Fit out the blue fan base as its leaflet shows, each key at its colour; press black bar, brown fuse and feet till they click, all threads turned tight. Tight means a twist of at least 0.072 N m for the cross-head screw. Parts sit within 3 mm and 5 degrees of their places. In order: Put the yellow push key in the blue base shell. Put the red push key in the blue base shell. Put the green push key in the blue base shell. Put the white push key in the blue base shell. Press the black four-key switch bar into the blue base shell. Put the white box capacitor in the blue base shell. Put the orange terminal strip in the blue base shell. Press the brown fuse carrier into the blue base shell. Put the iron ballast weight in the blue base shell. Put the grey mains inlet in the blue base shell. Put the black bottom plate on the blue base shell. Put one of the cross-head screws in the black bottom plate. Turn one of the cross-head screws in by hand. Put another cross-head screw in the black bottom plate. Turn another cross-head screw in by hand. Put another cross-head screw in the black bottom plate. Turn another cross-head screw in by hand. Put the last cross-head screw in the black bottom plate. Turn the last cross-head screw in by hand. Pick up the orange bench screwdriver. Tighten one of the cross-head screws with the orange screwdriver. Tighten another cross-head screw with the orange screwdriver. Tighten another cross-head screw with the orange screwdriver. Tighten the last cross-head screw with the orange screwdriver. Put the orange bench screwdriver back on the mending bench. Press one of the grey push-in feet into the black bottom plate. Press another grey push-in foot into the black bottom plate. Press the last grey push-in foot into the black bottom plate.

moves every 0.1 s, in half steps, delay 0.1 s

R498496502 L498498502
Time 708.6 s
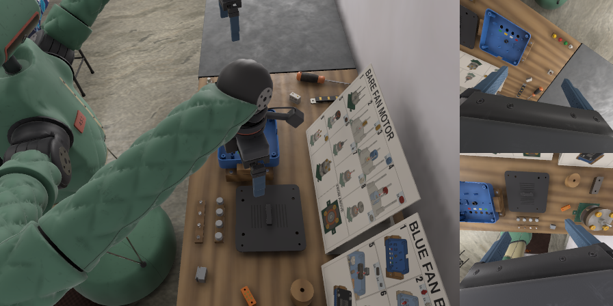C552 R499652354500600500527500404110e407609268 L488643468500600500473500596110e419606573

B500503494
B499511480
B499522463
B499530448
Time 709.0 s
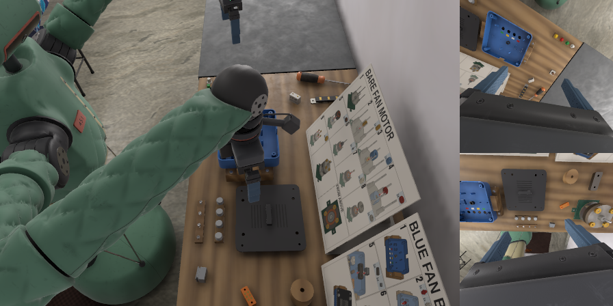C552 R495652350499600500524500403110e402609268 L488643464500600500477500597110e422606572

B500535439
B500535438
B499532443
B499525455
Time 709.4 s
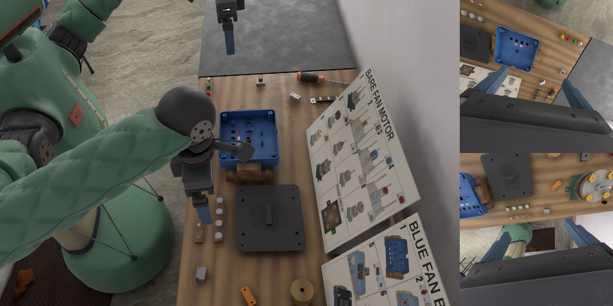C552 R475651338500600500507500400110e371609271 L487643452500600500493500600110e440606569

B499516473
hold
hold
hold
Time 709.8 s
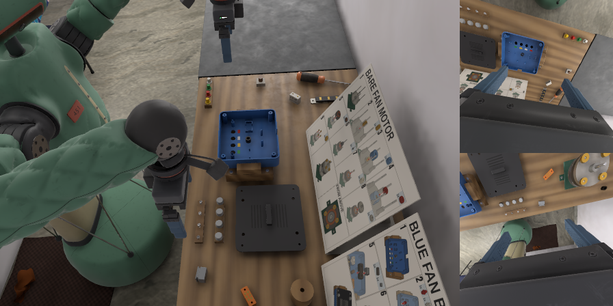C552 R467652333500600500500500400110e355610275 L487643446500600500500500600110e449606565

hold
hold
R496496501
R494498497500502500500
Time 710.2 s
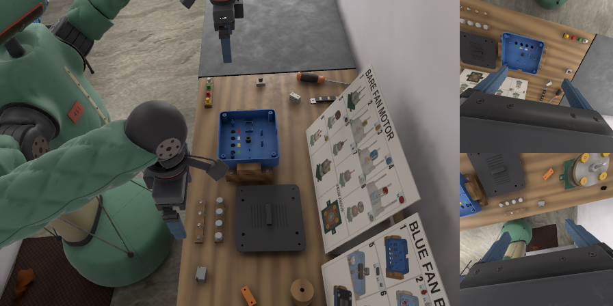C552 R467652333500600500500500400110e355609275 L487643446500600500500500600110e449606566

R495498495
R493498493500504498500
R491498493502504498500e498502500
R489498490502504498500
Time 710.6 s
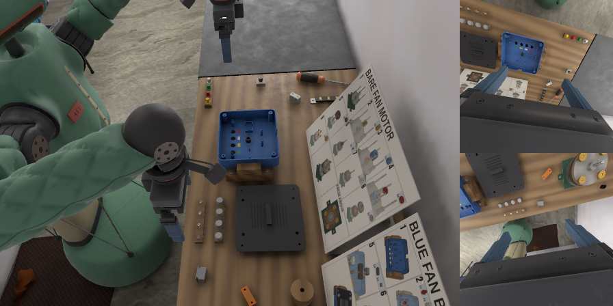C552 R466652332500600501498501400110e354611274 L487643446500600500500500600110e449606566

R490498488500506500500
R490500488500506500500e498504498
R490500486502506500500e494504497
R488500484502508498500e493508495
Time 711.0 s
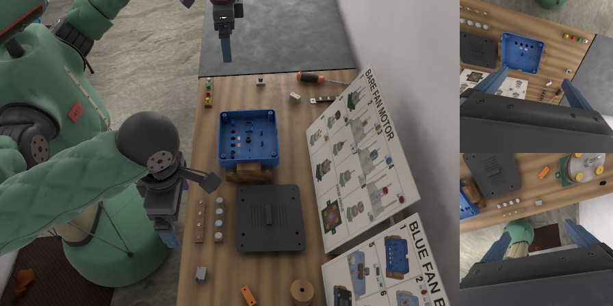C552 R465653329501600502495502400110e352612273 L487643446500600500500500600110e449606566

R487500482502508498500e491512493
R485502481502508498500e491514493
R485504481502508500500e489514492
R487506482502510500500e491512494
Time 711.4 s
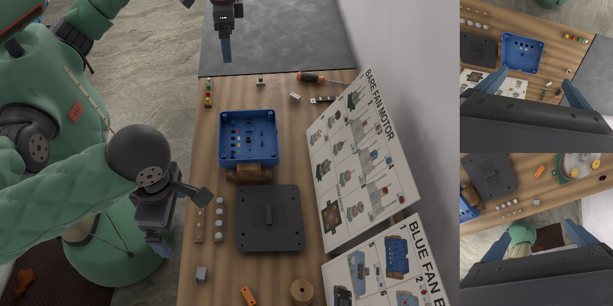C552 R462654325502600504489504401110e348616271 L487643446500600500500500600110e449606566

R487506482504510499500e487516492
R485506481504510499500e489518492
R483508479504510501500e489520490
R483510479504510501500e491522491
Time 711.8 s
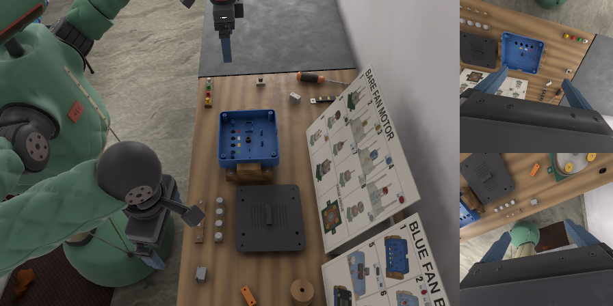C552 R460656321502600507482507402110e343620269 L487643446500600500500500600110e449606566

R485510481504510499500e489524490
R484512483504510499500e491526491
R484512483504510501500
R486514484506510501500
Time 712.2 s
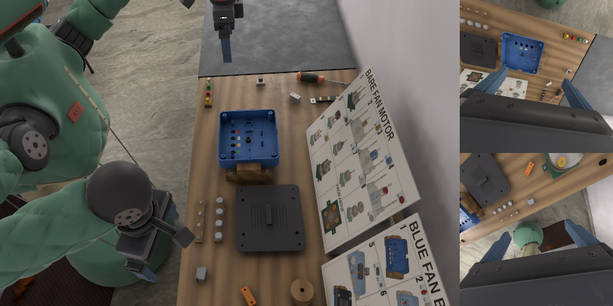C552 R457659316503599510475510404110e339626267 L487643446500600500500500600110e449606566

R486516484506510501500
R486518486506510501500
R488518488506512501500e496534489
R489520490506510501500e500540488
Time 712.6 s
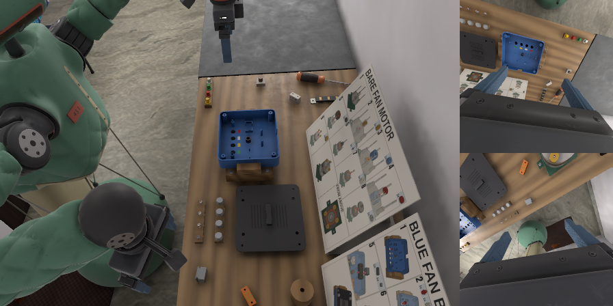C552 R455663313504599514467515407110e336633265 L487643446500600500500500600110e449606566

R491520493506510501500e504546486
R493520495506508501500e506546487
R494522499506508501500e510548487
R496522501506508501500e512548488
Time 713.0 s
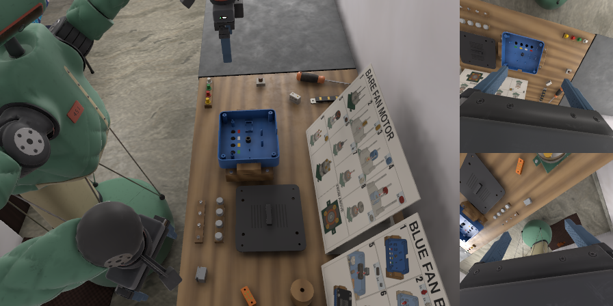C552 R454668311504598519461519410110e334640263 L487643446500600500500500600110e449606566

R495520503506508501500e516552488
R499520506506508501500e518550489
R501522508506508503500e524556488
R502522511506506503500e528556488
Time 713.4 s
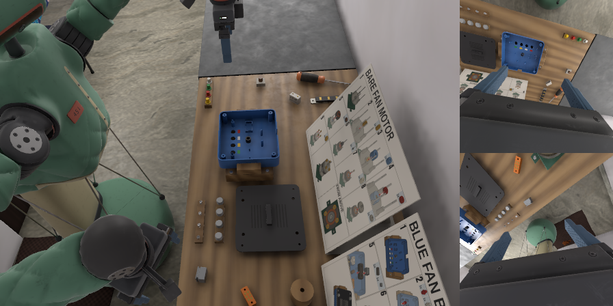C552 R454672311505597522456522413110e334648261 L487643446500600500500500600110e449606566

R504522513506506503500e528554490
R505520517506506503500e530548493
R507518519504504503500e533546493
R509516522504504501500e535542495
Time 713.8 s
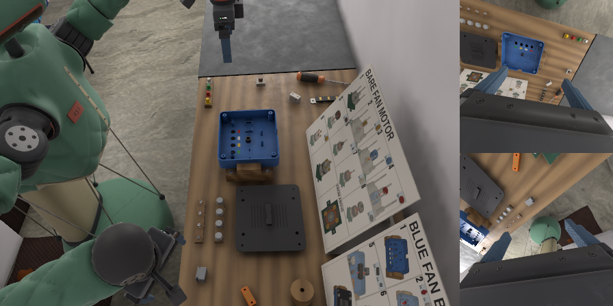C552 R455678314504596527451525416110e338657259 L487643446500600500500500600110e449606566

R510514524504504501500e537540496
R512514526504504503500e541544494
R512512528504502503500e543536497
R513512530504502503500e543532499
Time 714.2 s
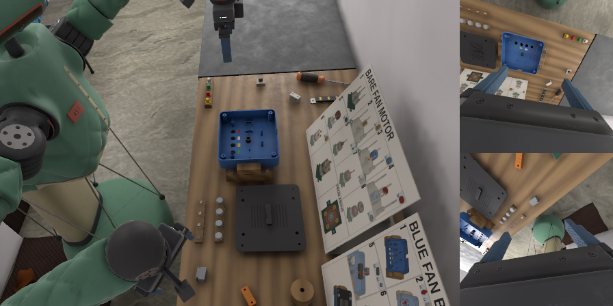C552 R458682319503596529449527418110e343665258 L487643446500600500500500600110e449606566

R513508530502502502500
R513508532502502502500
R513506532500502502500
R515504535499502504500
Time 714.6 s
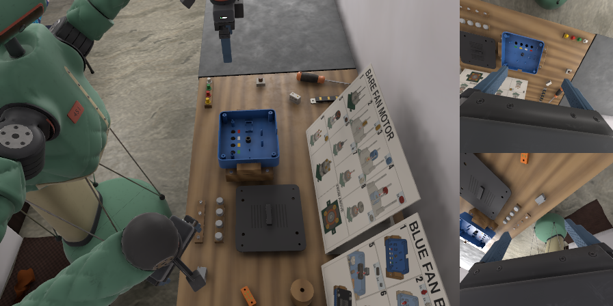C552 R461684325502595531447527420110e350669258 L487643446500600500500500600110e449606566

R514502537e552516504 Le507504491
R514500537500500502500e547510508
R514498539498500502500e547506508
R515498543496500501500e554504506 Le507506491
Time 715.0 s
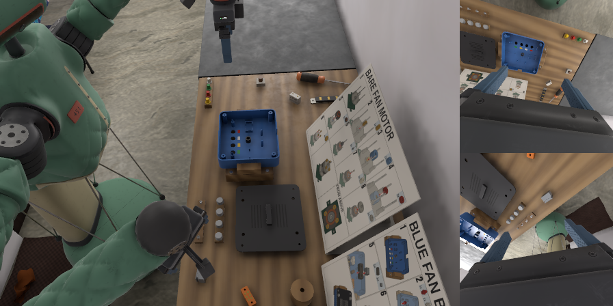C552 R464685331500595530446525420110e357672259 L487643446500600500500500600110e449606566

R514496539496500501500e549500510
R512494536496500501500e545498509
R510492536496502501500e545496509
R511492534496502501500e541492509
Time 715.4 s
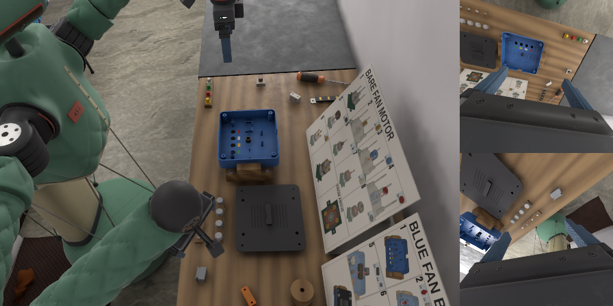C552 R468685339498596527446522419110e366672260 L487643446500600500500500600110e449606566

R509490532496500501500e541488511
R509490532494500501500e543486511
R507490530494502501500e537484510
R508488528494502501500e537484510
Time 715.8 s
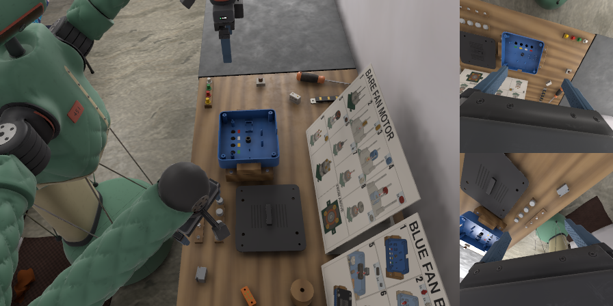C552 R470684345497597524445518419110e374670261 L487643446500600500500500600110e449606566

R508488528494500499500e533480509
R506488527492500499500e533482509
R504488525492502499500e533480511
R504488523492502501500e529480509
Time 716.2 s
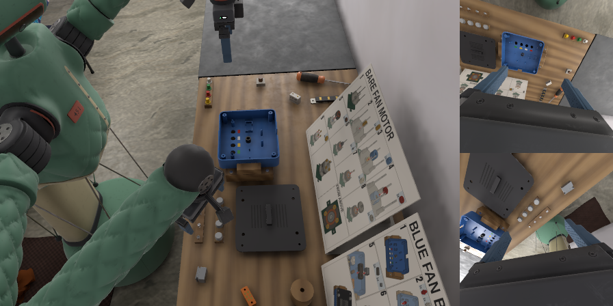C552 R472682350498598519444514418110e380665263 L487643446500600500500500600110e449606566

R505486521494502501500e531480511
R503486521494502499500e527480510
R501488518492502499500e523476510
R501488516492502499500e521476509
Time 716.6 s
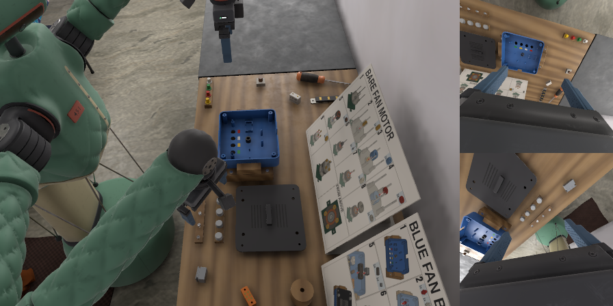C552 R473680354498599514443510419110e384661265 L487643446500600500500500600110e449606566

R501488516494502499500e521480509
R502488514494502499500e521482509
R500488512492502499500e520476511
R500488512492502499500e520478511
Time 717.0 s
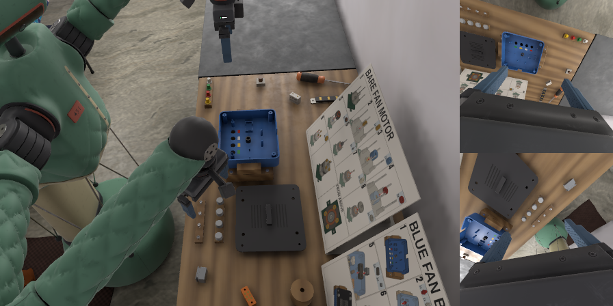C552 R474679357498600509442507419110e387656266 L487643446500600500500500600110e449606566

R500488512494502499500e517482509
R498488510496502499500e517482511
R499488508496504499500e513482508
R499490508494502499500e515484508
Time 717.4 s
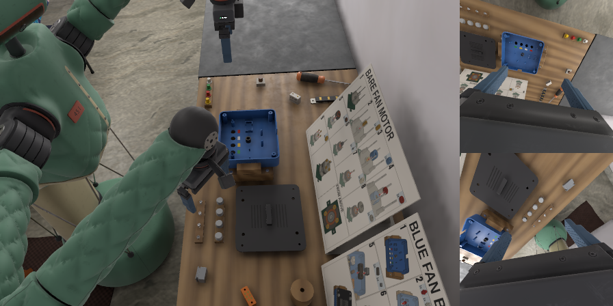C552 R474677359499600505440503420110e390652268 L487643446500600500500500600110e449606566

R499492506494502499500e513484508
R499492506e509488506
R499492506498502500500e509490506
R497492506e509492506
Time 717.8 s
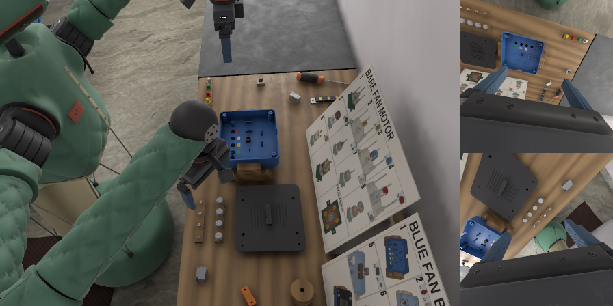C552 R475676359499600502439501421110e391648269 L487643446500600500500500600110e449606566

R497494504496502499500e509492506
R499492504e510496504
Re510496504
hold
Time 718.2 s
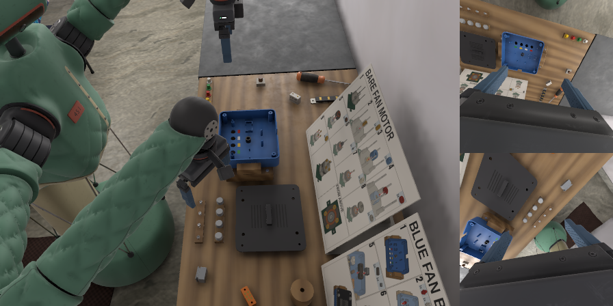C552 R475675360500600500438500421110e391647270 L487643446500600500500500600110e449606566

hold
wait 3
R495494503
R495494505
R495494505
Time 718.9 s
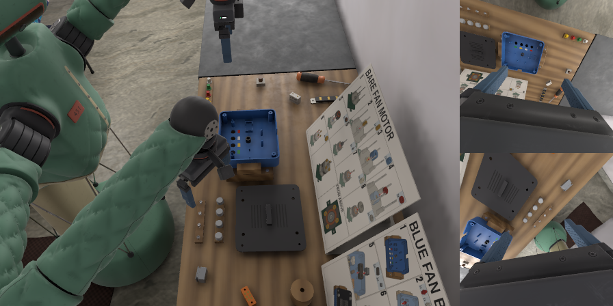C552 R475675360499600500438500421110e391646270 L487643446500600500500500600110e449606566

hold
R498496502
hold
L495504507500498500460
L488522514500492500460
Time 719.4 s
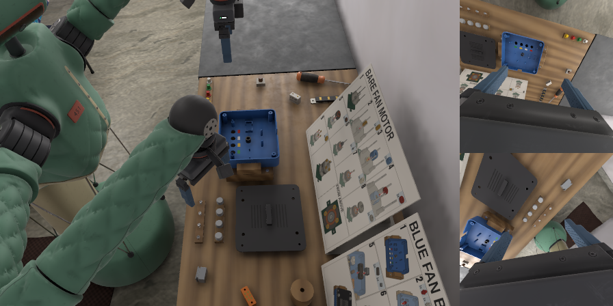C552 R474675360499600500438500421110e391646270 L487643446500600500500500600110e449606566

L480546527500484500460
L469572542500474500500e493526541
L464586551500468500500e490530551
L459592554500466500500e490534553
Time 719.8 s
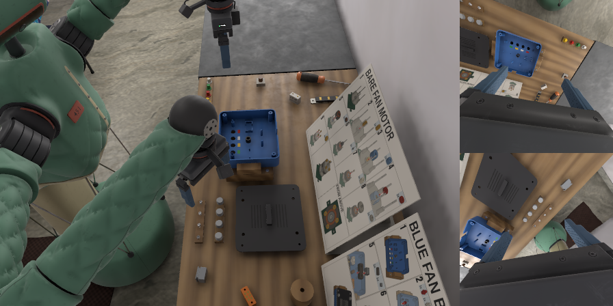C552 R474675360499600500438500421110e392646270 L483652451500600500489500599110e448608572

L459594552500466500500e490536551
L459596552500466500460e488536551
L460594550498468500460e488536549
L459594552498468500460e489538547
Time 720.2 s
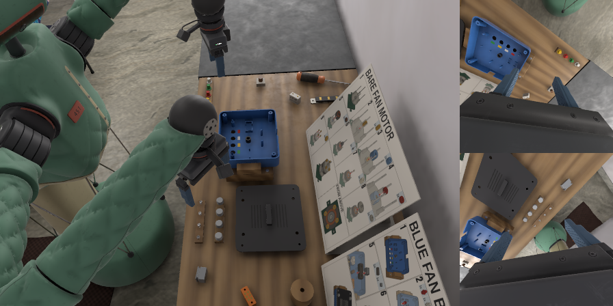C552 R474675360499600500438500421110e391646270 L476673462500600500465500594070e444614584

L459594554500466500500e489540545
L459596554500466500500e487542543
L462592551500468500500e488540541
L462590549500468500500e490542539
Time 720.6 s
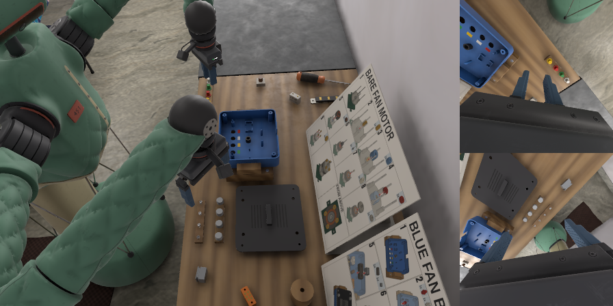C552 R474675360500600500438500421110e391646270 L467693473500600500443500582030e440622595

L469578542500474500500e493540529
L480558525500484500500e502532514
L493538509e510522502
L496530501
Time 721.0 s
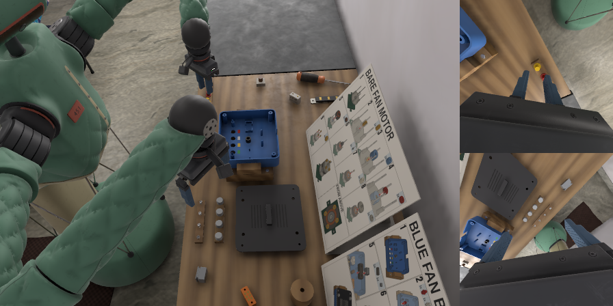C552 R474675360500600500438500421110e391647270 L462708480500600500430500571030e437629601

L498522502
L498510502
hold
hold
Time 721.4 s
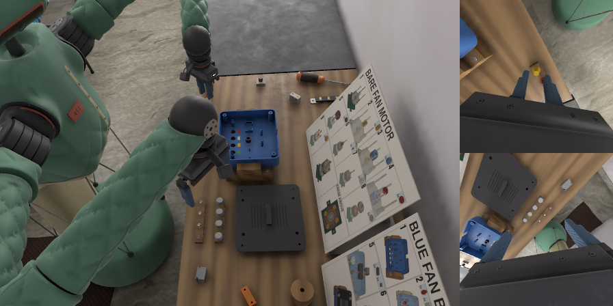C552 R474675360499600500438500421110e391646270 L461715481500600500429500570030e439631601

hold
hold
hold
L499496504
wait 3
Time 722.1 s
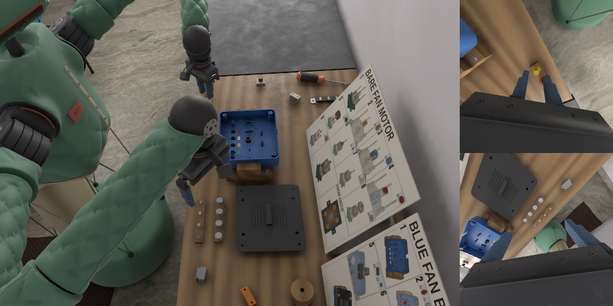C552 R474675360499600500438500421110e391646270 L462714481500600500429500570030e438631602

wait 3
L498514502
L498530502
L498536502
L498530502
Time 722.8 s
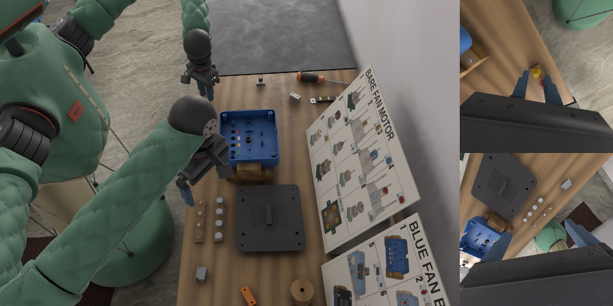C552 R474675360500600500438500421110e391646270 L461719481500600500429500570030e440633601

L498516502
L498506502
Le503496494
L498498502500500500470
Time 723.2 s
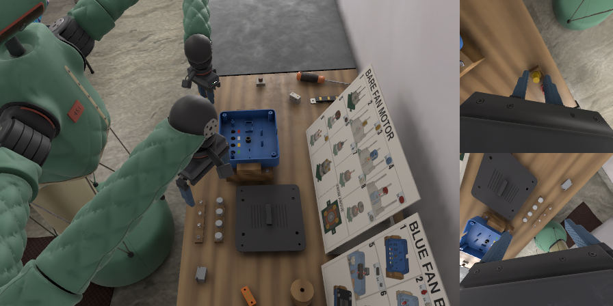C552 R474675360499600500438500421110e391646270 L462722481500600500429500570030e441635601

hold
hold
hold
hold
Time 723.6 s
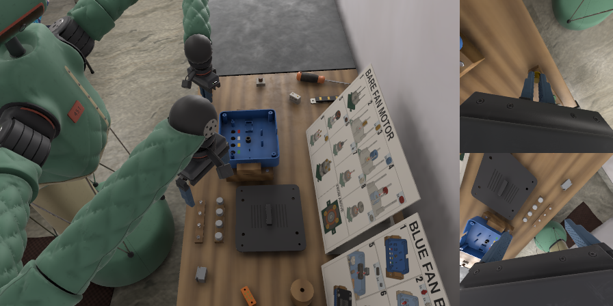C552 R474675360499600500438500421110e391647270 L462722481500600500429500570011e441634601

hold
L498472500
L498442498
L504414486
L511406469e506458473
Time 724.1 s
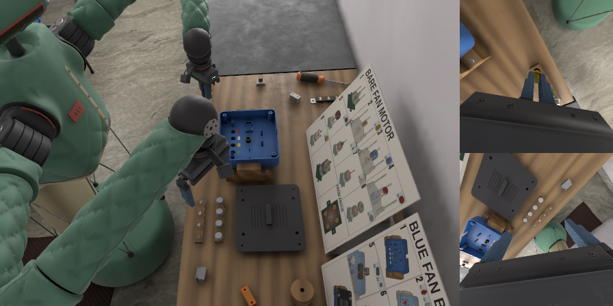C552 R474675360499600500438500421110e391647270 L462715480500600500429500570011e439632601

L526420441e529456442
L535446419e550466417
L542474401e562478401
L543490397e565490397
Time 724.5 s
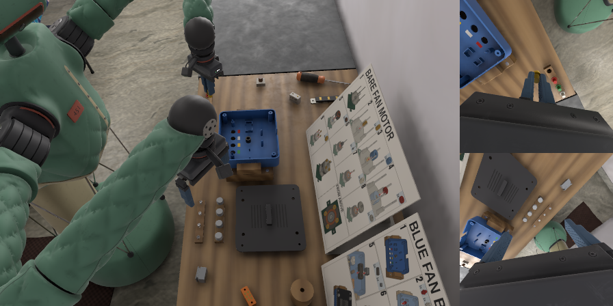C552 R474675360499600500438500421110e391646269 L468700466500600501429500570011e444623590

L543496397e563498395
L543496397e557502394
L543498397e553504393
L543502397e549510392
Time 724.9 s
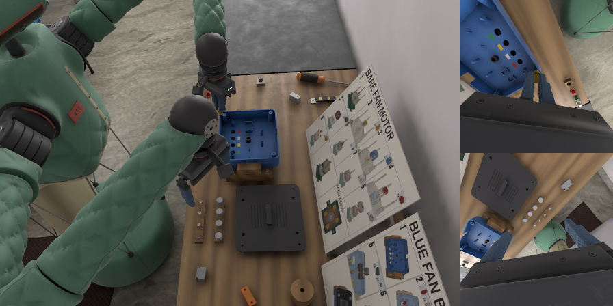C552 R474675360499600500438500421110e392646270 L477700445500600501429499570011e455620569

L539516409e546518402
L530532428e539528419
L516536460e528528452
L504536486e518528475
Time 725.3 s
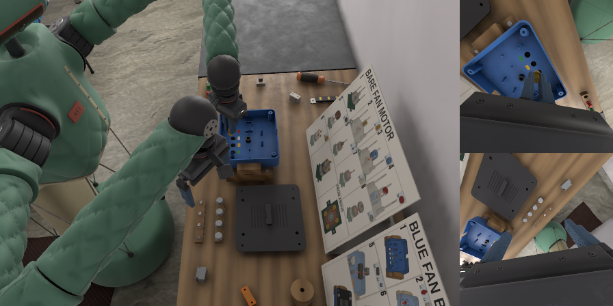C552 R474675360499600500438500421110e392646270 L484704426500600501429499570011e464621550

L500530502e512524490
L497526504
L498514502
hold
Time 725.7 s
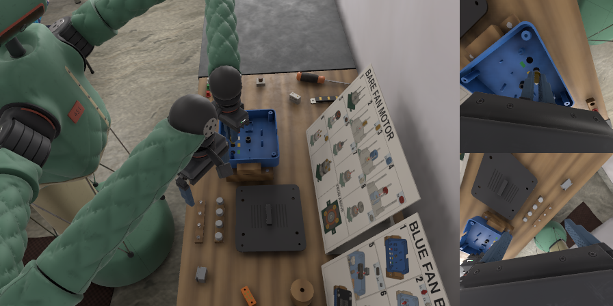C552 R474674361500600500438500421110e392646270 L485711426500600500429500570011e466625547

hold
hold
hold
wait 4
L498504502
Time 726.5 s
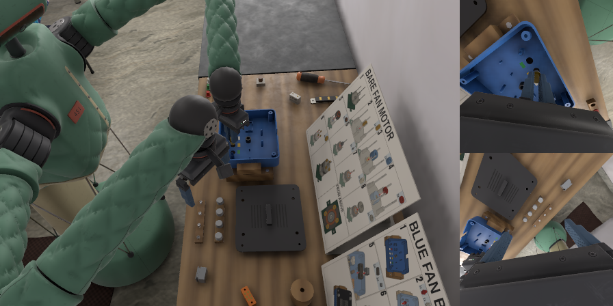C552 R474675360499600500438500421110e392646270 L485711426500600500429500570011e466625547

L498510502
L498512502
L498510502
L498516502
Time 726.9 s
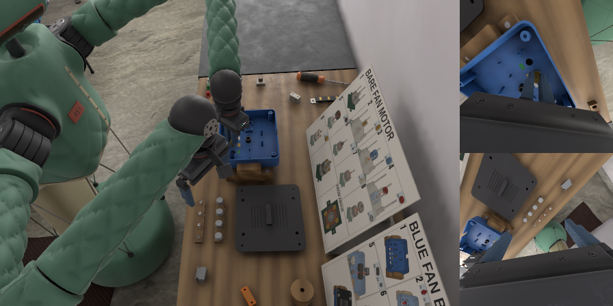C552 R474675360499600500438500421110e392646270 L485713426500600500429500570011e466626547

L498520502
L498514502
hold
hold
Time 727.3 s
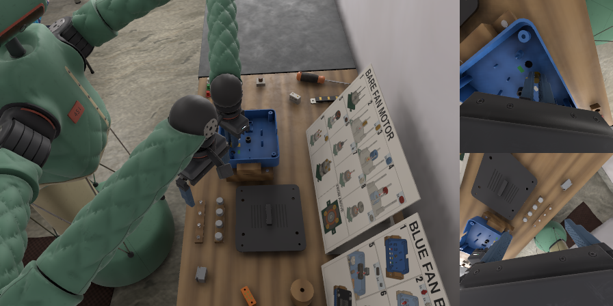C552 R474675360500600500438500421110e392646270 L485717426500600500429500570011e467628547

L498500502500500500510
L498500502500500500509
hold
hold
hold
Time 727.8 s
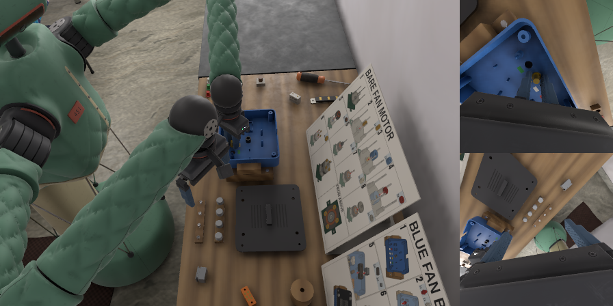C552 R474675360499600500438500421110e392646270 L485717426500600500429500570020e467628547

hold
L498482502
L497460504
L493442517500494500511e488476514
L483434542500486500500e478470537
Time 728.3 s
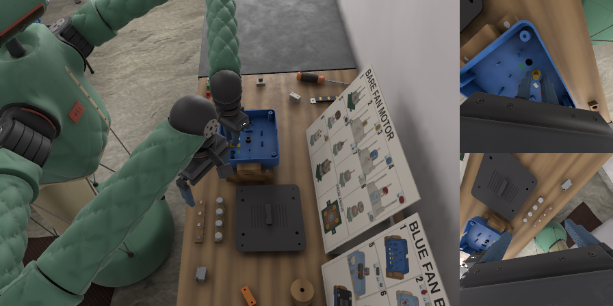C552 R474675360499600500438500421110e392646270 L485712426500600500429500570020e467627547

L473442569500476500500e468470562
L466468590500470500500e463480577
L464488600500466500500e462492585
L462498601500464502500e460496587
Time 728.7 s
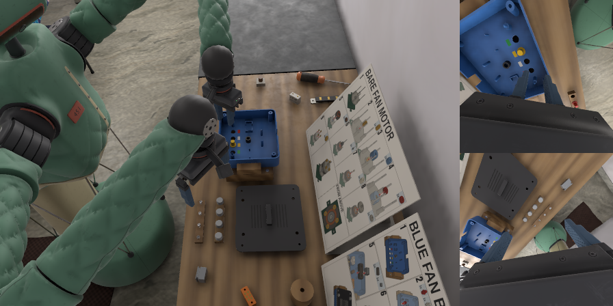C552 R474675360500600500438500421110e392646270 L480703438501600500419500559031e459620560

L462500601500464502500e456498586
L462498601500464500500e450500585
L462496601500464500500e445504589
L462496601500466500500e444508586
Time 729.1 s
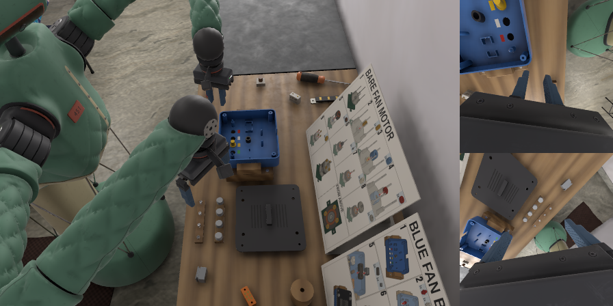C552 R474675360499600500438500421110e391646270 L472704462500600500406501533031e449618580

L461496603502466500500e440510586
L461500603502464500500e436516587
L466510588500468500500e444520572
L473528569500476502500e461526555
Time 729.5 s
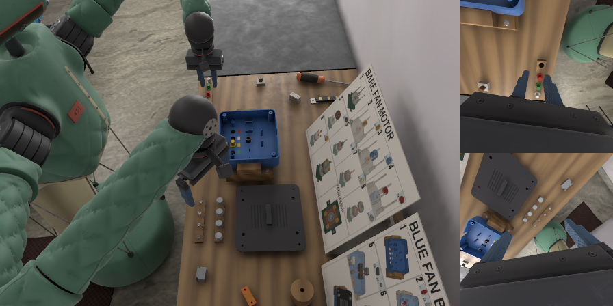C552 R474675360500600500438500421110e391646270 L464704482501600500400501509031e435619599

L483540544502486502500e485526530
L493538519502494500500e505520509
L497528506
L498524502
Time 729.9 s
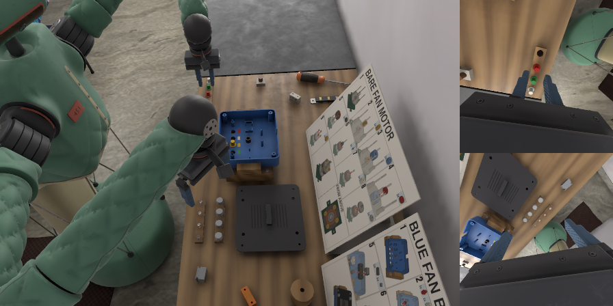C552 R474675360499600500438500421110e391647270 L462711490500600500400500500031e429624607

L498518502
L498508502
L498500502
hold
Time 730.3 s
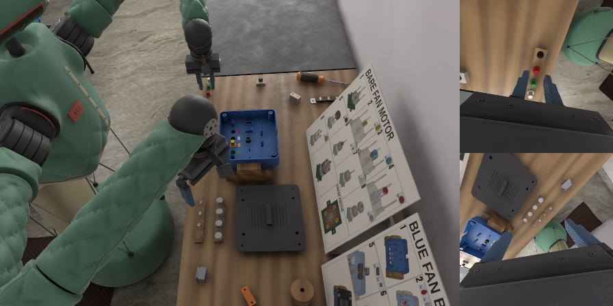C552 R474675360499600500438500421110e391646270 L462715490500600500400500500031e430625607

hold
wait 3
L498514502
L498530502
L498536502
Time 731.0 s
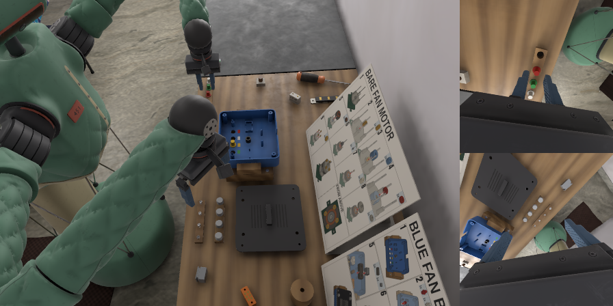C552 R474675360499600500438500421110e391646270 L462715490500600500400500500031e431626607

L498530502
L498516502
L498504502
hold
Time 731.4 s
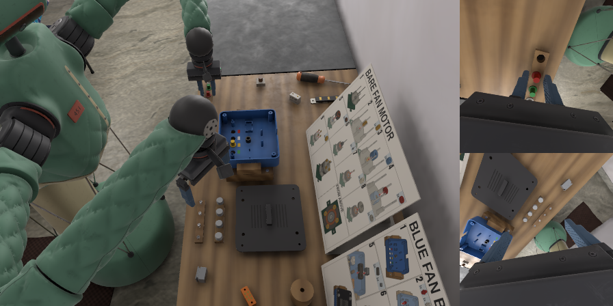C552 R474675360499600500438500421110e391646270 L462722490500600500400500500031e433629606

L498498502500500500470
hold
hold
hold
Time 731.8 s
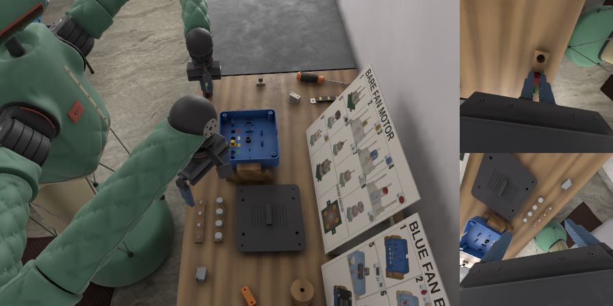C552 R474675360499600500438500421110e391646270 L461722490500600500400500500011e433629606

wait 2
L498474502e496488497
L500446500e490478498
L504418488e492464489
L510408473e502458476
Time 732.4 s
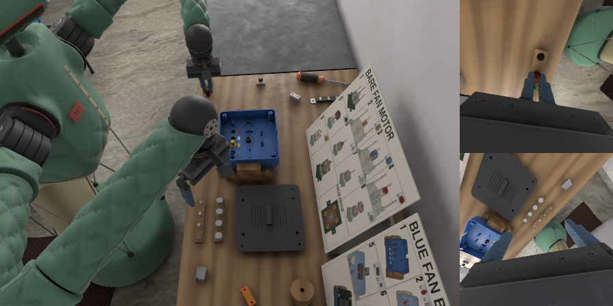C552 R474675360499600500438500421110e391647270 L462717490500600500400500500011e431627607

L522420449e524458451
L536442425e548462429
L543468408e565472409
L544488404e570484404
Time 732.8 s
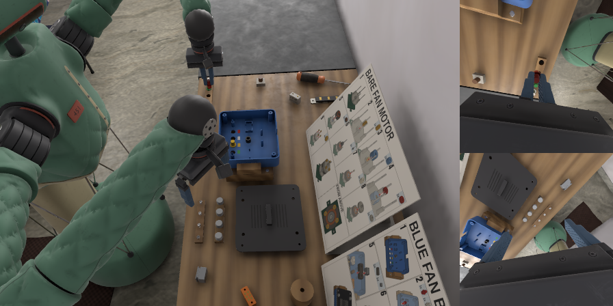C552 R474674360500600500438500421110e391647270 L466701479500600500400500500011e435617598

L546496402e568492401
L546496404e564496401
L544498404e560502402
L541500405e556506402
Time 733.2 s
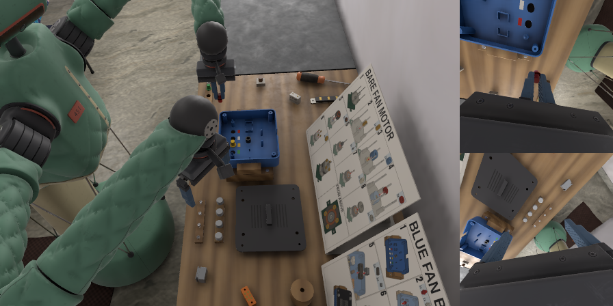C552 R475675360499600500438500421110e392646270 L475700461499600501400499500011e447613577

L537518419e552518413
L528534440e543524432
L515540468e531524456
L504534490
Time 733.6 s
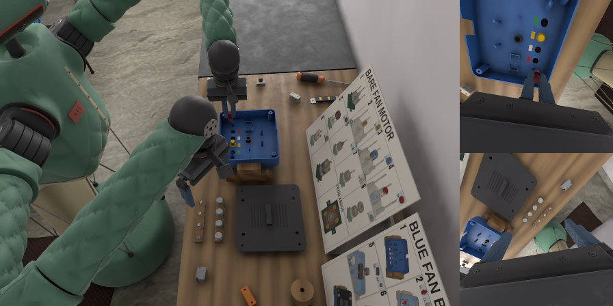C552 R474675360499600500438500421110e392646270 L484704441499600501400499500011e457615560

L498528502
L497522504
L498514502
hold
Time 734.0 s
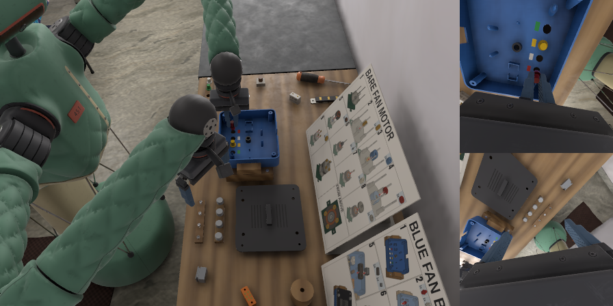C552 R474674361500600500438500421110e391646270 L485711440500600500400500500011e459618558

hold
hold
hold
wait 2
L497498504
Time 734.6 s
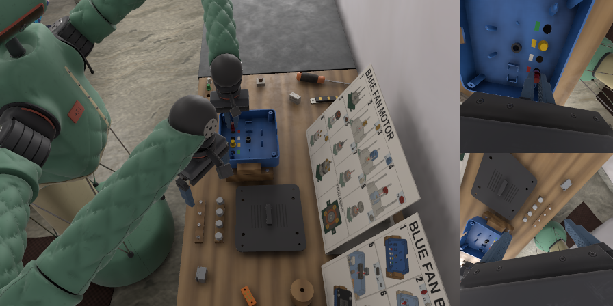C552 R474675360499600500438500421110e391646270 L485711440500600500400500500011e459618558

hold
hold
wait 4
L498502500
L498508500
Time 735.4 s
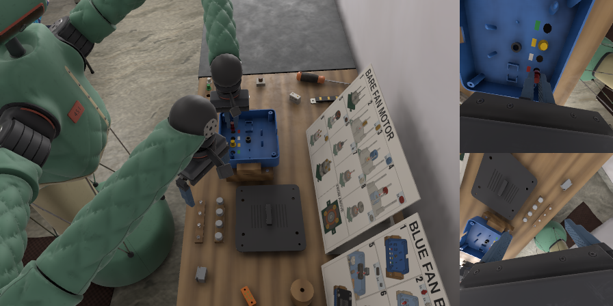C552 R474675360499600500438500421110e391646270 L485711440500600500400500500011e459618558

L498512500
L498512500
L498514502
L498518502
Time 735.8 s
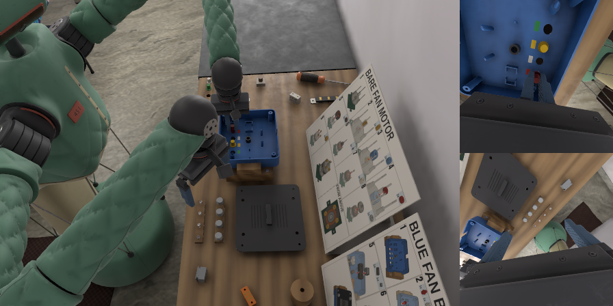C552 R474675360499600500438500421110e391646270 L485714440500600500400500500011e460619557

L498512502
hold
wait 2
L498498502500500500510
L498498502500500500509
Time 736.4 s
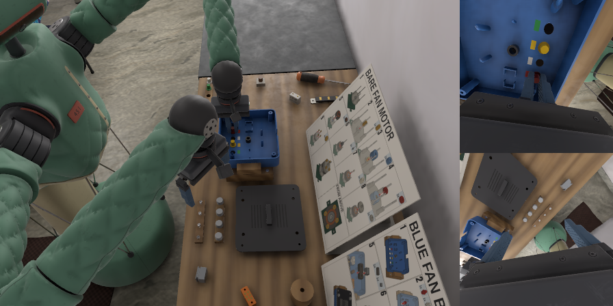C552 R474675360500600500438500421110e391646270 L485717440500600500400500500011e461621557

hold
hold
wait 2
L498494502
L497472504
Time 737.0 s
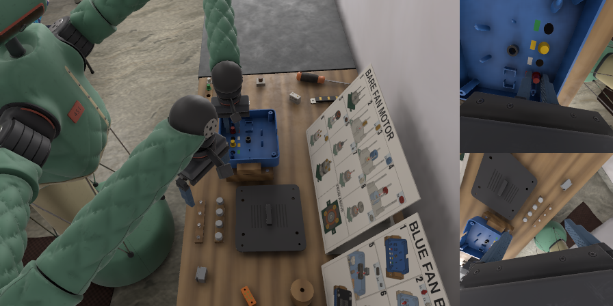C552 R474675360499600500438500421110e391646270 L485717440500600500400500500020e461621557

L494448509498500500511e489482508
L486432534
L474434565
L464456589
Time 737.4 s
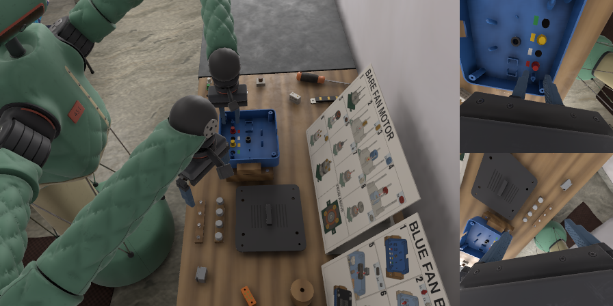C552 R474675360499600500438500421110e392646270 L483707444500600500400500500031e457616561

L459482603e453502590
L458498609
L457498607
L455498606e443520594
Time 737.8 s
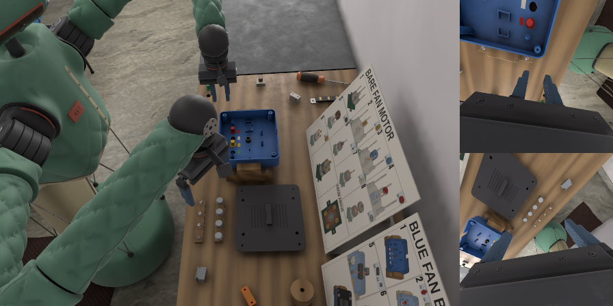C552 R474675360500600500438500421110e392646270 L475703465500600499400500500031e446615581

L455498606e437518589
L457498607e433524591
L459502605e431534588
L463516593e439538575
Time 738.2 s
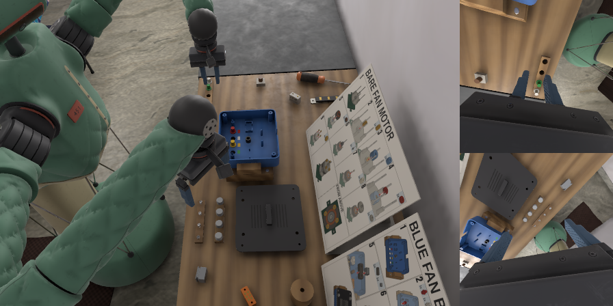C552 R474675360500600500438500421110e391646270 L466703486500600499400500500031e432619602

L471532570
L484538540
L494536515
L497530504
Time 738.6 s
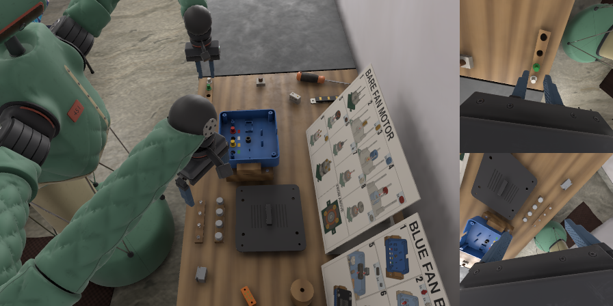C552 R474674360500600500438500421110e391646269 L462710499500600499400500500031e421626615

L498526502
L498514502
L498504502
hold
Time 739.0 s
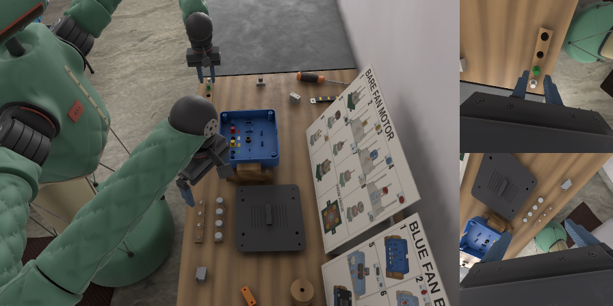C552 R474675360499600500438500421110e391646270 L462715499500600500400500500031e423629615

hold
hold
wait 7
L500514500
L500530500e516506490
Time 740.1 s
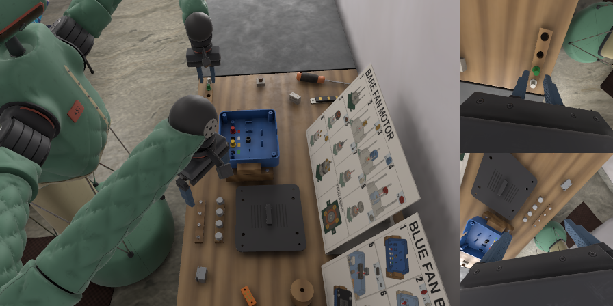C552 R474675360499600500438500421110e391646270 L462715499500600500400500500031e423629615

L498536502e516508490
L498530502e515514492
L498516502
hold
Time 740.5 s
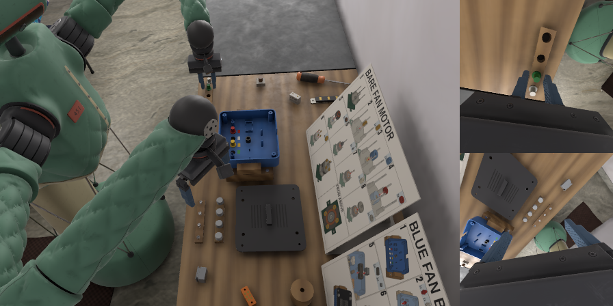C552 R474675360499600500438500421110e391647270 L462722499500600500400500500031e425631614

L498498502
L498498502500500500469
hold
hold
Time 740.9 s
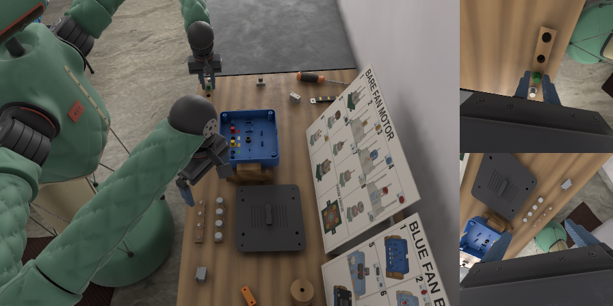C552 R474675360500600500438500421110e391647270 L462722499500600500400500500014e425631614

hold
hold
hold
L498472502
L498444498
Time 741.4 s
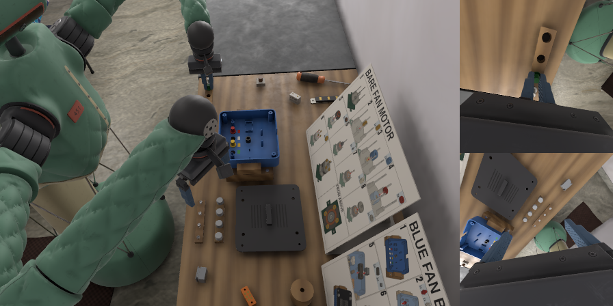C552 R474675360499600500438500421110e391647270 L462722499500600500400500500011e425631614

L502414486e494460487
L509406469
L518420438
L524446413e561454419
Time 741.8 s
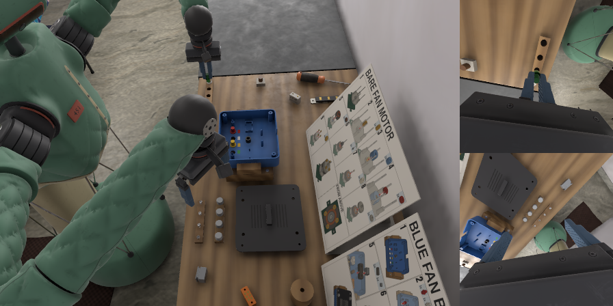C552 R474674360500600500438500421110e391646269 L463707495500600500400500500011e424624612

L528474397
L531488394
L531498394e577484395
L529498391e572484388
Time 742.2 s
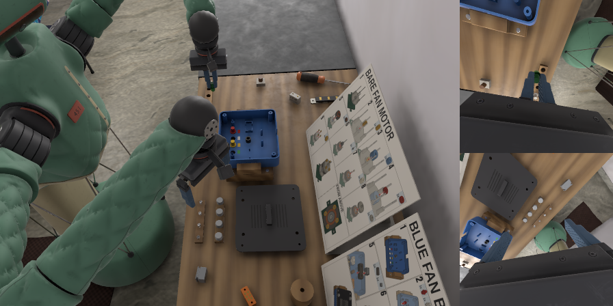C552 R475675360499600500438500421110e391646270 L470700472499600500400499500011e437616594

L529498393e566490391
L529496391e564498391
L531496392e558500390
L531498392e554504387
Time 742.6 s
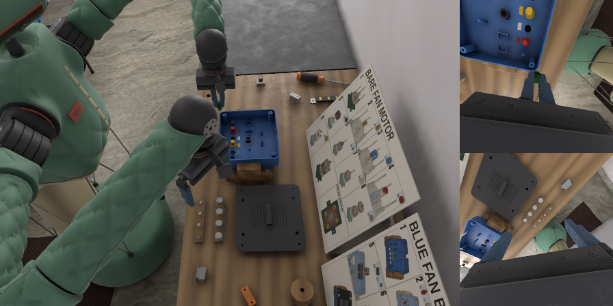C552 R474675360499600500438500421110e391646270 L476700449499600500400499500011e450612572

L531498394e548508388
L529500393e546514388
L525514407e540520399
L520530424
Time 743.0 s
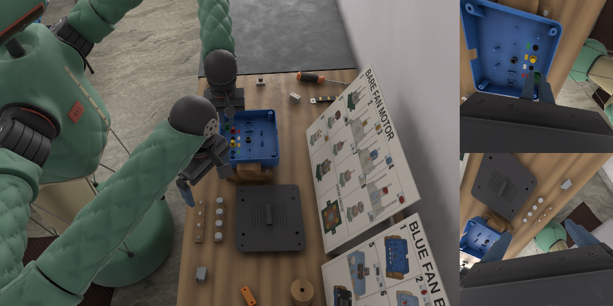C552 R474675360499600500438500421110e392646270 L483701426499600500400499500011e459612549

L512538459
L504536486
L500530502
L497524504
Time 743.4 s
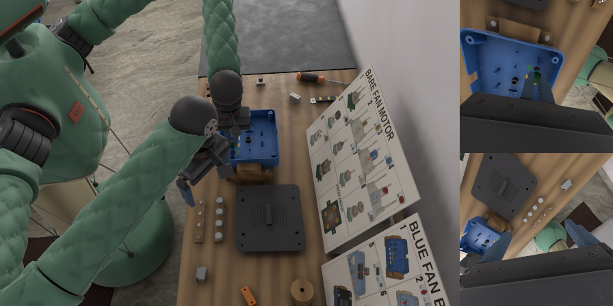C552 R474675360499600500438500421110e392646270 L485708419500600500400500500011e464616538

L498514502
hold
hold
hold
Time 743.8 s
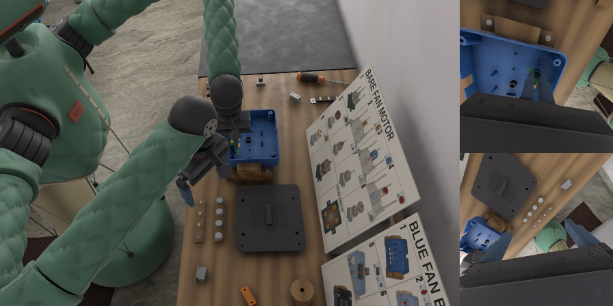C552 R474675360499600500438500421110e391646270 L485711418500600500400500500011e465618538

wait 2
L498504502
L498508502
L498512502
L498512502
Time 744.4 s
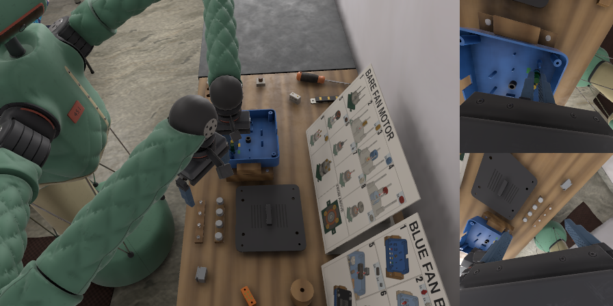C552 R474675360499600500438500421110e392646270 L485712419500600500400500500011e465618538

L498516502
L498518502
L498512502
hold
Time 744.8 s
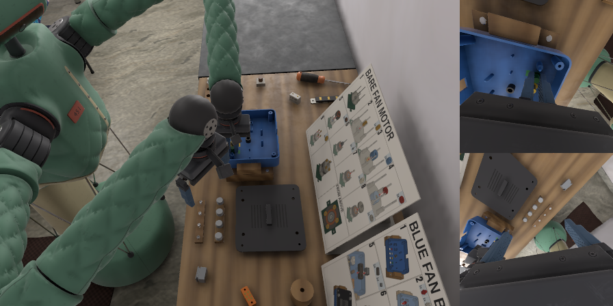C552 R474675360500600500438500421110e392646270 L485716419500600500400500500011e466620537

hold
L500500502500500500510
L500500502500500500509
hold
hold
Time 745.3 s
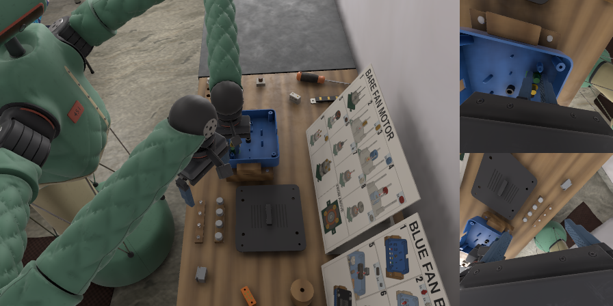C552 R474675360500600500438500421110e392646270 L485717419500600500400500500021e466621537

hold
hold
L496480501
L498456502e492482497
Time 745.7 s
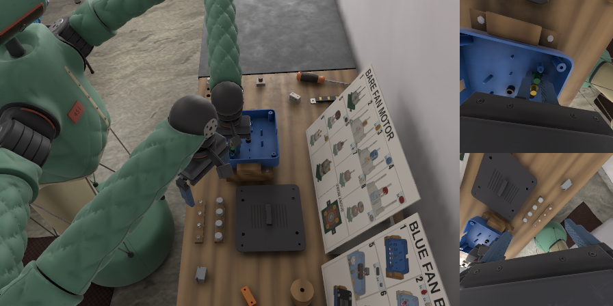C552 R474675360499600500438500421110e392646270 L485717419500600500400500500020e466621537

L492442523500500498511e485476518
L483446558e479480553
L475464591e475492581
L471482609e471498597
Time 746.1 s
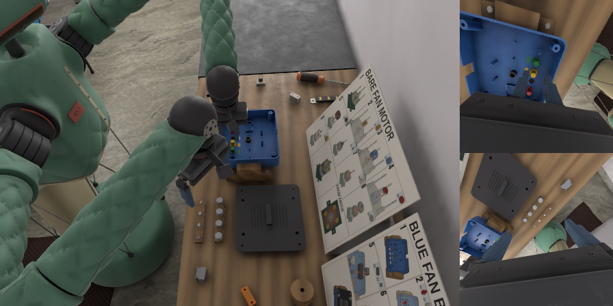C552 R474675360500600500438500421110e392646270 L483708423501600500400501500031e462615543

L470496613500500502500e469506596
L468498612e464508598
L468498610e460512597
L468496610e456514598
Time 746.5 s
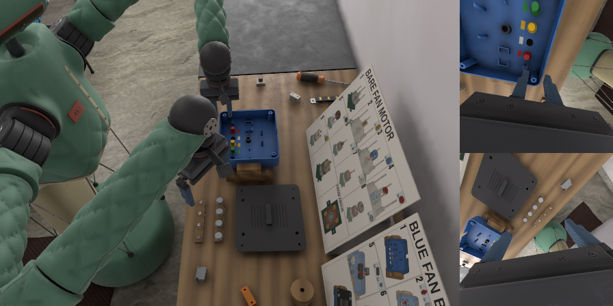C552 R474675360499600500438500421110e391646270 L477706449500600500400500500031e454614565

L470498613e450518599
L467498616e444520600
L468498614e440524600
L468498614e434526599
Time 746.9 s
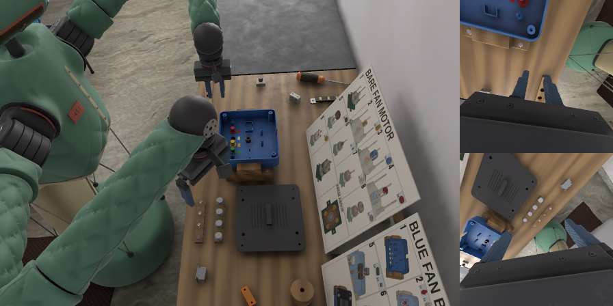C552 R474675360500600500438500421110e391646270 L472706469500600500400500500031e442616587

L470498615e428532596
L470498613e422536593
L471502607e424540585
L472510599e429544578
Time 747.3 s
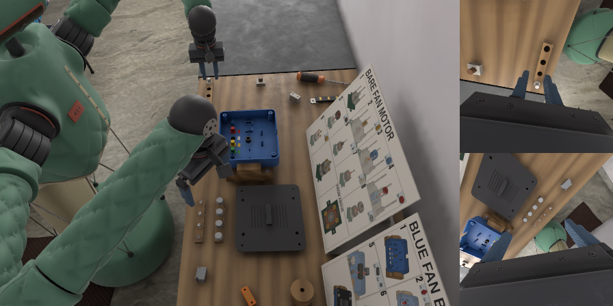C552 R474675360500600500438500421110e391647270 L465706495500600499400500500031e426622609

L478518573e451538555
L488528537e484526524
L496532512
L500528502
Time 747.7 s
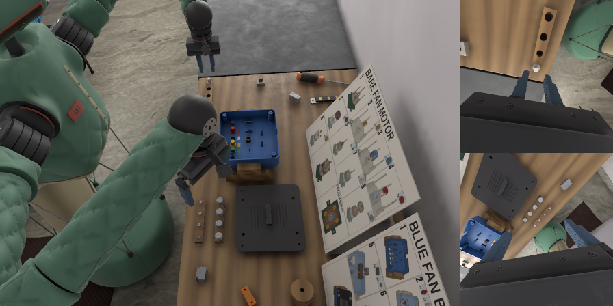C552 R474674360500600500438500421110e391647269 L461711508500600500400500500031e414629622

L500520500
hold
hold
hold
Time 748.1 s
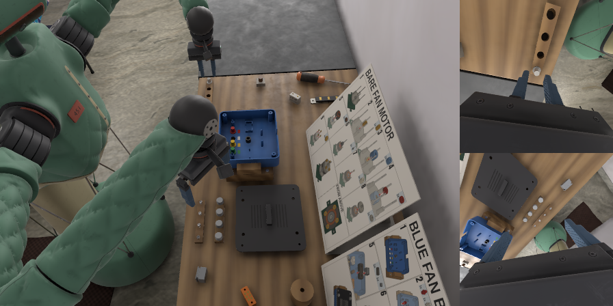C552 R474675360499600500438500421110e391647270 L462715508500600500400500500031e415631622

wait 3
L498498502
hold
hold
L498514502
L498530502
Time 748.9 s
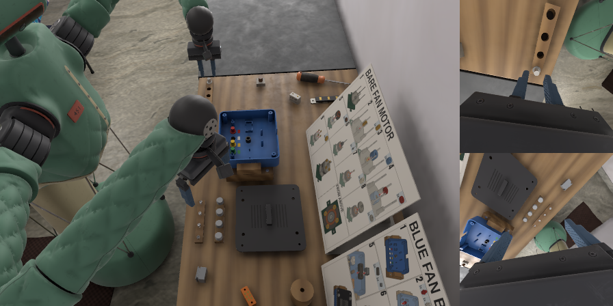C552 R474675360499600500438500421110e391647270 L462715508500600500400500500031e415631622

L498536502
L498530502e515508494
L498518502
hold
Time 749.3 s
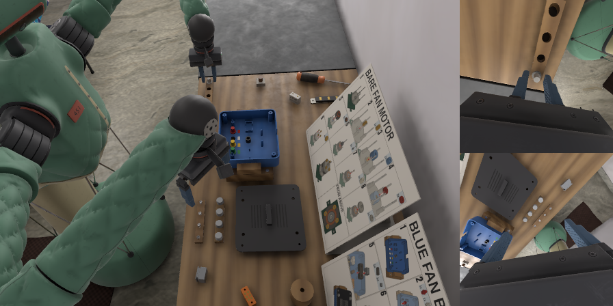C552 R474675360499600500438500421110e391647270 L462722508500600500400500500031e417634621

hold
L498496502500500500469
hold
L498498502
hold
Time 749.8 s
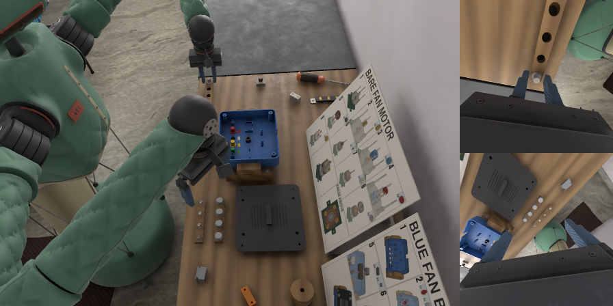C552 R474675360500600500438500421110e391646270 L462722508500600500400500500027e418634621

hold
hold
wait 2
L498474502
L498446500
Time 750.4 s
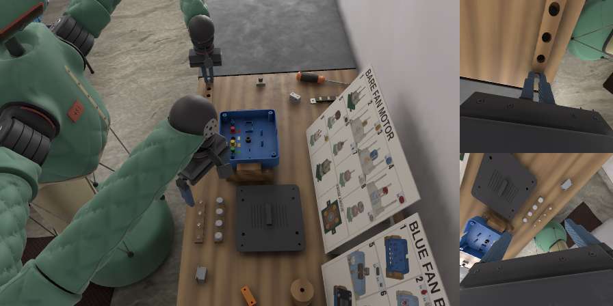C552 R474675360499600500438500421110e391646270 L461722508500600500400500500011e418634621

L504418488e496466489
L506408473e510456473
L517418444e538450449
L525442419e565448425
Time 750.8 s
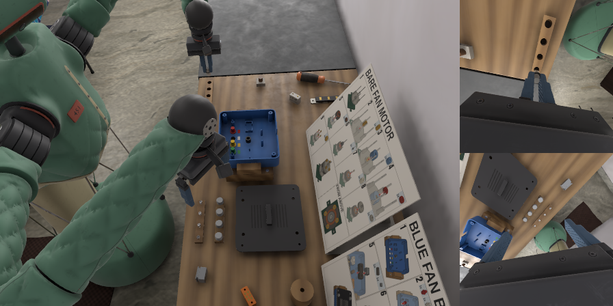C552 R474674360500600500438500421110e391647269 L463705504500600500400500500011e416627620

L529472403e579456411
L530488397e584468406
L531496396e582474402
L531496396e579478399
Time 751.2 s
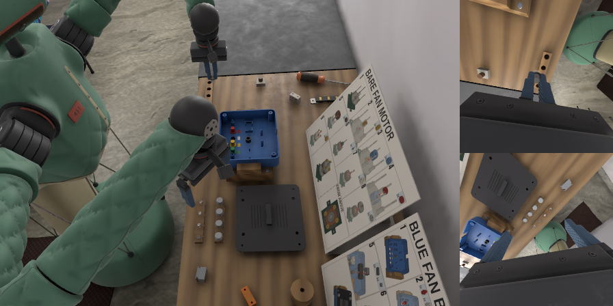C552 R475675360499600500438500421110e391647270 L468700486499600501400499500011e430617603

L530498397e574488400
L531498396e571490396
L531498396e565494397
L531496394e562496392
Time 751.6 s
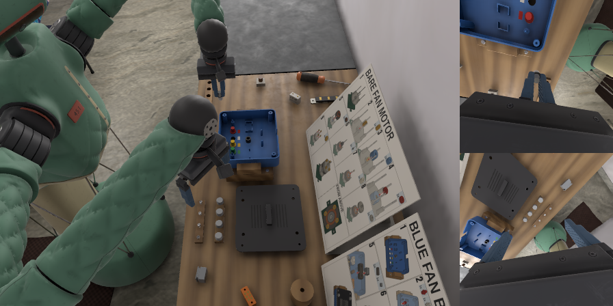C552 R474675360499600500438500421110e391646270 L476700461499600500400499500011e444613582

L530498397e555502395
L530500399e551506395
L525516417e547518410
L520532436498500498500e542526428
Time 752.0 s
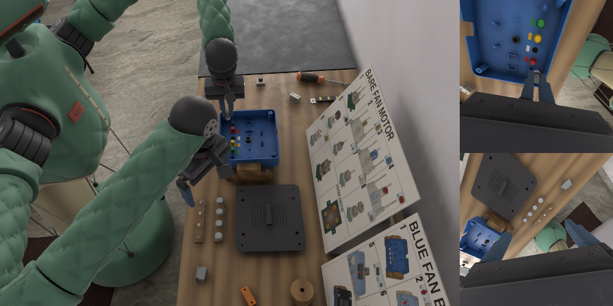C552 R474675360499600500438500421110e391646270 L483701439499600501400499500011e455611561

L512540465e532528454
L504534488e520524475
L498528502
L497522504
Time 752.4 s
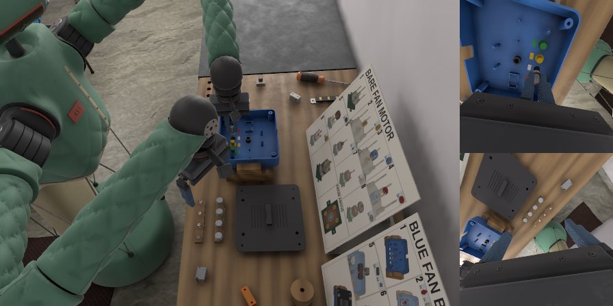C552 R475675360499600500438500421110e392646270 L485708433500600500400500500011e460614551

L498514502
hold
hold
hold
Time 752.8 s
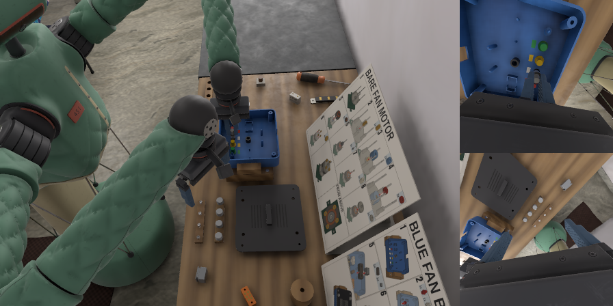C552 R474675360499600500438500421110e391646270 L485711433500600500400500500011e461616551

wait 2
L498502502
L498508502
L498512502
L498512502
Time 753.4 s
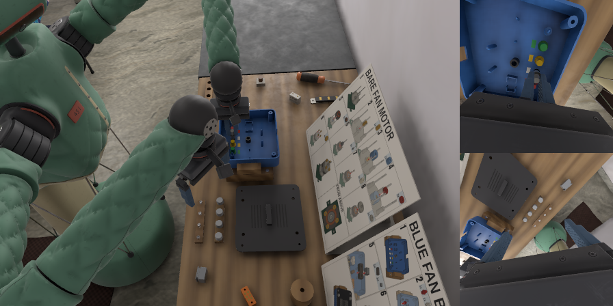C552 R474675360500600500438500421110e392646270 L485712433500600500400500500011e461617550

L498516502
L498518502
L498512502
hold
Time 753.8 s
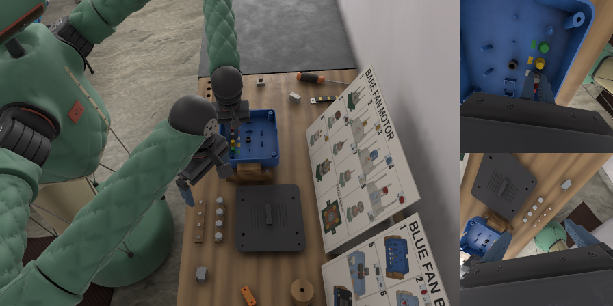C552 R474675360499600500438500421110e392646270 L485716433500600500400500500011e462619550

hold
L498500502500500500510
L498500502500500500509
hold
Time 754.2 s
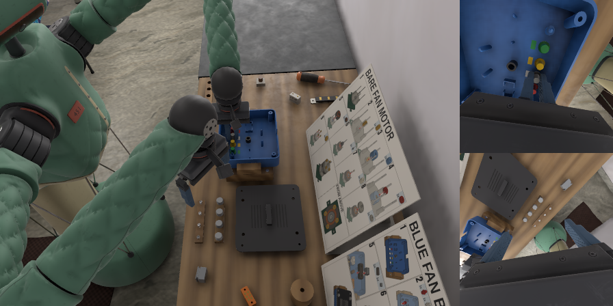C552 R474675360500600500438500421110e392646270 L485717433500600500400500500012e462619550

hold
hold
hold
L500482502
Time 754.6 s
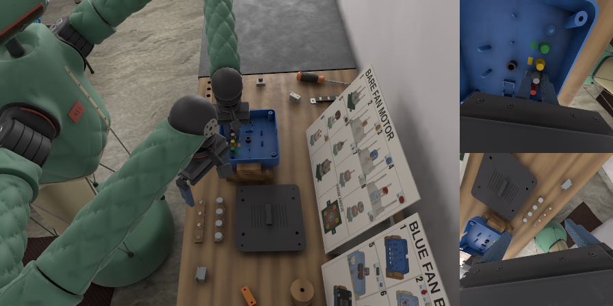C552 R474675360499600500438500421110e392646270 L485717433500600500400500500020e462619550

L502458502
L518442513500510500516e493488509
L548442530500526500500e495502521
L576456546500542500500e501524533
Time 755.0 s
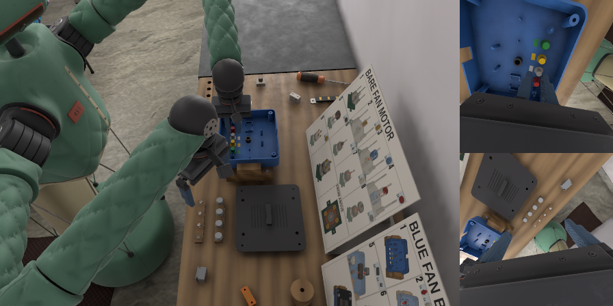C552 R474675360500600500438500421110e392646270 L487709434500600500400500504020e461617551

L591480555500550500500e509544532
L596496558500552500500e512550526
L596498556500552500500e513548520
L594496555500552500500e514546514
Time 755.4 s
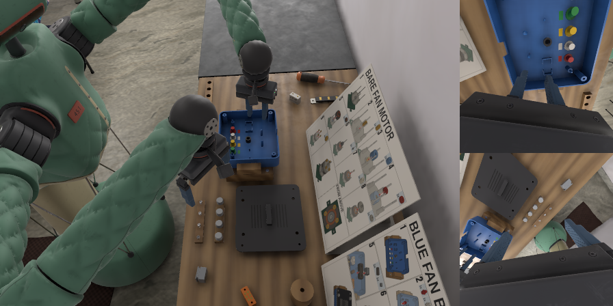C552 R475675361499600500438500421110e392646270 L507705445500600500408500539036e461622559

L596494556500552498500e515544510
L596498558500552498500e515544504
L594498557500552498500e516542499
L598498558500552500500e517544493
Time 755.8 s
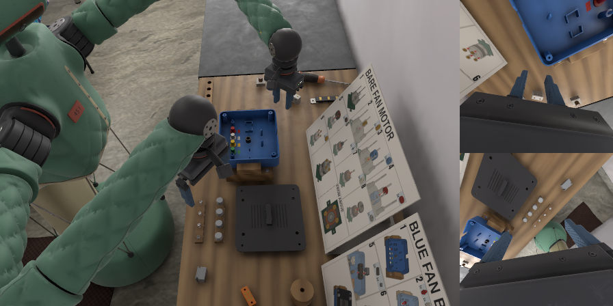C552 R474675360500600500438500421110e391646270 L527705456500600500429500570036e462630564

L596496556500552498500e518540487
L596498556500554498500e521542481
L594496555500552498500e522538475
L598498558500554498500e523540469
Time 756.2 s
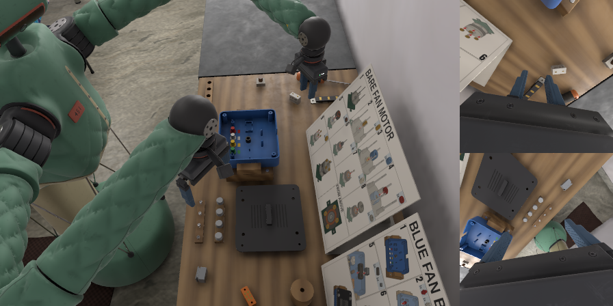C552 R474675360499600500438500421110e391646270 L548705467499600500459500591036e464637564

L598502558500556498500e526542462
L581520549500548498500e526544462
L561544536500534498500
L537556522500518498500
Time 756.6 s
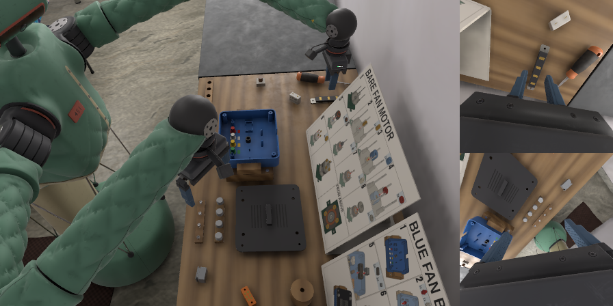C552 R474675360499600500438500421110e391646270 L567708478500600500494500600036e468644560

L515548510500508498500
L502534502
L496526499
L496518499
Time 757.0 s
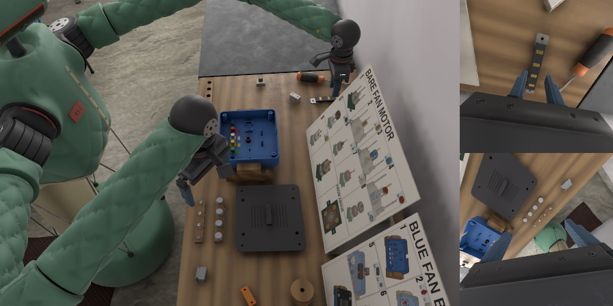C552 R474675360499600500438500421110e391646270 L570717480500600500500500600036e470650558

hold
hold
hold
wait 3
L498512500
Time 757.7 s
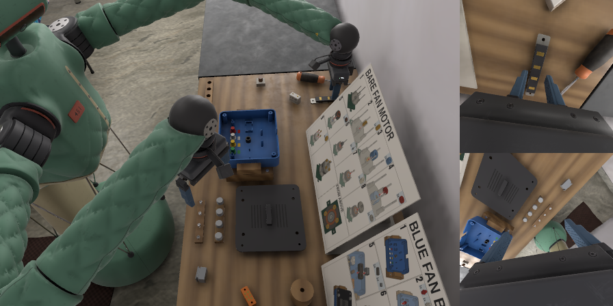C552 R474675360499600500438500421110e391646270 L570720480500600500500500600036e470651558

L498524500
L498530500
L498526500
L498514502
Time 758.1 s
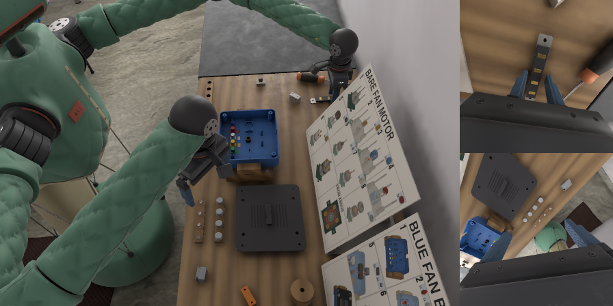C552 R474675360499600500438500421110e391646270 L570725480500600500500500600036e471653558

L498502502
hold
L498496502500500500464
L498498502
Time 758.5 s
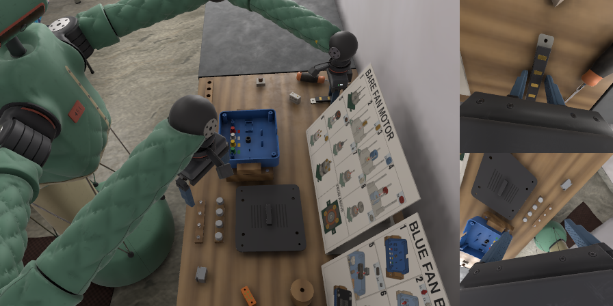C552 R474675360500600500438500421110e391646270 L570726479500600500500500600036e471655558

hold
hold
hold
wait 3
L498470502
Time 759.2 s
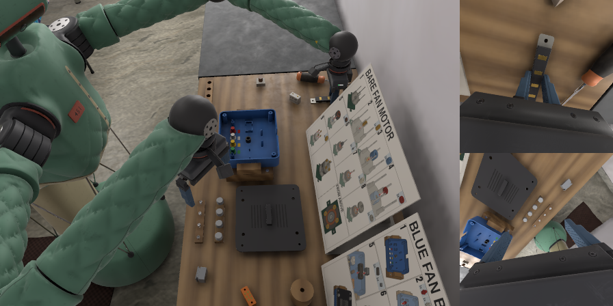C552 R474675360499600500438500421110e391646270 L570727479500600500500500600023e471655558

L494442499
L481412491e498464488
L464402482500496500500e493454491
L444408471500476500500e490454496
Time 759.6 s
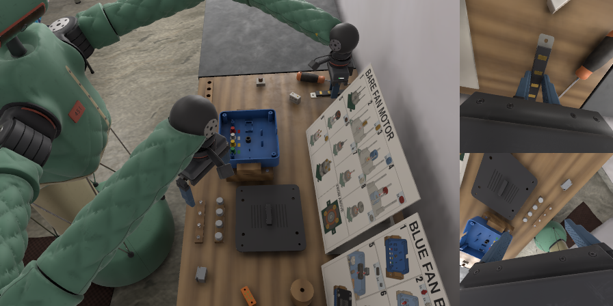C552 R475675360499600500438500421110e391646269 L569717479500600500500500600023e470649559

L423430460500454502500e490460500
L411458449500444502500e489466502
L404478444498442500500e492472501
L398492441500444500500e492478501
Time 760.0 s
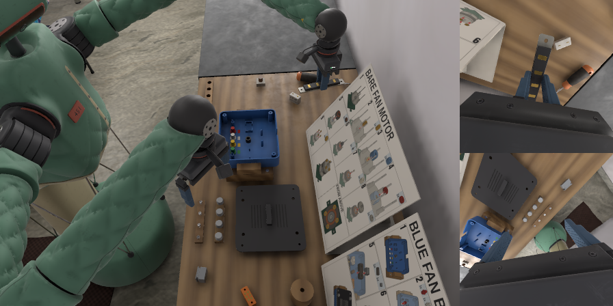C552 R474674360500600500438500421110e391646270 L555702471500600500473500596023e466638562

L400496444500446502500e495478493
L400498444498446502500
L398498443498446502500
L396498441500448500500
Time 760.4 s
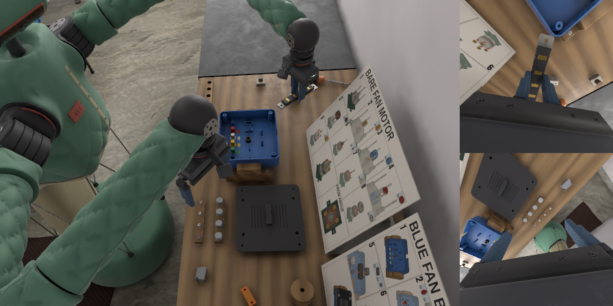C552 R474675360499600500438500421110e391646270 L534702458500600500438500579023e463631563

L396496441500448500500e500472472
L398498441500446502500e499468467
L400496442498446502500e500468464
L398498441500446500500e500468460
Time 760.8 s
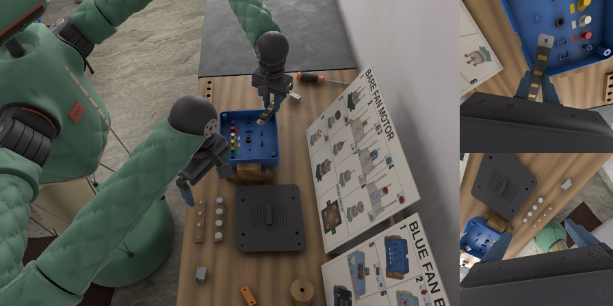C552 R474675360499600500438500421110e391646270 L513702446500600500413500550023e461624560

L400496444500448500500e501468458
L403496446500450502500e501468454
L409500451498454502500e501472454
L440510468498470500500
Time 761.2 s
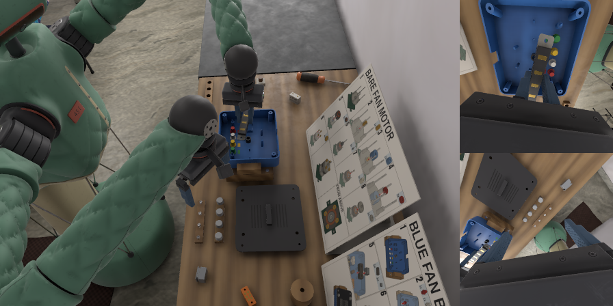C552 R474675360499600500438500421110e391646270 L493702434500600501401500514023e460615552

L472522485500486500500
L492526499
L498524502
L498514502498500500500
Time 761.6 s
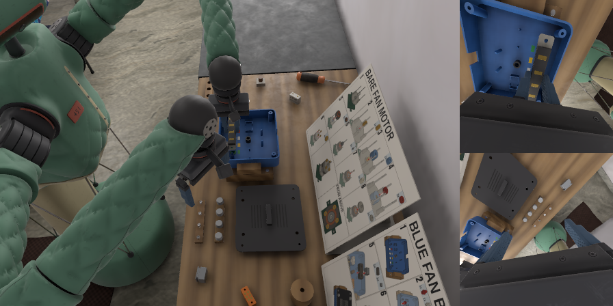C552 R474675360500600500438500421110e392646270 L485705429500600500400500500023e460613548

hold
hold
hold
hold
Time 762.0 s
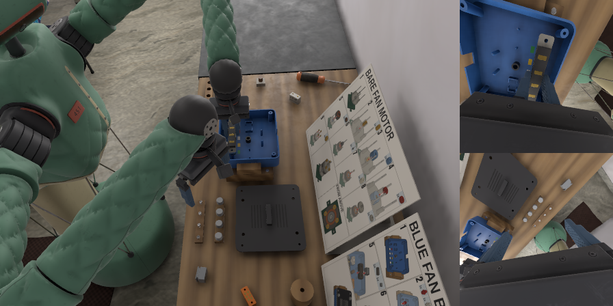C552 R474675360500600500438500421110e391646270 L485708429500600500400500500023e461614548

hold
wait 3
L498504502
L498510502
L497512504
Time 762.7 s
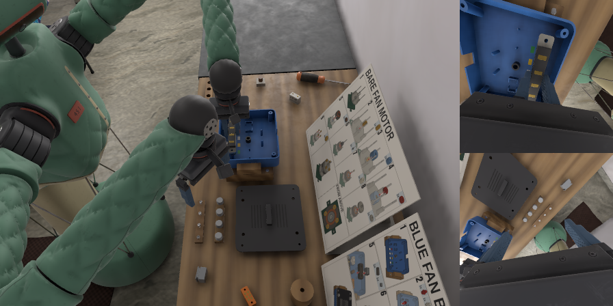C552 R474675360500600500438500421110e392646270 L485708429500600500400500500023e461615548

L497508504
hold
hold
hold
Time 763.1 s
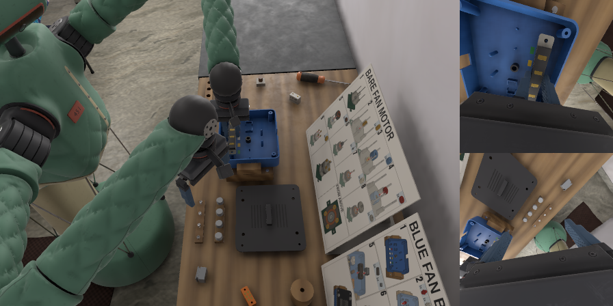C552 R474675360500600500438500421110e392646270 L485710429500600500400500500023e461616548

L500498502
L500494502
L499494504
L499496504
L499502504
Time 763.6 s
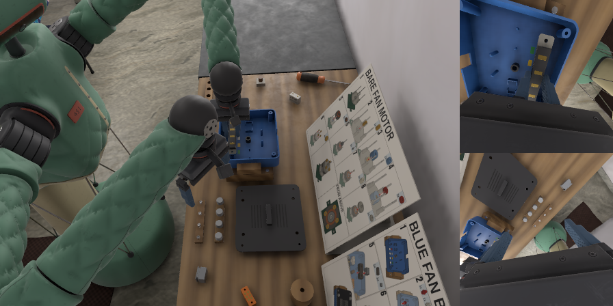C552 R474675360499600500438500421110e392646270 L485710429500600499400500500023e461616548

L499508504
hold
L499506504
hold
hold
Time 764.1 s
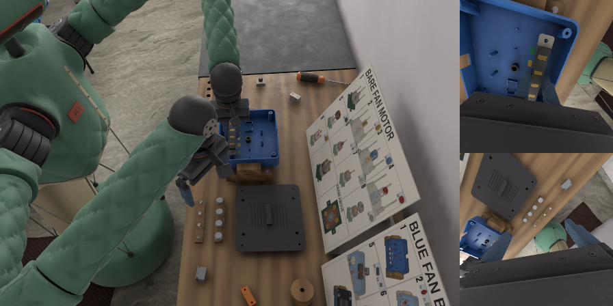C552 R474675360500600500438500421110e392646270 L485711429500600500400500500023e462616548

L497514504
L498520502
L498520502
hold
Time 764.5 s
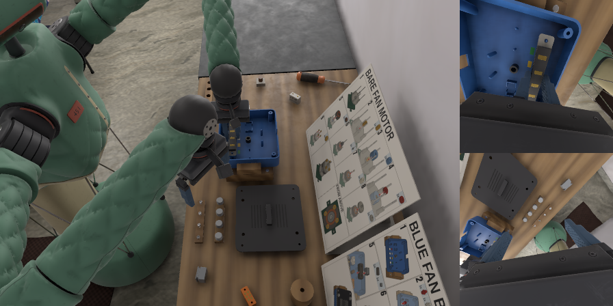C552 R474675360500600500438500421110e392646270 L485712429500600500400500500023e462617548

hold
L497502504
L497494504e502500490
L498492502
hold
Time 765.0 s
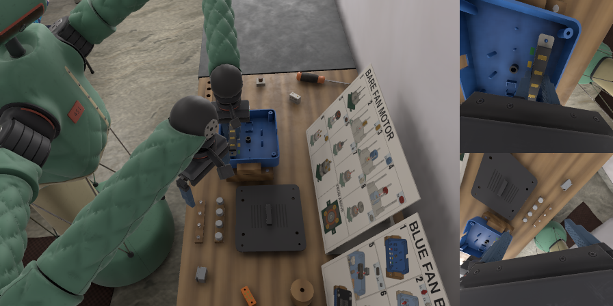C552 R475675360499600500438500421110e392646270 L485712429500600500400500500023e462616548

hold
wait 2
L498494502
L498496502500500500510
L498496502500500500506
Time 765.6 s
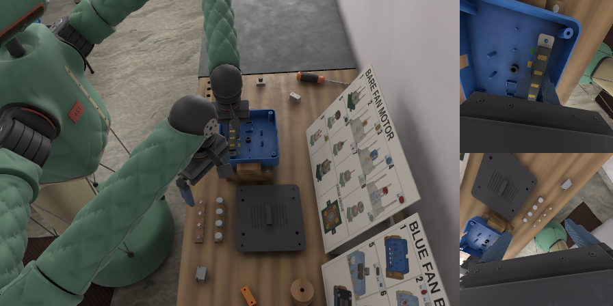C552 R474675360499600500438500421110e391646270 L485712429500600500400500500023e462616547

hold
hold
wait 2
L499494504
L497472504
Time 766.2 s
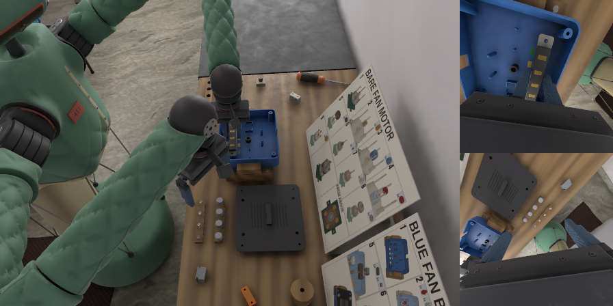C552 R474675360499600500438500421110e392646270 L485712429500600500400500500029e462616547

L503452507500496500500
L528454531500486500500
L556474557500474500500
L575490577500468500500e491510541
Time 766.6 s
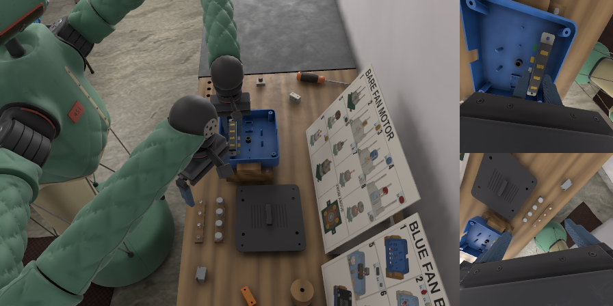C552 R474675360500600500438500421110e392646270 L487705431500600500400500496029e460613550

L579498579500466500500e492510537
L577500579500464500500
L575500579500464498500
L578498581500464498500
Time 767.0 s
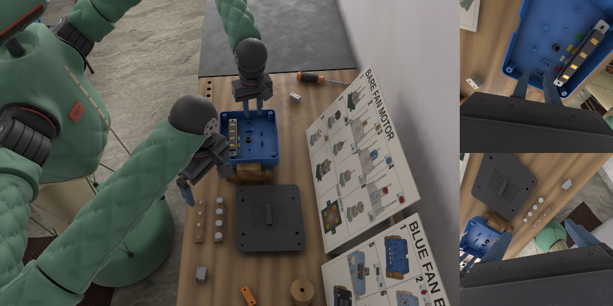C552 R474675360499600500438500421110e392646270 L503704447499600500404499472029e457614560

L577498579500466500500
L577500579500466500500e501516516
L577500577502466498500
L577498579502464498500
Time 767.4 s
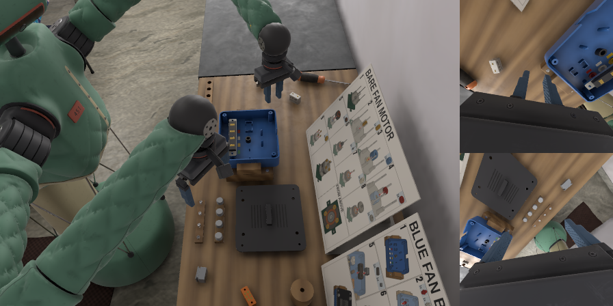C552 R474675360500600500438500421110e391646270 L520705463499600499414499449029e455617568

L575502577500466500500
L562518567500472500500
L545534550500480498500
L521538524500490498500
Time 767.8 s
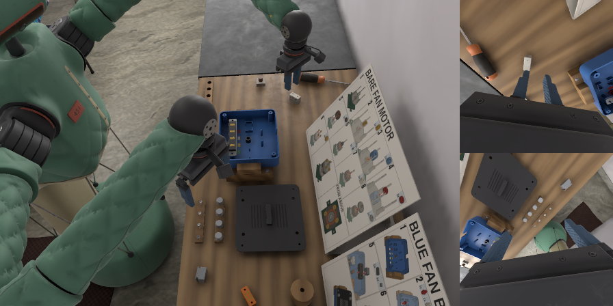C552 R474675360500600500438500421110e391646270 L535707478499600500429499430029e454621572

L507534509
L498528502e515516484
L498524502
hold
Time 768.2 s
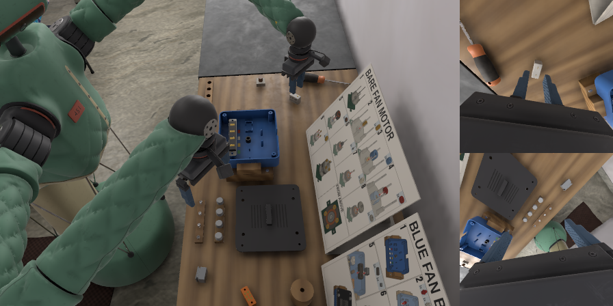C552 R474675360499600500438500421110e391646269 L538714481500600500432500427029e456624572

L498502502
hold
hold
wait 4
L497514504
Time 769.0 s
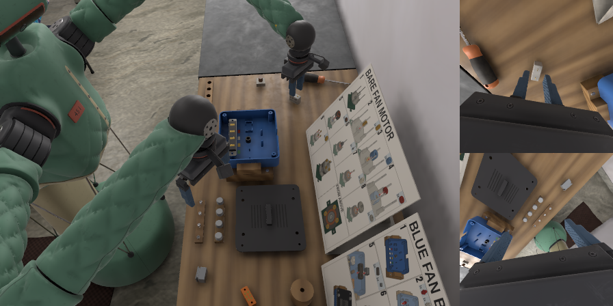C552 R474675360499600500438500421110e391646270 L538716481500600500432500427029e456624572

L495530503
L495538503
L498532502
L498518502
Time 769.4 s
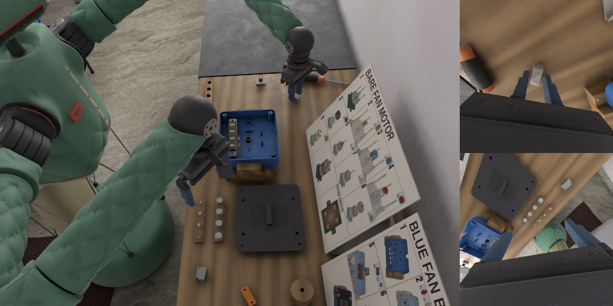C552 R474675360499600500438500421110e391646270 L538723481500600500432500427029e457627572

hold
hold
L498496502500500500471
hold
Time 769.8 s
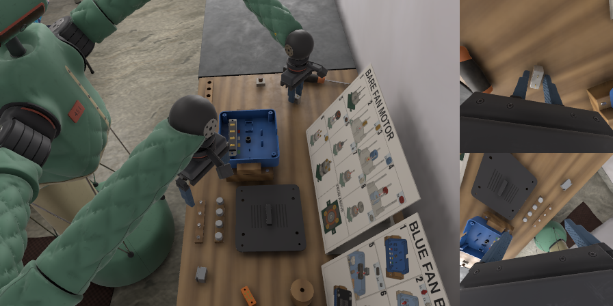C552 R474675360500600500438500421110e391646270 L538724481500600500432500427029e458628572

hold
L498498502
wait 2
R504510486500504498460 L498474502
R513524468500508498460 L494448499
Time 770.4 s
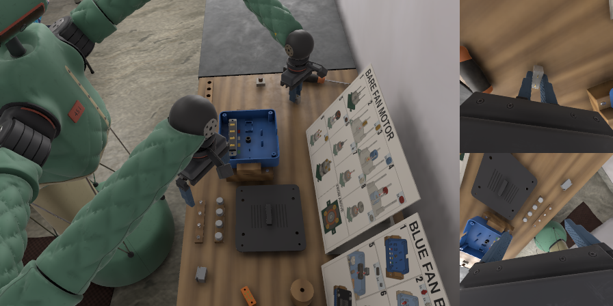C552 R474675360499600500438500421110e391646270 L538724481500600500432500427017e458628572

R521542445500514500460 L485420490
R527554429498518500460 L473412478500504500500e490464486
R533566418498522500463e478530486 L456416461500522500500e493464483
R533564418500522500500 L440438446500540500500e499478480
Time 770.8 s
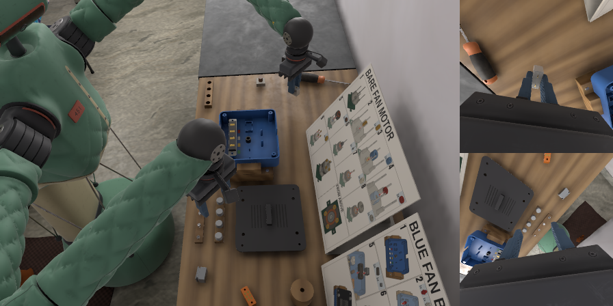C552 R479683350500600500431500427048e387652267 L535710479500600500431500428017e455621572

R535566419500522498500 L427460434500550500500e505490479
R535566419498520498500 L422482429500550500500e512498474
R535564419498520500500 L420492429500548502500e517500468
R535564419498522500500 L420496429500546502500e518502464
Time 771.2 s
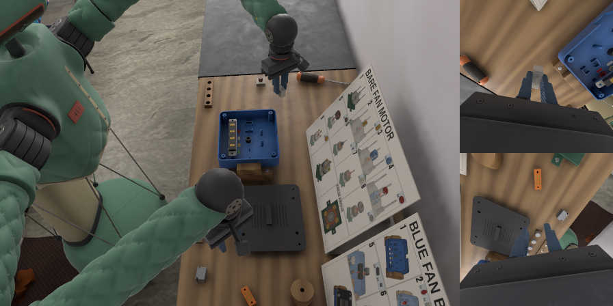C552 R486698332500600500421500439032e381658264 L521702466501600500412501453017e453616569

R533564422500520498500 L419498426500546502500e518504462
R527554431498518498500 L422500429498544500500e520506461
R517546456498512498500 L429506436498540500500
R506534485 L443516452500532500500
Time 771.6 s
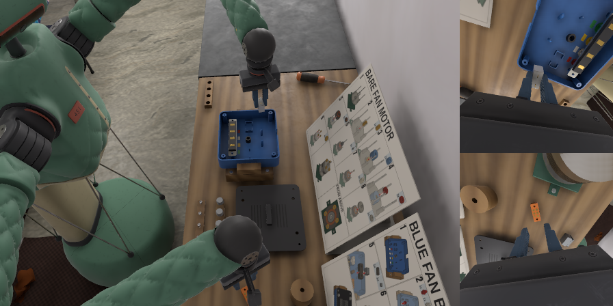C552 R493711316500600500413500451032e378663263 L505702450500600500401500485017e456615563

R502528500 L466526474500518502500
R500522502 L485528492
R500512502500500500500 L498528502
R497502504 L498524502
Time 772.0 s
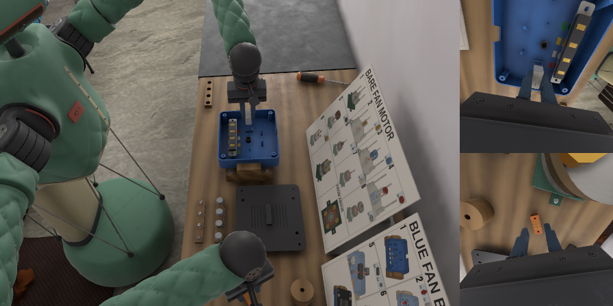C552 R495718313500600500412500453032e378664263 L497707443500600500400500499017e458617559

L498512502
hold
hold
hold
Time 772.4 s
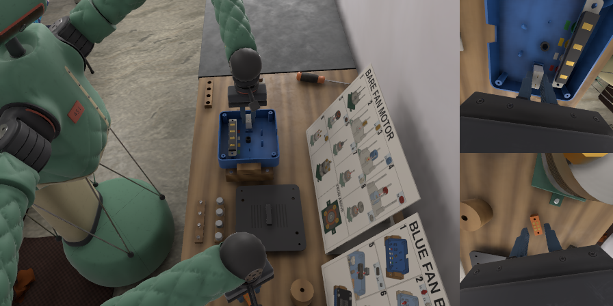C552 R494719313500600500412500453032e378664263 L497710443500600500400500499017e459619559

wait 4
L498504502500502500500
L498510502
L500512502
L500508502
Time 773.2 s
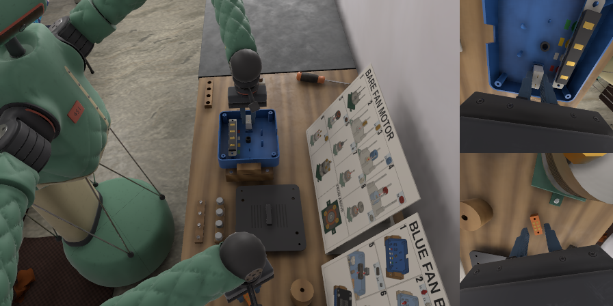C552 R494719313500600500412500453032e378664263 L497711443500600500400500500017e460620559

hold
hold
hold
R498512502 L498504502e506504489
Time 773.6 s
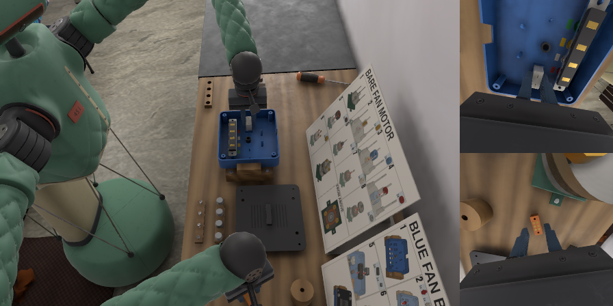C552 R495719313500600500412500453032e378664263 L497713443499600500400499500017e460621559

R498526502 L498510502500500498510
R498532500 L498508502500500498508
R498526500
R498516502
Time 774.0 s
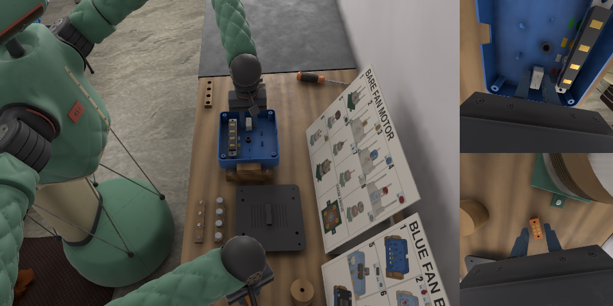C552 R494723313500600500412500453032e378665263 L497715443500600501400500500025e460620558

L498496502
hold
R498494502500498500468
hold
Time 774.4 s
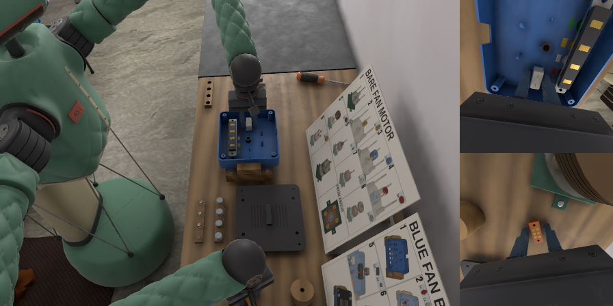C552 R494726313500600500412500453032e378666263 L497715443500600500400500500025e460620558

R500496502
hold
hold
hold
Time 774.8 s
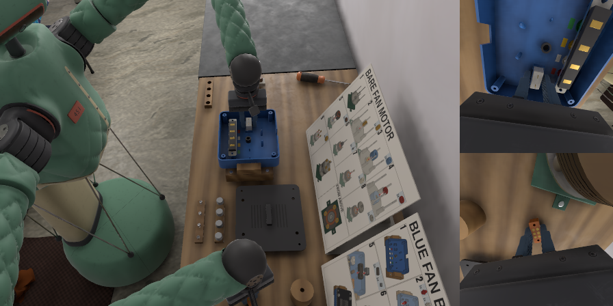C552 R495726313500600500412500452017e378666263 L497715443500600500400500500025e460620558

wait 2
R496472510500502500500 L498472502
R498450524500504500500 L501448508498500500503
R499446559498508500500e537476512 L506442541
R499460593498512500500e554470519 L510458579500500500500
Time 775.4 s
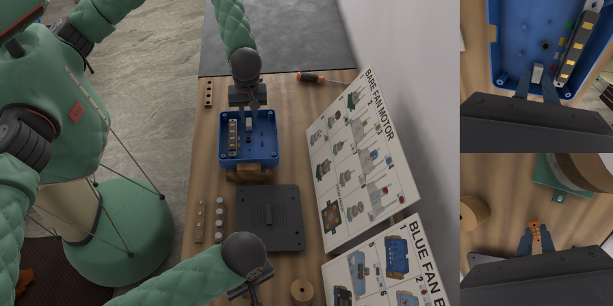C552 R495721316500600500411500454017e379665263 L498709444500600500400500500025e459618559

R501470611500514500500e561472522 L516476604
R502476614502516500500e565476524 L519490610
R501478609502516500500e568472529 L519496610
R501476609500516500500 L517500610
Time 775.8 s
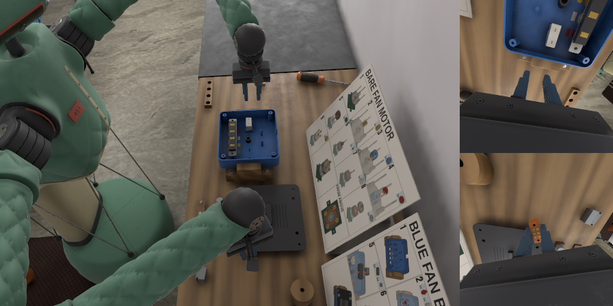C552 R495715339500600500407500463017e389659267 L502705465500600500400500500028e451618575

R501474611500516500500 L517498612e462522571
R500474613500514500500 L517496612e461518567
R500476613502514498500 L517496612e461522565
R501476611502516498500 L517500608e464528559
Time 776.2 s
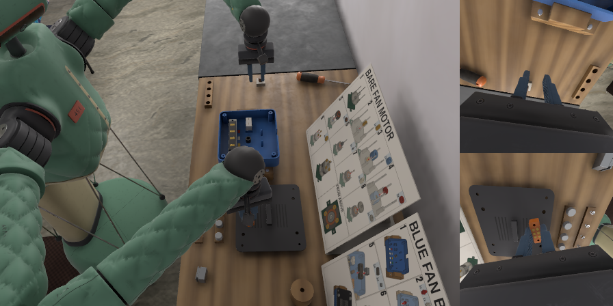C552 R496711361500600499404500474017e403653273 L506705488500600500400500500028e442622592

R501476611502516500500 L515516598e472532550
R501476611500516500500 L510534577e484532534
R500476613500516500500 L505540543
R501478609500514500500 L502534514
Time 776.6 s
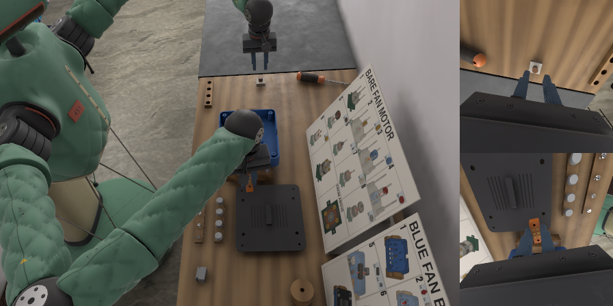C552 R496706385501600499401500485017e417646283 L509710506500600500400500500028e434627604

R501476609500514500500e578470571 L498528502
R499480607502514500500e573470574 L496524499
R499496597502514500500e566480569 L496512499
R500516579500512500500 L498502500
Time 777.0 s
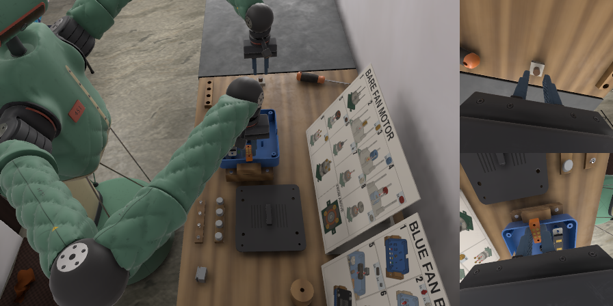C552 R497703407500600500400500495017e432639297 L509716507500600500400500500028e434630605

R499528544
R499532516
R498530500502500498500
R496526497
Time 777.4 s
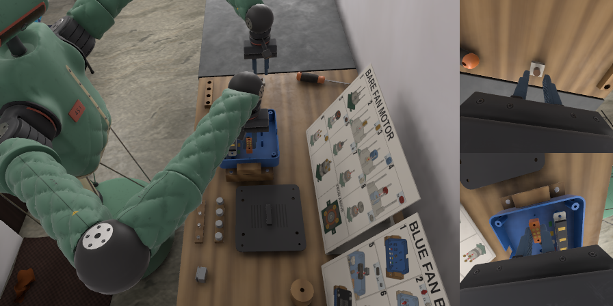C552 R498709416500600499400500500017e440639304 L509716507500600500400500500028e435631605

R496514497
hold
hold
hold
hold
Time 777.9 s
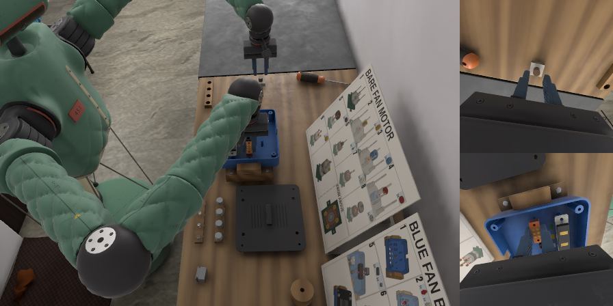C552 R497712415500600500400500500017e440641304 L509716507500600500400500500028e435631605

R500498498
R501498496 L498496498
hold
hold
hold
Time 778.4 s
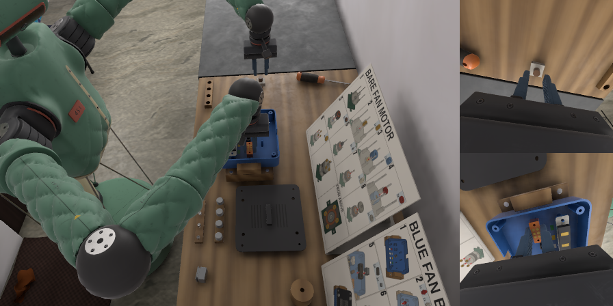C552 R498712415500600500400500500017e440641303 L509716507500600500400500500028e435630605

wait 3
R496502499
R496508499
R496512499
R498512502
R498514502
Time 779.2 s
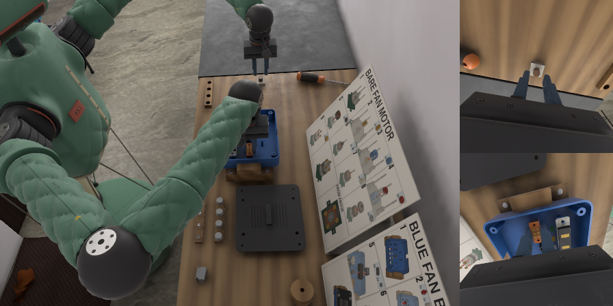C552 R497714415500600500400500500017e440642303 L509716507500600500400500500028e435630605

R498518500
R498514500
hold
R498500500
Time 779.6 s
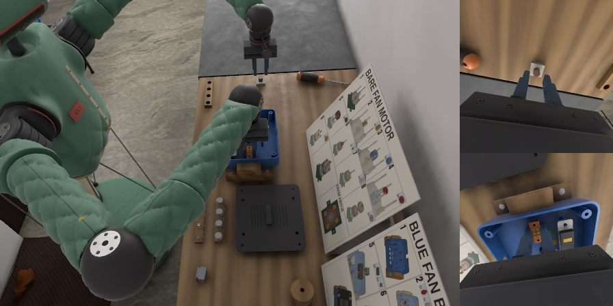C552 R497717415500600500400500500017e441643303 L509716507500600500400500500028e435630605

L498498500
R498500500500500500510 L498500500
R498500500500500500508 L496514499
L496528501
L498534502
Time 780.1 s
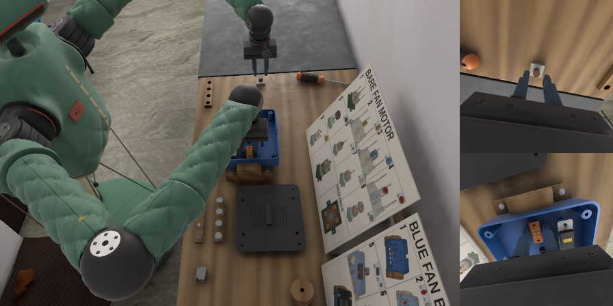C552 R497717415500600500400500500025e441644303 L509716507500600500400500500028e435631605

L498530500
L498516500e514508490
hold
hold
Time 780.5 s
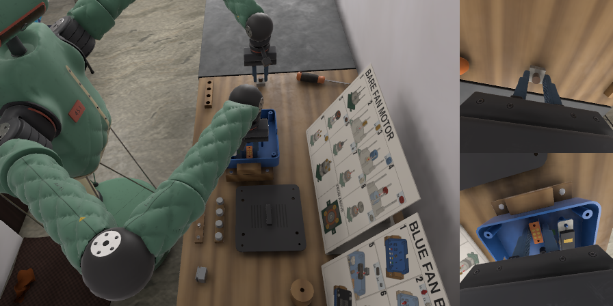C552 R497717415500600500400500500025e441644303 L509724507500600500400500500028e436634605

hold
L498498500500500500472
hold
hold
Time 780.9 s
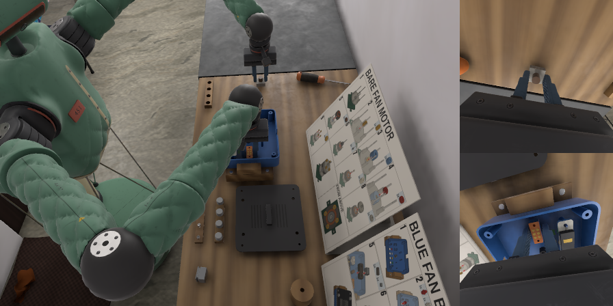C552 R497717415500600500400500500025e441644303 L509723507500600500400500500028e436633605

hold
hold
hold
R498470500e503490507 L498470500
R499444494500502500523e495476503 L499440496
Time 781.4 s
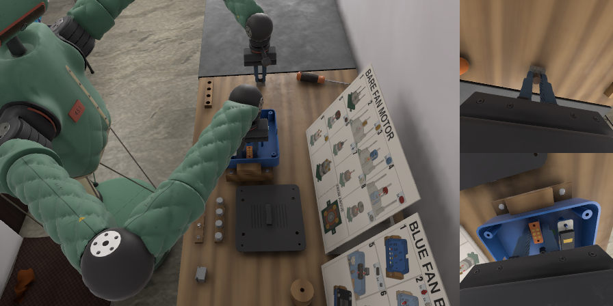C552 R497717415500600500400500500025e441644303 L509723507500600500400500500015e436633605

R503428470500510500500 L495412479
R508434438500520500500 L489406456
R514458409500530500500 L486426425e531464446
R519484392500536500500 L485458400e548468429
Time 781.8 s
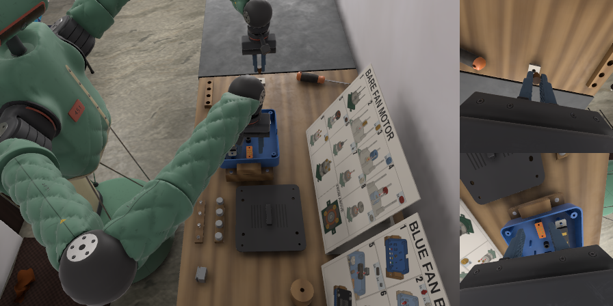C552 R499704407500600500400500509048e435639299 L508706501501600500400501500015e435627603

R522500386500538500500 L484482386e558478418
R522500384500540500500 L482492382e560484412
R520496388500538500500 L480498383e557488410
R518494387498538500500 L478498385e555490407
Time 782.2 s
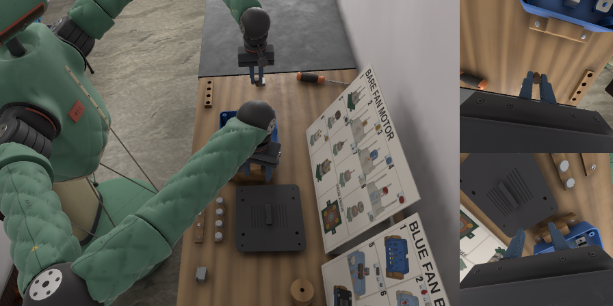C552 R504704383500600500407500537048e423642288 L505703477500600501400500500015e444620588

R519496390498538500500 L479496387e553494407
R519496390498540500500 L480496385e552496401
R519496390500538498500 L482498386e548498400
R520496388500538498500 L480500385e545500398
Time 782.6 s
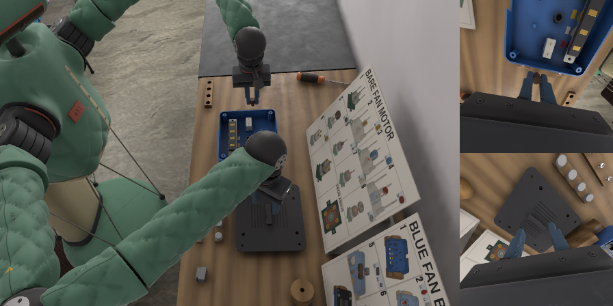C552 R508703360500600500420500561048e411646279 L501703453500600501400500500015e453616570

R520496388498538500500 L481496390e540502399
R520496388498540500500 L481498400e535506404
R522494388498540500500 L488510433e527514431
R521494390500538500500 L493520470e520520463
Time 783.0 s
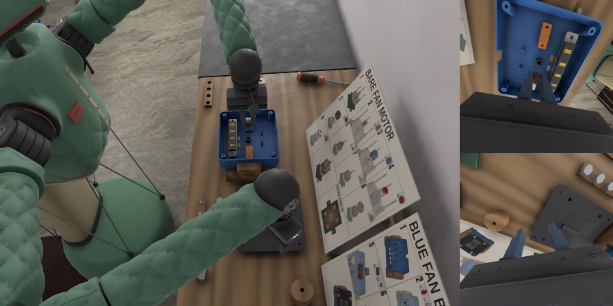C552 R512704338500600500438500578048e402649274 L497703433500600501400500500015e460615550

R521494392498538500500 L497526495e517524482
R519494392498538500500 L498524502e514522488
R520496388498538500500 L497516504
R520498388500538498500e498508498 L498504502
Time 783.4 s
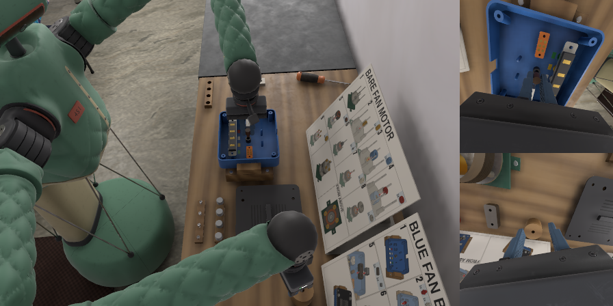C552 R517703312500600500464500593048e397652271 L497709429500600500400500500015e462617546

R520498386500540498500e504502501
R517504391498538500500
R513528415498530500500
R512552439498522500500
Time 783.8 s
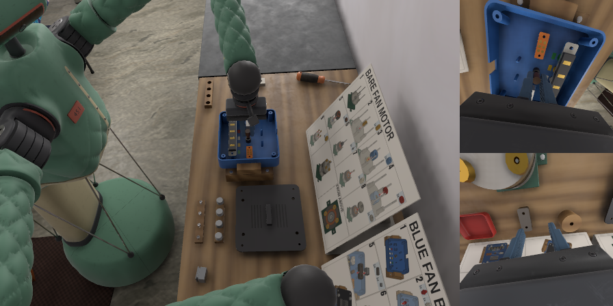C552 R521705289500600500491500600048e395653270 L497709429500600500400500500015e463617546

R507554469
R502542490
R498528502
R497524504
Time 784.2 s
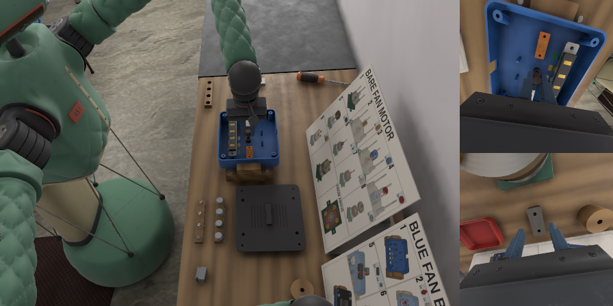C552 R522715283500600500498500600048e395656269 L497709429500600500400500500015e463617546

R497512504
hold
hold
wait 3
R497494504 L497498504
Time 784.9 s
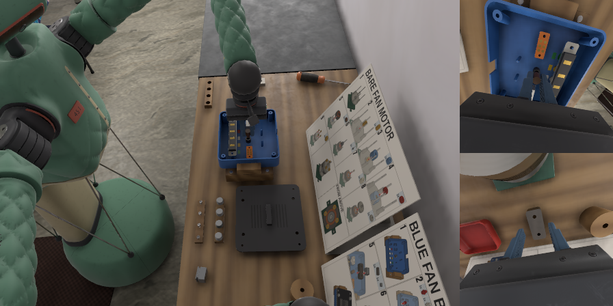C552 R522718283500600500498500600048e395658269 L497709429500600500400500500015e463617546

R497494506
hold
L497496504
hold
hold
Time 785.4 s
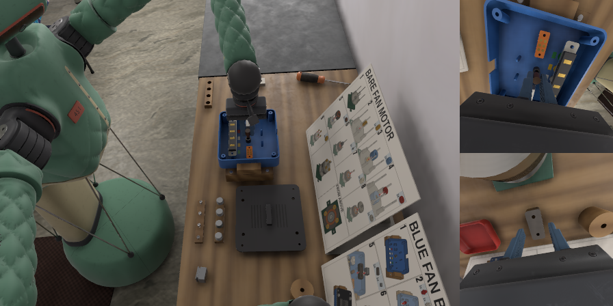C552 R522718283500600500498500600048e395658269 L497709429500600500400500500015e463617546

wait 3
L498502502
L498506500
L498508500
L498508502
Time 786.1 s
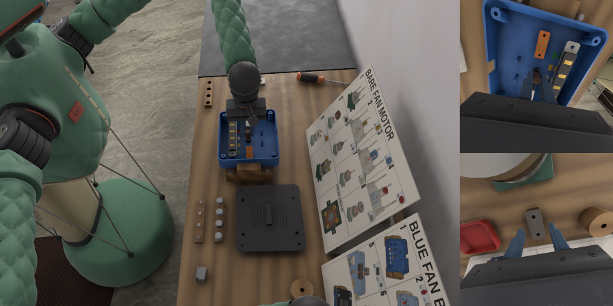C552 R522718283500600500498500600048e395658269 L497711429500600500400500500015e463617546

L498506502
L498504502
L500504502
hold
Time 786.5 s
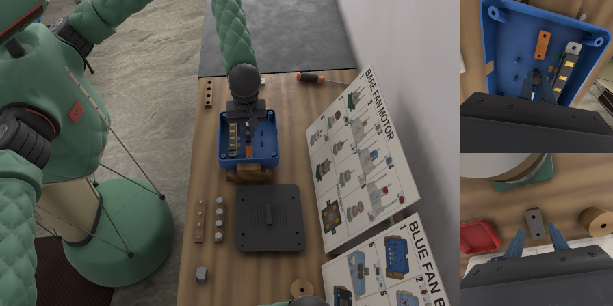C552 R522718283500600500498500600048e395658269 L497712429500600500400500500015e463618546

hold
hold
L498508502
L498514502
L498518502
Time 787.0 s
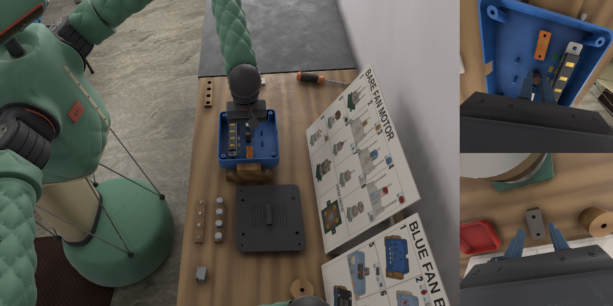C552 R522718283500600500498500600048e395658269 L497712429500600500400500500015e464619546

L498520502
L498520502
hold
hold
L498504502
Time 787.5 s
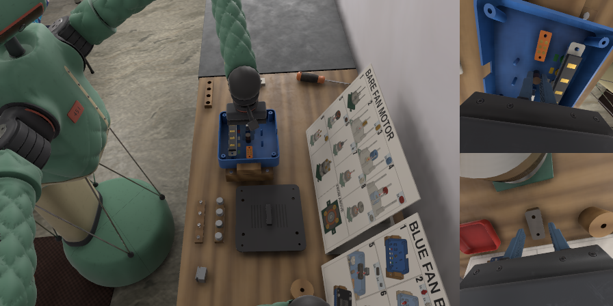C552 R522718283500600500498500600048e396658269 L497714429500600500400500500015e464620546

L498496502
L498494502
hold
hold
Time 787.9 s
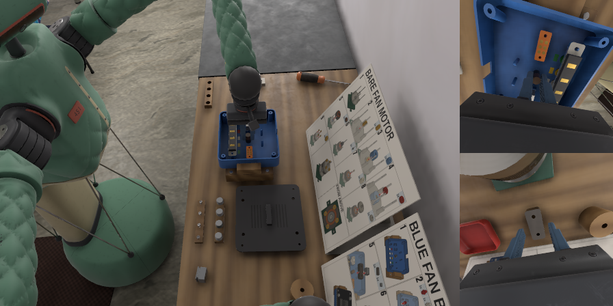C552 R522718283500600500498500600048e395658269 L497714429500600500400500500015e464620546

R498512500 L498496502
R500528500e521500509 L498496502500500500510
R500536500e523502510 L498498502500500500508
R500528502
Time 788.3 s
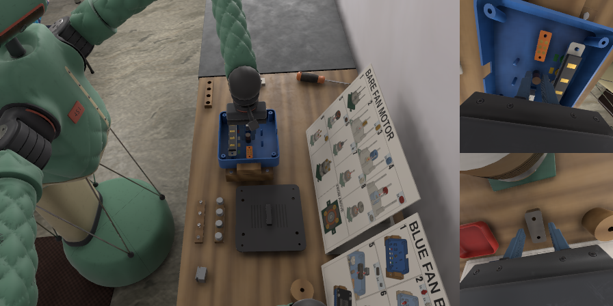C552 R522723283500600500498500600048e396658269 L497714429500600500400500500025e464620546

R498516502
R498504502
hold
R498496502500500500460
R498496502500500500460
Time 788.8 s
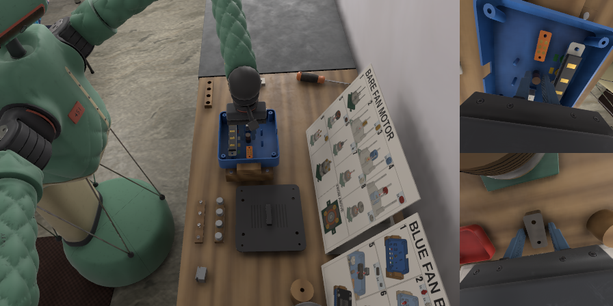C552 R523726283500600500498500600048e396659269 L497714429500600500400500500023e464620546

R498496502500500500460
R498496502500500500462
hold
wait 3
R497470504 L498472502e501494492
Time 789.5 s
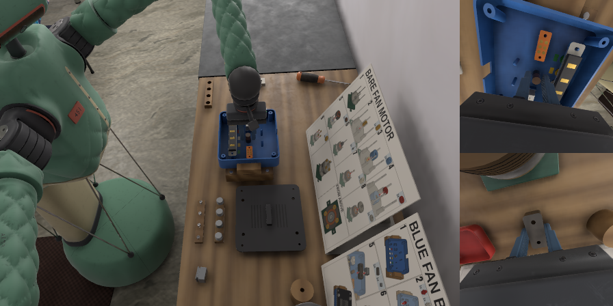C552 R523726283500600500498500600032e396659269 L497714429500600500400500500023e464620546

R497442508 L497446506e494482497
R497410522 L491418519e484472512
R492396539500498500500 L484410538e477472529
R490404565500484500500 L476418563e470474552
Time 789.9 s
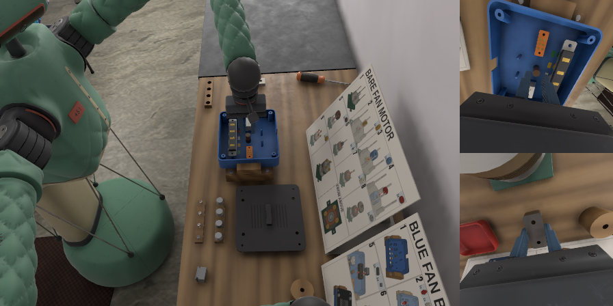C552 R522717284500600500498500600032e395656269 L496705430500600500400500500023e461615548

R488426587500470500500 L469442582e467484570
R490456604500462500500 L464470598e465498581
R488476612500462500500 L462488601e464506585
R485490617500462500500 L459496607e460512589
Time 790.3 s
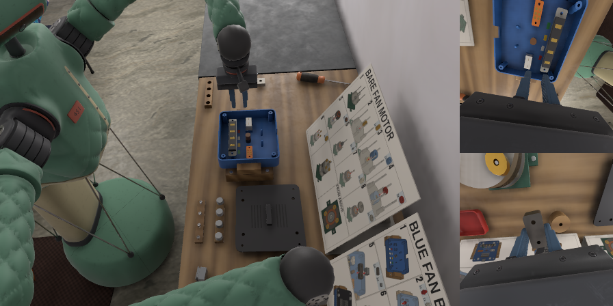C552 R520702301501600500481500598032e397651271 L490693446501600500400501500023e452609564

R484492617500464500500 L459498605e456514588
R484496617500464500500 L459498607e451518589
R485494617500464500500 L459496607e449520589
R485494617500466500500 L459498605e446524587
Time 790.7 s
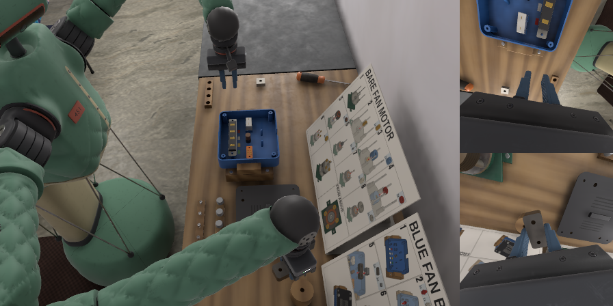C552 R518701322501600500458501591032e401649273 L484692465500600500400500500023e441611585

R485496617500466500500 L459498605e442528586
R485498617502464500500 L459498605e436532585
R486494615502464500500 L460496601e435532581
R484496615500466500500 L464498589e440534570
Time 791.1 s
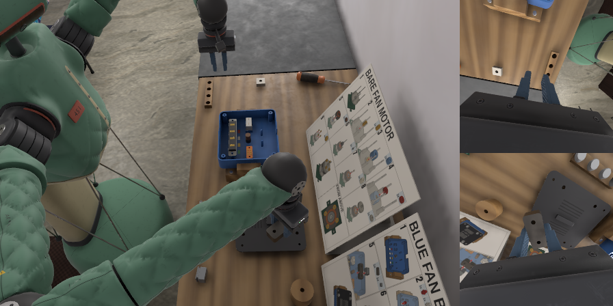C552 R515701349501600500434501575032e409645278 L475692489500600500400500500023e427616605

R486494615500466500500 L470498572e453530553
R485496617500464500500 L483498544e475520528
R486496615500464500500 L493498517
R486498613500466500500
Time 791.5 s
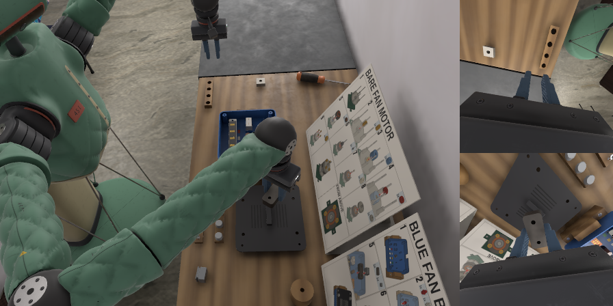C552 R513701373501600500417501556032e420642286 L469692504500600500400500500023e415622617

R486496613500466500500
R484494615500466500500e567488563
R484494617500464500500e568486569
R484494615500464500500e567486573
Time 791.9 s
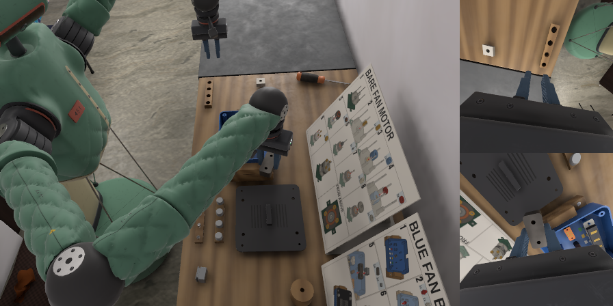C552 R511702393501600499407501537032e432639297 L469693504500600500400500500023e415622618

R484496615502466500500e567492575
R486496613502466500500e565494577
R488498601500468500500e559498574
R489508567500478500500e542506553
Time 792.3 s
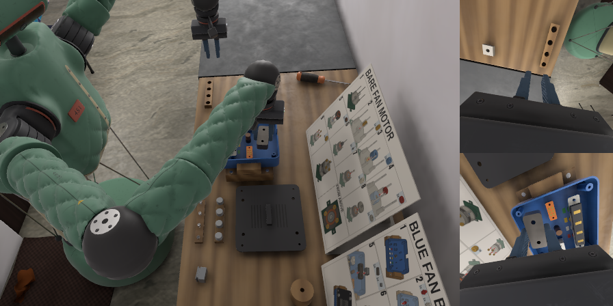C552 R508702420500600500400500509032e445636311 L469693505500600500400500500023e415621618

R493520531
R497524506
R498522498
R498512498
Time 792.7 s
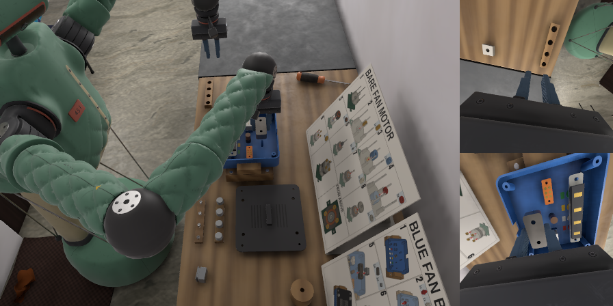C552 R507705430500600500400500500032e450637317 L469693505500600500400500500023e415621617

hold
hold
hold
hold
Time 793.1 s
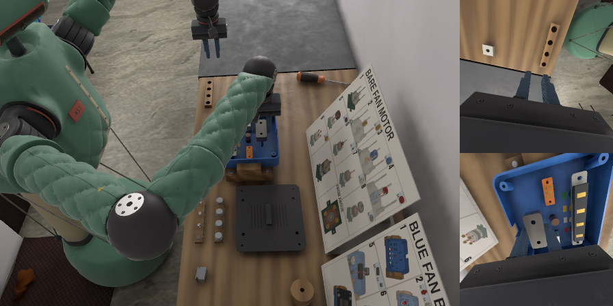C552 R507708430500600500400500500032e450638317 L469693505500600500400500500023e415621618

hold
R498496498
R499498496 L498496498
R499498494 L499496496
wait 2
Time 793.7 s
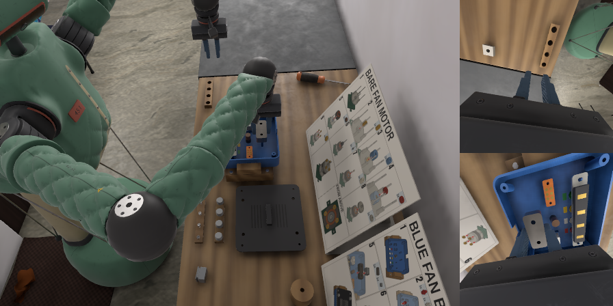C552 R507708429500600500400500500032e450638317 L469692504500600500400500500023e415621617

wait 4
R498502500500498500500
R500508500
R500510500
R498508500
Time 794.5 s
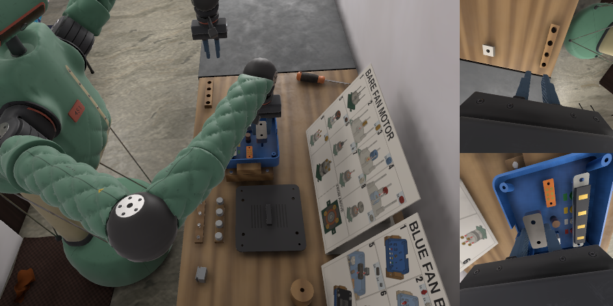C552 R507709429500600500400500499032e450639317 L469692504500600500400500500023e415621617

R496506499
R496506499
hold
hold
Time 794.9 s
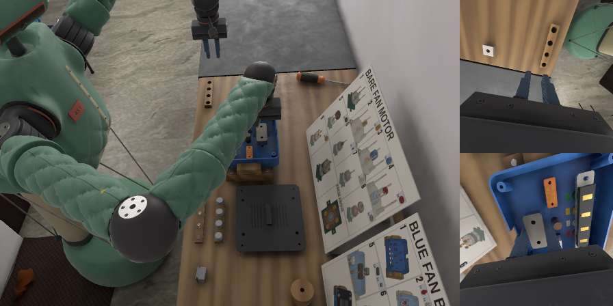C552 R507712429500600500400500499032e451640317 L469692504500600500400500500023e415621617

hold
R498506498
R498516498
R498522498
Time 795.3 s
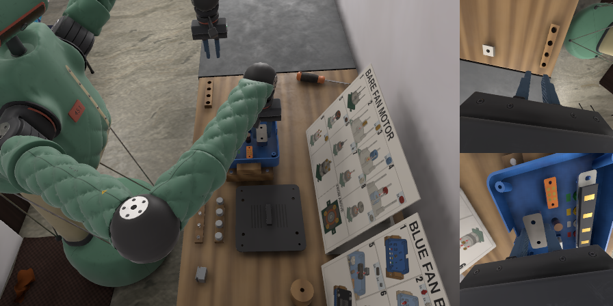C552 R507713429500600500400500499032e451640317 L469692504500600500400500500023e415621617

R496520497500500500510
R496512497500500500507
hold
hold
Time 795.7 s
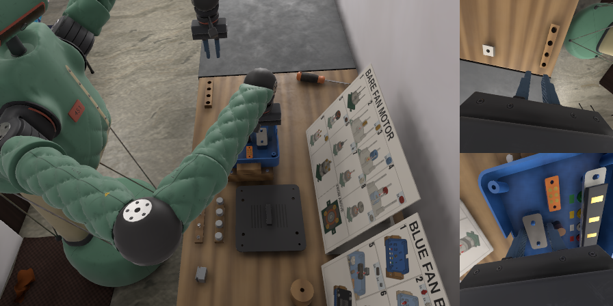C552 R507717429500600500400500499042e452643317 L469692504500600500400500500023e415621617

hold
hold
R498492500e505496509
R498470500
R497444495 L496496497
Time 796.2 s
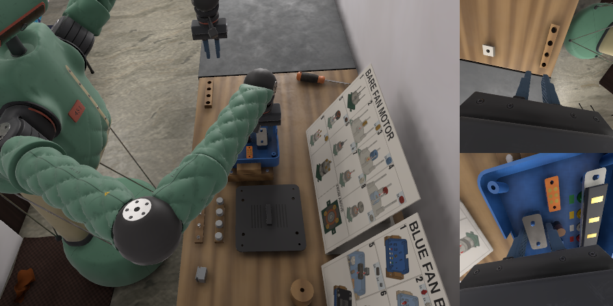C552 R507716429500600500400500499039e451642317 L469693504500600500400500500023e415621617

R488428472
R477428444500502500500
R465452413500504500500e444492432
R458480396500506500500e435506423
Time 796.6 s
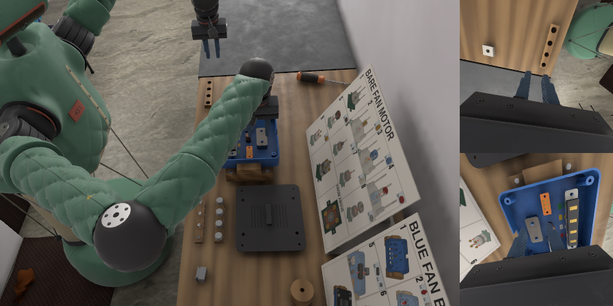C552 R505704424500600500400500499039e446637312 L469692504500600500400500500023e415621617

R455498390500506500500e430520418
R456500392500506500500e427526422
R456498392e421526423 L500498500
R454498392500504500500e419532426
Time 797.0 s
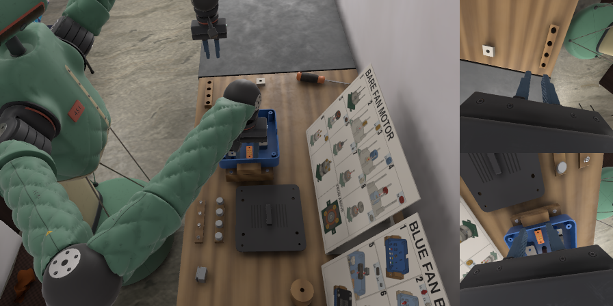C552 R496702402501600500400501504039e430639295 L469692504500600500400500500023e415621617

R454496392500506502500e418532432
R454498392500506502500e415530438
R456498392498506500500
R456498396498506500500
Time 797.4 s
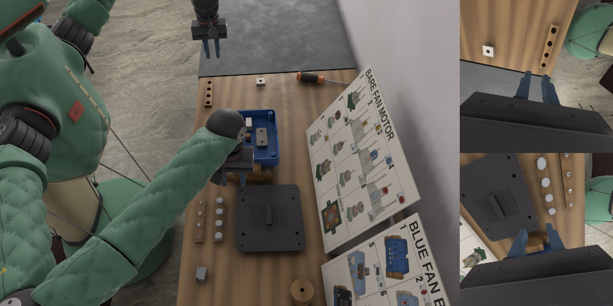C552 R486703377501600500400500508039e410646279 L469692504500600500400500500023e415621617

R456496394
R454496392500504502500
R454496392500506500500e405540461
R456498394498506500500
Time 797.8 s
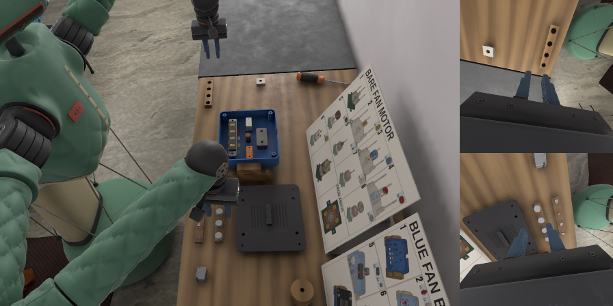C552 R477702355501600501401500511039e389655267 L469692504500600500400500500023e415621617

R454498394498506500500
R457504398498506502500
R465528415
R473554439500502500500
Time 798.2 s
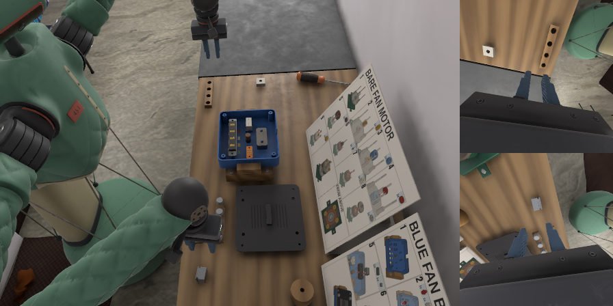C552 R468704333501600500401501515039e368665260 L469692504500600500400500500023e415621617

R485556467500502500500
R494544489
R500530502
R497524504
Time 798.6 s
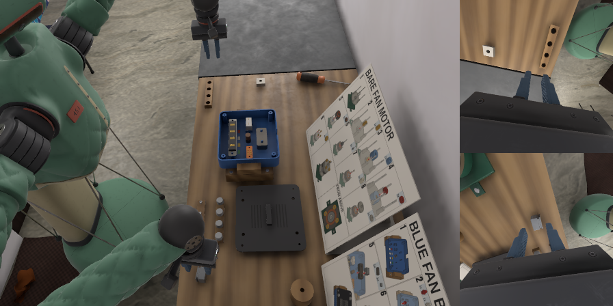C552 R466715326500600500401500516039e359671259 L469692504500600500400500500023e415621617

R498512502
hold
hold
hold
hold
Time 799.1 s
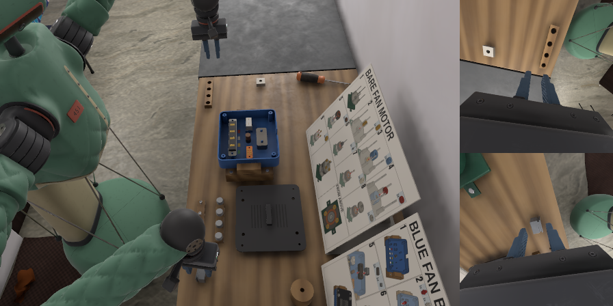C552 R465717326500600500401500516039e359671259 L469692504500600500400500500023e415621617

hold
R497496504
R497496506
R499496506
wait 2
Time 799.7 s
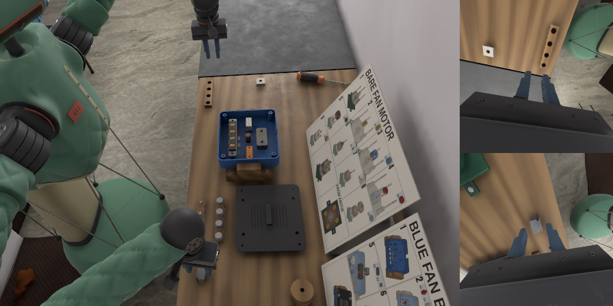C552 R465717327500600500401500516039e359671259 L469692504500600500400500500023e415621617

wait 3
R498496502
hold
hold
R498512502500498500500
R498526502
R498534502500498500500
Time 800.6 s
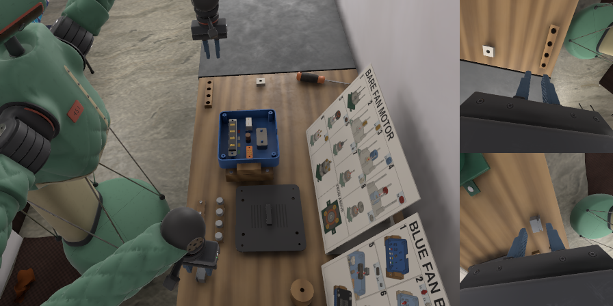C552 R466717327500600500401500516039e359671259 L469692504500600500400500500023e415621617

R498528502
R498516502
hold
hold
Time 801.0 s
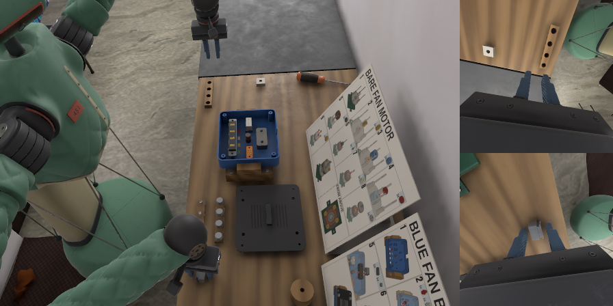C552 R465725327500600500401500515039e359672259 L469692504500600500400500500023e415621617

R498496502498500500461
hold
hold
hold
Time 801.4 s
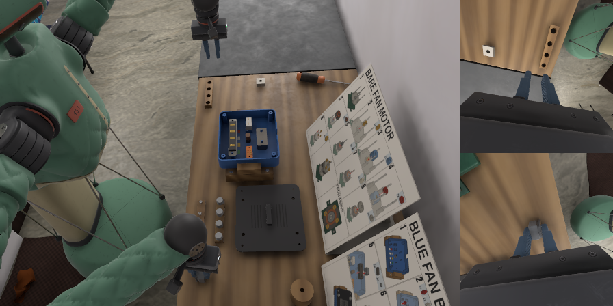C552 R465725327500600499401500515022e359672259 L469692504500600500400500500023e415621617

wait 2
R504478513500510500500
R513462530500524500500
R529458561500548500500e573460514
R541466585500568498500
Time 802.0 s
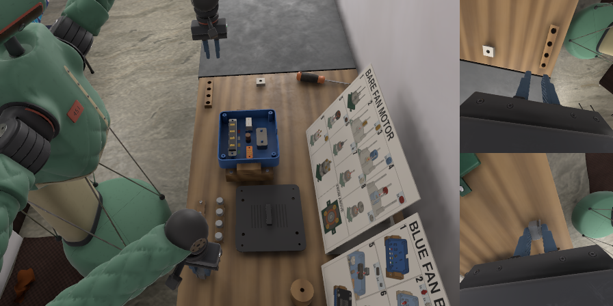C552 R467721330500600500403500522022e362671259 L469692504500600500400500500023e415621617

R547468601500580498500
R547474601502582500500
R547472601502582500500e611448540
R545472598500582498500e608446545
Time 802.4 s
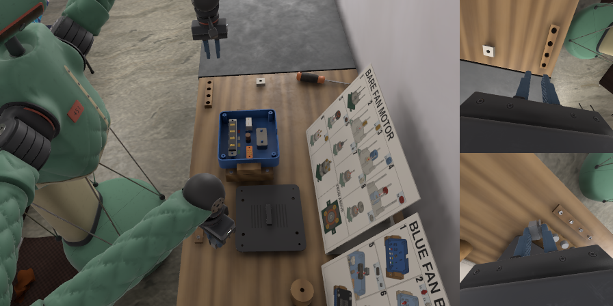C552 R476715348500600500427500569022e382661264 L469692504500600500400500500023e415621617

R543472598500582498500e605450551
R545472600500582498500e606452557
R547472603500584500500e607456564
R547472599500582500500e601454569
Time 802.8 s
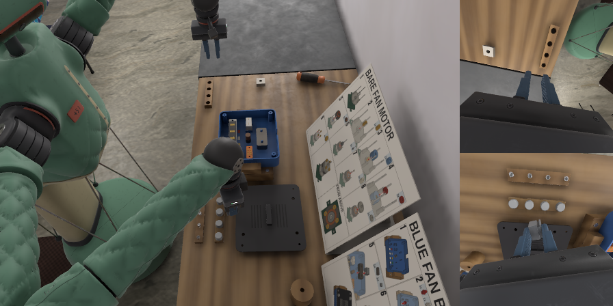C552 R486710368500600500478501598022e403650274 L469692504500600500400500500023e415621617

R545474598502580498500e594456572
R547472601502584498500e593456578
R547472601500584498500e588454581
R545474598500582500500
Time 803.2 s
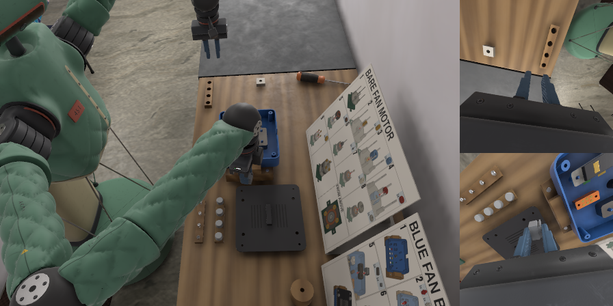C552 R497705389500600500536500593022e422640288 L469692504500600500400500500023e415621617

R545470596500582498500
R547470599500584498500
R547472599500584498500e572460596
R545476596502582500500e566462597
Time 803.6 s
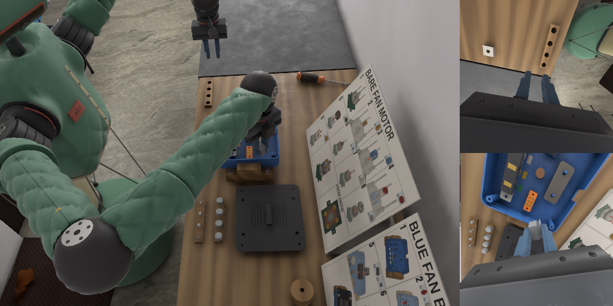C552 R507700409500600499582500557022e437631305 L469692504500600500400500500023e415621617

R542484590502576498500
R533498572500562498500
R519512544500538498500
R506524515
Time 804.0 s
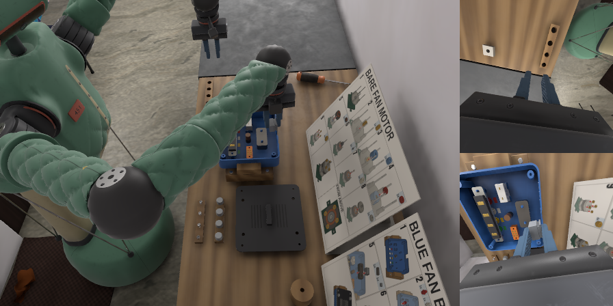C552 R516698428500600499600500508022e448624322 L469693504500600500400500500023e415621617

R499528496502502500500
R497526495
R498514498
hold
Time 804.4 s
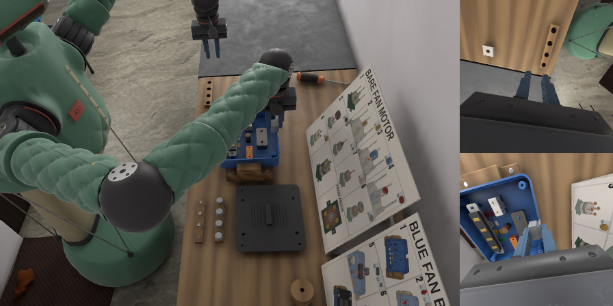C552 R517703430500600500600500501022e450626324 L469692504500600500400500500023e415621617

hold
hold
hold
hold
hold
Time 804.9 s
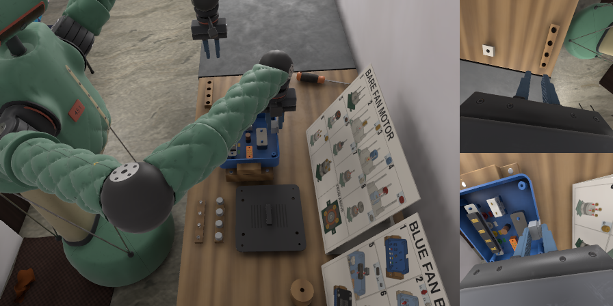C552 R517704430500600500600500501022e450626324 L469692504500600500400500500023e415621617

R499498496
R499498494
hold
hold
R496498497
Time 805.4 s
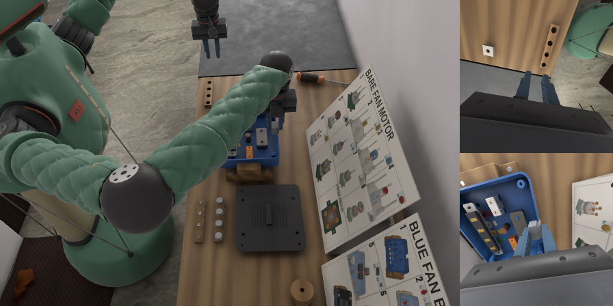C552 R517704429500600500600500501022e450626324 L469692504500600500400500500023e415621617

hold
hold
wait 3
R500502498500502500500
R500508498
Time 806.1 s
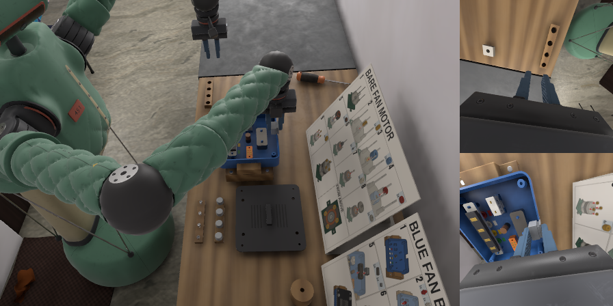C552 R517704429500600500600500501022e450626323 L469692504500600500400500500023e415621617

R500512500
R498510500
hold
hold
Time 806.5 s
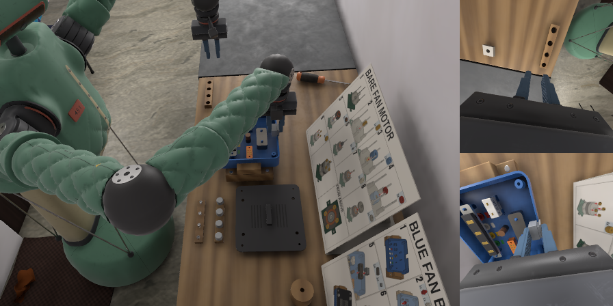C552 R517707429500600500600500500022e451628324 L469692504500600500400500500023e415621617

hold
R498508498
R498520498
R498526498
R498522498500500498510
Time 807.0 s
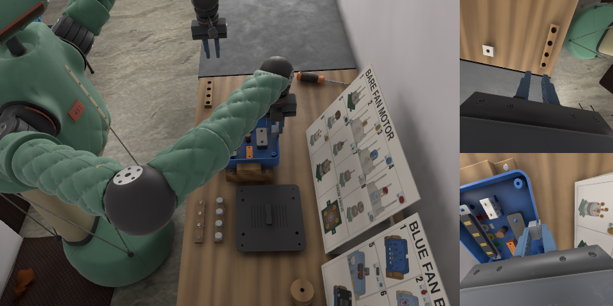C552 R517709429500600500600500500022e451629324 L469692504500600500400500500023e415621617

R498510498500500498508
hold
hold
R498498500
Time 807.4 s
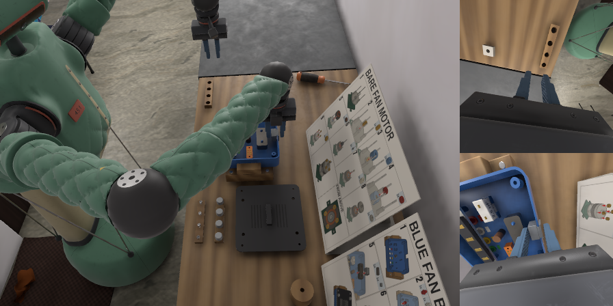C552 R517712429501600500600499500030e452630323 L469692504500600500400500500023e415621617

hold
R498494498
R498470498e501490508
R495450491500500500503
R491452456
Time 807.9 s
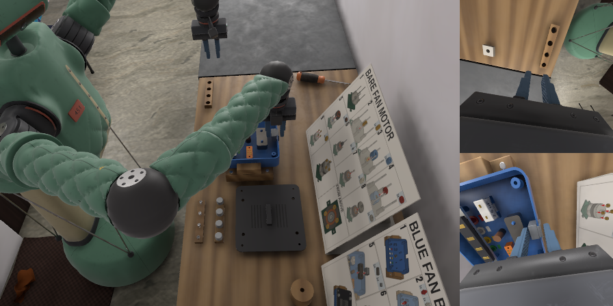C552 R517711429500600500600500500030e451629324 L469693504500600500400500500023e415621617

R487474415
R487488389
R486496386e450518429
R485498388e448518433
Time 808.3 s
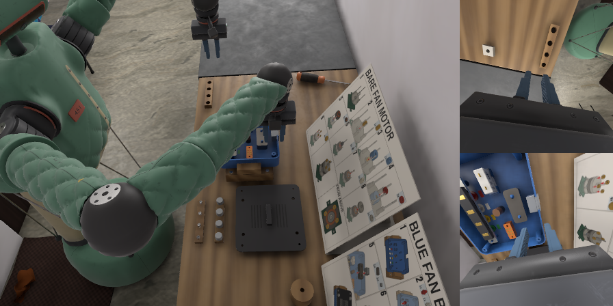C552 R516704418501600500600499500033e443628312 L469692504500600500400500500023e415621617

R483498390e446522433
R485496388e446526435
R484496386e443526438
R483498388e444530443
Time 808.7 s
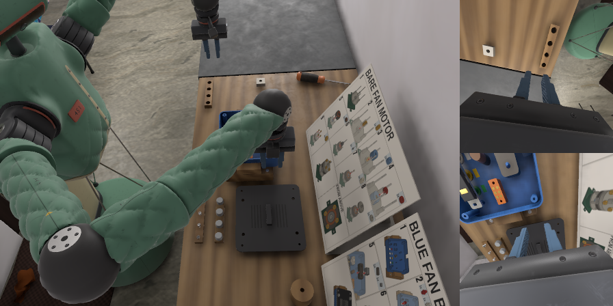C552 R513704395501600500600499500033e429632297 L469692504500600500400500500023e415621617

R485500390e446530447 L498498500
R488514409e460528461
R490532434
R496540463
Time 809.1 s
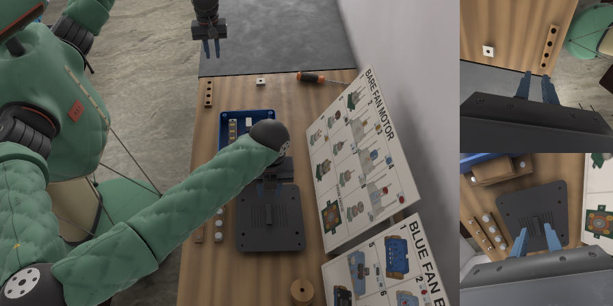C552 R510705370501600500600499500033e416637285 L469692504500600500400500500023e415621617

R498534488
R498528502
R497522504
R497512504
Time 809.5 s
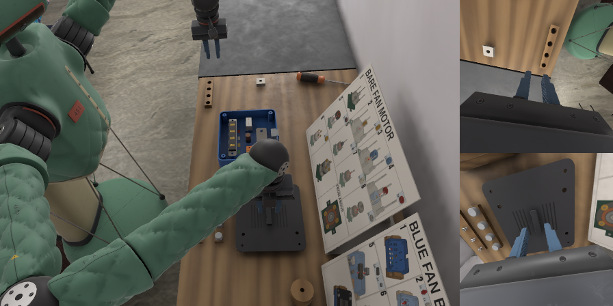C552 R509713365500600500600500500033e414642282 L469692504500600500400500500023e415621617

R498502502
hold
hold
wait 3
R499496506
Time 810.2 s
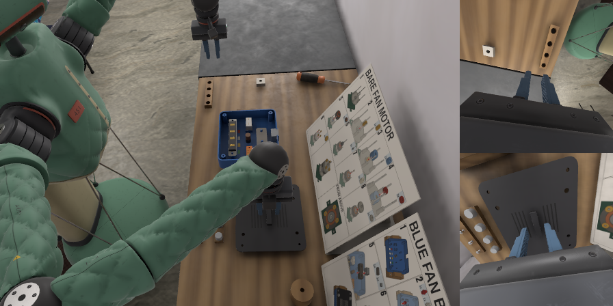C552 R509715365500600500600500500033e414642282 L469692504500600500400500500023e415621617

hold
hold
hold
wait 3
R498510502
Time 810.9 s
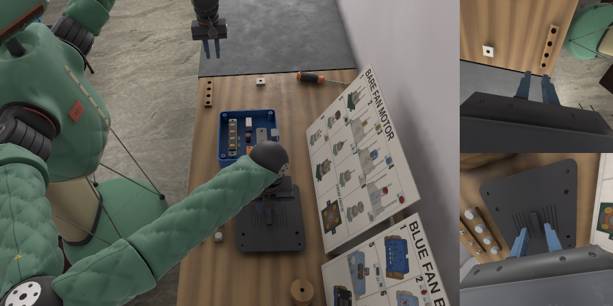C552 R509715366500600500600500500033e415642282 L469692504500600500400500500023e415621617

R500522502
R498528500
R498524500e515504508
R498514502
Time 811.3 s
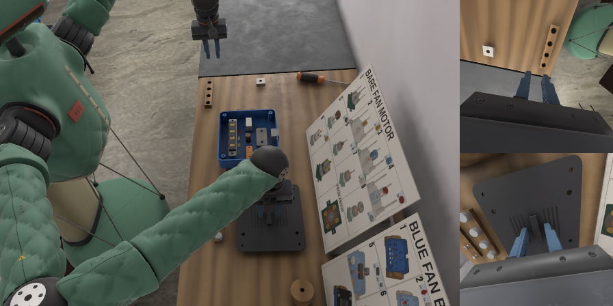C552 R509720365500600500600500500033e416644282 L469692504500600500400500500023e415621617

hold
hold
R498496500500498500467
hold
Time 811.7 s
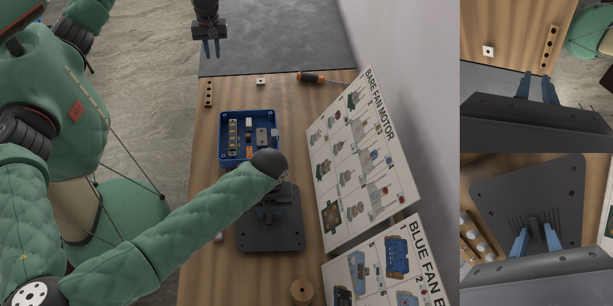C552 R509722366500600500600500500033e416644283 L469692504500600500400500500023e415621617

R498496502500500500500
R498496502
hold
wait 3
R498470502
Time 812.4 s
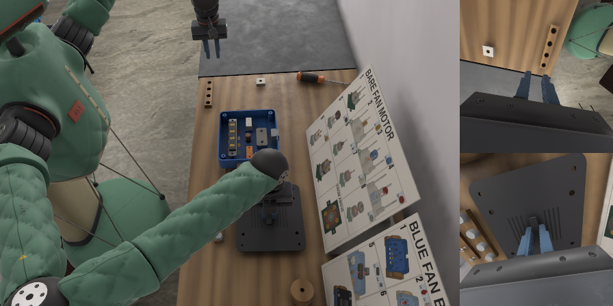C552 R509722366500600500600500501013e416644283 L469692504500600500400500500023e415621617

R497440506
R495410521
R489400543e516456525
R485414570
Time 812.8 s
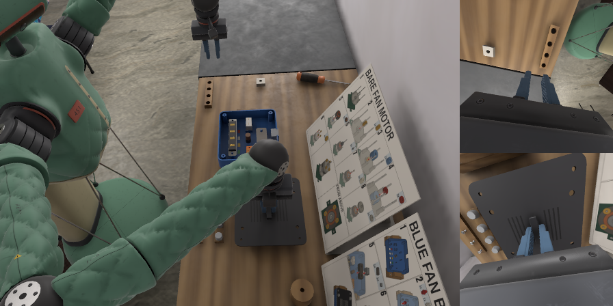C552 R509712367500600500600500500013e415641283 L469692504500600500400500500023e415621617

R479438594
R477466610
R476482614e560470558
R473494617e563470565
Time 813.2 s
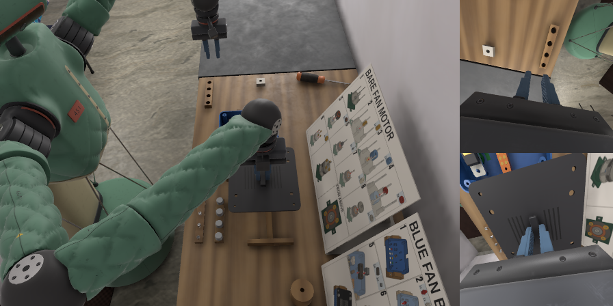C552 R506699384501600500600499500013e421632290 L469692504500600500400500500023e415621617

R473496619e564472569
R474496615e564478571
R474496615e563478577
R474498611e560480578
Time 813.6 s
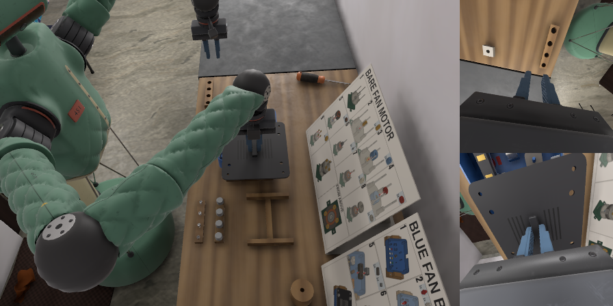C552 R501698405500600499600500500013e433626303 L469692504500600500400500500023e415621617

R478500602
R485508569
R491520531
R495526503
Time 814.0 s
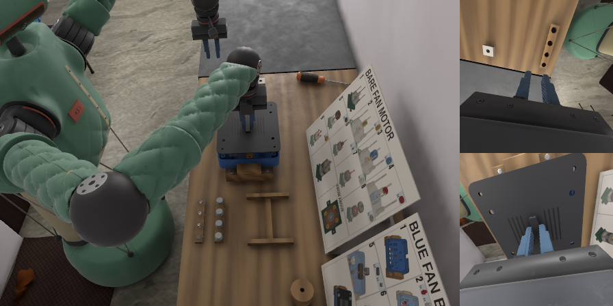C552 R497699429500600499600500501013e443621317 L469692504500600500400500500023e415621617

R496524497
R498514498
hold
hold
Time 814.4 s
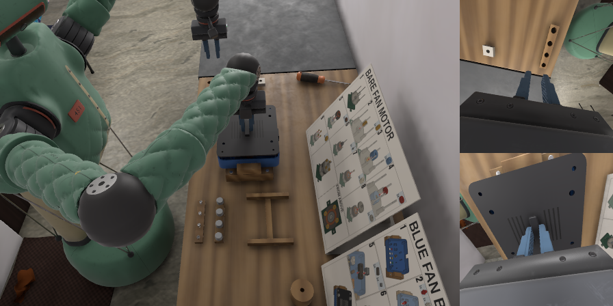C552 R496705430500600500600500500013e444624317 L469692504500600500400500500023e415621617

hold
hold
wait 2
R499496496
R499498494
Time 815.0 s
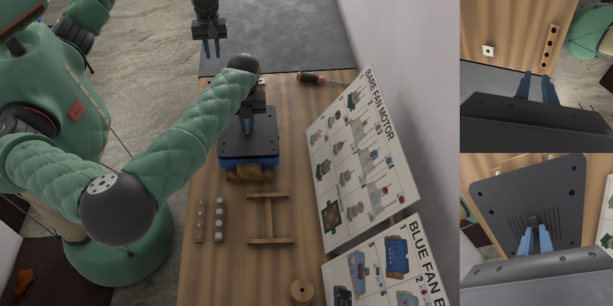C552 R496705430500600500600500501013e444624317 L469692504500600500400500500023e415621617

hold
hold
hold
R496502499
R496508497
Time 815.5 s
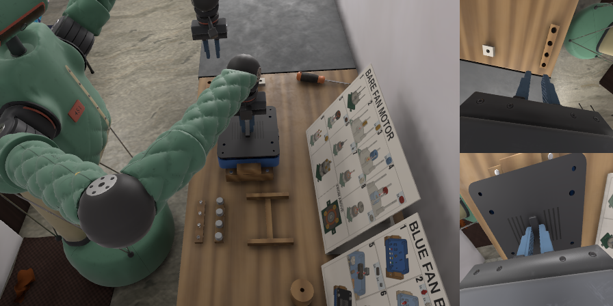C552 R497705429500600500600500501013e444624317 L469692504500600500400500500023e415621617

R498510498
R498510498
hold
hold
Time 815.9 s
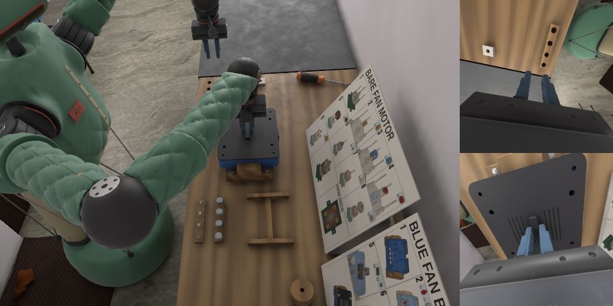C552 R496707429500600500600500500013e445625317 L469692504500600500400500500023e415621617

R498500498500500500510
R498500498500500500508
hold
hold
R498498500
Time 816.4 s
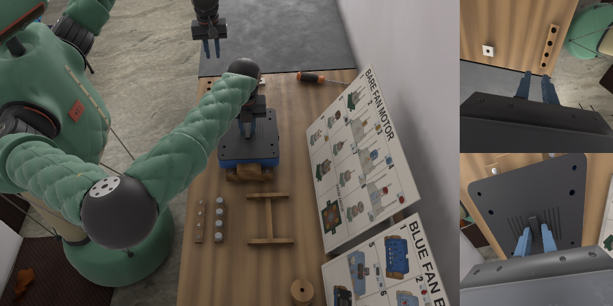C552 R497708429500600500600500501022e445625317 L469693504500600500400500500023e415621617

hold
R498494500
R498472498
R495452495500492500504
R480456475500460500500e481498477
R465480452500424500500e473520453
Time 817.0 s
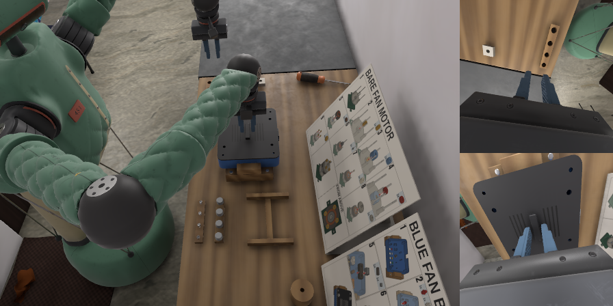C552 R496703429500600500600500502021e443624316 L469693504500600500400500500023e415621617

R456500434500400500500e465538438
R454506430500392500500e464546436
R454508432500390500500e461548437
R454508434498390500500e459546439
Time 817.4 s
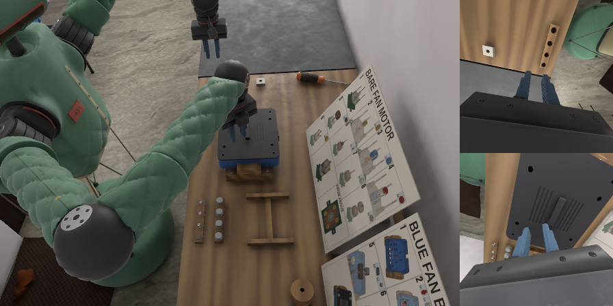C552 R488702417501600500579500562025e435629304 L469692504500600500400500500023e415621617

R451508436498390500500e454542442
R452508434498390500500e451546442
R452510434500390502500e446542443
R454510434500392502500
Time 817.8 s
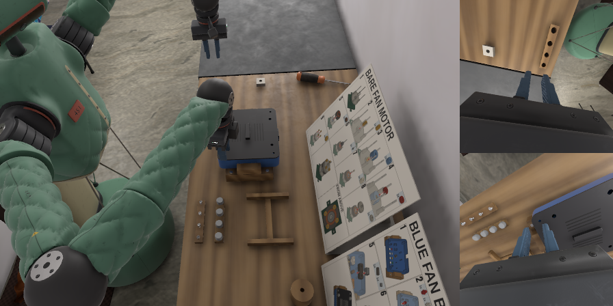C552 R479704404501600500511500599025e424638290 L469692504500600500400500500023e415621617

R454508434500392500500
R453508436498392500500e441542452
R455508438498396500500e440534458
R457508441498396500500e440538460
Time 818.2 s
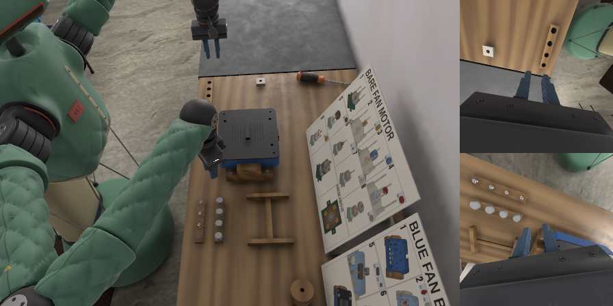C552 R470706390501600500439500579025e410646279 L469692504500600500400500500023e415621617

R463520452500416502500e450536468
R473536463500438502500
R485540481500464500500
R493536493
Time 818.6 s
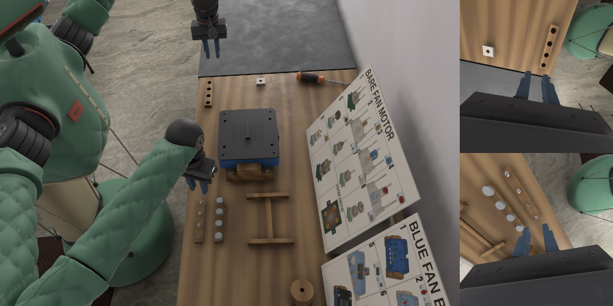C552 R462711380500600500405500530025e398654271 L469692504500600500400500500023e415621617

R498530500
R498526502
R498516502
R498504502
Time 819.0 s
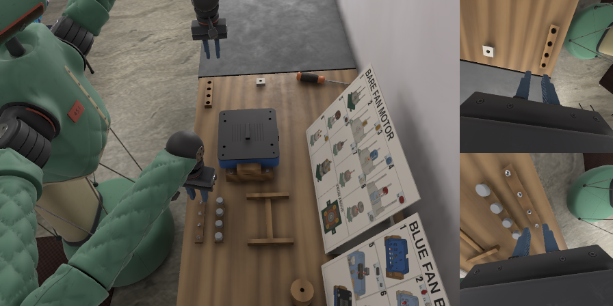C552 R462717378501600500403501524025e397657270 L469692504500600500400500500023e415621617

hold
hold
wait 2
R499496504
R499496506
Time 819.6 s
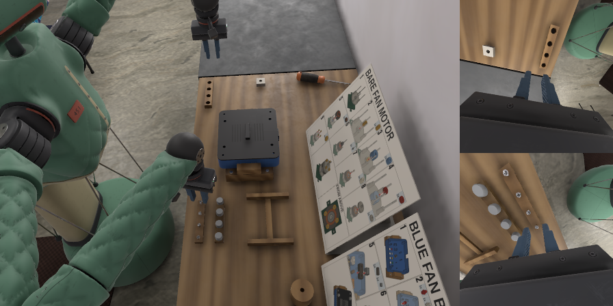C552 R462719378501600500403501524025e397657270 L469692504500600500400500500023e415621617

hold
hold
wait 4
R498508502
R498518500
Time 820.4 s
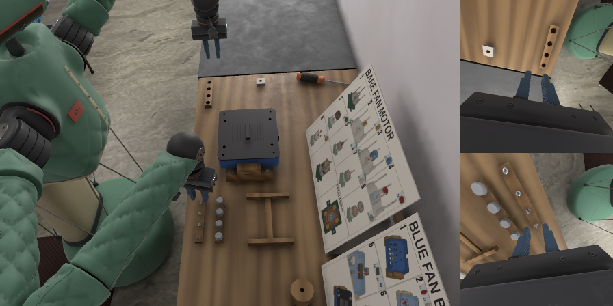C552 R462719379501600500403501524025e398657270 L469692504500600500400500500023e415621617

R498520500
R498516502
R498508502
R498502502
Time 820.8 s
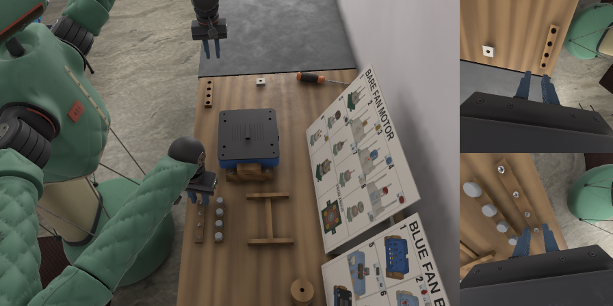C552 R462724379500600500403500524025e398659270 L469692504500600500400500500023e415621617

hold
R498496502498500500475
hold
R500496502500500500500
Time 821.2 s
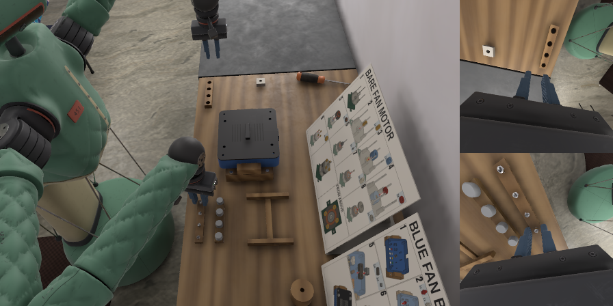C552 R462724379501600500403501524010e398659270 L469692504500600500400500500023e415621617

Re506492503
hold
hold
R498498502
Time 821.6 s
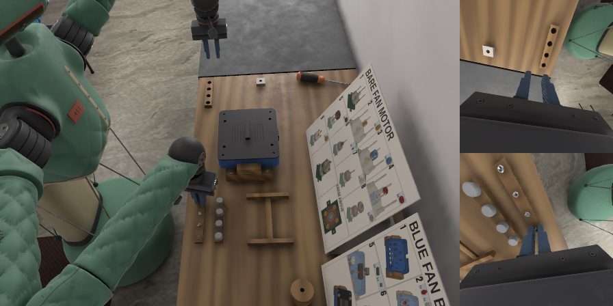C552 R462724379501600500403501524008e398658270 L469692504500600500400500500023e415622617

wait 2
R497472504
R500446510500494500500
R507438535500458500500
R512448565498420500500e572464542
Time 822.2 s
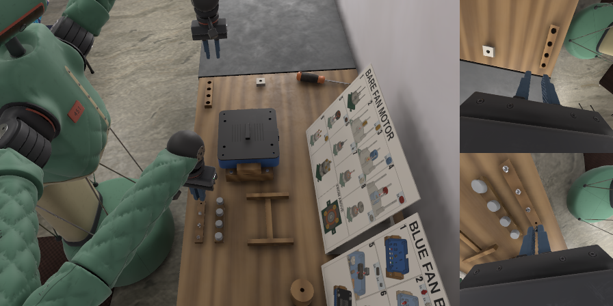C552 R462717380501600500402501520008e398656271 L469692504500600500400500500023e415621617

R517458584498398500500e591462555
R520462590500390500500e592464561
R518466594500386502500e593470565
R516468592500388500500e590476571
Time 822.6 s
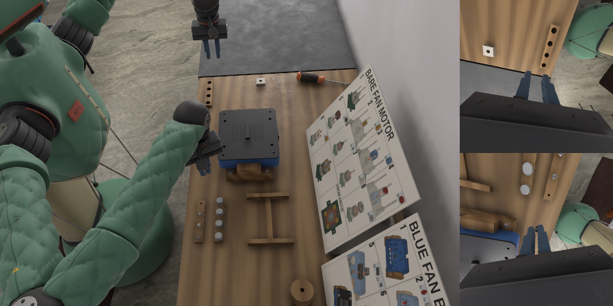C552 R466709397501600500414500449008e414649280 L469693504500600500400500500023e415621617

R518466594500388500500e588480571
R518466592500388500500e583482574
R520466592500386500500e583490578
R518466590500388500500e577492579
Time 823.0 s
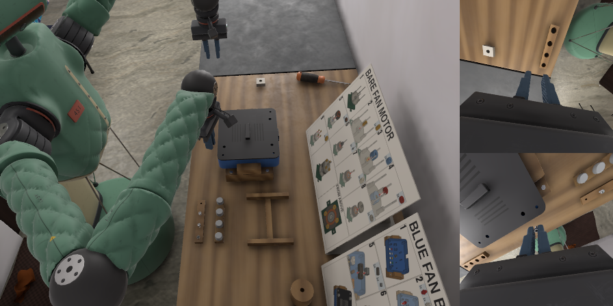C552 R470702416500600499478500402008e431643294 L469692504500600500400500500023e415621617

R518466590500388500500e574494583
R518468590500388500500e570498582
R518466592500386500500e569504586
R517470586500392500500e560506578
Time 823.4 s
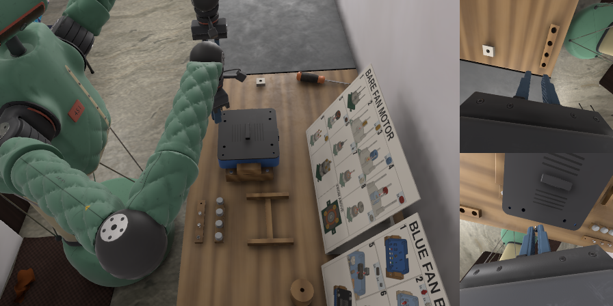C552 R475696435500600499556499417008e446641311 L469692504500600500400500500023e415621617

R514490575500406500500e554516571
R511512556500428500500e542522555
R505526529502458498500
R503530509502484498500
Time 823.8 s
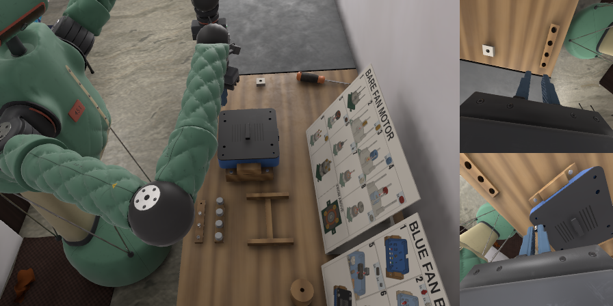C552 R478696450500600499593500464008e457642325 L469693504500600500400500500023e415621617

R498530498
R496526497
R496516499
hold
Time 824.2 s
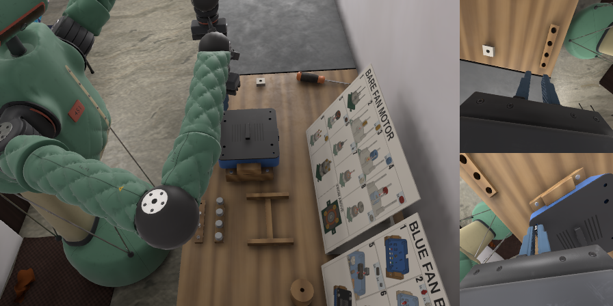C552 R478702450501600500594500467008e458646326 L469692504500600500400500500023e415621617

hold
R498496498
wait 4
R499498496
hold
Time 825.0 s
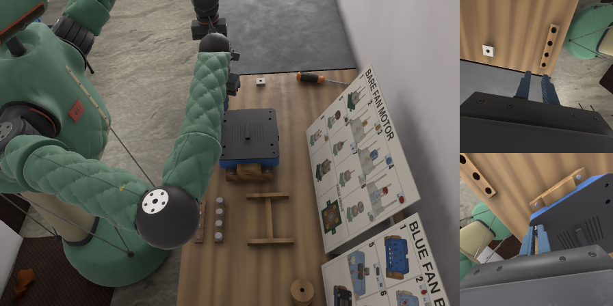C552 R478702450501600500594499467008e458647326 L469692504500600500400500500023e415621617

R497498495
hold
hold
hold
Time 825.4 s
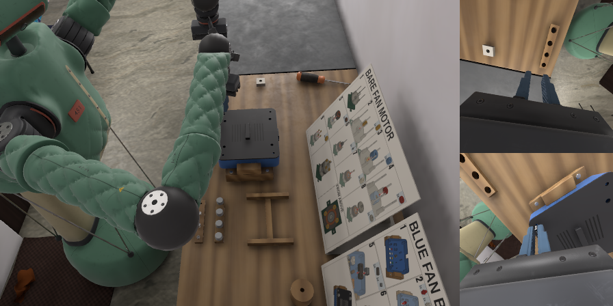C552 R478702450501600500594499467008e458647325 L469692504500600500400500500023e415621617

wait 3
R498502498
R500508498
R500510498
R498508498
R498508500
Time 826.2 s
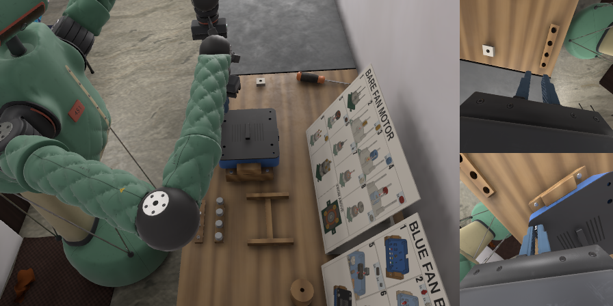C552 R478704450501600500594499467008e458648326 L469692504500600500400500500023e415621617

R498508500
hold
hold
hold
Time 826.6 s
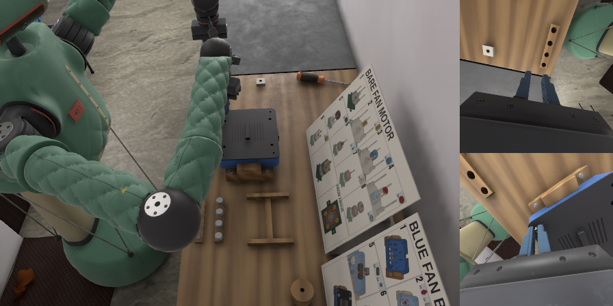C552 R478706450501600500594499467008e459649326 L469692504500600500400500500023e415621617

R498502498 L514500498500508500528
R498506498500508500500 L535504497500520500500
R498506498500544500500e501496504 L563510498500536500500e540514480
R498502498500586500500 L581512499500546500500e547516473
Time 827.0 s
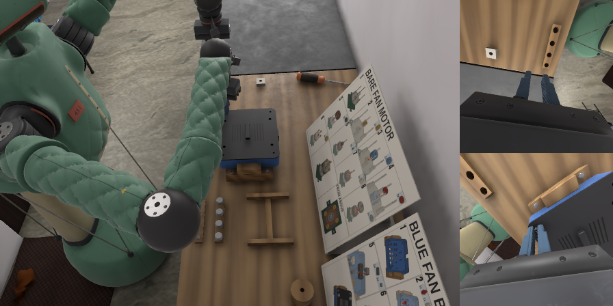C552 R478707450501600500594499465008e459649326 L472693504500600500400500507024e417622616

R498500498500608500500 L593512499500552500500e551520472
R498500498500614500500 L597516499500554498500e556528466
R498500498500616500500 L599516500500556498500e556526464
R498500498500614500500 L597514499500556498500e557528462
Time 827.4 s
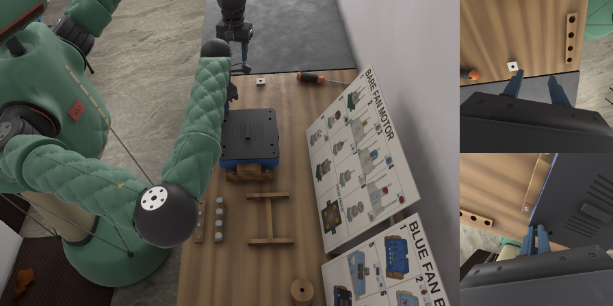C552 R478707450500600500550500413007e458645326 L491696504499600500409500541051e426626611

R498500500500612498500 L597512499500556498500e555526460
R498500500500612498500 L595514499500554498500e555526458
R498500500502616498500 L599516500500556498500e558528454
R498500500502616498500 L599514500500556498500e558530453
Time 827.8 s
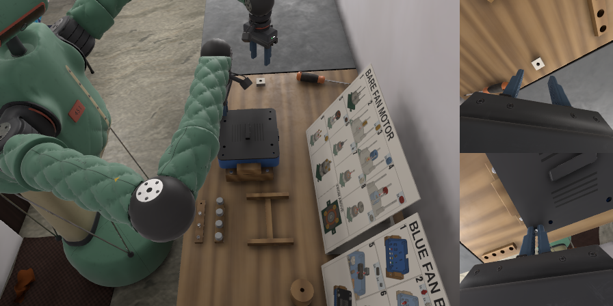C552 R478707450500600499472499404007e457640327 L512700504500600500432500573051e435630604

R498500500502616500500 L599516500500556498500e559534449
R498500500500616500500 L601514500500558498500e557534446
R498500500500618498500 L603516500500558498500e560534439
R498500500500618498500 L603514500500558498500e559534436
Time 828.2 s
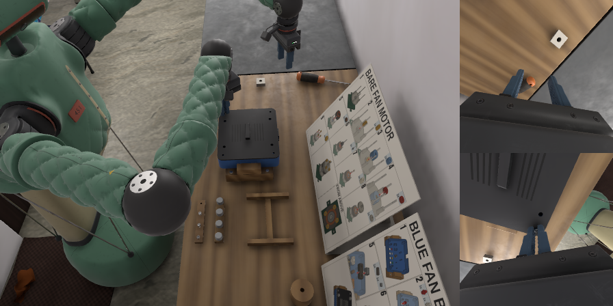C552 R478707450500600500410500455007e456634327 L533704504500600500467500594051e446635595

R498500500502620498500 L603516500500558498500e559538432
R498500500502620498500 L597514499500556498500e558540430
R498500500500622500500 L593516499500554498500e556540428
R498500500500618500500 L565518500500538498500
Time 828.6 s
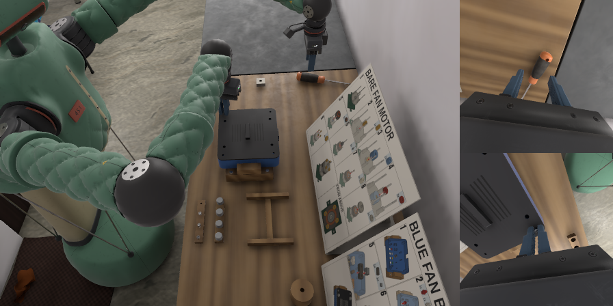C552 R478707450500600500408500538007e454628329 L554708504499600500507500600051e456641584

R498500500500618498500e496472514 L532522501500518498500
R500500500500618498500 L506524501
R500500500500618498500e494468515 L498522500
R498500500500618500500 L498518500
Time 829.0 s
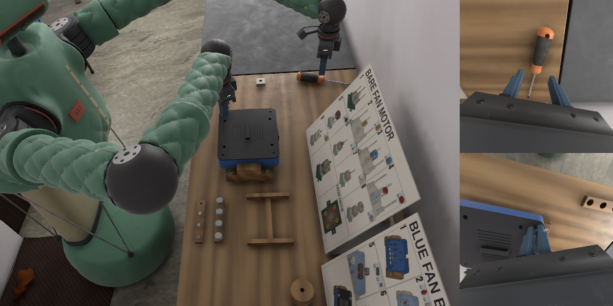C552 R478707450500600500468500595007e452621331 L563713504500600500525500597051e460646578

R498500498500616500500e493468519
R498500498500618500500
R498500498500620498500
R498500498500620498500e492462525
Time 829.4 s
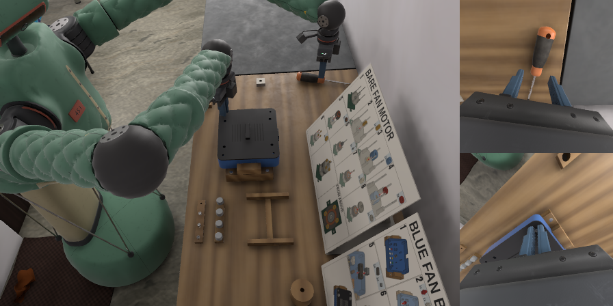C552 R478707450500600500550500587007e449612333 L564716504500600500525500597051e460647578

R498500498500620500500
R498500498500606500500
R498500498500564500500
hold
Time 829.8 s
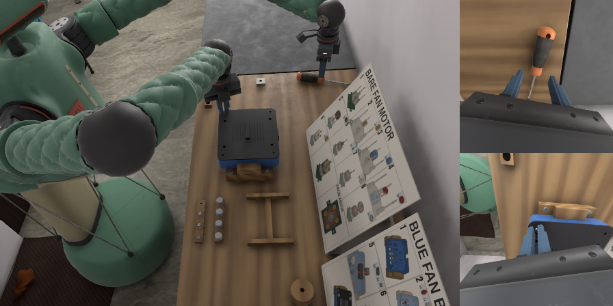C552 R478707450501600500597499522007e445603338 L563715504500600500525500597051e460647578

hold
R498500498500498500510
R498500498500498500509
hold
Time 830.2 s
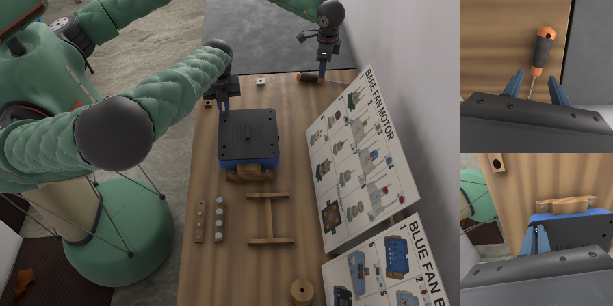C552 R478707450500600500599500513007e445602338 L564715504500600500525500597051e460647578

hold
hold
R498494500500466500500e512518500
R498494500500420500500
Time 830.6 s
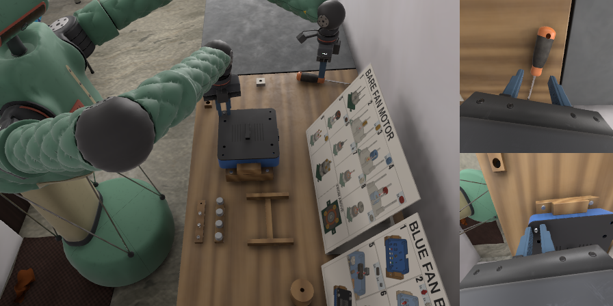C552 R478707450500600500599500513016e445602338 L564715504500600500525500597051e460647578

R498494500500390500500
R498496498500382500500e525556482
R498498498500382498500
R496498499500382500500
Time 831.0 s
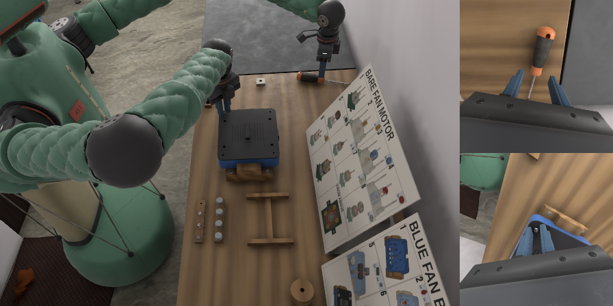C552 R478707450500600500576500565016e448610334 L563715505500600500524500597051e460647578

R496498499498380500500e522550487
R498498500498380500500
R498498500500382500500
R498498500500382500500e518548491
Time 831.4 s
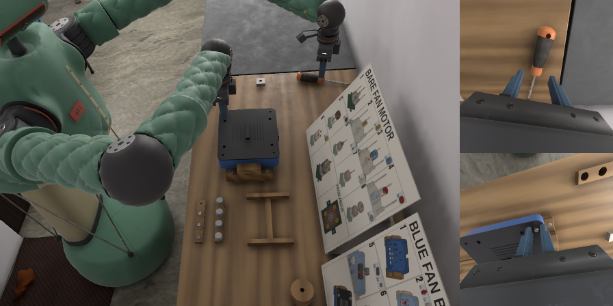C552 R478707450500600499490501600016e451618331 L563715504500600500525500597051e460647578

R498498498500380500500
R498498500500382500500e515542492
R498498500500384500500
R498498500500382500500e515540496
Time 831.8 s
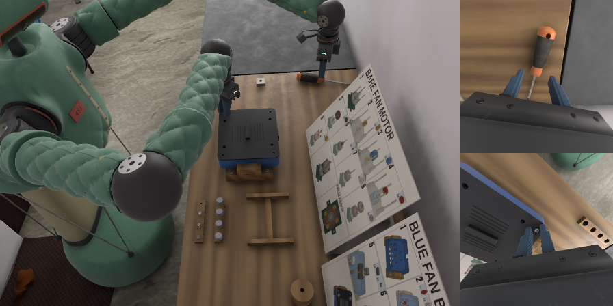C552 R478707450501600500419501558016e453626329 L564715504500600500525500597051e460647578

R498498498500378500500
R498498498500380500500e512540498
R498498500500382500500
R498496500498384500500e512536498
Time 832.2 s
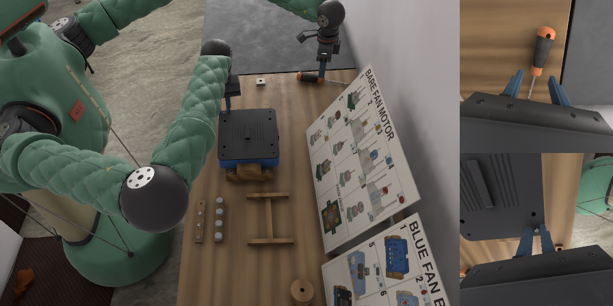C552 R478707450501600500403501477016e455633327 L563715504500600500525500597051e460647578

R498498500498386500500
R498498500500388500500e510532500
R498498500500388500500
R498496500500388500500
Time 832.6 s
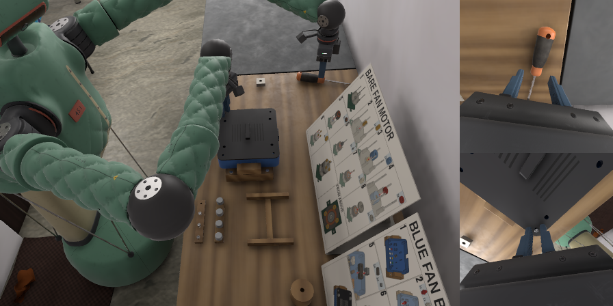C552 R478707450501600500451500413016e457639326 L563715504500600500525500597051e460647578

R496498499498386500500e512534504
R498498500498388500500
R498498500498388500500e510528504
R498498500500386500500
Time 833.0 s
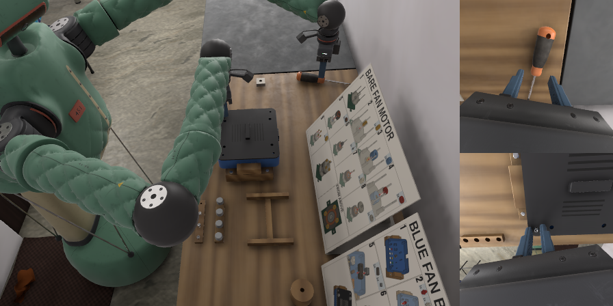C552 R478707450501600500529500404016e458644326 L564715504500600500525500597051e460647578

R498498500500386500500e508528503
R498498498498390502500
R498496500498428500500
R496498499500468500500
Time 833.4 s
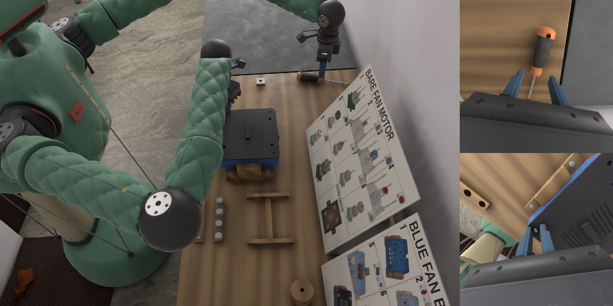C552 R479707450500600500589499454016e459648326 L563715504500600500525500597051e460647578

hold
hold
hold
R498496500500502500484
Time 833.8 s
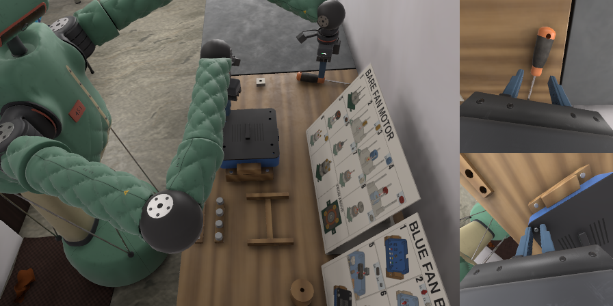C552 R478707450500600500595499467016e459650326 L563715504500600500525500597051e460647578

hold
hold
R498498500
R498498500500520500500
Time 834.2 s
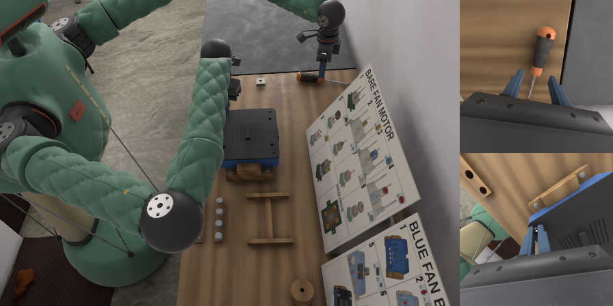C552 R478707450500600500594500467007e459650326 L564715504500600500525500597051e460647578

R498498500500562500500e501494504
R498498500500596500500
R498498500500612498500e499486504
R500498500500612498500e498482502
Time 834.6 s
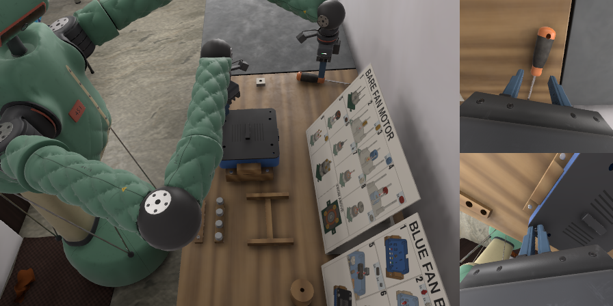C552 R478707450500600499568500426007e459647326 L563715504500600500525500597051e460647578

R500498500502612498500
R500498500500614500500e499486504
R500498500500616500500
R500498498500612498500e497482504
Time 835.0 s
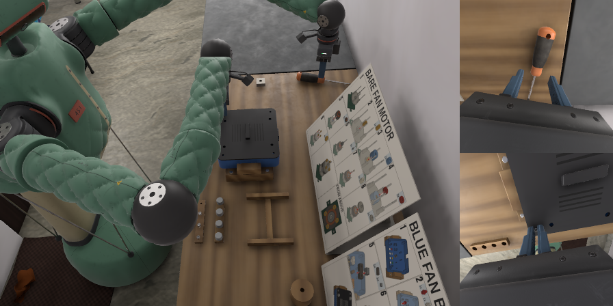C552 R478707450500600500503500400007e458642326 L563715504500600500525500597051e460647578

R500498498500612498500
R500500498500614498500e497480506
R500498498500614498500
R500498498500612498500e497480506
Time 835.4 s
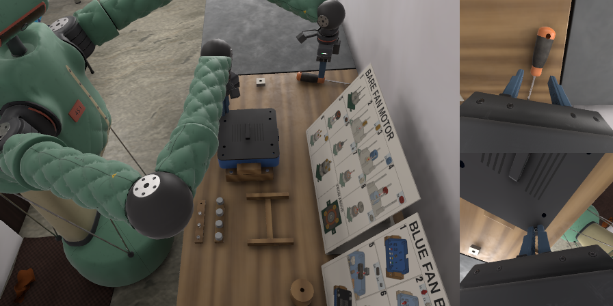C552 R478707450500600500422500437007e456637327 L563715504500600500525500597051e460647578

R498498498500612500500
R498498498500616500500e497478508
R498498498500618498500
R498500498500618498500e496474512
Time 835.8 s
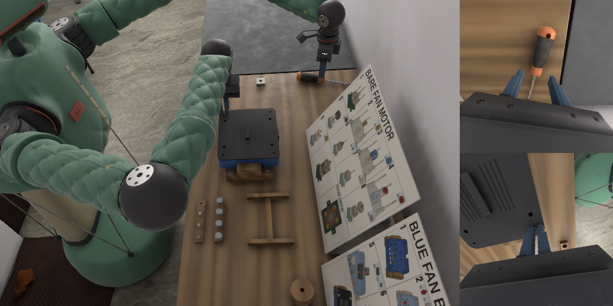C552 R478707450500600500401500514007e455632328 L564716504500600500525500597051e460647578

R498500498500616500500
R498500498500618500500e496474514
R498500498500618500500
R498500498500620500500e495470517
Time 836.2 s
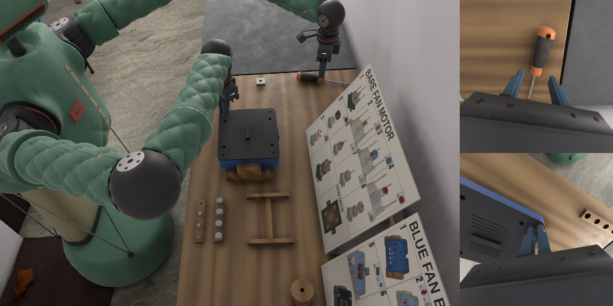C552 R478707450500600500444500583007e453625329 L563715504500600500525500597051e460647578

R498500498500620500500
R498498498500618500500
R496498497500618500500e493468519
R496500497500618500500
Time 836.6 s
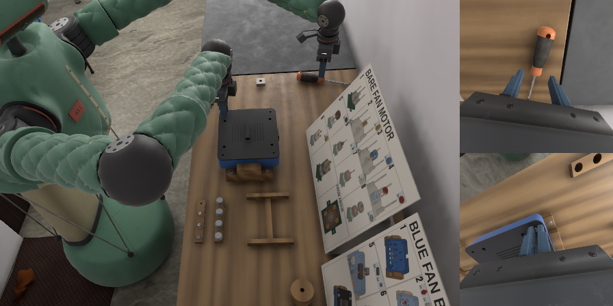C552 R478707450500600500527500596007e450617331 L563715504500600500525500597051e460647578

R498500500500618500500
R498498500500620500500e492462527
R498498500500618500500
R498498500500594500500
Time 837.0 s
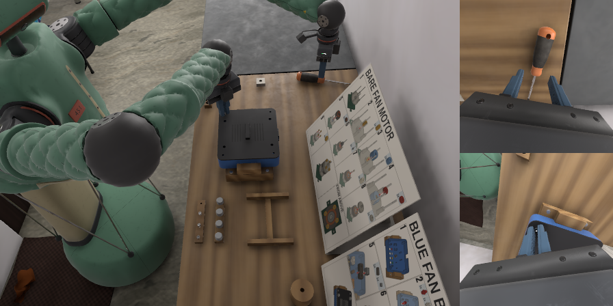C552 R478707450500600500590500544008e447608335 L563715504500600500525500597051e460647578

R498498500500550500500
hold
hold
hold
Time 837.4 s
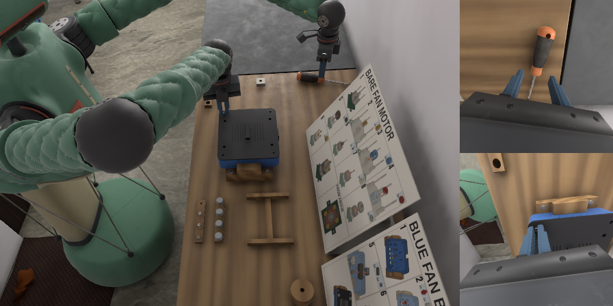C552 R478707450500600500599500513008e445603338 L564715504500600500525500597051e460647578

R498498500500498500510
R498498500500500500508
hold
hold
hold
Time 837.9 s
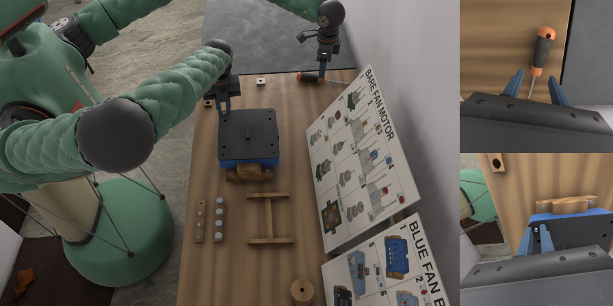C552 R478707450500600500599500513016e445603338 L564715504500600500525500597051e460647578

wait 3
R497486495500496498509
R496466489500490498500
R491462464500466500500
R483478426500430502500e478538422
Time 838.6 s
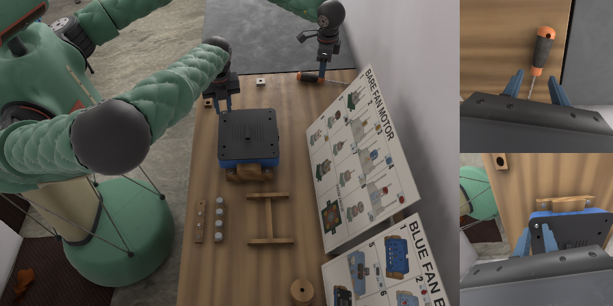C552 R478704449501600500599499516025e444602336 L564716504500600500525500597051e460647578

R478492397500402500500e468560394
R477496391500394500500e463568389
R477498391500392500500e456570392
R478498395498394500500e451568401
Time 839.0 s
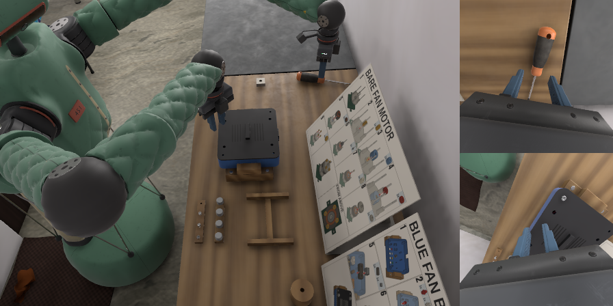C552 R474701428501600500565499576025e436611316 L563715504500600500525500597051e460647578

R477498399498398500500e446566408
R477498401498398502500e443566414
R479498402498400500500e438562419
R479498405498402500500e435558425
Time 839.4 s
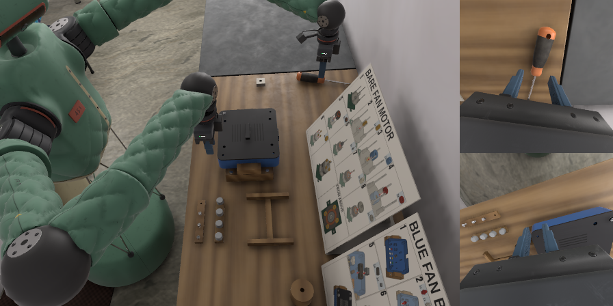C552 R470701407500600500496500600025e422624295 L563715504500600500524500597051e460647578

R479496405498404500500e432560431
R478496407498404500500e431560438
R478498407498404502500e430560442
R481506414498404502500e435556451
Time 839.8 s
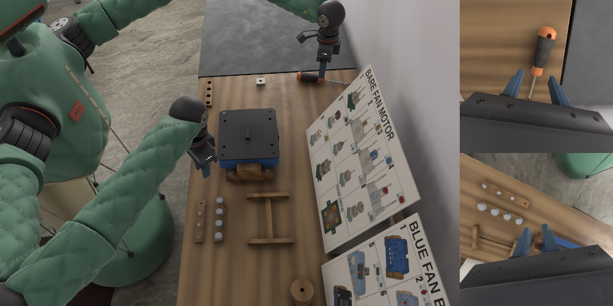C552 R466701390501600500440500580025e405636279 L563715504500600500525500597051e460647578

R484516423498404500500e441554460
R485532439500422500500
R489554456500458500500
R492562474498486500500
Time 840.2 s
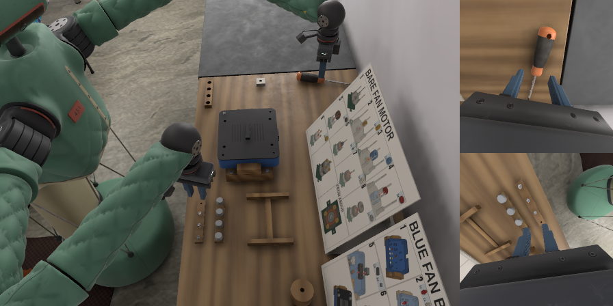C552 R462707372501600501403500524025e391648269 L563715504500600500524500597051e460647578

R496548489
R498530500
R500526502500500500500
R498518502
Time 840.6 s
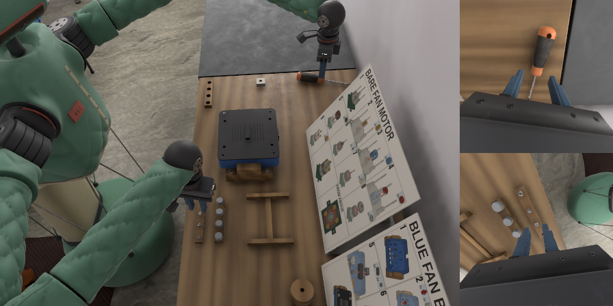C552 R462716369501600500402501522025e388654267 L564715504500600500525500597051e460647578

hold
hold
hold
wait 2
R499498504
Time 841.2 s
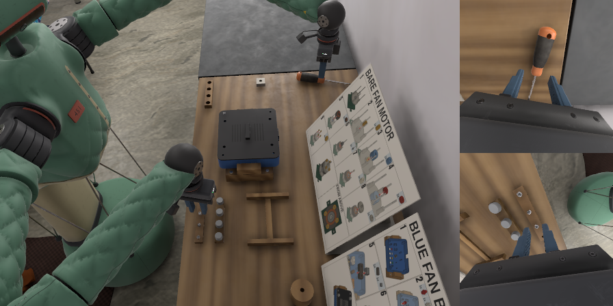C552 R462719369501600500402501522025e388655267 L563715504500600500525500597051e460647578

R499496506e513486506
Re513490506
hold
R498498502
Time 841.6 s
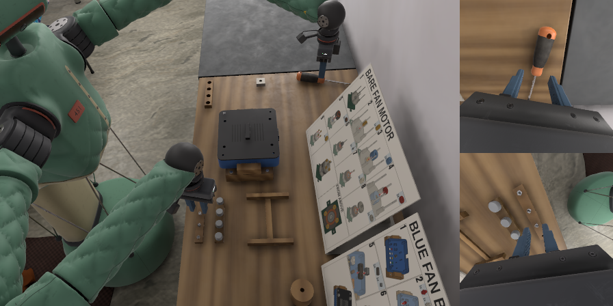C552 R462719370501600500402501522025e389654267 L563715504500600500525500597051e460647578

hold
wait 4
R498508502
R498518502
R498522500
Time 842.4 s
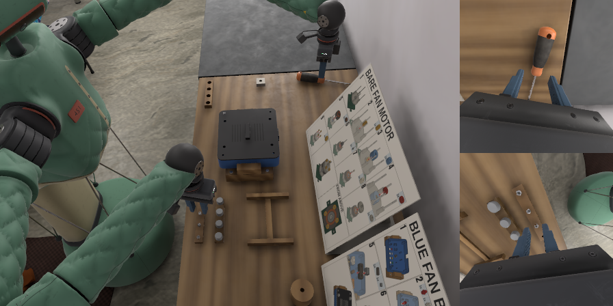C552 R462719370501600500402501522025e389654267 L563715504500600500525500597051e460647578

R498518500
hold
hold
hold
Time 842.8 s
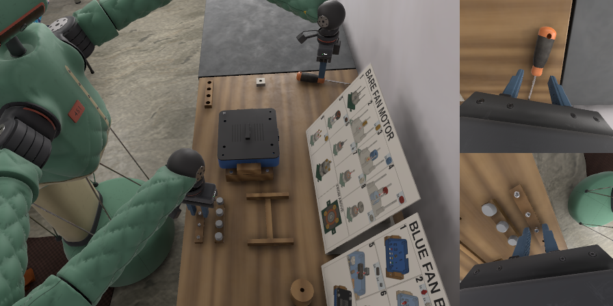C552 R462724370501600500402501522025e389656267 L563715504500600500525500597051e460647578

R498498502500500500475
hold
hold
hold
hold
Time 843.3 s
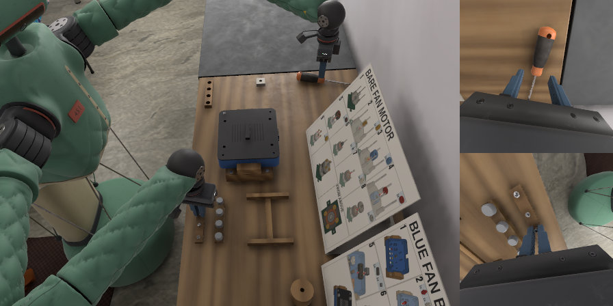C552 R462724370500600500402500522008e389656267 L563715504500600500525500597051e460647578

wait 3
R500470502
R499442504
R504412513e516464513
R512400526500496500500e531450521
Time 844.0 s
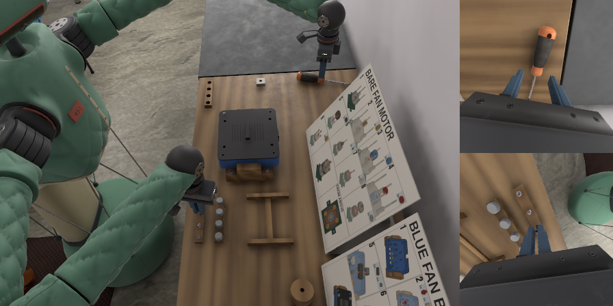C552 R462718370501600500402501522008e389654267 L564715504500600500525500597051e460647578

R525402545500472500500e555442535
R537420563498442500500e578444547
R548446579498414500500e598446560
R556466592500398500500e607456568
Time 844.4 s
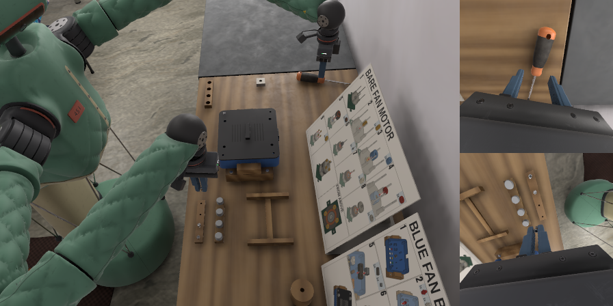C552 R467700378501600500400501502008e397643273 L563715504500600500524500597051e460647578

R560482597500396500500e610464574
R559492598500400500500e611478580
R561496599500404500500e607488580
R561498599500404500500e604494585
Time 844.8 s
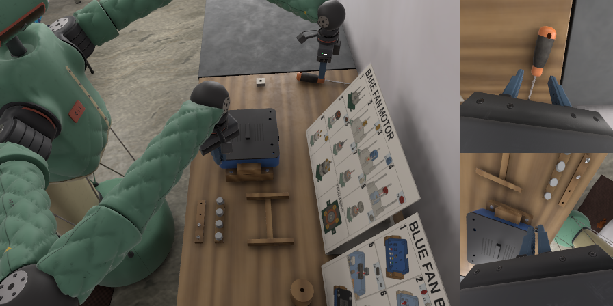C552 R480696397500600500424500435008e418635287 L564715504500600500525500597051e460647578

R561498599500404498500e599500589
R559496598500404498500e593506590
R560496597500404500500e589510591
R563498599500402500500e588514597
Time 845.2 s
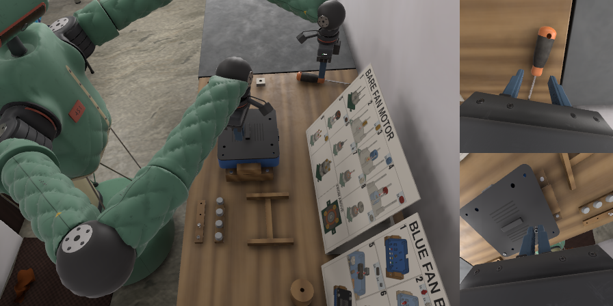C552 R493696417500600500483500402008e437633304 L564715504500600500525500597051e460647578

R561498599500404498500e582518598
R560498597500406498500e575522599
R558498594500406498500e570526598
R553498585500414498500e560526593
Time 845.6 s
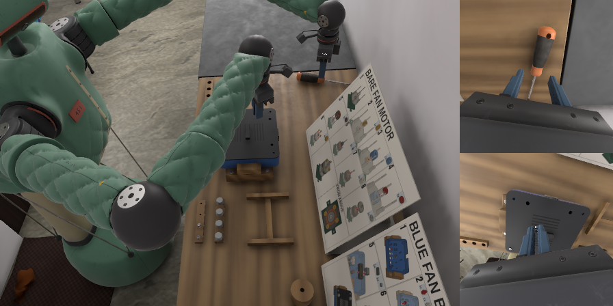C552 R506696438500600499550500413008e453635323 L564715504500600500525500597051e460647578

R536510556500444498500
R516520527500472498500
R504526503
R499524496500498500500
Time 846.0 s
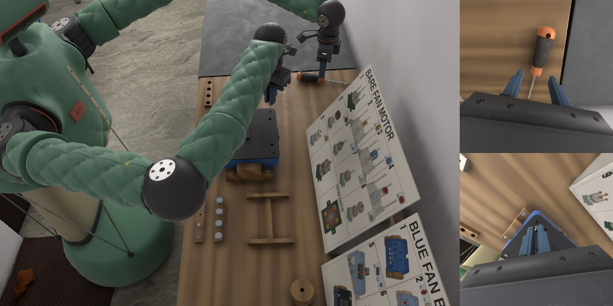C552 R515698451501600499582499442008e461639336 L564716505500600500525500597051e460647578

R498514498
R498504500
hold
hold
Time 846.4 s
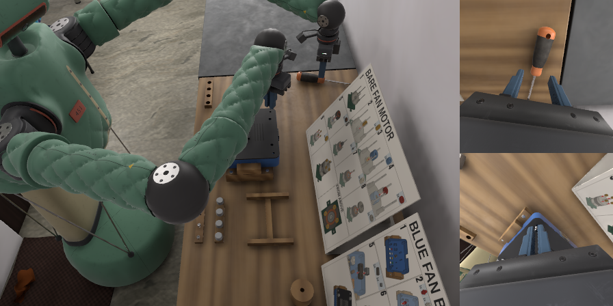C552 R515702451500600499582499443008e462641336 L563715504500600500524500597051e460647579

hold
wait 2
R497496495
R497498493
hold
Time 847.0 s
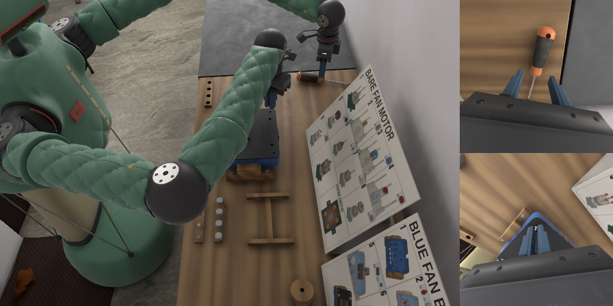C552 R515702450500600499582499443008e462641335 L564715504500600500525500597051e460647579

hold
R498496500
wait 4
R500504500
R500510500
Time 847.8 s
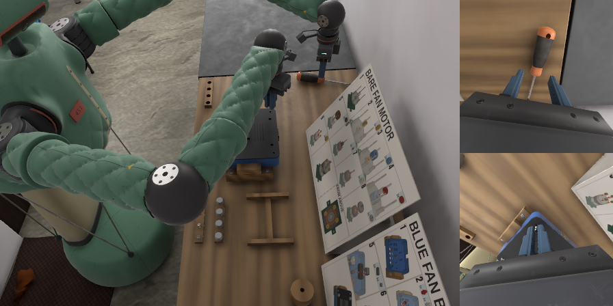C552 R515702450500600499582499443008e462641335 L563715504500600500525500597051e460647579

R498512500
R498508498
R498506498
R498506498
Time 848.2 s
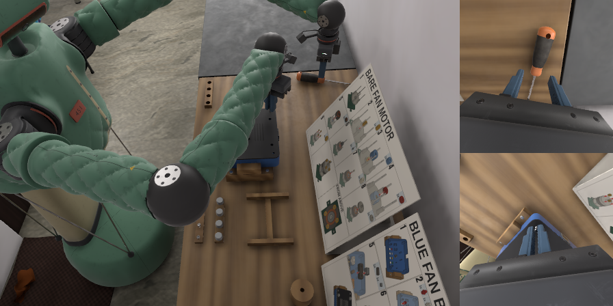C552 R515705450500600499582499443008e462642335 L564715504500600500525500597051e460647579

hold
R498500500
hold
hold
R498502498
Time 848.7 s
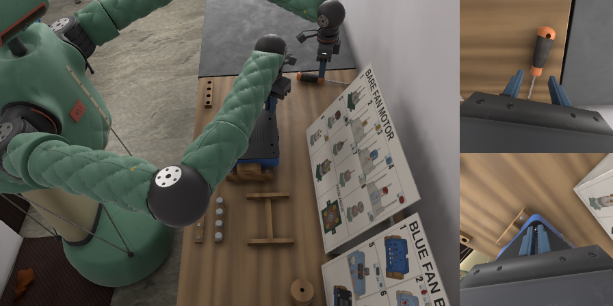C552 R515706450500600499582499443008e462643335 L564715504500600500525500597051e460647579

R498506498502506500500
R498504498502544500500e505500509
R498500498500586500500
R498500498500608500500
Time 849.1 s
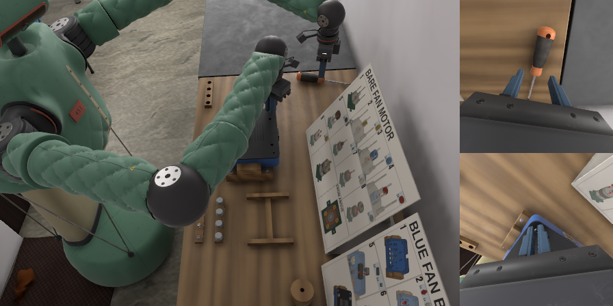C552 R515707450500600500569500427008e462643335 L563715504500600500525500597051e460647579

R498500498500614500500e502488512
R498500498500614500500
R498500498500614500500e502484514
R498500498500614498500
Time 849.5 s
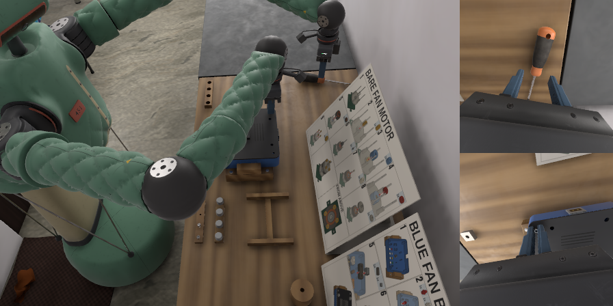C552 R515707450500600500496500400008e461638336 L563715504500600500525500597051e460647578

R498500498500618498500e502482514
R498500498500618500500
R498500498500618500500e501482516
R498500498500620500500
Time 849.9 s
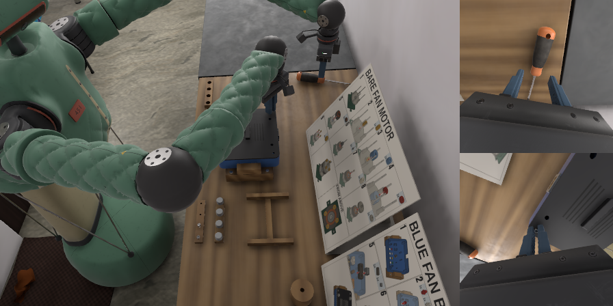C552 R515707450500600500423500436008e460633337 L563715504500600500525500597051e460646578

R498500498500620500500e499476518
R498500498500616498500
R498500500500620498500e499474522
R498500498500618500500
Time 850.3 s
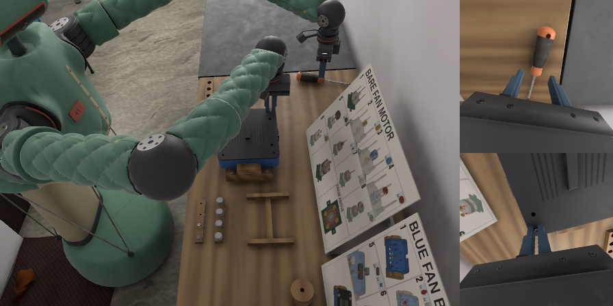C552 R515707450500600500401500516008e458626339 L563715504500600500525500597051e460647578

R498500500500620500500e498472524
R498500500500618500500
R498500500500618498500e498470528
R498500498500620498500
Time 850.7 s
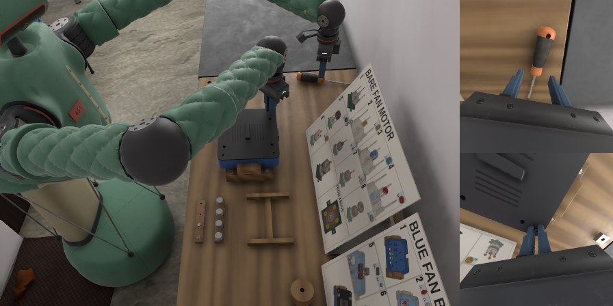C552 R515707450500600500438500579008e456618342 L564715504500600500525500597051e460647578

R498500498500620500500e497468532
R498500498500616500500
R498500500500620500500
R498500498500622500500e493462543
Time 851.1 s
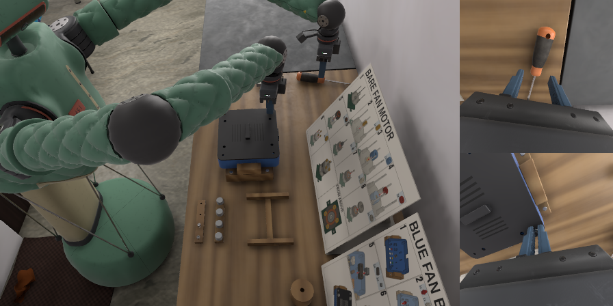C552 R515707450500600500529500596008e454609346 L563715505500600500525500597051e460647578

R498500498500624500500
R498500498498624500500
R498500498498624500500
R498500498500624500500e489458559
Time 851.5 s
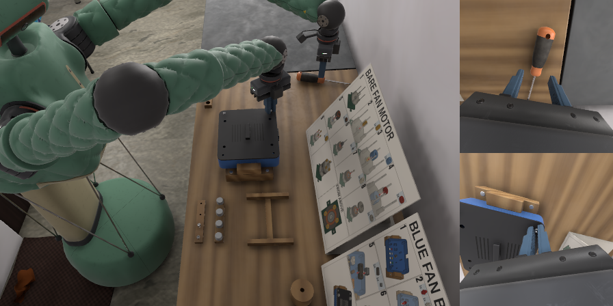C552 R515707450500600500593500537008e450599354 L563715505500600500524500597051e460647578

R498500498500590500500
R498500498500540500500
hold
hold
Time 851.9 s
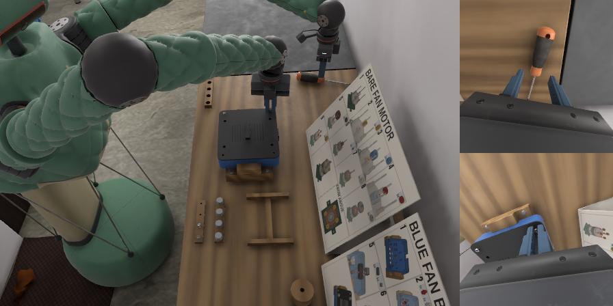C552 R515707450500600500599500487008e446591361 L563715505500600500525500597051e460647578

R498500498500498500510
R498500498500498500508
hold
hold
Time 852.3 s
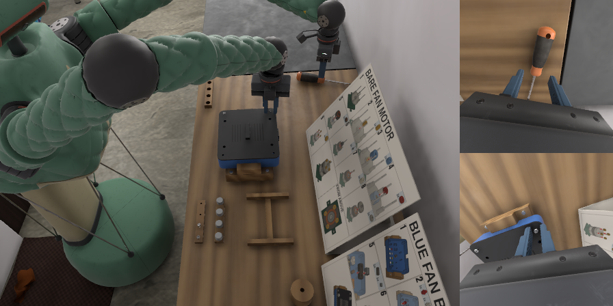C552 R515708450500600500599500486018e446591361 L564716504500600500525500597051e460647578

R496494499500498498500
R496494499500464498500
R498494498500416500500
R499496496498384500500
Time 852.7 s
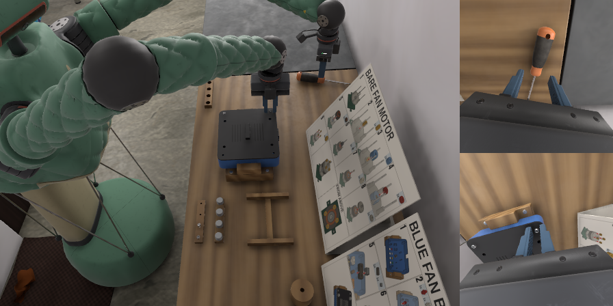C552 R515707450501600500600499503016e446591360 L563715505500600500525500597051e460647578

R499498496498374500500
R498498500500376500500e533566469
R498498500500378500500
R498496500500376500500
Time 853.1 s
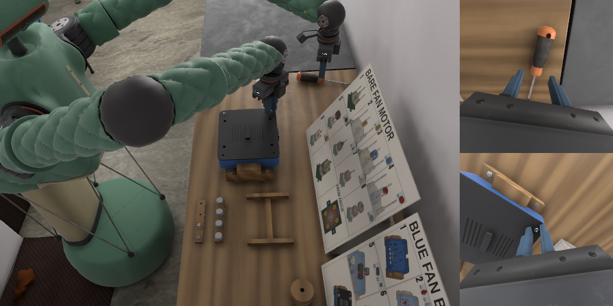C552 R515707450500600500561500580016e451603351 L564716504500600500525500597051e460647578

R498498498500380500500e528562478
R498498498500382500500
R498498500500380500500
R496498499500382500500e524554488
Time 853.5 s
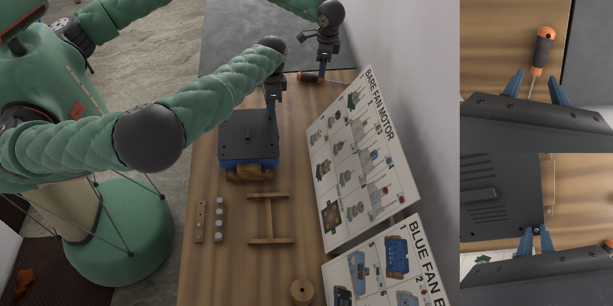C552 R515707450501600500489500599016e455613345 L563715504500600500525500597051e460647579

R496498499500384500500
R498496498500382500500
R498498498500380500500e519550495
R498498498500380500500
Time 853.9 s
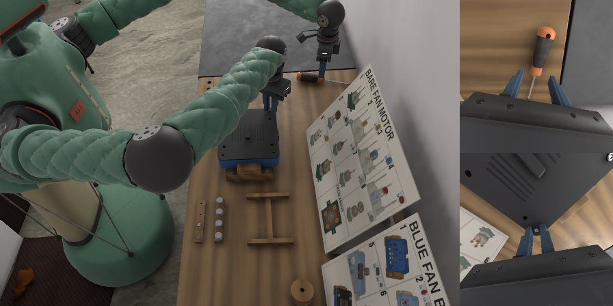C552 R515707450500600500413500549016e457622340 L563715504500600500525500597051e460646579

R498498500500380500500
R498498498498382500500e517544497
R498498498500380500500
R496496499500380500500e514538500
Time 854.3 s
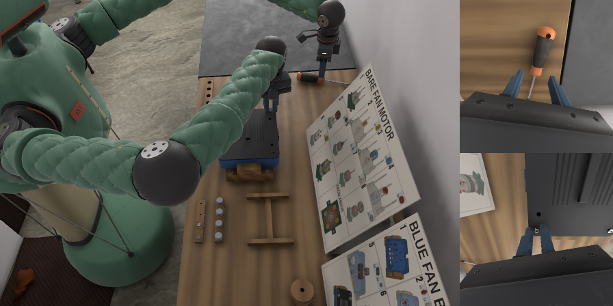C552 R515707450500600500403500477016e459629338 L564715504500600500525500597051e460647579

R498498500500380500500
R498498500498382500500e514536502
R498498500498382500500
R498498500500384500500e512534502
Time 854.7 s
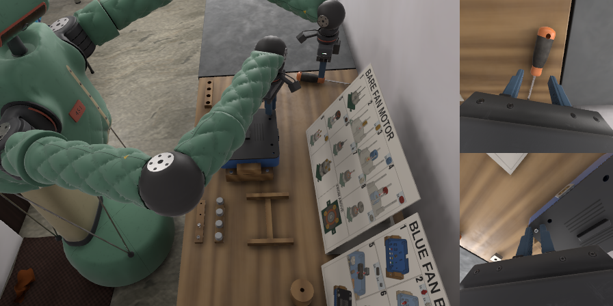C552 R515707450501600500463500407016e461635336 L564715504500600500525500597051e460647579

R498498500500388500500
R498498498500388500500
R498498498500386500500e512534504
R498496498498386500500
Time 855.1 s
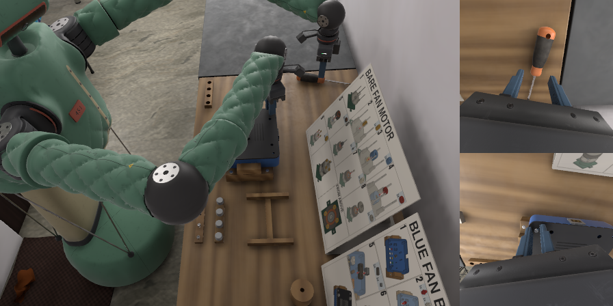C552 R515707450501600500542500409016e462641335 L563715504500600500525500597051e460647579

R496496499498406500500
R496498499500448500500
hold
hold
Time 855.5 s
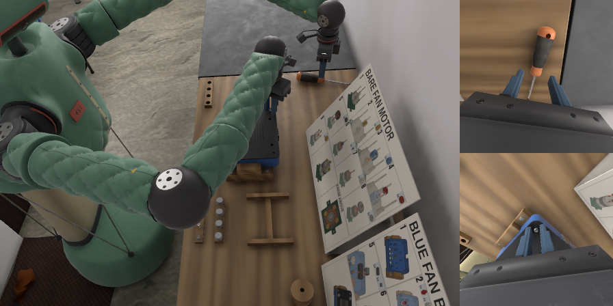C552 R515707450500600500583500444016e463644335 L564715504500600500525500597051e460647579

hold
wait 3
R498498502
hold
R498496500
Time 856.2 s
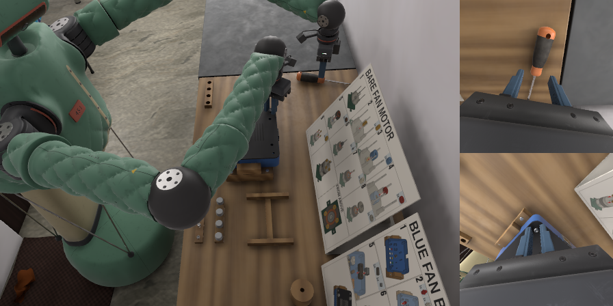C552 R515707450501600500582500443016e463644335 L563715504500600500525500597051e460647579

hold
R498496498500500500484
hold
hold
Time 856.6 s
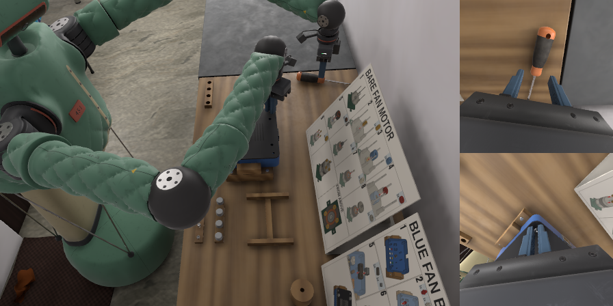C552 R515707450500600500582500443008e463644335 L563715504500600500525500597051e460647579

hold
R498498500500504500500
R498498500500540500500e504496511
R498498500500584500500
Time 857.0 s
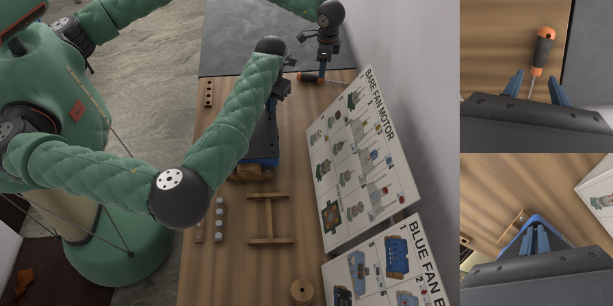C552 R515707450500600500580500440008e463644335 L563715504500600500525500597051e460647579

R498498500500608500500e502486512
R498498500500614500500
R498498500500612498500
R498498500500614498500e502486512
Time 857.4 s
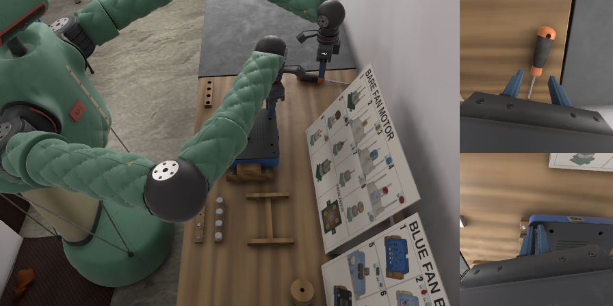C552 R515707450500600500528500404008e462640336 L563715504500600500525500597051e460647578

R498498500502616500500
R498498500502616500500e500482512
R498498500500618498500
R498498500500620498500e499478516
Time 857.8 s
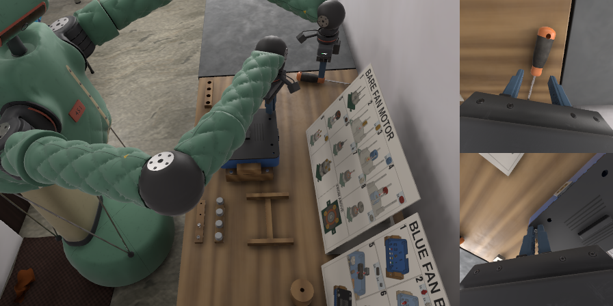C552 R515707450500600500439500421008e461635337 L563715504500600500525500597051e460647578

R498498500500618498500
R498498500502620500500e499480516
R498498500502618500500
R498498500500620498500
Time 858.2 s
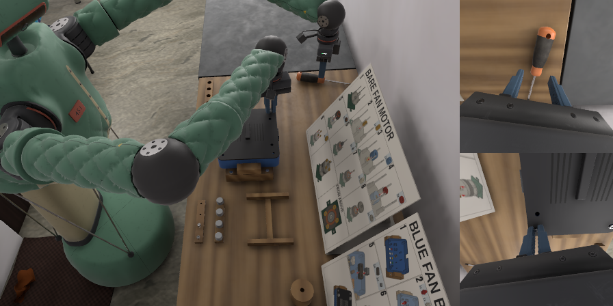C552 R515707450500600500402500482008e459628339 L563715504500600500525500597051e460647578

R498498500500618498500e501476522
R498498500500620498500
R498498500500618500500e498472524
R498498500500618500500
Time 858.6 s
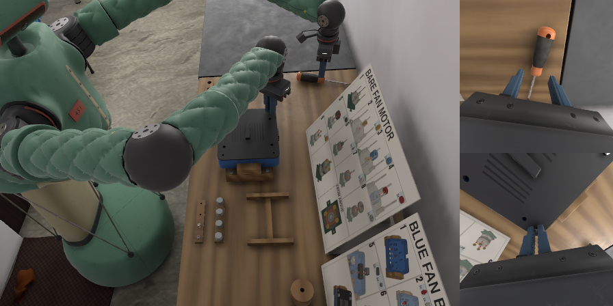C552 R515707450500600500429501571008e457621341 L563715504500600500525500597051e460647578

R498500500500618498500e498470528
R498500500500620498500
R498500500500622500500e495466534
R498498500500618500500
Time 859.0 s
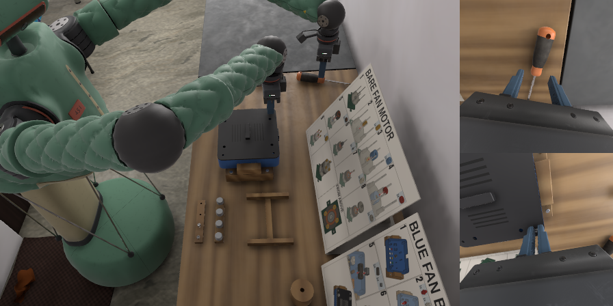C552 R515707450501600500507500600008e455613345 L563715504500600500525500597051e460646578

R498500500500616500500
R498500500500620498500e494464540
R498500500500624498500
R498500500500622500500e490460551
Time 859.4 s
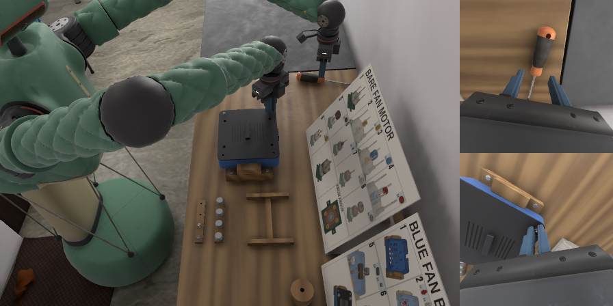C552 R515707450501600500580500560008e451603351 L563715504500600500525500597051e460647578

R498500500500624500500
R498498500500596500500
R498498500500552500500
hold
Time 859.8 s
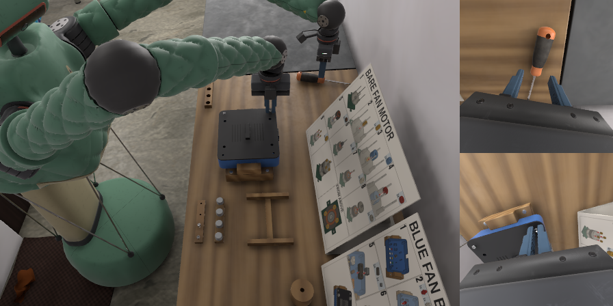C552 R515707450500600499599500489008e447593360 L563715505500600500525500597051e460647578

hold
hold
R498498500502500498510
R498498500500500498508
hold
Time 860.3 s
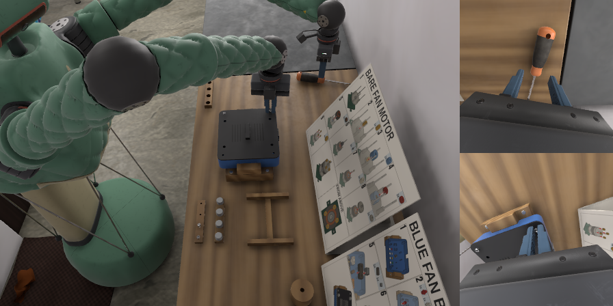C552 R515707450500600500599500486008e446591361 L564715504500600500525500597051e460647578

R498498500500498500500
hold
hold
R497482495500500500509
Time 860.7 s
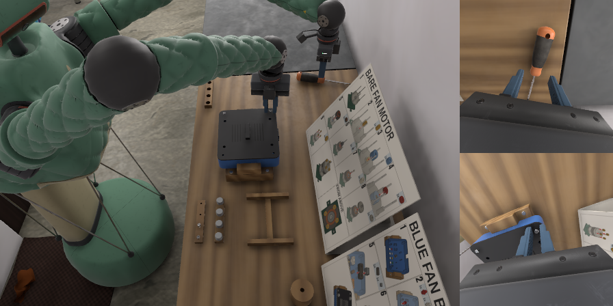C552 R515707450501600499599499487016e446592361 L564715505500600500524500597051e460647578

R493458491
R480452471500478500500
R461470437500438500500
R447494411500410500500
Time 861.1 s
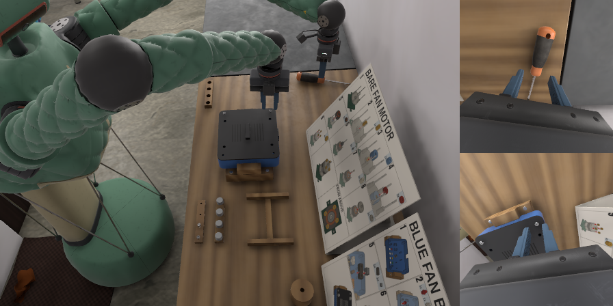C552 R513701448501600499600499492025e443589357 L564715505500600500525500597051e460647578

R443504400500402500500
R439506397500400502500e474554381
R439506399500402502500e469556386
R439506401500400502500e463558387
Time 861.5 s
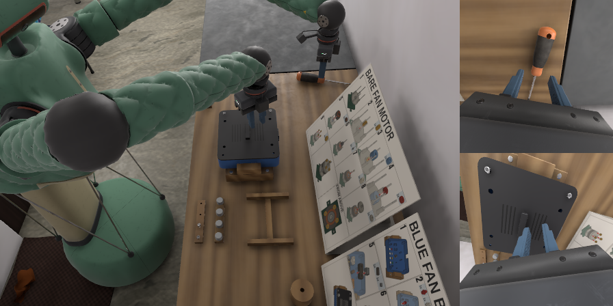C552 R502701429501600500583499555025e436597331 L564715504500600500525500597051e460647578

R440508403498402500500e458562392
R439508399498402500500e450566393
R439508399498402500500e443568398
R439506399500400502500e437570401
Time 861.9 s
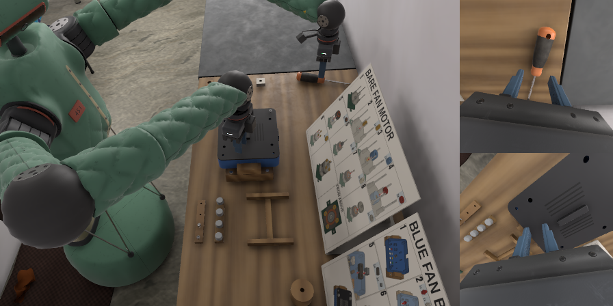C552 R490703408501600500527500596025e424608307 L563715504500600500525500597051e460647578

R440506403500402502500e434572408
R441506402498402500500e425572413
R440508403498404500500e421572421
R440508405498404502500e419576426
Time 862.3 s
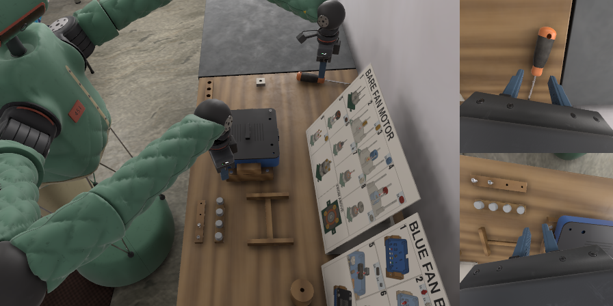C552 R478705387501600500457500590025e407623285 L563715504500600500525500597051e460647578

R440506403498402502500e412580431
R445514410498410500500e417596438
R455530428500426500500e437608452
R469540451498448502500e465590468
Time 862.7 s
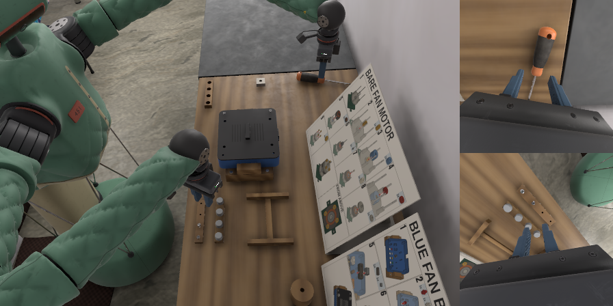C552 R466708367501600500410501544025e386641269 L563715504500600500524500597051e460647578

R486540475498474502500
R495534495
R497528504
R497518504
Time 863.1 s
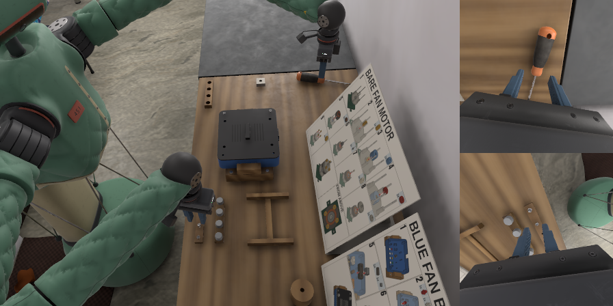C552 R462716360500600500402500521025e380654264 L564715504500600500524500597051e460647578

R498508502
hold
hold
hold
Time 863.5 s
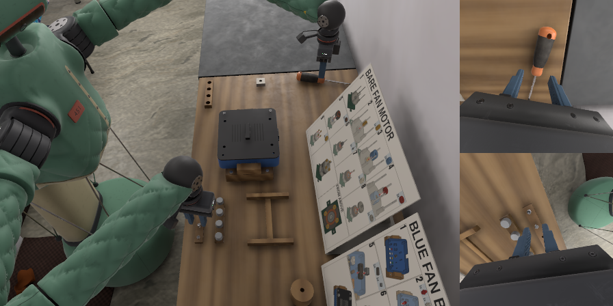C552 R462719361500600500402500521025e380655264 L563715504500600500525500597051e460647578

hold
hold
hold
R497496504
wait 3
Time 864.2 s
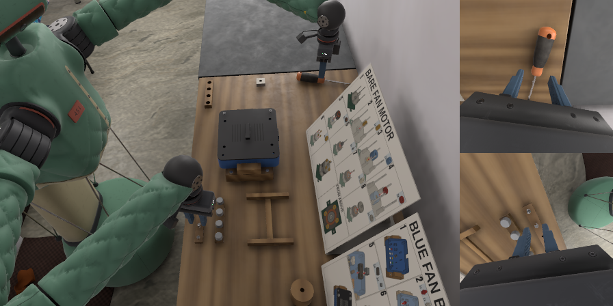C552 R462719361500600500402500521025e381655264 L563715504500600500525500597051e460647578

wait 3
R500508502
R498518502
R498522502
R498518502
hold
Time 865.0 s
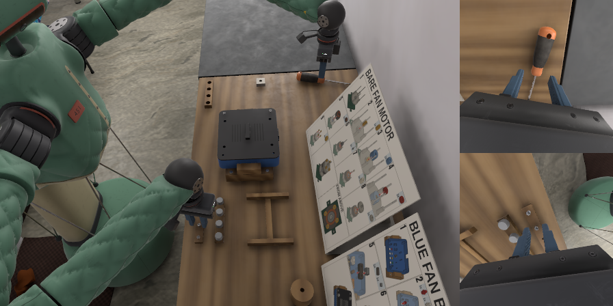C552 R462722361500600500402500521025e381656264 L564715504500600500525500597051e460647578

hold
hold
R498496500500500500476
hold
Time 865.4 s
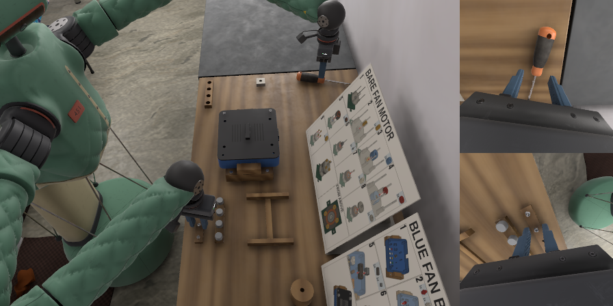C552 R462724361500600500402500521025e381656264 L563715504500600500525500597051e460647578

hold
hold
hold
hold
R499472504
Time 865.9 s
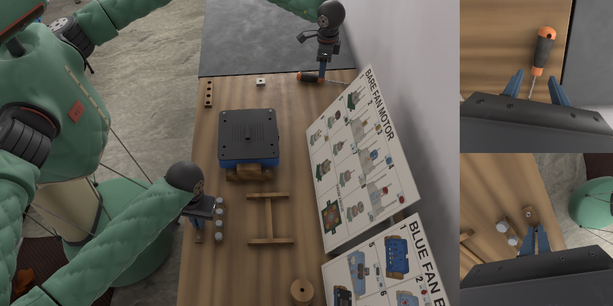C552 R462724361500600500402500521008e381656264 L563715504500600500525500597051e460647578

R507446509500494500500e517472509
R528436531500460500500e547452522
R551444551498424500500e583440539
R569454566498402500500e605440553
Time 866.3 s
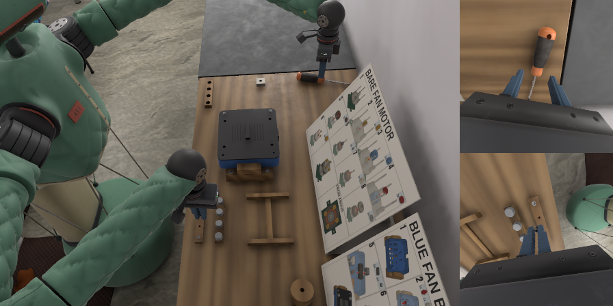C552 R466714364500600500400500503008e384652266 L563715504500600500524500597051e460647578

R576458573500394500500e608446560
R577460575500390500500e605450563
R576460573500390498500e597456564
R574460572500390498500e597466568
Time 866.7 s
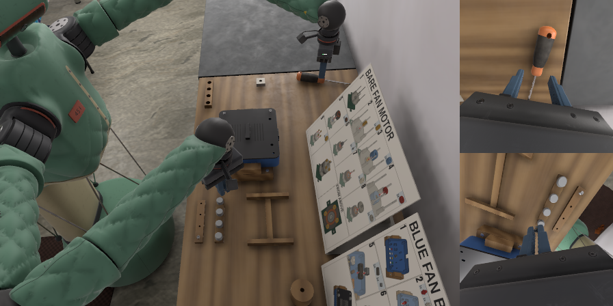C552 R482706379500600499426500433008e404640277 L564716504500600500525500597051e460647578

R574460572500392500500e594476570
R577460575500390500500e594482574
R580460573500390500500e589486575
R578460573500388500500e587492577
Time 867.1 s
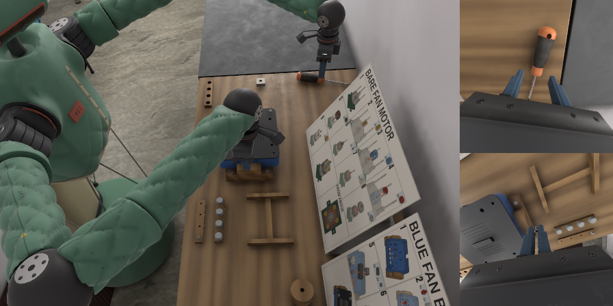C552 R498699394500600500496500400008e421633290 L563715504500600500525500597051e460647578

R572464570500394498500e581496576
R559486560500410498500
R545508546500430498500
R525528522500462498500
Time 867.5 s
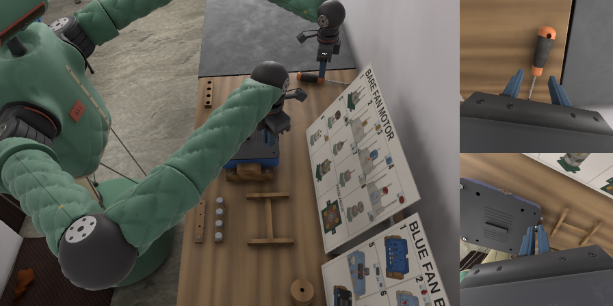C552 R513694407500600500561500421008e436631304 L564715504500600500525500597051e460647578

R509530507
R498528500
R496524499500500500500e513510510
Re514510512
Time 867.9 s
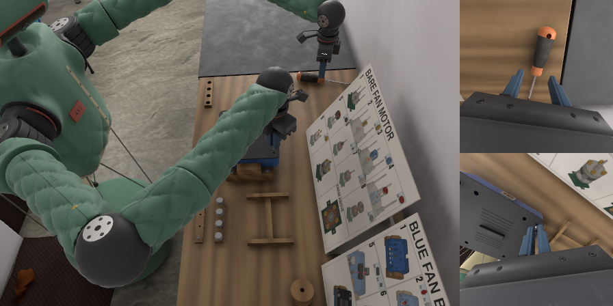C552 R515701409501600500569500428008e440635306 L563715504500600500525500597051e460647579

R498502502
hold
hold
hold
hold
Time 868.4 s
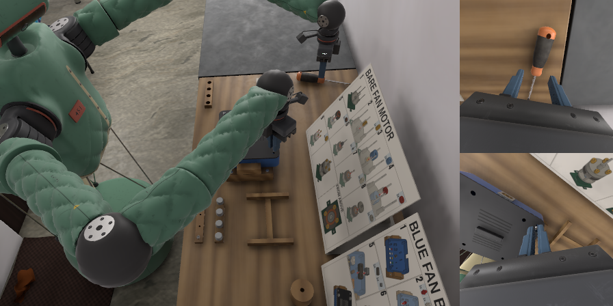C552 R515702409500600500569500428008e441636306 L563715504500600500525500597051e460647579

hold
R498498500
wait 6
R498502500
R498508500
R498510502
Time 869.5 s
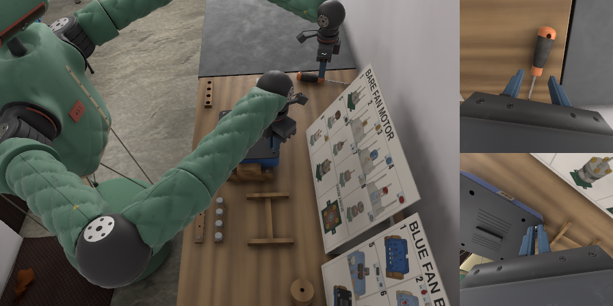C552 R515703408500600500569500428008e440636306 L563715504500600500525500597051e460647578

R498508502
R498506502
R498506500
hold
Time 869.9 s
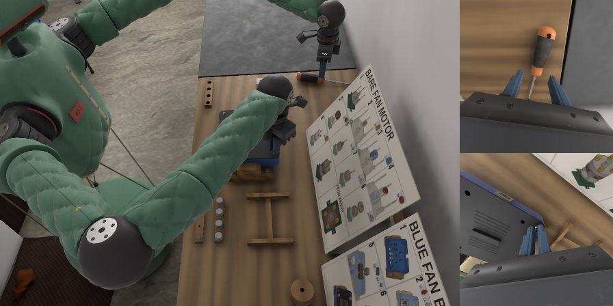C552 R515705409500600500569500428008e441637306 L564715504500600500525500597051e460647578

hold
hold
R498502502
R498506502498508500500
R498506500500546500500e510496514
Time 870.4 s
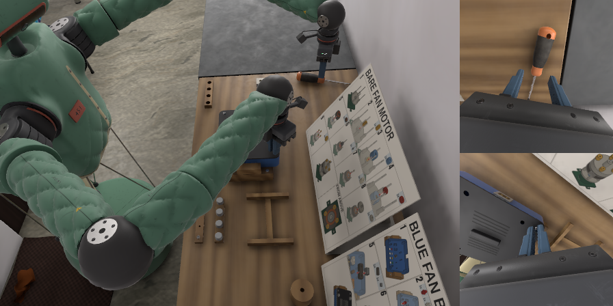C552 R515706409500600500569500428008e441638306 L563715504500600500525500597051e460647578

R498500500500586500500
R498500500500608500500e506484513
R498500500500614500500
R498500500500614500500
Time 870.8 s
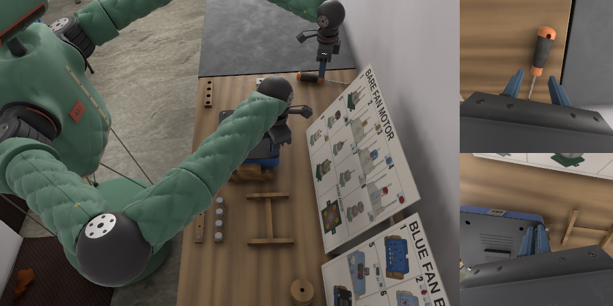C552 R515707409500600500526500404008e441635307 L563715504500600500525500597051e460647578

R498500500500614500500e508486515
R498500500500616500500
R498500500500616500500e505480517
R498500500500616500500
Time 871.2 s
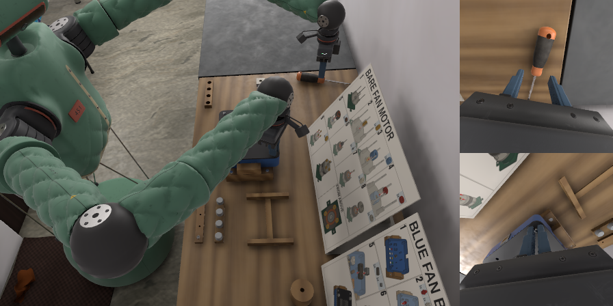C552 R515707408500600500456500410008e440630308 L563715504500600500525500597051e460647578

R498500502500618498500e505478519
R498500502500620498500
R498500502500618500500e507480519
R498500502500618500500
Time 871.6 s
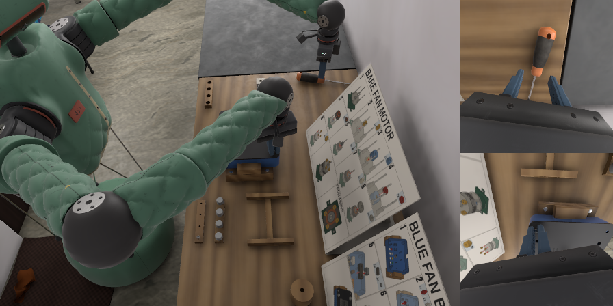C552 R515707408500600500404500473008e439625310 L563715504500600500525500597051e460647578

R498500502500618500500e506474523
R498500502500620498500
R498500502500616498500e504474525
R498500502500618500500
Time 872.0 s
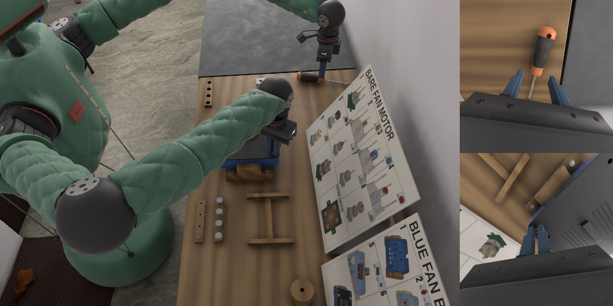C552 R515707408500600500423500563008e438618313 L563715504500600500525500597051e460647578

R498500502500618500500e507470532
R498500502500620500500
R498500502500618498500e505466533
R498500502500618500500
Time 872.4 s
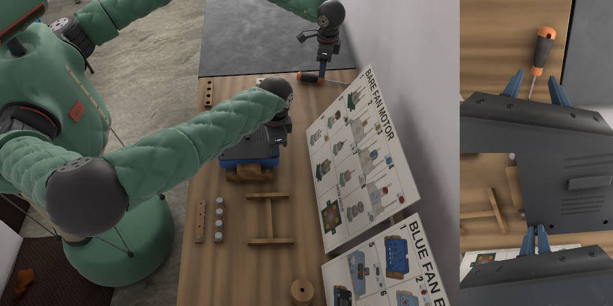C552 R515707409500600500497500600008e436611317 L563715504500600500525500597051e460647578

R498500502500620500500e506464541
R498500500500618500500
R498500500500620500500e505460547
R498500500500622500500
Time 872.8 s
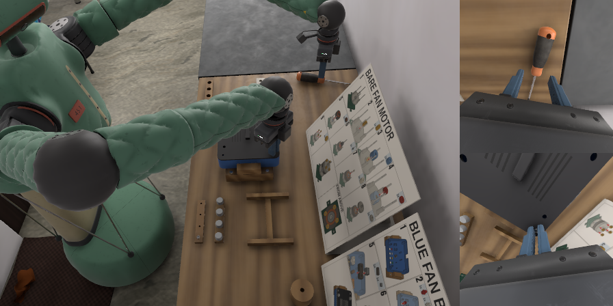C552 R515707409500600500573500569008e434602323 L563715504500600500525500597051e460647578

R498500500500622500500
R498500500500626500500e502454565
R498498500500596500500
R498498500498546500500
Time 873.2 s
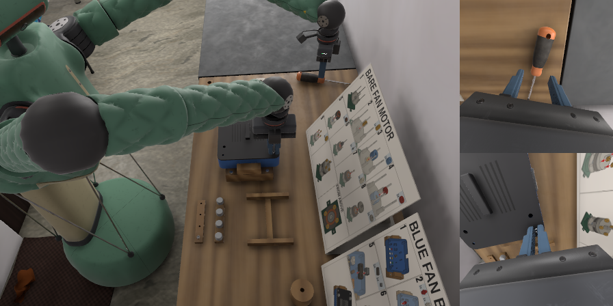C552 R515707409500600500600500498008e432591333 L563715504500600500525500597051e460647578

hold
R498498500500500500500
R498498500500500500510
R498498500500500500509
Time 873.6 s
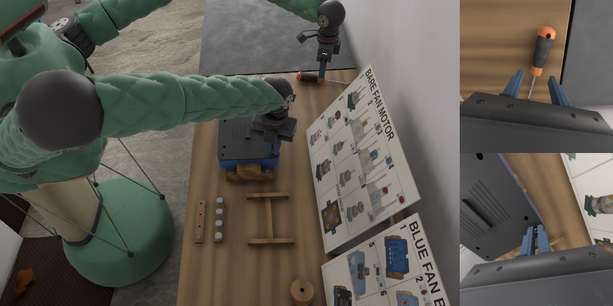C552 R515707409500600500594500467008e431587336 L564715504500600500525500597051e460647578

hold
hold
R498498500500498500500
R498496500500468500500
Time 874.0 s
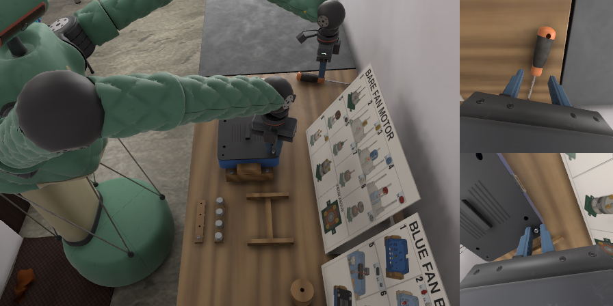C552 R515707409500600500594500467017e431587336 L564715504500600500525500597051e460647578

R496494499500420500500
R496496497500386500500
R498496498500378500500
R498498500500376500500e528564462
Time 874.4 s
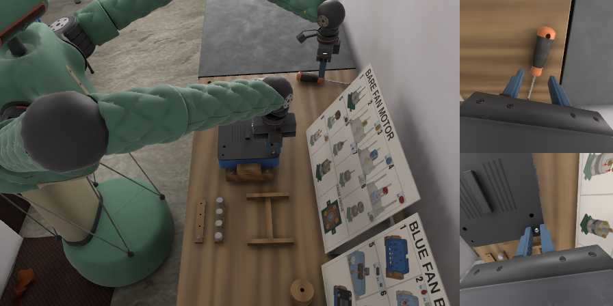C552 R515707409500600500599500513017e432594329 L563715504500600500525500597051e460647578

R498498500500380500500
R498498502500380500500
R498496502500380500500e524556477
R498496500500380500500
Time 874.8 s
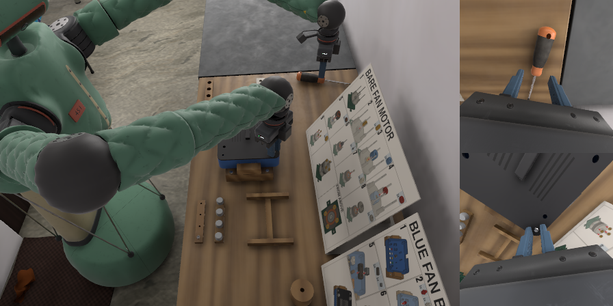C552 R515707408500600500562500578017e435605320 L564715504500600500525500597051e460647578

R498498500500382500500e521548485
R498498500500382500500
R498498502500380500500e520546489
R498498502500380500500
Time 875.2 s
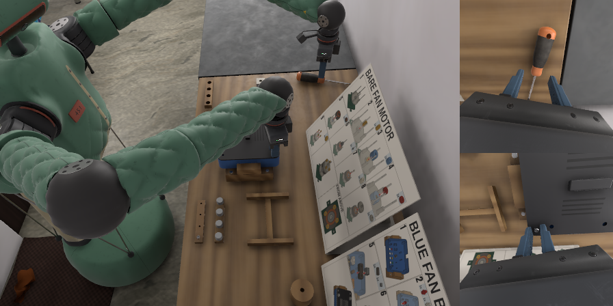C552 R515707408500600500472500596017e437613315 L563715504500600500525500597051e460647578

R498498502500382500500e519542493
R498498500500384500500
R498496500500380500500e517538495
R498498500500380500500
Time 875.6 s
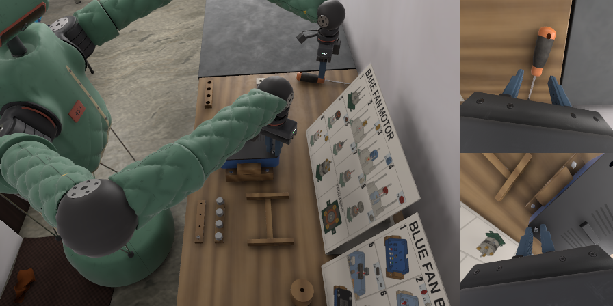C552 R515707409500600500409500542017e438621312 L564715504500600500525500597051e460647578

R498496502500382500500e516534499
R498498502500382500500
R498496502500382500500e516532501
R498498500498382500500
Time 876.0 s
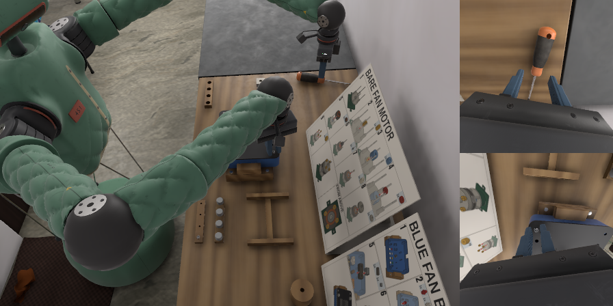C552 R515706409500600500409500459017e439627309 L563715504500600500525500597051e460647578

R498496500498384500500e516530503
R498498502500384500500
R498498502500386500500e514528502
R498498500500388500500
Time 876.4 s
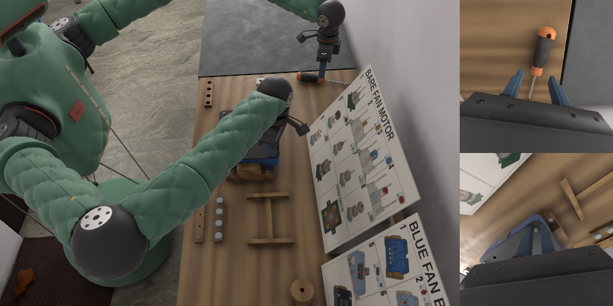C552 R515707408500600500470500405017e440632307 L563715504500600500525500597051e460647578

R498496502498388500500e514524504
R498496502500388500500
R498498502500402500500e513522506
R498498500500442500500
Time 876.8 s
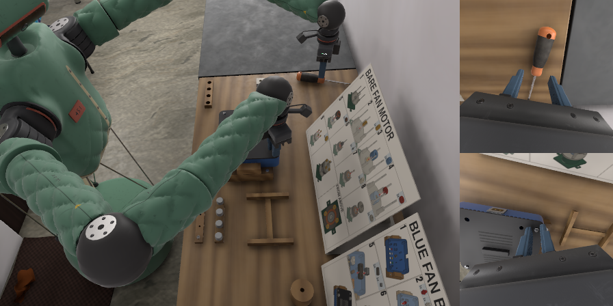C552 R515706409501600500549500413017e441637306 L563715504500600500525500597051e460647578

hold
hold
hold
R498498500498500500484
hold
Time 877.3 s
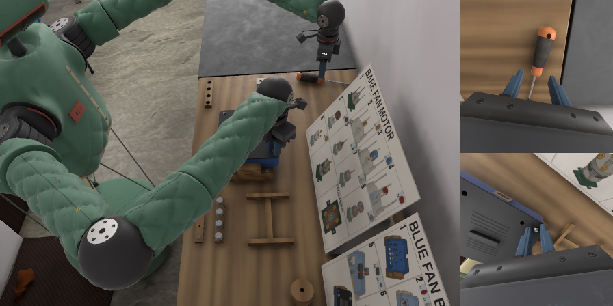C552 R515707409500600500569500428017e441638306 L563715504500600500525500597051e460647578

R498496502500500500500
hold
R498496502500514500500
R498496502500554500500
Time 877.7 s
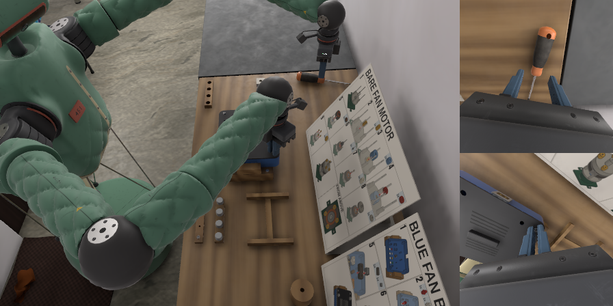C552 R515707408500600500569500428007e441638306 L564715504500600500525500597051e460647578

R498496502500592500500e508492511
R498496502500612498500
R498496502500614498500e508486515
R500496502500612500500e506482515
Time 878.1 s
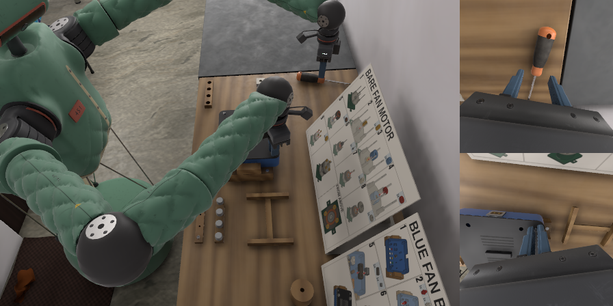C552 R515707408500600500521500402007e441635307 L563715504500600500525500597051e460646578

R500496500502612500500
R500496500500614498500e506484515
R498496500500618498500
R498496500500618500500e507478519
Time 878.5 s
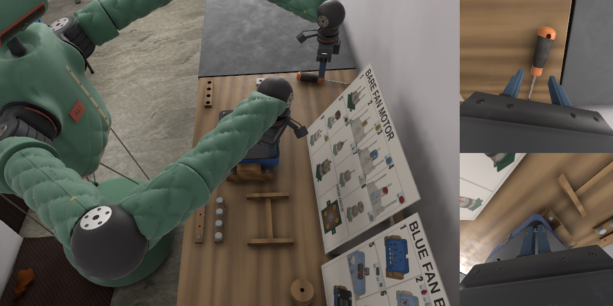C552 R515707409500600500443500418007e440631308 L563715504500600500524500597051e460647578

R498496500500618500500
R498496500500616500500e507478519
R498496500500618498500
R498496500500618498500e506476523
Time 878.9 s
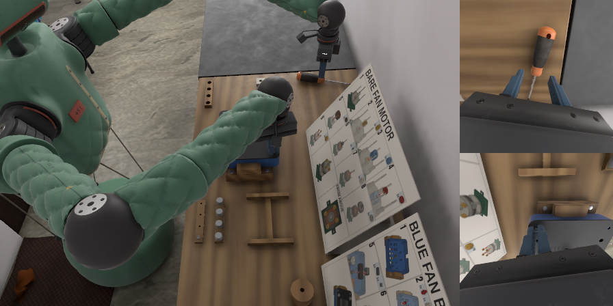C552 R515707409500600500401500488007e439625310 L563715504500600500525500597051e460647578

R498496500500618500500
R498498500500616500500e508474528
R498498500500618500500
R496498499500618500500e505470529
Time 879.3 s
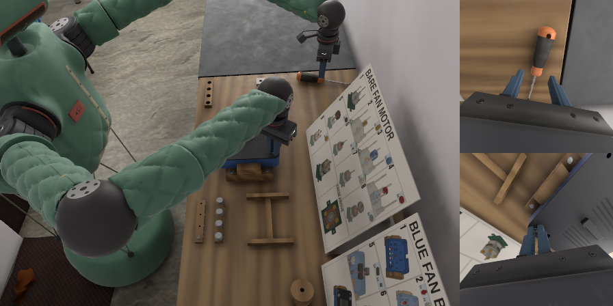C552 R515707409500600501425500566007e438619312 L563715504500600500525500597051e460647578

R496498499500618500500
R496498499500618502500
R496498499500620502500e507468535
R496498499500618500500
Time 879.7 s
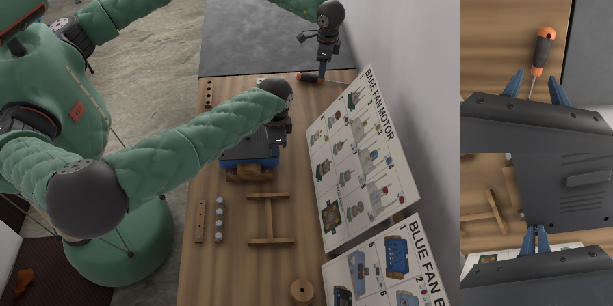C552 R515707409501600500491500600007e436611316 L564715504500600500525500597051e460647578

R496498501500618500500
R496498501500620500500e507462544
R496498501500622502500
R496498501500624502500
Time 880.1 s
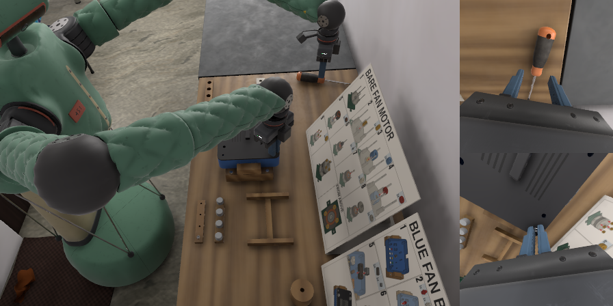C552 R515707408501600500576499565007e434602322 L563715504500600500525500597051e460647578

R498498502500622500500e503458557
R498498502500618500500
R498496502500584500500
R498496502500536500500
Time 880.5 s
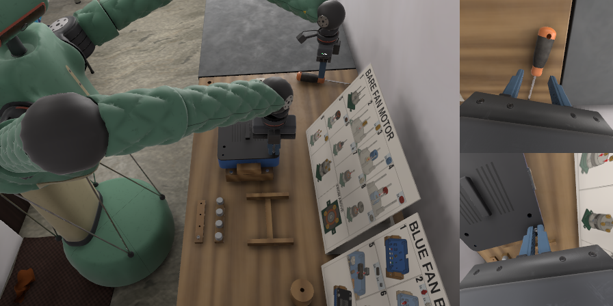C552 R515707408500600500600500493007e432591332 L563715504500600500525500597051e460647578

hold
hold
R498496502500498498510
R498496502500500498509
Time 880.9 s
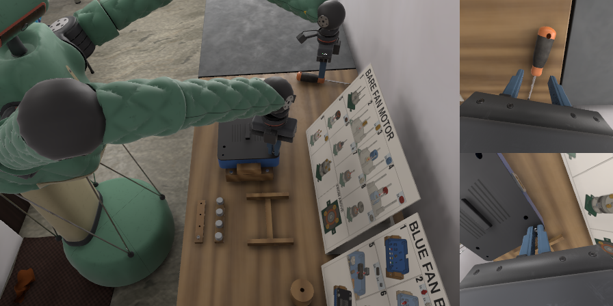C552 R515707408500600500594500467007e431589334 L564715504500600500525500597051e460647578

hold
hold
R498498500500498500500
hold
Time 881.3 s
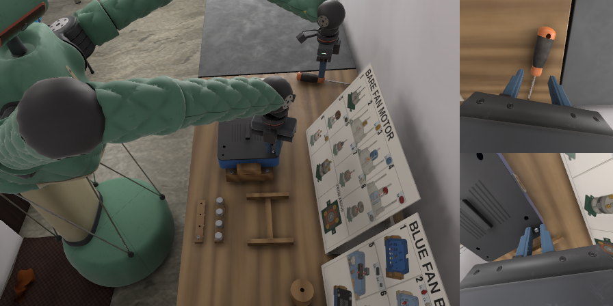C552 R515707409501600500594499467016e431589335 L563715504500600500524500597051e460647578

R498496500500498500509
R495480495500494500500e510520487
R487462490500484500500e502532460
R469468469500450500500e491546428
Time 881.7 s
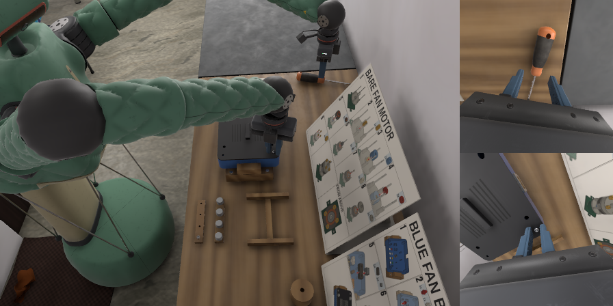C552 R515706408500600500595500469016e431589333 L564715504500600500525500597051e460647578

R448490445500412500500e480556408
R436506429500390500500e469564400
R434510429500386500500e465566403
R434508433500388500500e461566411
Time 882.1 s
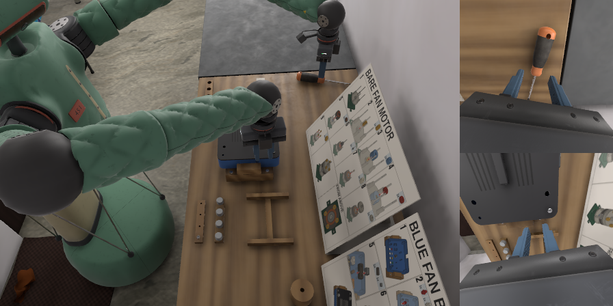C552 R507703401501600500599499512025e423598314 L563715504500600500525500597051e460647578

R434508433498386502500e459566415
R434508433498384500500e452568418
R436508433498386500500e449566423
R434508433498388502500e445568426
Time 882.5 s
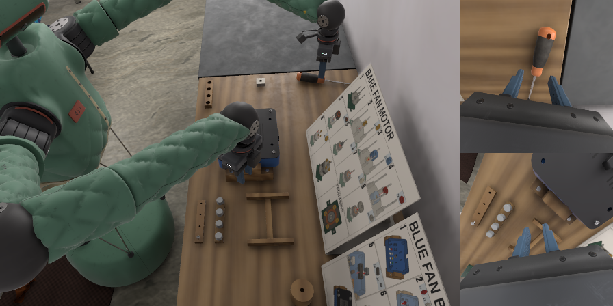C552 R492705385501600500550500587025e411611294 L563715504500600500524500597051e460647578

R435506435498390502500e444568434
R437506437500390502500e439568438
R439506438500392500500e436568443
R437508437498392500500e434572445
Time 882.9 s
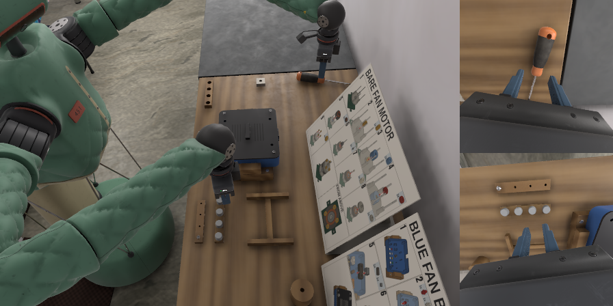C552 R479707371501600500474500597025e396626278 L563715504500600500525500597051e460647578

R441508440498396500500e439588450
R444510445498402502500e445610453
R448518445498408502500e445606461
R456524457498424502500
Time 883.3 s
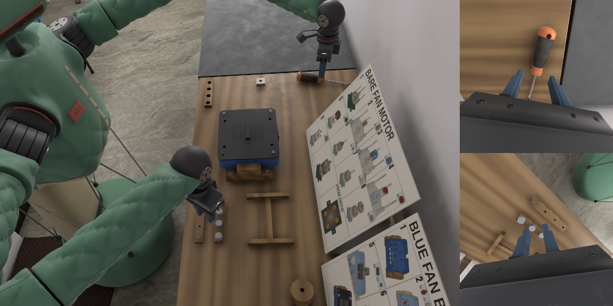C552 R469709359501600500420501560025e380646266 L563715504500600500524500597051e460647578

R475526478500456500500
R489530494e502526498
R498528502e512520500
R498524502
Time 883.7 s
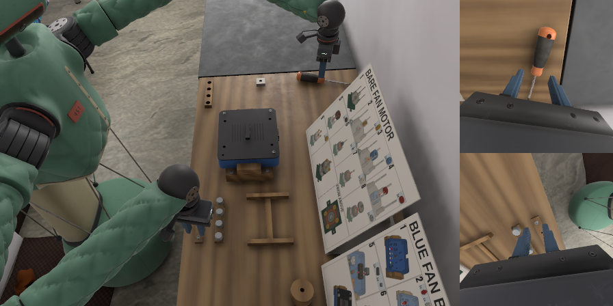C552 R462715352501600500402501520025e372658262 L563715504500600500524500597051e460647578

hold
hold
hold
hold
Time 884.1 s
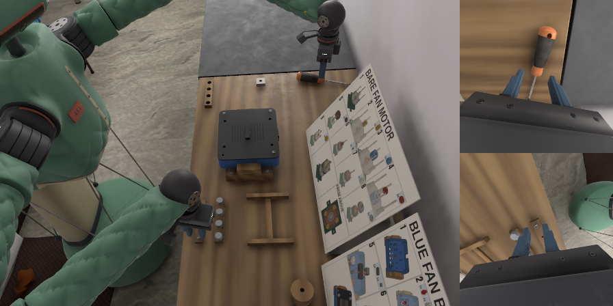C552 R461719352501600500402501520025e372660262 L564715504500600500525500597051e460647578

R500498502
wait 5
R498496502
R498498502
R498506502
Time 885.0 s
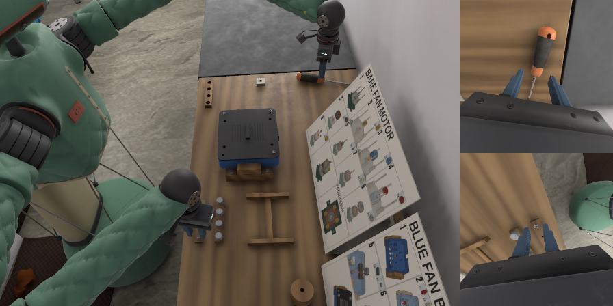C552 R462719352501600500402501520025e372660262 L563715504500600500525500597051e460647578

R498516502
R500520502
R500516502
R498508502
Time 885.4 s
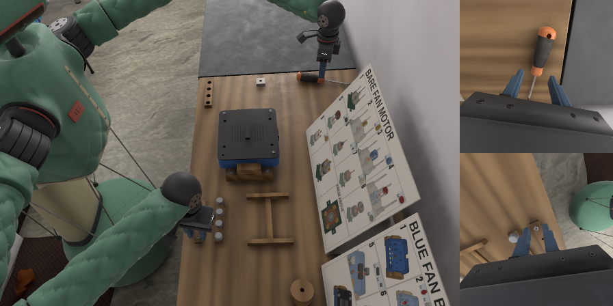C552 R462722352501600500402501520025e373661262 L563715504500600500525500597051e460647578

hold
hold
R498496502500500500475
hold
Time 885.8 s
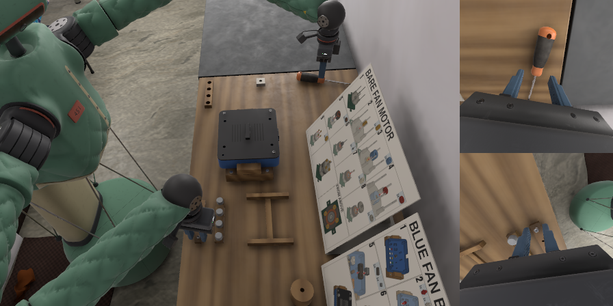C552 R462724352501600500402501520025e373661262 L563715504500600500525500597051e460647578

hold
hold
hold
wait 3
R499468504
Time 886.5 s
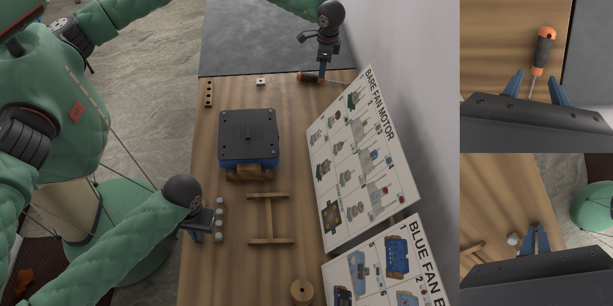C552 R462724352501600500402501520008e373661262 L563715504500600500525500597051e460647578

R501442508500494500500
R507436533498458500500
R513448561498418502500e571444525
R520456578498392502500e589436536
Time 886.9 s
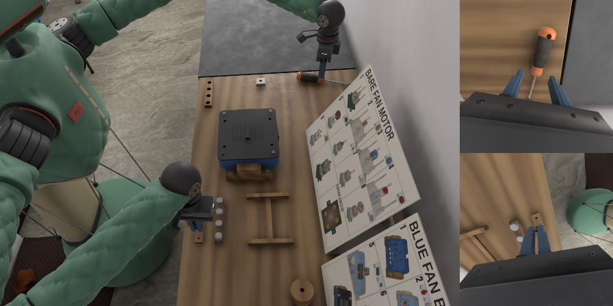C552 R463714356501600500400501501008e375658263 L563715504500600500524500597051e460647578

R523458585500384500500e589436540
R521462584500386500500e586446542
R519460582500386500500e584448546
R521462582500384500500e585454550
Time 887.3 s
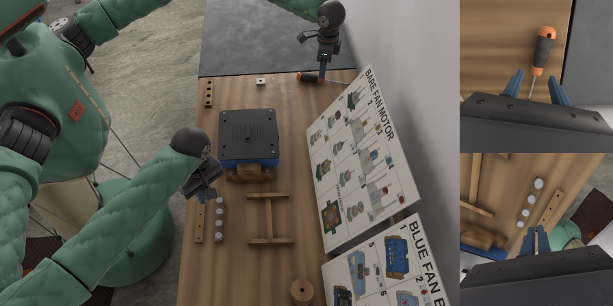C552 R468706373500600499430500428008e391645270 L564715504500600500525500597051e460647578

R523460585500382500500e587458554
R521462584500384500500e582462556
R521462586500382500500e582468558
R521462584500386500500e580474559
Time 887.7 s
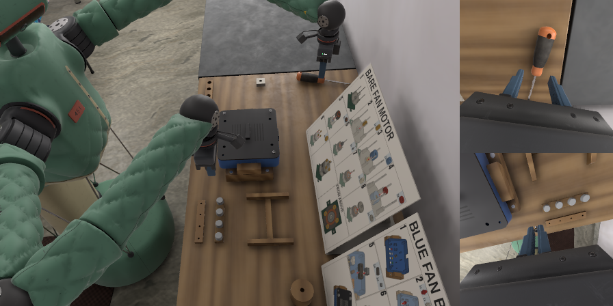C552 R473699390501600499507499400008e407636280 L564715504500600500525500597051e460647578

R521464584500386500500e579480561
R519482572500398500500e570490556
R513504557500418500500e560504544
R507522533500452500500e542514527
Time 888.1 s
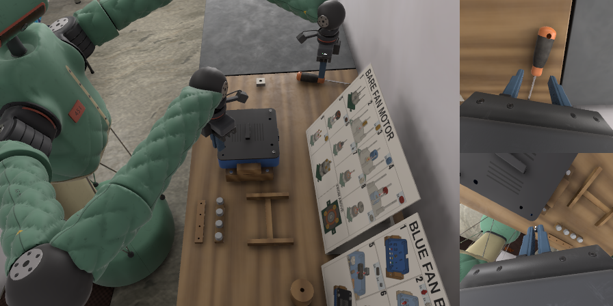C552 R477694404500600500569499428008e421631291 L564715504500600500525500597051e460647578

R502530514e528518515
R498530502e515520504
R498526500e514516504
R498516502
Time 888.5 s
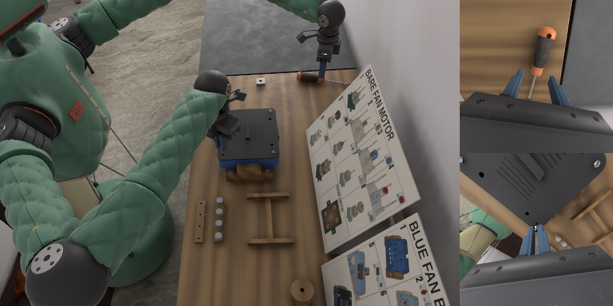C552 R478700408500600500583500444008e426633294 L563715504500600500525500597051e460647578

R498504502
hold
hold
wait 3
R498504502
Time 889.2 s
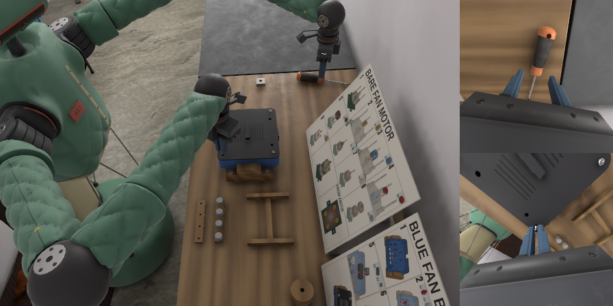C552 R478702408500600500583500444008e427634294 L563715504500600500525500597051e460647578

R500510502
R500512502
R498508502
R498506502
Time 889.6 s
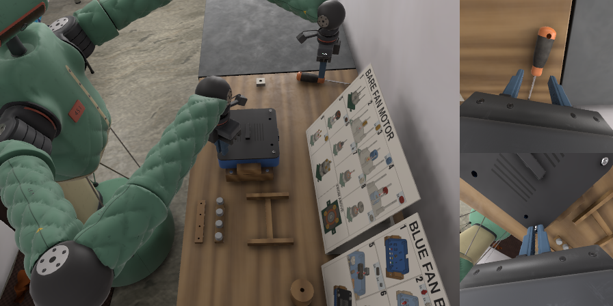C552 R478704408500600500583500444008e427635294 L564715504500600500525500597051e460647578

R498506500
R498504500
hold
hold
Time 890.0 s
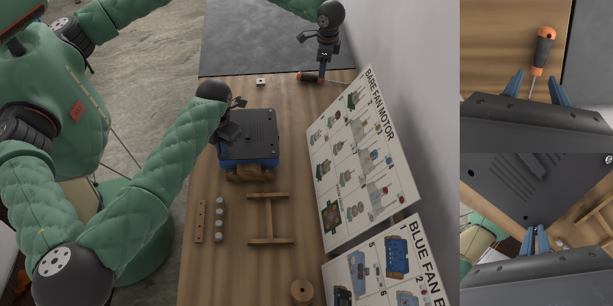C552 R478706408500600500583500444008e427636294 L563715504500600500525500597051e460647578

hold
R498502502
R498506502500508500500
R498504500500544500500e509498509
R498500500500586500500
R498500500500608500500e504486511
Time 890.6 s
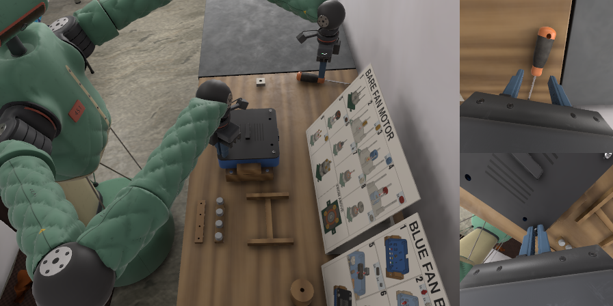C552 R478707409500600500575500434008e428636294 L563715504500600500525500597051e460647578

R498500500500614500500
R498500500500614500500e504482511
R498500500500616500500
R498500500500616500500e506480513
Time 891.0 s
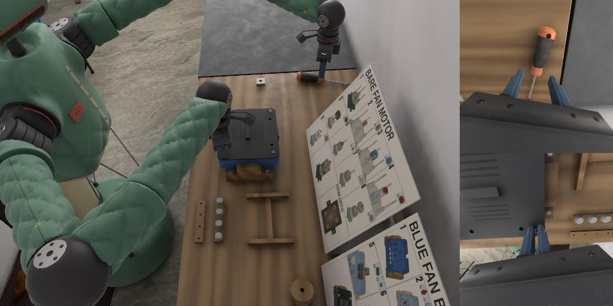C552 R478707408500600500507500400008e427632295 L563715504500600500524500597051e460647578

R498500500500614500500
R498500500500614500500e504480513
R498500500500614500500
R498500500500614500500e504480515
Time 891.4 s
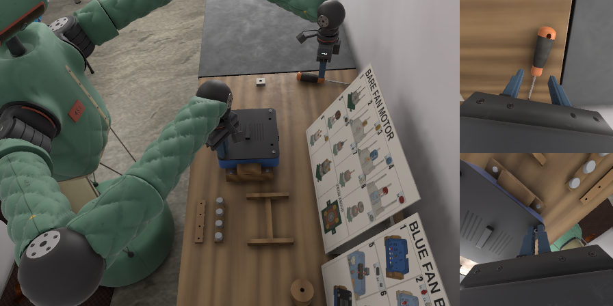C552 R478707408500600500432500427008e426627296 L563715504500600500525500597051e460647578

R498500500500618500500
R498500500500620498500e503476517
R498500500500620498500
R498500500500620500500e505472521
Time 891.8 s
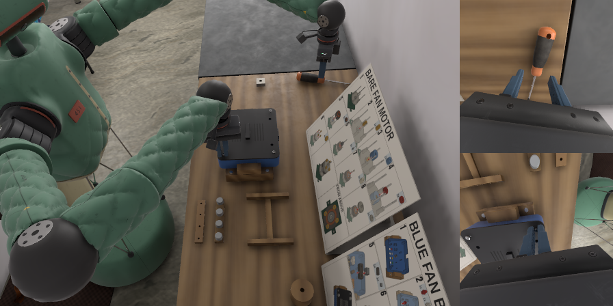C552 R478707408500600500400500501008e424622297 L563715504500600500525500597051e460647578

R498500500500620500500
R498500502500618500500e506470525
R498500500500618500500
R498500500500620500500e504468525
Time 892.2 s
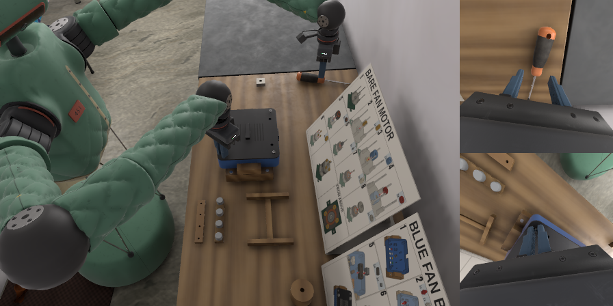C552 R478707408500600500434500575008e423616300 L563715504500600500525500597051e460647578

R498500500500620500500
R500500500500618500500e505466529
R500500500500620500500
R500500500498620500500e505462535
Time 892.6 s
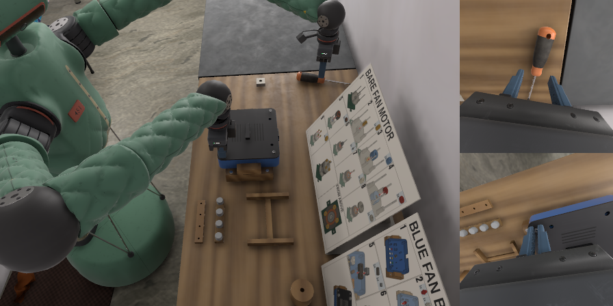C552 R478707408500600501503499600008e421609303 L563715504500600500525500597051e460647578

R500500500498620500500
R498500500500618500500e502458539
R498500500500618500500
R498500500500622500500e501450547
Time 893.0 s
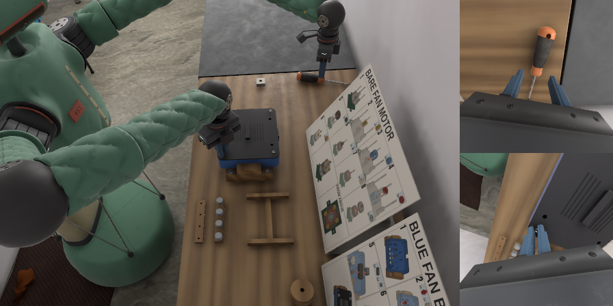C552 R478707409500600500584500555008e419600309 L564715504500600500525500597051e460647578

R498500500498604500500
R498500500498562500500
hold
hold
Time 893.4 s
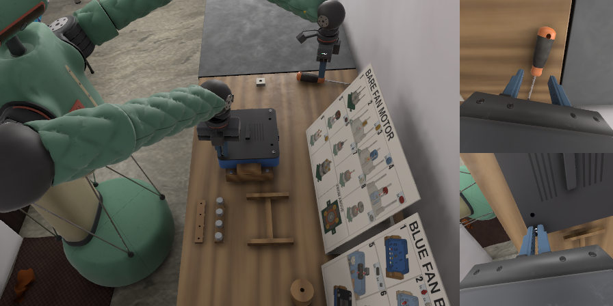C552 R478707409500600500599500489007e417590316 L563715504500600500525500597051e460647578

R498500500500500500510
R498500500500498500509
hold
hold
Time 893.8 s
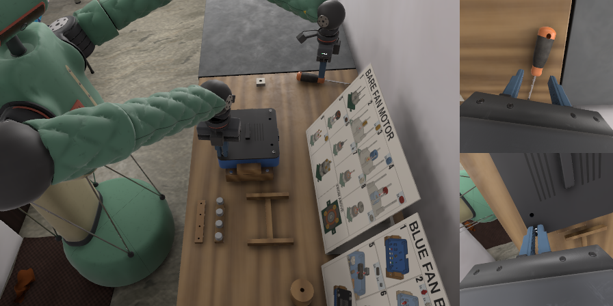C552 R478707409500600500599500487007e417590316 L563715504500600500525500597051e460647578

hold
hold
hold
hold
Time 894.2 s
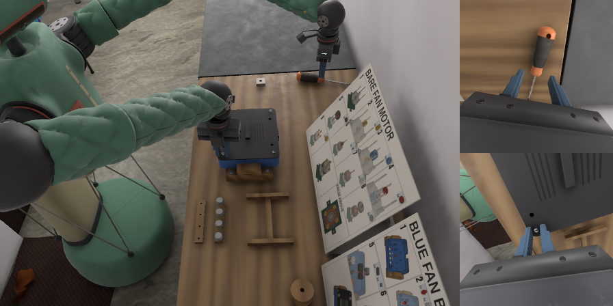C552 R478707408500600500599500488016e417591316 L563715504500600500525500597051e460647578

R498496502500498498500
R498494502500462498500
R498494500500416500500
R498496500500388502500e527558470
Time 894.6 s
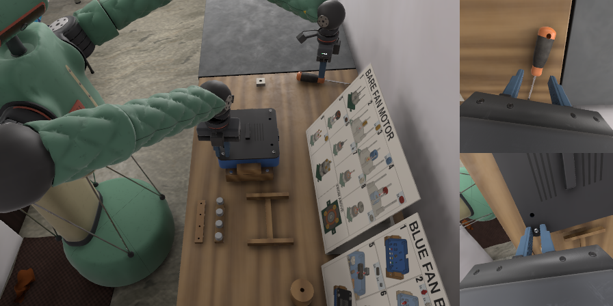C552 R478707409501600500600499497016e417592314 L563715504500600500525500597051e460647578

R498498498500382500500
R498498500500382500500e524552477
R498498502498380500500
R497496504498380500500e523546481
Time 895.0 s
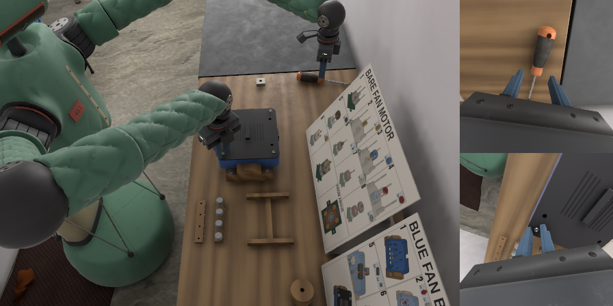C552 R478707408500600500570500571016e420602307 L564715504500600500525500597051e460647578

R498498502500380500500e521546483
R498498500500380500500
R498498500500380500500e520542487
R498498502500380500500
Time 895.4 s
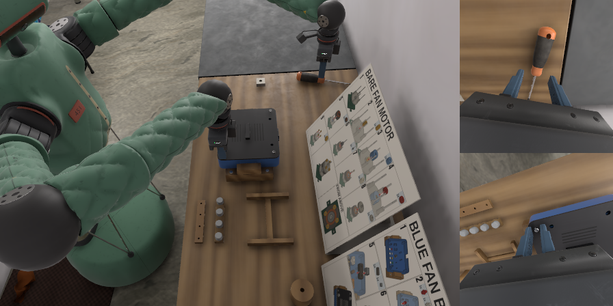C552 R478707408500600500493500600016e422611303 L563715504500600500525500597051e460647578

R498496502500382500500e518538491
R498498500500384500500
R498498502500382500500e517534495
R498498502500382500500
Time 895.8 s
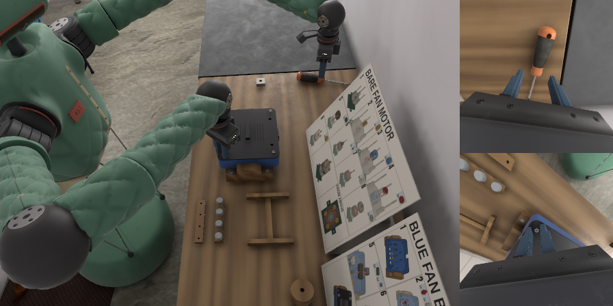C552 R478707408500600500420500560016e424618299 L563715504500600500525500597051e460647578

R498496502500380500500e516530499
R498498500500380500500
R498496502498382500500e516528499
R498498502498386500500
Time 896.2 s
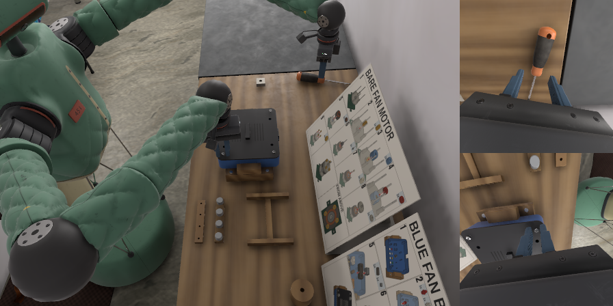C552 R478707408500600500402500480016e425624297 L563715504500600500525500597051e460647578

R498498502500388500500e514526500
R498498502500388500500
R498496502500388500500e514524500
R498498502498386500500
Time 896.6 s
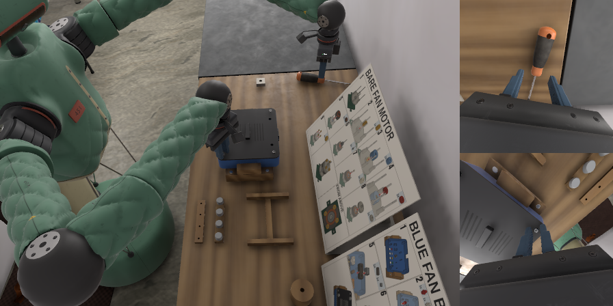C552 R478707408501600500447500415016e426629295 L563715504500600500525500597051e460647578

R500498500498386500500e516526503
R498498502500386500500e514524504
R498496502500384502500
R498496502498388500500e514522502
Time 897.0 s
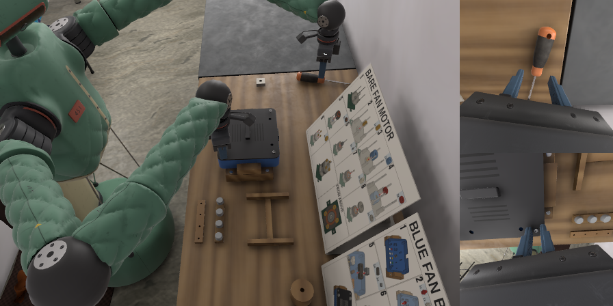C552 R479707408501600500527500404016e427633294 L564715504500600500525500597051e460647578

R498498500498394500500
R498498502500432500500
R498498502500472500500
hold
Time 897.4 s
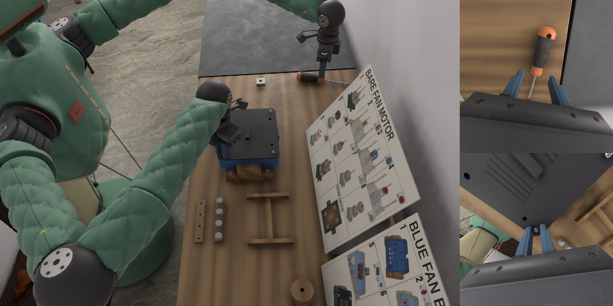C552 R478707408500600500582500442016e428637294 L563715504500600500525500597051e460647578

hold
hold
R498498502500500500484
hold
hold
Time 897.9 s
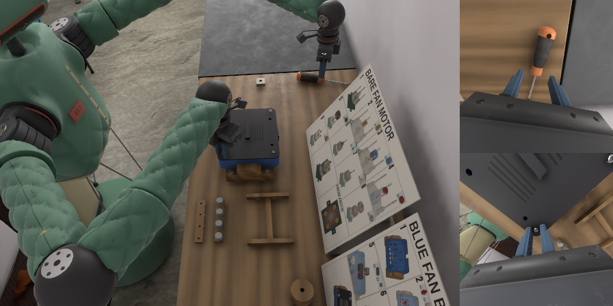C552 R478707408500600500583500444016e428637294 L563715504500600500525500597051e460647578

hold
R498496500500524500500e505494507
R498496500500568500500
R498498500500600500500e504484511
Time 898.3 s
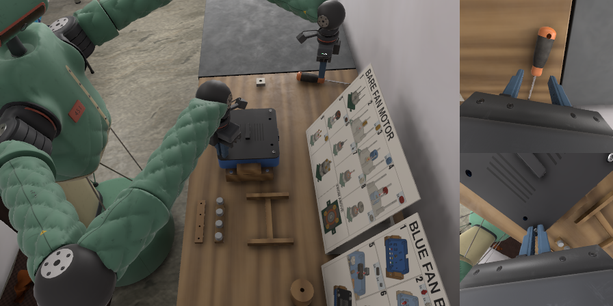C552 R478707408500600500582500443008e428636294 L563715504500600500525500597051e460647578

R500498500500612500500
R500498500500614500500e506484511
R500498500500614500500
R500498500500612498500e504484511
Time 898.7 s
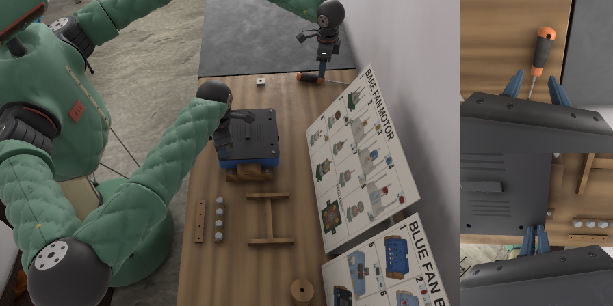C552 R478707408500600500516500401008e427633295 L563715504500600500524500597051e460647578

R498498500500614498500e502480512
R498498500500616500500
R498498500500614500500e504480513
R498498500500614500500
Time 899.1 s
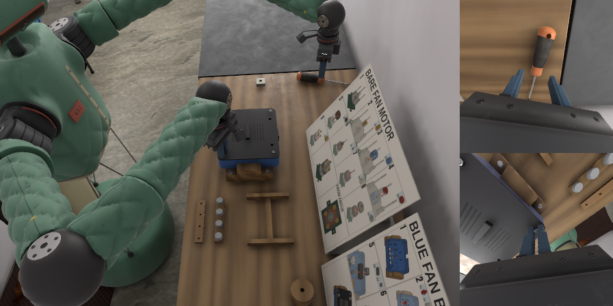C552 R478707408500600500448500414008e426629296 L563715504500600500525500597051e460647578

R498498500500616500500e504476515
R498498500500618500500
R498498500498618500500e505476517
R498498500498618500500
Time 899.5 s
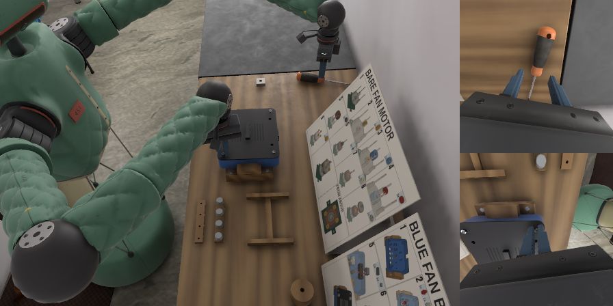C552 R478707409500600500400500490008e425623297 L563715504500600500525500597051e460647578

R498498500500620500500e503472519
R498498500500620498500
R498498500500616500500e503470521
R498498500500620500500
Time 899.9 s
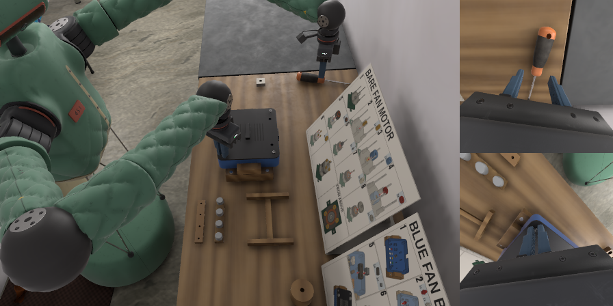C552 R478707408500600500427500568008e423617299 L563715504500600500525500597051e460647578

R498498500500618500500e504468525
R498498500498616500500
R498498500498618500500e504466529
R498498500500618500500e501464531
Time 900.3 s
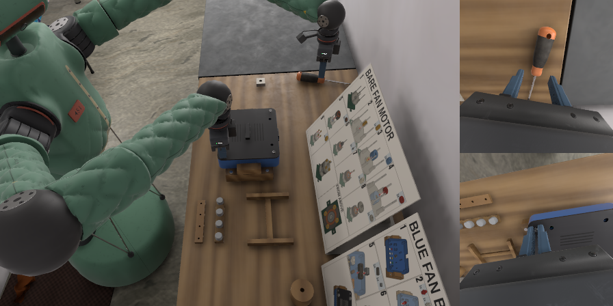C552 R478707408501600500503500600008e422610303 L563715504500600500525500597051e460647578

R498498500500618500500
R498498500500618500500e503462533
R498498500500620500500
R498498500500620500500e502456541
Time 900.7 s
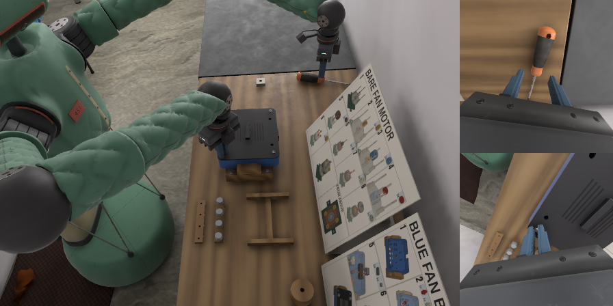C552 R478707408500600500577500564008e420602307 L563715504500600500525500597051e460647578

R498498500500616500500
R498498500500586500500
R498498500498540500500
hold
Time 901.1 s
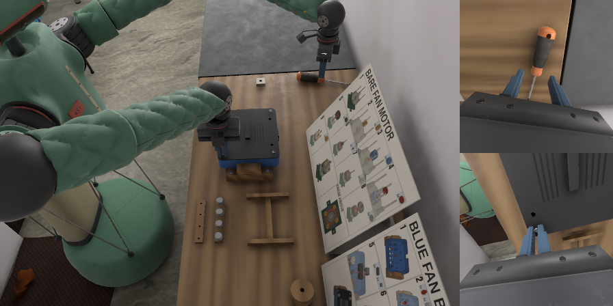C552 R478707408501600500600500491008e417593314 L563715504500600500525500597051e460647578

R498498500500500500500
R498498500500500500510
R498498500500500500508 L498508500
L498524502500502500500
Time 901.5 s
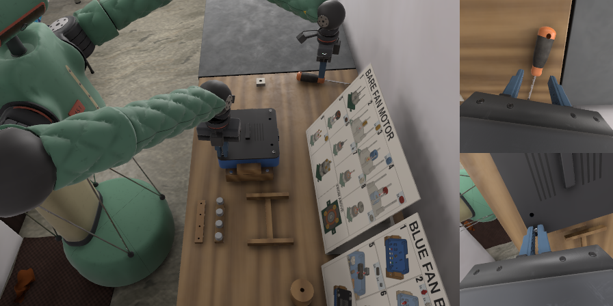C552 R478707408500600500599500487011e417592314 L563715504500600500525500597051e460647578

L498534502
L498532502
R498496502 L498532502
L498530502
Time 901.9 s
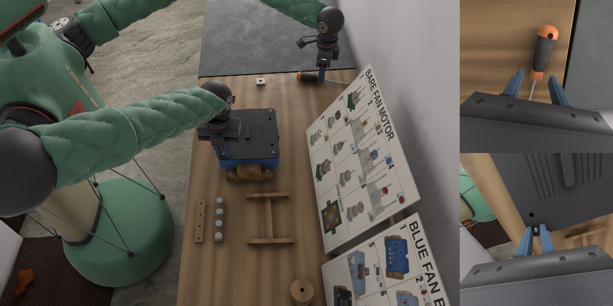C552 R479707408500600500599500487016e417592314 L564722504500600500525500597051e461650578

L498520500
hold
hold
L498496502500500500460
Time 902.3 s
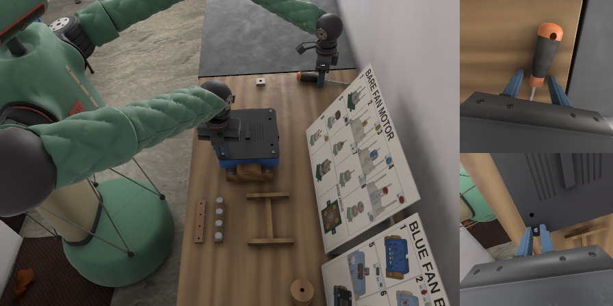C552 R478707408500600500599500488016e417592314 L564727504500600500525500597051e461652578

L498496502500500500460
L498498502500500500460
L498498500500500500466
hold
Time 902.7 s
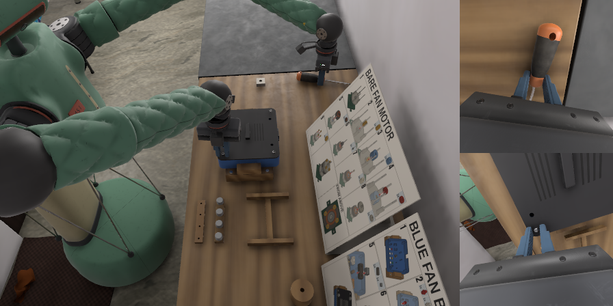C552 R478707408500600500599500488016e417592314 L564726504500600500525500597027e461652578

hold
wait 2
R498472502500500500537e509526483 L498470500
R498444502e504546460 L498440500e504480486
R498414498500504500500e495542457 L498406500e502464486
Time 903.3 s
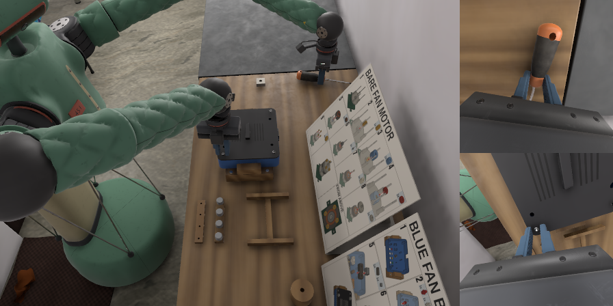C552 R479704409500600500599500488028e417593313 L564724504500600500525500597026e461652578

R496400497500506500500 L496392499e501462482
R498392502500506500500 L492384497e501462480
R501388506500506500500 L489384490e502460476
R507392509500508500500 L479396476497496506500e504466472
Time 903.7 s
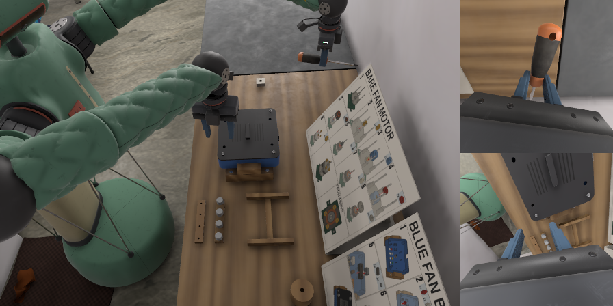C552 R478684408500600500599500484053e411595306 L563702504500600500525500597026e459642578

R512392512500508500500 L468408460494490513500
R520394517500508500500 L454430446485478528500
R527398522500510500500 L443446436477466541500
R536404530500510500500 L435462427474460551500
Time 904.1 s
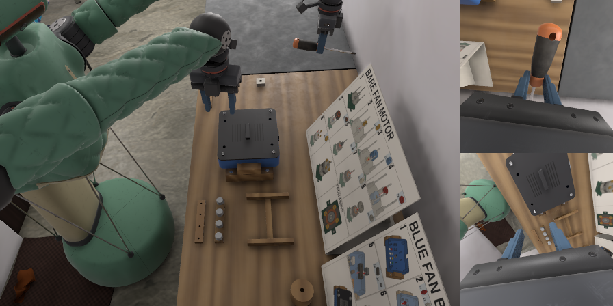C552 R481665410500600500598500479053e407589309 L557686496491599495517507598026e459635574

R544410539500510500500 L430470418471460552500e522532473
R555426547500510500500 L425476411472460550500e519536485
R565438553500508500500 L425478409472458550500e515544496
R570456558498508498500 L424478405471458552500e512550504
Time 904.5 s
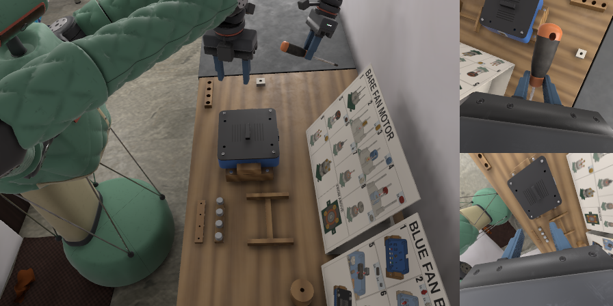C552 R493645419500600500596500471053e410582320 L541679477460585467479527594026e462639572

R566474555498508498500 L428478408471460552500e509554509
R550488540500506500500 L428476406472460550500e506556515
R531492523 L430474406472458550500e500560524
R513496510500502498500 L430472404471458552500e498560526
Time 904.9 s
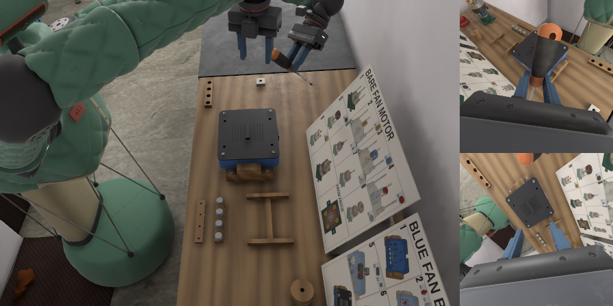C552 R504641428500600499594500467053e419578334 L529676460447563442448529580026e462647576

L430472404471458552500e496560528
R496498499 L436474407471458552500e496560524
L439476409472458550500
L449480423477464543500
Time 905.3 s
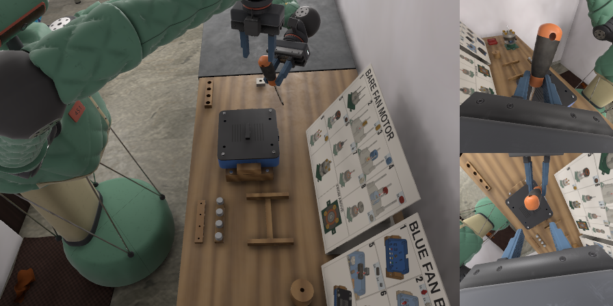C552 R506640430500600500594499466053e420578336 L515670441451530418418518555026e460656583

L459482439480470535500
L474490461486480524500
L485494479492488513500
hold
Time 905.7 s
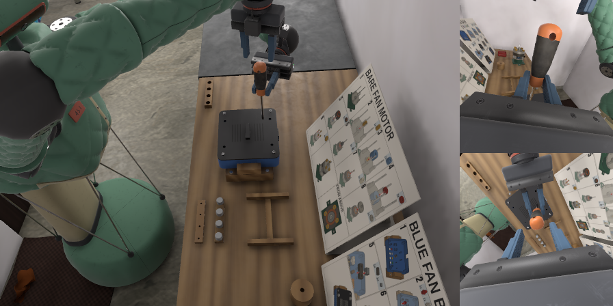C552 R506640430500600500594499466053e420578336 L506667428465507406406501535026e459665586

hold
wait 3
L496498499
R498498498
hold
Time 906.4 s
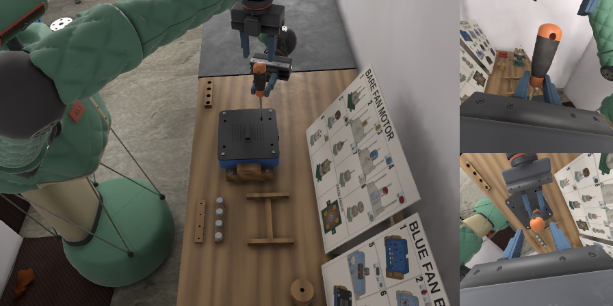C552 R506640430500600500594499466053e420578336 L506667427466506406406500534026e459667587

hold
hold
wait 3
R496516499
R496534499
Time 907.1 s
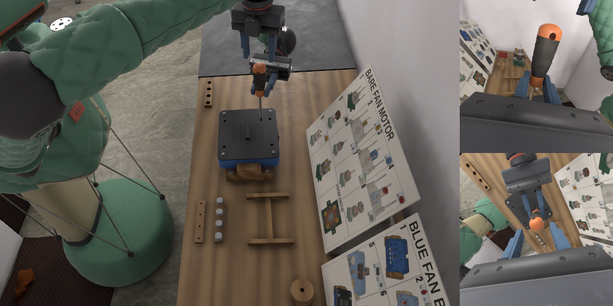C552 R506640429500600500594499466053e420578336 L506667427466506406406500534026e458667587

R498546498
R500546498
R498546500
R496544499e523516506
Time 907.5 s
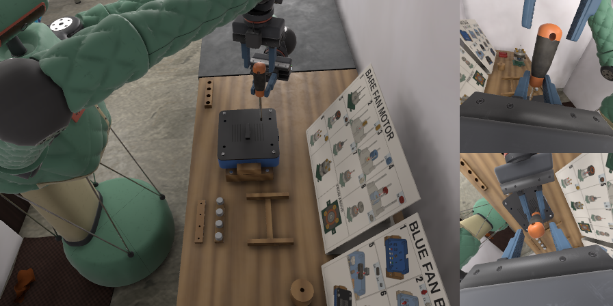C552 R507649429500600499594499466053e422581334 L506667427466506406406500534026e459667587

R496538499e521514505
R498532500e521516505 L498496500
R498520500e521514505
Re517510507
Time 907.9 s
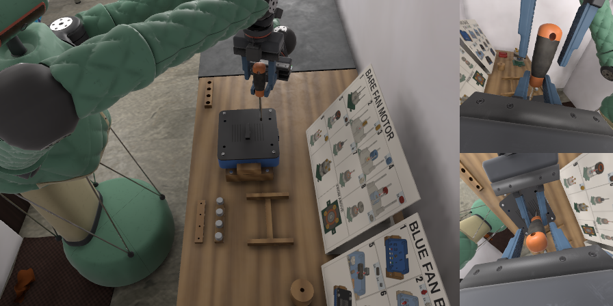C552 R506658429500600499594499466053e424582334 L506667427466506406406500534026e459667587

hold
R496496499500500500460
R498496500500500500460
R498496500500500500460
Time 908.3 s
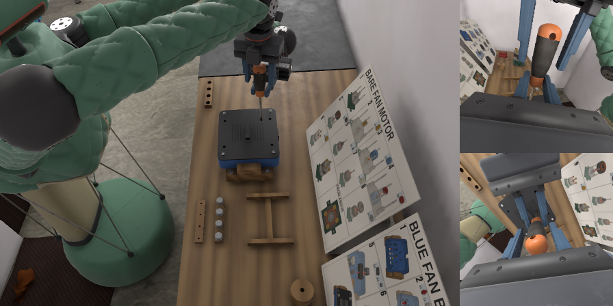C552 R506659429500600500594500466053e424583334 L506667427466506406406500534026e459666587

R498498500500500500460
hold
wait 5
L498496500500500500520
hold
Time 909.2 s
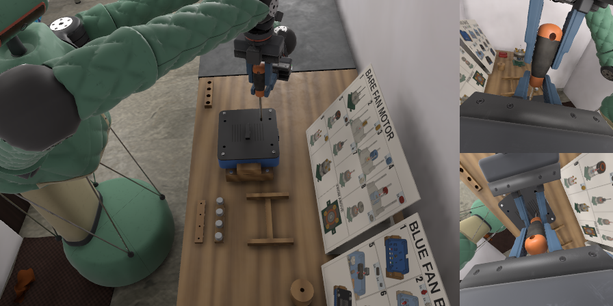C552 R507659429500600500594499466033e424583334 L506667427466506406406500534026e459666587

hold
hold
L500498510
L508496528
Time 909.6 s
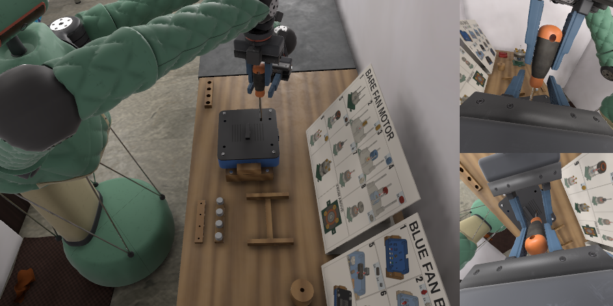C552 R506659429500600500594500466033e425583334 L506667427466506406406500534046e459666587

L518494555e487502520
L526492581e479502531
L531490596e474508538
L534490605e471510540
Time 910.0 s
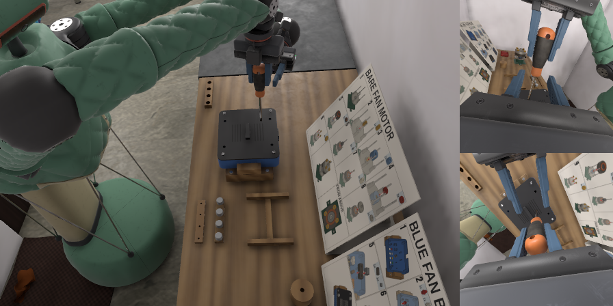C552 R506659429500600500594500466033e424583334 L510666440466506406406500534046e455666592

R494496497500484500500 L536492607e474506534
R489498494500454500500 L536492605e475510532
R486498488500422500500 L535490601e480508525
R482498485500396500500 L537490601e480508523
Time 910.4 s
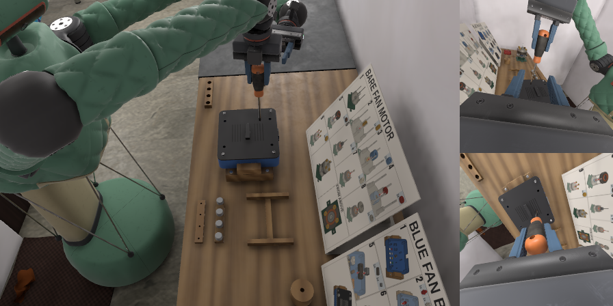C552 R505659429500600499599499487033e425585332 L518665462467506406406500534046e448666602

R478498482500386500500 L532492594e483508520
R477496482500382500500 L530492590e488510514
R476496484500382500500 L521492570e495504505
R478498484500382500500e523560471 L512496540
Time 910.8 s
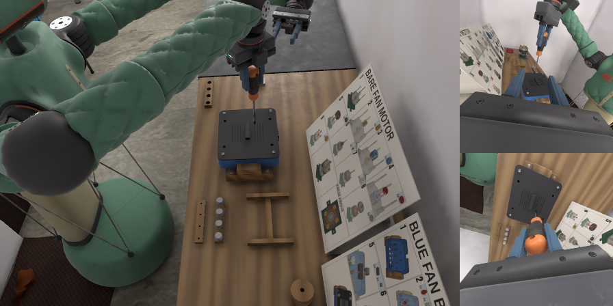C552 R502659426501600500583500555033e428594323 L525664480467506406406500534046e442667608

R478498482500382502500e522554473 L505494517
R479496480500380502500e522548475
R477500482500380500500e522552477
R478498484500380500500e520550479
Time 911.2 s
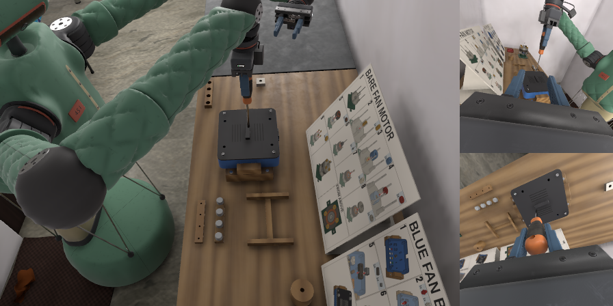C552 R497659422500600500502500600033e430604315 L527663486466506406406500534046e441666609

R478498484500382500500e517548480
R478498484500378500500e517550482
R478496484500382500500e517546484
R477498482498378500500e515546484
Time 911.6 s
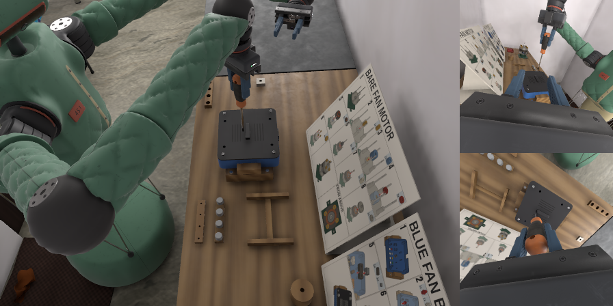C552 R493659420501600500426500567033e432613310 L527663486466506406406500534046e441666609

R477498482498380500500e514544486
R478498484500382502500e514546486
R478496484500380502500e514544488
R478498484500382500500e512544488
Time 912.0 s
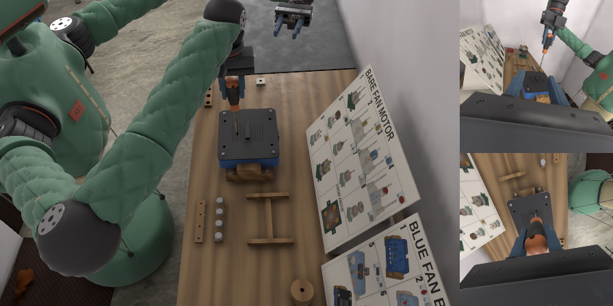C552 R489659416500600500401500488033e433622305 L527663486466506406406500534046e441666609

R478498484500380500500e510540489
R478496484500380500500e510540489
R478496484498378500500e510540489
R478498484498382500500e511538494
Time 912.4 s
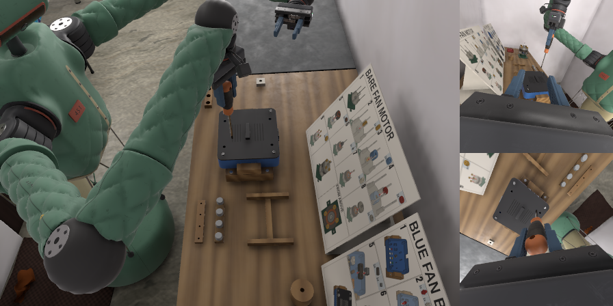C552 R485659413501600500444501417033e433629301 L527663486466506406406500534046e441666609

R478498484498380502500e509540491
R478498484500380502500e509538493
R478498484500382502500e509538493
R482500487500390500500e509534495
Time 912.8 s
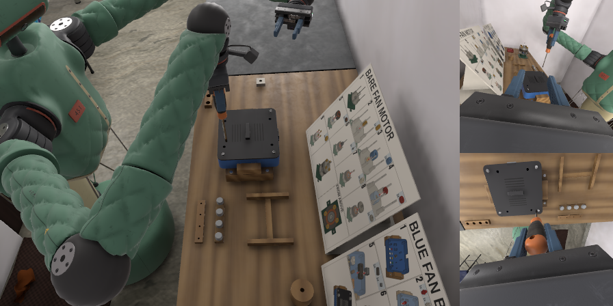C552 R481659410500600500526500404033e433636299 L527663486466506406406500534046e441666609

R483506489498412500500
R489512492500448500500
R493518495500478500500
R496524497
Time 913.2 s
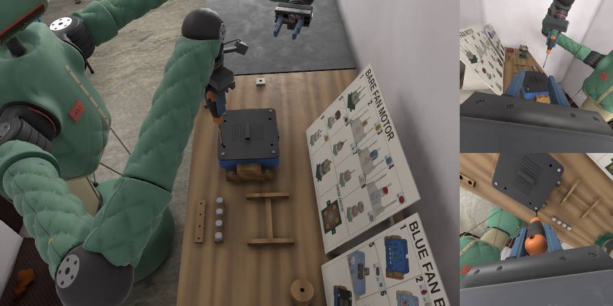C552 R478662408500600500571500430033e433642297 L527663486466506406406500534046e441666609

R496526499
R498526502500500500500
R498518500
R498508500
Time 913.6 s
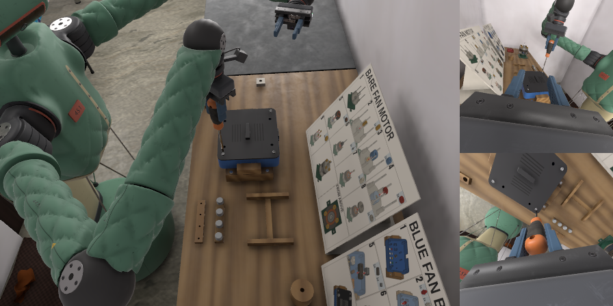C552 R478667408500600500572500431033e433645296 L527663486466506406406500534046e441666609

hold
hold
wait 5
R496502499
R494506499
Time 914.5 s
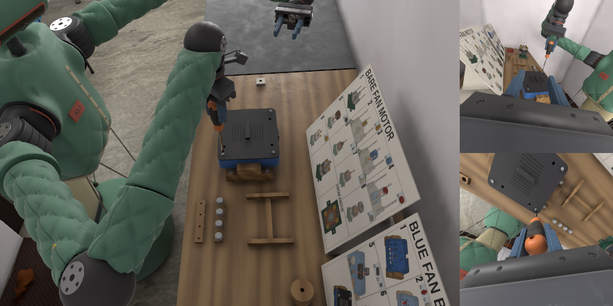C552 R478668408500600500572500431033e433646295 L527663486466506406406500534046e441666609

R496510499
R498510500
hold
hold
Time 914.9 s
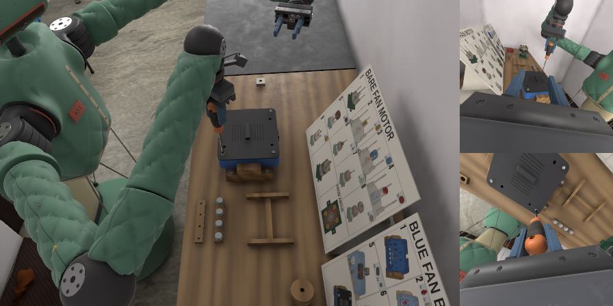C552 R478670408500600500572500431033e433647295 L527663486466506406406500534046e441666609

hold
R498504500500546500500e500492502
R498502500500590500500
R498502500500612500500e495478503
R500500500500616500500
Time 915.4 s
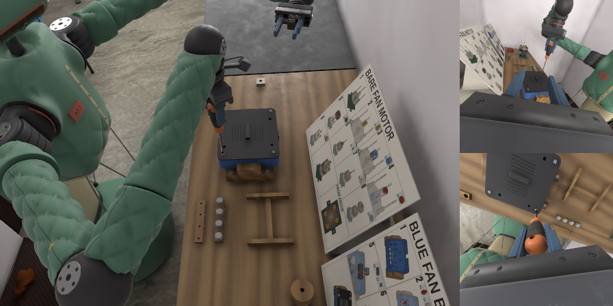C552 R478670408500600500548500412033e432645295 L527663486466506406406500534046e441666609

R500500500500614500500e497482504
R498500500500616498500
R498500500500616498500e495480503
R500500500500614498500
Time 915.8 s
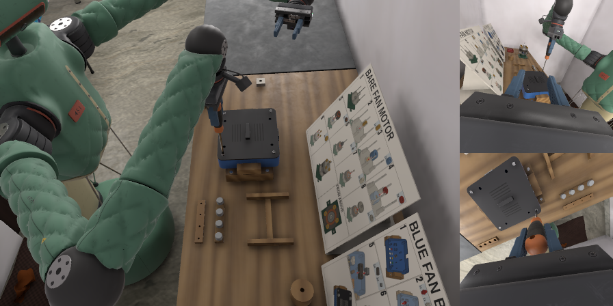C552 R478670409500600500468500405033e430640295 L527663486466506406406500534046e441666609

R500500498500616500500e495474505
R500500498500614498500
R498500498500616498500e493476505
R498500498498616498500
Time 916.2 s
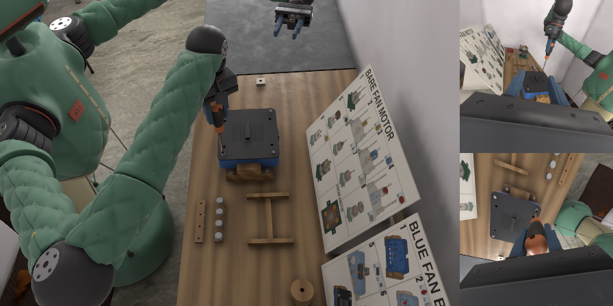C552 R478670409500600500409500458033e428634294 L527663486466506406406500534046e441666609

R498500498498614500500e495474507
R498500498498616500500
R498500498498620500500e495474507
R498500498500620500500
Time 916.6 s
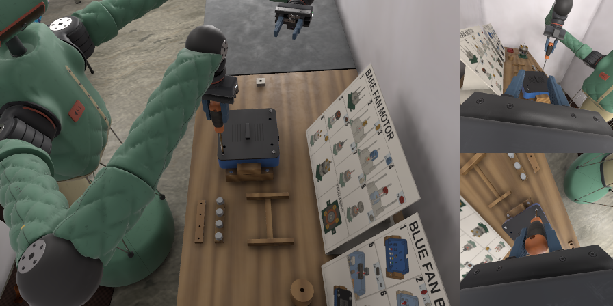C552 R479670409500600500404500529033e425629295 L527663486466506406406500534046e441666609

R498500498500622500500e494472509
R496500497498620500500
R496500497498620500500e494468511
R496500497498618500500
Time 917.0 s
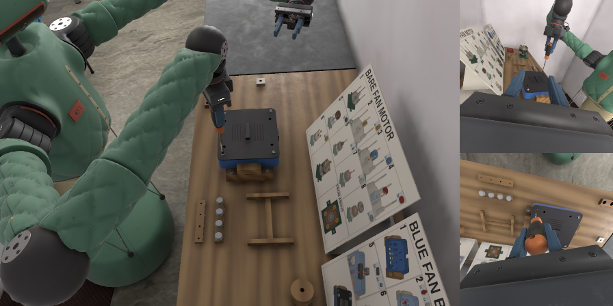C552 R479670408500600501471500596033e422623295 L527663486466506406406500534046e441666609

R496500499500618500500e494470513
R496500499500622500500
R496500499500620500500e493466517
R498500500500618500500
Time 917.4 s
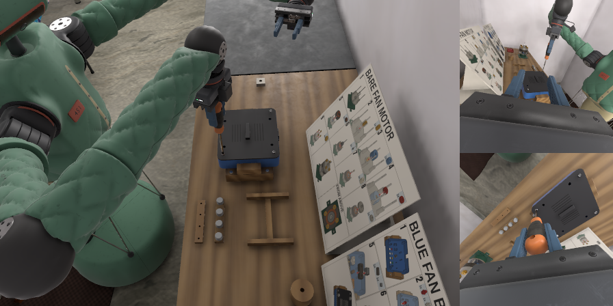C552 R478670408501600500553499585033e419616296 L527663486466506406406500534046e441666609

R498500500500620500500e493464517
R498500500500620500500
R496500499500600500500
R498500500500552500500
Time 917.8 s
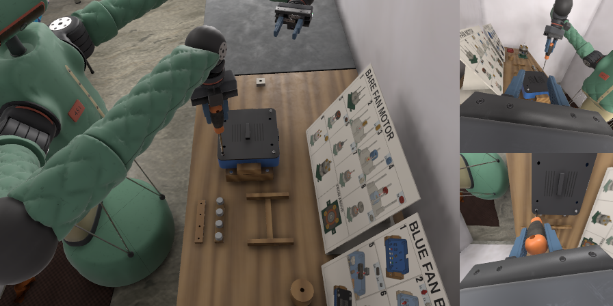C552 R478670408500600500599500515033e415608298 L527663486466506406406500534046e441666609

R498500500500518500500
hold
hold
R496492499500492498500
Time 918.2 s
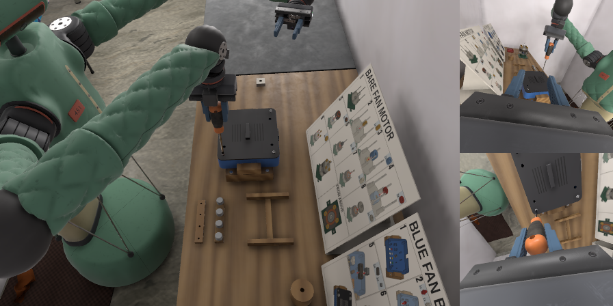C552 R478670408500600500600500491033e414607299 L527663486466506406406500534046e441666609

R498486500500480500500e507500507
R498484500500442500500e514512502
R498490500500404500500e525530498
R498496498500384500500e530542493
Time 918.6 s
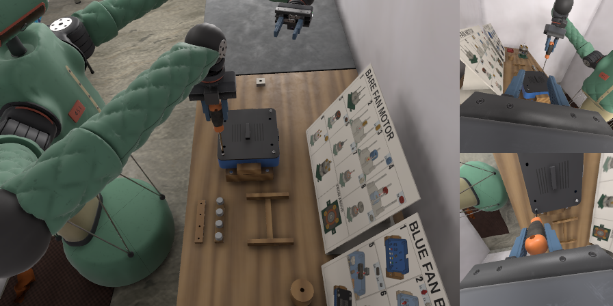C552 R478669408500600500600500509033e414607299 L527663486466506406406500534046e441666609

R498498498500382500500
R498498498500380500500e529540496
R498498500500382500500
R498496500500382500500e526536500
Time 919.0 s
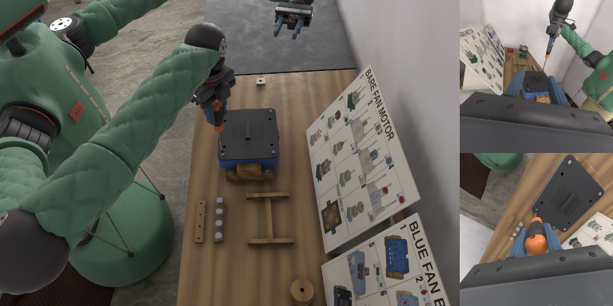C552 R478669408500600500559500581033e418615297 L527663486466506406406500534046e441666609

R498498500500380500500
R498496500500382500500e524534502
R498498500500380500500
R498498502500382498500e524534502
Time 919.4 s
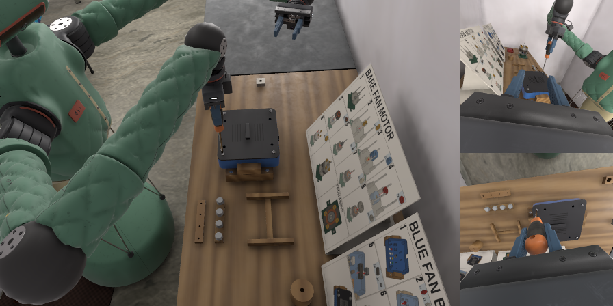C552 R478669408500600500478500597033e422622295 L527663486466506406406500534046e441666609

R498498502500378500500
R498496502500380500500e524532504
R498498500500382500500
R498498500500382500500e520530503
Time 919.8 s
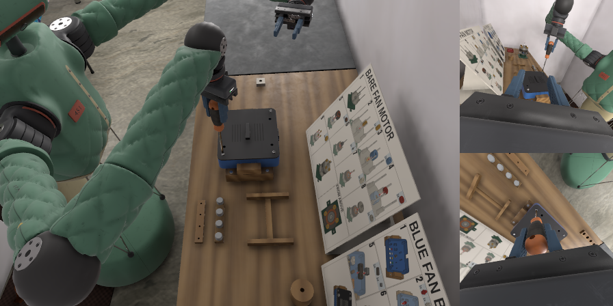C552 R478669408500600500412500547033e425628295 L527663486466506406406500534046e441666609

R498498500500380500500
R498496500498380500500e521528505
R496498499498382500500
R496496501500378500500e519530505
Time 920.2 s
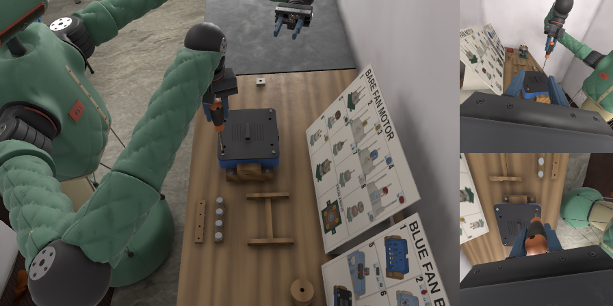C552 R479669408501600500406500465033e428634295 L527663486466506406406500534046e441666609

R496498499500378500500
R498498500500382500500e519530507
R498500500498388500500
R498504500498428500500
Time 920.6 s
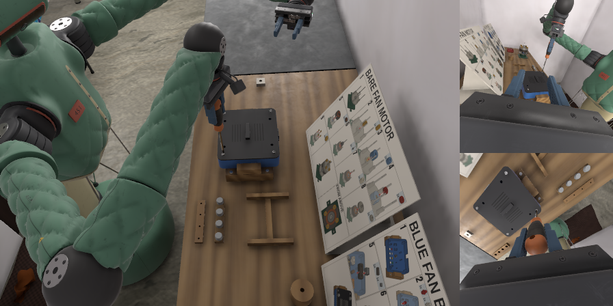C552 R478669408501600500456501410033e430640295 L527663486466506406406500534046e441666609

R496510499500480500500
R496508499500540500500e502498502
R498506500500588500500e498486502
R498506500502612502500
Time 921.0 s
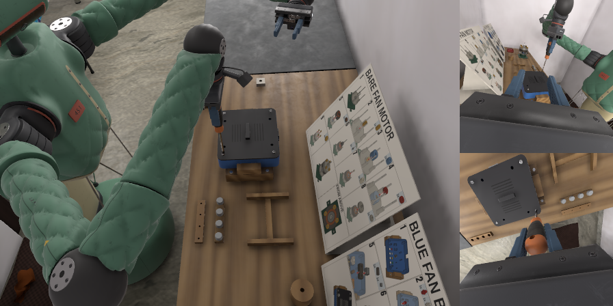C552 R478670408501600500486500401033e431641295 L527663486466506406406500534046e441666609

R500506500502616500500e497484504
R500506500502618500500
R498506500502616500500e493480503
R498506500502620498500
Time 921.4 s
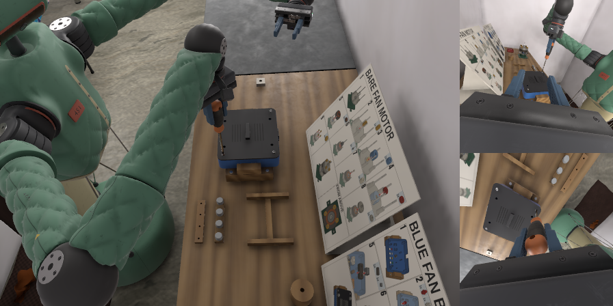C552 R478670408500600499419500441033e429636295 L527663486466506406406500534046e441666609

R498506500500618498500e493478503
R500506500500618498500
R500506498502618498500e493478505
R500506498502618498500
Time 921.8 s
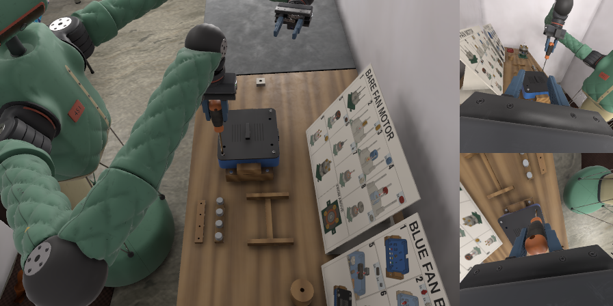C552 R478670408500600499402500519033e427631295 L527663486466506406406500534046e441666609

R498506498500616498500e493478505
R498506498500618498500
R498506498500618498500e493474507
R498506498498618498500
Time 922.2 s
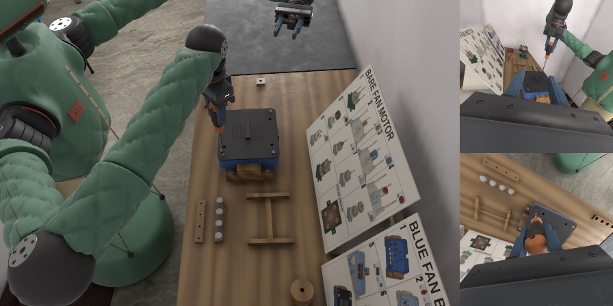C552 R478670408500600500448500585033e423626295 L527663486466506406406500534046e441666609

R498506498498618498500e494472511
R498506498498616500500
R498506498498620500500e494470513
R498506498498622500500
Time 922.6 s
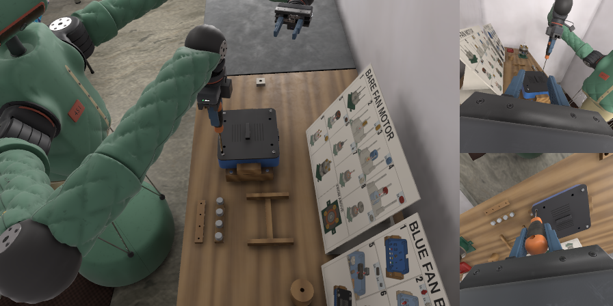C552 R478670408500600501528499596033e420620296 L527663486466506406406500534046e441666609

R496506497498624500500e494466515
R496506497498624500500
R496506497498624500500e493462519
R498506498498606500500
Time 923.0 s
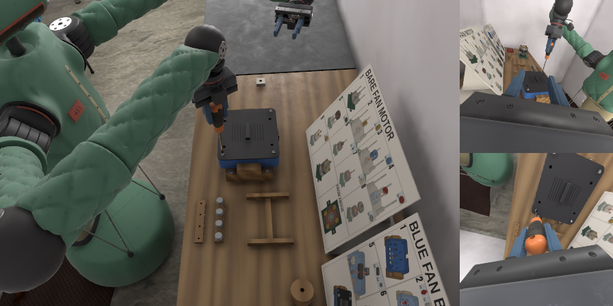C552 R478670408500600501586499551033e417612297 L527663486466506406406500534046e441666609

R498506498498566500500
R498506498498526500500
hold
hold
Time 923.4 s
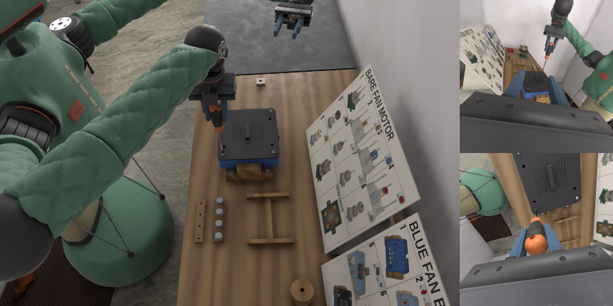C552 R478670408501600500600499492033e415608299 L527663486466506406406500534046e441666609

R496506497498494500500
R496506497498490500500
R498498498
R498490498498494502500
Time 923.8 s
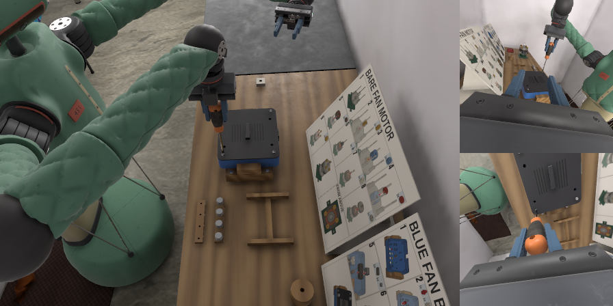C552 R478670408501600500600499496033e415608298 L527663486466506406406500534046e441666609

R498480498498480500500
R496472499500458500500e510506504
R496480499500426500500e516518501
R498490500500402500500e525530498
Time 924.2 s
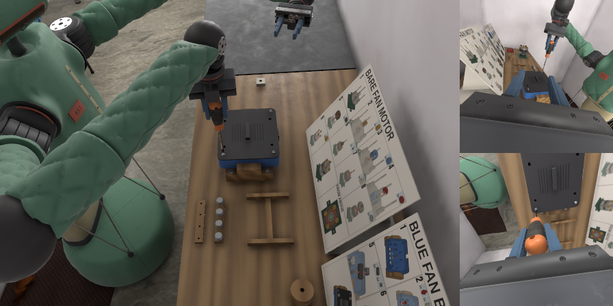C552 R478667408500600499599500512033e415608298 L527663486466506406406500534046e441666609

R500496498500388500500e529538496
R500496498500386500500
R498498500500384500500e527538498
R496498499500384500500
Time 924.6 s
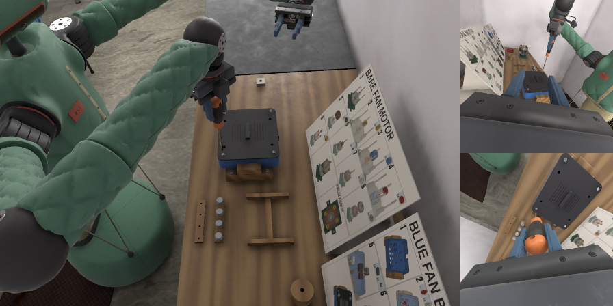C552 R478666408500600500564500577033e418615297 L527663486466506406406500534046e441666609

R498496500500384500500
R498496500500386500500e526534502
R498498500500384500500
R498498500500384500500e524530504
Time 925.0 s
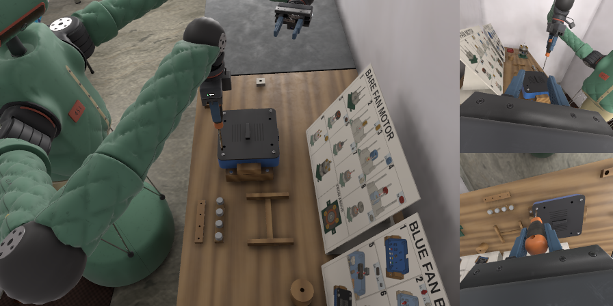C552 R479666408501600500496500600033e422622296 L527663486466506406406500534046e441666609

R498498502500386500500
R498496502498386500500e524530504
R498498500498382500500
R498498500500382500500e522534503
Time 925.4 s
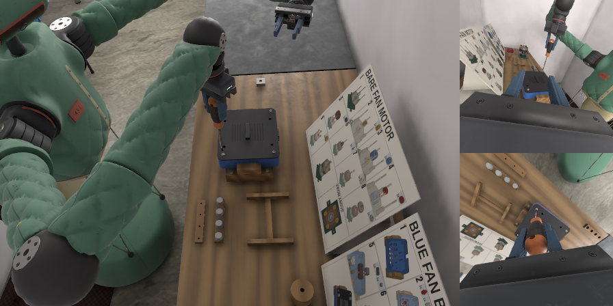C552 R478666408501600500418501557033e425628295 L527663486466506406406500534046e441666609

R498498500500384500500
R496498499500384500500e521532505
R496498501500384500500
R496498501500382500500e521530507
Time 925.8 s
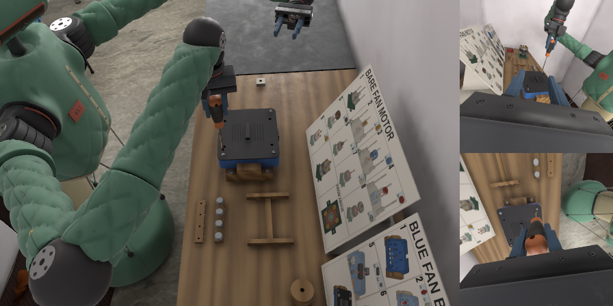C552 R479666408501600500403501478033e428634295 L527663486466506406406500534046e441666609

R498498500498384502500
R498498500498384500500e519528507
R496498499500384500500
R496500499500386500500e517530505
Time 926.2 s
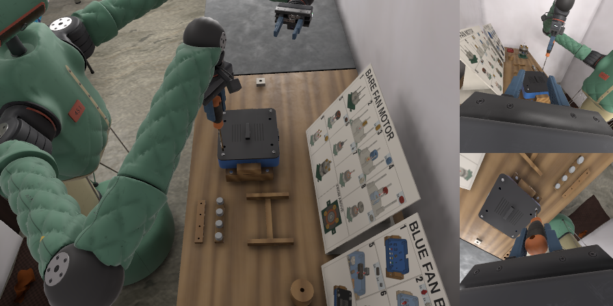C552 R478666409501600500451500413033e431639295 L527663486466506406406500534046e441666609

R496500497498394500500
R498506500498426500500
R498512500500460500500
R498508500
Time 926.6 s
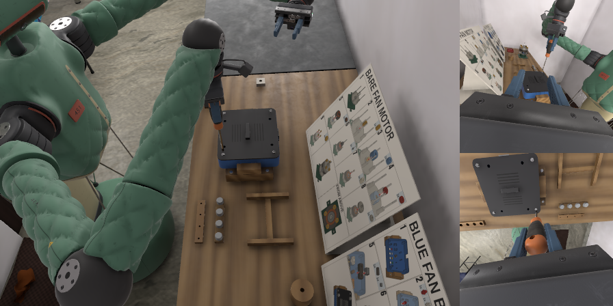C552 R478667408501600500519500402033e433644295 L527663486466506406406500534046e441666609

R498500500500496500500
hold
hold
hold
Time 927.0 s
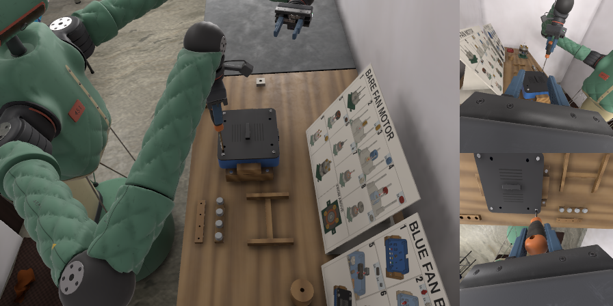C552 R478668408501600500526500404033e433645295 L527663486466506406406500534046e441666609

hold
hold
R496498499
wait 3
R496502499
R496506499
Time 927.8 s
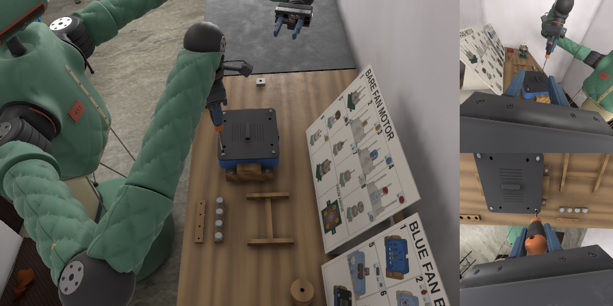C552 R478668408501600500526500404033e433646295 L527663486466506406406500534046e441666609

R496510499
R496508499
R496504499
hold
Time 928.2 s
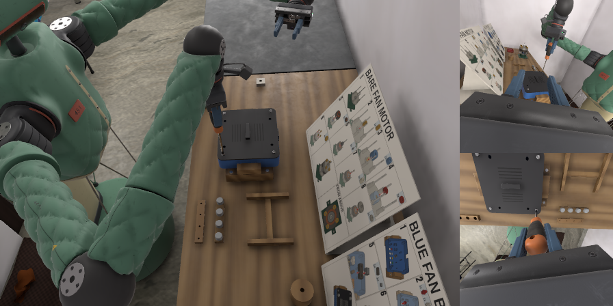C552 R478670408501600500526500404033e433647295 L527663486466506406406500534046e441666609

hold
hold
R500502500500546502500e501490504
R502502500500594500500
R500502498500618500500e495480503
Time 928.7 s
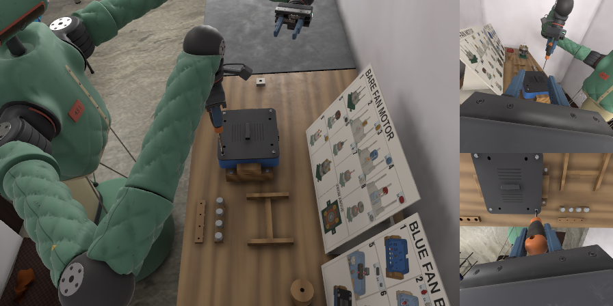C552 R478670408500600500516500401033e433646295 L527663486466506406406500534046e441666609

R500500498500618498500
R498500498500618498500e494478501
R498500498498620498500
R498500498498620500500e495476503
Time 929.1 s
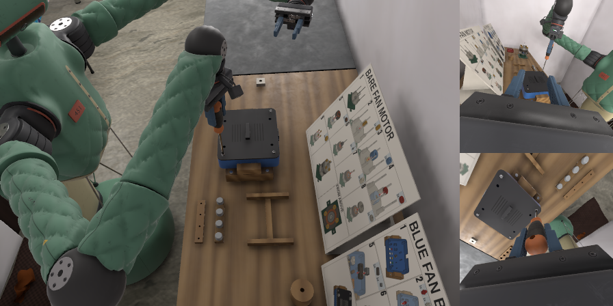C552 R478670409500600500438500422033e430641295 L527663486466506406406500534046e441666609

R500500498500618500500
R498500498498618500500e495476505
R499500496498616500500
R499500496498616500500e495476505
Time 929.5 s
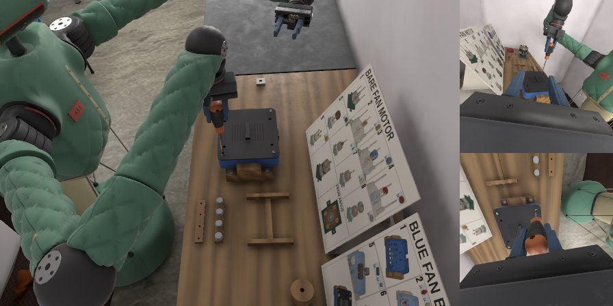C552 R478670409500600501400500496033e428635294 L527663486466506406406500534046e441666609

R499500496498618500500
R496500497498616500500e495472507
R496500497498616500500
R496500497498618500500e494472509
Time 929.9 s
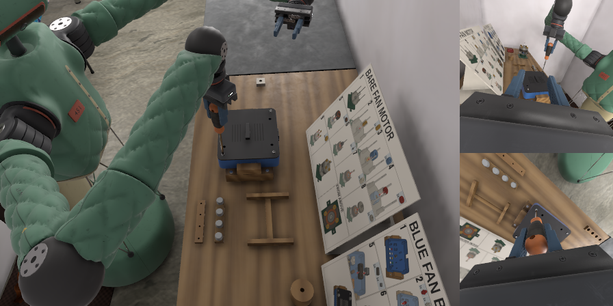C552 R478671408500600501430500572033e425630294 L527663486466506406406500534046e441666609

R496500497498618502500
R496500497498616502500e496470512
R496500497500616502500
R496500499500620502500
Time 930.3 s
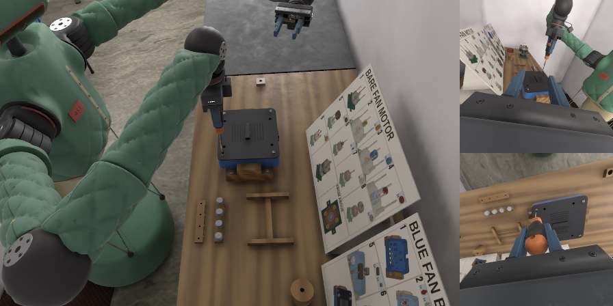C552 R478671408501600501506499600033e422624295 L527663486466506406406500534046e441666609

R496500499498616502500e496470512
R496500499500616502500
R496500499500618500500e494466515
R496500499500618502500
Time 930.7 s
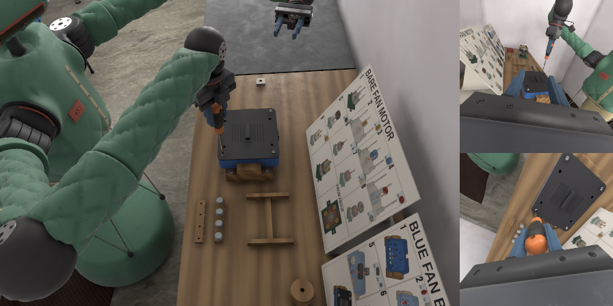C552 R478671408501600500579499561033e419618296 L527663486466506406406500534046e441666609

R496500501500612502500
R498500500500574502500e500480514
R498500500500532500500
R498500500500508500500
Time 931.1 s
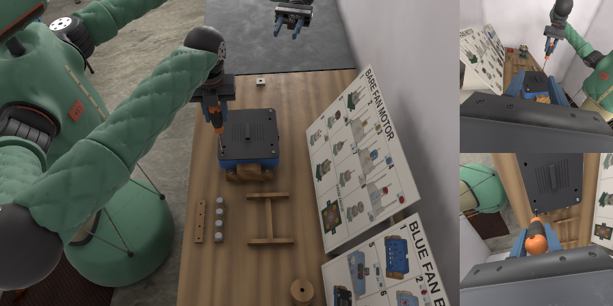C552 R478671408501600500600499495033e416611298 L527663486466506406406500534046e441666609

hold
hold
R496492499500496500500
R496484499500482500500
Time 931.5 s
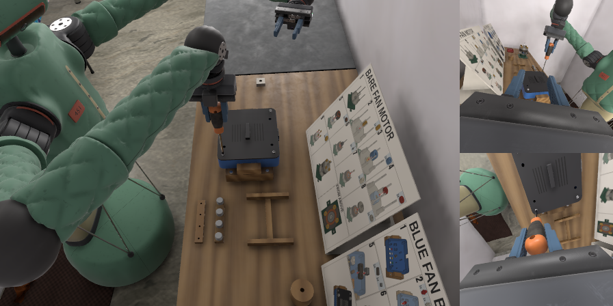C552 R478671408501600500600499493033e416611298 L527663486466506406406500534046e441666609

R498484500500444500500
R498488500500406500500e525528498
R498498498500384500500e527536498
R498498498500380500500
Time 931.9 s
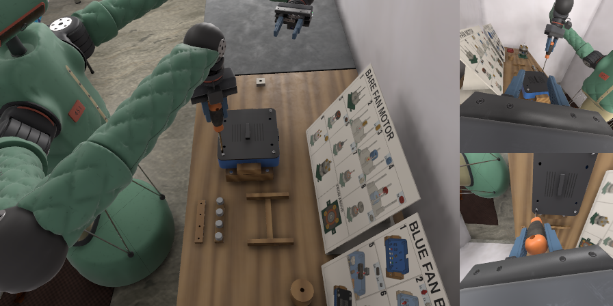C552 R478669408500600500592500539033e417614297 L527663486466506406406500534046e441666609

R498498498500382500500
R498496500498380500500e526534500
R498498500498380500500
R498498502500380500500e524532502
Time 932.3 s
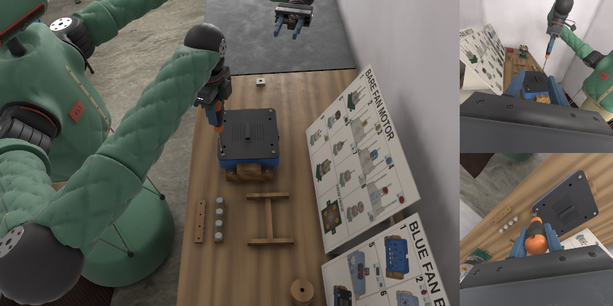C552 R478669408500600500531500595033e421621295 L527663486466506406406500534046e441666609

R500498500500380500500
R498496500500382500500e522530503
R498498500500384500500
R498498500500380500500
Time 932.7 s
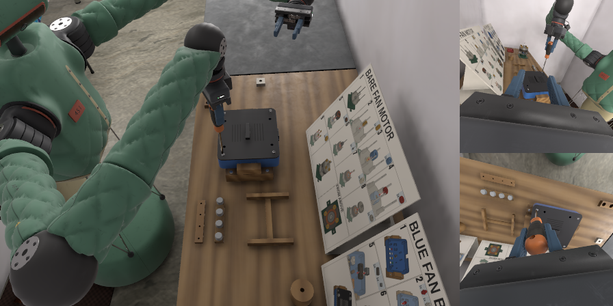C552 R478669408500600500448500586033e424627295 L527663486466506406406500534046e441666609

R498498500500380500500e523534506
R498498502500380500500
R498496502500380500500e521528507
R498498500498382500500
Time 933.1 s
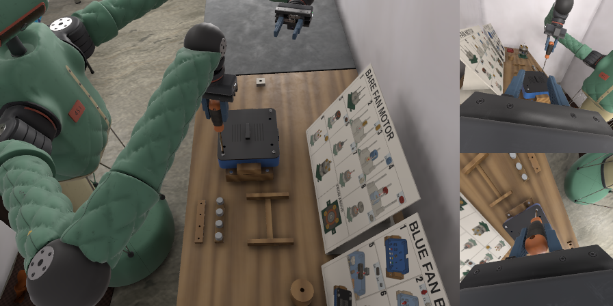C552 R478669408501600500401501517033e427633294 L527663486466506406406500534046e441666609

R498496500498382500500e519528505
R496498499500380500500
R496498499500380502500e519530505
R496498499498380500500
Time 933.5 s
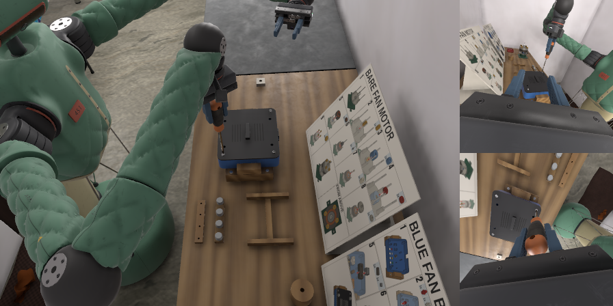C552 R478669408501600500416501446033e430638295 L527663486466506406406500534046e441666609

R498496502498382500500e519528507
R498498502500388500500
R498506500500428502500
R496512499500480500500
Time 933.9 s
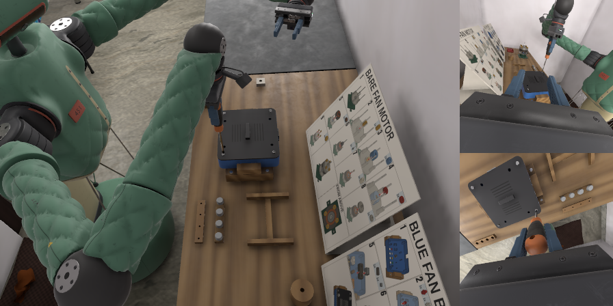C552 R478669408501600500492500400033e432644295 L527663486466506406406500534046e441666609

R496510499500540500500e502498502
R498500500500586500500e498484502
R500500500500612500500
R500500498500620500500e497482504
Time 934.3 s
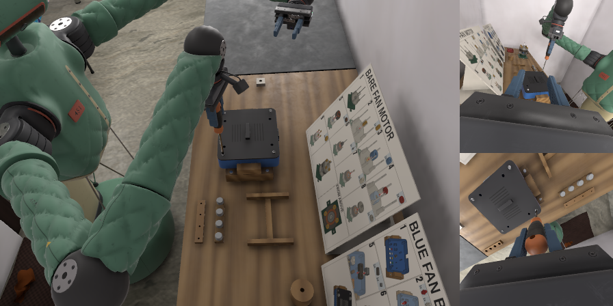C552 R478671408501600500460500408033e432643295 L527663486466506406406500534046e441666609

R500500498500622500500
R498500498500620498500e494480501
R498500498500618498500e493476503
R498500498500622498500
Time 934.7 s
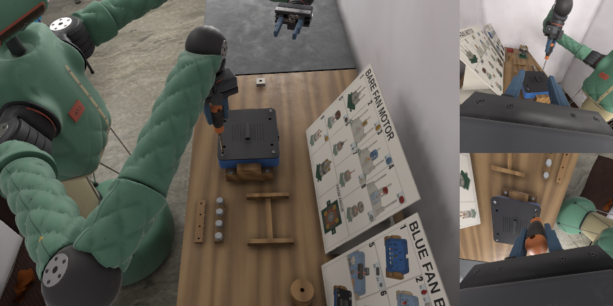C552 R478671408500600500405500468033e430639295 L527663486466506406406500534046e441666609

R498500498500620500500e493474505
R498500498500622500500
R498500498500624500500
R498500498498622500500e495476505
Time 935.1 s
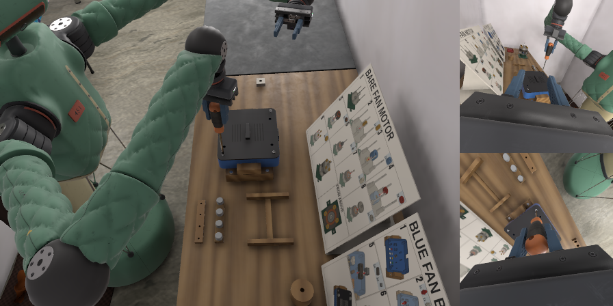C552 R478671408500600500412500548033e427633294 L527663486466506406406500534046e441666609

R496500497498618500500
R496500497500620498500e493474507
R498500498500620498500
R498500498500618500500e494472509
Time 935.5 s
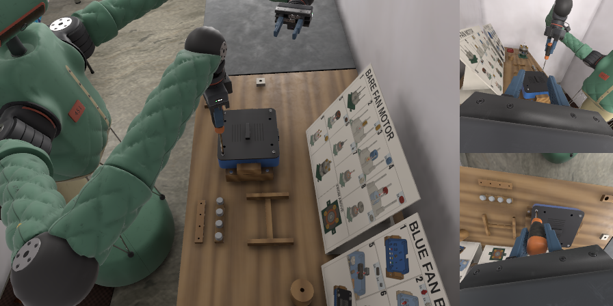C552 R478671408500600500476500597031e424628294 L527663486466506406406500534046e441666609

R498500498498620500500
R498500500498618500500
R498498500498620498500e494472509
R498498498498624498500
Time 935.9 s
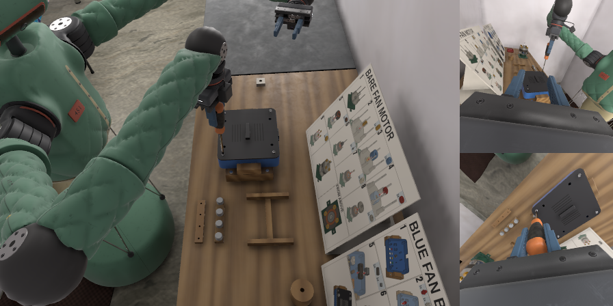C552 R478671408500600500554500584030e422622295 L527663486466506406406500534046e441666609

R496498497498628500500e492464515
R498498498498628500500
R498498498498616500500e493464517
R498498498498574500500
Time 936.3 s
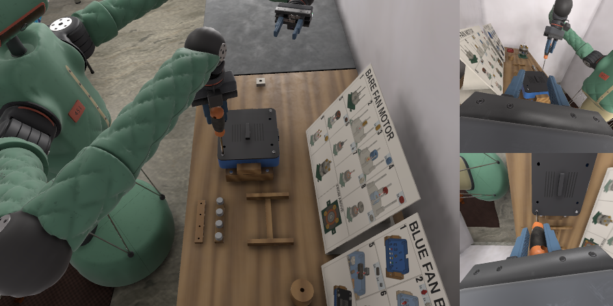C552 R478671408500600501597500525030e418616296 L527663486466506406406500534046e441666609

R496496499498530500500
hold
hold
hold
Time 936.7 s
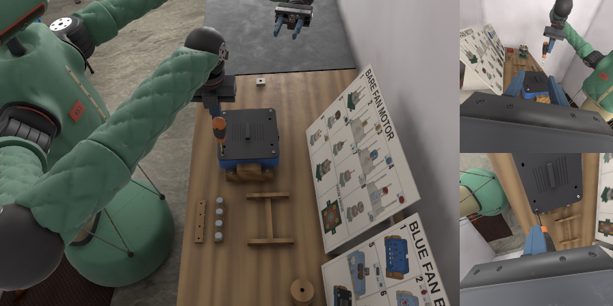C552 R478671408500600500600500492000e417612297 L527663486466506406406500534046e441666609

R498498500500500500540
R498498500500500500540
R498498500500500500540
R496498499500500500540
R496498499500500500540
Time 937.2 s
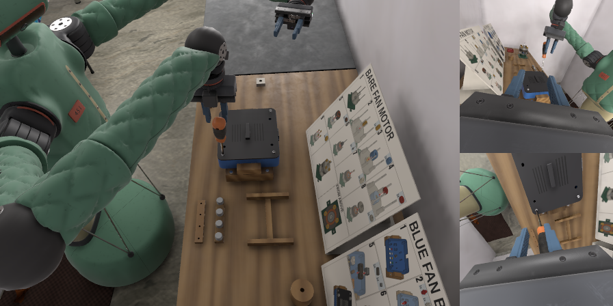C552 R478671408500600500600500492043e417612298 L527663486466506406406500534046e441666609

R498496500500500500526
hold
hold
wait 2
R500500490506490499500
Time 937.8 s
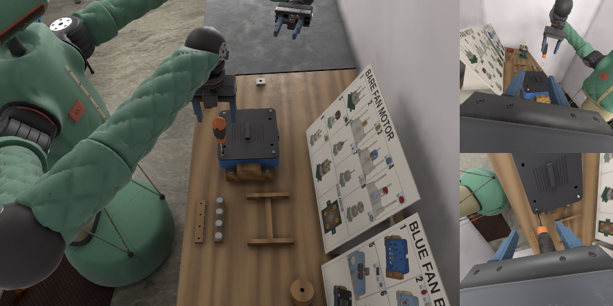C552 R478671408500600500600500492076e417612298 L527663486466506406406500534046e441666609

R501500482514482500500
R504500472520474501500
R505498470524468500500
R505500470524468500500
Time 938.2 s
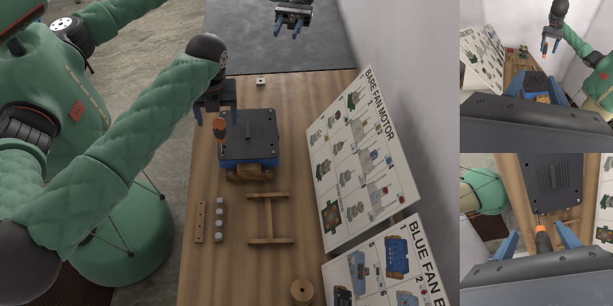C552 R478671406500600506600500500076e414618292 L527663486466506406406500534046e441666609

R504500472522470499500
R503500478518476501500
R503498484514474500500
R499496494508448489500e509520497
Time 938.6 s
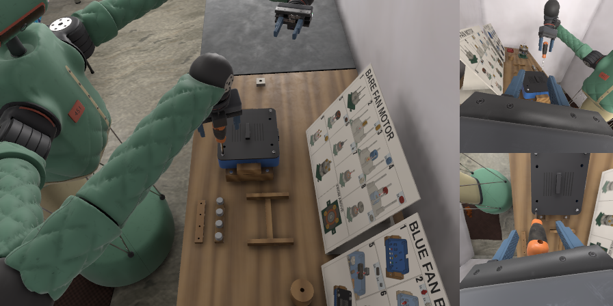C552 R480672400496597523597498524076e409629284 L527663486466506406406500534046e441666609

R498498500505414479500
R498498502506394473500e520524503
R498498502507390471500
R496496499507392471500
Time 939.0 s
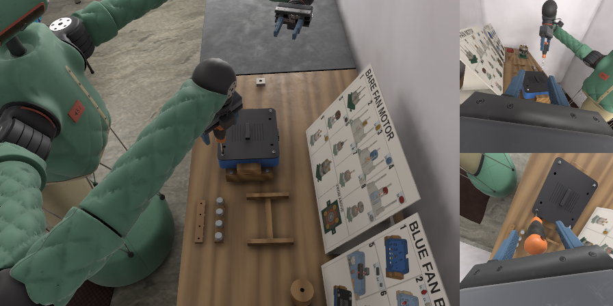C552 R480672399494597525577488563076e410634282 L527663486466506406406500534046e441666609

R496498499507392471500e520526503
R498498500507392471500
R498496502507390471500
R498498502505390470500e519524505
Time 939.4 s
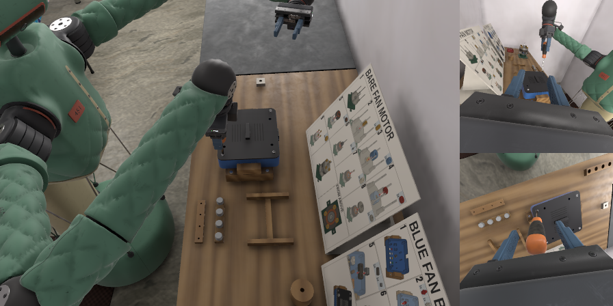C552 R480672398495596526498474597076e412639282 L527663486466506406406500534046e441666609

R498498502507392471500
R498496502507392471500e517522505
R498498500506400473500
R498498500503434482500
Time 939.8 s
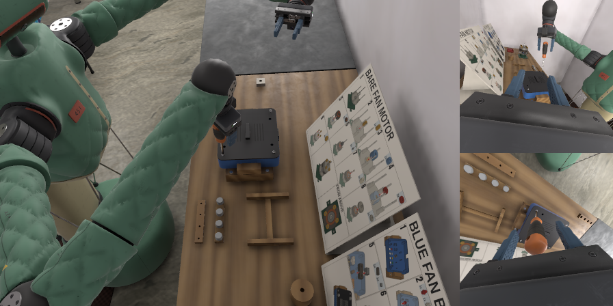C552 R480672399495596526426479564076e414644282 L527663486466506406406500534046e441666609

hold
hold
R498496502500500500500
hold
hold
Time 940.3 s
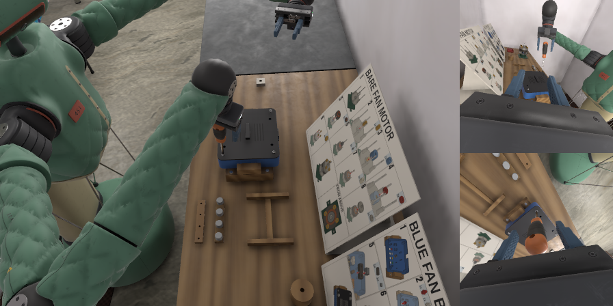C552 R480672399495597525409485540076e415645282 L527663486466506406406500534046e441666609

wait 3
R498496502500500500460
R498496502500500500460
R498498500500500500460
R496498499500500500460
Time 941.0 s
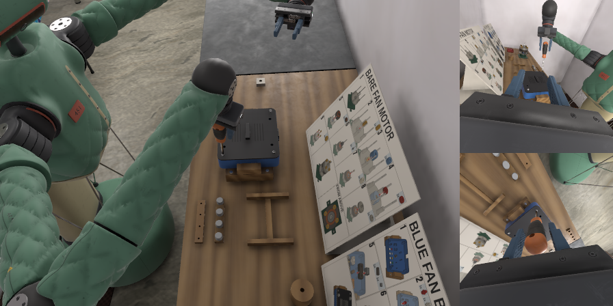C552 R480672399494597525410484540038e415645282 L527663486466506406406500534046e441666609

R496498499500500500467
hold
R497498504498500500500
R497496508494500499500
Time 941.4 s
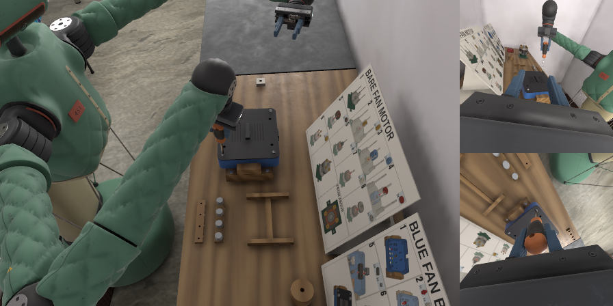C552 R480672399495597526409485539033e415646282 L527663486466506406406500534046e441666609

R496496514490500498500
R493494519486500498500
R492496523482500497500
R494496525480500497500e538468538
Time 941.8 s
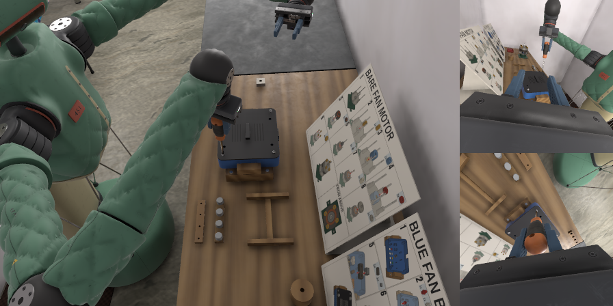C552 R480671402496598518409489541033e418643284 L527663486466506406406500534046e441666609

R494496525480500497500
R494498525483500495500
R495500521485500496500
R496500515490500498500
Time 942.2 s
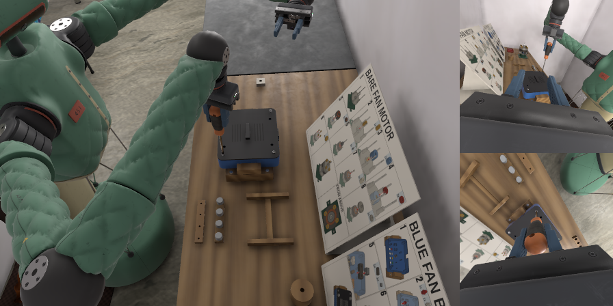C552 R479670407499600503409498542033e425636292 L527663486466506406406500534046e441666609

R496500510494500499500
hold
hold
hold
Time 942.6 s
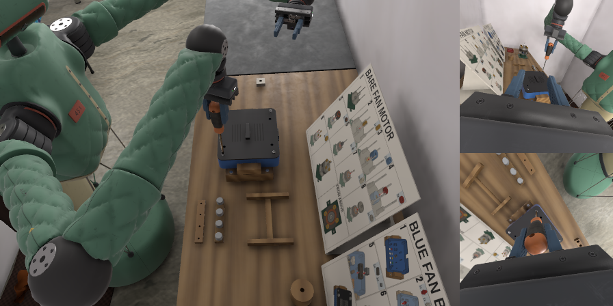C552 R478670408499600498409500542033e428633295 L527663486466506406406500534046e441666609

R496502499502512500500
R496502499502526500500
R496502499500532500500
R498502500500532500500
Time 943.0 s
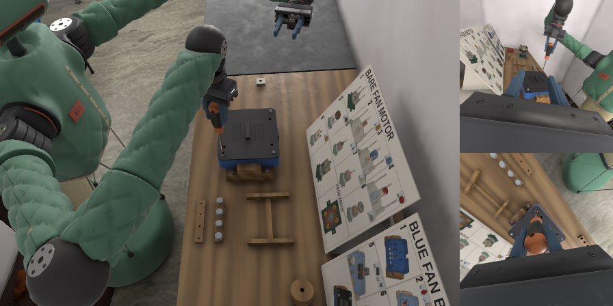C552 R478670408500600499415500552033e427633295 L527663486466506406406500534046e441666609

R498502498502534500500e501494504
R498502498502536500500
R498502498500528500500
R498502500500516500500
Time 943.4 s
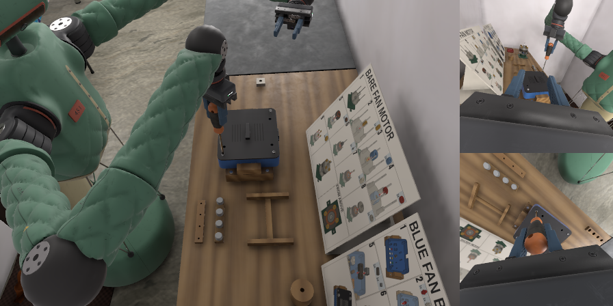C552 R478671408500600499426500567034e426631295 L527663486466506406406500534046e441666609

hold
hold
R498502498500482500500
R498500498500460500500
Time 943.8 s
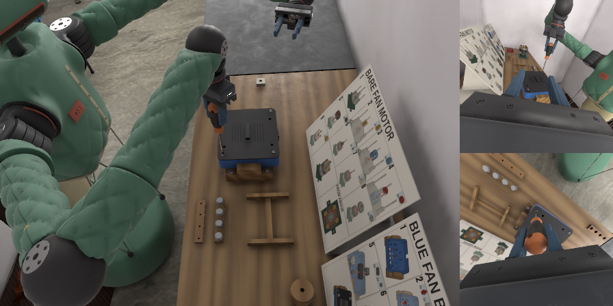C552 R478671408499600499426500568034e426630295 L527663486466506406406500534046e441666609

R498494498500464500500
R498484500500482500500
R504472499500480500500
R514466500500462500500e514496514
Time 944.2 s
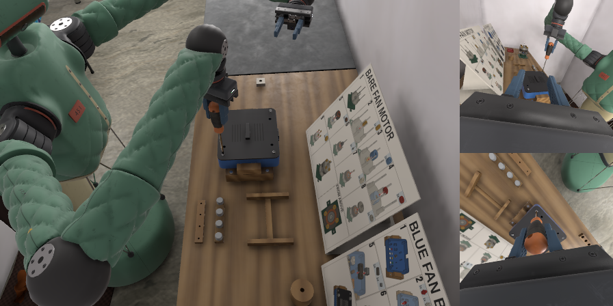C552 R478669408499600499414500551034e427632295 L527664486466506406406500534046e441666609

R530478501500434500500e524510516
R542490501500408500500e533524519
R551498500500394500500e537532520
R551498500500390500500e537534520
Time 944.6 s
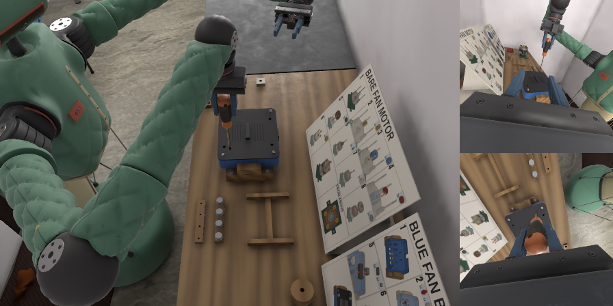C552 R486665408500600499400500500034e430633297 L527663486466506406406500534046e441666609

R549496500500392500500e535528522
R546496501500392500500e535530522
R546496501500392498500e533530521
R547498499500394498500e533528523
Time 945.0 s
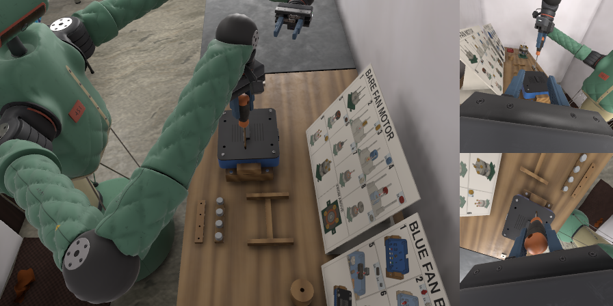C552 R496666408500600499428500430034e436638301 L527663486466506406406500534046e441666609

R549498500500390500500e534528526
R548498502500392500500e534526528
R546498501500392500500e532526527
R545498499500392498500e530524527
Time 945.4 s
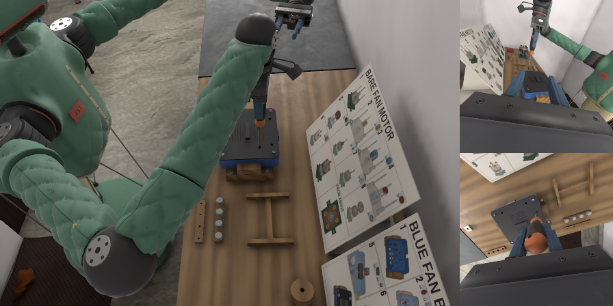C552 R507666409501600500498500400034e441643304 L527663486466506406406500534046e441666609

R538500500500402498500
R529506498500432498500
R514512500500464500500
R504508499
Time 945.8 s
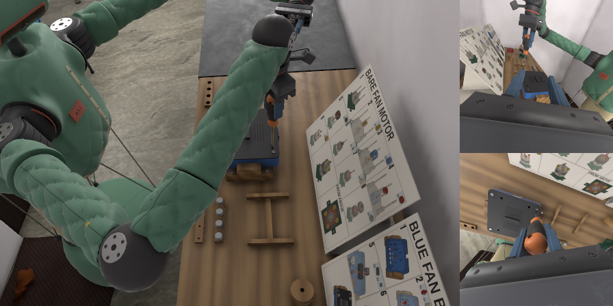C552 R514667409501600501554500416034e445647308 L527663486466506406406500534046e441666609

R500502500500496500500
hold
hold
hold
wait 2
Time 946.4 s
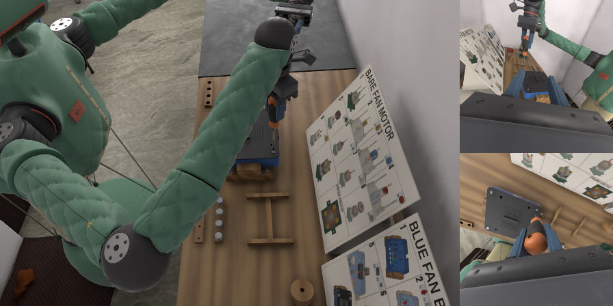C552 R515668409501600501557500418034e446648308 L527663486466506406406500534046e441666609

hold
R498500498
R499504496
R498508498
R498508498
R498504500
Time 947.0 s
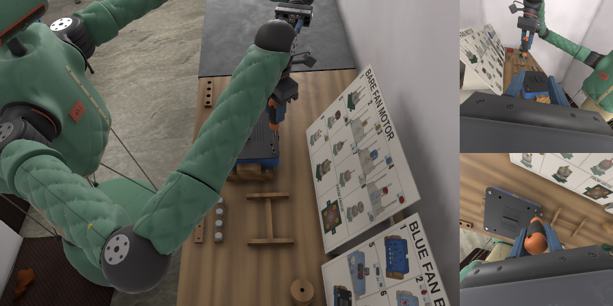C552 R515670409501600501557500418034e446649308 L527663486466506406406500534046e441666609

hold
hold
hold
R498502498500546500500
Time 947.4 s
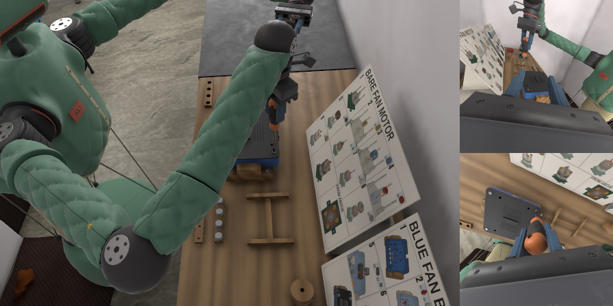C552 R515670409501600501557500418034e446649308 L527663486466506406406500534046e441666609

R498502500500592500500e503490507
R498502500500612500500
R498502498500614500500
R498502498500614500500e501486506
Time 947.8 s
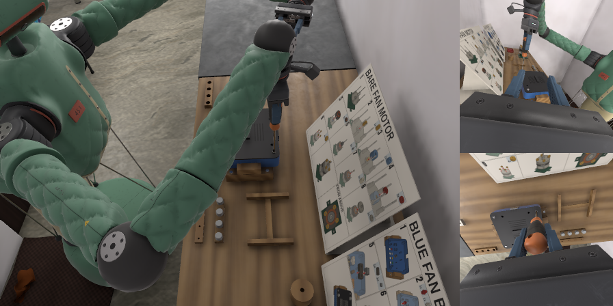C552 R515670409501600500498500400034e445647308 L527663486466506406406500534046e441666609

R496500497500614500500
R496500497500614500500
R496500497500614500500e501486506
R496500497500614500500
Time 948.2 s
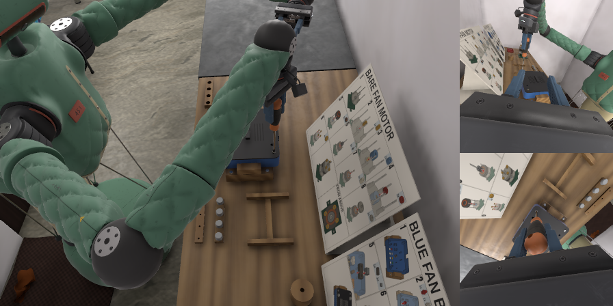C552 R515670408501600499426500433034e444643307 L527663486466506406406500534046e441666609

R496500497500616500500
R496500497500614500500e503488509
R496500497500614500500
R496500499500614500500
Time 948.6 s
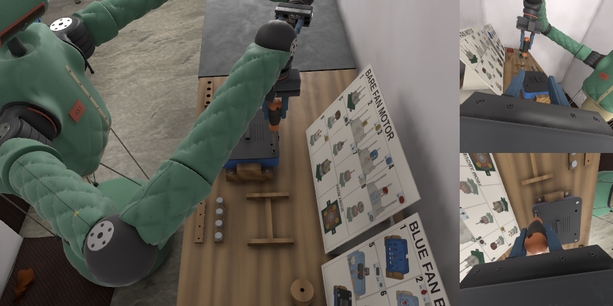C552 R515670408500600499400500508034e443639307 L527663486466506406406500534046e441666609

R496500499500616500500e501482508
R496500499500614500500
R496500499500612500500
R496500499500614500500e502484511
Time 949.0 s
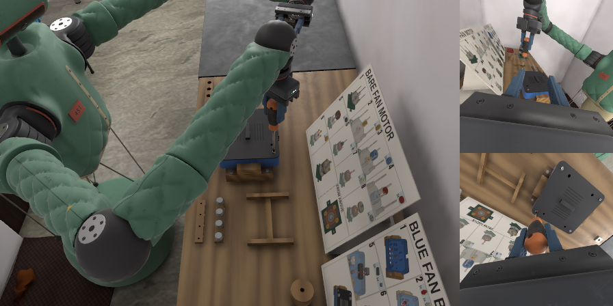C552 R515670408500600499431500572034e441634307 L527663486466506406406500534046e441666609

R498500500500614502500
R498500502500614502500e502480512
R498500502500612500500
R496500501500614500500
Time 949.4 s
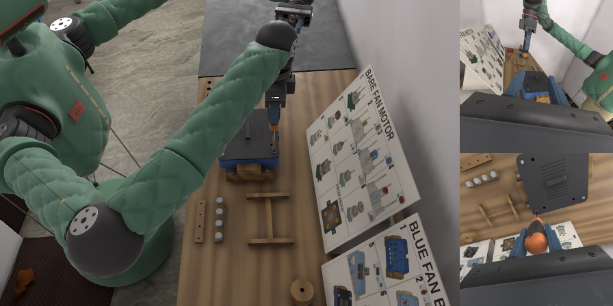C552 R515670408499600500516500599034e439630308 L527663486466506406406500534046e441666609

R498500500500614500500e500480512
R498500500500614500500
R498500500500616500500
R498500500500614500500e500476514
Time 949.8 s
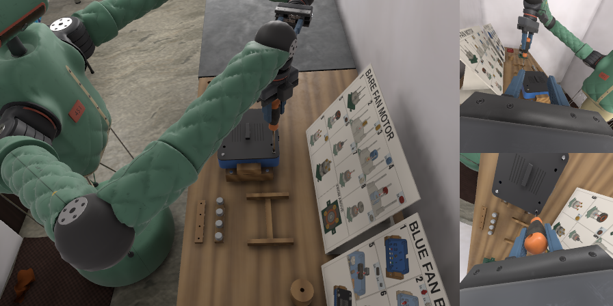C552 R515670409500600501583500556034e437624308 L527663486466506406406500534046e441666609

R500500500500618502500
R500500500500616502500
R498500500500582500500
R498500498500534500500
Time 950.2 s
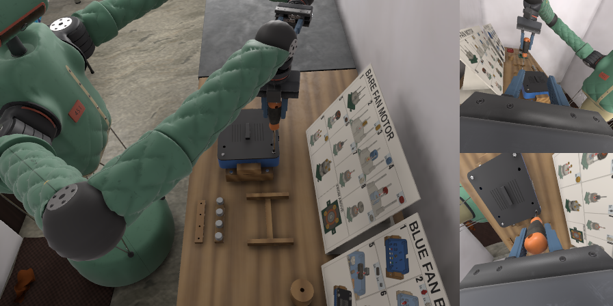C552 R515670409500600501598500478034e435618310 L527663486466506406406500534046e441666609

hold
R498500498
hold
R496492499500494500500e509500509
R496486497500486500500e509500509
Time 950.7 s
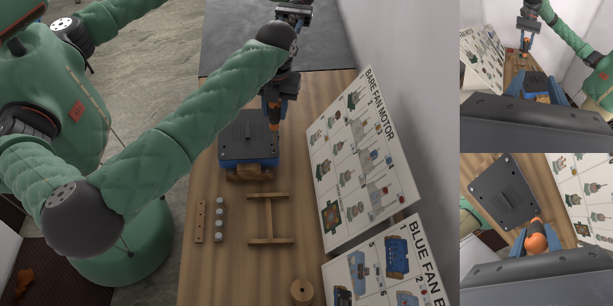C552 R515670409500600501596500471034e434617310 L527663486466506406406500534046e441666609

R496484499500452500500e513512506
R496490499500412500500e520528503
R496496497500388500500e524536502
R496496497500384500500
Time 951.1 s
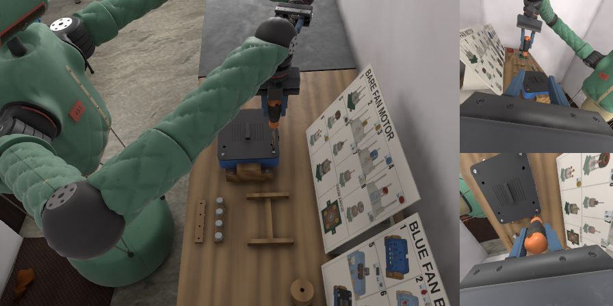C552 R515668409500600501600500495034e435619310 L527663486466506406406500534046e441666609

R496496497500382500500
R496498499500380500500e521532505
R498498498500378500500
R498496500500384500500
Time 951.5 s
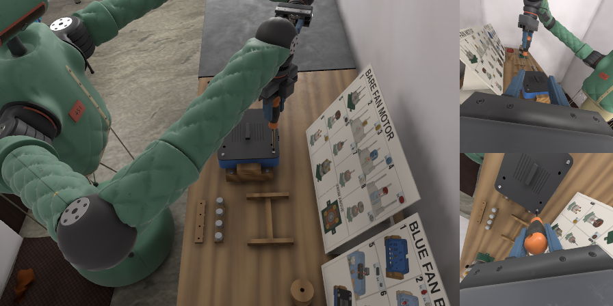C552 R515668409499600500561500579034e438625308 L527663486466506406406500534046e441666609

R496496497500384500500e519532505
R496498497500384500500
R498498498500386500500
R498498500502386500500e519528507
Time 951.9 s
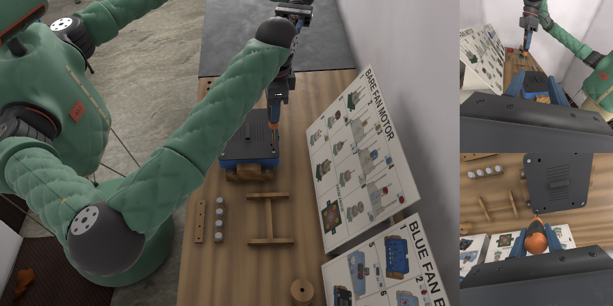C552 R514668408499600499493500600034e440630308 L527663486466506406406500534046e441666609

R498498498502388500500
R498496498500386500500
R498498498500384500500e519528509
R498498500500388500500
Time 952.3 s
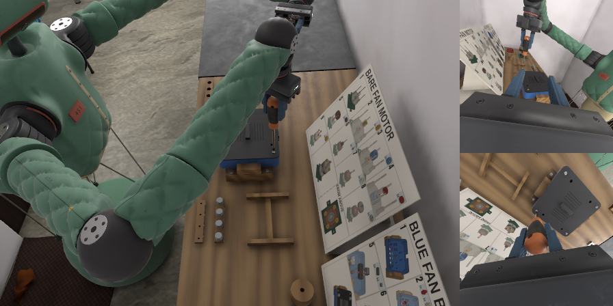C552 R515669408499600499423500563034e442636308 L527663486466506406406500534046e441666609

R498498500500388500500
R500496500500386500500e515522508
R500496500500384500500
R498496500500384500500
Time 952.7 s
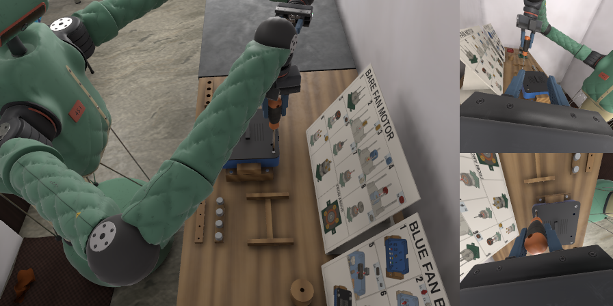C552 R515669408500600499402500478034e443640308 L527663486466506406406500534046e441666609

R498498500500388500500
R498498500500388500500e515524508
R498498500500398500500
R498506500500436500500
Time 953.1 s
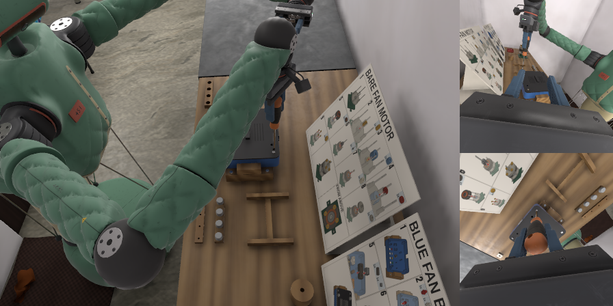C552 R515669408501600499450500414034e445644308 L527663486466506406406500534046e441666609

R498512500500478500500
R498508498
hold
hold
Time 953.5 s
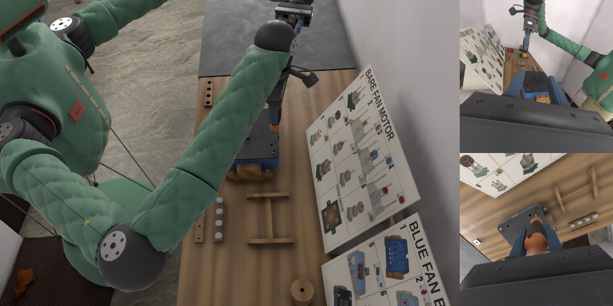C552 R515670409501600500476500403034e445646308 L527663486466506406406500534046e441666609

R498500500500508500500
R498500498500546500500e507498509
R498500498500588500500
R496500497500612500500e501486506
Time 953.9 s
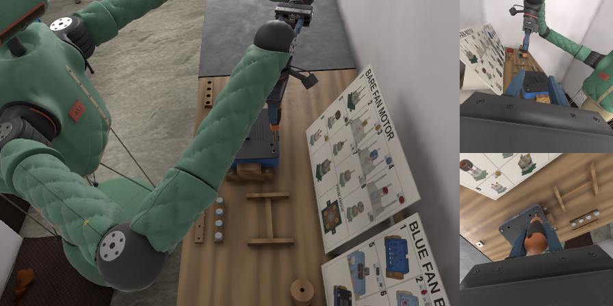C552 R515670408501600500465500406034e445646307 L527663486466506406406500534046e441666609

R496500497500618500500
R496500497500618500500e501486506
R496500497500618500500
R496500499500614500500e501482508
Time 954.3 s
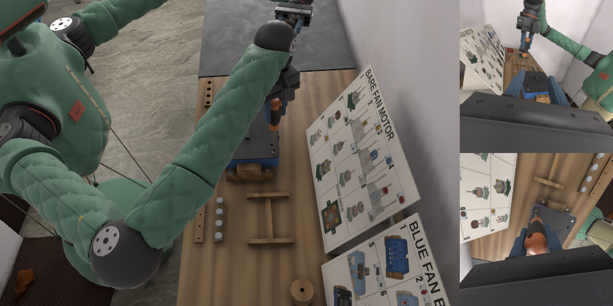C552 R515670408501600499408500461034e444642307 L527663486466506406406500534046e441666609

R496500499500614502500
R496500499500616502500
R496500499500614500500e502482511
R496500499500616500500
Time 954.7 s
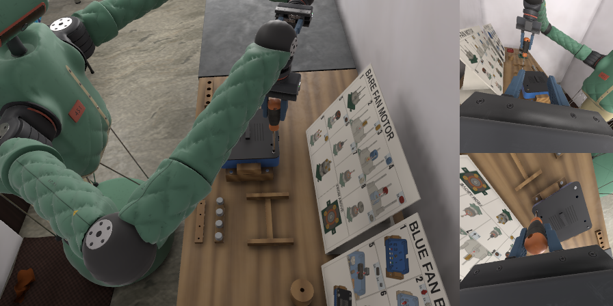C552 R515670408500600499409500541034e442638307 L527663486466506406406500534046e441666609

R496500499500616500500
R496500499500614500500e502486511
R498500500500616502500
R498500500500614502500e500480510
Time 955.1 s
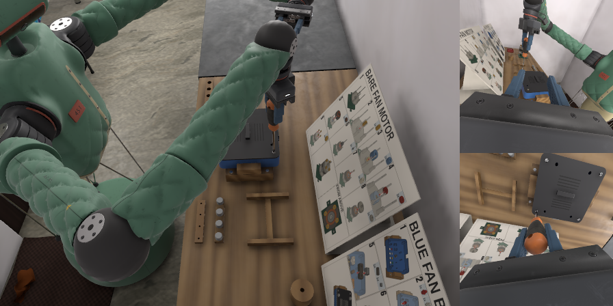C552 R514670408499600500468500595034e440633307 L527663486466506406406500534046e441666609

R498500500500616500500
R496500501500616500500
R498500502500614500500e502480512
R498500500500616502500
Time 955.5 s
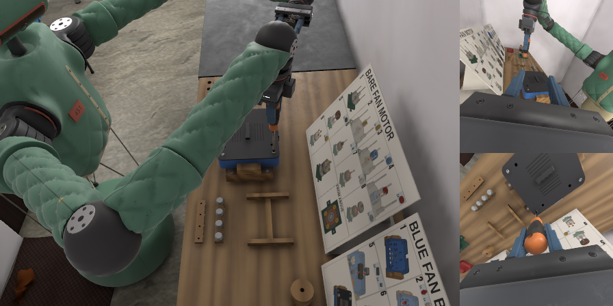C552 R515670409499600501548500588034e438628308 L527663486466506406406500534046e441666609

R498500500500614500500
R498500500500614500500e500478514
R500500500500616502500
R500500500500612502500
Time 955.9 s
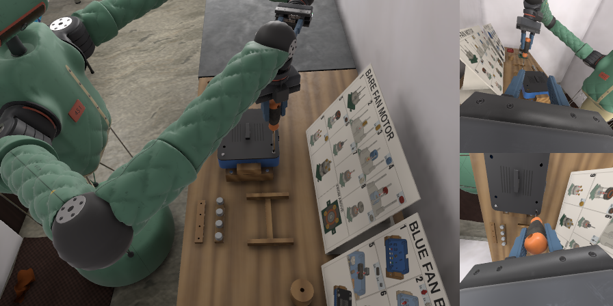C552 R515670409500600501597500525034e436622308 L527663486466506406406500534046e441666609

R498500500500574500500
R496500499500530500500
hold
R498500498
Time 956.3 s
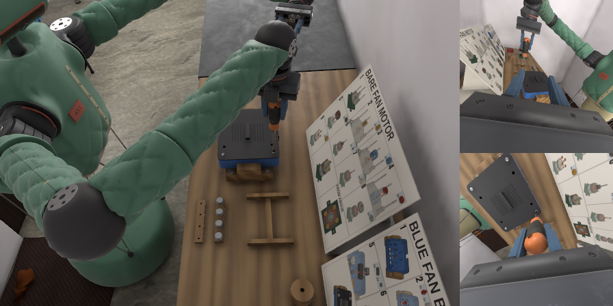C552 R515670409501600501596500471034e435619310 L527663486466506406406500534046e441666609

hold
R496492497500494500500
R496484497500482500500
R496484497500446500500e513510508
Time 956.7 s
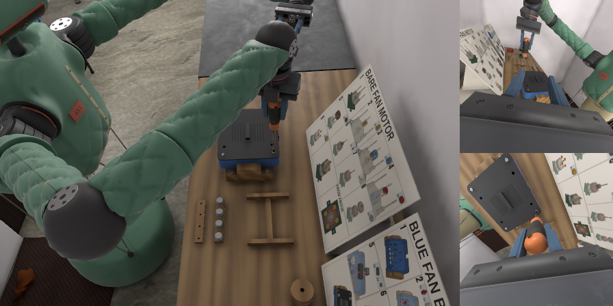C552 R515670409500600501596500472034e435619310 L527663486466506406406500534046e441666609

R496490499500408500500e517522505
R496496499500386500500e522532503
R496498497500380500500
R498498498500380500500
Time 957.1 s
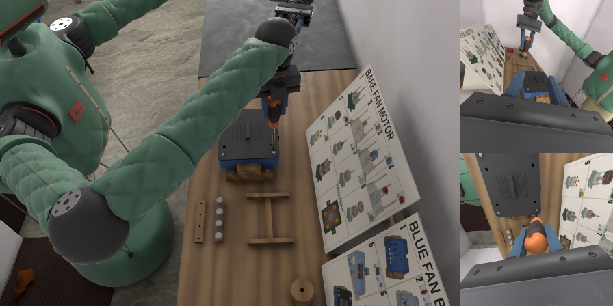C552 R515669409500600501596500527034e436621309 L527663486466506406406500534046e441666609

R496498499500384500500e521532505
R496496499500380500500
R496496499500378500500
R498498498500382500500e519532505
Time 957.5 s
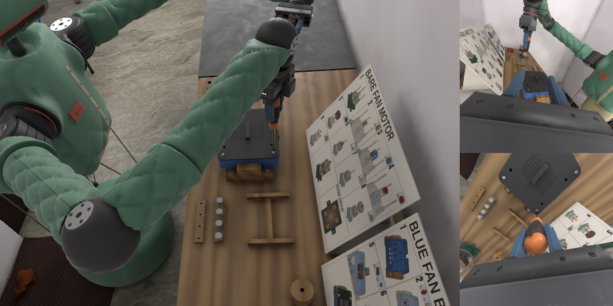C552 R514669409499600500543500590034e438628308 L527663486466506406406500534046e441666609

R498498498500386500500
R498496498500386500500
R498498498500386500500e519528507
R498498498500388500500
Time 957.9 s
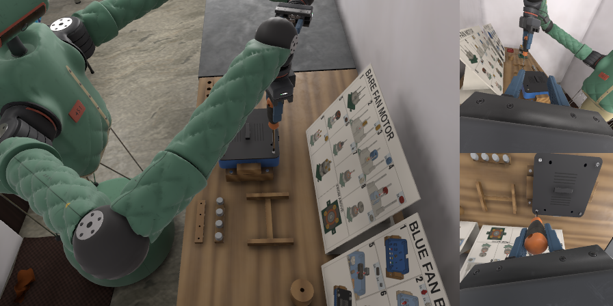C552 R515669408499600499471500596034e441633308 L527663486466506406406500534046e441666609

R498496500500386500500
R498498500500388500500e517526509
R498498498500384500500
R498496498500386500500
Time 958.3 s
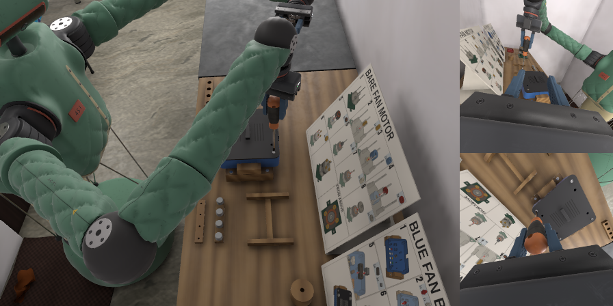C552 R515669408500600499407500536034e442638308 L527663486466506406406500534046e441666609

R498496500500386502500e517522511
R500498500500386502500
R500496500500386500500
R498498500500386500500e513526506
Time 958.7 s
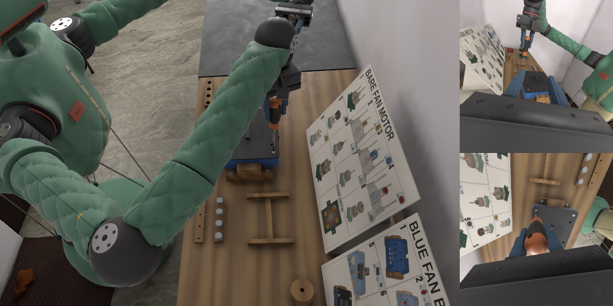C552 R515669408500600499410500456034e444641308 L527663486466506406406500534046e441666609

R498496500500386500500
R498500500500400500500
R498508500500442500500
R498512500
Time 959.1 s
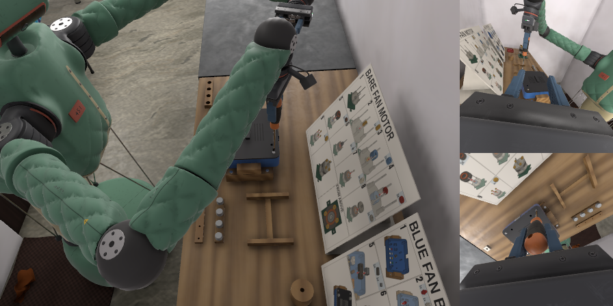C552 R515669408501600500467500405034e445646308 L527663486466506406406500534046e441666609

hold
R496500499500500500500
hold
hold
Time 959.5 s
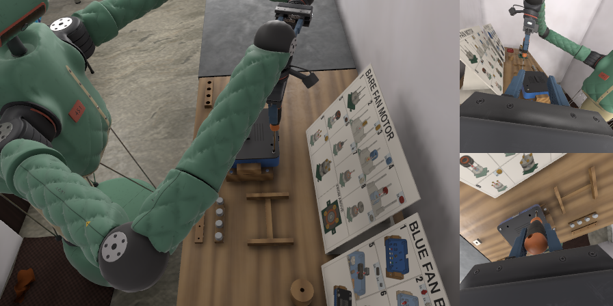C552 R515670409501600499476500403034e445647308 L527663486466506406406500534046e441666609

R498500498500546502500e505496507
R498500498500592500500
R496500497500614500500e501486506
R496500497500614500500
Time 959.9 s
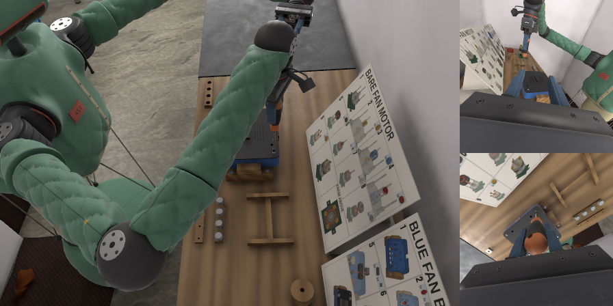C552 R515670408501600499448500415034e445645308 L527663486466506406406500534046e441666609

R496500497500616500500
R496500497500614500500e501486506
R496500497500616500500
R496500497500614500500
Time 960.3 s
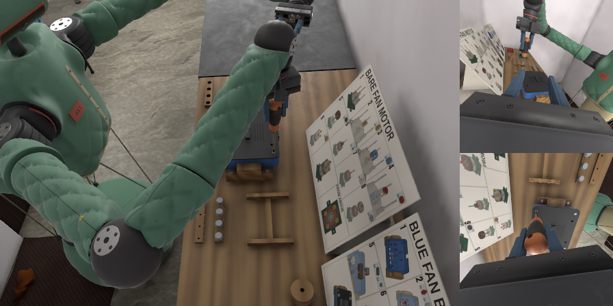C552 R515670408500600499402500480034e444642307 L527663486466506406406500534046e441666609

R496500499500612500500e501482508
R496500499500616500500
R496500499500614500500
R498500500500618500500e503488509
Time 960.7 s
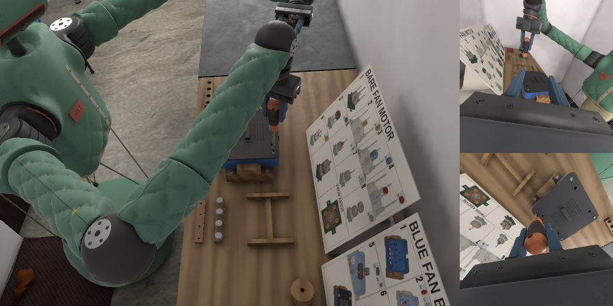C552 R515670408500600499418500558034e442637307 L527663486466506406406500534046e441666609

R498500500500616502500
R498500500500614500500e500480510
R496500499500614500500
R496500499500614500500
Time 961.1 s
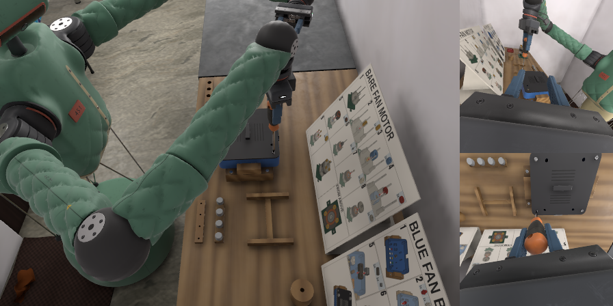C552 R515670408499600500488500599034e440633307 L527663486466506406406500534046e441666609

R498500502500614500500e502480512
R498500500500614502500
R498500500500614502500
R498500500500616500500e500478512
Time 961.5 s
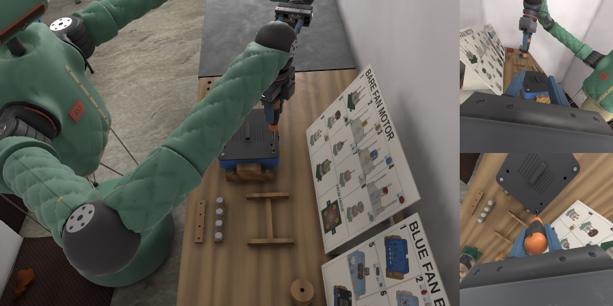C552 R515671409499600501565500576034e438628308 L527663486466506406406500534046e441666609

R498500500500614500500
R498500500500612500500
R500500500500612502500e501478516
R500500500500576502500
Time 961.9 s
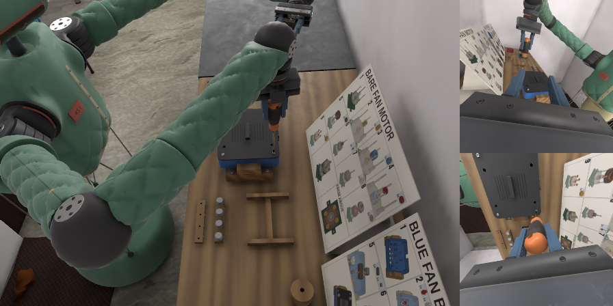C552 R515671409500600501599499515034e436622308 L527663486466506406406500534046e441666609

hold
hold
R496500497
hold
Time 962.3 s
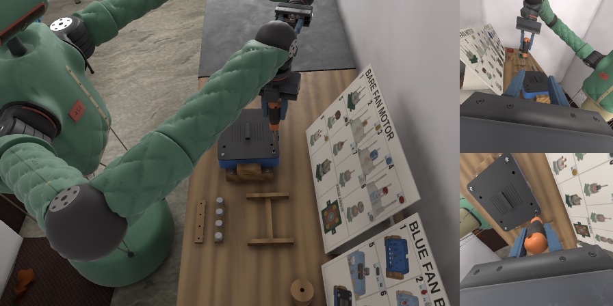C552 R515671409500600501596500472034e435619310 L527663486466506406406500534046e441666609

R496500497500496500500
R496500497500490500500
R498492498
R498484500500494502500
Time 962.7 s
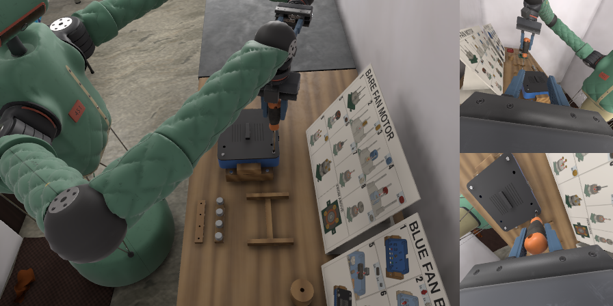C552 R515671409501600501597500475034e435620309 L527663486466506406406500534046e441666609

R497474504500482500500
R496468510500462500500
R496476515500430500500
R496488524500400500500e531522521
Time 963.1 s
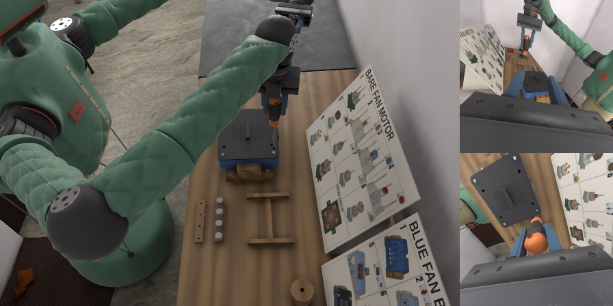C552 R515667410500600501599500488034e436619310 L527663486466506406406500534046e441666609

R498498528500384500500e535526524
R498498528500380500500e535528524
R496496528500382500500e535532522
R496496528502382500500e535532524
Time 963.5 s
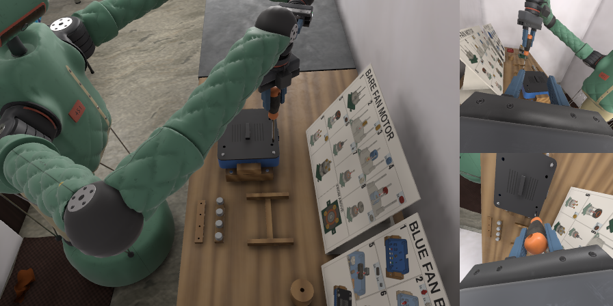C552 R515666415499600500579501561034e440623313 L527663486466506406406500534046e441666609

R496496528502380500500e534530526
R498498526500382500500e534532526
R498496528500380498500e534530528
R498498528500382500500e532530527
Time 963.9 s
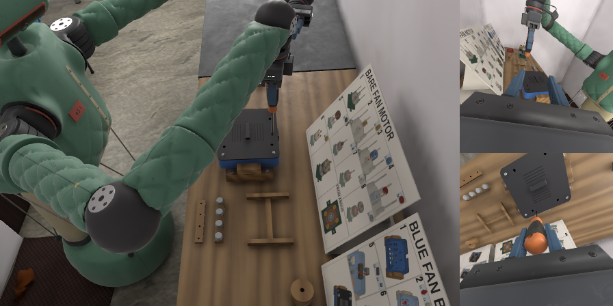C552 R514665421499600500506500600034e446628317 L527663486466506406406500534046e441666609

R498498526500380500500e532532527
R498498526500380500500e532532527
R498498528502378500500e532532529
R498498528502380500500e530530529
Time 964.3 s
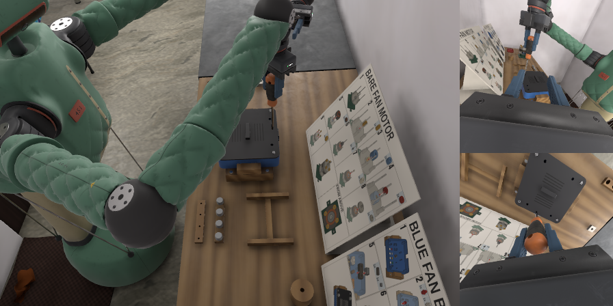C552 R515666427499600499429500570034e451633321 L527663486466506406406500534046e441666609

R498496528500384500500e530528531
R498496528500382500500e529526533
R500498526500380500500e528528531
R500498528500380500500e528532531
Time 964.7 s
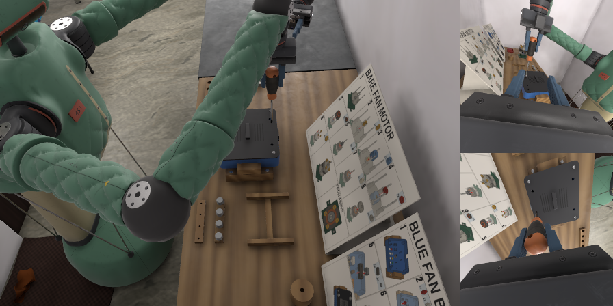C552 R515666433500600499400500492034e455637325 L527663486466506406406500534046e441666609

R498496528500382500500e527530533
R498496528500384500500e525528532
R498498528500382500500e525530532
R498498528500382500500e523526532
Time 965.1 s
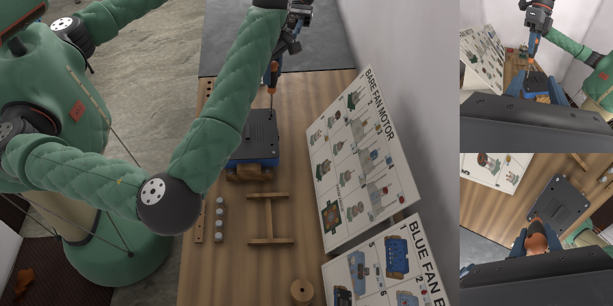C552 R515666440501600499441500419034e460642331 L527663486466506406406500534046e441666609

R498498528500380500500e523528532
R498496528500384500500e521520534
R496498528500384500500e506476525
R497500522500396500500e497456518
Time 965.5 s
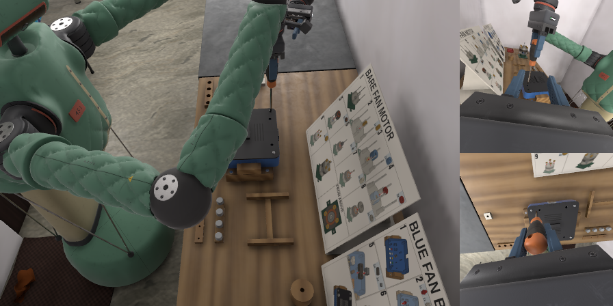C552 R515666446501600500523500403034e463645336 L527663486466506406406500534046e441666609

R496502515500424500500e500474514
R496512510502458500500e508508513
R499510504502484500500
hold
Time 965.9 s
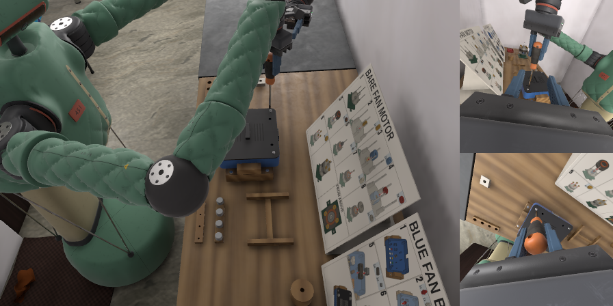C552 R515667450501600500570500429034e463639337 L527663486466506406406500534046e441666609

hold
hold
hold
R498498498500498500500
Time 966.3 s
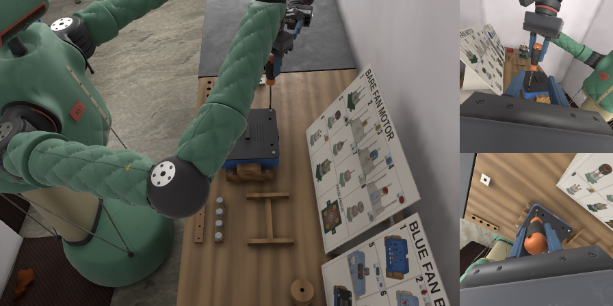C552 R515668450500600501572500430034e463640337 L527663486466506406406500534046e441666609

R498498498
hold
hold
hold
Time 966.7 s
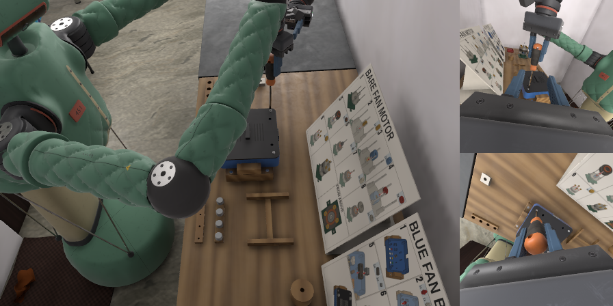C552 R515668450500600501572500431034e463640338 L527663486466506406406500534046e441666609

R498502498
R499506496
R499510496
R499508496
hold
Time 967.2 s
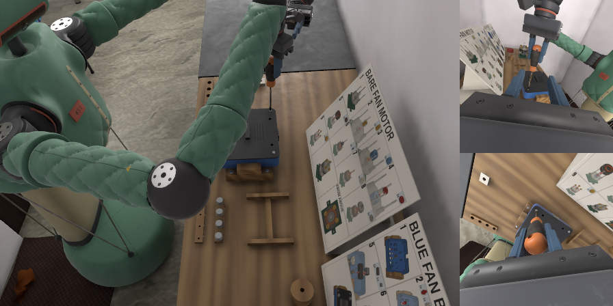C552 R515670450500600501572500431034e463641337 L527663486466506406406500534046e441666609

hold
R496502497498500500500
hold
R498502498498508500500
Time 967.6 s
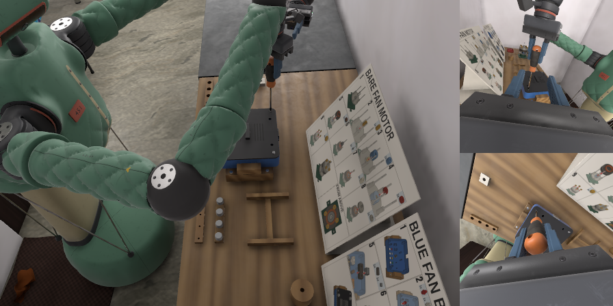C552 R515670450501600501572500431034e463641337 L527663486466506406406500534046e441666609

R498502498500546500500
R498502500500588500500
R498502500500610500500e499482508
R498502500500616500500
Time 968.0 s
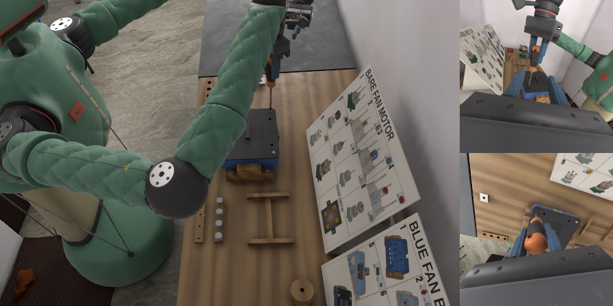C552 R515670450501600501539500408034e462640337 L527663486466506406406500534046e441666609

R496500497500616500500
R496500497500616500500e497482508
R497500495500616500500
R496500497500616500500e496478510
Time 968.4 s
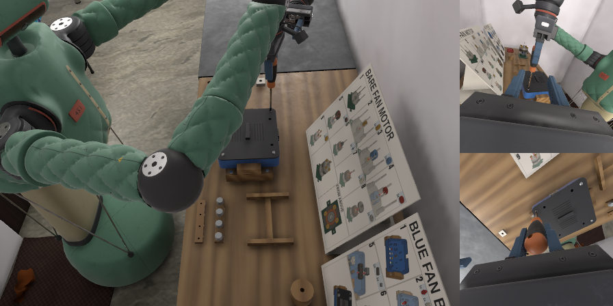C552 R515670450501600499459500409034e461634337 L527663486466506406406500534046e441666609

R496500497500614500500
R496500497500612500500e496478510
R496500497500616500500
R496500497500616500500e496478512
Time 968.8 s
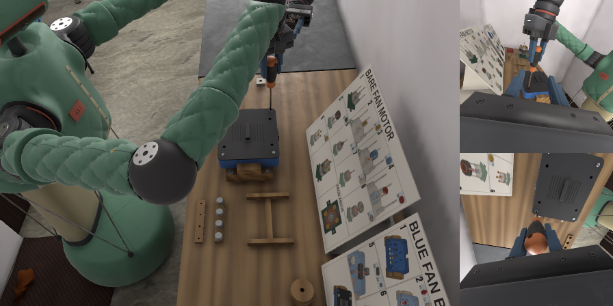C552 R515670450500600499405500468034e458628337 L527663486466506406406500534046e441666609

R496500497500616500500
R496500497500618500500e494474513
R496500497500620500500
R496500499500618500500e494472515
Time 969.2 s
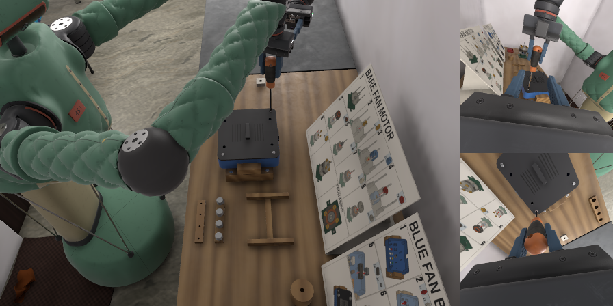C552 R515670450500600499413500550034e456621338 L527663486466506406406500534046e441666609

R496500499500618500500
R496500499500620500500e491468519
R496500499500622500500
R496500499500620500500e491466521
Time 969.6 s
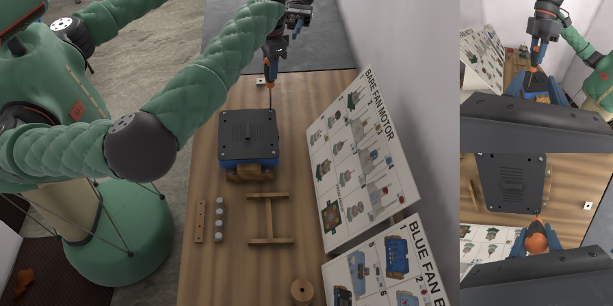C552 R514670450499600500480500598034e452613340 L527663486466506406406500534046e441666609

R498500500500620500500
R498500500500620500500e490464525
R498500500500622500500
R498500500500620500500e485460530
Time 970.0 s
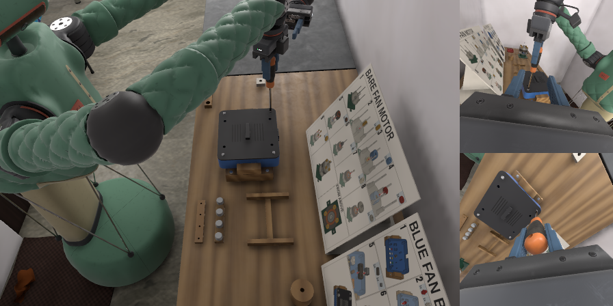C552 R514670450499600500553500585034e448604342 L527663486466506406406500534046e441666609

R498500498500618500500
R498500498500618500500
R498500498500600500500
R498500498500556502500e500484526
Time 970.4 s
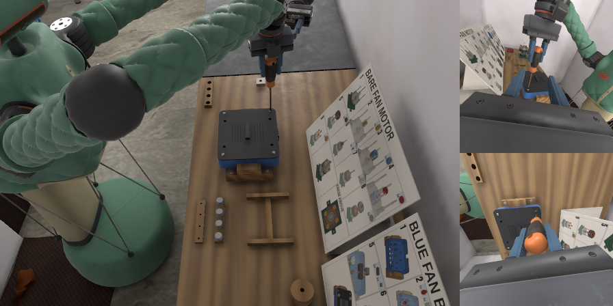C552 R515670450500600501600500506034e443594347 L527663486466506406406500534046e441666609

hold
hold
R496500497500498500500
hold
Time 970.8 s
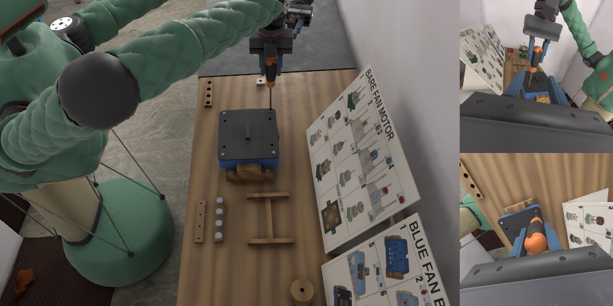C552 R515670451500600501600500491034e441590349 L527663486466506406406500534046e441666609

hold
R496492499500492500500
R496486499500480500500
R496484499500442500500
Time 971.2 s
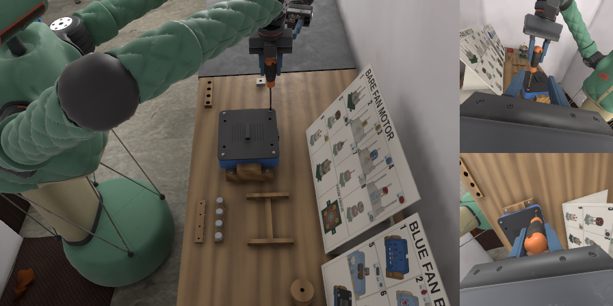C552 R515670451501600501600500494034e441590348 L527663486466506406406500534046e441666609

R496490497500404500500
R496496497500384500500
R497498495500380500500e538558490
R496496497500382500500
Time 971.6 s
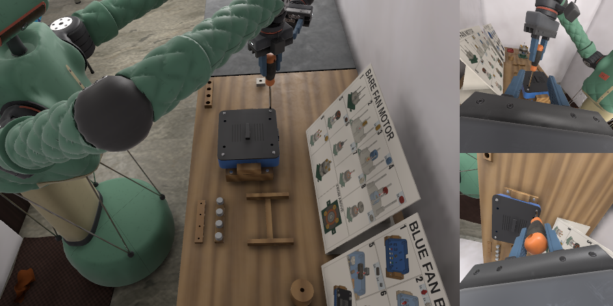C552 R514669451499600501582500558034e445598344 L527663486466506406406500534046e441666609

R494496497500382500500
R497496495500382500500
R497498493500380500500e531552497
R499498496500382500500
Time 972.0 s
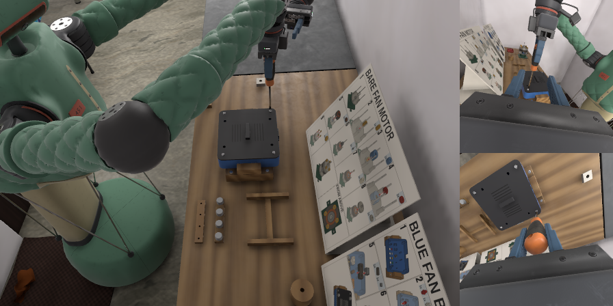C552 R514668450499600500511500599034e450608341 L527663486466506406406500534046e441666609

R498498498500380500500
R499498496500380500500e528550500
R499498496500380500500
R499496496502380500500e524544504
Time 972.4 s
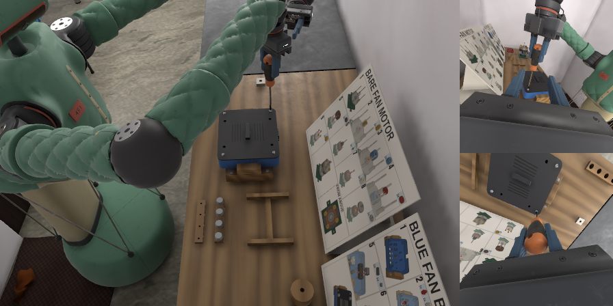C552 R514669450499600499432500573034e454616339 L527663486466506406406500534046e441666609

R501498496500380500500
R500498498500382500500
R500498498500382500500e523542508
R500498498500382500500
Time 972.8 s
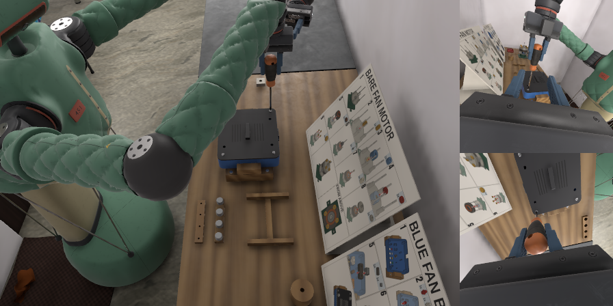C552 R515669450500600499400500496034e457624338 L527663486466506406406500534046e441666609

R498496498500380500500
R498498500500382500500e519540509
R500496500500386500500
R498496502500388500500e517534511
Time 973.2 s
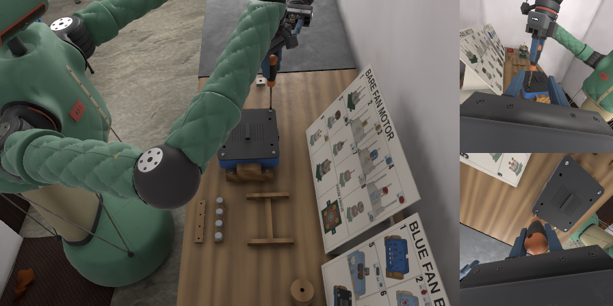C552 R515669450501600499437500423034e459631337 L527663486466506406406500534046e441666609

R498498502500390500500
R498504500500422500500
R498510498500466500500
R498510498
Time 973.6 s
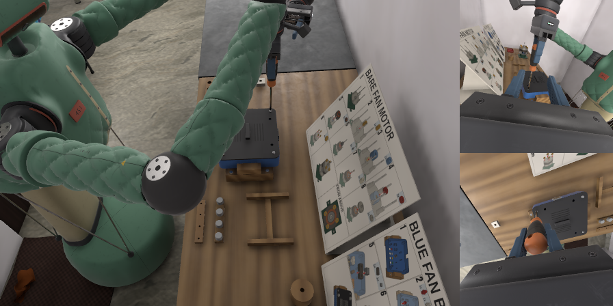C552 R515669450501600500493500400034e461636337 L527663486466506406406500534046e441666609

hold
hold
hold
R498500498500546500500e503494509
R497500495500592500500
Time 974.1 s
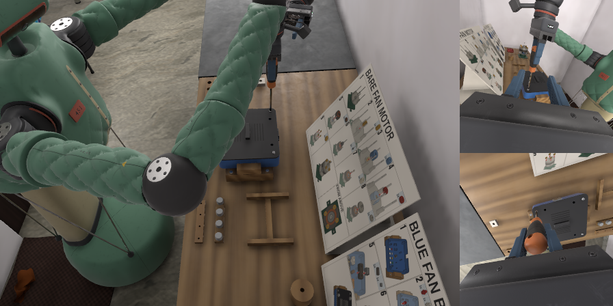C552 R515670450501600500497500400034e462637337 L527663486466506406406500534046e441666609

R497500495500614500500e497478508
R497500495500616500500
R496500497500614500500
R494500497500616500500e496480510
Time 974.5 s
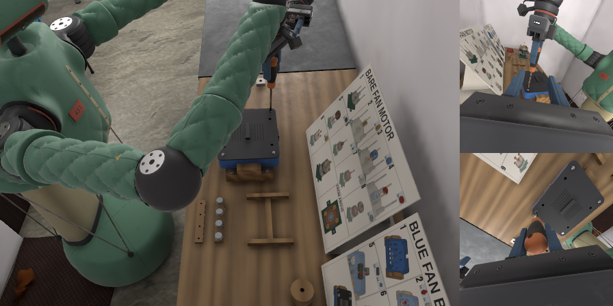C552 R515670450501600499432500427034e460632337 L527663486466506406406500534046e441666609

R494500497500616500500
R494500497500616500500e494474511
R496500499500614500500
R496500499500614500500
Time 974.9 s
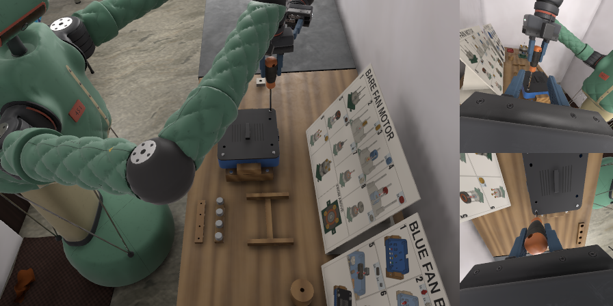C552 R515670449500600499400500502034e457625337 L527663486466506406406500534046e441666609

R496500499500614500500e496474515
R494500499500618500500
R494500499500622500500
R496500499500620500500e493470517
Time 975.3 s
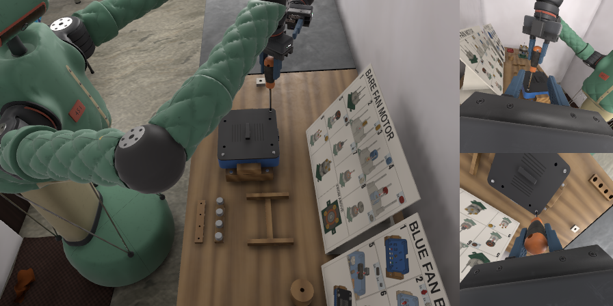C552 R514670450499600499434500575034e454618338 L527663486466506406406500534046e441666609

R498500500500620502500
R498500502500620502500e490466523
R496500501500622500500
R498500502500620500500
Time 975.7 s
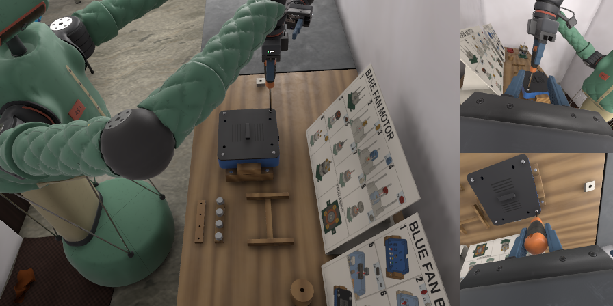C552 R514670450499600500514500599034e451610340 L527663486466506406406500534046e441666609

R498500500500622500500e490462527
R500500500500622502500
R500500498500622500500
R498500498500618500500e484460536
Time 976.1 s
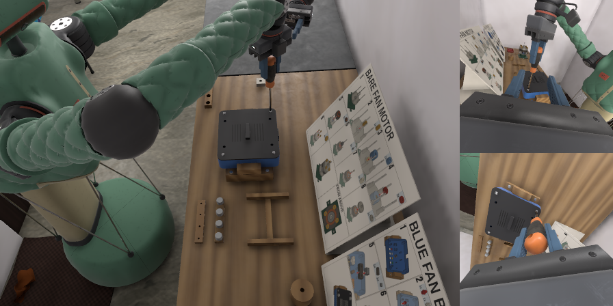C552 R514670451500600501585500553034e446600344 L527663486466506406406500534046e441666609

R498500498500596500500
R498500498498550500500
R498500498498514502500
hold
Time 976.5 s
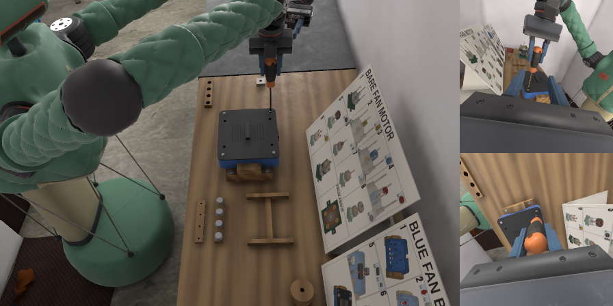C552 R515670451501600501600499492034e442592348 L527663486466506406406500534046e441666609

hold
R496492497500494500500
R496484499500480500500
R497484495502442500500
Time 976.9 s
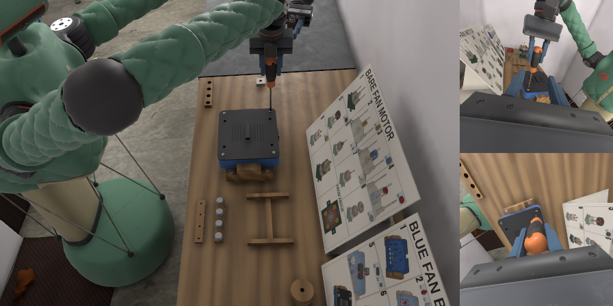C552 R515670451500600501600500492034e442592348 L527663486466506406406500534046e441666609

R497490493504406501500
R499498492504386501500e540564480
R499498496502382500500e540560490
R496496499502380500500
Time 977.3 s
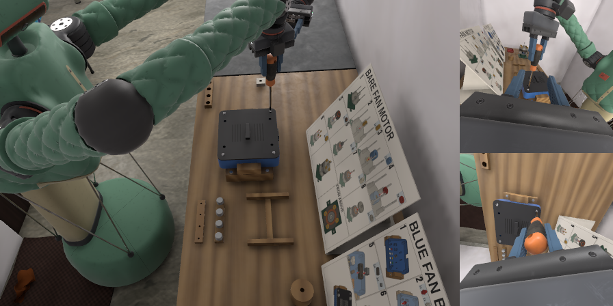C552 R515669450498600503588500548034e446600343 L527663486466506406406500534046e441666609

R496496499500380500500
R496498497500382500500e534550505
R496498497500380500500
R498498498500380500500
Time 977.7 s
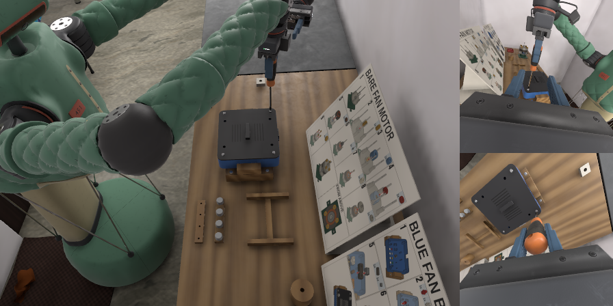C552 R515669450496600501522500598034e451610341 L527663486466506406406500534046e441666609

R498498498500382500500e529546509
R498498498500382500500
R496496499500382500500
R496496499500380500500e523542508
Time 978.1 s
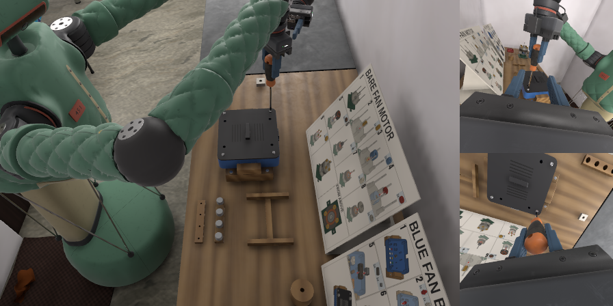C552 R515669450497600497440500580034e455618340 L527663486466506406406500534046e441666609

R496498497500378500500
R496498497500380500500e518538503
R496498497500382502500
R498496498500380500500
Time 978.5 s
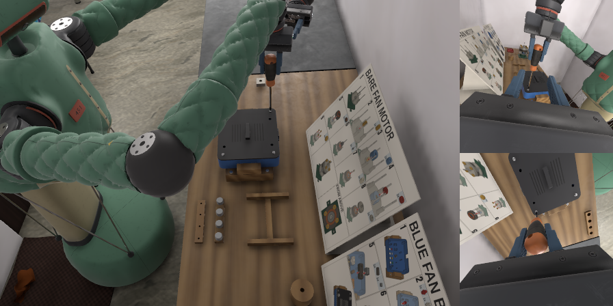C552 R515669450500600496400500507034e458625339 L527663486466506406406500534046e441666609

R498498498500380500500e516540501
R498496498500384500500
R498496498500384500500
R498498498500384500500e514536502
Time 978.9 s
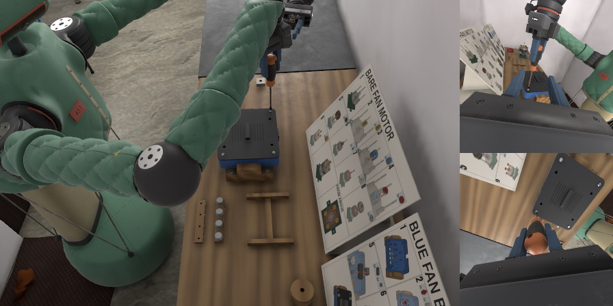C552 R515669450503600497428500430034e460631338 L527663486466506406406500534046e441666609

R496498497500388502500
R496502497500422500500
R498512498500466500500
R498510500
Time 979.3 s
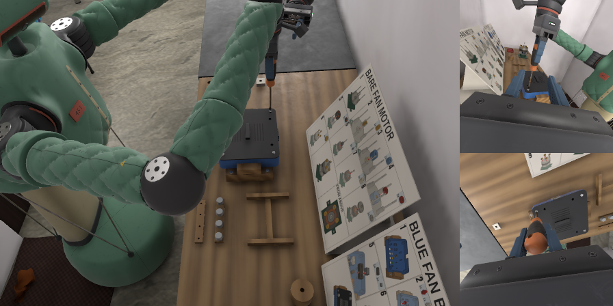C552 R515669450504600500493500400034e461636337 L527663486466506406406500534046e441666609

hold
hold
hold
R498500498500546500500
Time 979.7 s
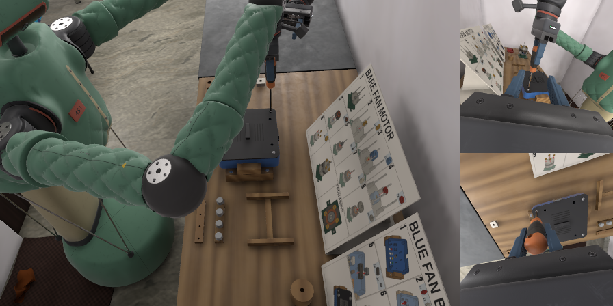C552 R515670450504600499497500400034e462637337 L527663486466506406406500534046e441666609

R498500498500592500500e500486510
R496500497500614500500
R496500497500616500500e498476514
R498500498500614500500
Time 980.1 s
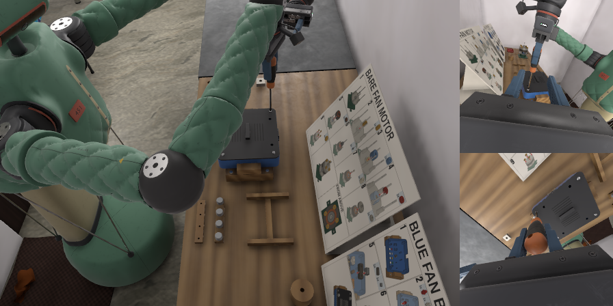C552 R515670450503600498448500415034e461634337 L527663486466506406406500534046e441666609

R498500498500614500500
R498500498500618500500e499480516
R496500497500620500500
R496500497500620500500
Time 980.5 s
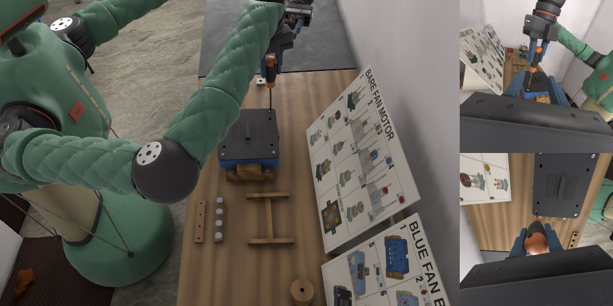C552 R515670450501600496402500481034e459628339 L527663486466506406406500534046e441666609

R498500498500620500500e497476516
R498500498500620500500
R498500498500622500500
R498500498500620500500e494476513
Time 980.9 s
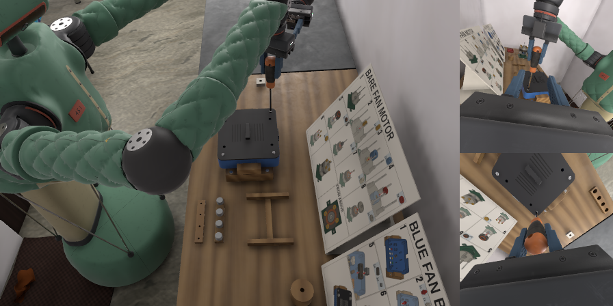C552 R515670450498600497422500563034e457621339 L527663486466506406406500534046e441666609

R498500498500620500500
R496500497498620500500
R496500497500622500500e490468515
R496500497500620500500
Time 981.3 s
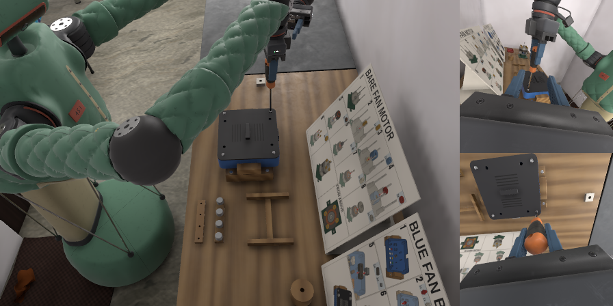C552 R515671450496600500497500600034e453614340 L527663486466506406406500534046e441666609

R496500497500620502500
R498500500500622502500e489464520
R498500500500620502500
R496500497500620500500
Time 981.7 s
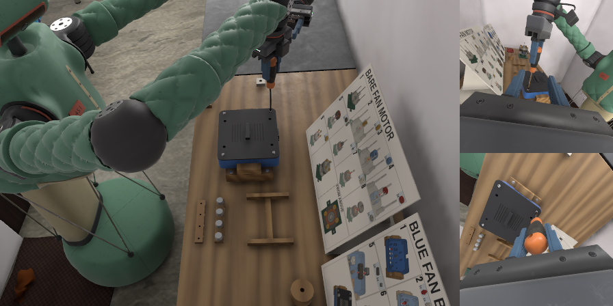C552 R515671450498600503574500567034e448605341 L527663486466506406406500534046e441666609

R496500497500620500500e481458527
R499500496500586502500
R498500498498542502500
hold
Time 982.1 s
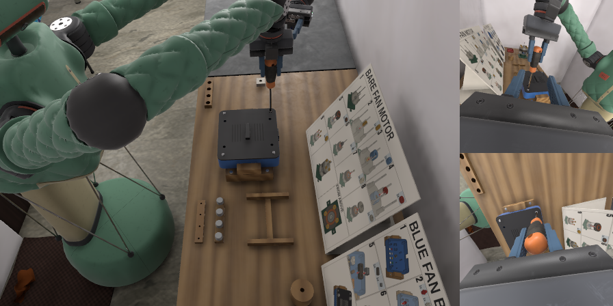C552 R515671450501600504600499496034e443596344 L527663486466506406406500534046e441666609

hold
R497500495500496500500
R496498497500492500500
R496492497498492500500
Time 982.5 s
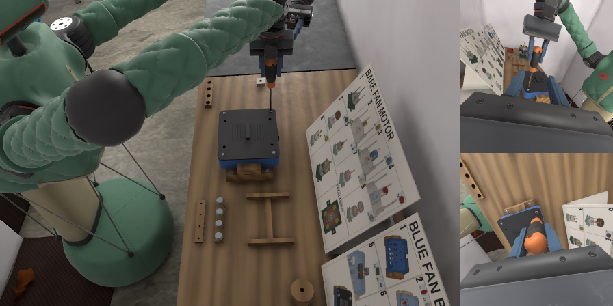C552 R515671450501600504600500493034e443595344 L527663486466506406406500534046e441666609

R496484497498492502500
R492472497498480502500
R486468498498458500500
R480476499500426498500
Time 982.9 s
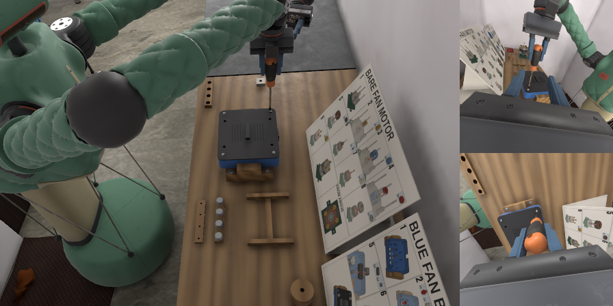C552 R514668450499600504600501501034e443595344 L527663486466506406406500534046e441666609

R474488498502398500500
R472498496500384500500e531554485
R470498497500380500500e530550491
R470496499500380500500e528548492
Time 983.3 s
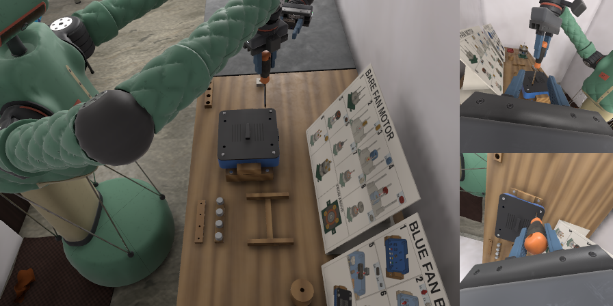C552 R511665450498600503584500554034e446602340 L527663486466506406406500534046e441666609

R470496497500376502500e530552493
R470498495500378500500e527550494
R472498496500380500500e525548494
R472498496500378500500e525546496
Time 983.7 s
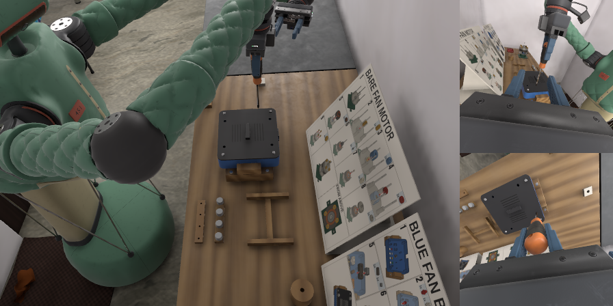C552 R504666450496600500503500600034e449610336 L527663486466506406406500534046e441666609

R472498498500380502500e525544498
R472498498500378502500e523546498
R472496498500378500500e521546495
R472496496500380500500e519544495
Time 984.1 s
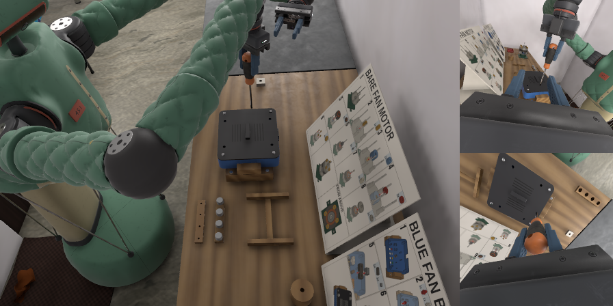C552 R500666450497600497433500574034e452618334 L527663486466506406406500534046e441666609

R472496496500380502500e519544495
R472498498500378502500e519544497
R474498498500378500500e517544497
R474498500500378500500e517544497
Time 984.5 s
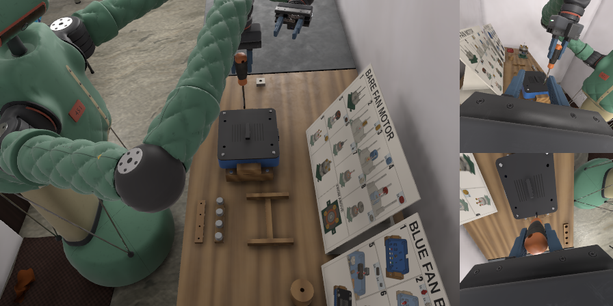C552 R494666449501600496401500486034e455625332 L527663486466506406406500534046e441666609

R474498498500380502500e517546497
R472496500500378502500e515546494
R474496500500382500500e514544498
R472498500500380500500e514544498
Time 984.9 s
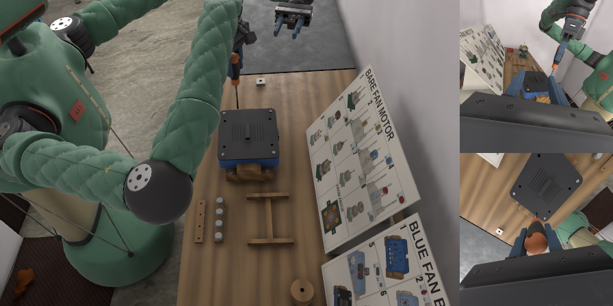C552 R489666449503600498447500415034e457633330 L527663486466506406406500534046e441666609

R472498500500378500500e514546498
R472498500500380502500e514546500
R472498500500380502500e515546504
R474498500500384500500e515548504
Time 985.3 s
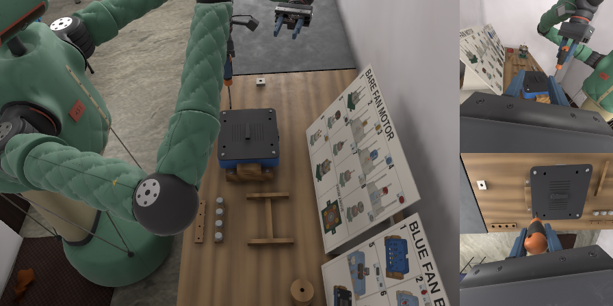C552 R483666450504600501530500405034e459640329 L527663486466506406406500534046e441666609

R476502500500394500500e515546506
R482508499500424500500e511536506
R488512500500458500500
R492506499
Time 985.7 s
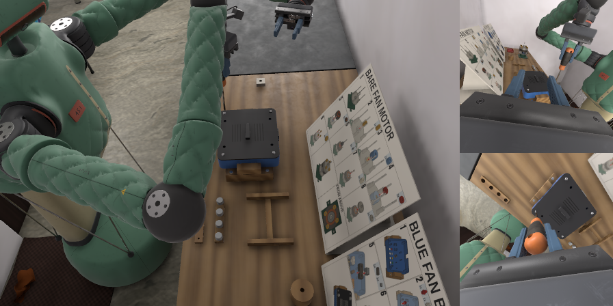C552 R479667450502600503586500448034e461648329 L527663486466506406406500534046e441666609

R494502497500496500500
hold
hold
hold
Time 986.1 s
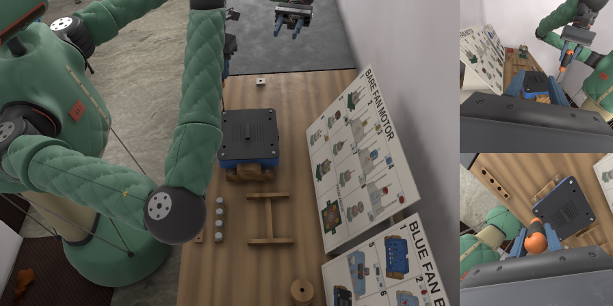C552 R478668450502600503589500454034e461649329 L527663486466506406406500534046e441666609

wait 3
R500500500
R500506500
R500510500
R498508498
hold
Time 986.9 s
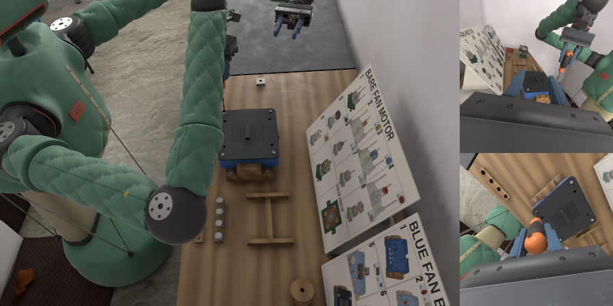C552 R479670450501600503589500454034e461650329 L527663486466506406406500534046e441666609

hold
R498502498500546500500
R498502498500592500500e494480497
R499502496500614500500
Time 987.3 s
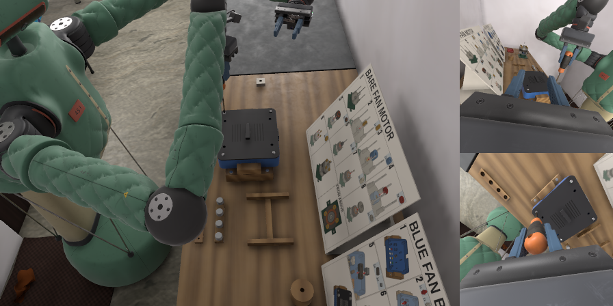C552 R479670450502600503584500445034e461649329 L527663486466506406406500534046e441666609

R497500495500614500500e490468498
R497500495500614500500
R497500495500616500500
R497500495500614500500e493470503
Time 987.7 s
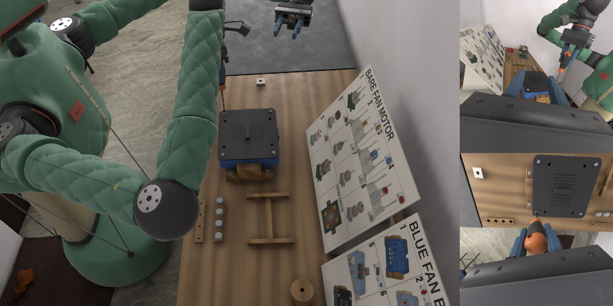C552 R479670450504600501527500404034e458641328 L527663486466506406406500534046e441666609

R497500495500616500500
R496500497500614500500e491466505
R496500497500616500500
R494500497500620500500e491468507
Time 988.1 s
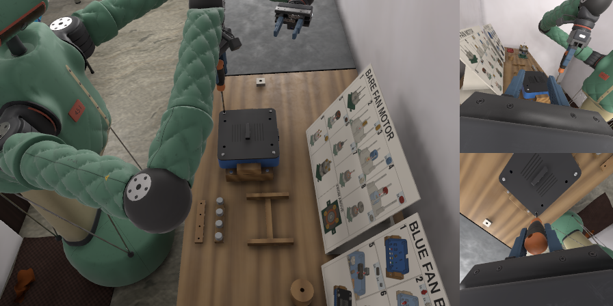C552 R478670449503600498439500421034e456634328 L527663486466506406406500534046e441666609

R494500497500622500500e489464506
R494500497500622500500
R496500499500620500500e489466508
R496500499500618502500
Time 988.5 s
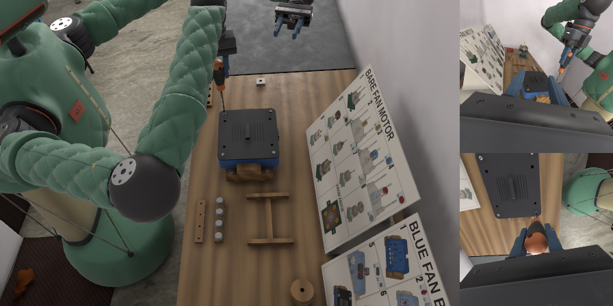C552 R478670449501600497400500496034e452625328 L527663486466506406406500534046e441666609

R496500499500618502500e487464508
R496500499500620500500
R496500501500620500500
R496500501500618500500e484464510
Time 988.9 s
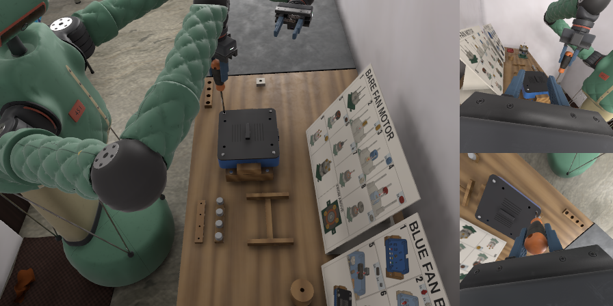C552 R478670450497600498431500573034e448616329 L527663486466506406406500534046e441666609

R498500502500618502500
R498500500500618502500e480458511
R498500500500622500500
R498500500500622500500
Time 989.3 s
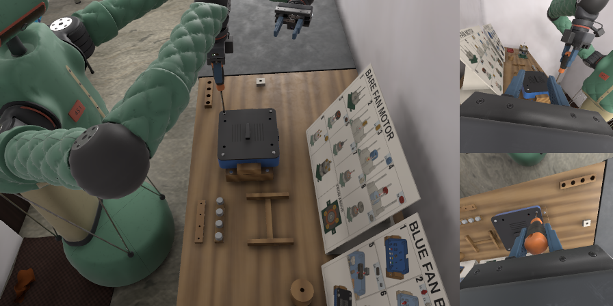C552 R478670450496600500498500600034e443607329 L527663486466506406406500534046e441666609

R500500500500620500500e477454519
R500500500500618502500
R500500498500622500500
R498500498500592500500e478460523
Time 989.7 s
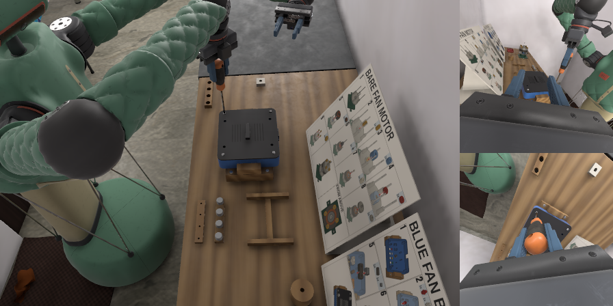C552 R478670451498600503582500558034e436596331 L527663486466506406406500534046e441666609

R498500498500544500500
hold
hold
R498498498500498500500
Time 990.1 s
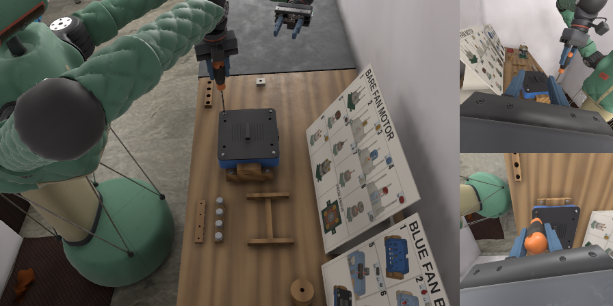C552 R478670451499600504598500519034e431589334 L527663486466506406406500534046e441666609

R496492497500492500500
R496484499498480500500
R494484499498442500500
R494490499500404500500
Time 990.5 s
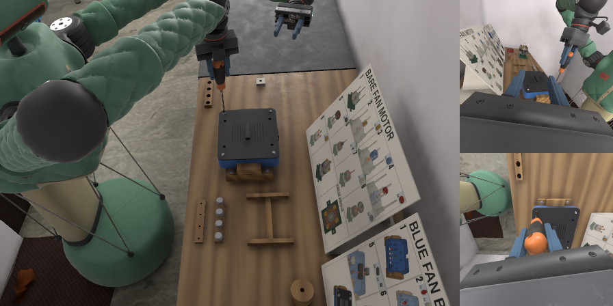C552 R478669451499600504597500525034e431590333 L527663486466506406406500534046e441666609

R496498497502384500500e549566487
R497498495502382500500
R495498495500380500500
R495498495500380500500e541558498
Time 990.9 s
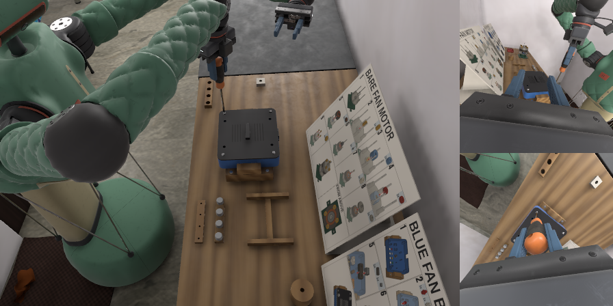C552 R478669450497600502554500584034e438600330 L527663486466506406406500534046e441666609

R496498497500380500500
R496496497500380500500
R499498496500382500500e534554501
R499498494502382500500
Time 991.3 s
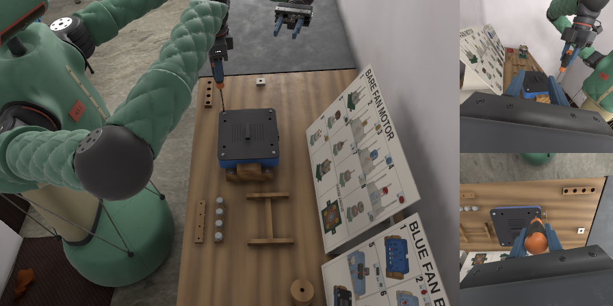C552 R477668450496600498471501596034e445611329 L527663486466506406406500534046e441666609

R499498494502382500500e530552501
R499498496500382500500
R498498498500380500500e528550504
R500498498500382500500
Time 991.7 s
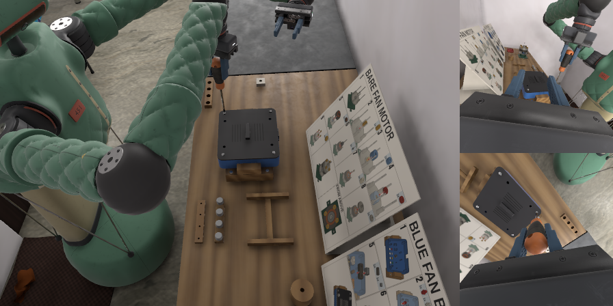C552 R478668449498600497409500541034e450620328 L527663486466506406406500534046e441666609

R501496496500382500500e524548504
R501498496500382500500
R500498498500380500500e522548503
R500498500500382500500
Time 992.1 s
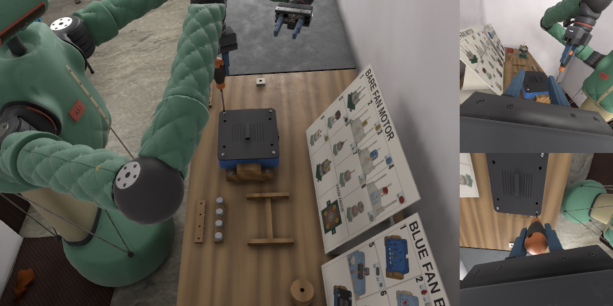C552 R478668449502600496410500457034e454629328 L527663486466506406406500534046e441666609

R500496500500380500500e519548505
R500498500500382500500
R498498500500382500500e517548505
R498500502500388500500
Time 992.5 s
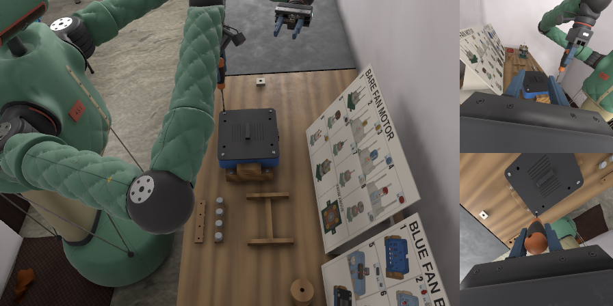C552 R479668449504600499472500404034e457638328 L527663486466506406406500534046e441666609

R498504500500430500500
R498510500500472500500
R498508498
hold
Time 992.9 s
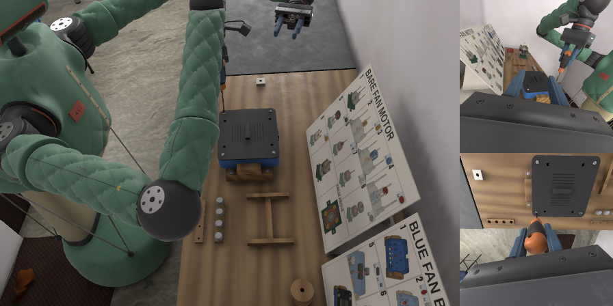C552 R479670450503600501524500403034e459644328 L527663486466506406406500534046e441666609

R498500498500500500500
hold
R498500498500508500500
R496500497500546500500e498488502
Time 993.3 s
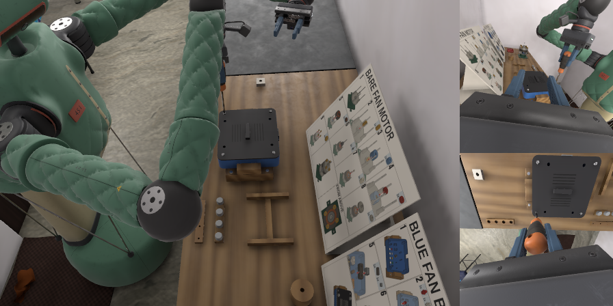C552 R479670450504600501525500403034e459644328 L527663486466506406406500534046e441666609

R497500495500588500500
R497500495500610500500
R497500495500614500500e491468503
R497500495500616500500
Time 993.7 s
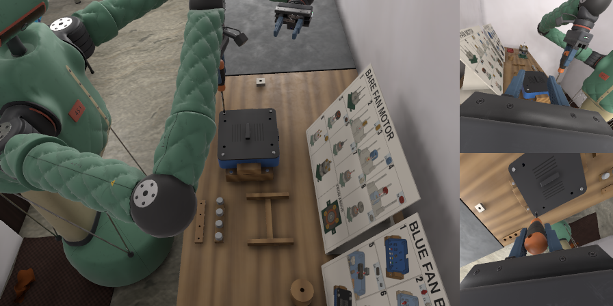C552 R479670449504600499465500406034e458639328 L527663486466506406406500534046e441666609

R494500497500618500500
R494500497500616500500e491470505
R494500497500620500500
R494500497500620500500e489466504
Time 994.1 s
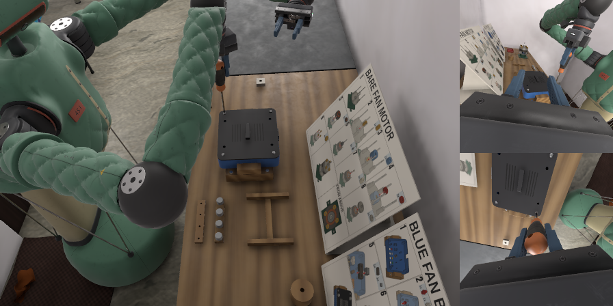C552 R478670449502600497411500454034e455631328 L527663486466506406406500534046e441666609

R494500499500620500500
R494500499500622500500e487464506
R496500501500622500500
R496500501500622500500e485462508
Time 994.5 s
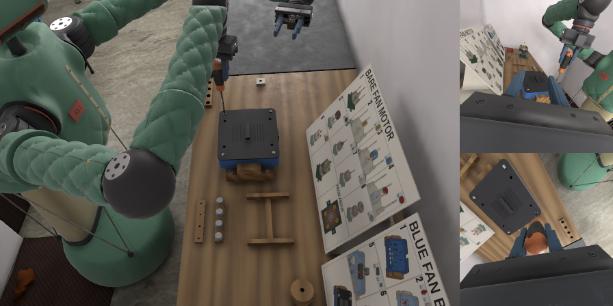C552 R478670449498600497412500548034e451622328 L527663486466506406406500534046e441666609

R496500501500620500500
R496500501500618500500e483462507
R498500502500622500500
R498500502500620502500
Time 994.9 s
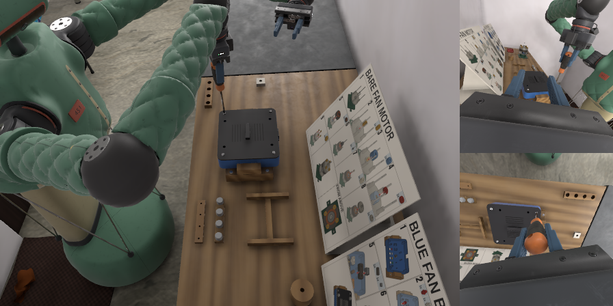C552 R478670450497600499479500598034e446613329 L527663486466506406406500534046e441666609

R500500500500622502500e480458511
R500500500500620500500
R500500500500618500500
R500500500498620500500e475452520
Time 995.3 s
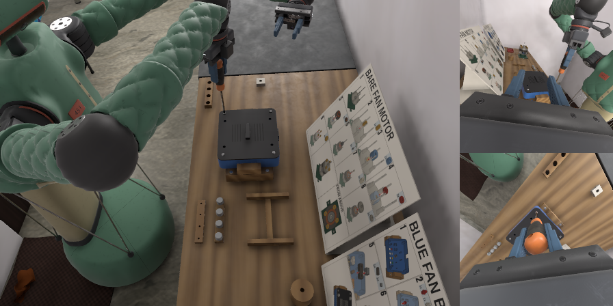C552 R478670451497600503561500579034e440603330 L527663486466506406406500534046e441666609

R500500498500618500500
R498500498500588500500
R498500498498540500500
hold
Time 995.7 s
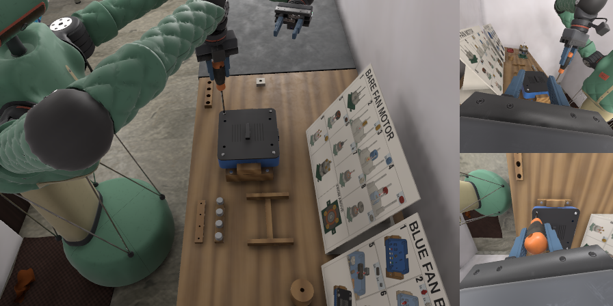C552 R478670451500600504598500521034e433593332 L527663486466506406406500534046e441666609

hold
R496492497500492500500
R496484497500480500500
R497484495502444500500e523532494
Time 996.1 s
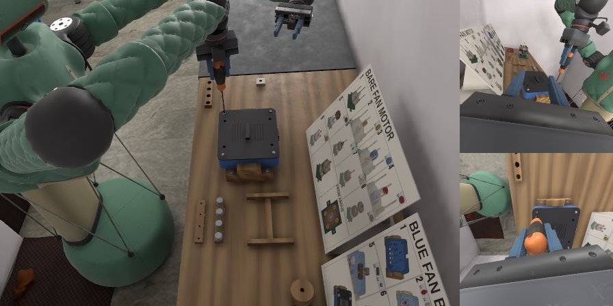C552 R479670451499600504598500521034e433592332 L527663486466506406406500534046e441666609

R497490495504406501500e537556484
R497496493504384501500e547568485
R499498496502380500500
R496498497500380500500
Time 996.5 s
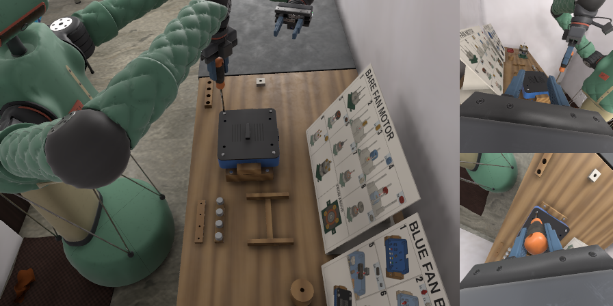C552 R478668450496600504562499578034e438601329 L527663486466506406406500534046e441666609

R496498499500382500500e543558507
R496498497500382500500
R496498497500380500500e537552510
R497498495500380500500
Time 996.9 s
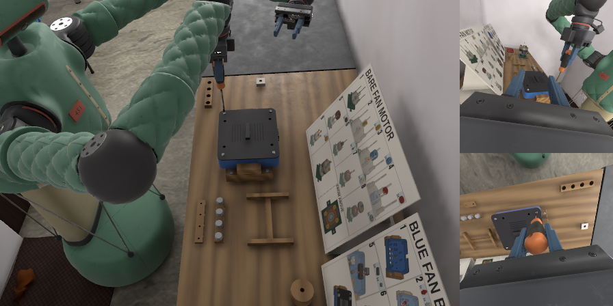C552 R478669450494600500493500600034e445611329 L527663486466506406406500534046e441666609

R496496497500380500500e533548511
R498498498500380500500
R498498498500382500500e529546509
R498498498500380500500
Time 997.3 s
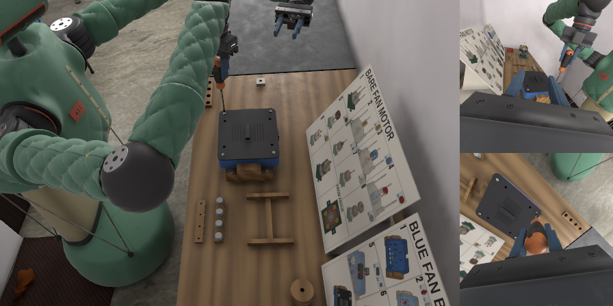C552 R478669450497600495414500550034e451620330 L527663486466506406406500534046e441666609

R498496498500382500500e524546504
R498498498500382502500
R498498498500380500500e520546503
R498498498500380500500
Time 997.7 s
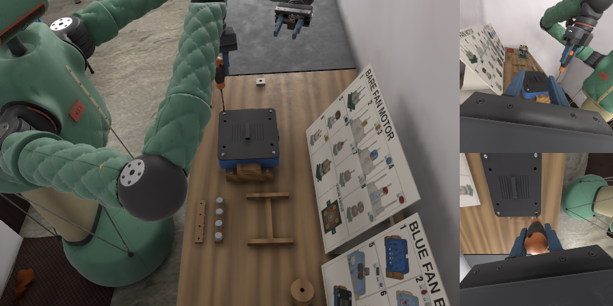C552 R478669450501600494405499468034e455628330 L527663486466506406406500534046e441666609

R498498498500380500500e516546499
R498498498500384500500
R498496498500386500500
R498498500500388500500e514546500
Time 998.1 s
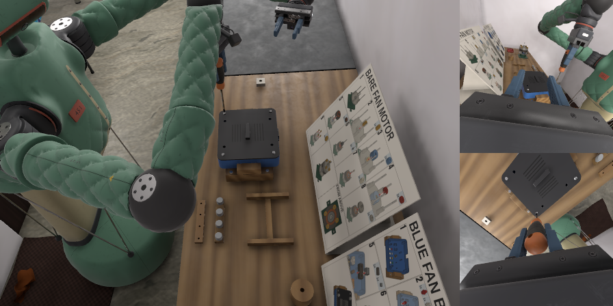C552 R478669450505600497461500408034e457637329 L527663486466506406406500534046e441666609

R498498500500390500500
R498504498500424500500e506526499
R498512498500466500500e501510496
R496508497e498498498
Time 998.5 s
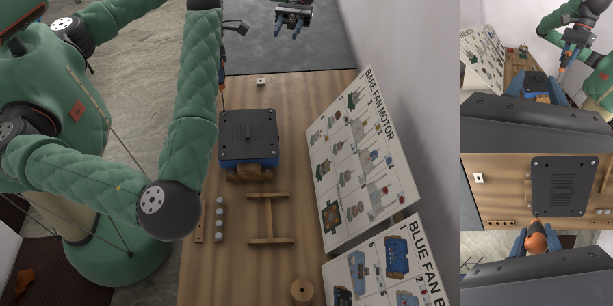C552 R479670450506600501524499403034e459644328 L527663486466506406406500534046e441666609

hold
R496500497500500500500
hold
R498500498500502502500
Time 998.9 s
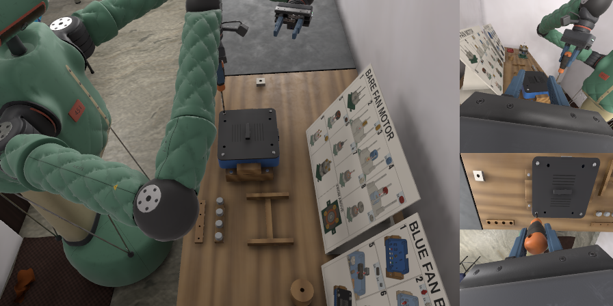C552 R478670450506600501525499403034e458642328 L527663486466506406406500534046e441666609

R498500498500538500500
R496500497500582500500
R496500497500610500500e495470507
R496500497500614500500
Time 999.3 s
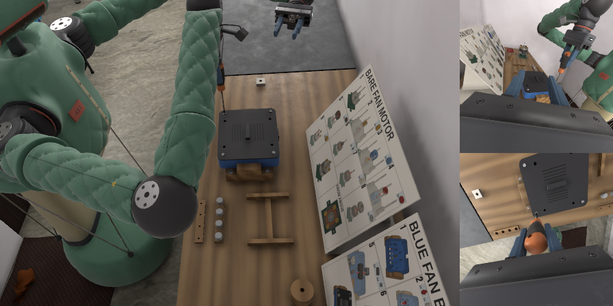C552 R478670450506600499498499400034e458640328 L527663486466506406406500534046e441666609

R496500497500618500500
R498500498500614500500e494470509
R498500498500618500500
R496500497500618500500e492466511
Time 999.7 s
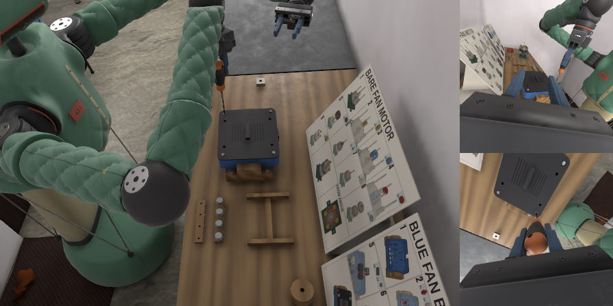C552 R478670450503600495419499441034e456632329 L527663486466506406406500534046e441666609

R496500499500622500500
R496500499500620500500e489468506
R496500499500622500500
R496500499500622500500e485466504
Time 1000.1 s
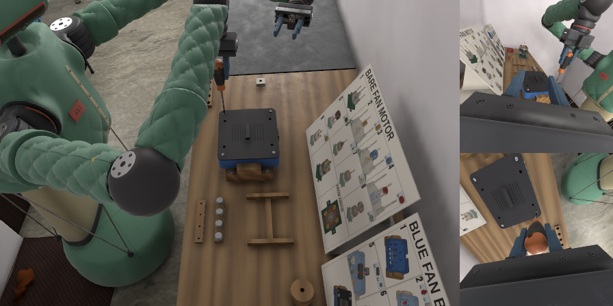C552 R478671450498600494403499524034e453624330 L527663486466506406406500534046e441666609

R498500500500620500500
R498500498500620500500e483466503
R498500498500622500500
R496500499500618500500e479464503
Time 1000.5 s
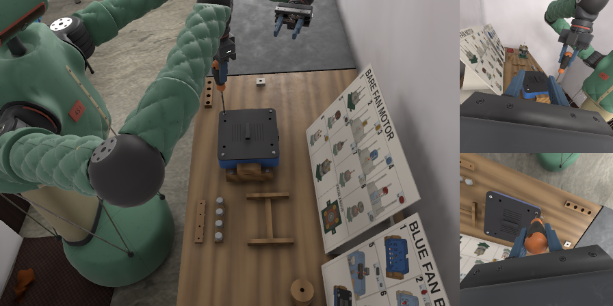C552 R478671450494600498455499589034e448615330 L527663486466506406406500534046e441666609

R498500500498620500500
R498500500498618500500
R498500498500622500500e474456508
R498500498500622500500
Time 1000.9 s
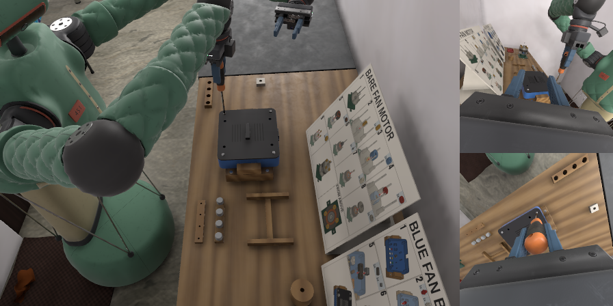C552 R478671450495600503538499592034e442606329 L527663486466506406406500534046e441666609

R498500498500622500500
R498500498500618500500e470448522
R498500498500594500500
R498500498498550500500
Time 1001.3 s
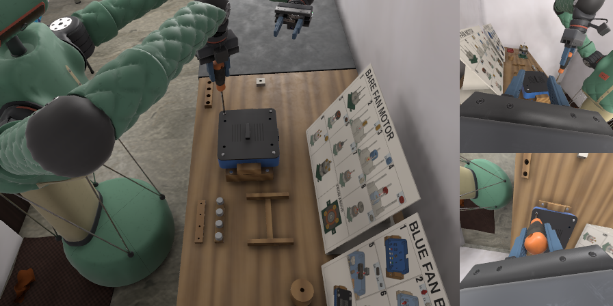C552 R478671450499600507595499533034e434594330 L527663486466506406406500534046e441666609

hold
hold
hold
R496492497500496500500
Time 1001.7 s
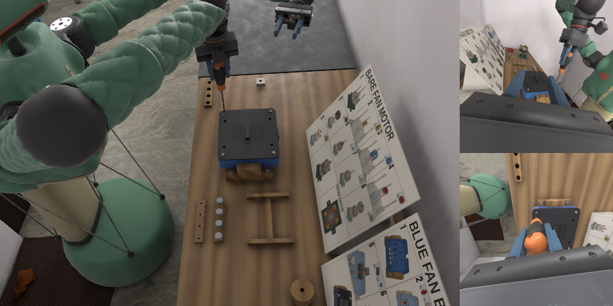C552 R479671450499600506598500520034e431591332 L527664486466506406406500534046e441666609

R496484499500482500500
R494484499498442500500
R494488499498402500500e543554495
R496498497500380500500e552566494
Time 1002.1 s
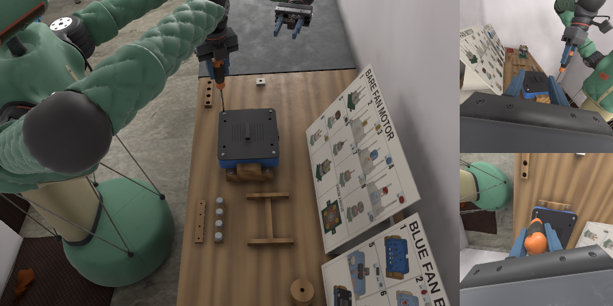C552 R478669450498600506593500537034e433593331 L527663486466506406406500534046e441666609

R499498496502376500500
R497498495500376500500e549564500
R496498497500378500500
R496496499500378500500e541554509
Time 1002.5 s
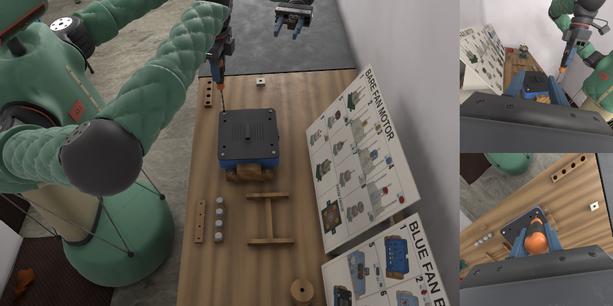C552 R478669450494600502531500595034e441605329 L527663486466506406406500534046e441666609

R496498497500376500500
R497498495500376500500e535552508
R499498496500374500500
R499496496500376500500e531550507
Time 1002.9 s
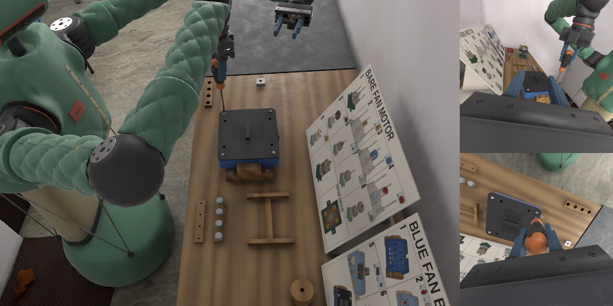C552 R478669450495600496438500578034e448615329 L527663486466506406406500534046e441666609

R498498498500376500500
R498498498500380500500e525546506
R500498498500382502500
R500496498500382502500e522546501
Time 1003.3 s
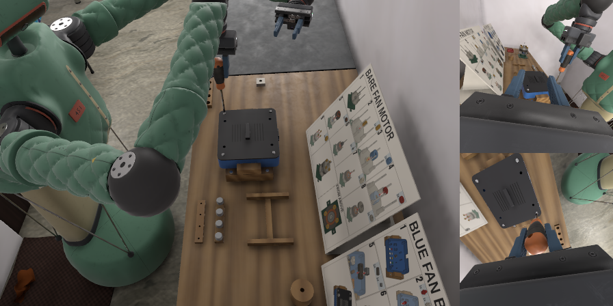C552 R478669449500600494400500501034e453624330 L527663486466506406406500534046e441666609

R500498498500384500500
R498498498500382500500e518546499
R498498500500382500500
R498496500500382500500e516548499
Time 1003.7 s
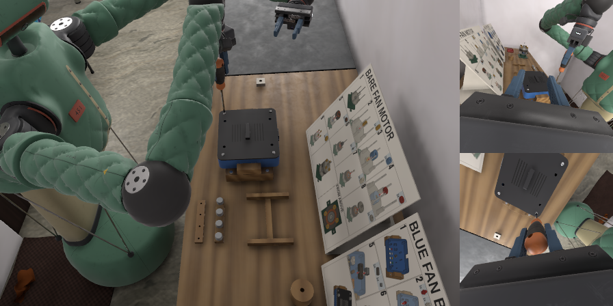C552 R479669449504600495431499427034e456632329 L527663486466506406406500534046e441666609

R498498500500382500500
R500498500500384500500e514548498
R500498500500384500500
R498502500500410500500
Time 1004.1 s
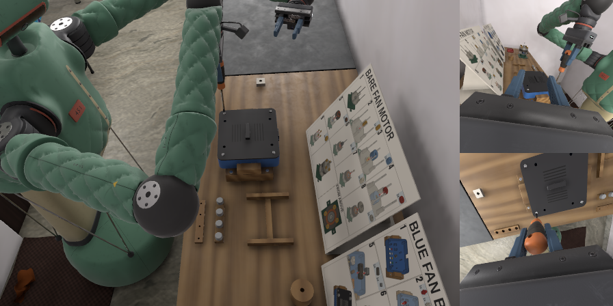C552 R479669450506600500509499400034e458640329 L527663486466506406406500534046e441666609

R496510497500452500500
R496510497
R496504497500498500500
hold
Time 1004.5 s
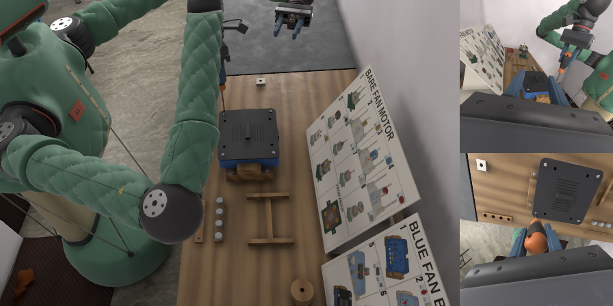C552 R479670450506600502540499408034e460646328 L527663486466506406406500534046e441666609

hold
R498500498500546502500e499490504
R498500498500592500500
R496500497500614500500e495468505
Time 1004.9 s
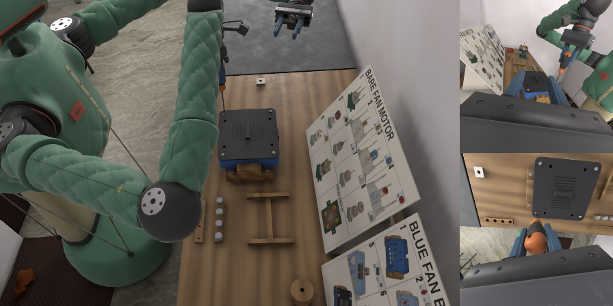C552 R479671450506600501521499402034e459645328 L527663486466506406406500534046e441666609

R496500497500608500500
R498500498500572500500
R498500498500530500500
hold
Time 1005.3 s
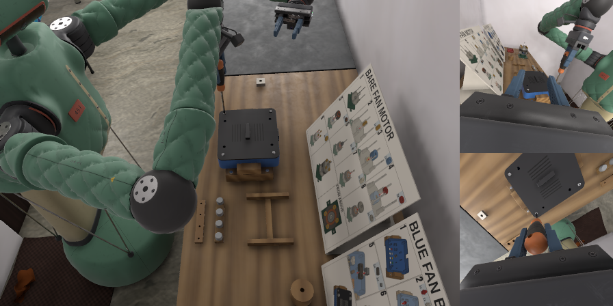C552 R479671450505600497462499407034e458638329 L527663486466506406406500534046e441666609

hold
R498500498502498500500
R498498498500494500500
R498486498500494500500
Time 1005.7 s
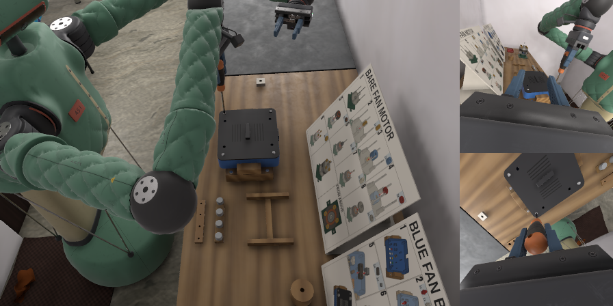C552 R479671450505600497463499407034e458638329 L527663486466506406406500534046e441666609

R498468498500494500500
R505444493500492500500e490470500
R514436486500480500500e479448495 L495496493
R535452469500452498500e482480483 L490496476500504500500
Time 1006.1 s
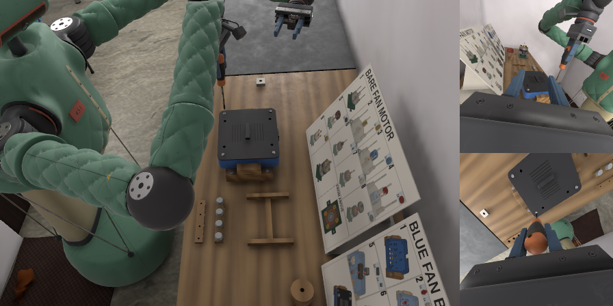C552 R480664449505600497468499405034e457635329 L527664486466506406406500534046e441666609

R556476456500422498500e496526475 L485498453500506500500
R572494445502408500500e504558472 L482504424500510500500
R574496445500406500500e505554479 L477504405500514500500
R569498446500408500500e505550483 L470504396500516500500
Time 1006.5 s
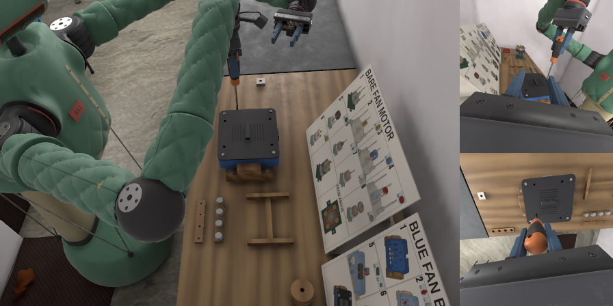C552 R492659440506600501521500402034e454635324 L524664475461506408408500539046e445666605

R567496450498406498500e506546487 L465502391500516500500
R555496458500422498500e506538491 L463502389500516500500
R537498469500446498500 L465504389500516500500
R519498483500468498500 L462504395500514500500e551512423
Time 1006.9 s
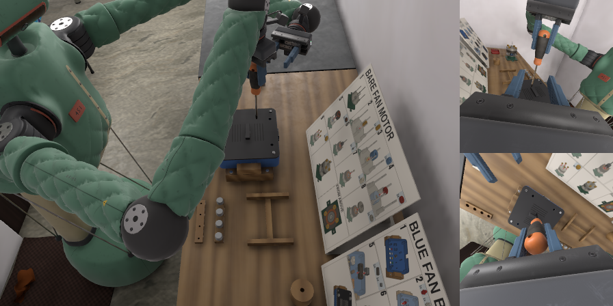C552 R505659431504600505573500431034e454643320 L518665453451506413413500549046e454666593

R507496493 L460504407500508500500e541510436
L459500427e528504454
L462502443
L468500457500500500500
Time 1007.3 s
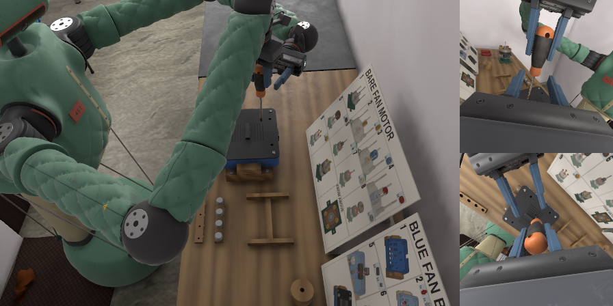C552 R507659429505600505579499439034e453645319 L510666435446506416416500554046e462666581

L470500459
L482500473
L490498488500500500460
L496496499500500500460
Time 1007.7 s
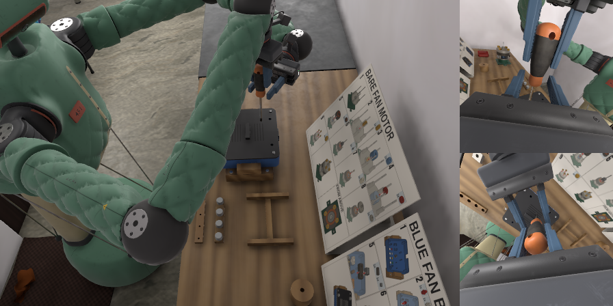C552 R507659429505600505579499439034e453645319 L505667427446506416416500554046e464667578

L498496502500500500460
L498498502500500500470
hold
R498496500498500500500
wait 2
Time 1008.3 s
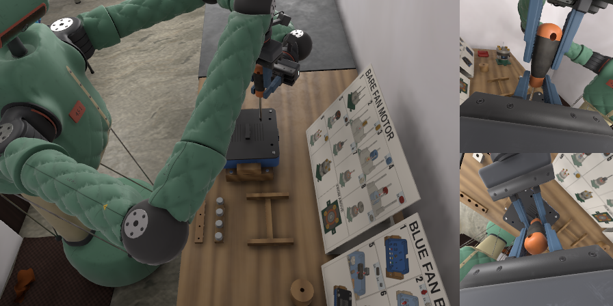C552 R507659429504600505579500439034e453645319 L505667427446505416416499554027e464667578

R498496502500500500517 L497496504500500498500
hold
hold
R498498500498500500500
hold
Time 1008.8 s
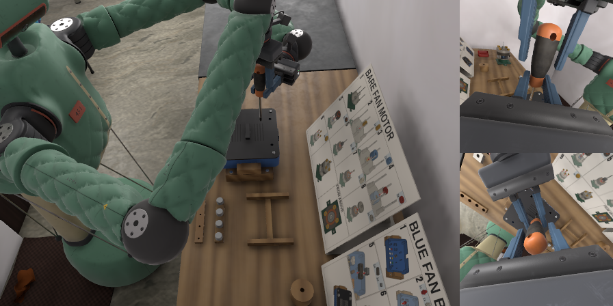C552 R507659429504600505579500439051e453645319 L505667427446506416416500554027e463667578

hold
R498490502
R498466502
R496440501
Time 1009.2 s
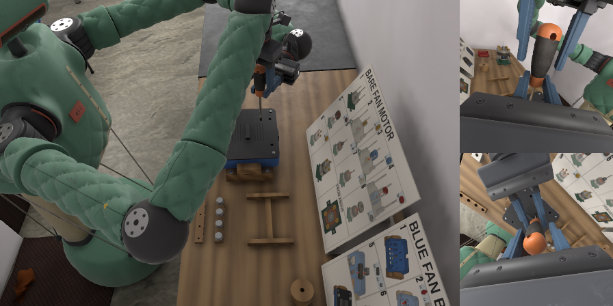C552 R507659429504600505579499439051e454645319 L505667427446506416416500554027e463667578

R494414499e492440515
R488408486e477426502
R467432454e466460470
R449472423e459506441 L499498504500502498500
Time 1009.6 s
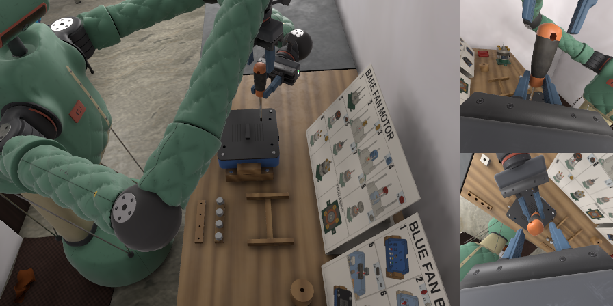C552 R506644428504600504579499439051e451633320 L505667427446506416416500554027e464666578

R444494406e451524425 L510504514504506490500
R442498404e447528425 L523508532507514481500
R438498405e441528424 L539512561514522466500
R439502411e441530428 L548518581519530454500e511456467
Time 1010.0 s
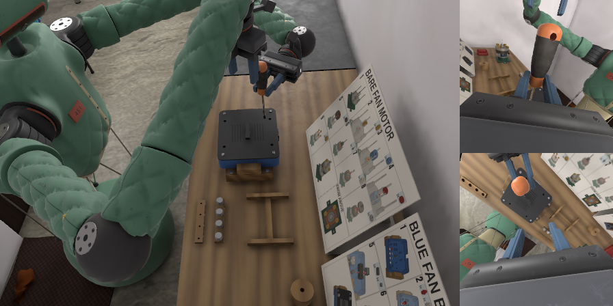C552 R495640410505600505579499439051e439635305 L508668431443512419419504558027e464665577

R439514411e436536429 L558518594520534449500e514450462
R443530414e434542431 L561520599523536447500e515454458
R449552423e437550435 L563522599523536447500e512460459
R457570437e442554444 L566520597523536447500e512462459
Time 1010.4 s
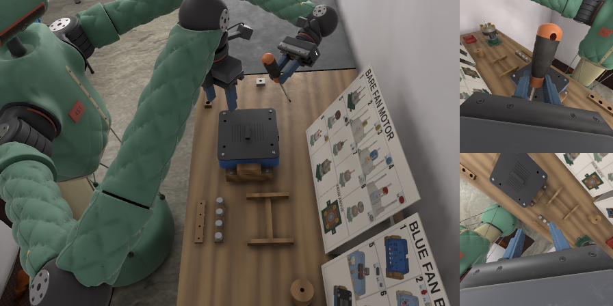C552 R483644391505600505579499439051e424641289 L520673448436542436438520576027e465655573

R467586452e451556454 L569520600523536447500e510462463
R477598468e459556463 L571520602523538445500e507464469
R486600484e472550473 L569516600521536445500e503466478
R491592493500506500483 L570516596521536447500e501472482
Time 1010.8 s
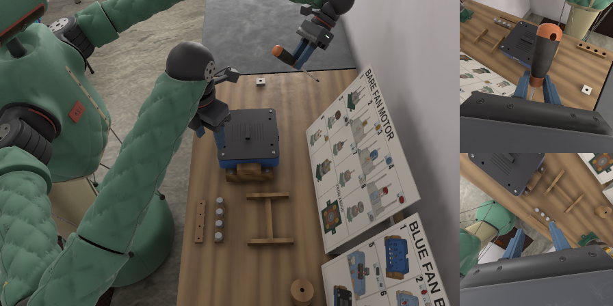C552 R477662380504600505579499439051e412651278 L534678468445573460469526591027e465646569

R494566499500524500500 L573516599523536445500e498474489
R496544499500548502500 L574520595523536445500e496482497
R498544502502578502500 L569524588523536445500e490486511
R498558502502600502500 L562538581521536447500e489496520
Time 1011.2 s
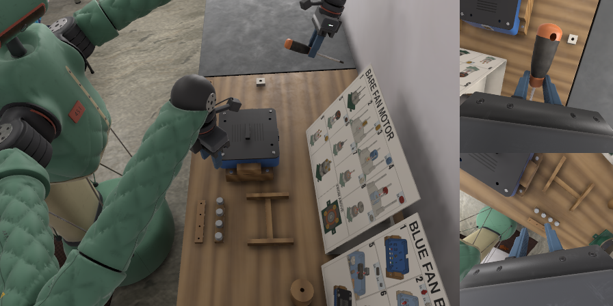C552 R476677379504600504568500426034e408657275 L549682487469594484501518598027e462639570

R498564502502610502500 L554552567517528456500
R498562500501612504500 L542568553513520470500
R498566500501614504500e504514501 L530588539507510483500
R498568502502614502500 L516600525
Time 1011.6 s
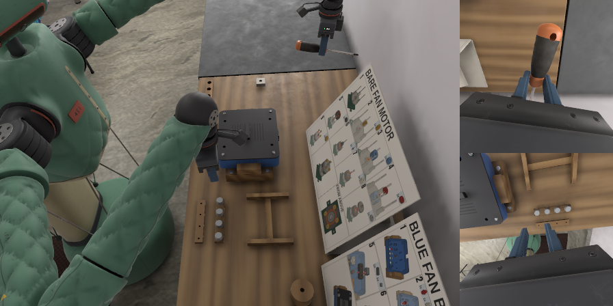C552 R475690379504600501499501400034e407660274 L561692501497600499524502597027e459640576

R498562502502612502500 L506602513
R496562501502614502500 L499594506e515552494
R496566501502616502500 L498578502e516542488
R498562502502608502500 L496552499e514530486
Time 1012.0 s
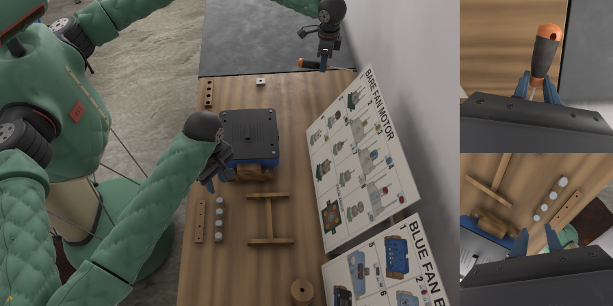C552 R475705379502600500426501433034e406663273 L564714504500600500525500597027e461649579

R496554501502594502500 L496536501
R498538502502572502500 L498524502
R497520504500542500500 L499522504
R498504502500514500500 L500518502
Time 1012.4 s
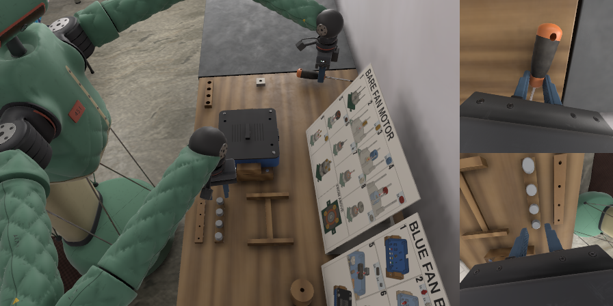C552 R475716379500600500400500494034e406667273 L563723504500600500525500597027e461653579

L498512502
hold
hold
hold
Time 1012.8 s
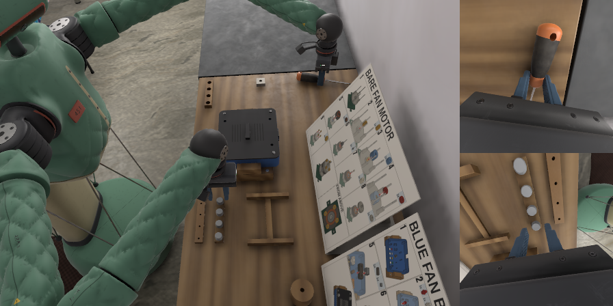C552 R475717379500600500400500500034e406667273 L564726504500600500525500597027e461655579

hold
hold
R499496504 L497496504
R499496506
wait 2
L498496502
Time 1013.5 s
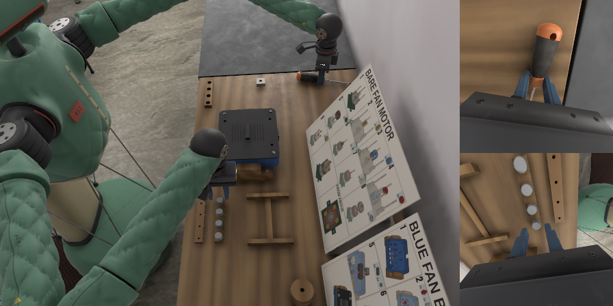C552 R475717379500600500400500500034e407667273 L563726505500600500525500597027e461655579

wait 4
R500510502 L498496502500500500521
R500524500e508506503
R500530500
R498524500
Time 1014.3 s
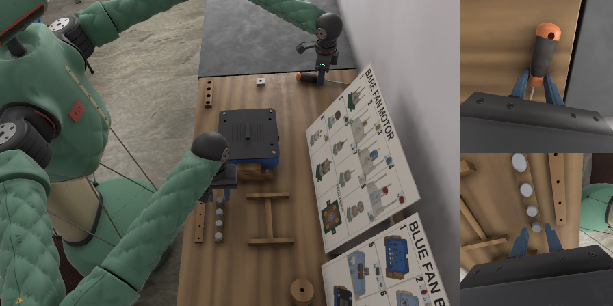C552 R476721379500600500400500500034e406668273 L563726505500600500525500597043e461655579

R498514502
hold
hold
R498496502500500500466
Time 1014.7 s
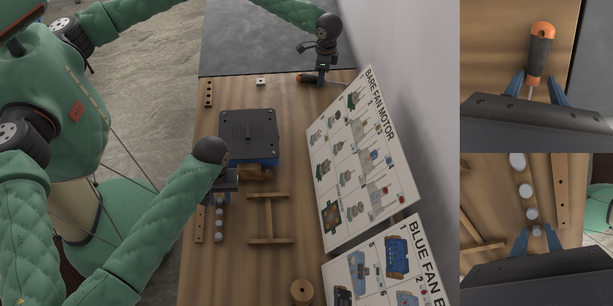C552 R476724379500600500400500500034e406669273 L563726505500600500525500597048e461655579

hold
hold
hold
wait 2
R497474504 L498474502
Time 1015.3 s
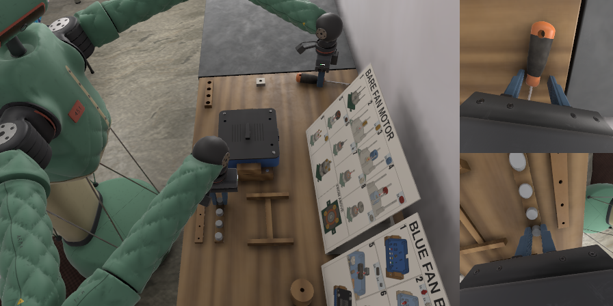C552 R476724379500600500400500500019e406669273 L563726505500600500525500597048e461655579

R497450506 L496448501
R498422512 L489416502
R498406524e529466519 L479400503e495462495
R501406547e550460532 L463394502500498500500e487454504
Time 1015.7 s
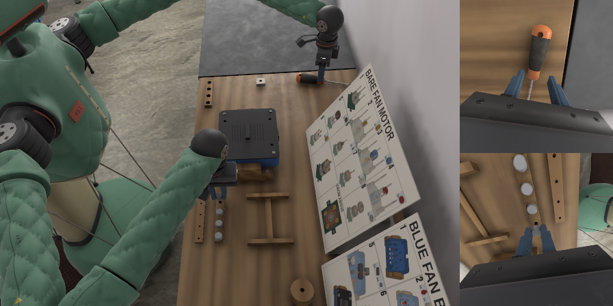C552 R476715380500600500400500500019e407666274 L563717505500600500525500597048e460651580

R502418567e566462543 L445404501500492500500e479460517
R502442587e582468556 L429422503500466500500e474464526
R504464600e589474565 L417442501500440500500e468468533
R503482606e590480571 L403460501500428502500e463472539
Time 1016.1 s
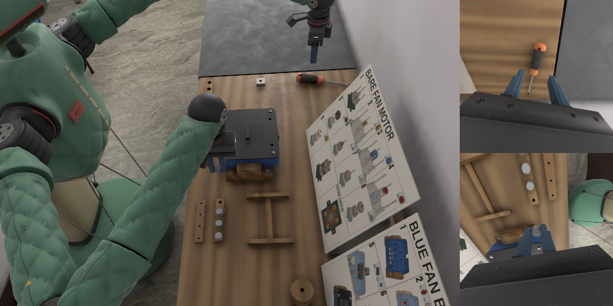C552 R476699392500600500400500500019e418658281 L553698505501600500515500599048e454640586

R503492608e589484575 L391474501500426502500e459476544
R503496608e587488579 L387486500500432502500e459482544
R503498610e586490584 L385492500500434500500e459486544
R503498606e580492586 L389498501500438500500e461492540
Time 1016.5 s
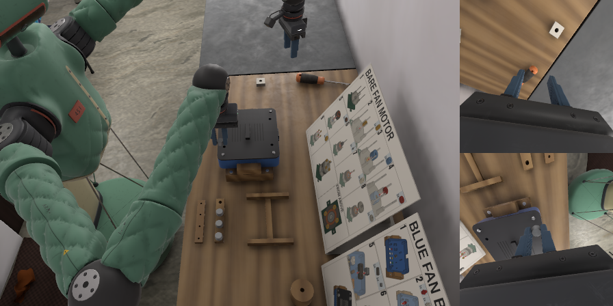C552 R478697414499600500400499500019e436653296 L531692505500600500465500594048e444634597

R503498606e575492589 L385500500498436502500e459492540
R503498596e566494583 L387498498498438502500e460490536
R501502581e553498573 L387498498500438502500e460490534
R500512549 L385498498500438502500e460492532
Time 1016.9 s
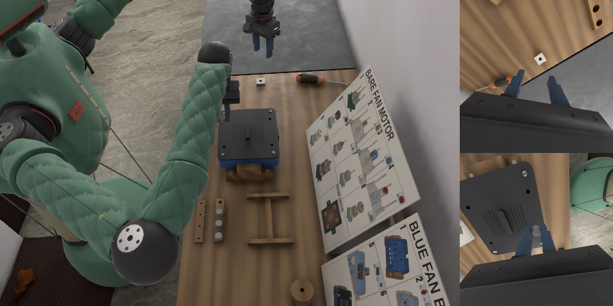C552 R479697436499600500400499500019e451650313 L509692505501600500428501569048e433630607

R499522518 L385496496500438502500e461492530
R498526500 L386496494500438500500e461492528
R498524498 L388498494500438500500e464492525
R498512498 L401498498500446502500e468494521
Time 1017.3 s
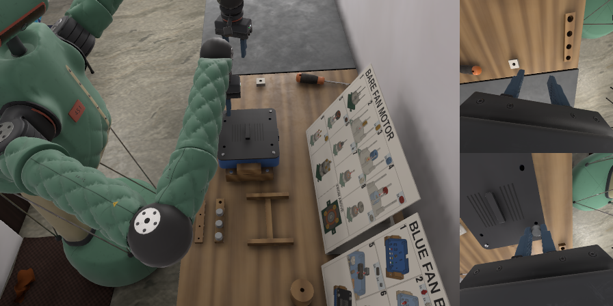C552 R479702442500600500400500500019e455651319 L485692505501600500405501531048e423627614

L419498499500456502500e475494516
L452498498500474502500
hold
L498498498
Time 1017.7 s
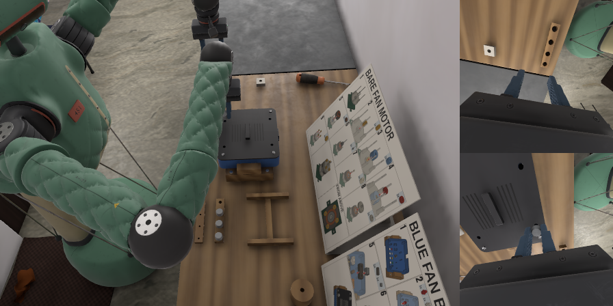C552 R479703442500600500400500500019e455652319 L469692505501600500400501501048e416625619

hold
L498498498500500500500
hold
R496498497
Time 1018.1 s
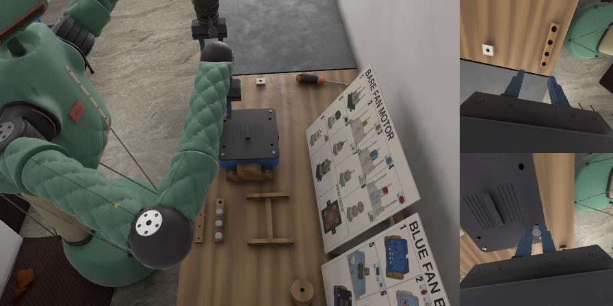C552 R479703442500600500400500500019e455652319 L469692505500600500400500500048e416626619

R497498495
hold
hold
hold
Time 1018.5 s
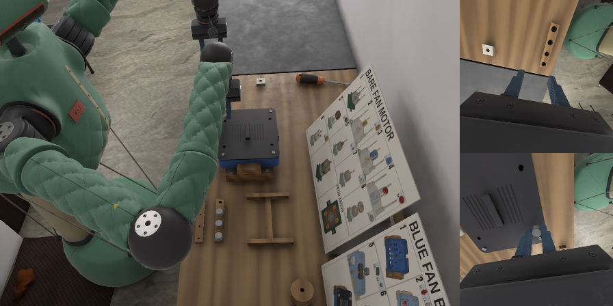C552 R479703442500600500400500500019e455652319 L469692505500600500400500500048e416626619

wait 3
R498504498
R498510498
R498512498
R498510498
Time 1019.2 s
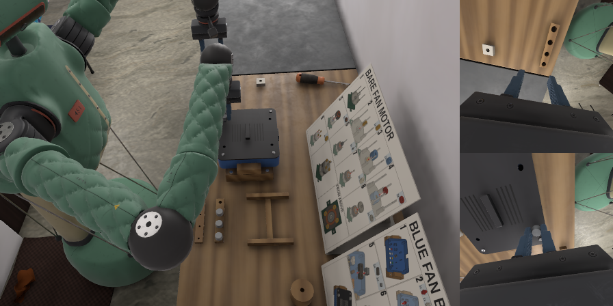C552 R479705442500600500400500500019e455653318 L469692505500600500400500500048e416626619

hold
hold
hold
R498508498
R498516498
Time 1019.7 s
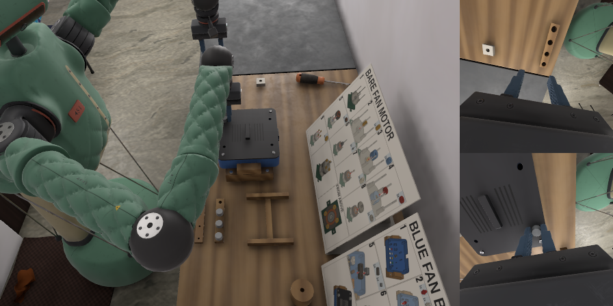C552 R479706442500600500400500500019e455654318 L469692505500600500400500500048e416626619

R498512498
hold
hold
R498502498
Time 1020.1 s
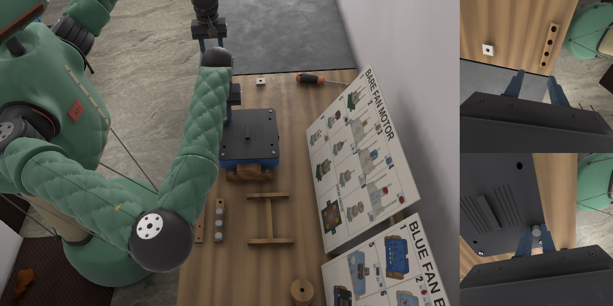C552 R479707442500600500400500500019e455654318 L469692505500600500400500500048e416626618

R498494498
R498492498
hold
hold
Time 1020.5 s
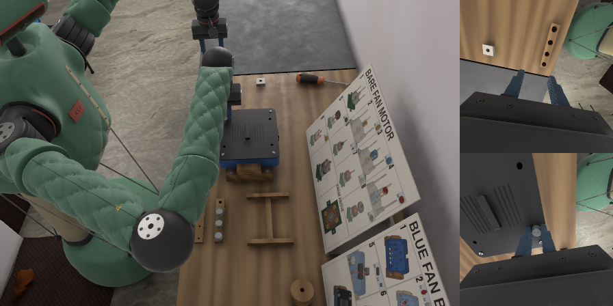C552 R479707442499600500400499500019e455655318 L469693505500600500400500500048e416626618

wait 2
R498494498
R498496498500500498510
R498498498500500500508
R498498498500500500500
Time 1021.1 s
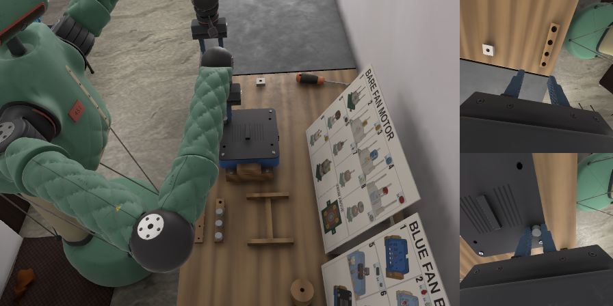C552 R479707442500600500400500500029e455654318 L469692505500600500400500500048e416626619

hold
hold
hold
R498492498
R497472495
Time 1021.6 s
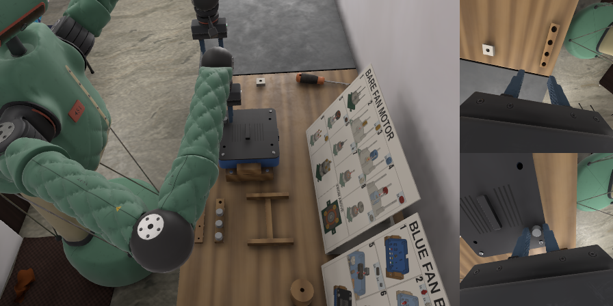C552 R479707442500600500400500500027e455655318 L469692505500600500400500500048e416626619

R498452488500500500507
R495454453
R493472416e450502431
R493488390e433510412
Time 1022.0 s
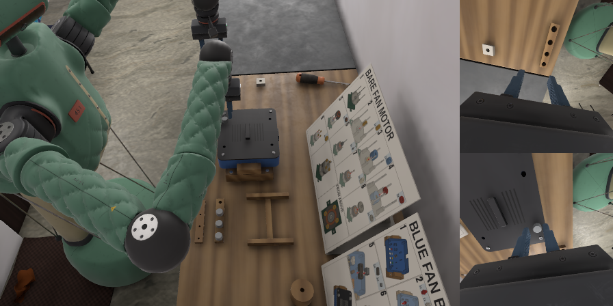C552 R479700438500600500400500500032e453652315 L469692505500600500400500500048e416626618

R492494385e428512416
R492498387
R493498392
R493498390
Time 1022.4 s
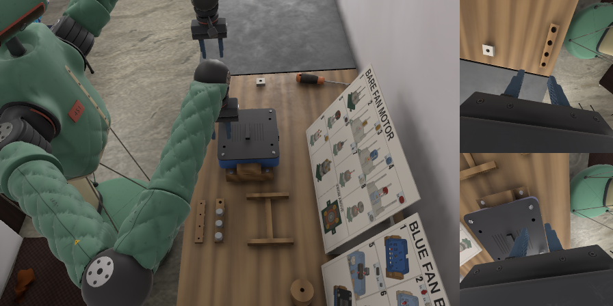C552 R477699415500600500400500500034e437654297 L469692505500600500400500500048e416626619

R494498388
R493498390e417520436
R493500390e416518442
R493510394e417518448
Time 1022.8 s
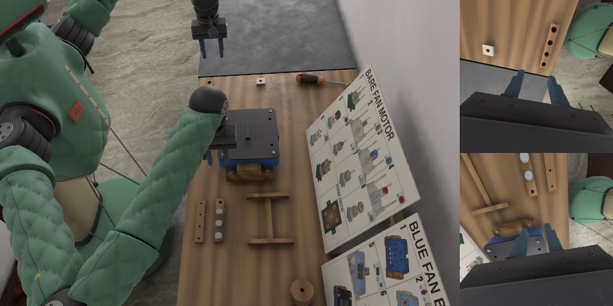C552 R476699392500600501400500500034e418659281 L469692505500600500400500500048e416626619

R494526400
R495548428
R497566457
R499560482
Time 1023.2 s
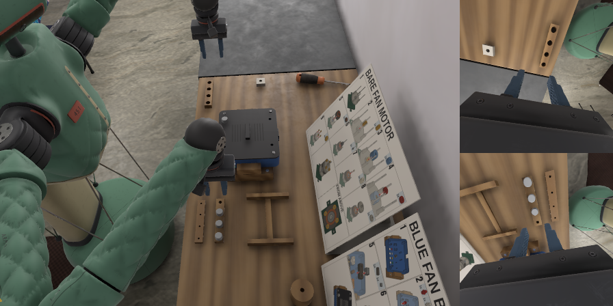C552 R475703374500600501400500500034e401663271 L469692504500600500400500500048e416626619

R499540494
R498528502
R497522504
R498512502
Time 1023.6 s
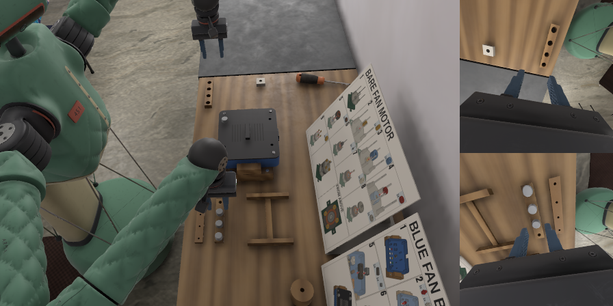C552 R475715369500600500400500500034e399668270 L469692504500600500400500500048e416626618

R498502502
hold
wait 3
R499496504
R499496506
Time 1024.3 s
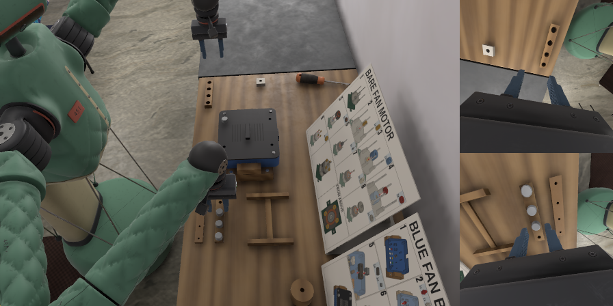C552 R475717370500600500400500500034e399668270 L469692504500600500400500500048e416626618

hold
hold
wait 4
R500512500
R500524500
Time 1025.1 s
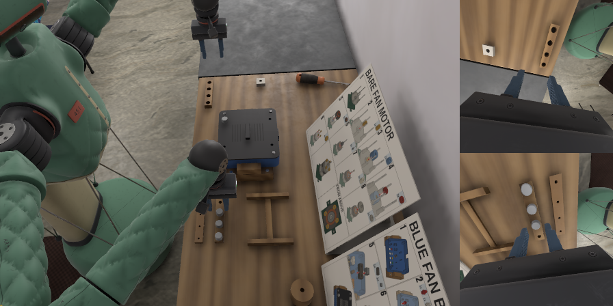C552 R475717370500600500400500500034e399668270 L469692504500600500400500500048e416626618

R500530500
R498524502
R496514501
R498504502
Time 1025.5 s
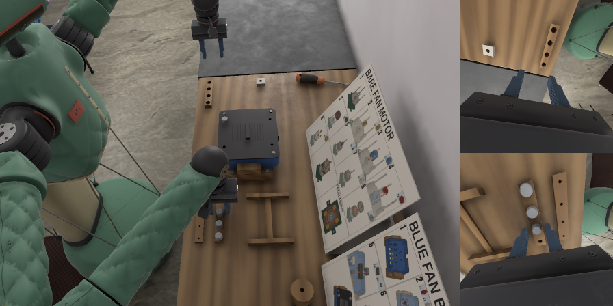C552 R476723370500600500400500500034e399670270 L469692504500600500400500500048e416626618

hold
R498496502500500500466
hold
hold
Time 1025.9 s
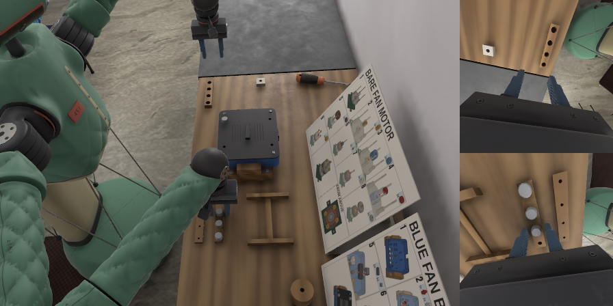C552 R475724370500600500400500500033e399670270 L469692504500600500400500500048e416626618

hold
hold
hold
R500472502e508486503
R501446504
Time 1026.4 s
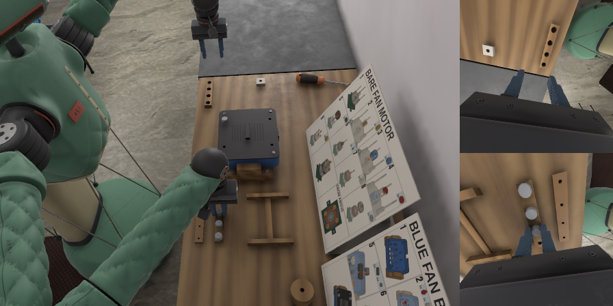C552 R475724370499600500400499500019e399670270 L469692504500600500400500500048e416626618

R504416513
R510402526
R523406548
R533424570e584460548
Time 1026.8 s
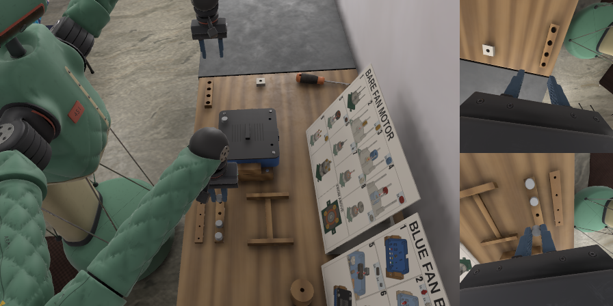C552 R477707373500600500400500500019e402665271 L469692504500600500400500500048e416626618

R545446588
R547468597
R549486601
R549494599
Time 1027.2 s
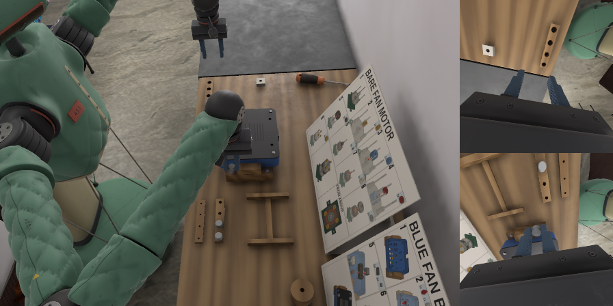C552 R486698389499600500400499500019e420658282 L469692504500600500400500500048e416626618

R549498599500500498500e591488579
R549498601e588486585
R549496601e583488588
R551496599e579494589
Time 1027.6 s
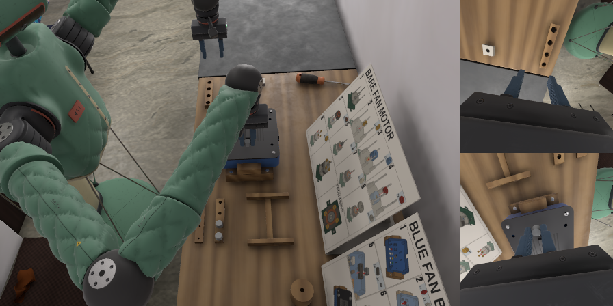C552 R498698412499600500400499500019e439655298 L469692505500600500400500500048e416626618

R551496599e576494595
R551498599
R548498595
R541500585
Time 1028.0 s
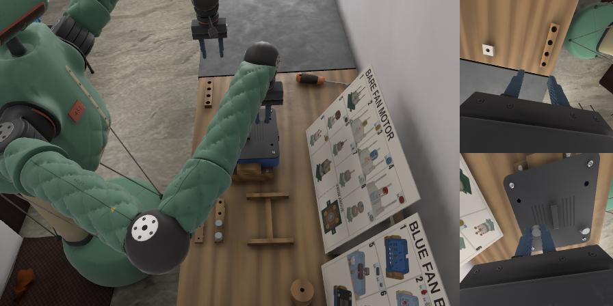C552 R509698433499600500400499500019e454652317 L469692505500600500400500500048e416626619

R526510553
R511522522 L496496497
R500526500
R496524497
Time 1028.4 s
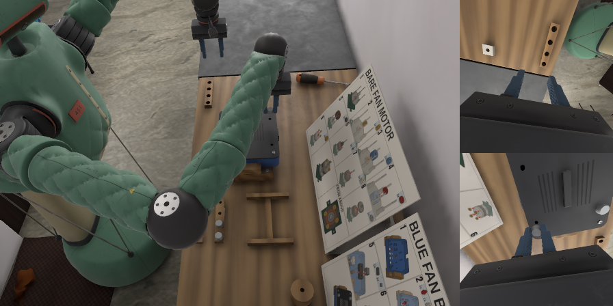C552 R514701443500600500400500500019e461653328 L469692505500600500400500500048e416625618

R498514498
hold
hold
hold
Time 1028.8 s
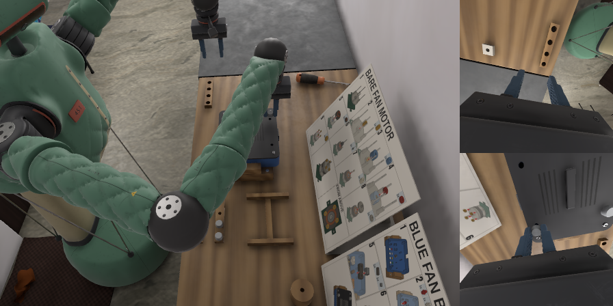C552 R514704443500600500400500500019e461655328 L469692505500600500400500500048e416626619

hold
hold
hold
R497498495
R497498493
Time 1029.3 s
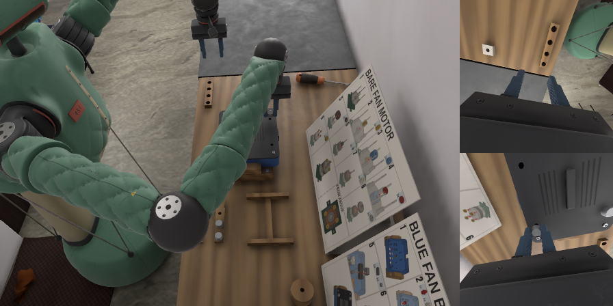C552 R514704443500600500400500500019e461655328 L469692505500600500400500500048e416626619

hold
hold
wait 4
R498504498
R498508500
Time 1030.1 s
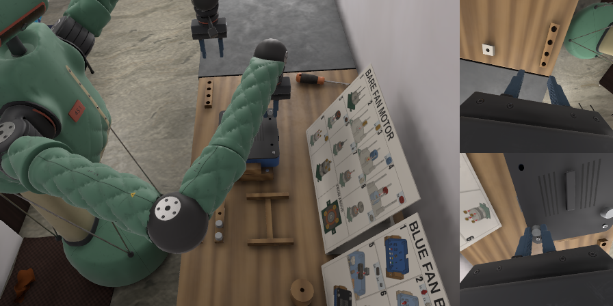C552 R514704442500600500400500500019e461655328 L469692505500600500400500500048e416626619

R498510500
R498508498
hold
hold
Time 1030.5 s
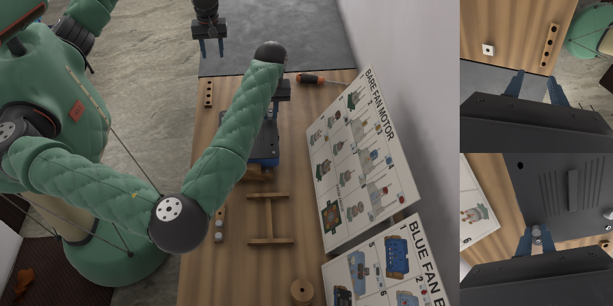C552 R514706442500600500400500500019e461656328 L469692505500600500400500500048e416626619

hold
R498506498
R498516498
hold
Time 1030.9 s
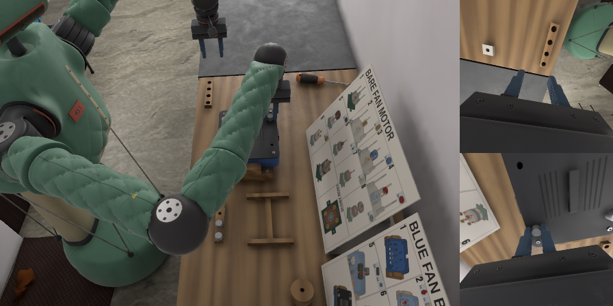C552 R514707442500600500400500500019e461657327 L469692505500600500400500500048e416626619

hold
hold
R498502498
R498494498e503496507
R498492498
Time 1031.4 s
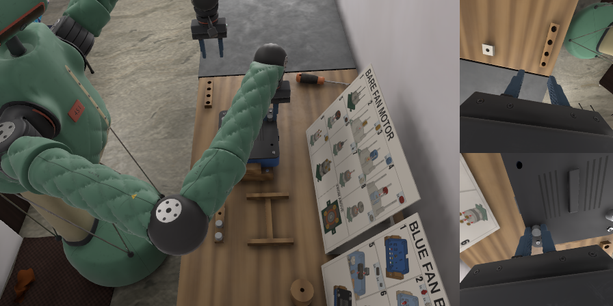C552 R514707442500600500400500500019e461657327 L469692505500600500400500500048e416626619

hold
hold
R498494498
R498496498500500500510
R498498498500500500508
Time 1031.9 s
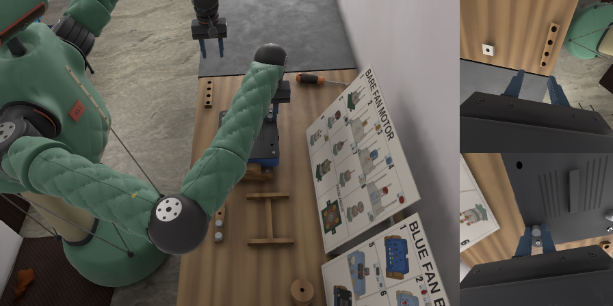C552 R514707442500600500400500500019e461656327 L469692505500600500400500500048e416625619

hold
hold
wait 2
R498492498
R497470495
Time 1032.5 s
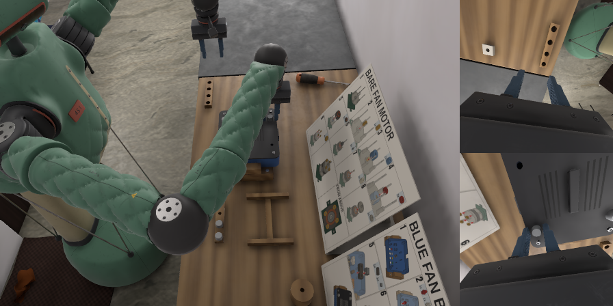C552 R514707442500600500400500500027e461656327 L469692505500600500400500500048e416626619

R494450489500500498507
R477458456
R460480419500500500500
R450498397
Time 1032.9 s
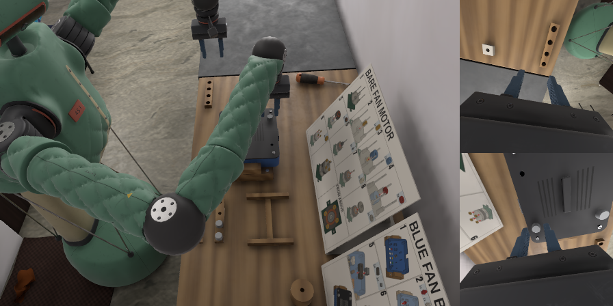C552 R512701439500600500400500500034e459654324 L469692505500600500400500500048e416625619

R450504395e440512416
R451506399
R449504399
R449508399
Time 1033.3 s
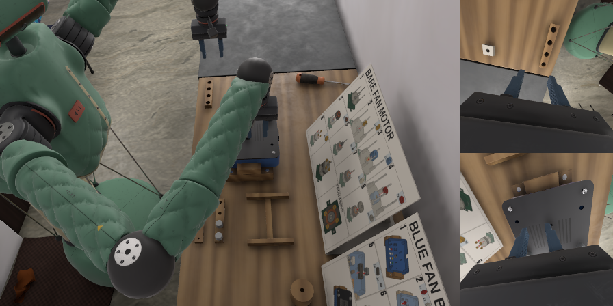C552 R502701418501600500400501500034e445655305 L469692505500600500400500500048e416625619

R450508397
R450506397e420516429
R450506395e414516430
R451504399e413516436
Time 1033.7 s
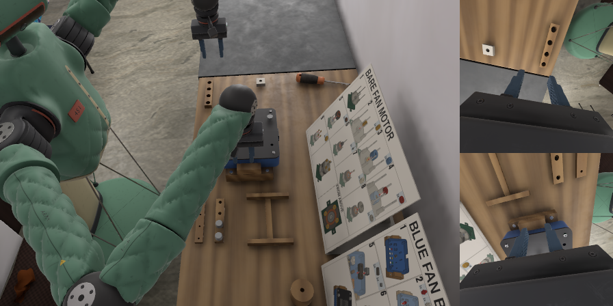C552 R492703396500600500400500500034e428659288 L469692505500600500400500500048e416626619

R451506399e410520439
R449506399e406520443
R449510401e403522446
R457524412
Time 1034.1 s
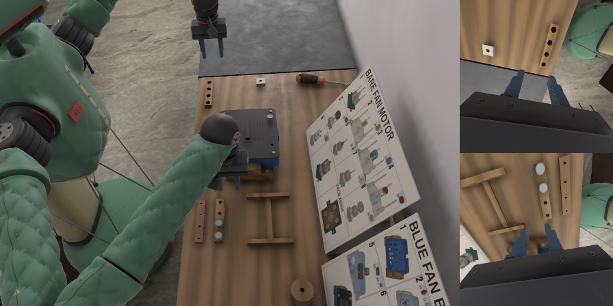C552 R482705375500600500400500500034e407662274 L469692504500600500400500500048e416626619

R466538432
R481540465
R492536489
R498530502
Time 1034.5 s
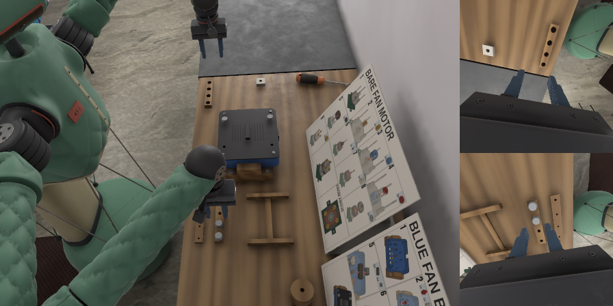C552 R475711361500600500400500500034e392667267 L469692504500600500400500500048e416626619

R499524504
R498512502
hold
hold
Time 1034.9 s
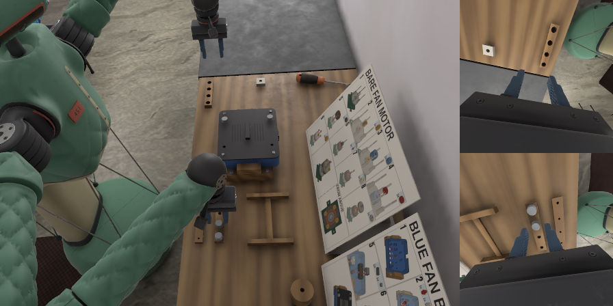C552 R475718361500600500400500500034e391669267 L469692504500600500400500500048e416626619

hold
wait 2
R499496504
R499496506
hold
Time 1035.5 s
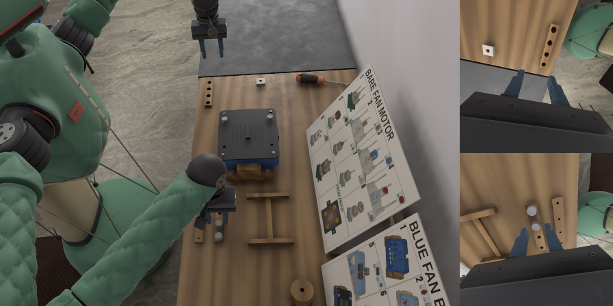C552 R475717361500600500400500500034e391669267 L469692504500600500400500500048e416626619

hold
hold
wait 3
R500510502
R500524502
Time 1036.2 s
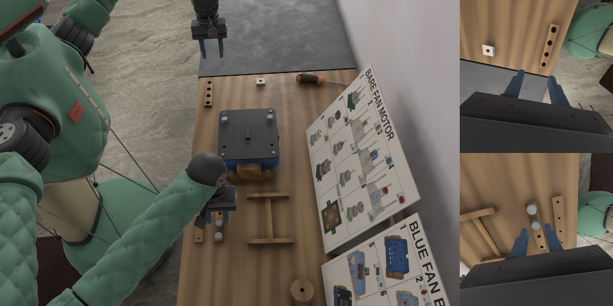C552 R475717361500600500400500500034e392669267 L469692504500600500400500500048e416626619

R500530500
R498524500
R498514502
hold
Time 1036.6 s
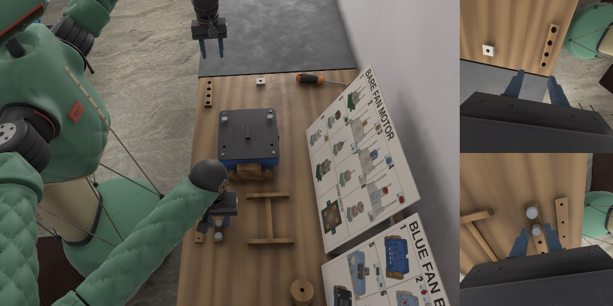C552 R476723361500600500400500500034e392671267 L469692504500600500400500500048e416626618

hold
R498496502500500500466
hold
hold
hold
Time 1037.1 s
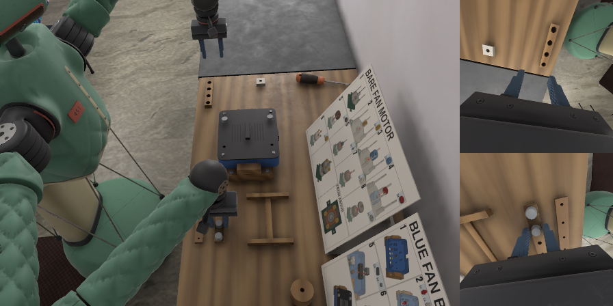C552 R475724361500600500400500500019e392671267 L469692504500600500400500500048e416626619

hold
hold
R500474502e510490504
R499446504e513482506
R504416511e524472512
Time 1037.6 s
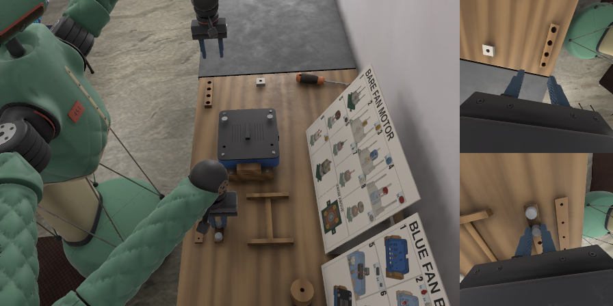C552 R475723361500600500400500500019e392670267 L469692504500600500400500500048e416626619

R512404524
R528406543
R539422561
R552444579
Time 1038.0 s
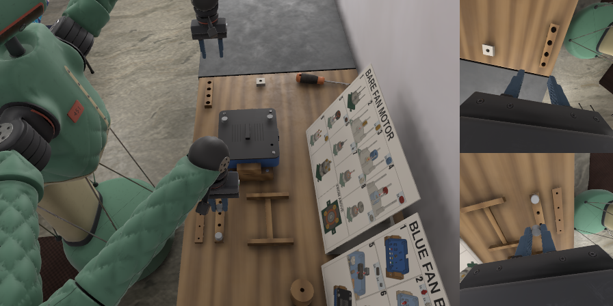C552 R477707364500600500400500500019e398664270 L469692504500600500400500500048e416626619

R557468586e604474561
R558484592e603474567
R559492590
R558496592
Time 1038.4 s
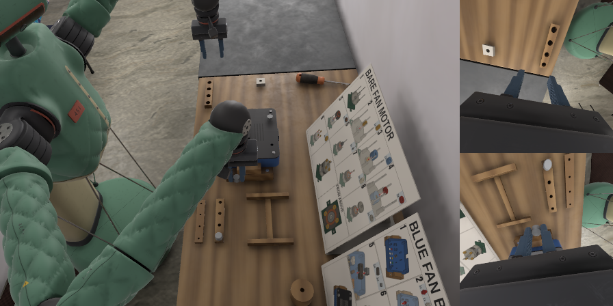C552 R491697382499600500400499500019e418658281 L469692504500600500400500500048e416626618

R561498591
R560498593
R560496593e584492582
R557498586e576492581
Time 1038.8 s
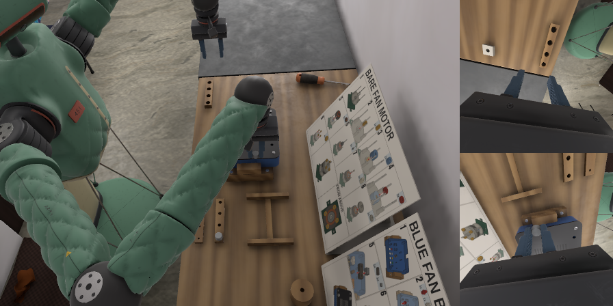C552 R502697399499600500400499500019e436656296 L469692505500600500400500500048e416626619

R551500575e565494575
R531512547
R511520520
R500526500
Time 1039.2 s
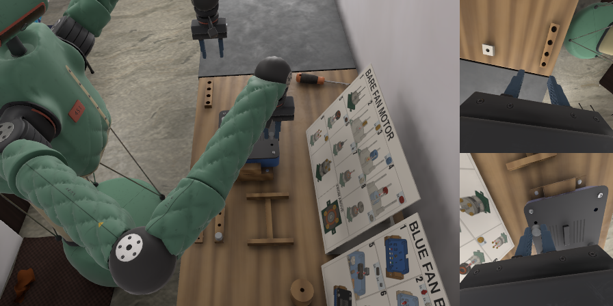C552 R514699417499600500400499500019e448654309 L469693505500600500400500500048e416626619

R496524497
R498514498
hold
R498498500
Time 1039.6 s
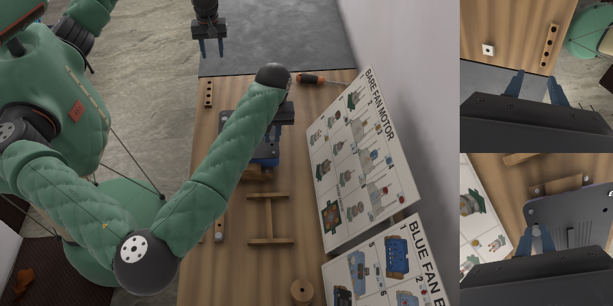C552 R514703417500600500400500500019e449657309 L469692505500600500400500500048e416626619

hold
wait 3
R498498498
R497498495
hold
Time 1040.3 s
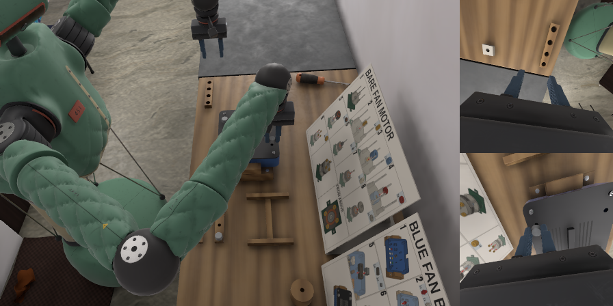C552 R514704417500600500400500500019e449657309 L469692505500600500400500500048e416626619

hold
hold
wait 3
R498504498
R498508498
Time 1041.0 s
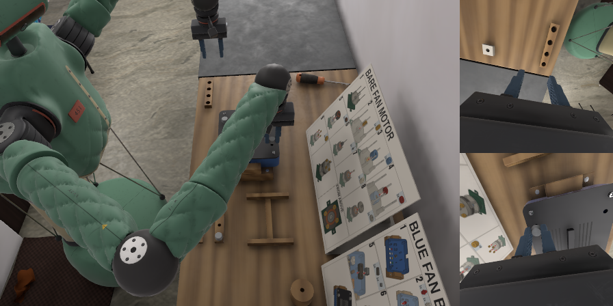C552 R514704416500600500400500500019e448657309 L469692505500600500400500500048e416626619

R498510498
R498508500
hold
R498500500
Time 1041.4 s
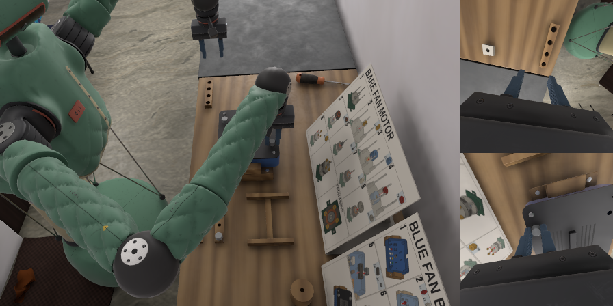C552 R514706416500600500400500500019e448658308 L469692505500600500400500500048e416626619

hold
hold
R498508500
R498516498
R498514498
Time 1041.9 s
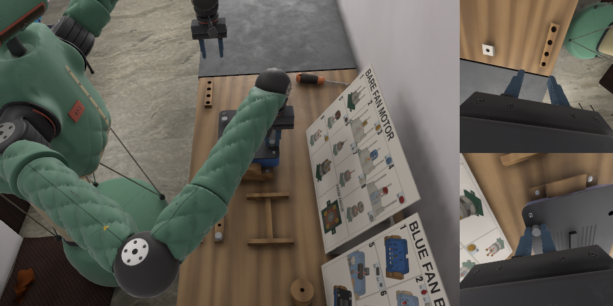C552 R514707416500600500400500500019e449658308 L469692505500600500400500500048e416626619

hold
hold
R498502500
R498494498
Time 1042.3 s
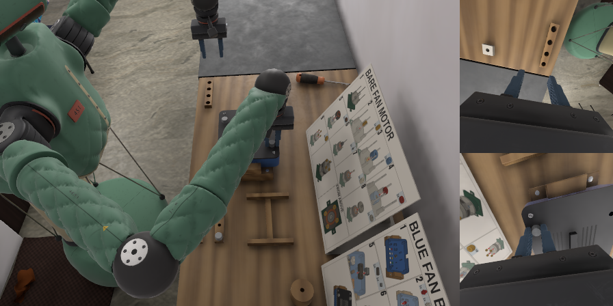C552 R514707416500600500400500500019e449659308 L469692505500600500400500500048e416626619

R498492498
hold
hold
R498494498
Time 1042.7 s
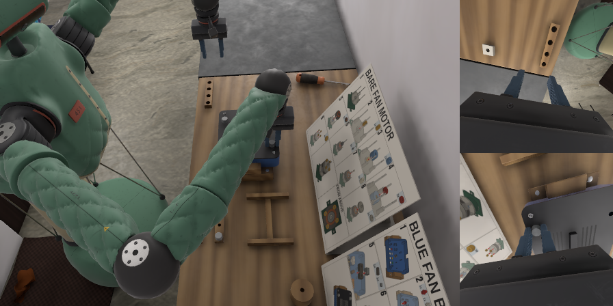C552 R514707416500600500400500500019e448659308 L469692505500600500400500500048e416626619

R498496500500500500510
R498496500500500500508
hold
R498498498
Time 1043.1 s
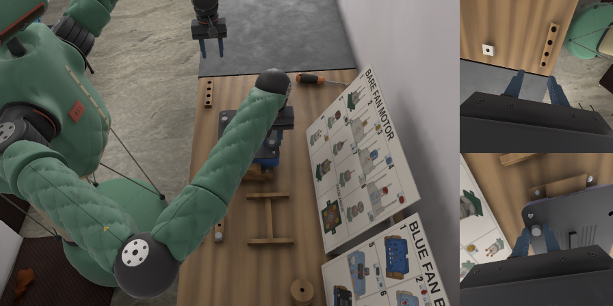C552 R514707416500600500400500500027e448659308 L469692505500600500400500500048e416626619

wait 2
R498494500
R498472498
R493452491500500500507
R474458461
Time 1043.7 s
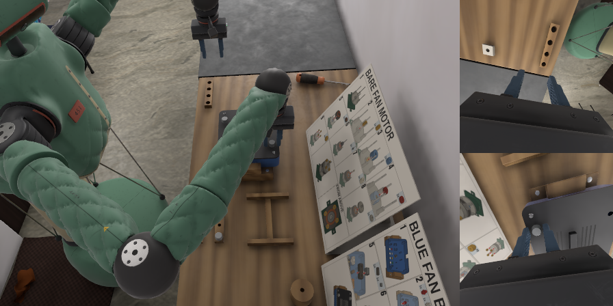C552 R514707416500600500400500500027e448658308 L469692505500600500400500500048e416626619

R455480428e450498444
R442496404
R440504403
R442510406
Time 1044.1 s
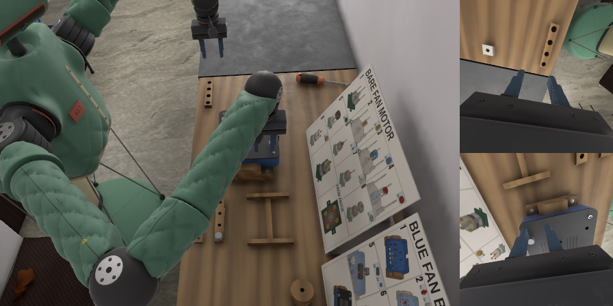C552 R506700404500600500400500500034e438656298 L469692505500600500400500500048e416626619

R444508406
R444506408e419512437
R440508405
R440506405
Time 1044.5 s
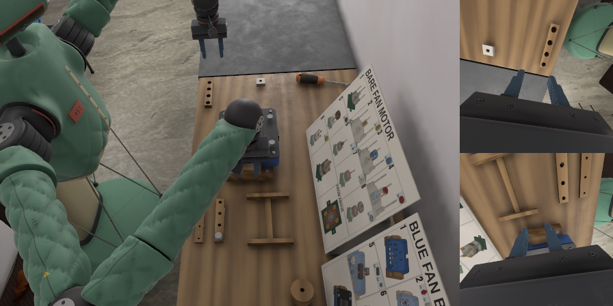C552 R495703384500600500400500500034e421660282 L469692505500600500400500500048e416626619

R440510403
R444508406
R443510410
R453524426
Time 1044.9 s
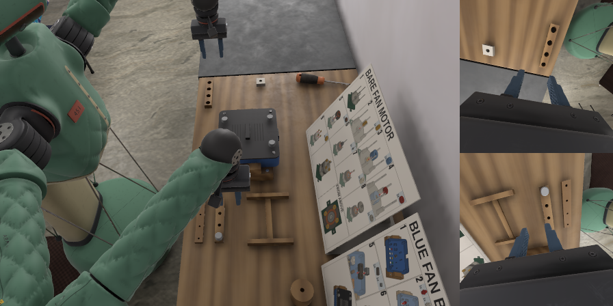C552 R483705364500600501400500500034e399665270 L469692504500600500400500500048e416626619

R464538446498500500500
R479542468
R491534491
R498528502
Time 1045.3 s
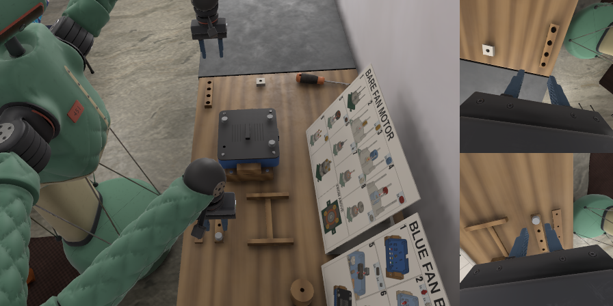C552 R475712352500600500400500500034e385669264 L469692504500600500400500500048e416626619

R498524502e508502503
R498512502e508496503
R498502502
hold
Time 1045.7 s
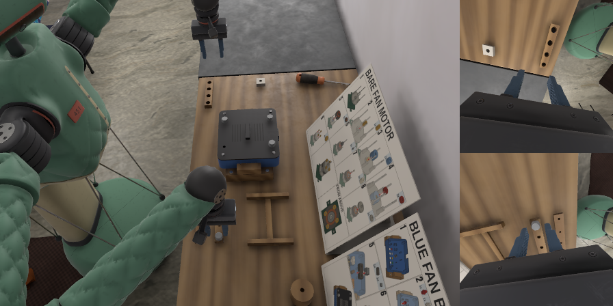C552 R475717352500600500400500500034e384669264 L469692504500600500400500500048e416626619

hold
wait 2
R500496502
R499496504
hold
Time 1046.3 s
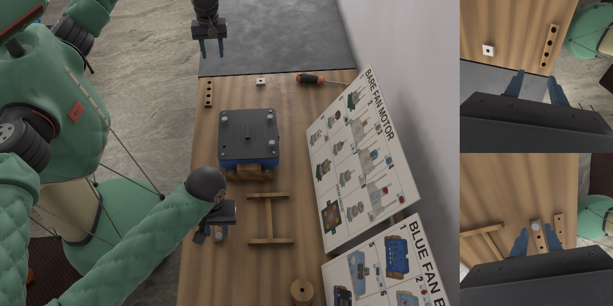C552 R475718352500600500400500500034e384669264 L469692504500600500400500500048e416626619

hold
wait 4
R500508502
R500522500
R500530500
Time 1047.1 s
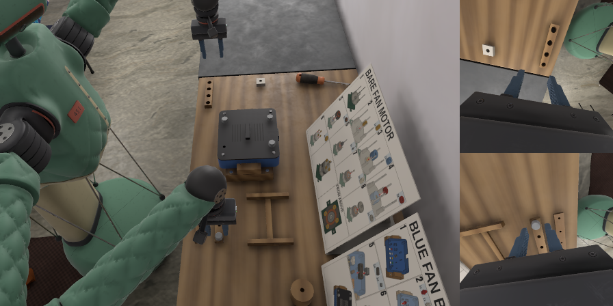C552 R475718352500600500400500500034e385669264 L469692504500600500400500500048e416626619

R500524502
R498514502
hold
hold
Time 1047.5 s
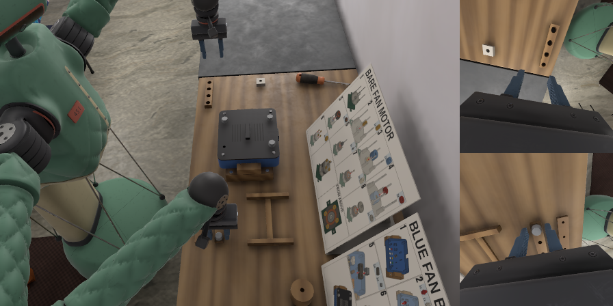C552 R476724352500600500400500500034e385671264 L469692504500600500400500500048e416626619

R498496502500500500466
hold
hold
hold
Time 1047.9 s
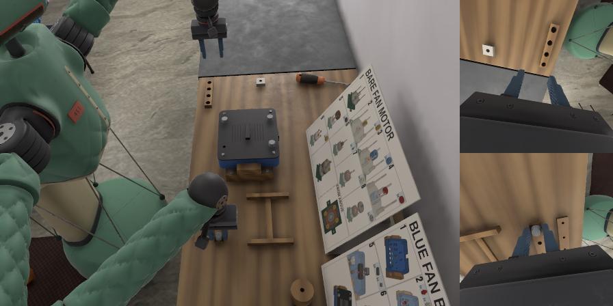C552 R475724352500600500400500500019e385671264 L469692504500600500400500500048e416626619

hold
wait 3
R499470504
R500444512
R501434547
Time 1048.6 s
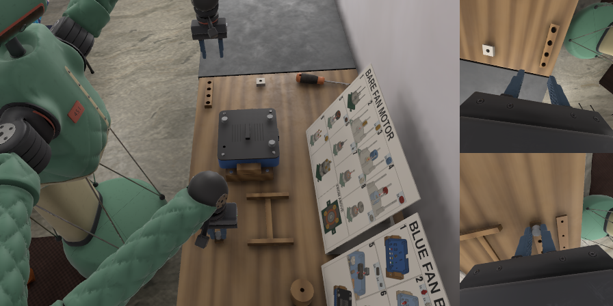C552 R476720352500600500400500500019e385671264 L469692504500600500400500500048e416626619

R501444581
R504450604e593470539
R505456608
R503456612
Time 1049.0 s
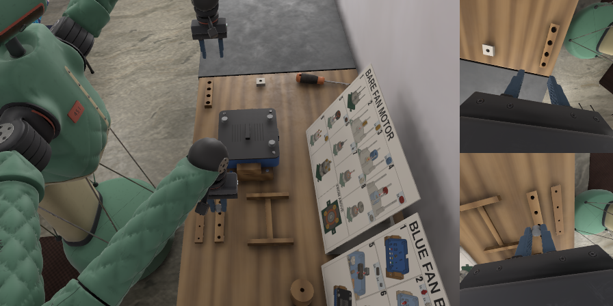C552 R477710368500600500400500500019e397666269 L469692504500600500400500500048e416626619

R503458612
R503458610e596468560
R503458610
R503456608
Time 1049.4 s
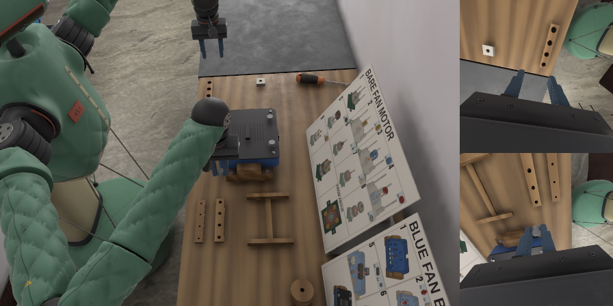C552 R478701391500600500400500500019e416660280 L469692504500600500400500500048e416626618

R503462606
R503480598e578478569
R501500583
R500518549
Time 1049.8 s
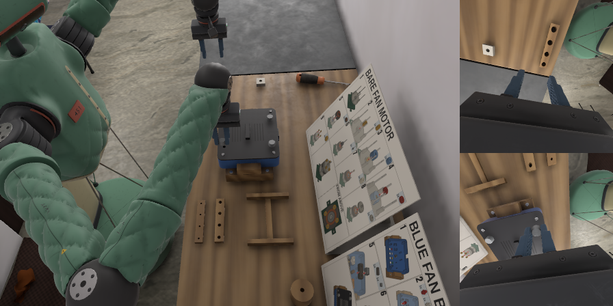C552 R479696412500600500400500500019e433653294 L469692505500600500400500500048e416626618

R499530516
R498532500
R496526497
R498514498
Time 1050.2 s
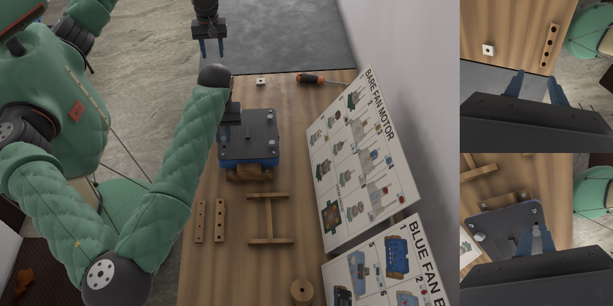C552 R479702417500600500400500500019e438655298 L469692505500600500400500500048e416626619

hold
R498498500
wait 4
R496498497
hold
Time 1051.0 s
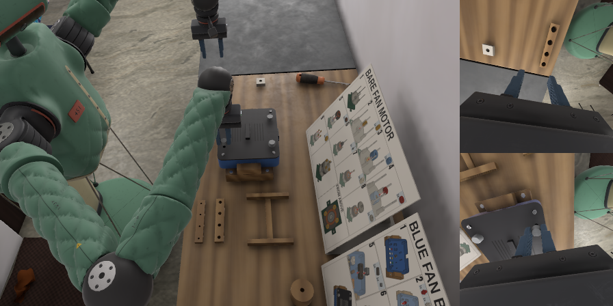C552 R479703416500600500400500500019e438656298 L469692505500600500400500500048e416626619

R498498498
hold
hold
hold
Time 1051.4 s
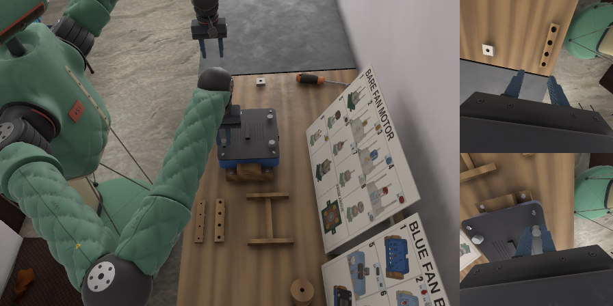C552 R479703416500600500400500500019e438656297 L469692505500600500400500500048e416626619

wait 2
R496504499
R496510499
R498512500
R498508498
R498504500
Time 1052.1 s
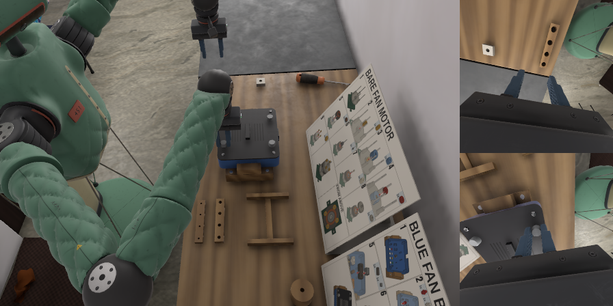C552 R479705416500600500400500500019e438657297 L469692505500600500400500500048e416626619

hold
hold
hold
R498506500
R498514500
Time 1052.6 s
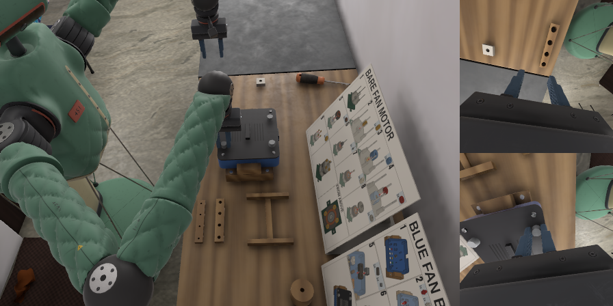C552 R479706416500600500400500500019e438658297 L469692505500600500400500500048e416626619

R498512500
hold
hold
R496502499
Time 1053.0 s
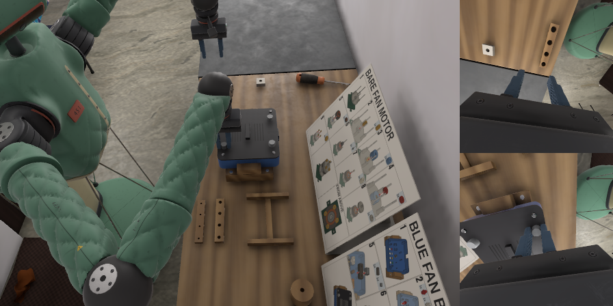C552 R479707416500600500400500500019e438658297 L469692505500600500400500500048e416626619

R496494499
R496492499
hold
hold
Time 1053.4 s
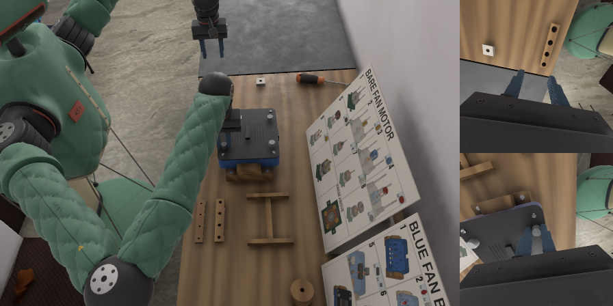C552 R479707416500600500400500500019e438658297 L469693505500600500400500500048e416626619

R498494500
R498496500500500500510e504498503
R498498500500500500508
hold
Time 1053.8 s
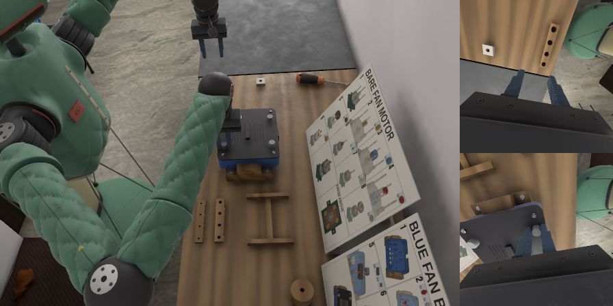C552 R479707416500600500400500500019e438658297 L469692505500600500400500500048e416626619

hold
hold
hold
R498492500
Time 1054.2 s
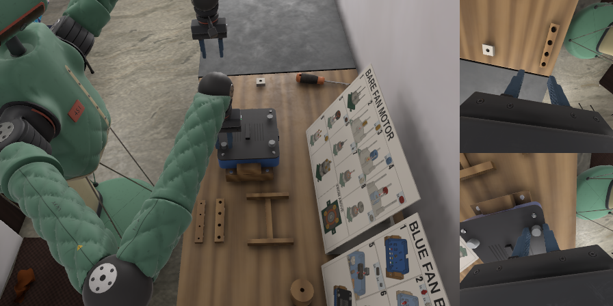C552 R479707416500600500400500500027e438657297 L469692505500600500400500500048e416625619

R498472500
R497448495
R493424481
R488414460e471472479
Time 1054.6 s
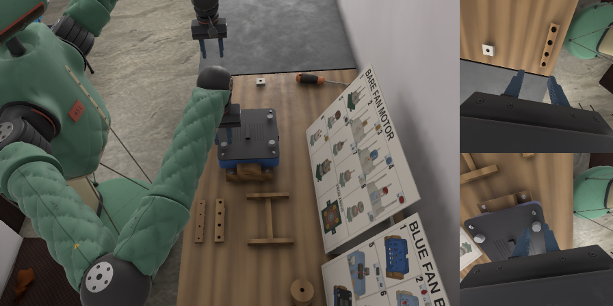C552 R479700415500600500400500500027e438655297 L469692505500600500400500500048e416625619

R484428433e450480460
R478450409e432500443
R476476395e420516433
R474492393e415524434
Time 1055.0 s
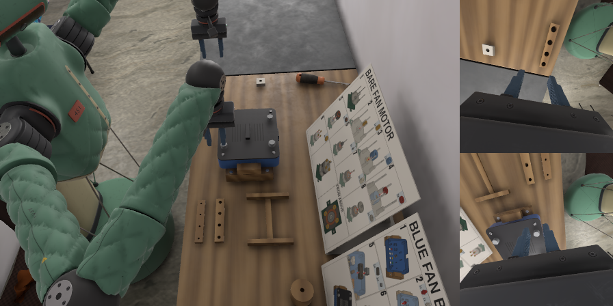C552 R475687400500600500400500500027e427651288 L469692505500600500400500500048e416626619

R476498393e413526438
R476498397e415524446
R480498410
R483498430
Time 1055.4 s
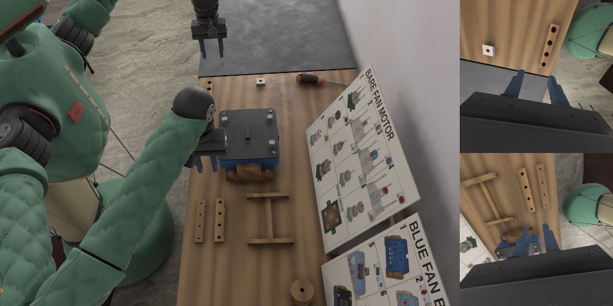C552 R471687379500600500400500500027e407656275 L469692504500600500400500500048e416626619

R490498462
hold
hold
hold
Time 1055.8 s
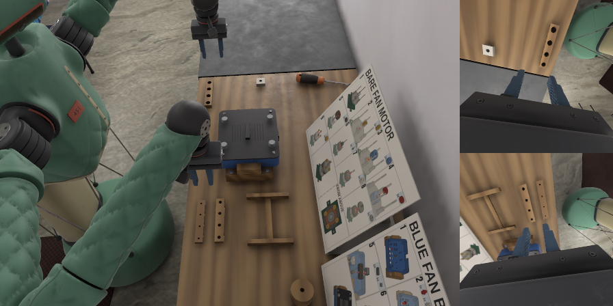C552 R469688371500600500400500500027e399659270 L469692504500600500400500500048e416626619

hold
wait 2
R497496504
hold
R497496504
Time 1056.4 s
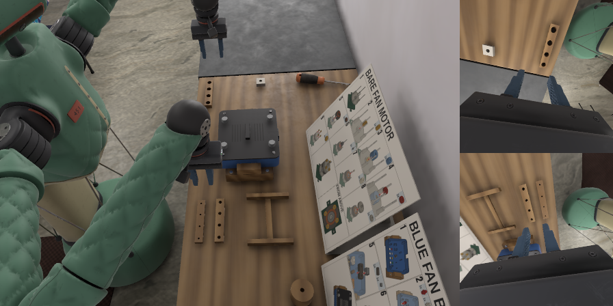C552 R469687371500600500400500500027e399658270 L469692504500600500400500500048e416626618

hold
hold
hold
hold
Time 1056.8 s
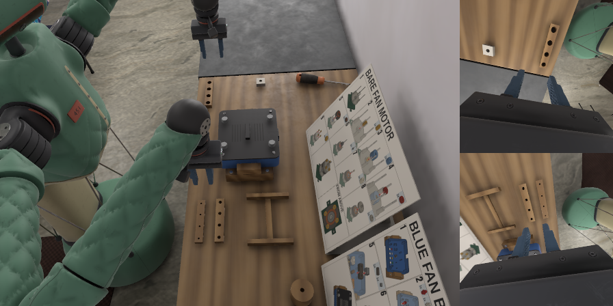C552 R469687372500600500400500500027e399658271 L469692504500600500400500500048e416626618

hold
hold
hold
hold
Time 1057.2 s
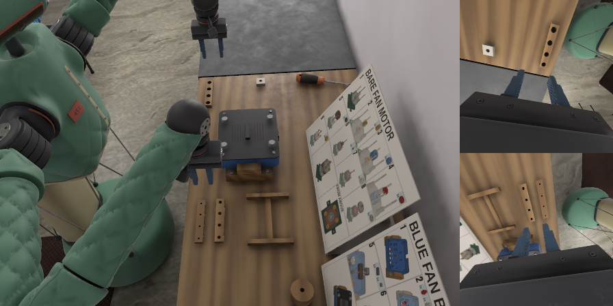C552 R469687372500600500400500500027e399658271 L469692504500600500400500500048e416626619

done
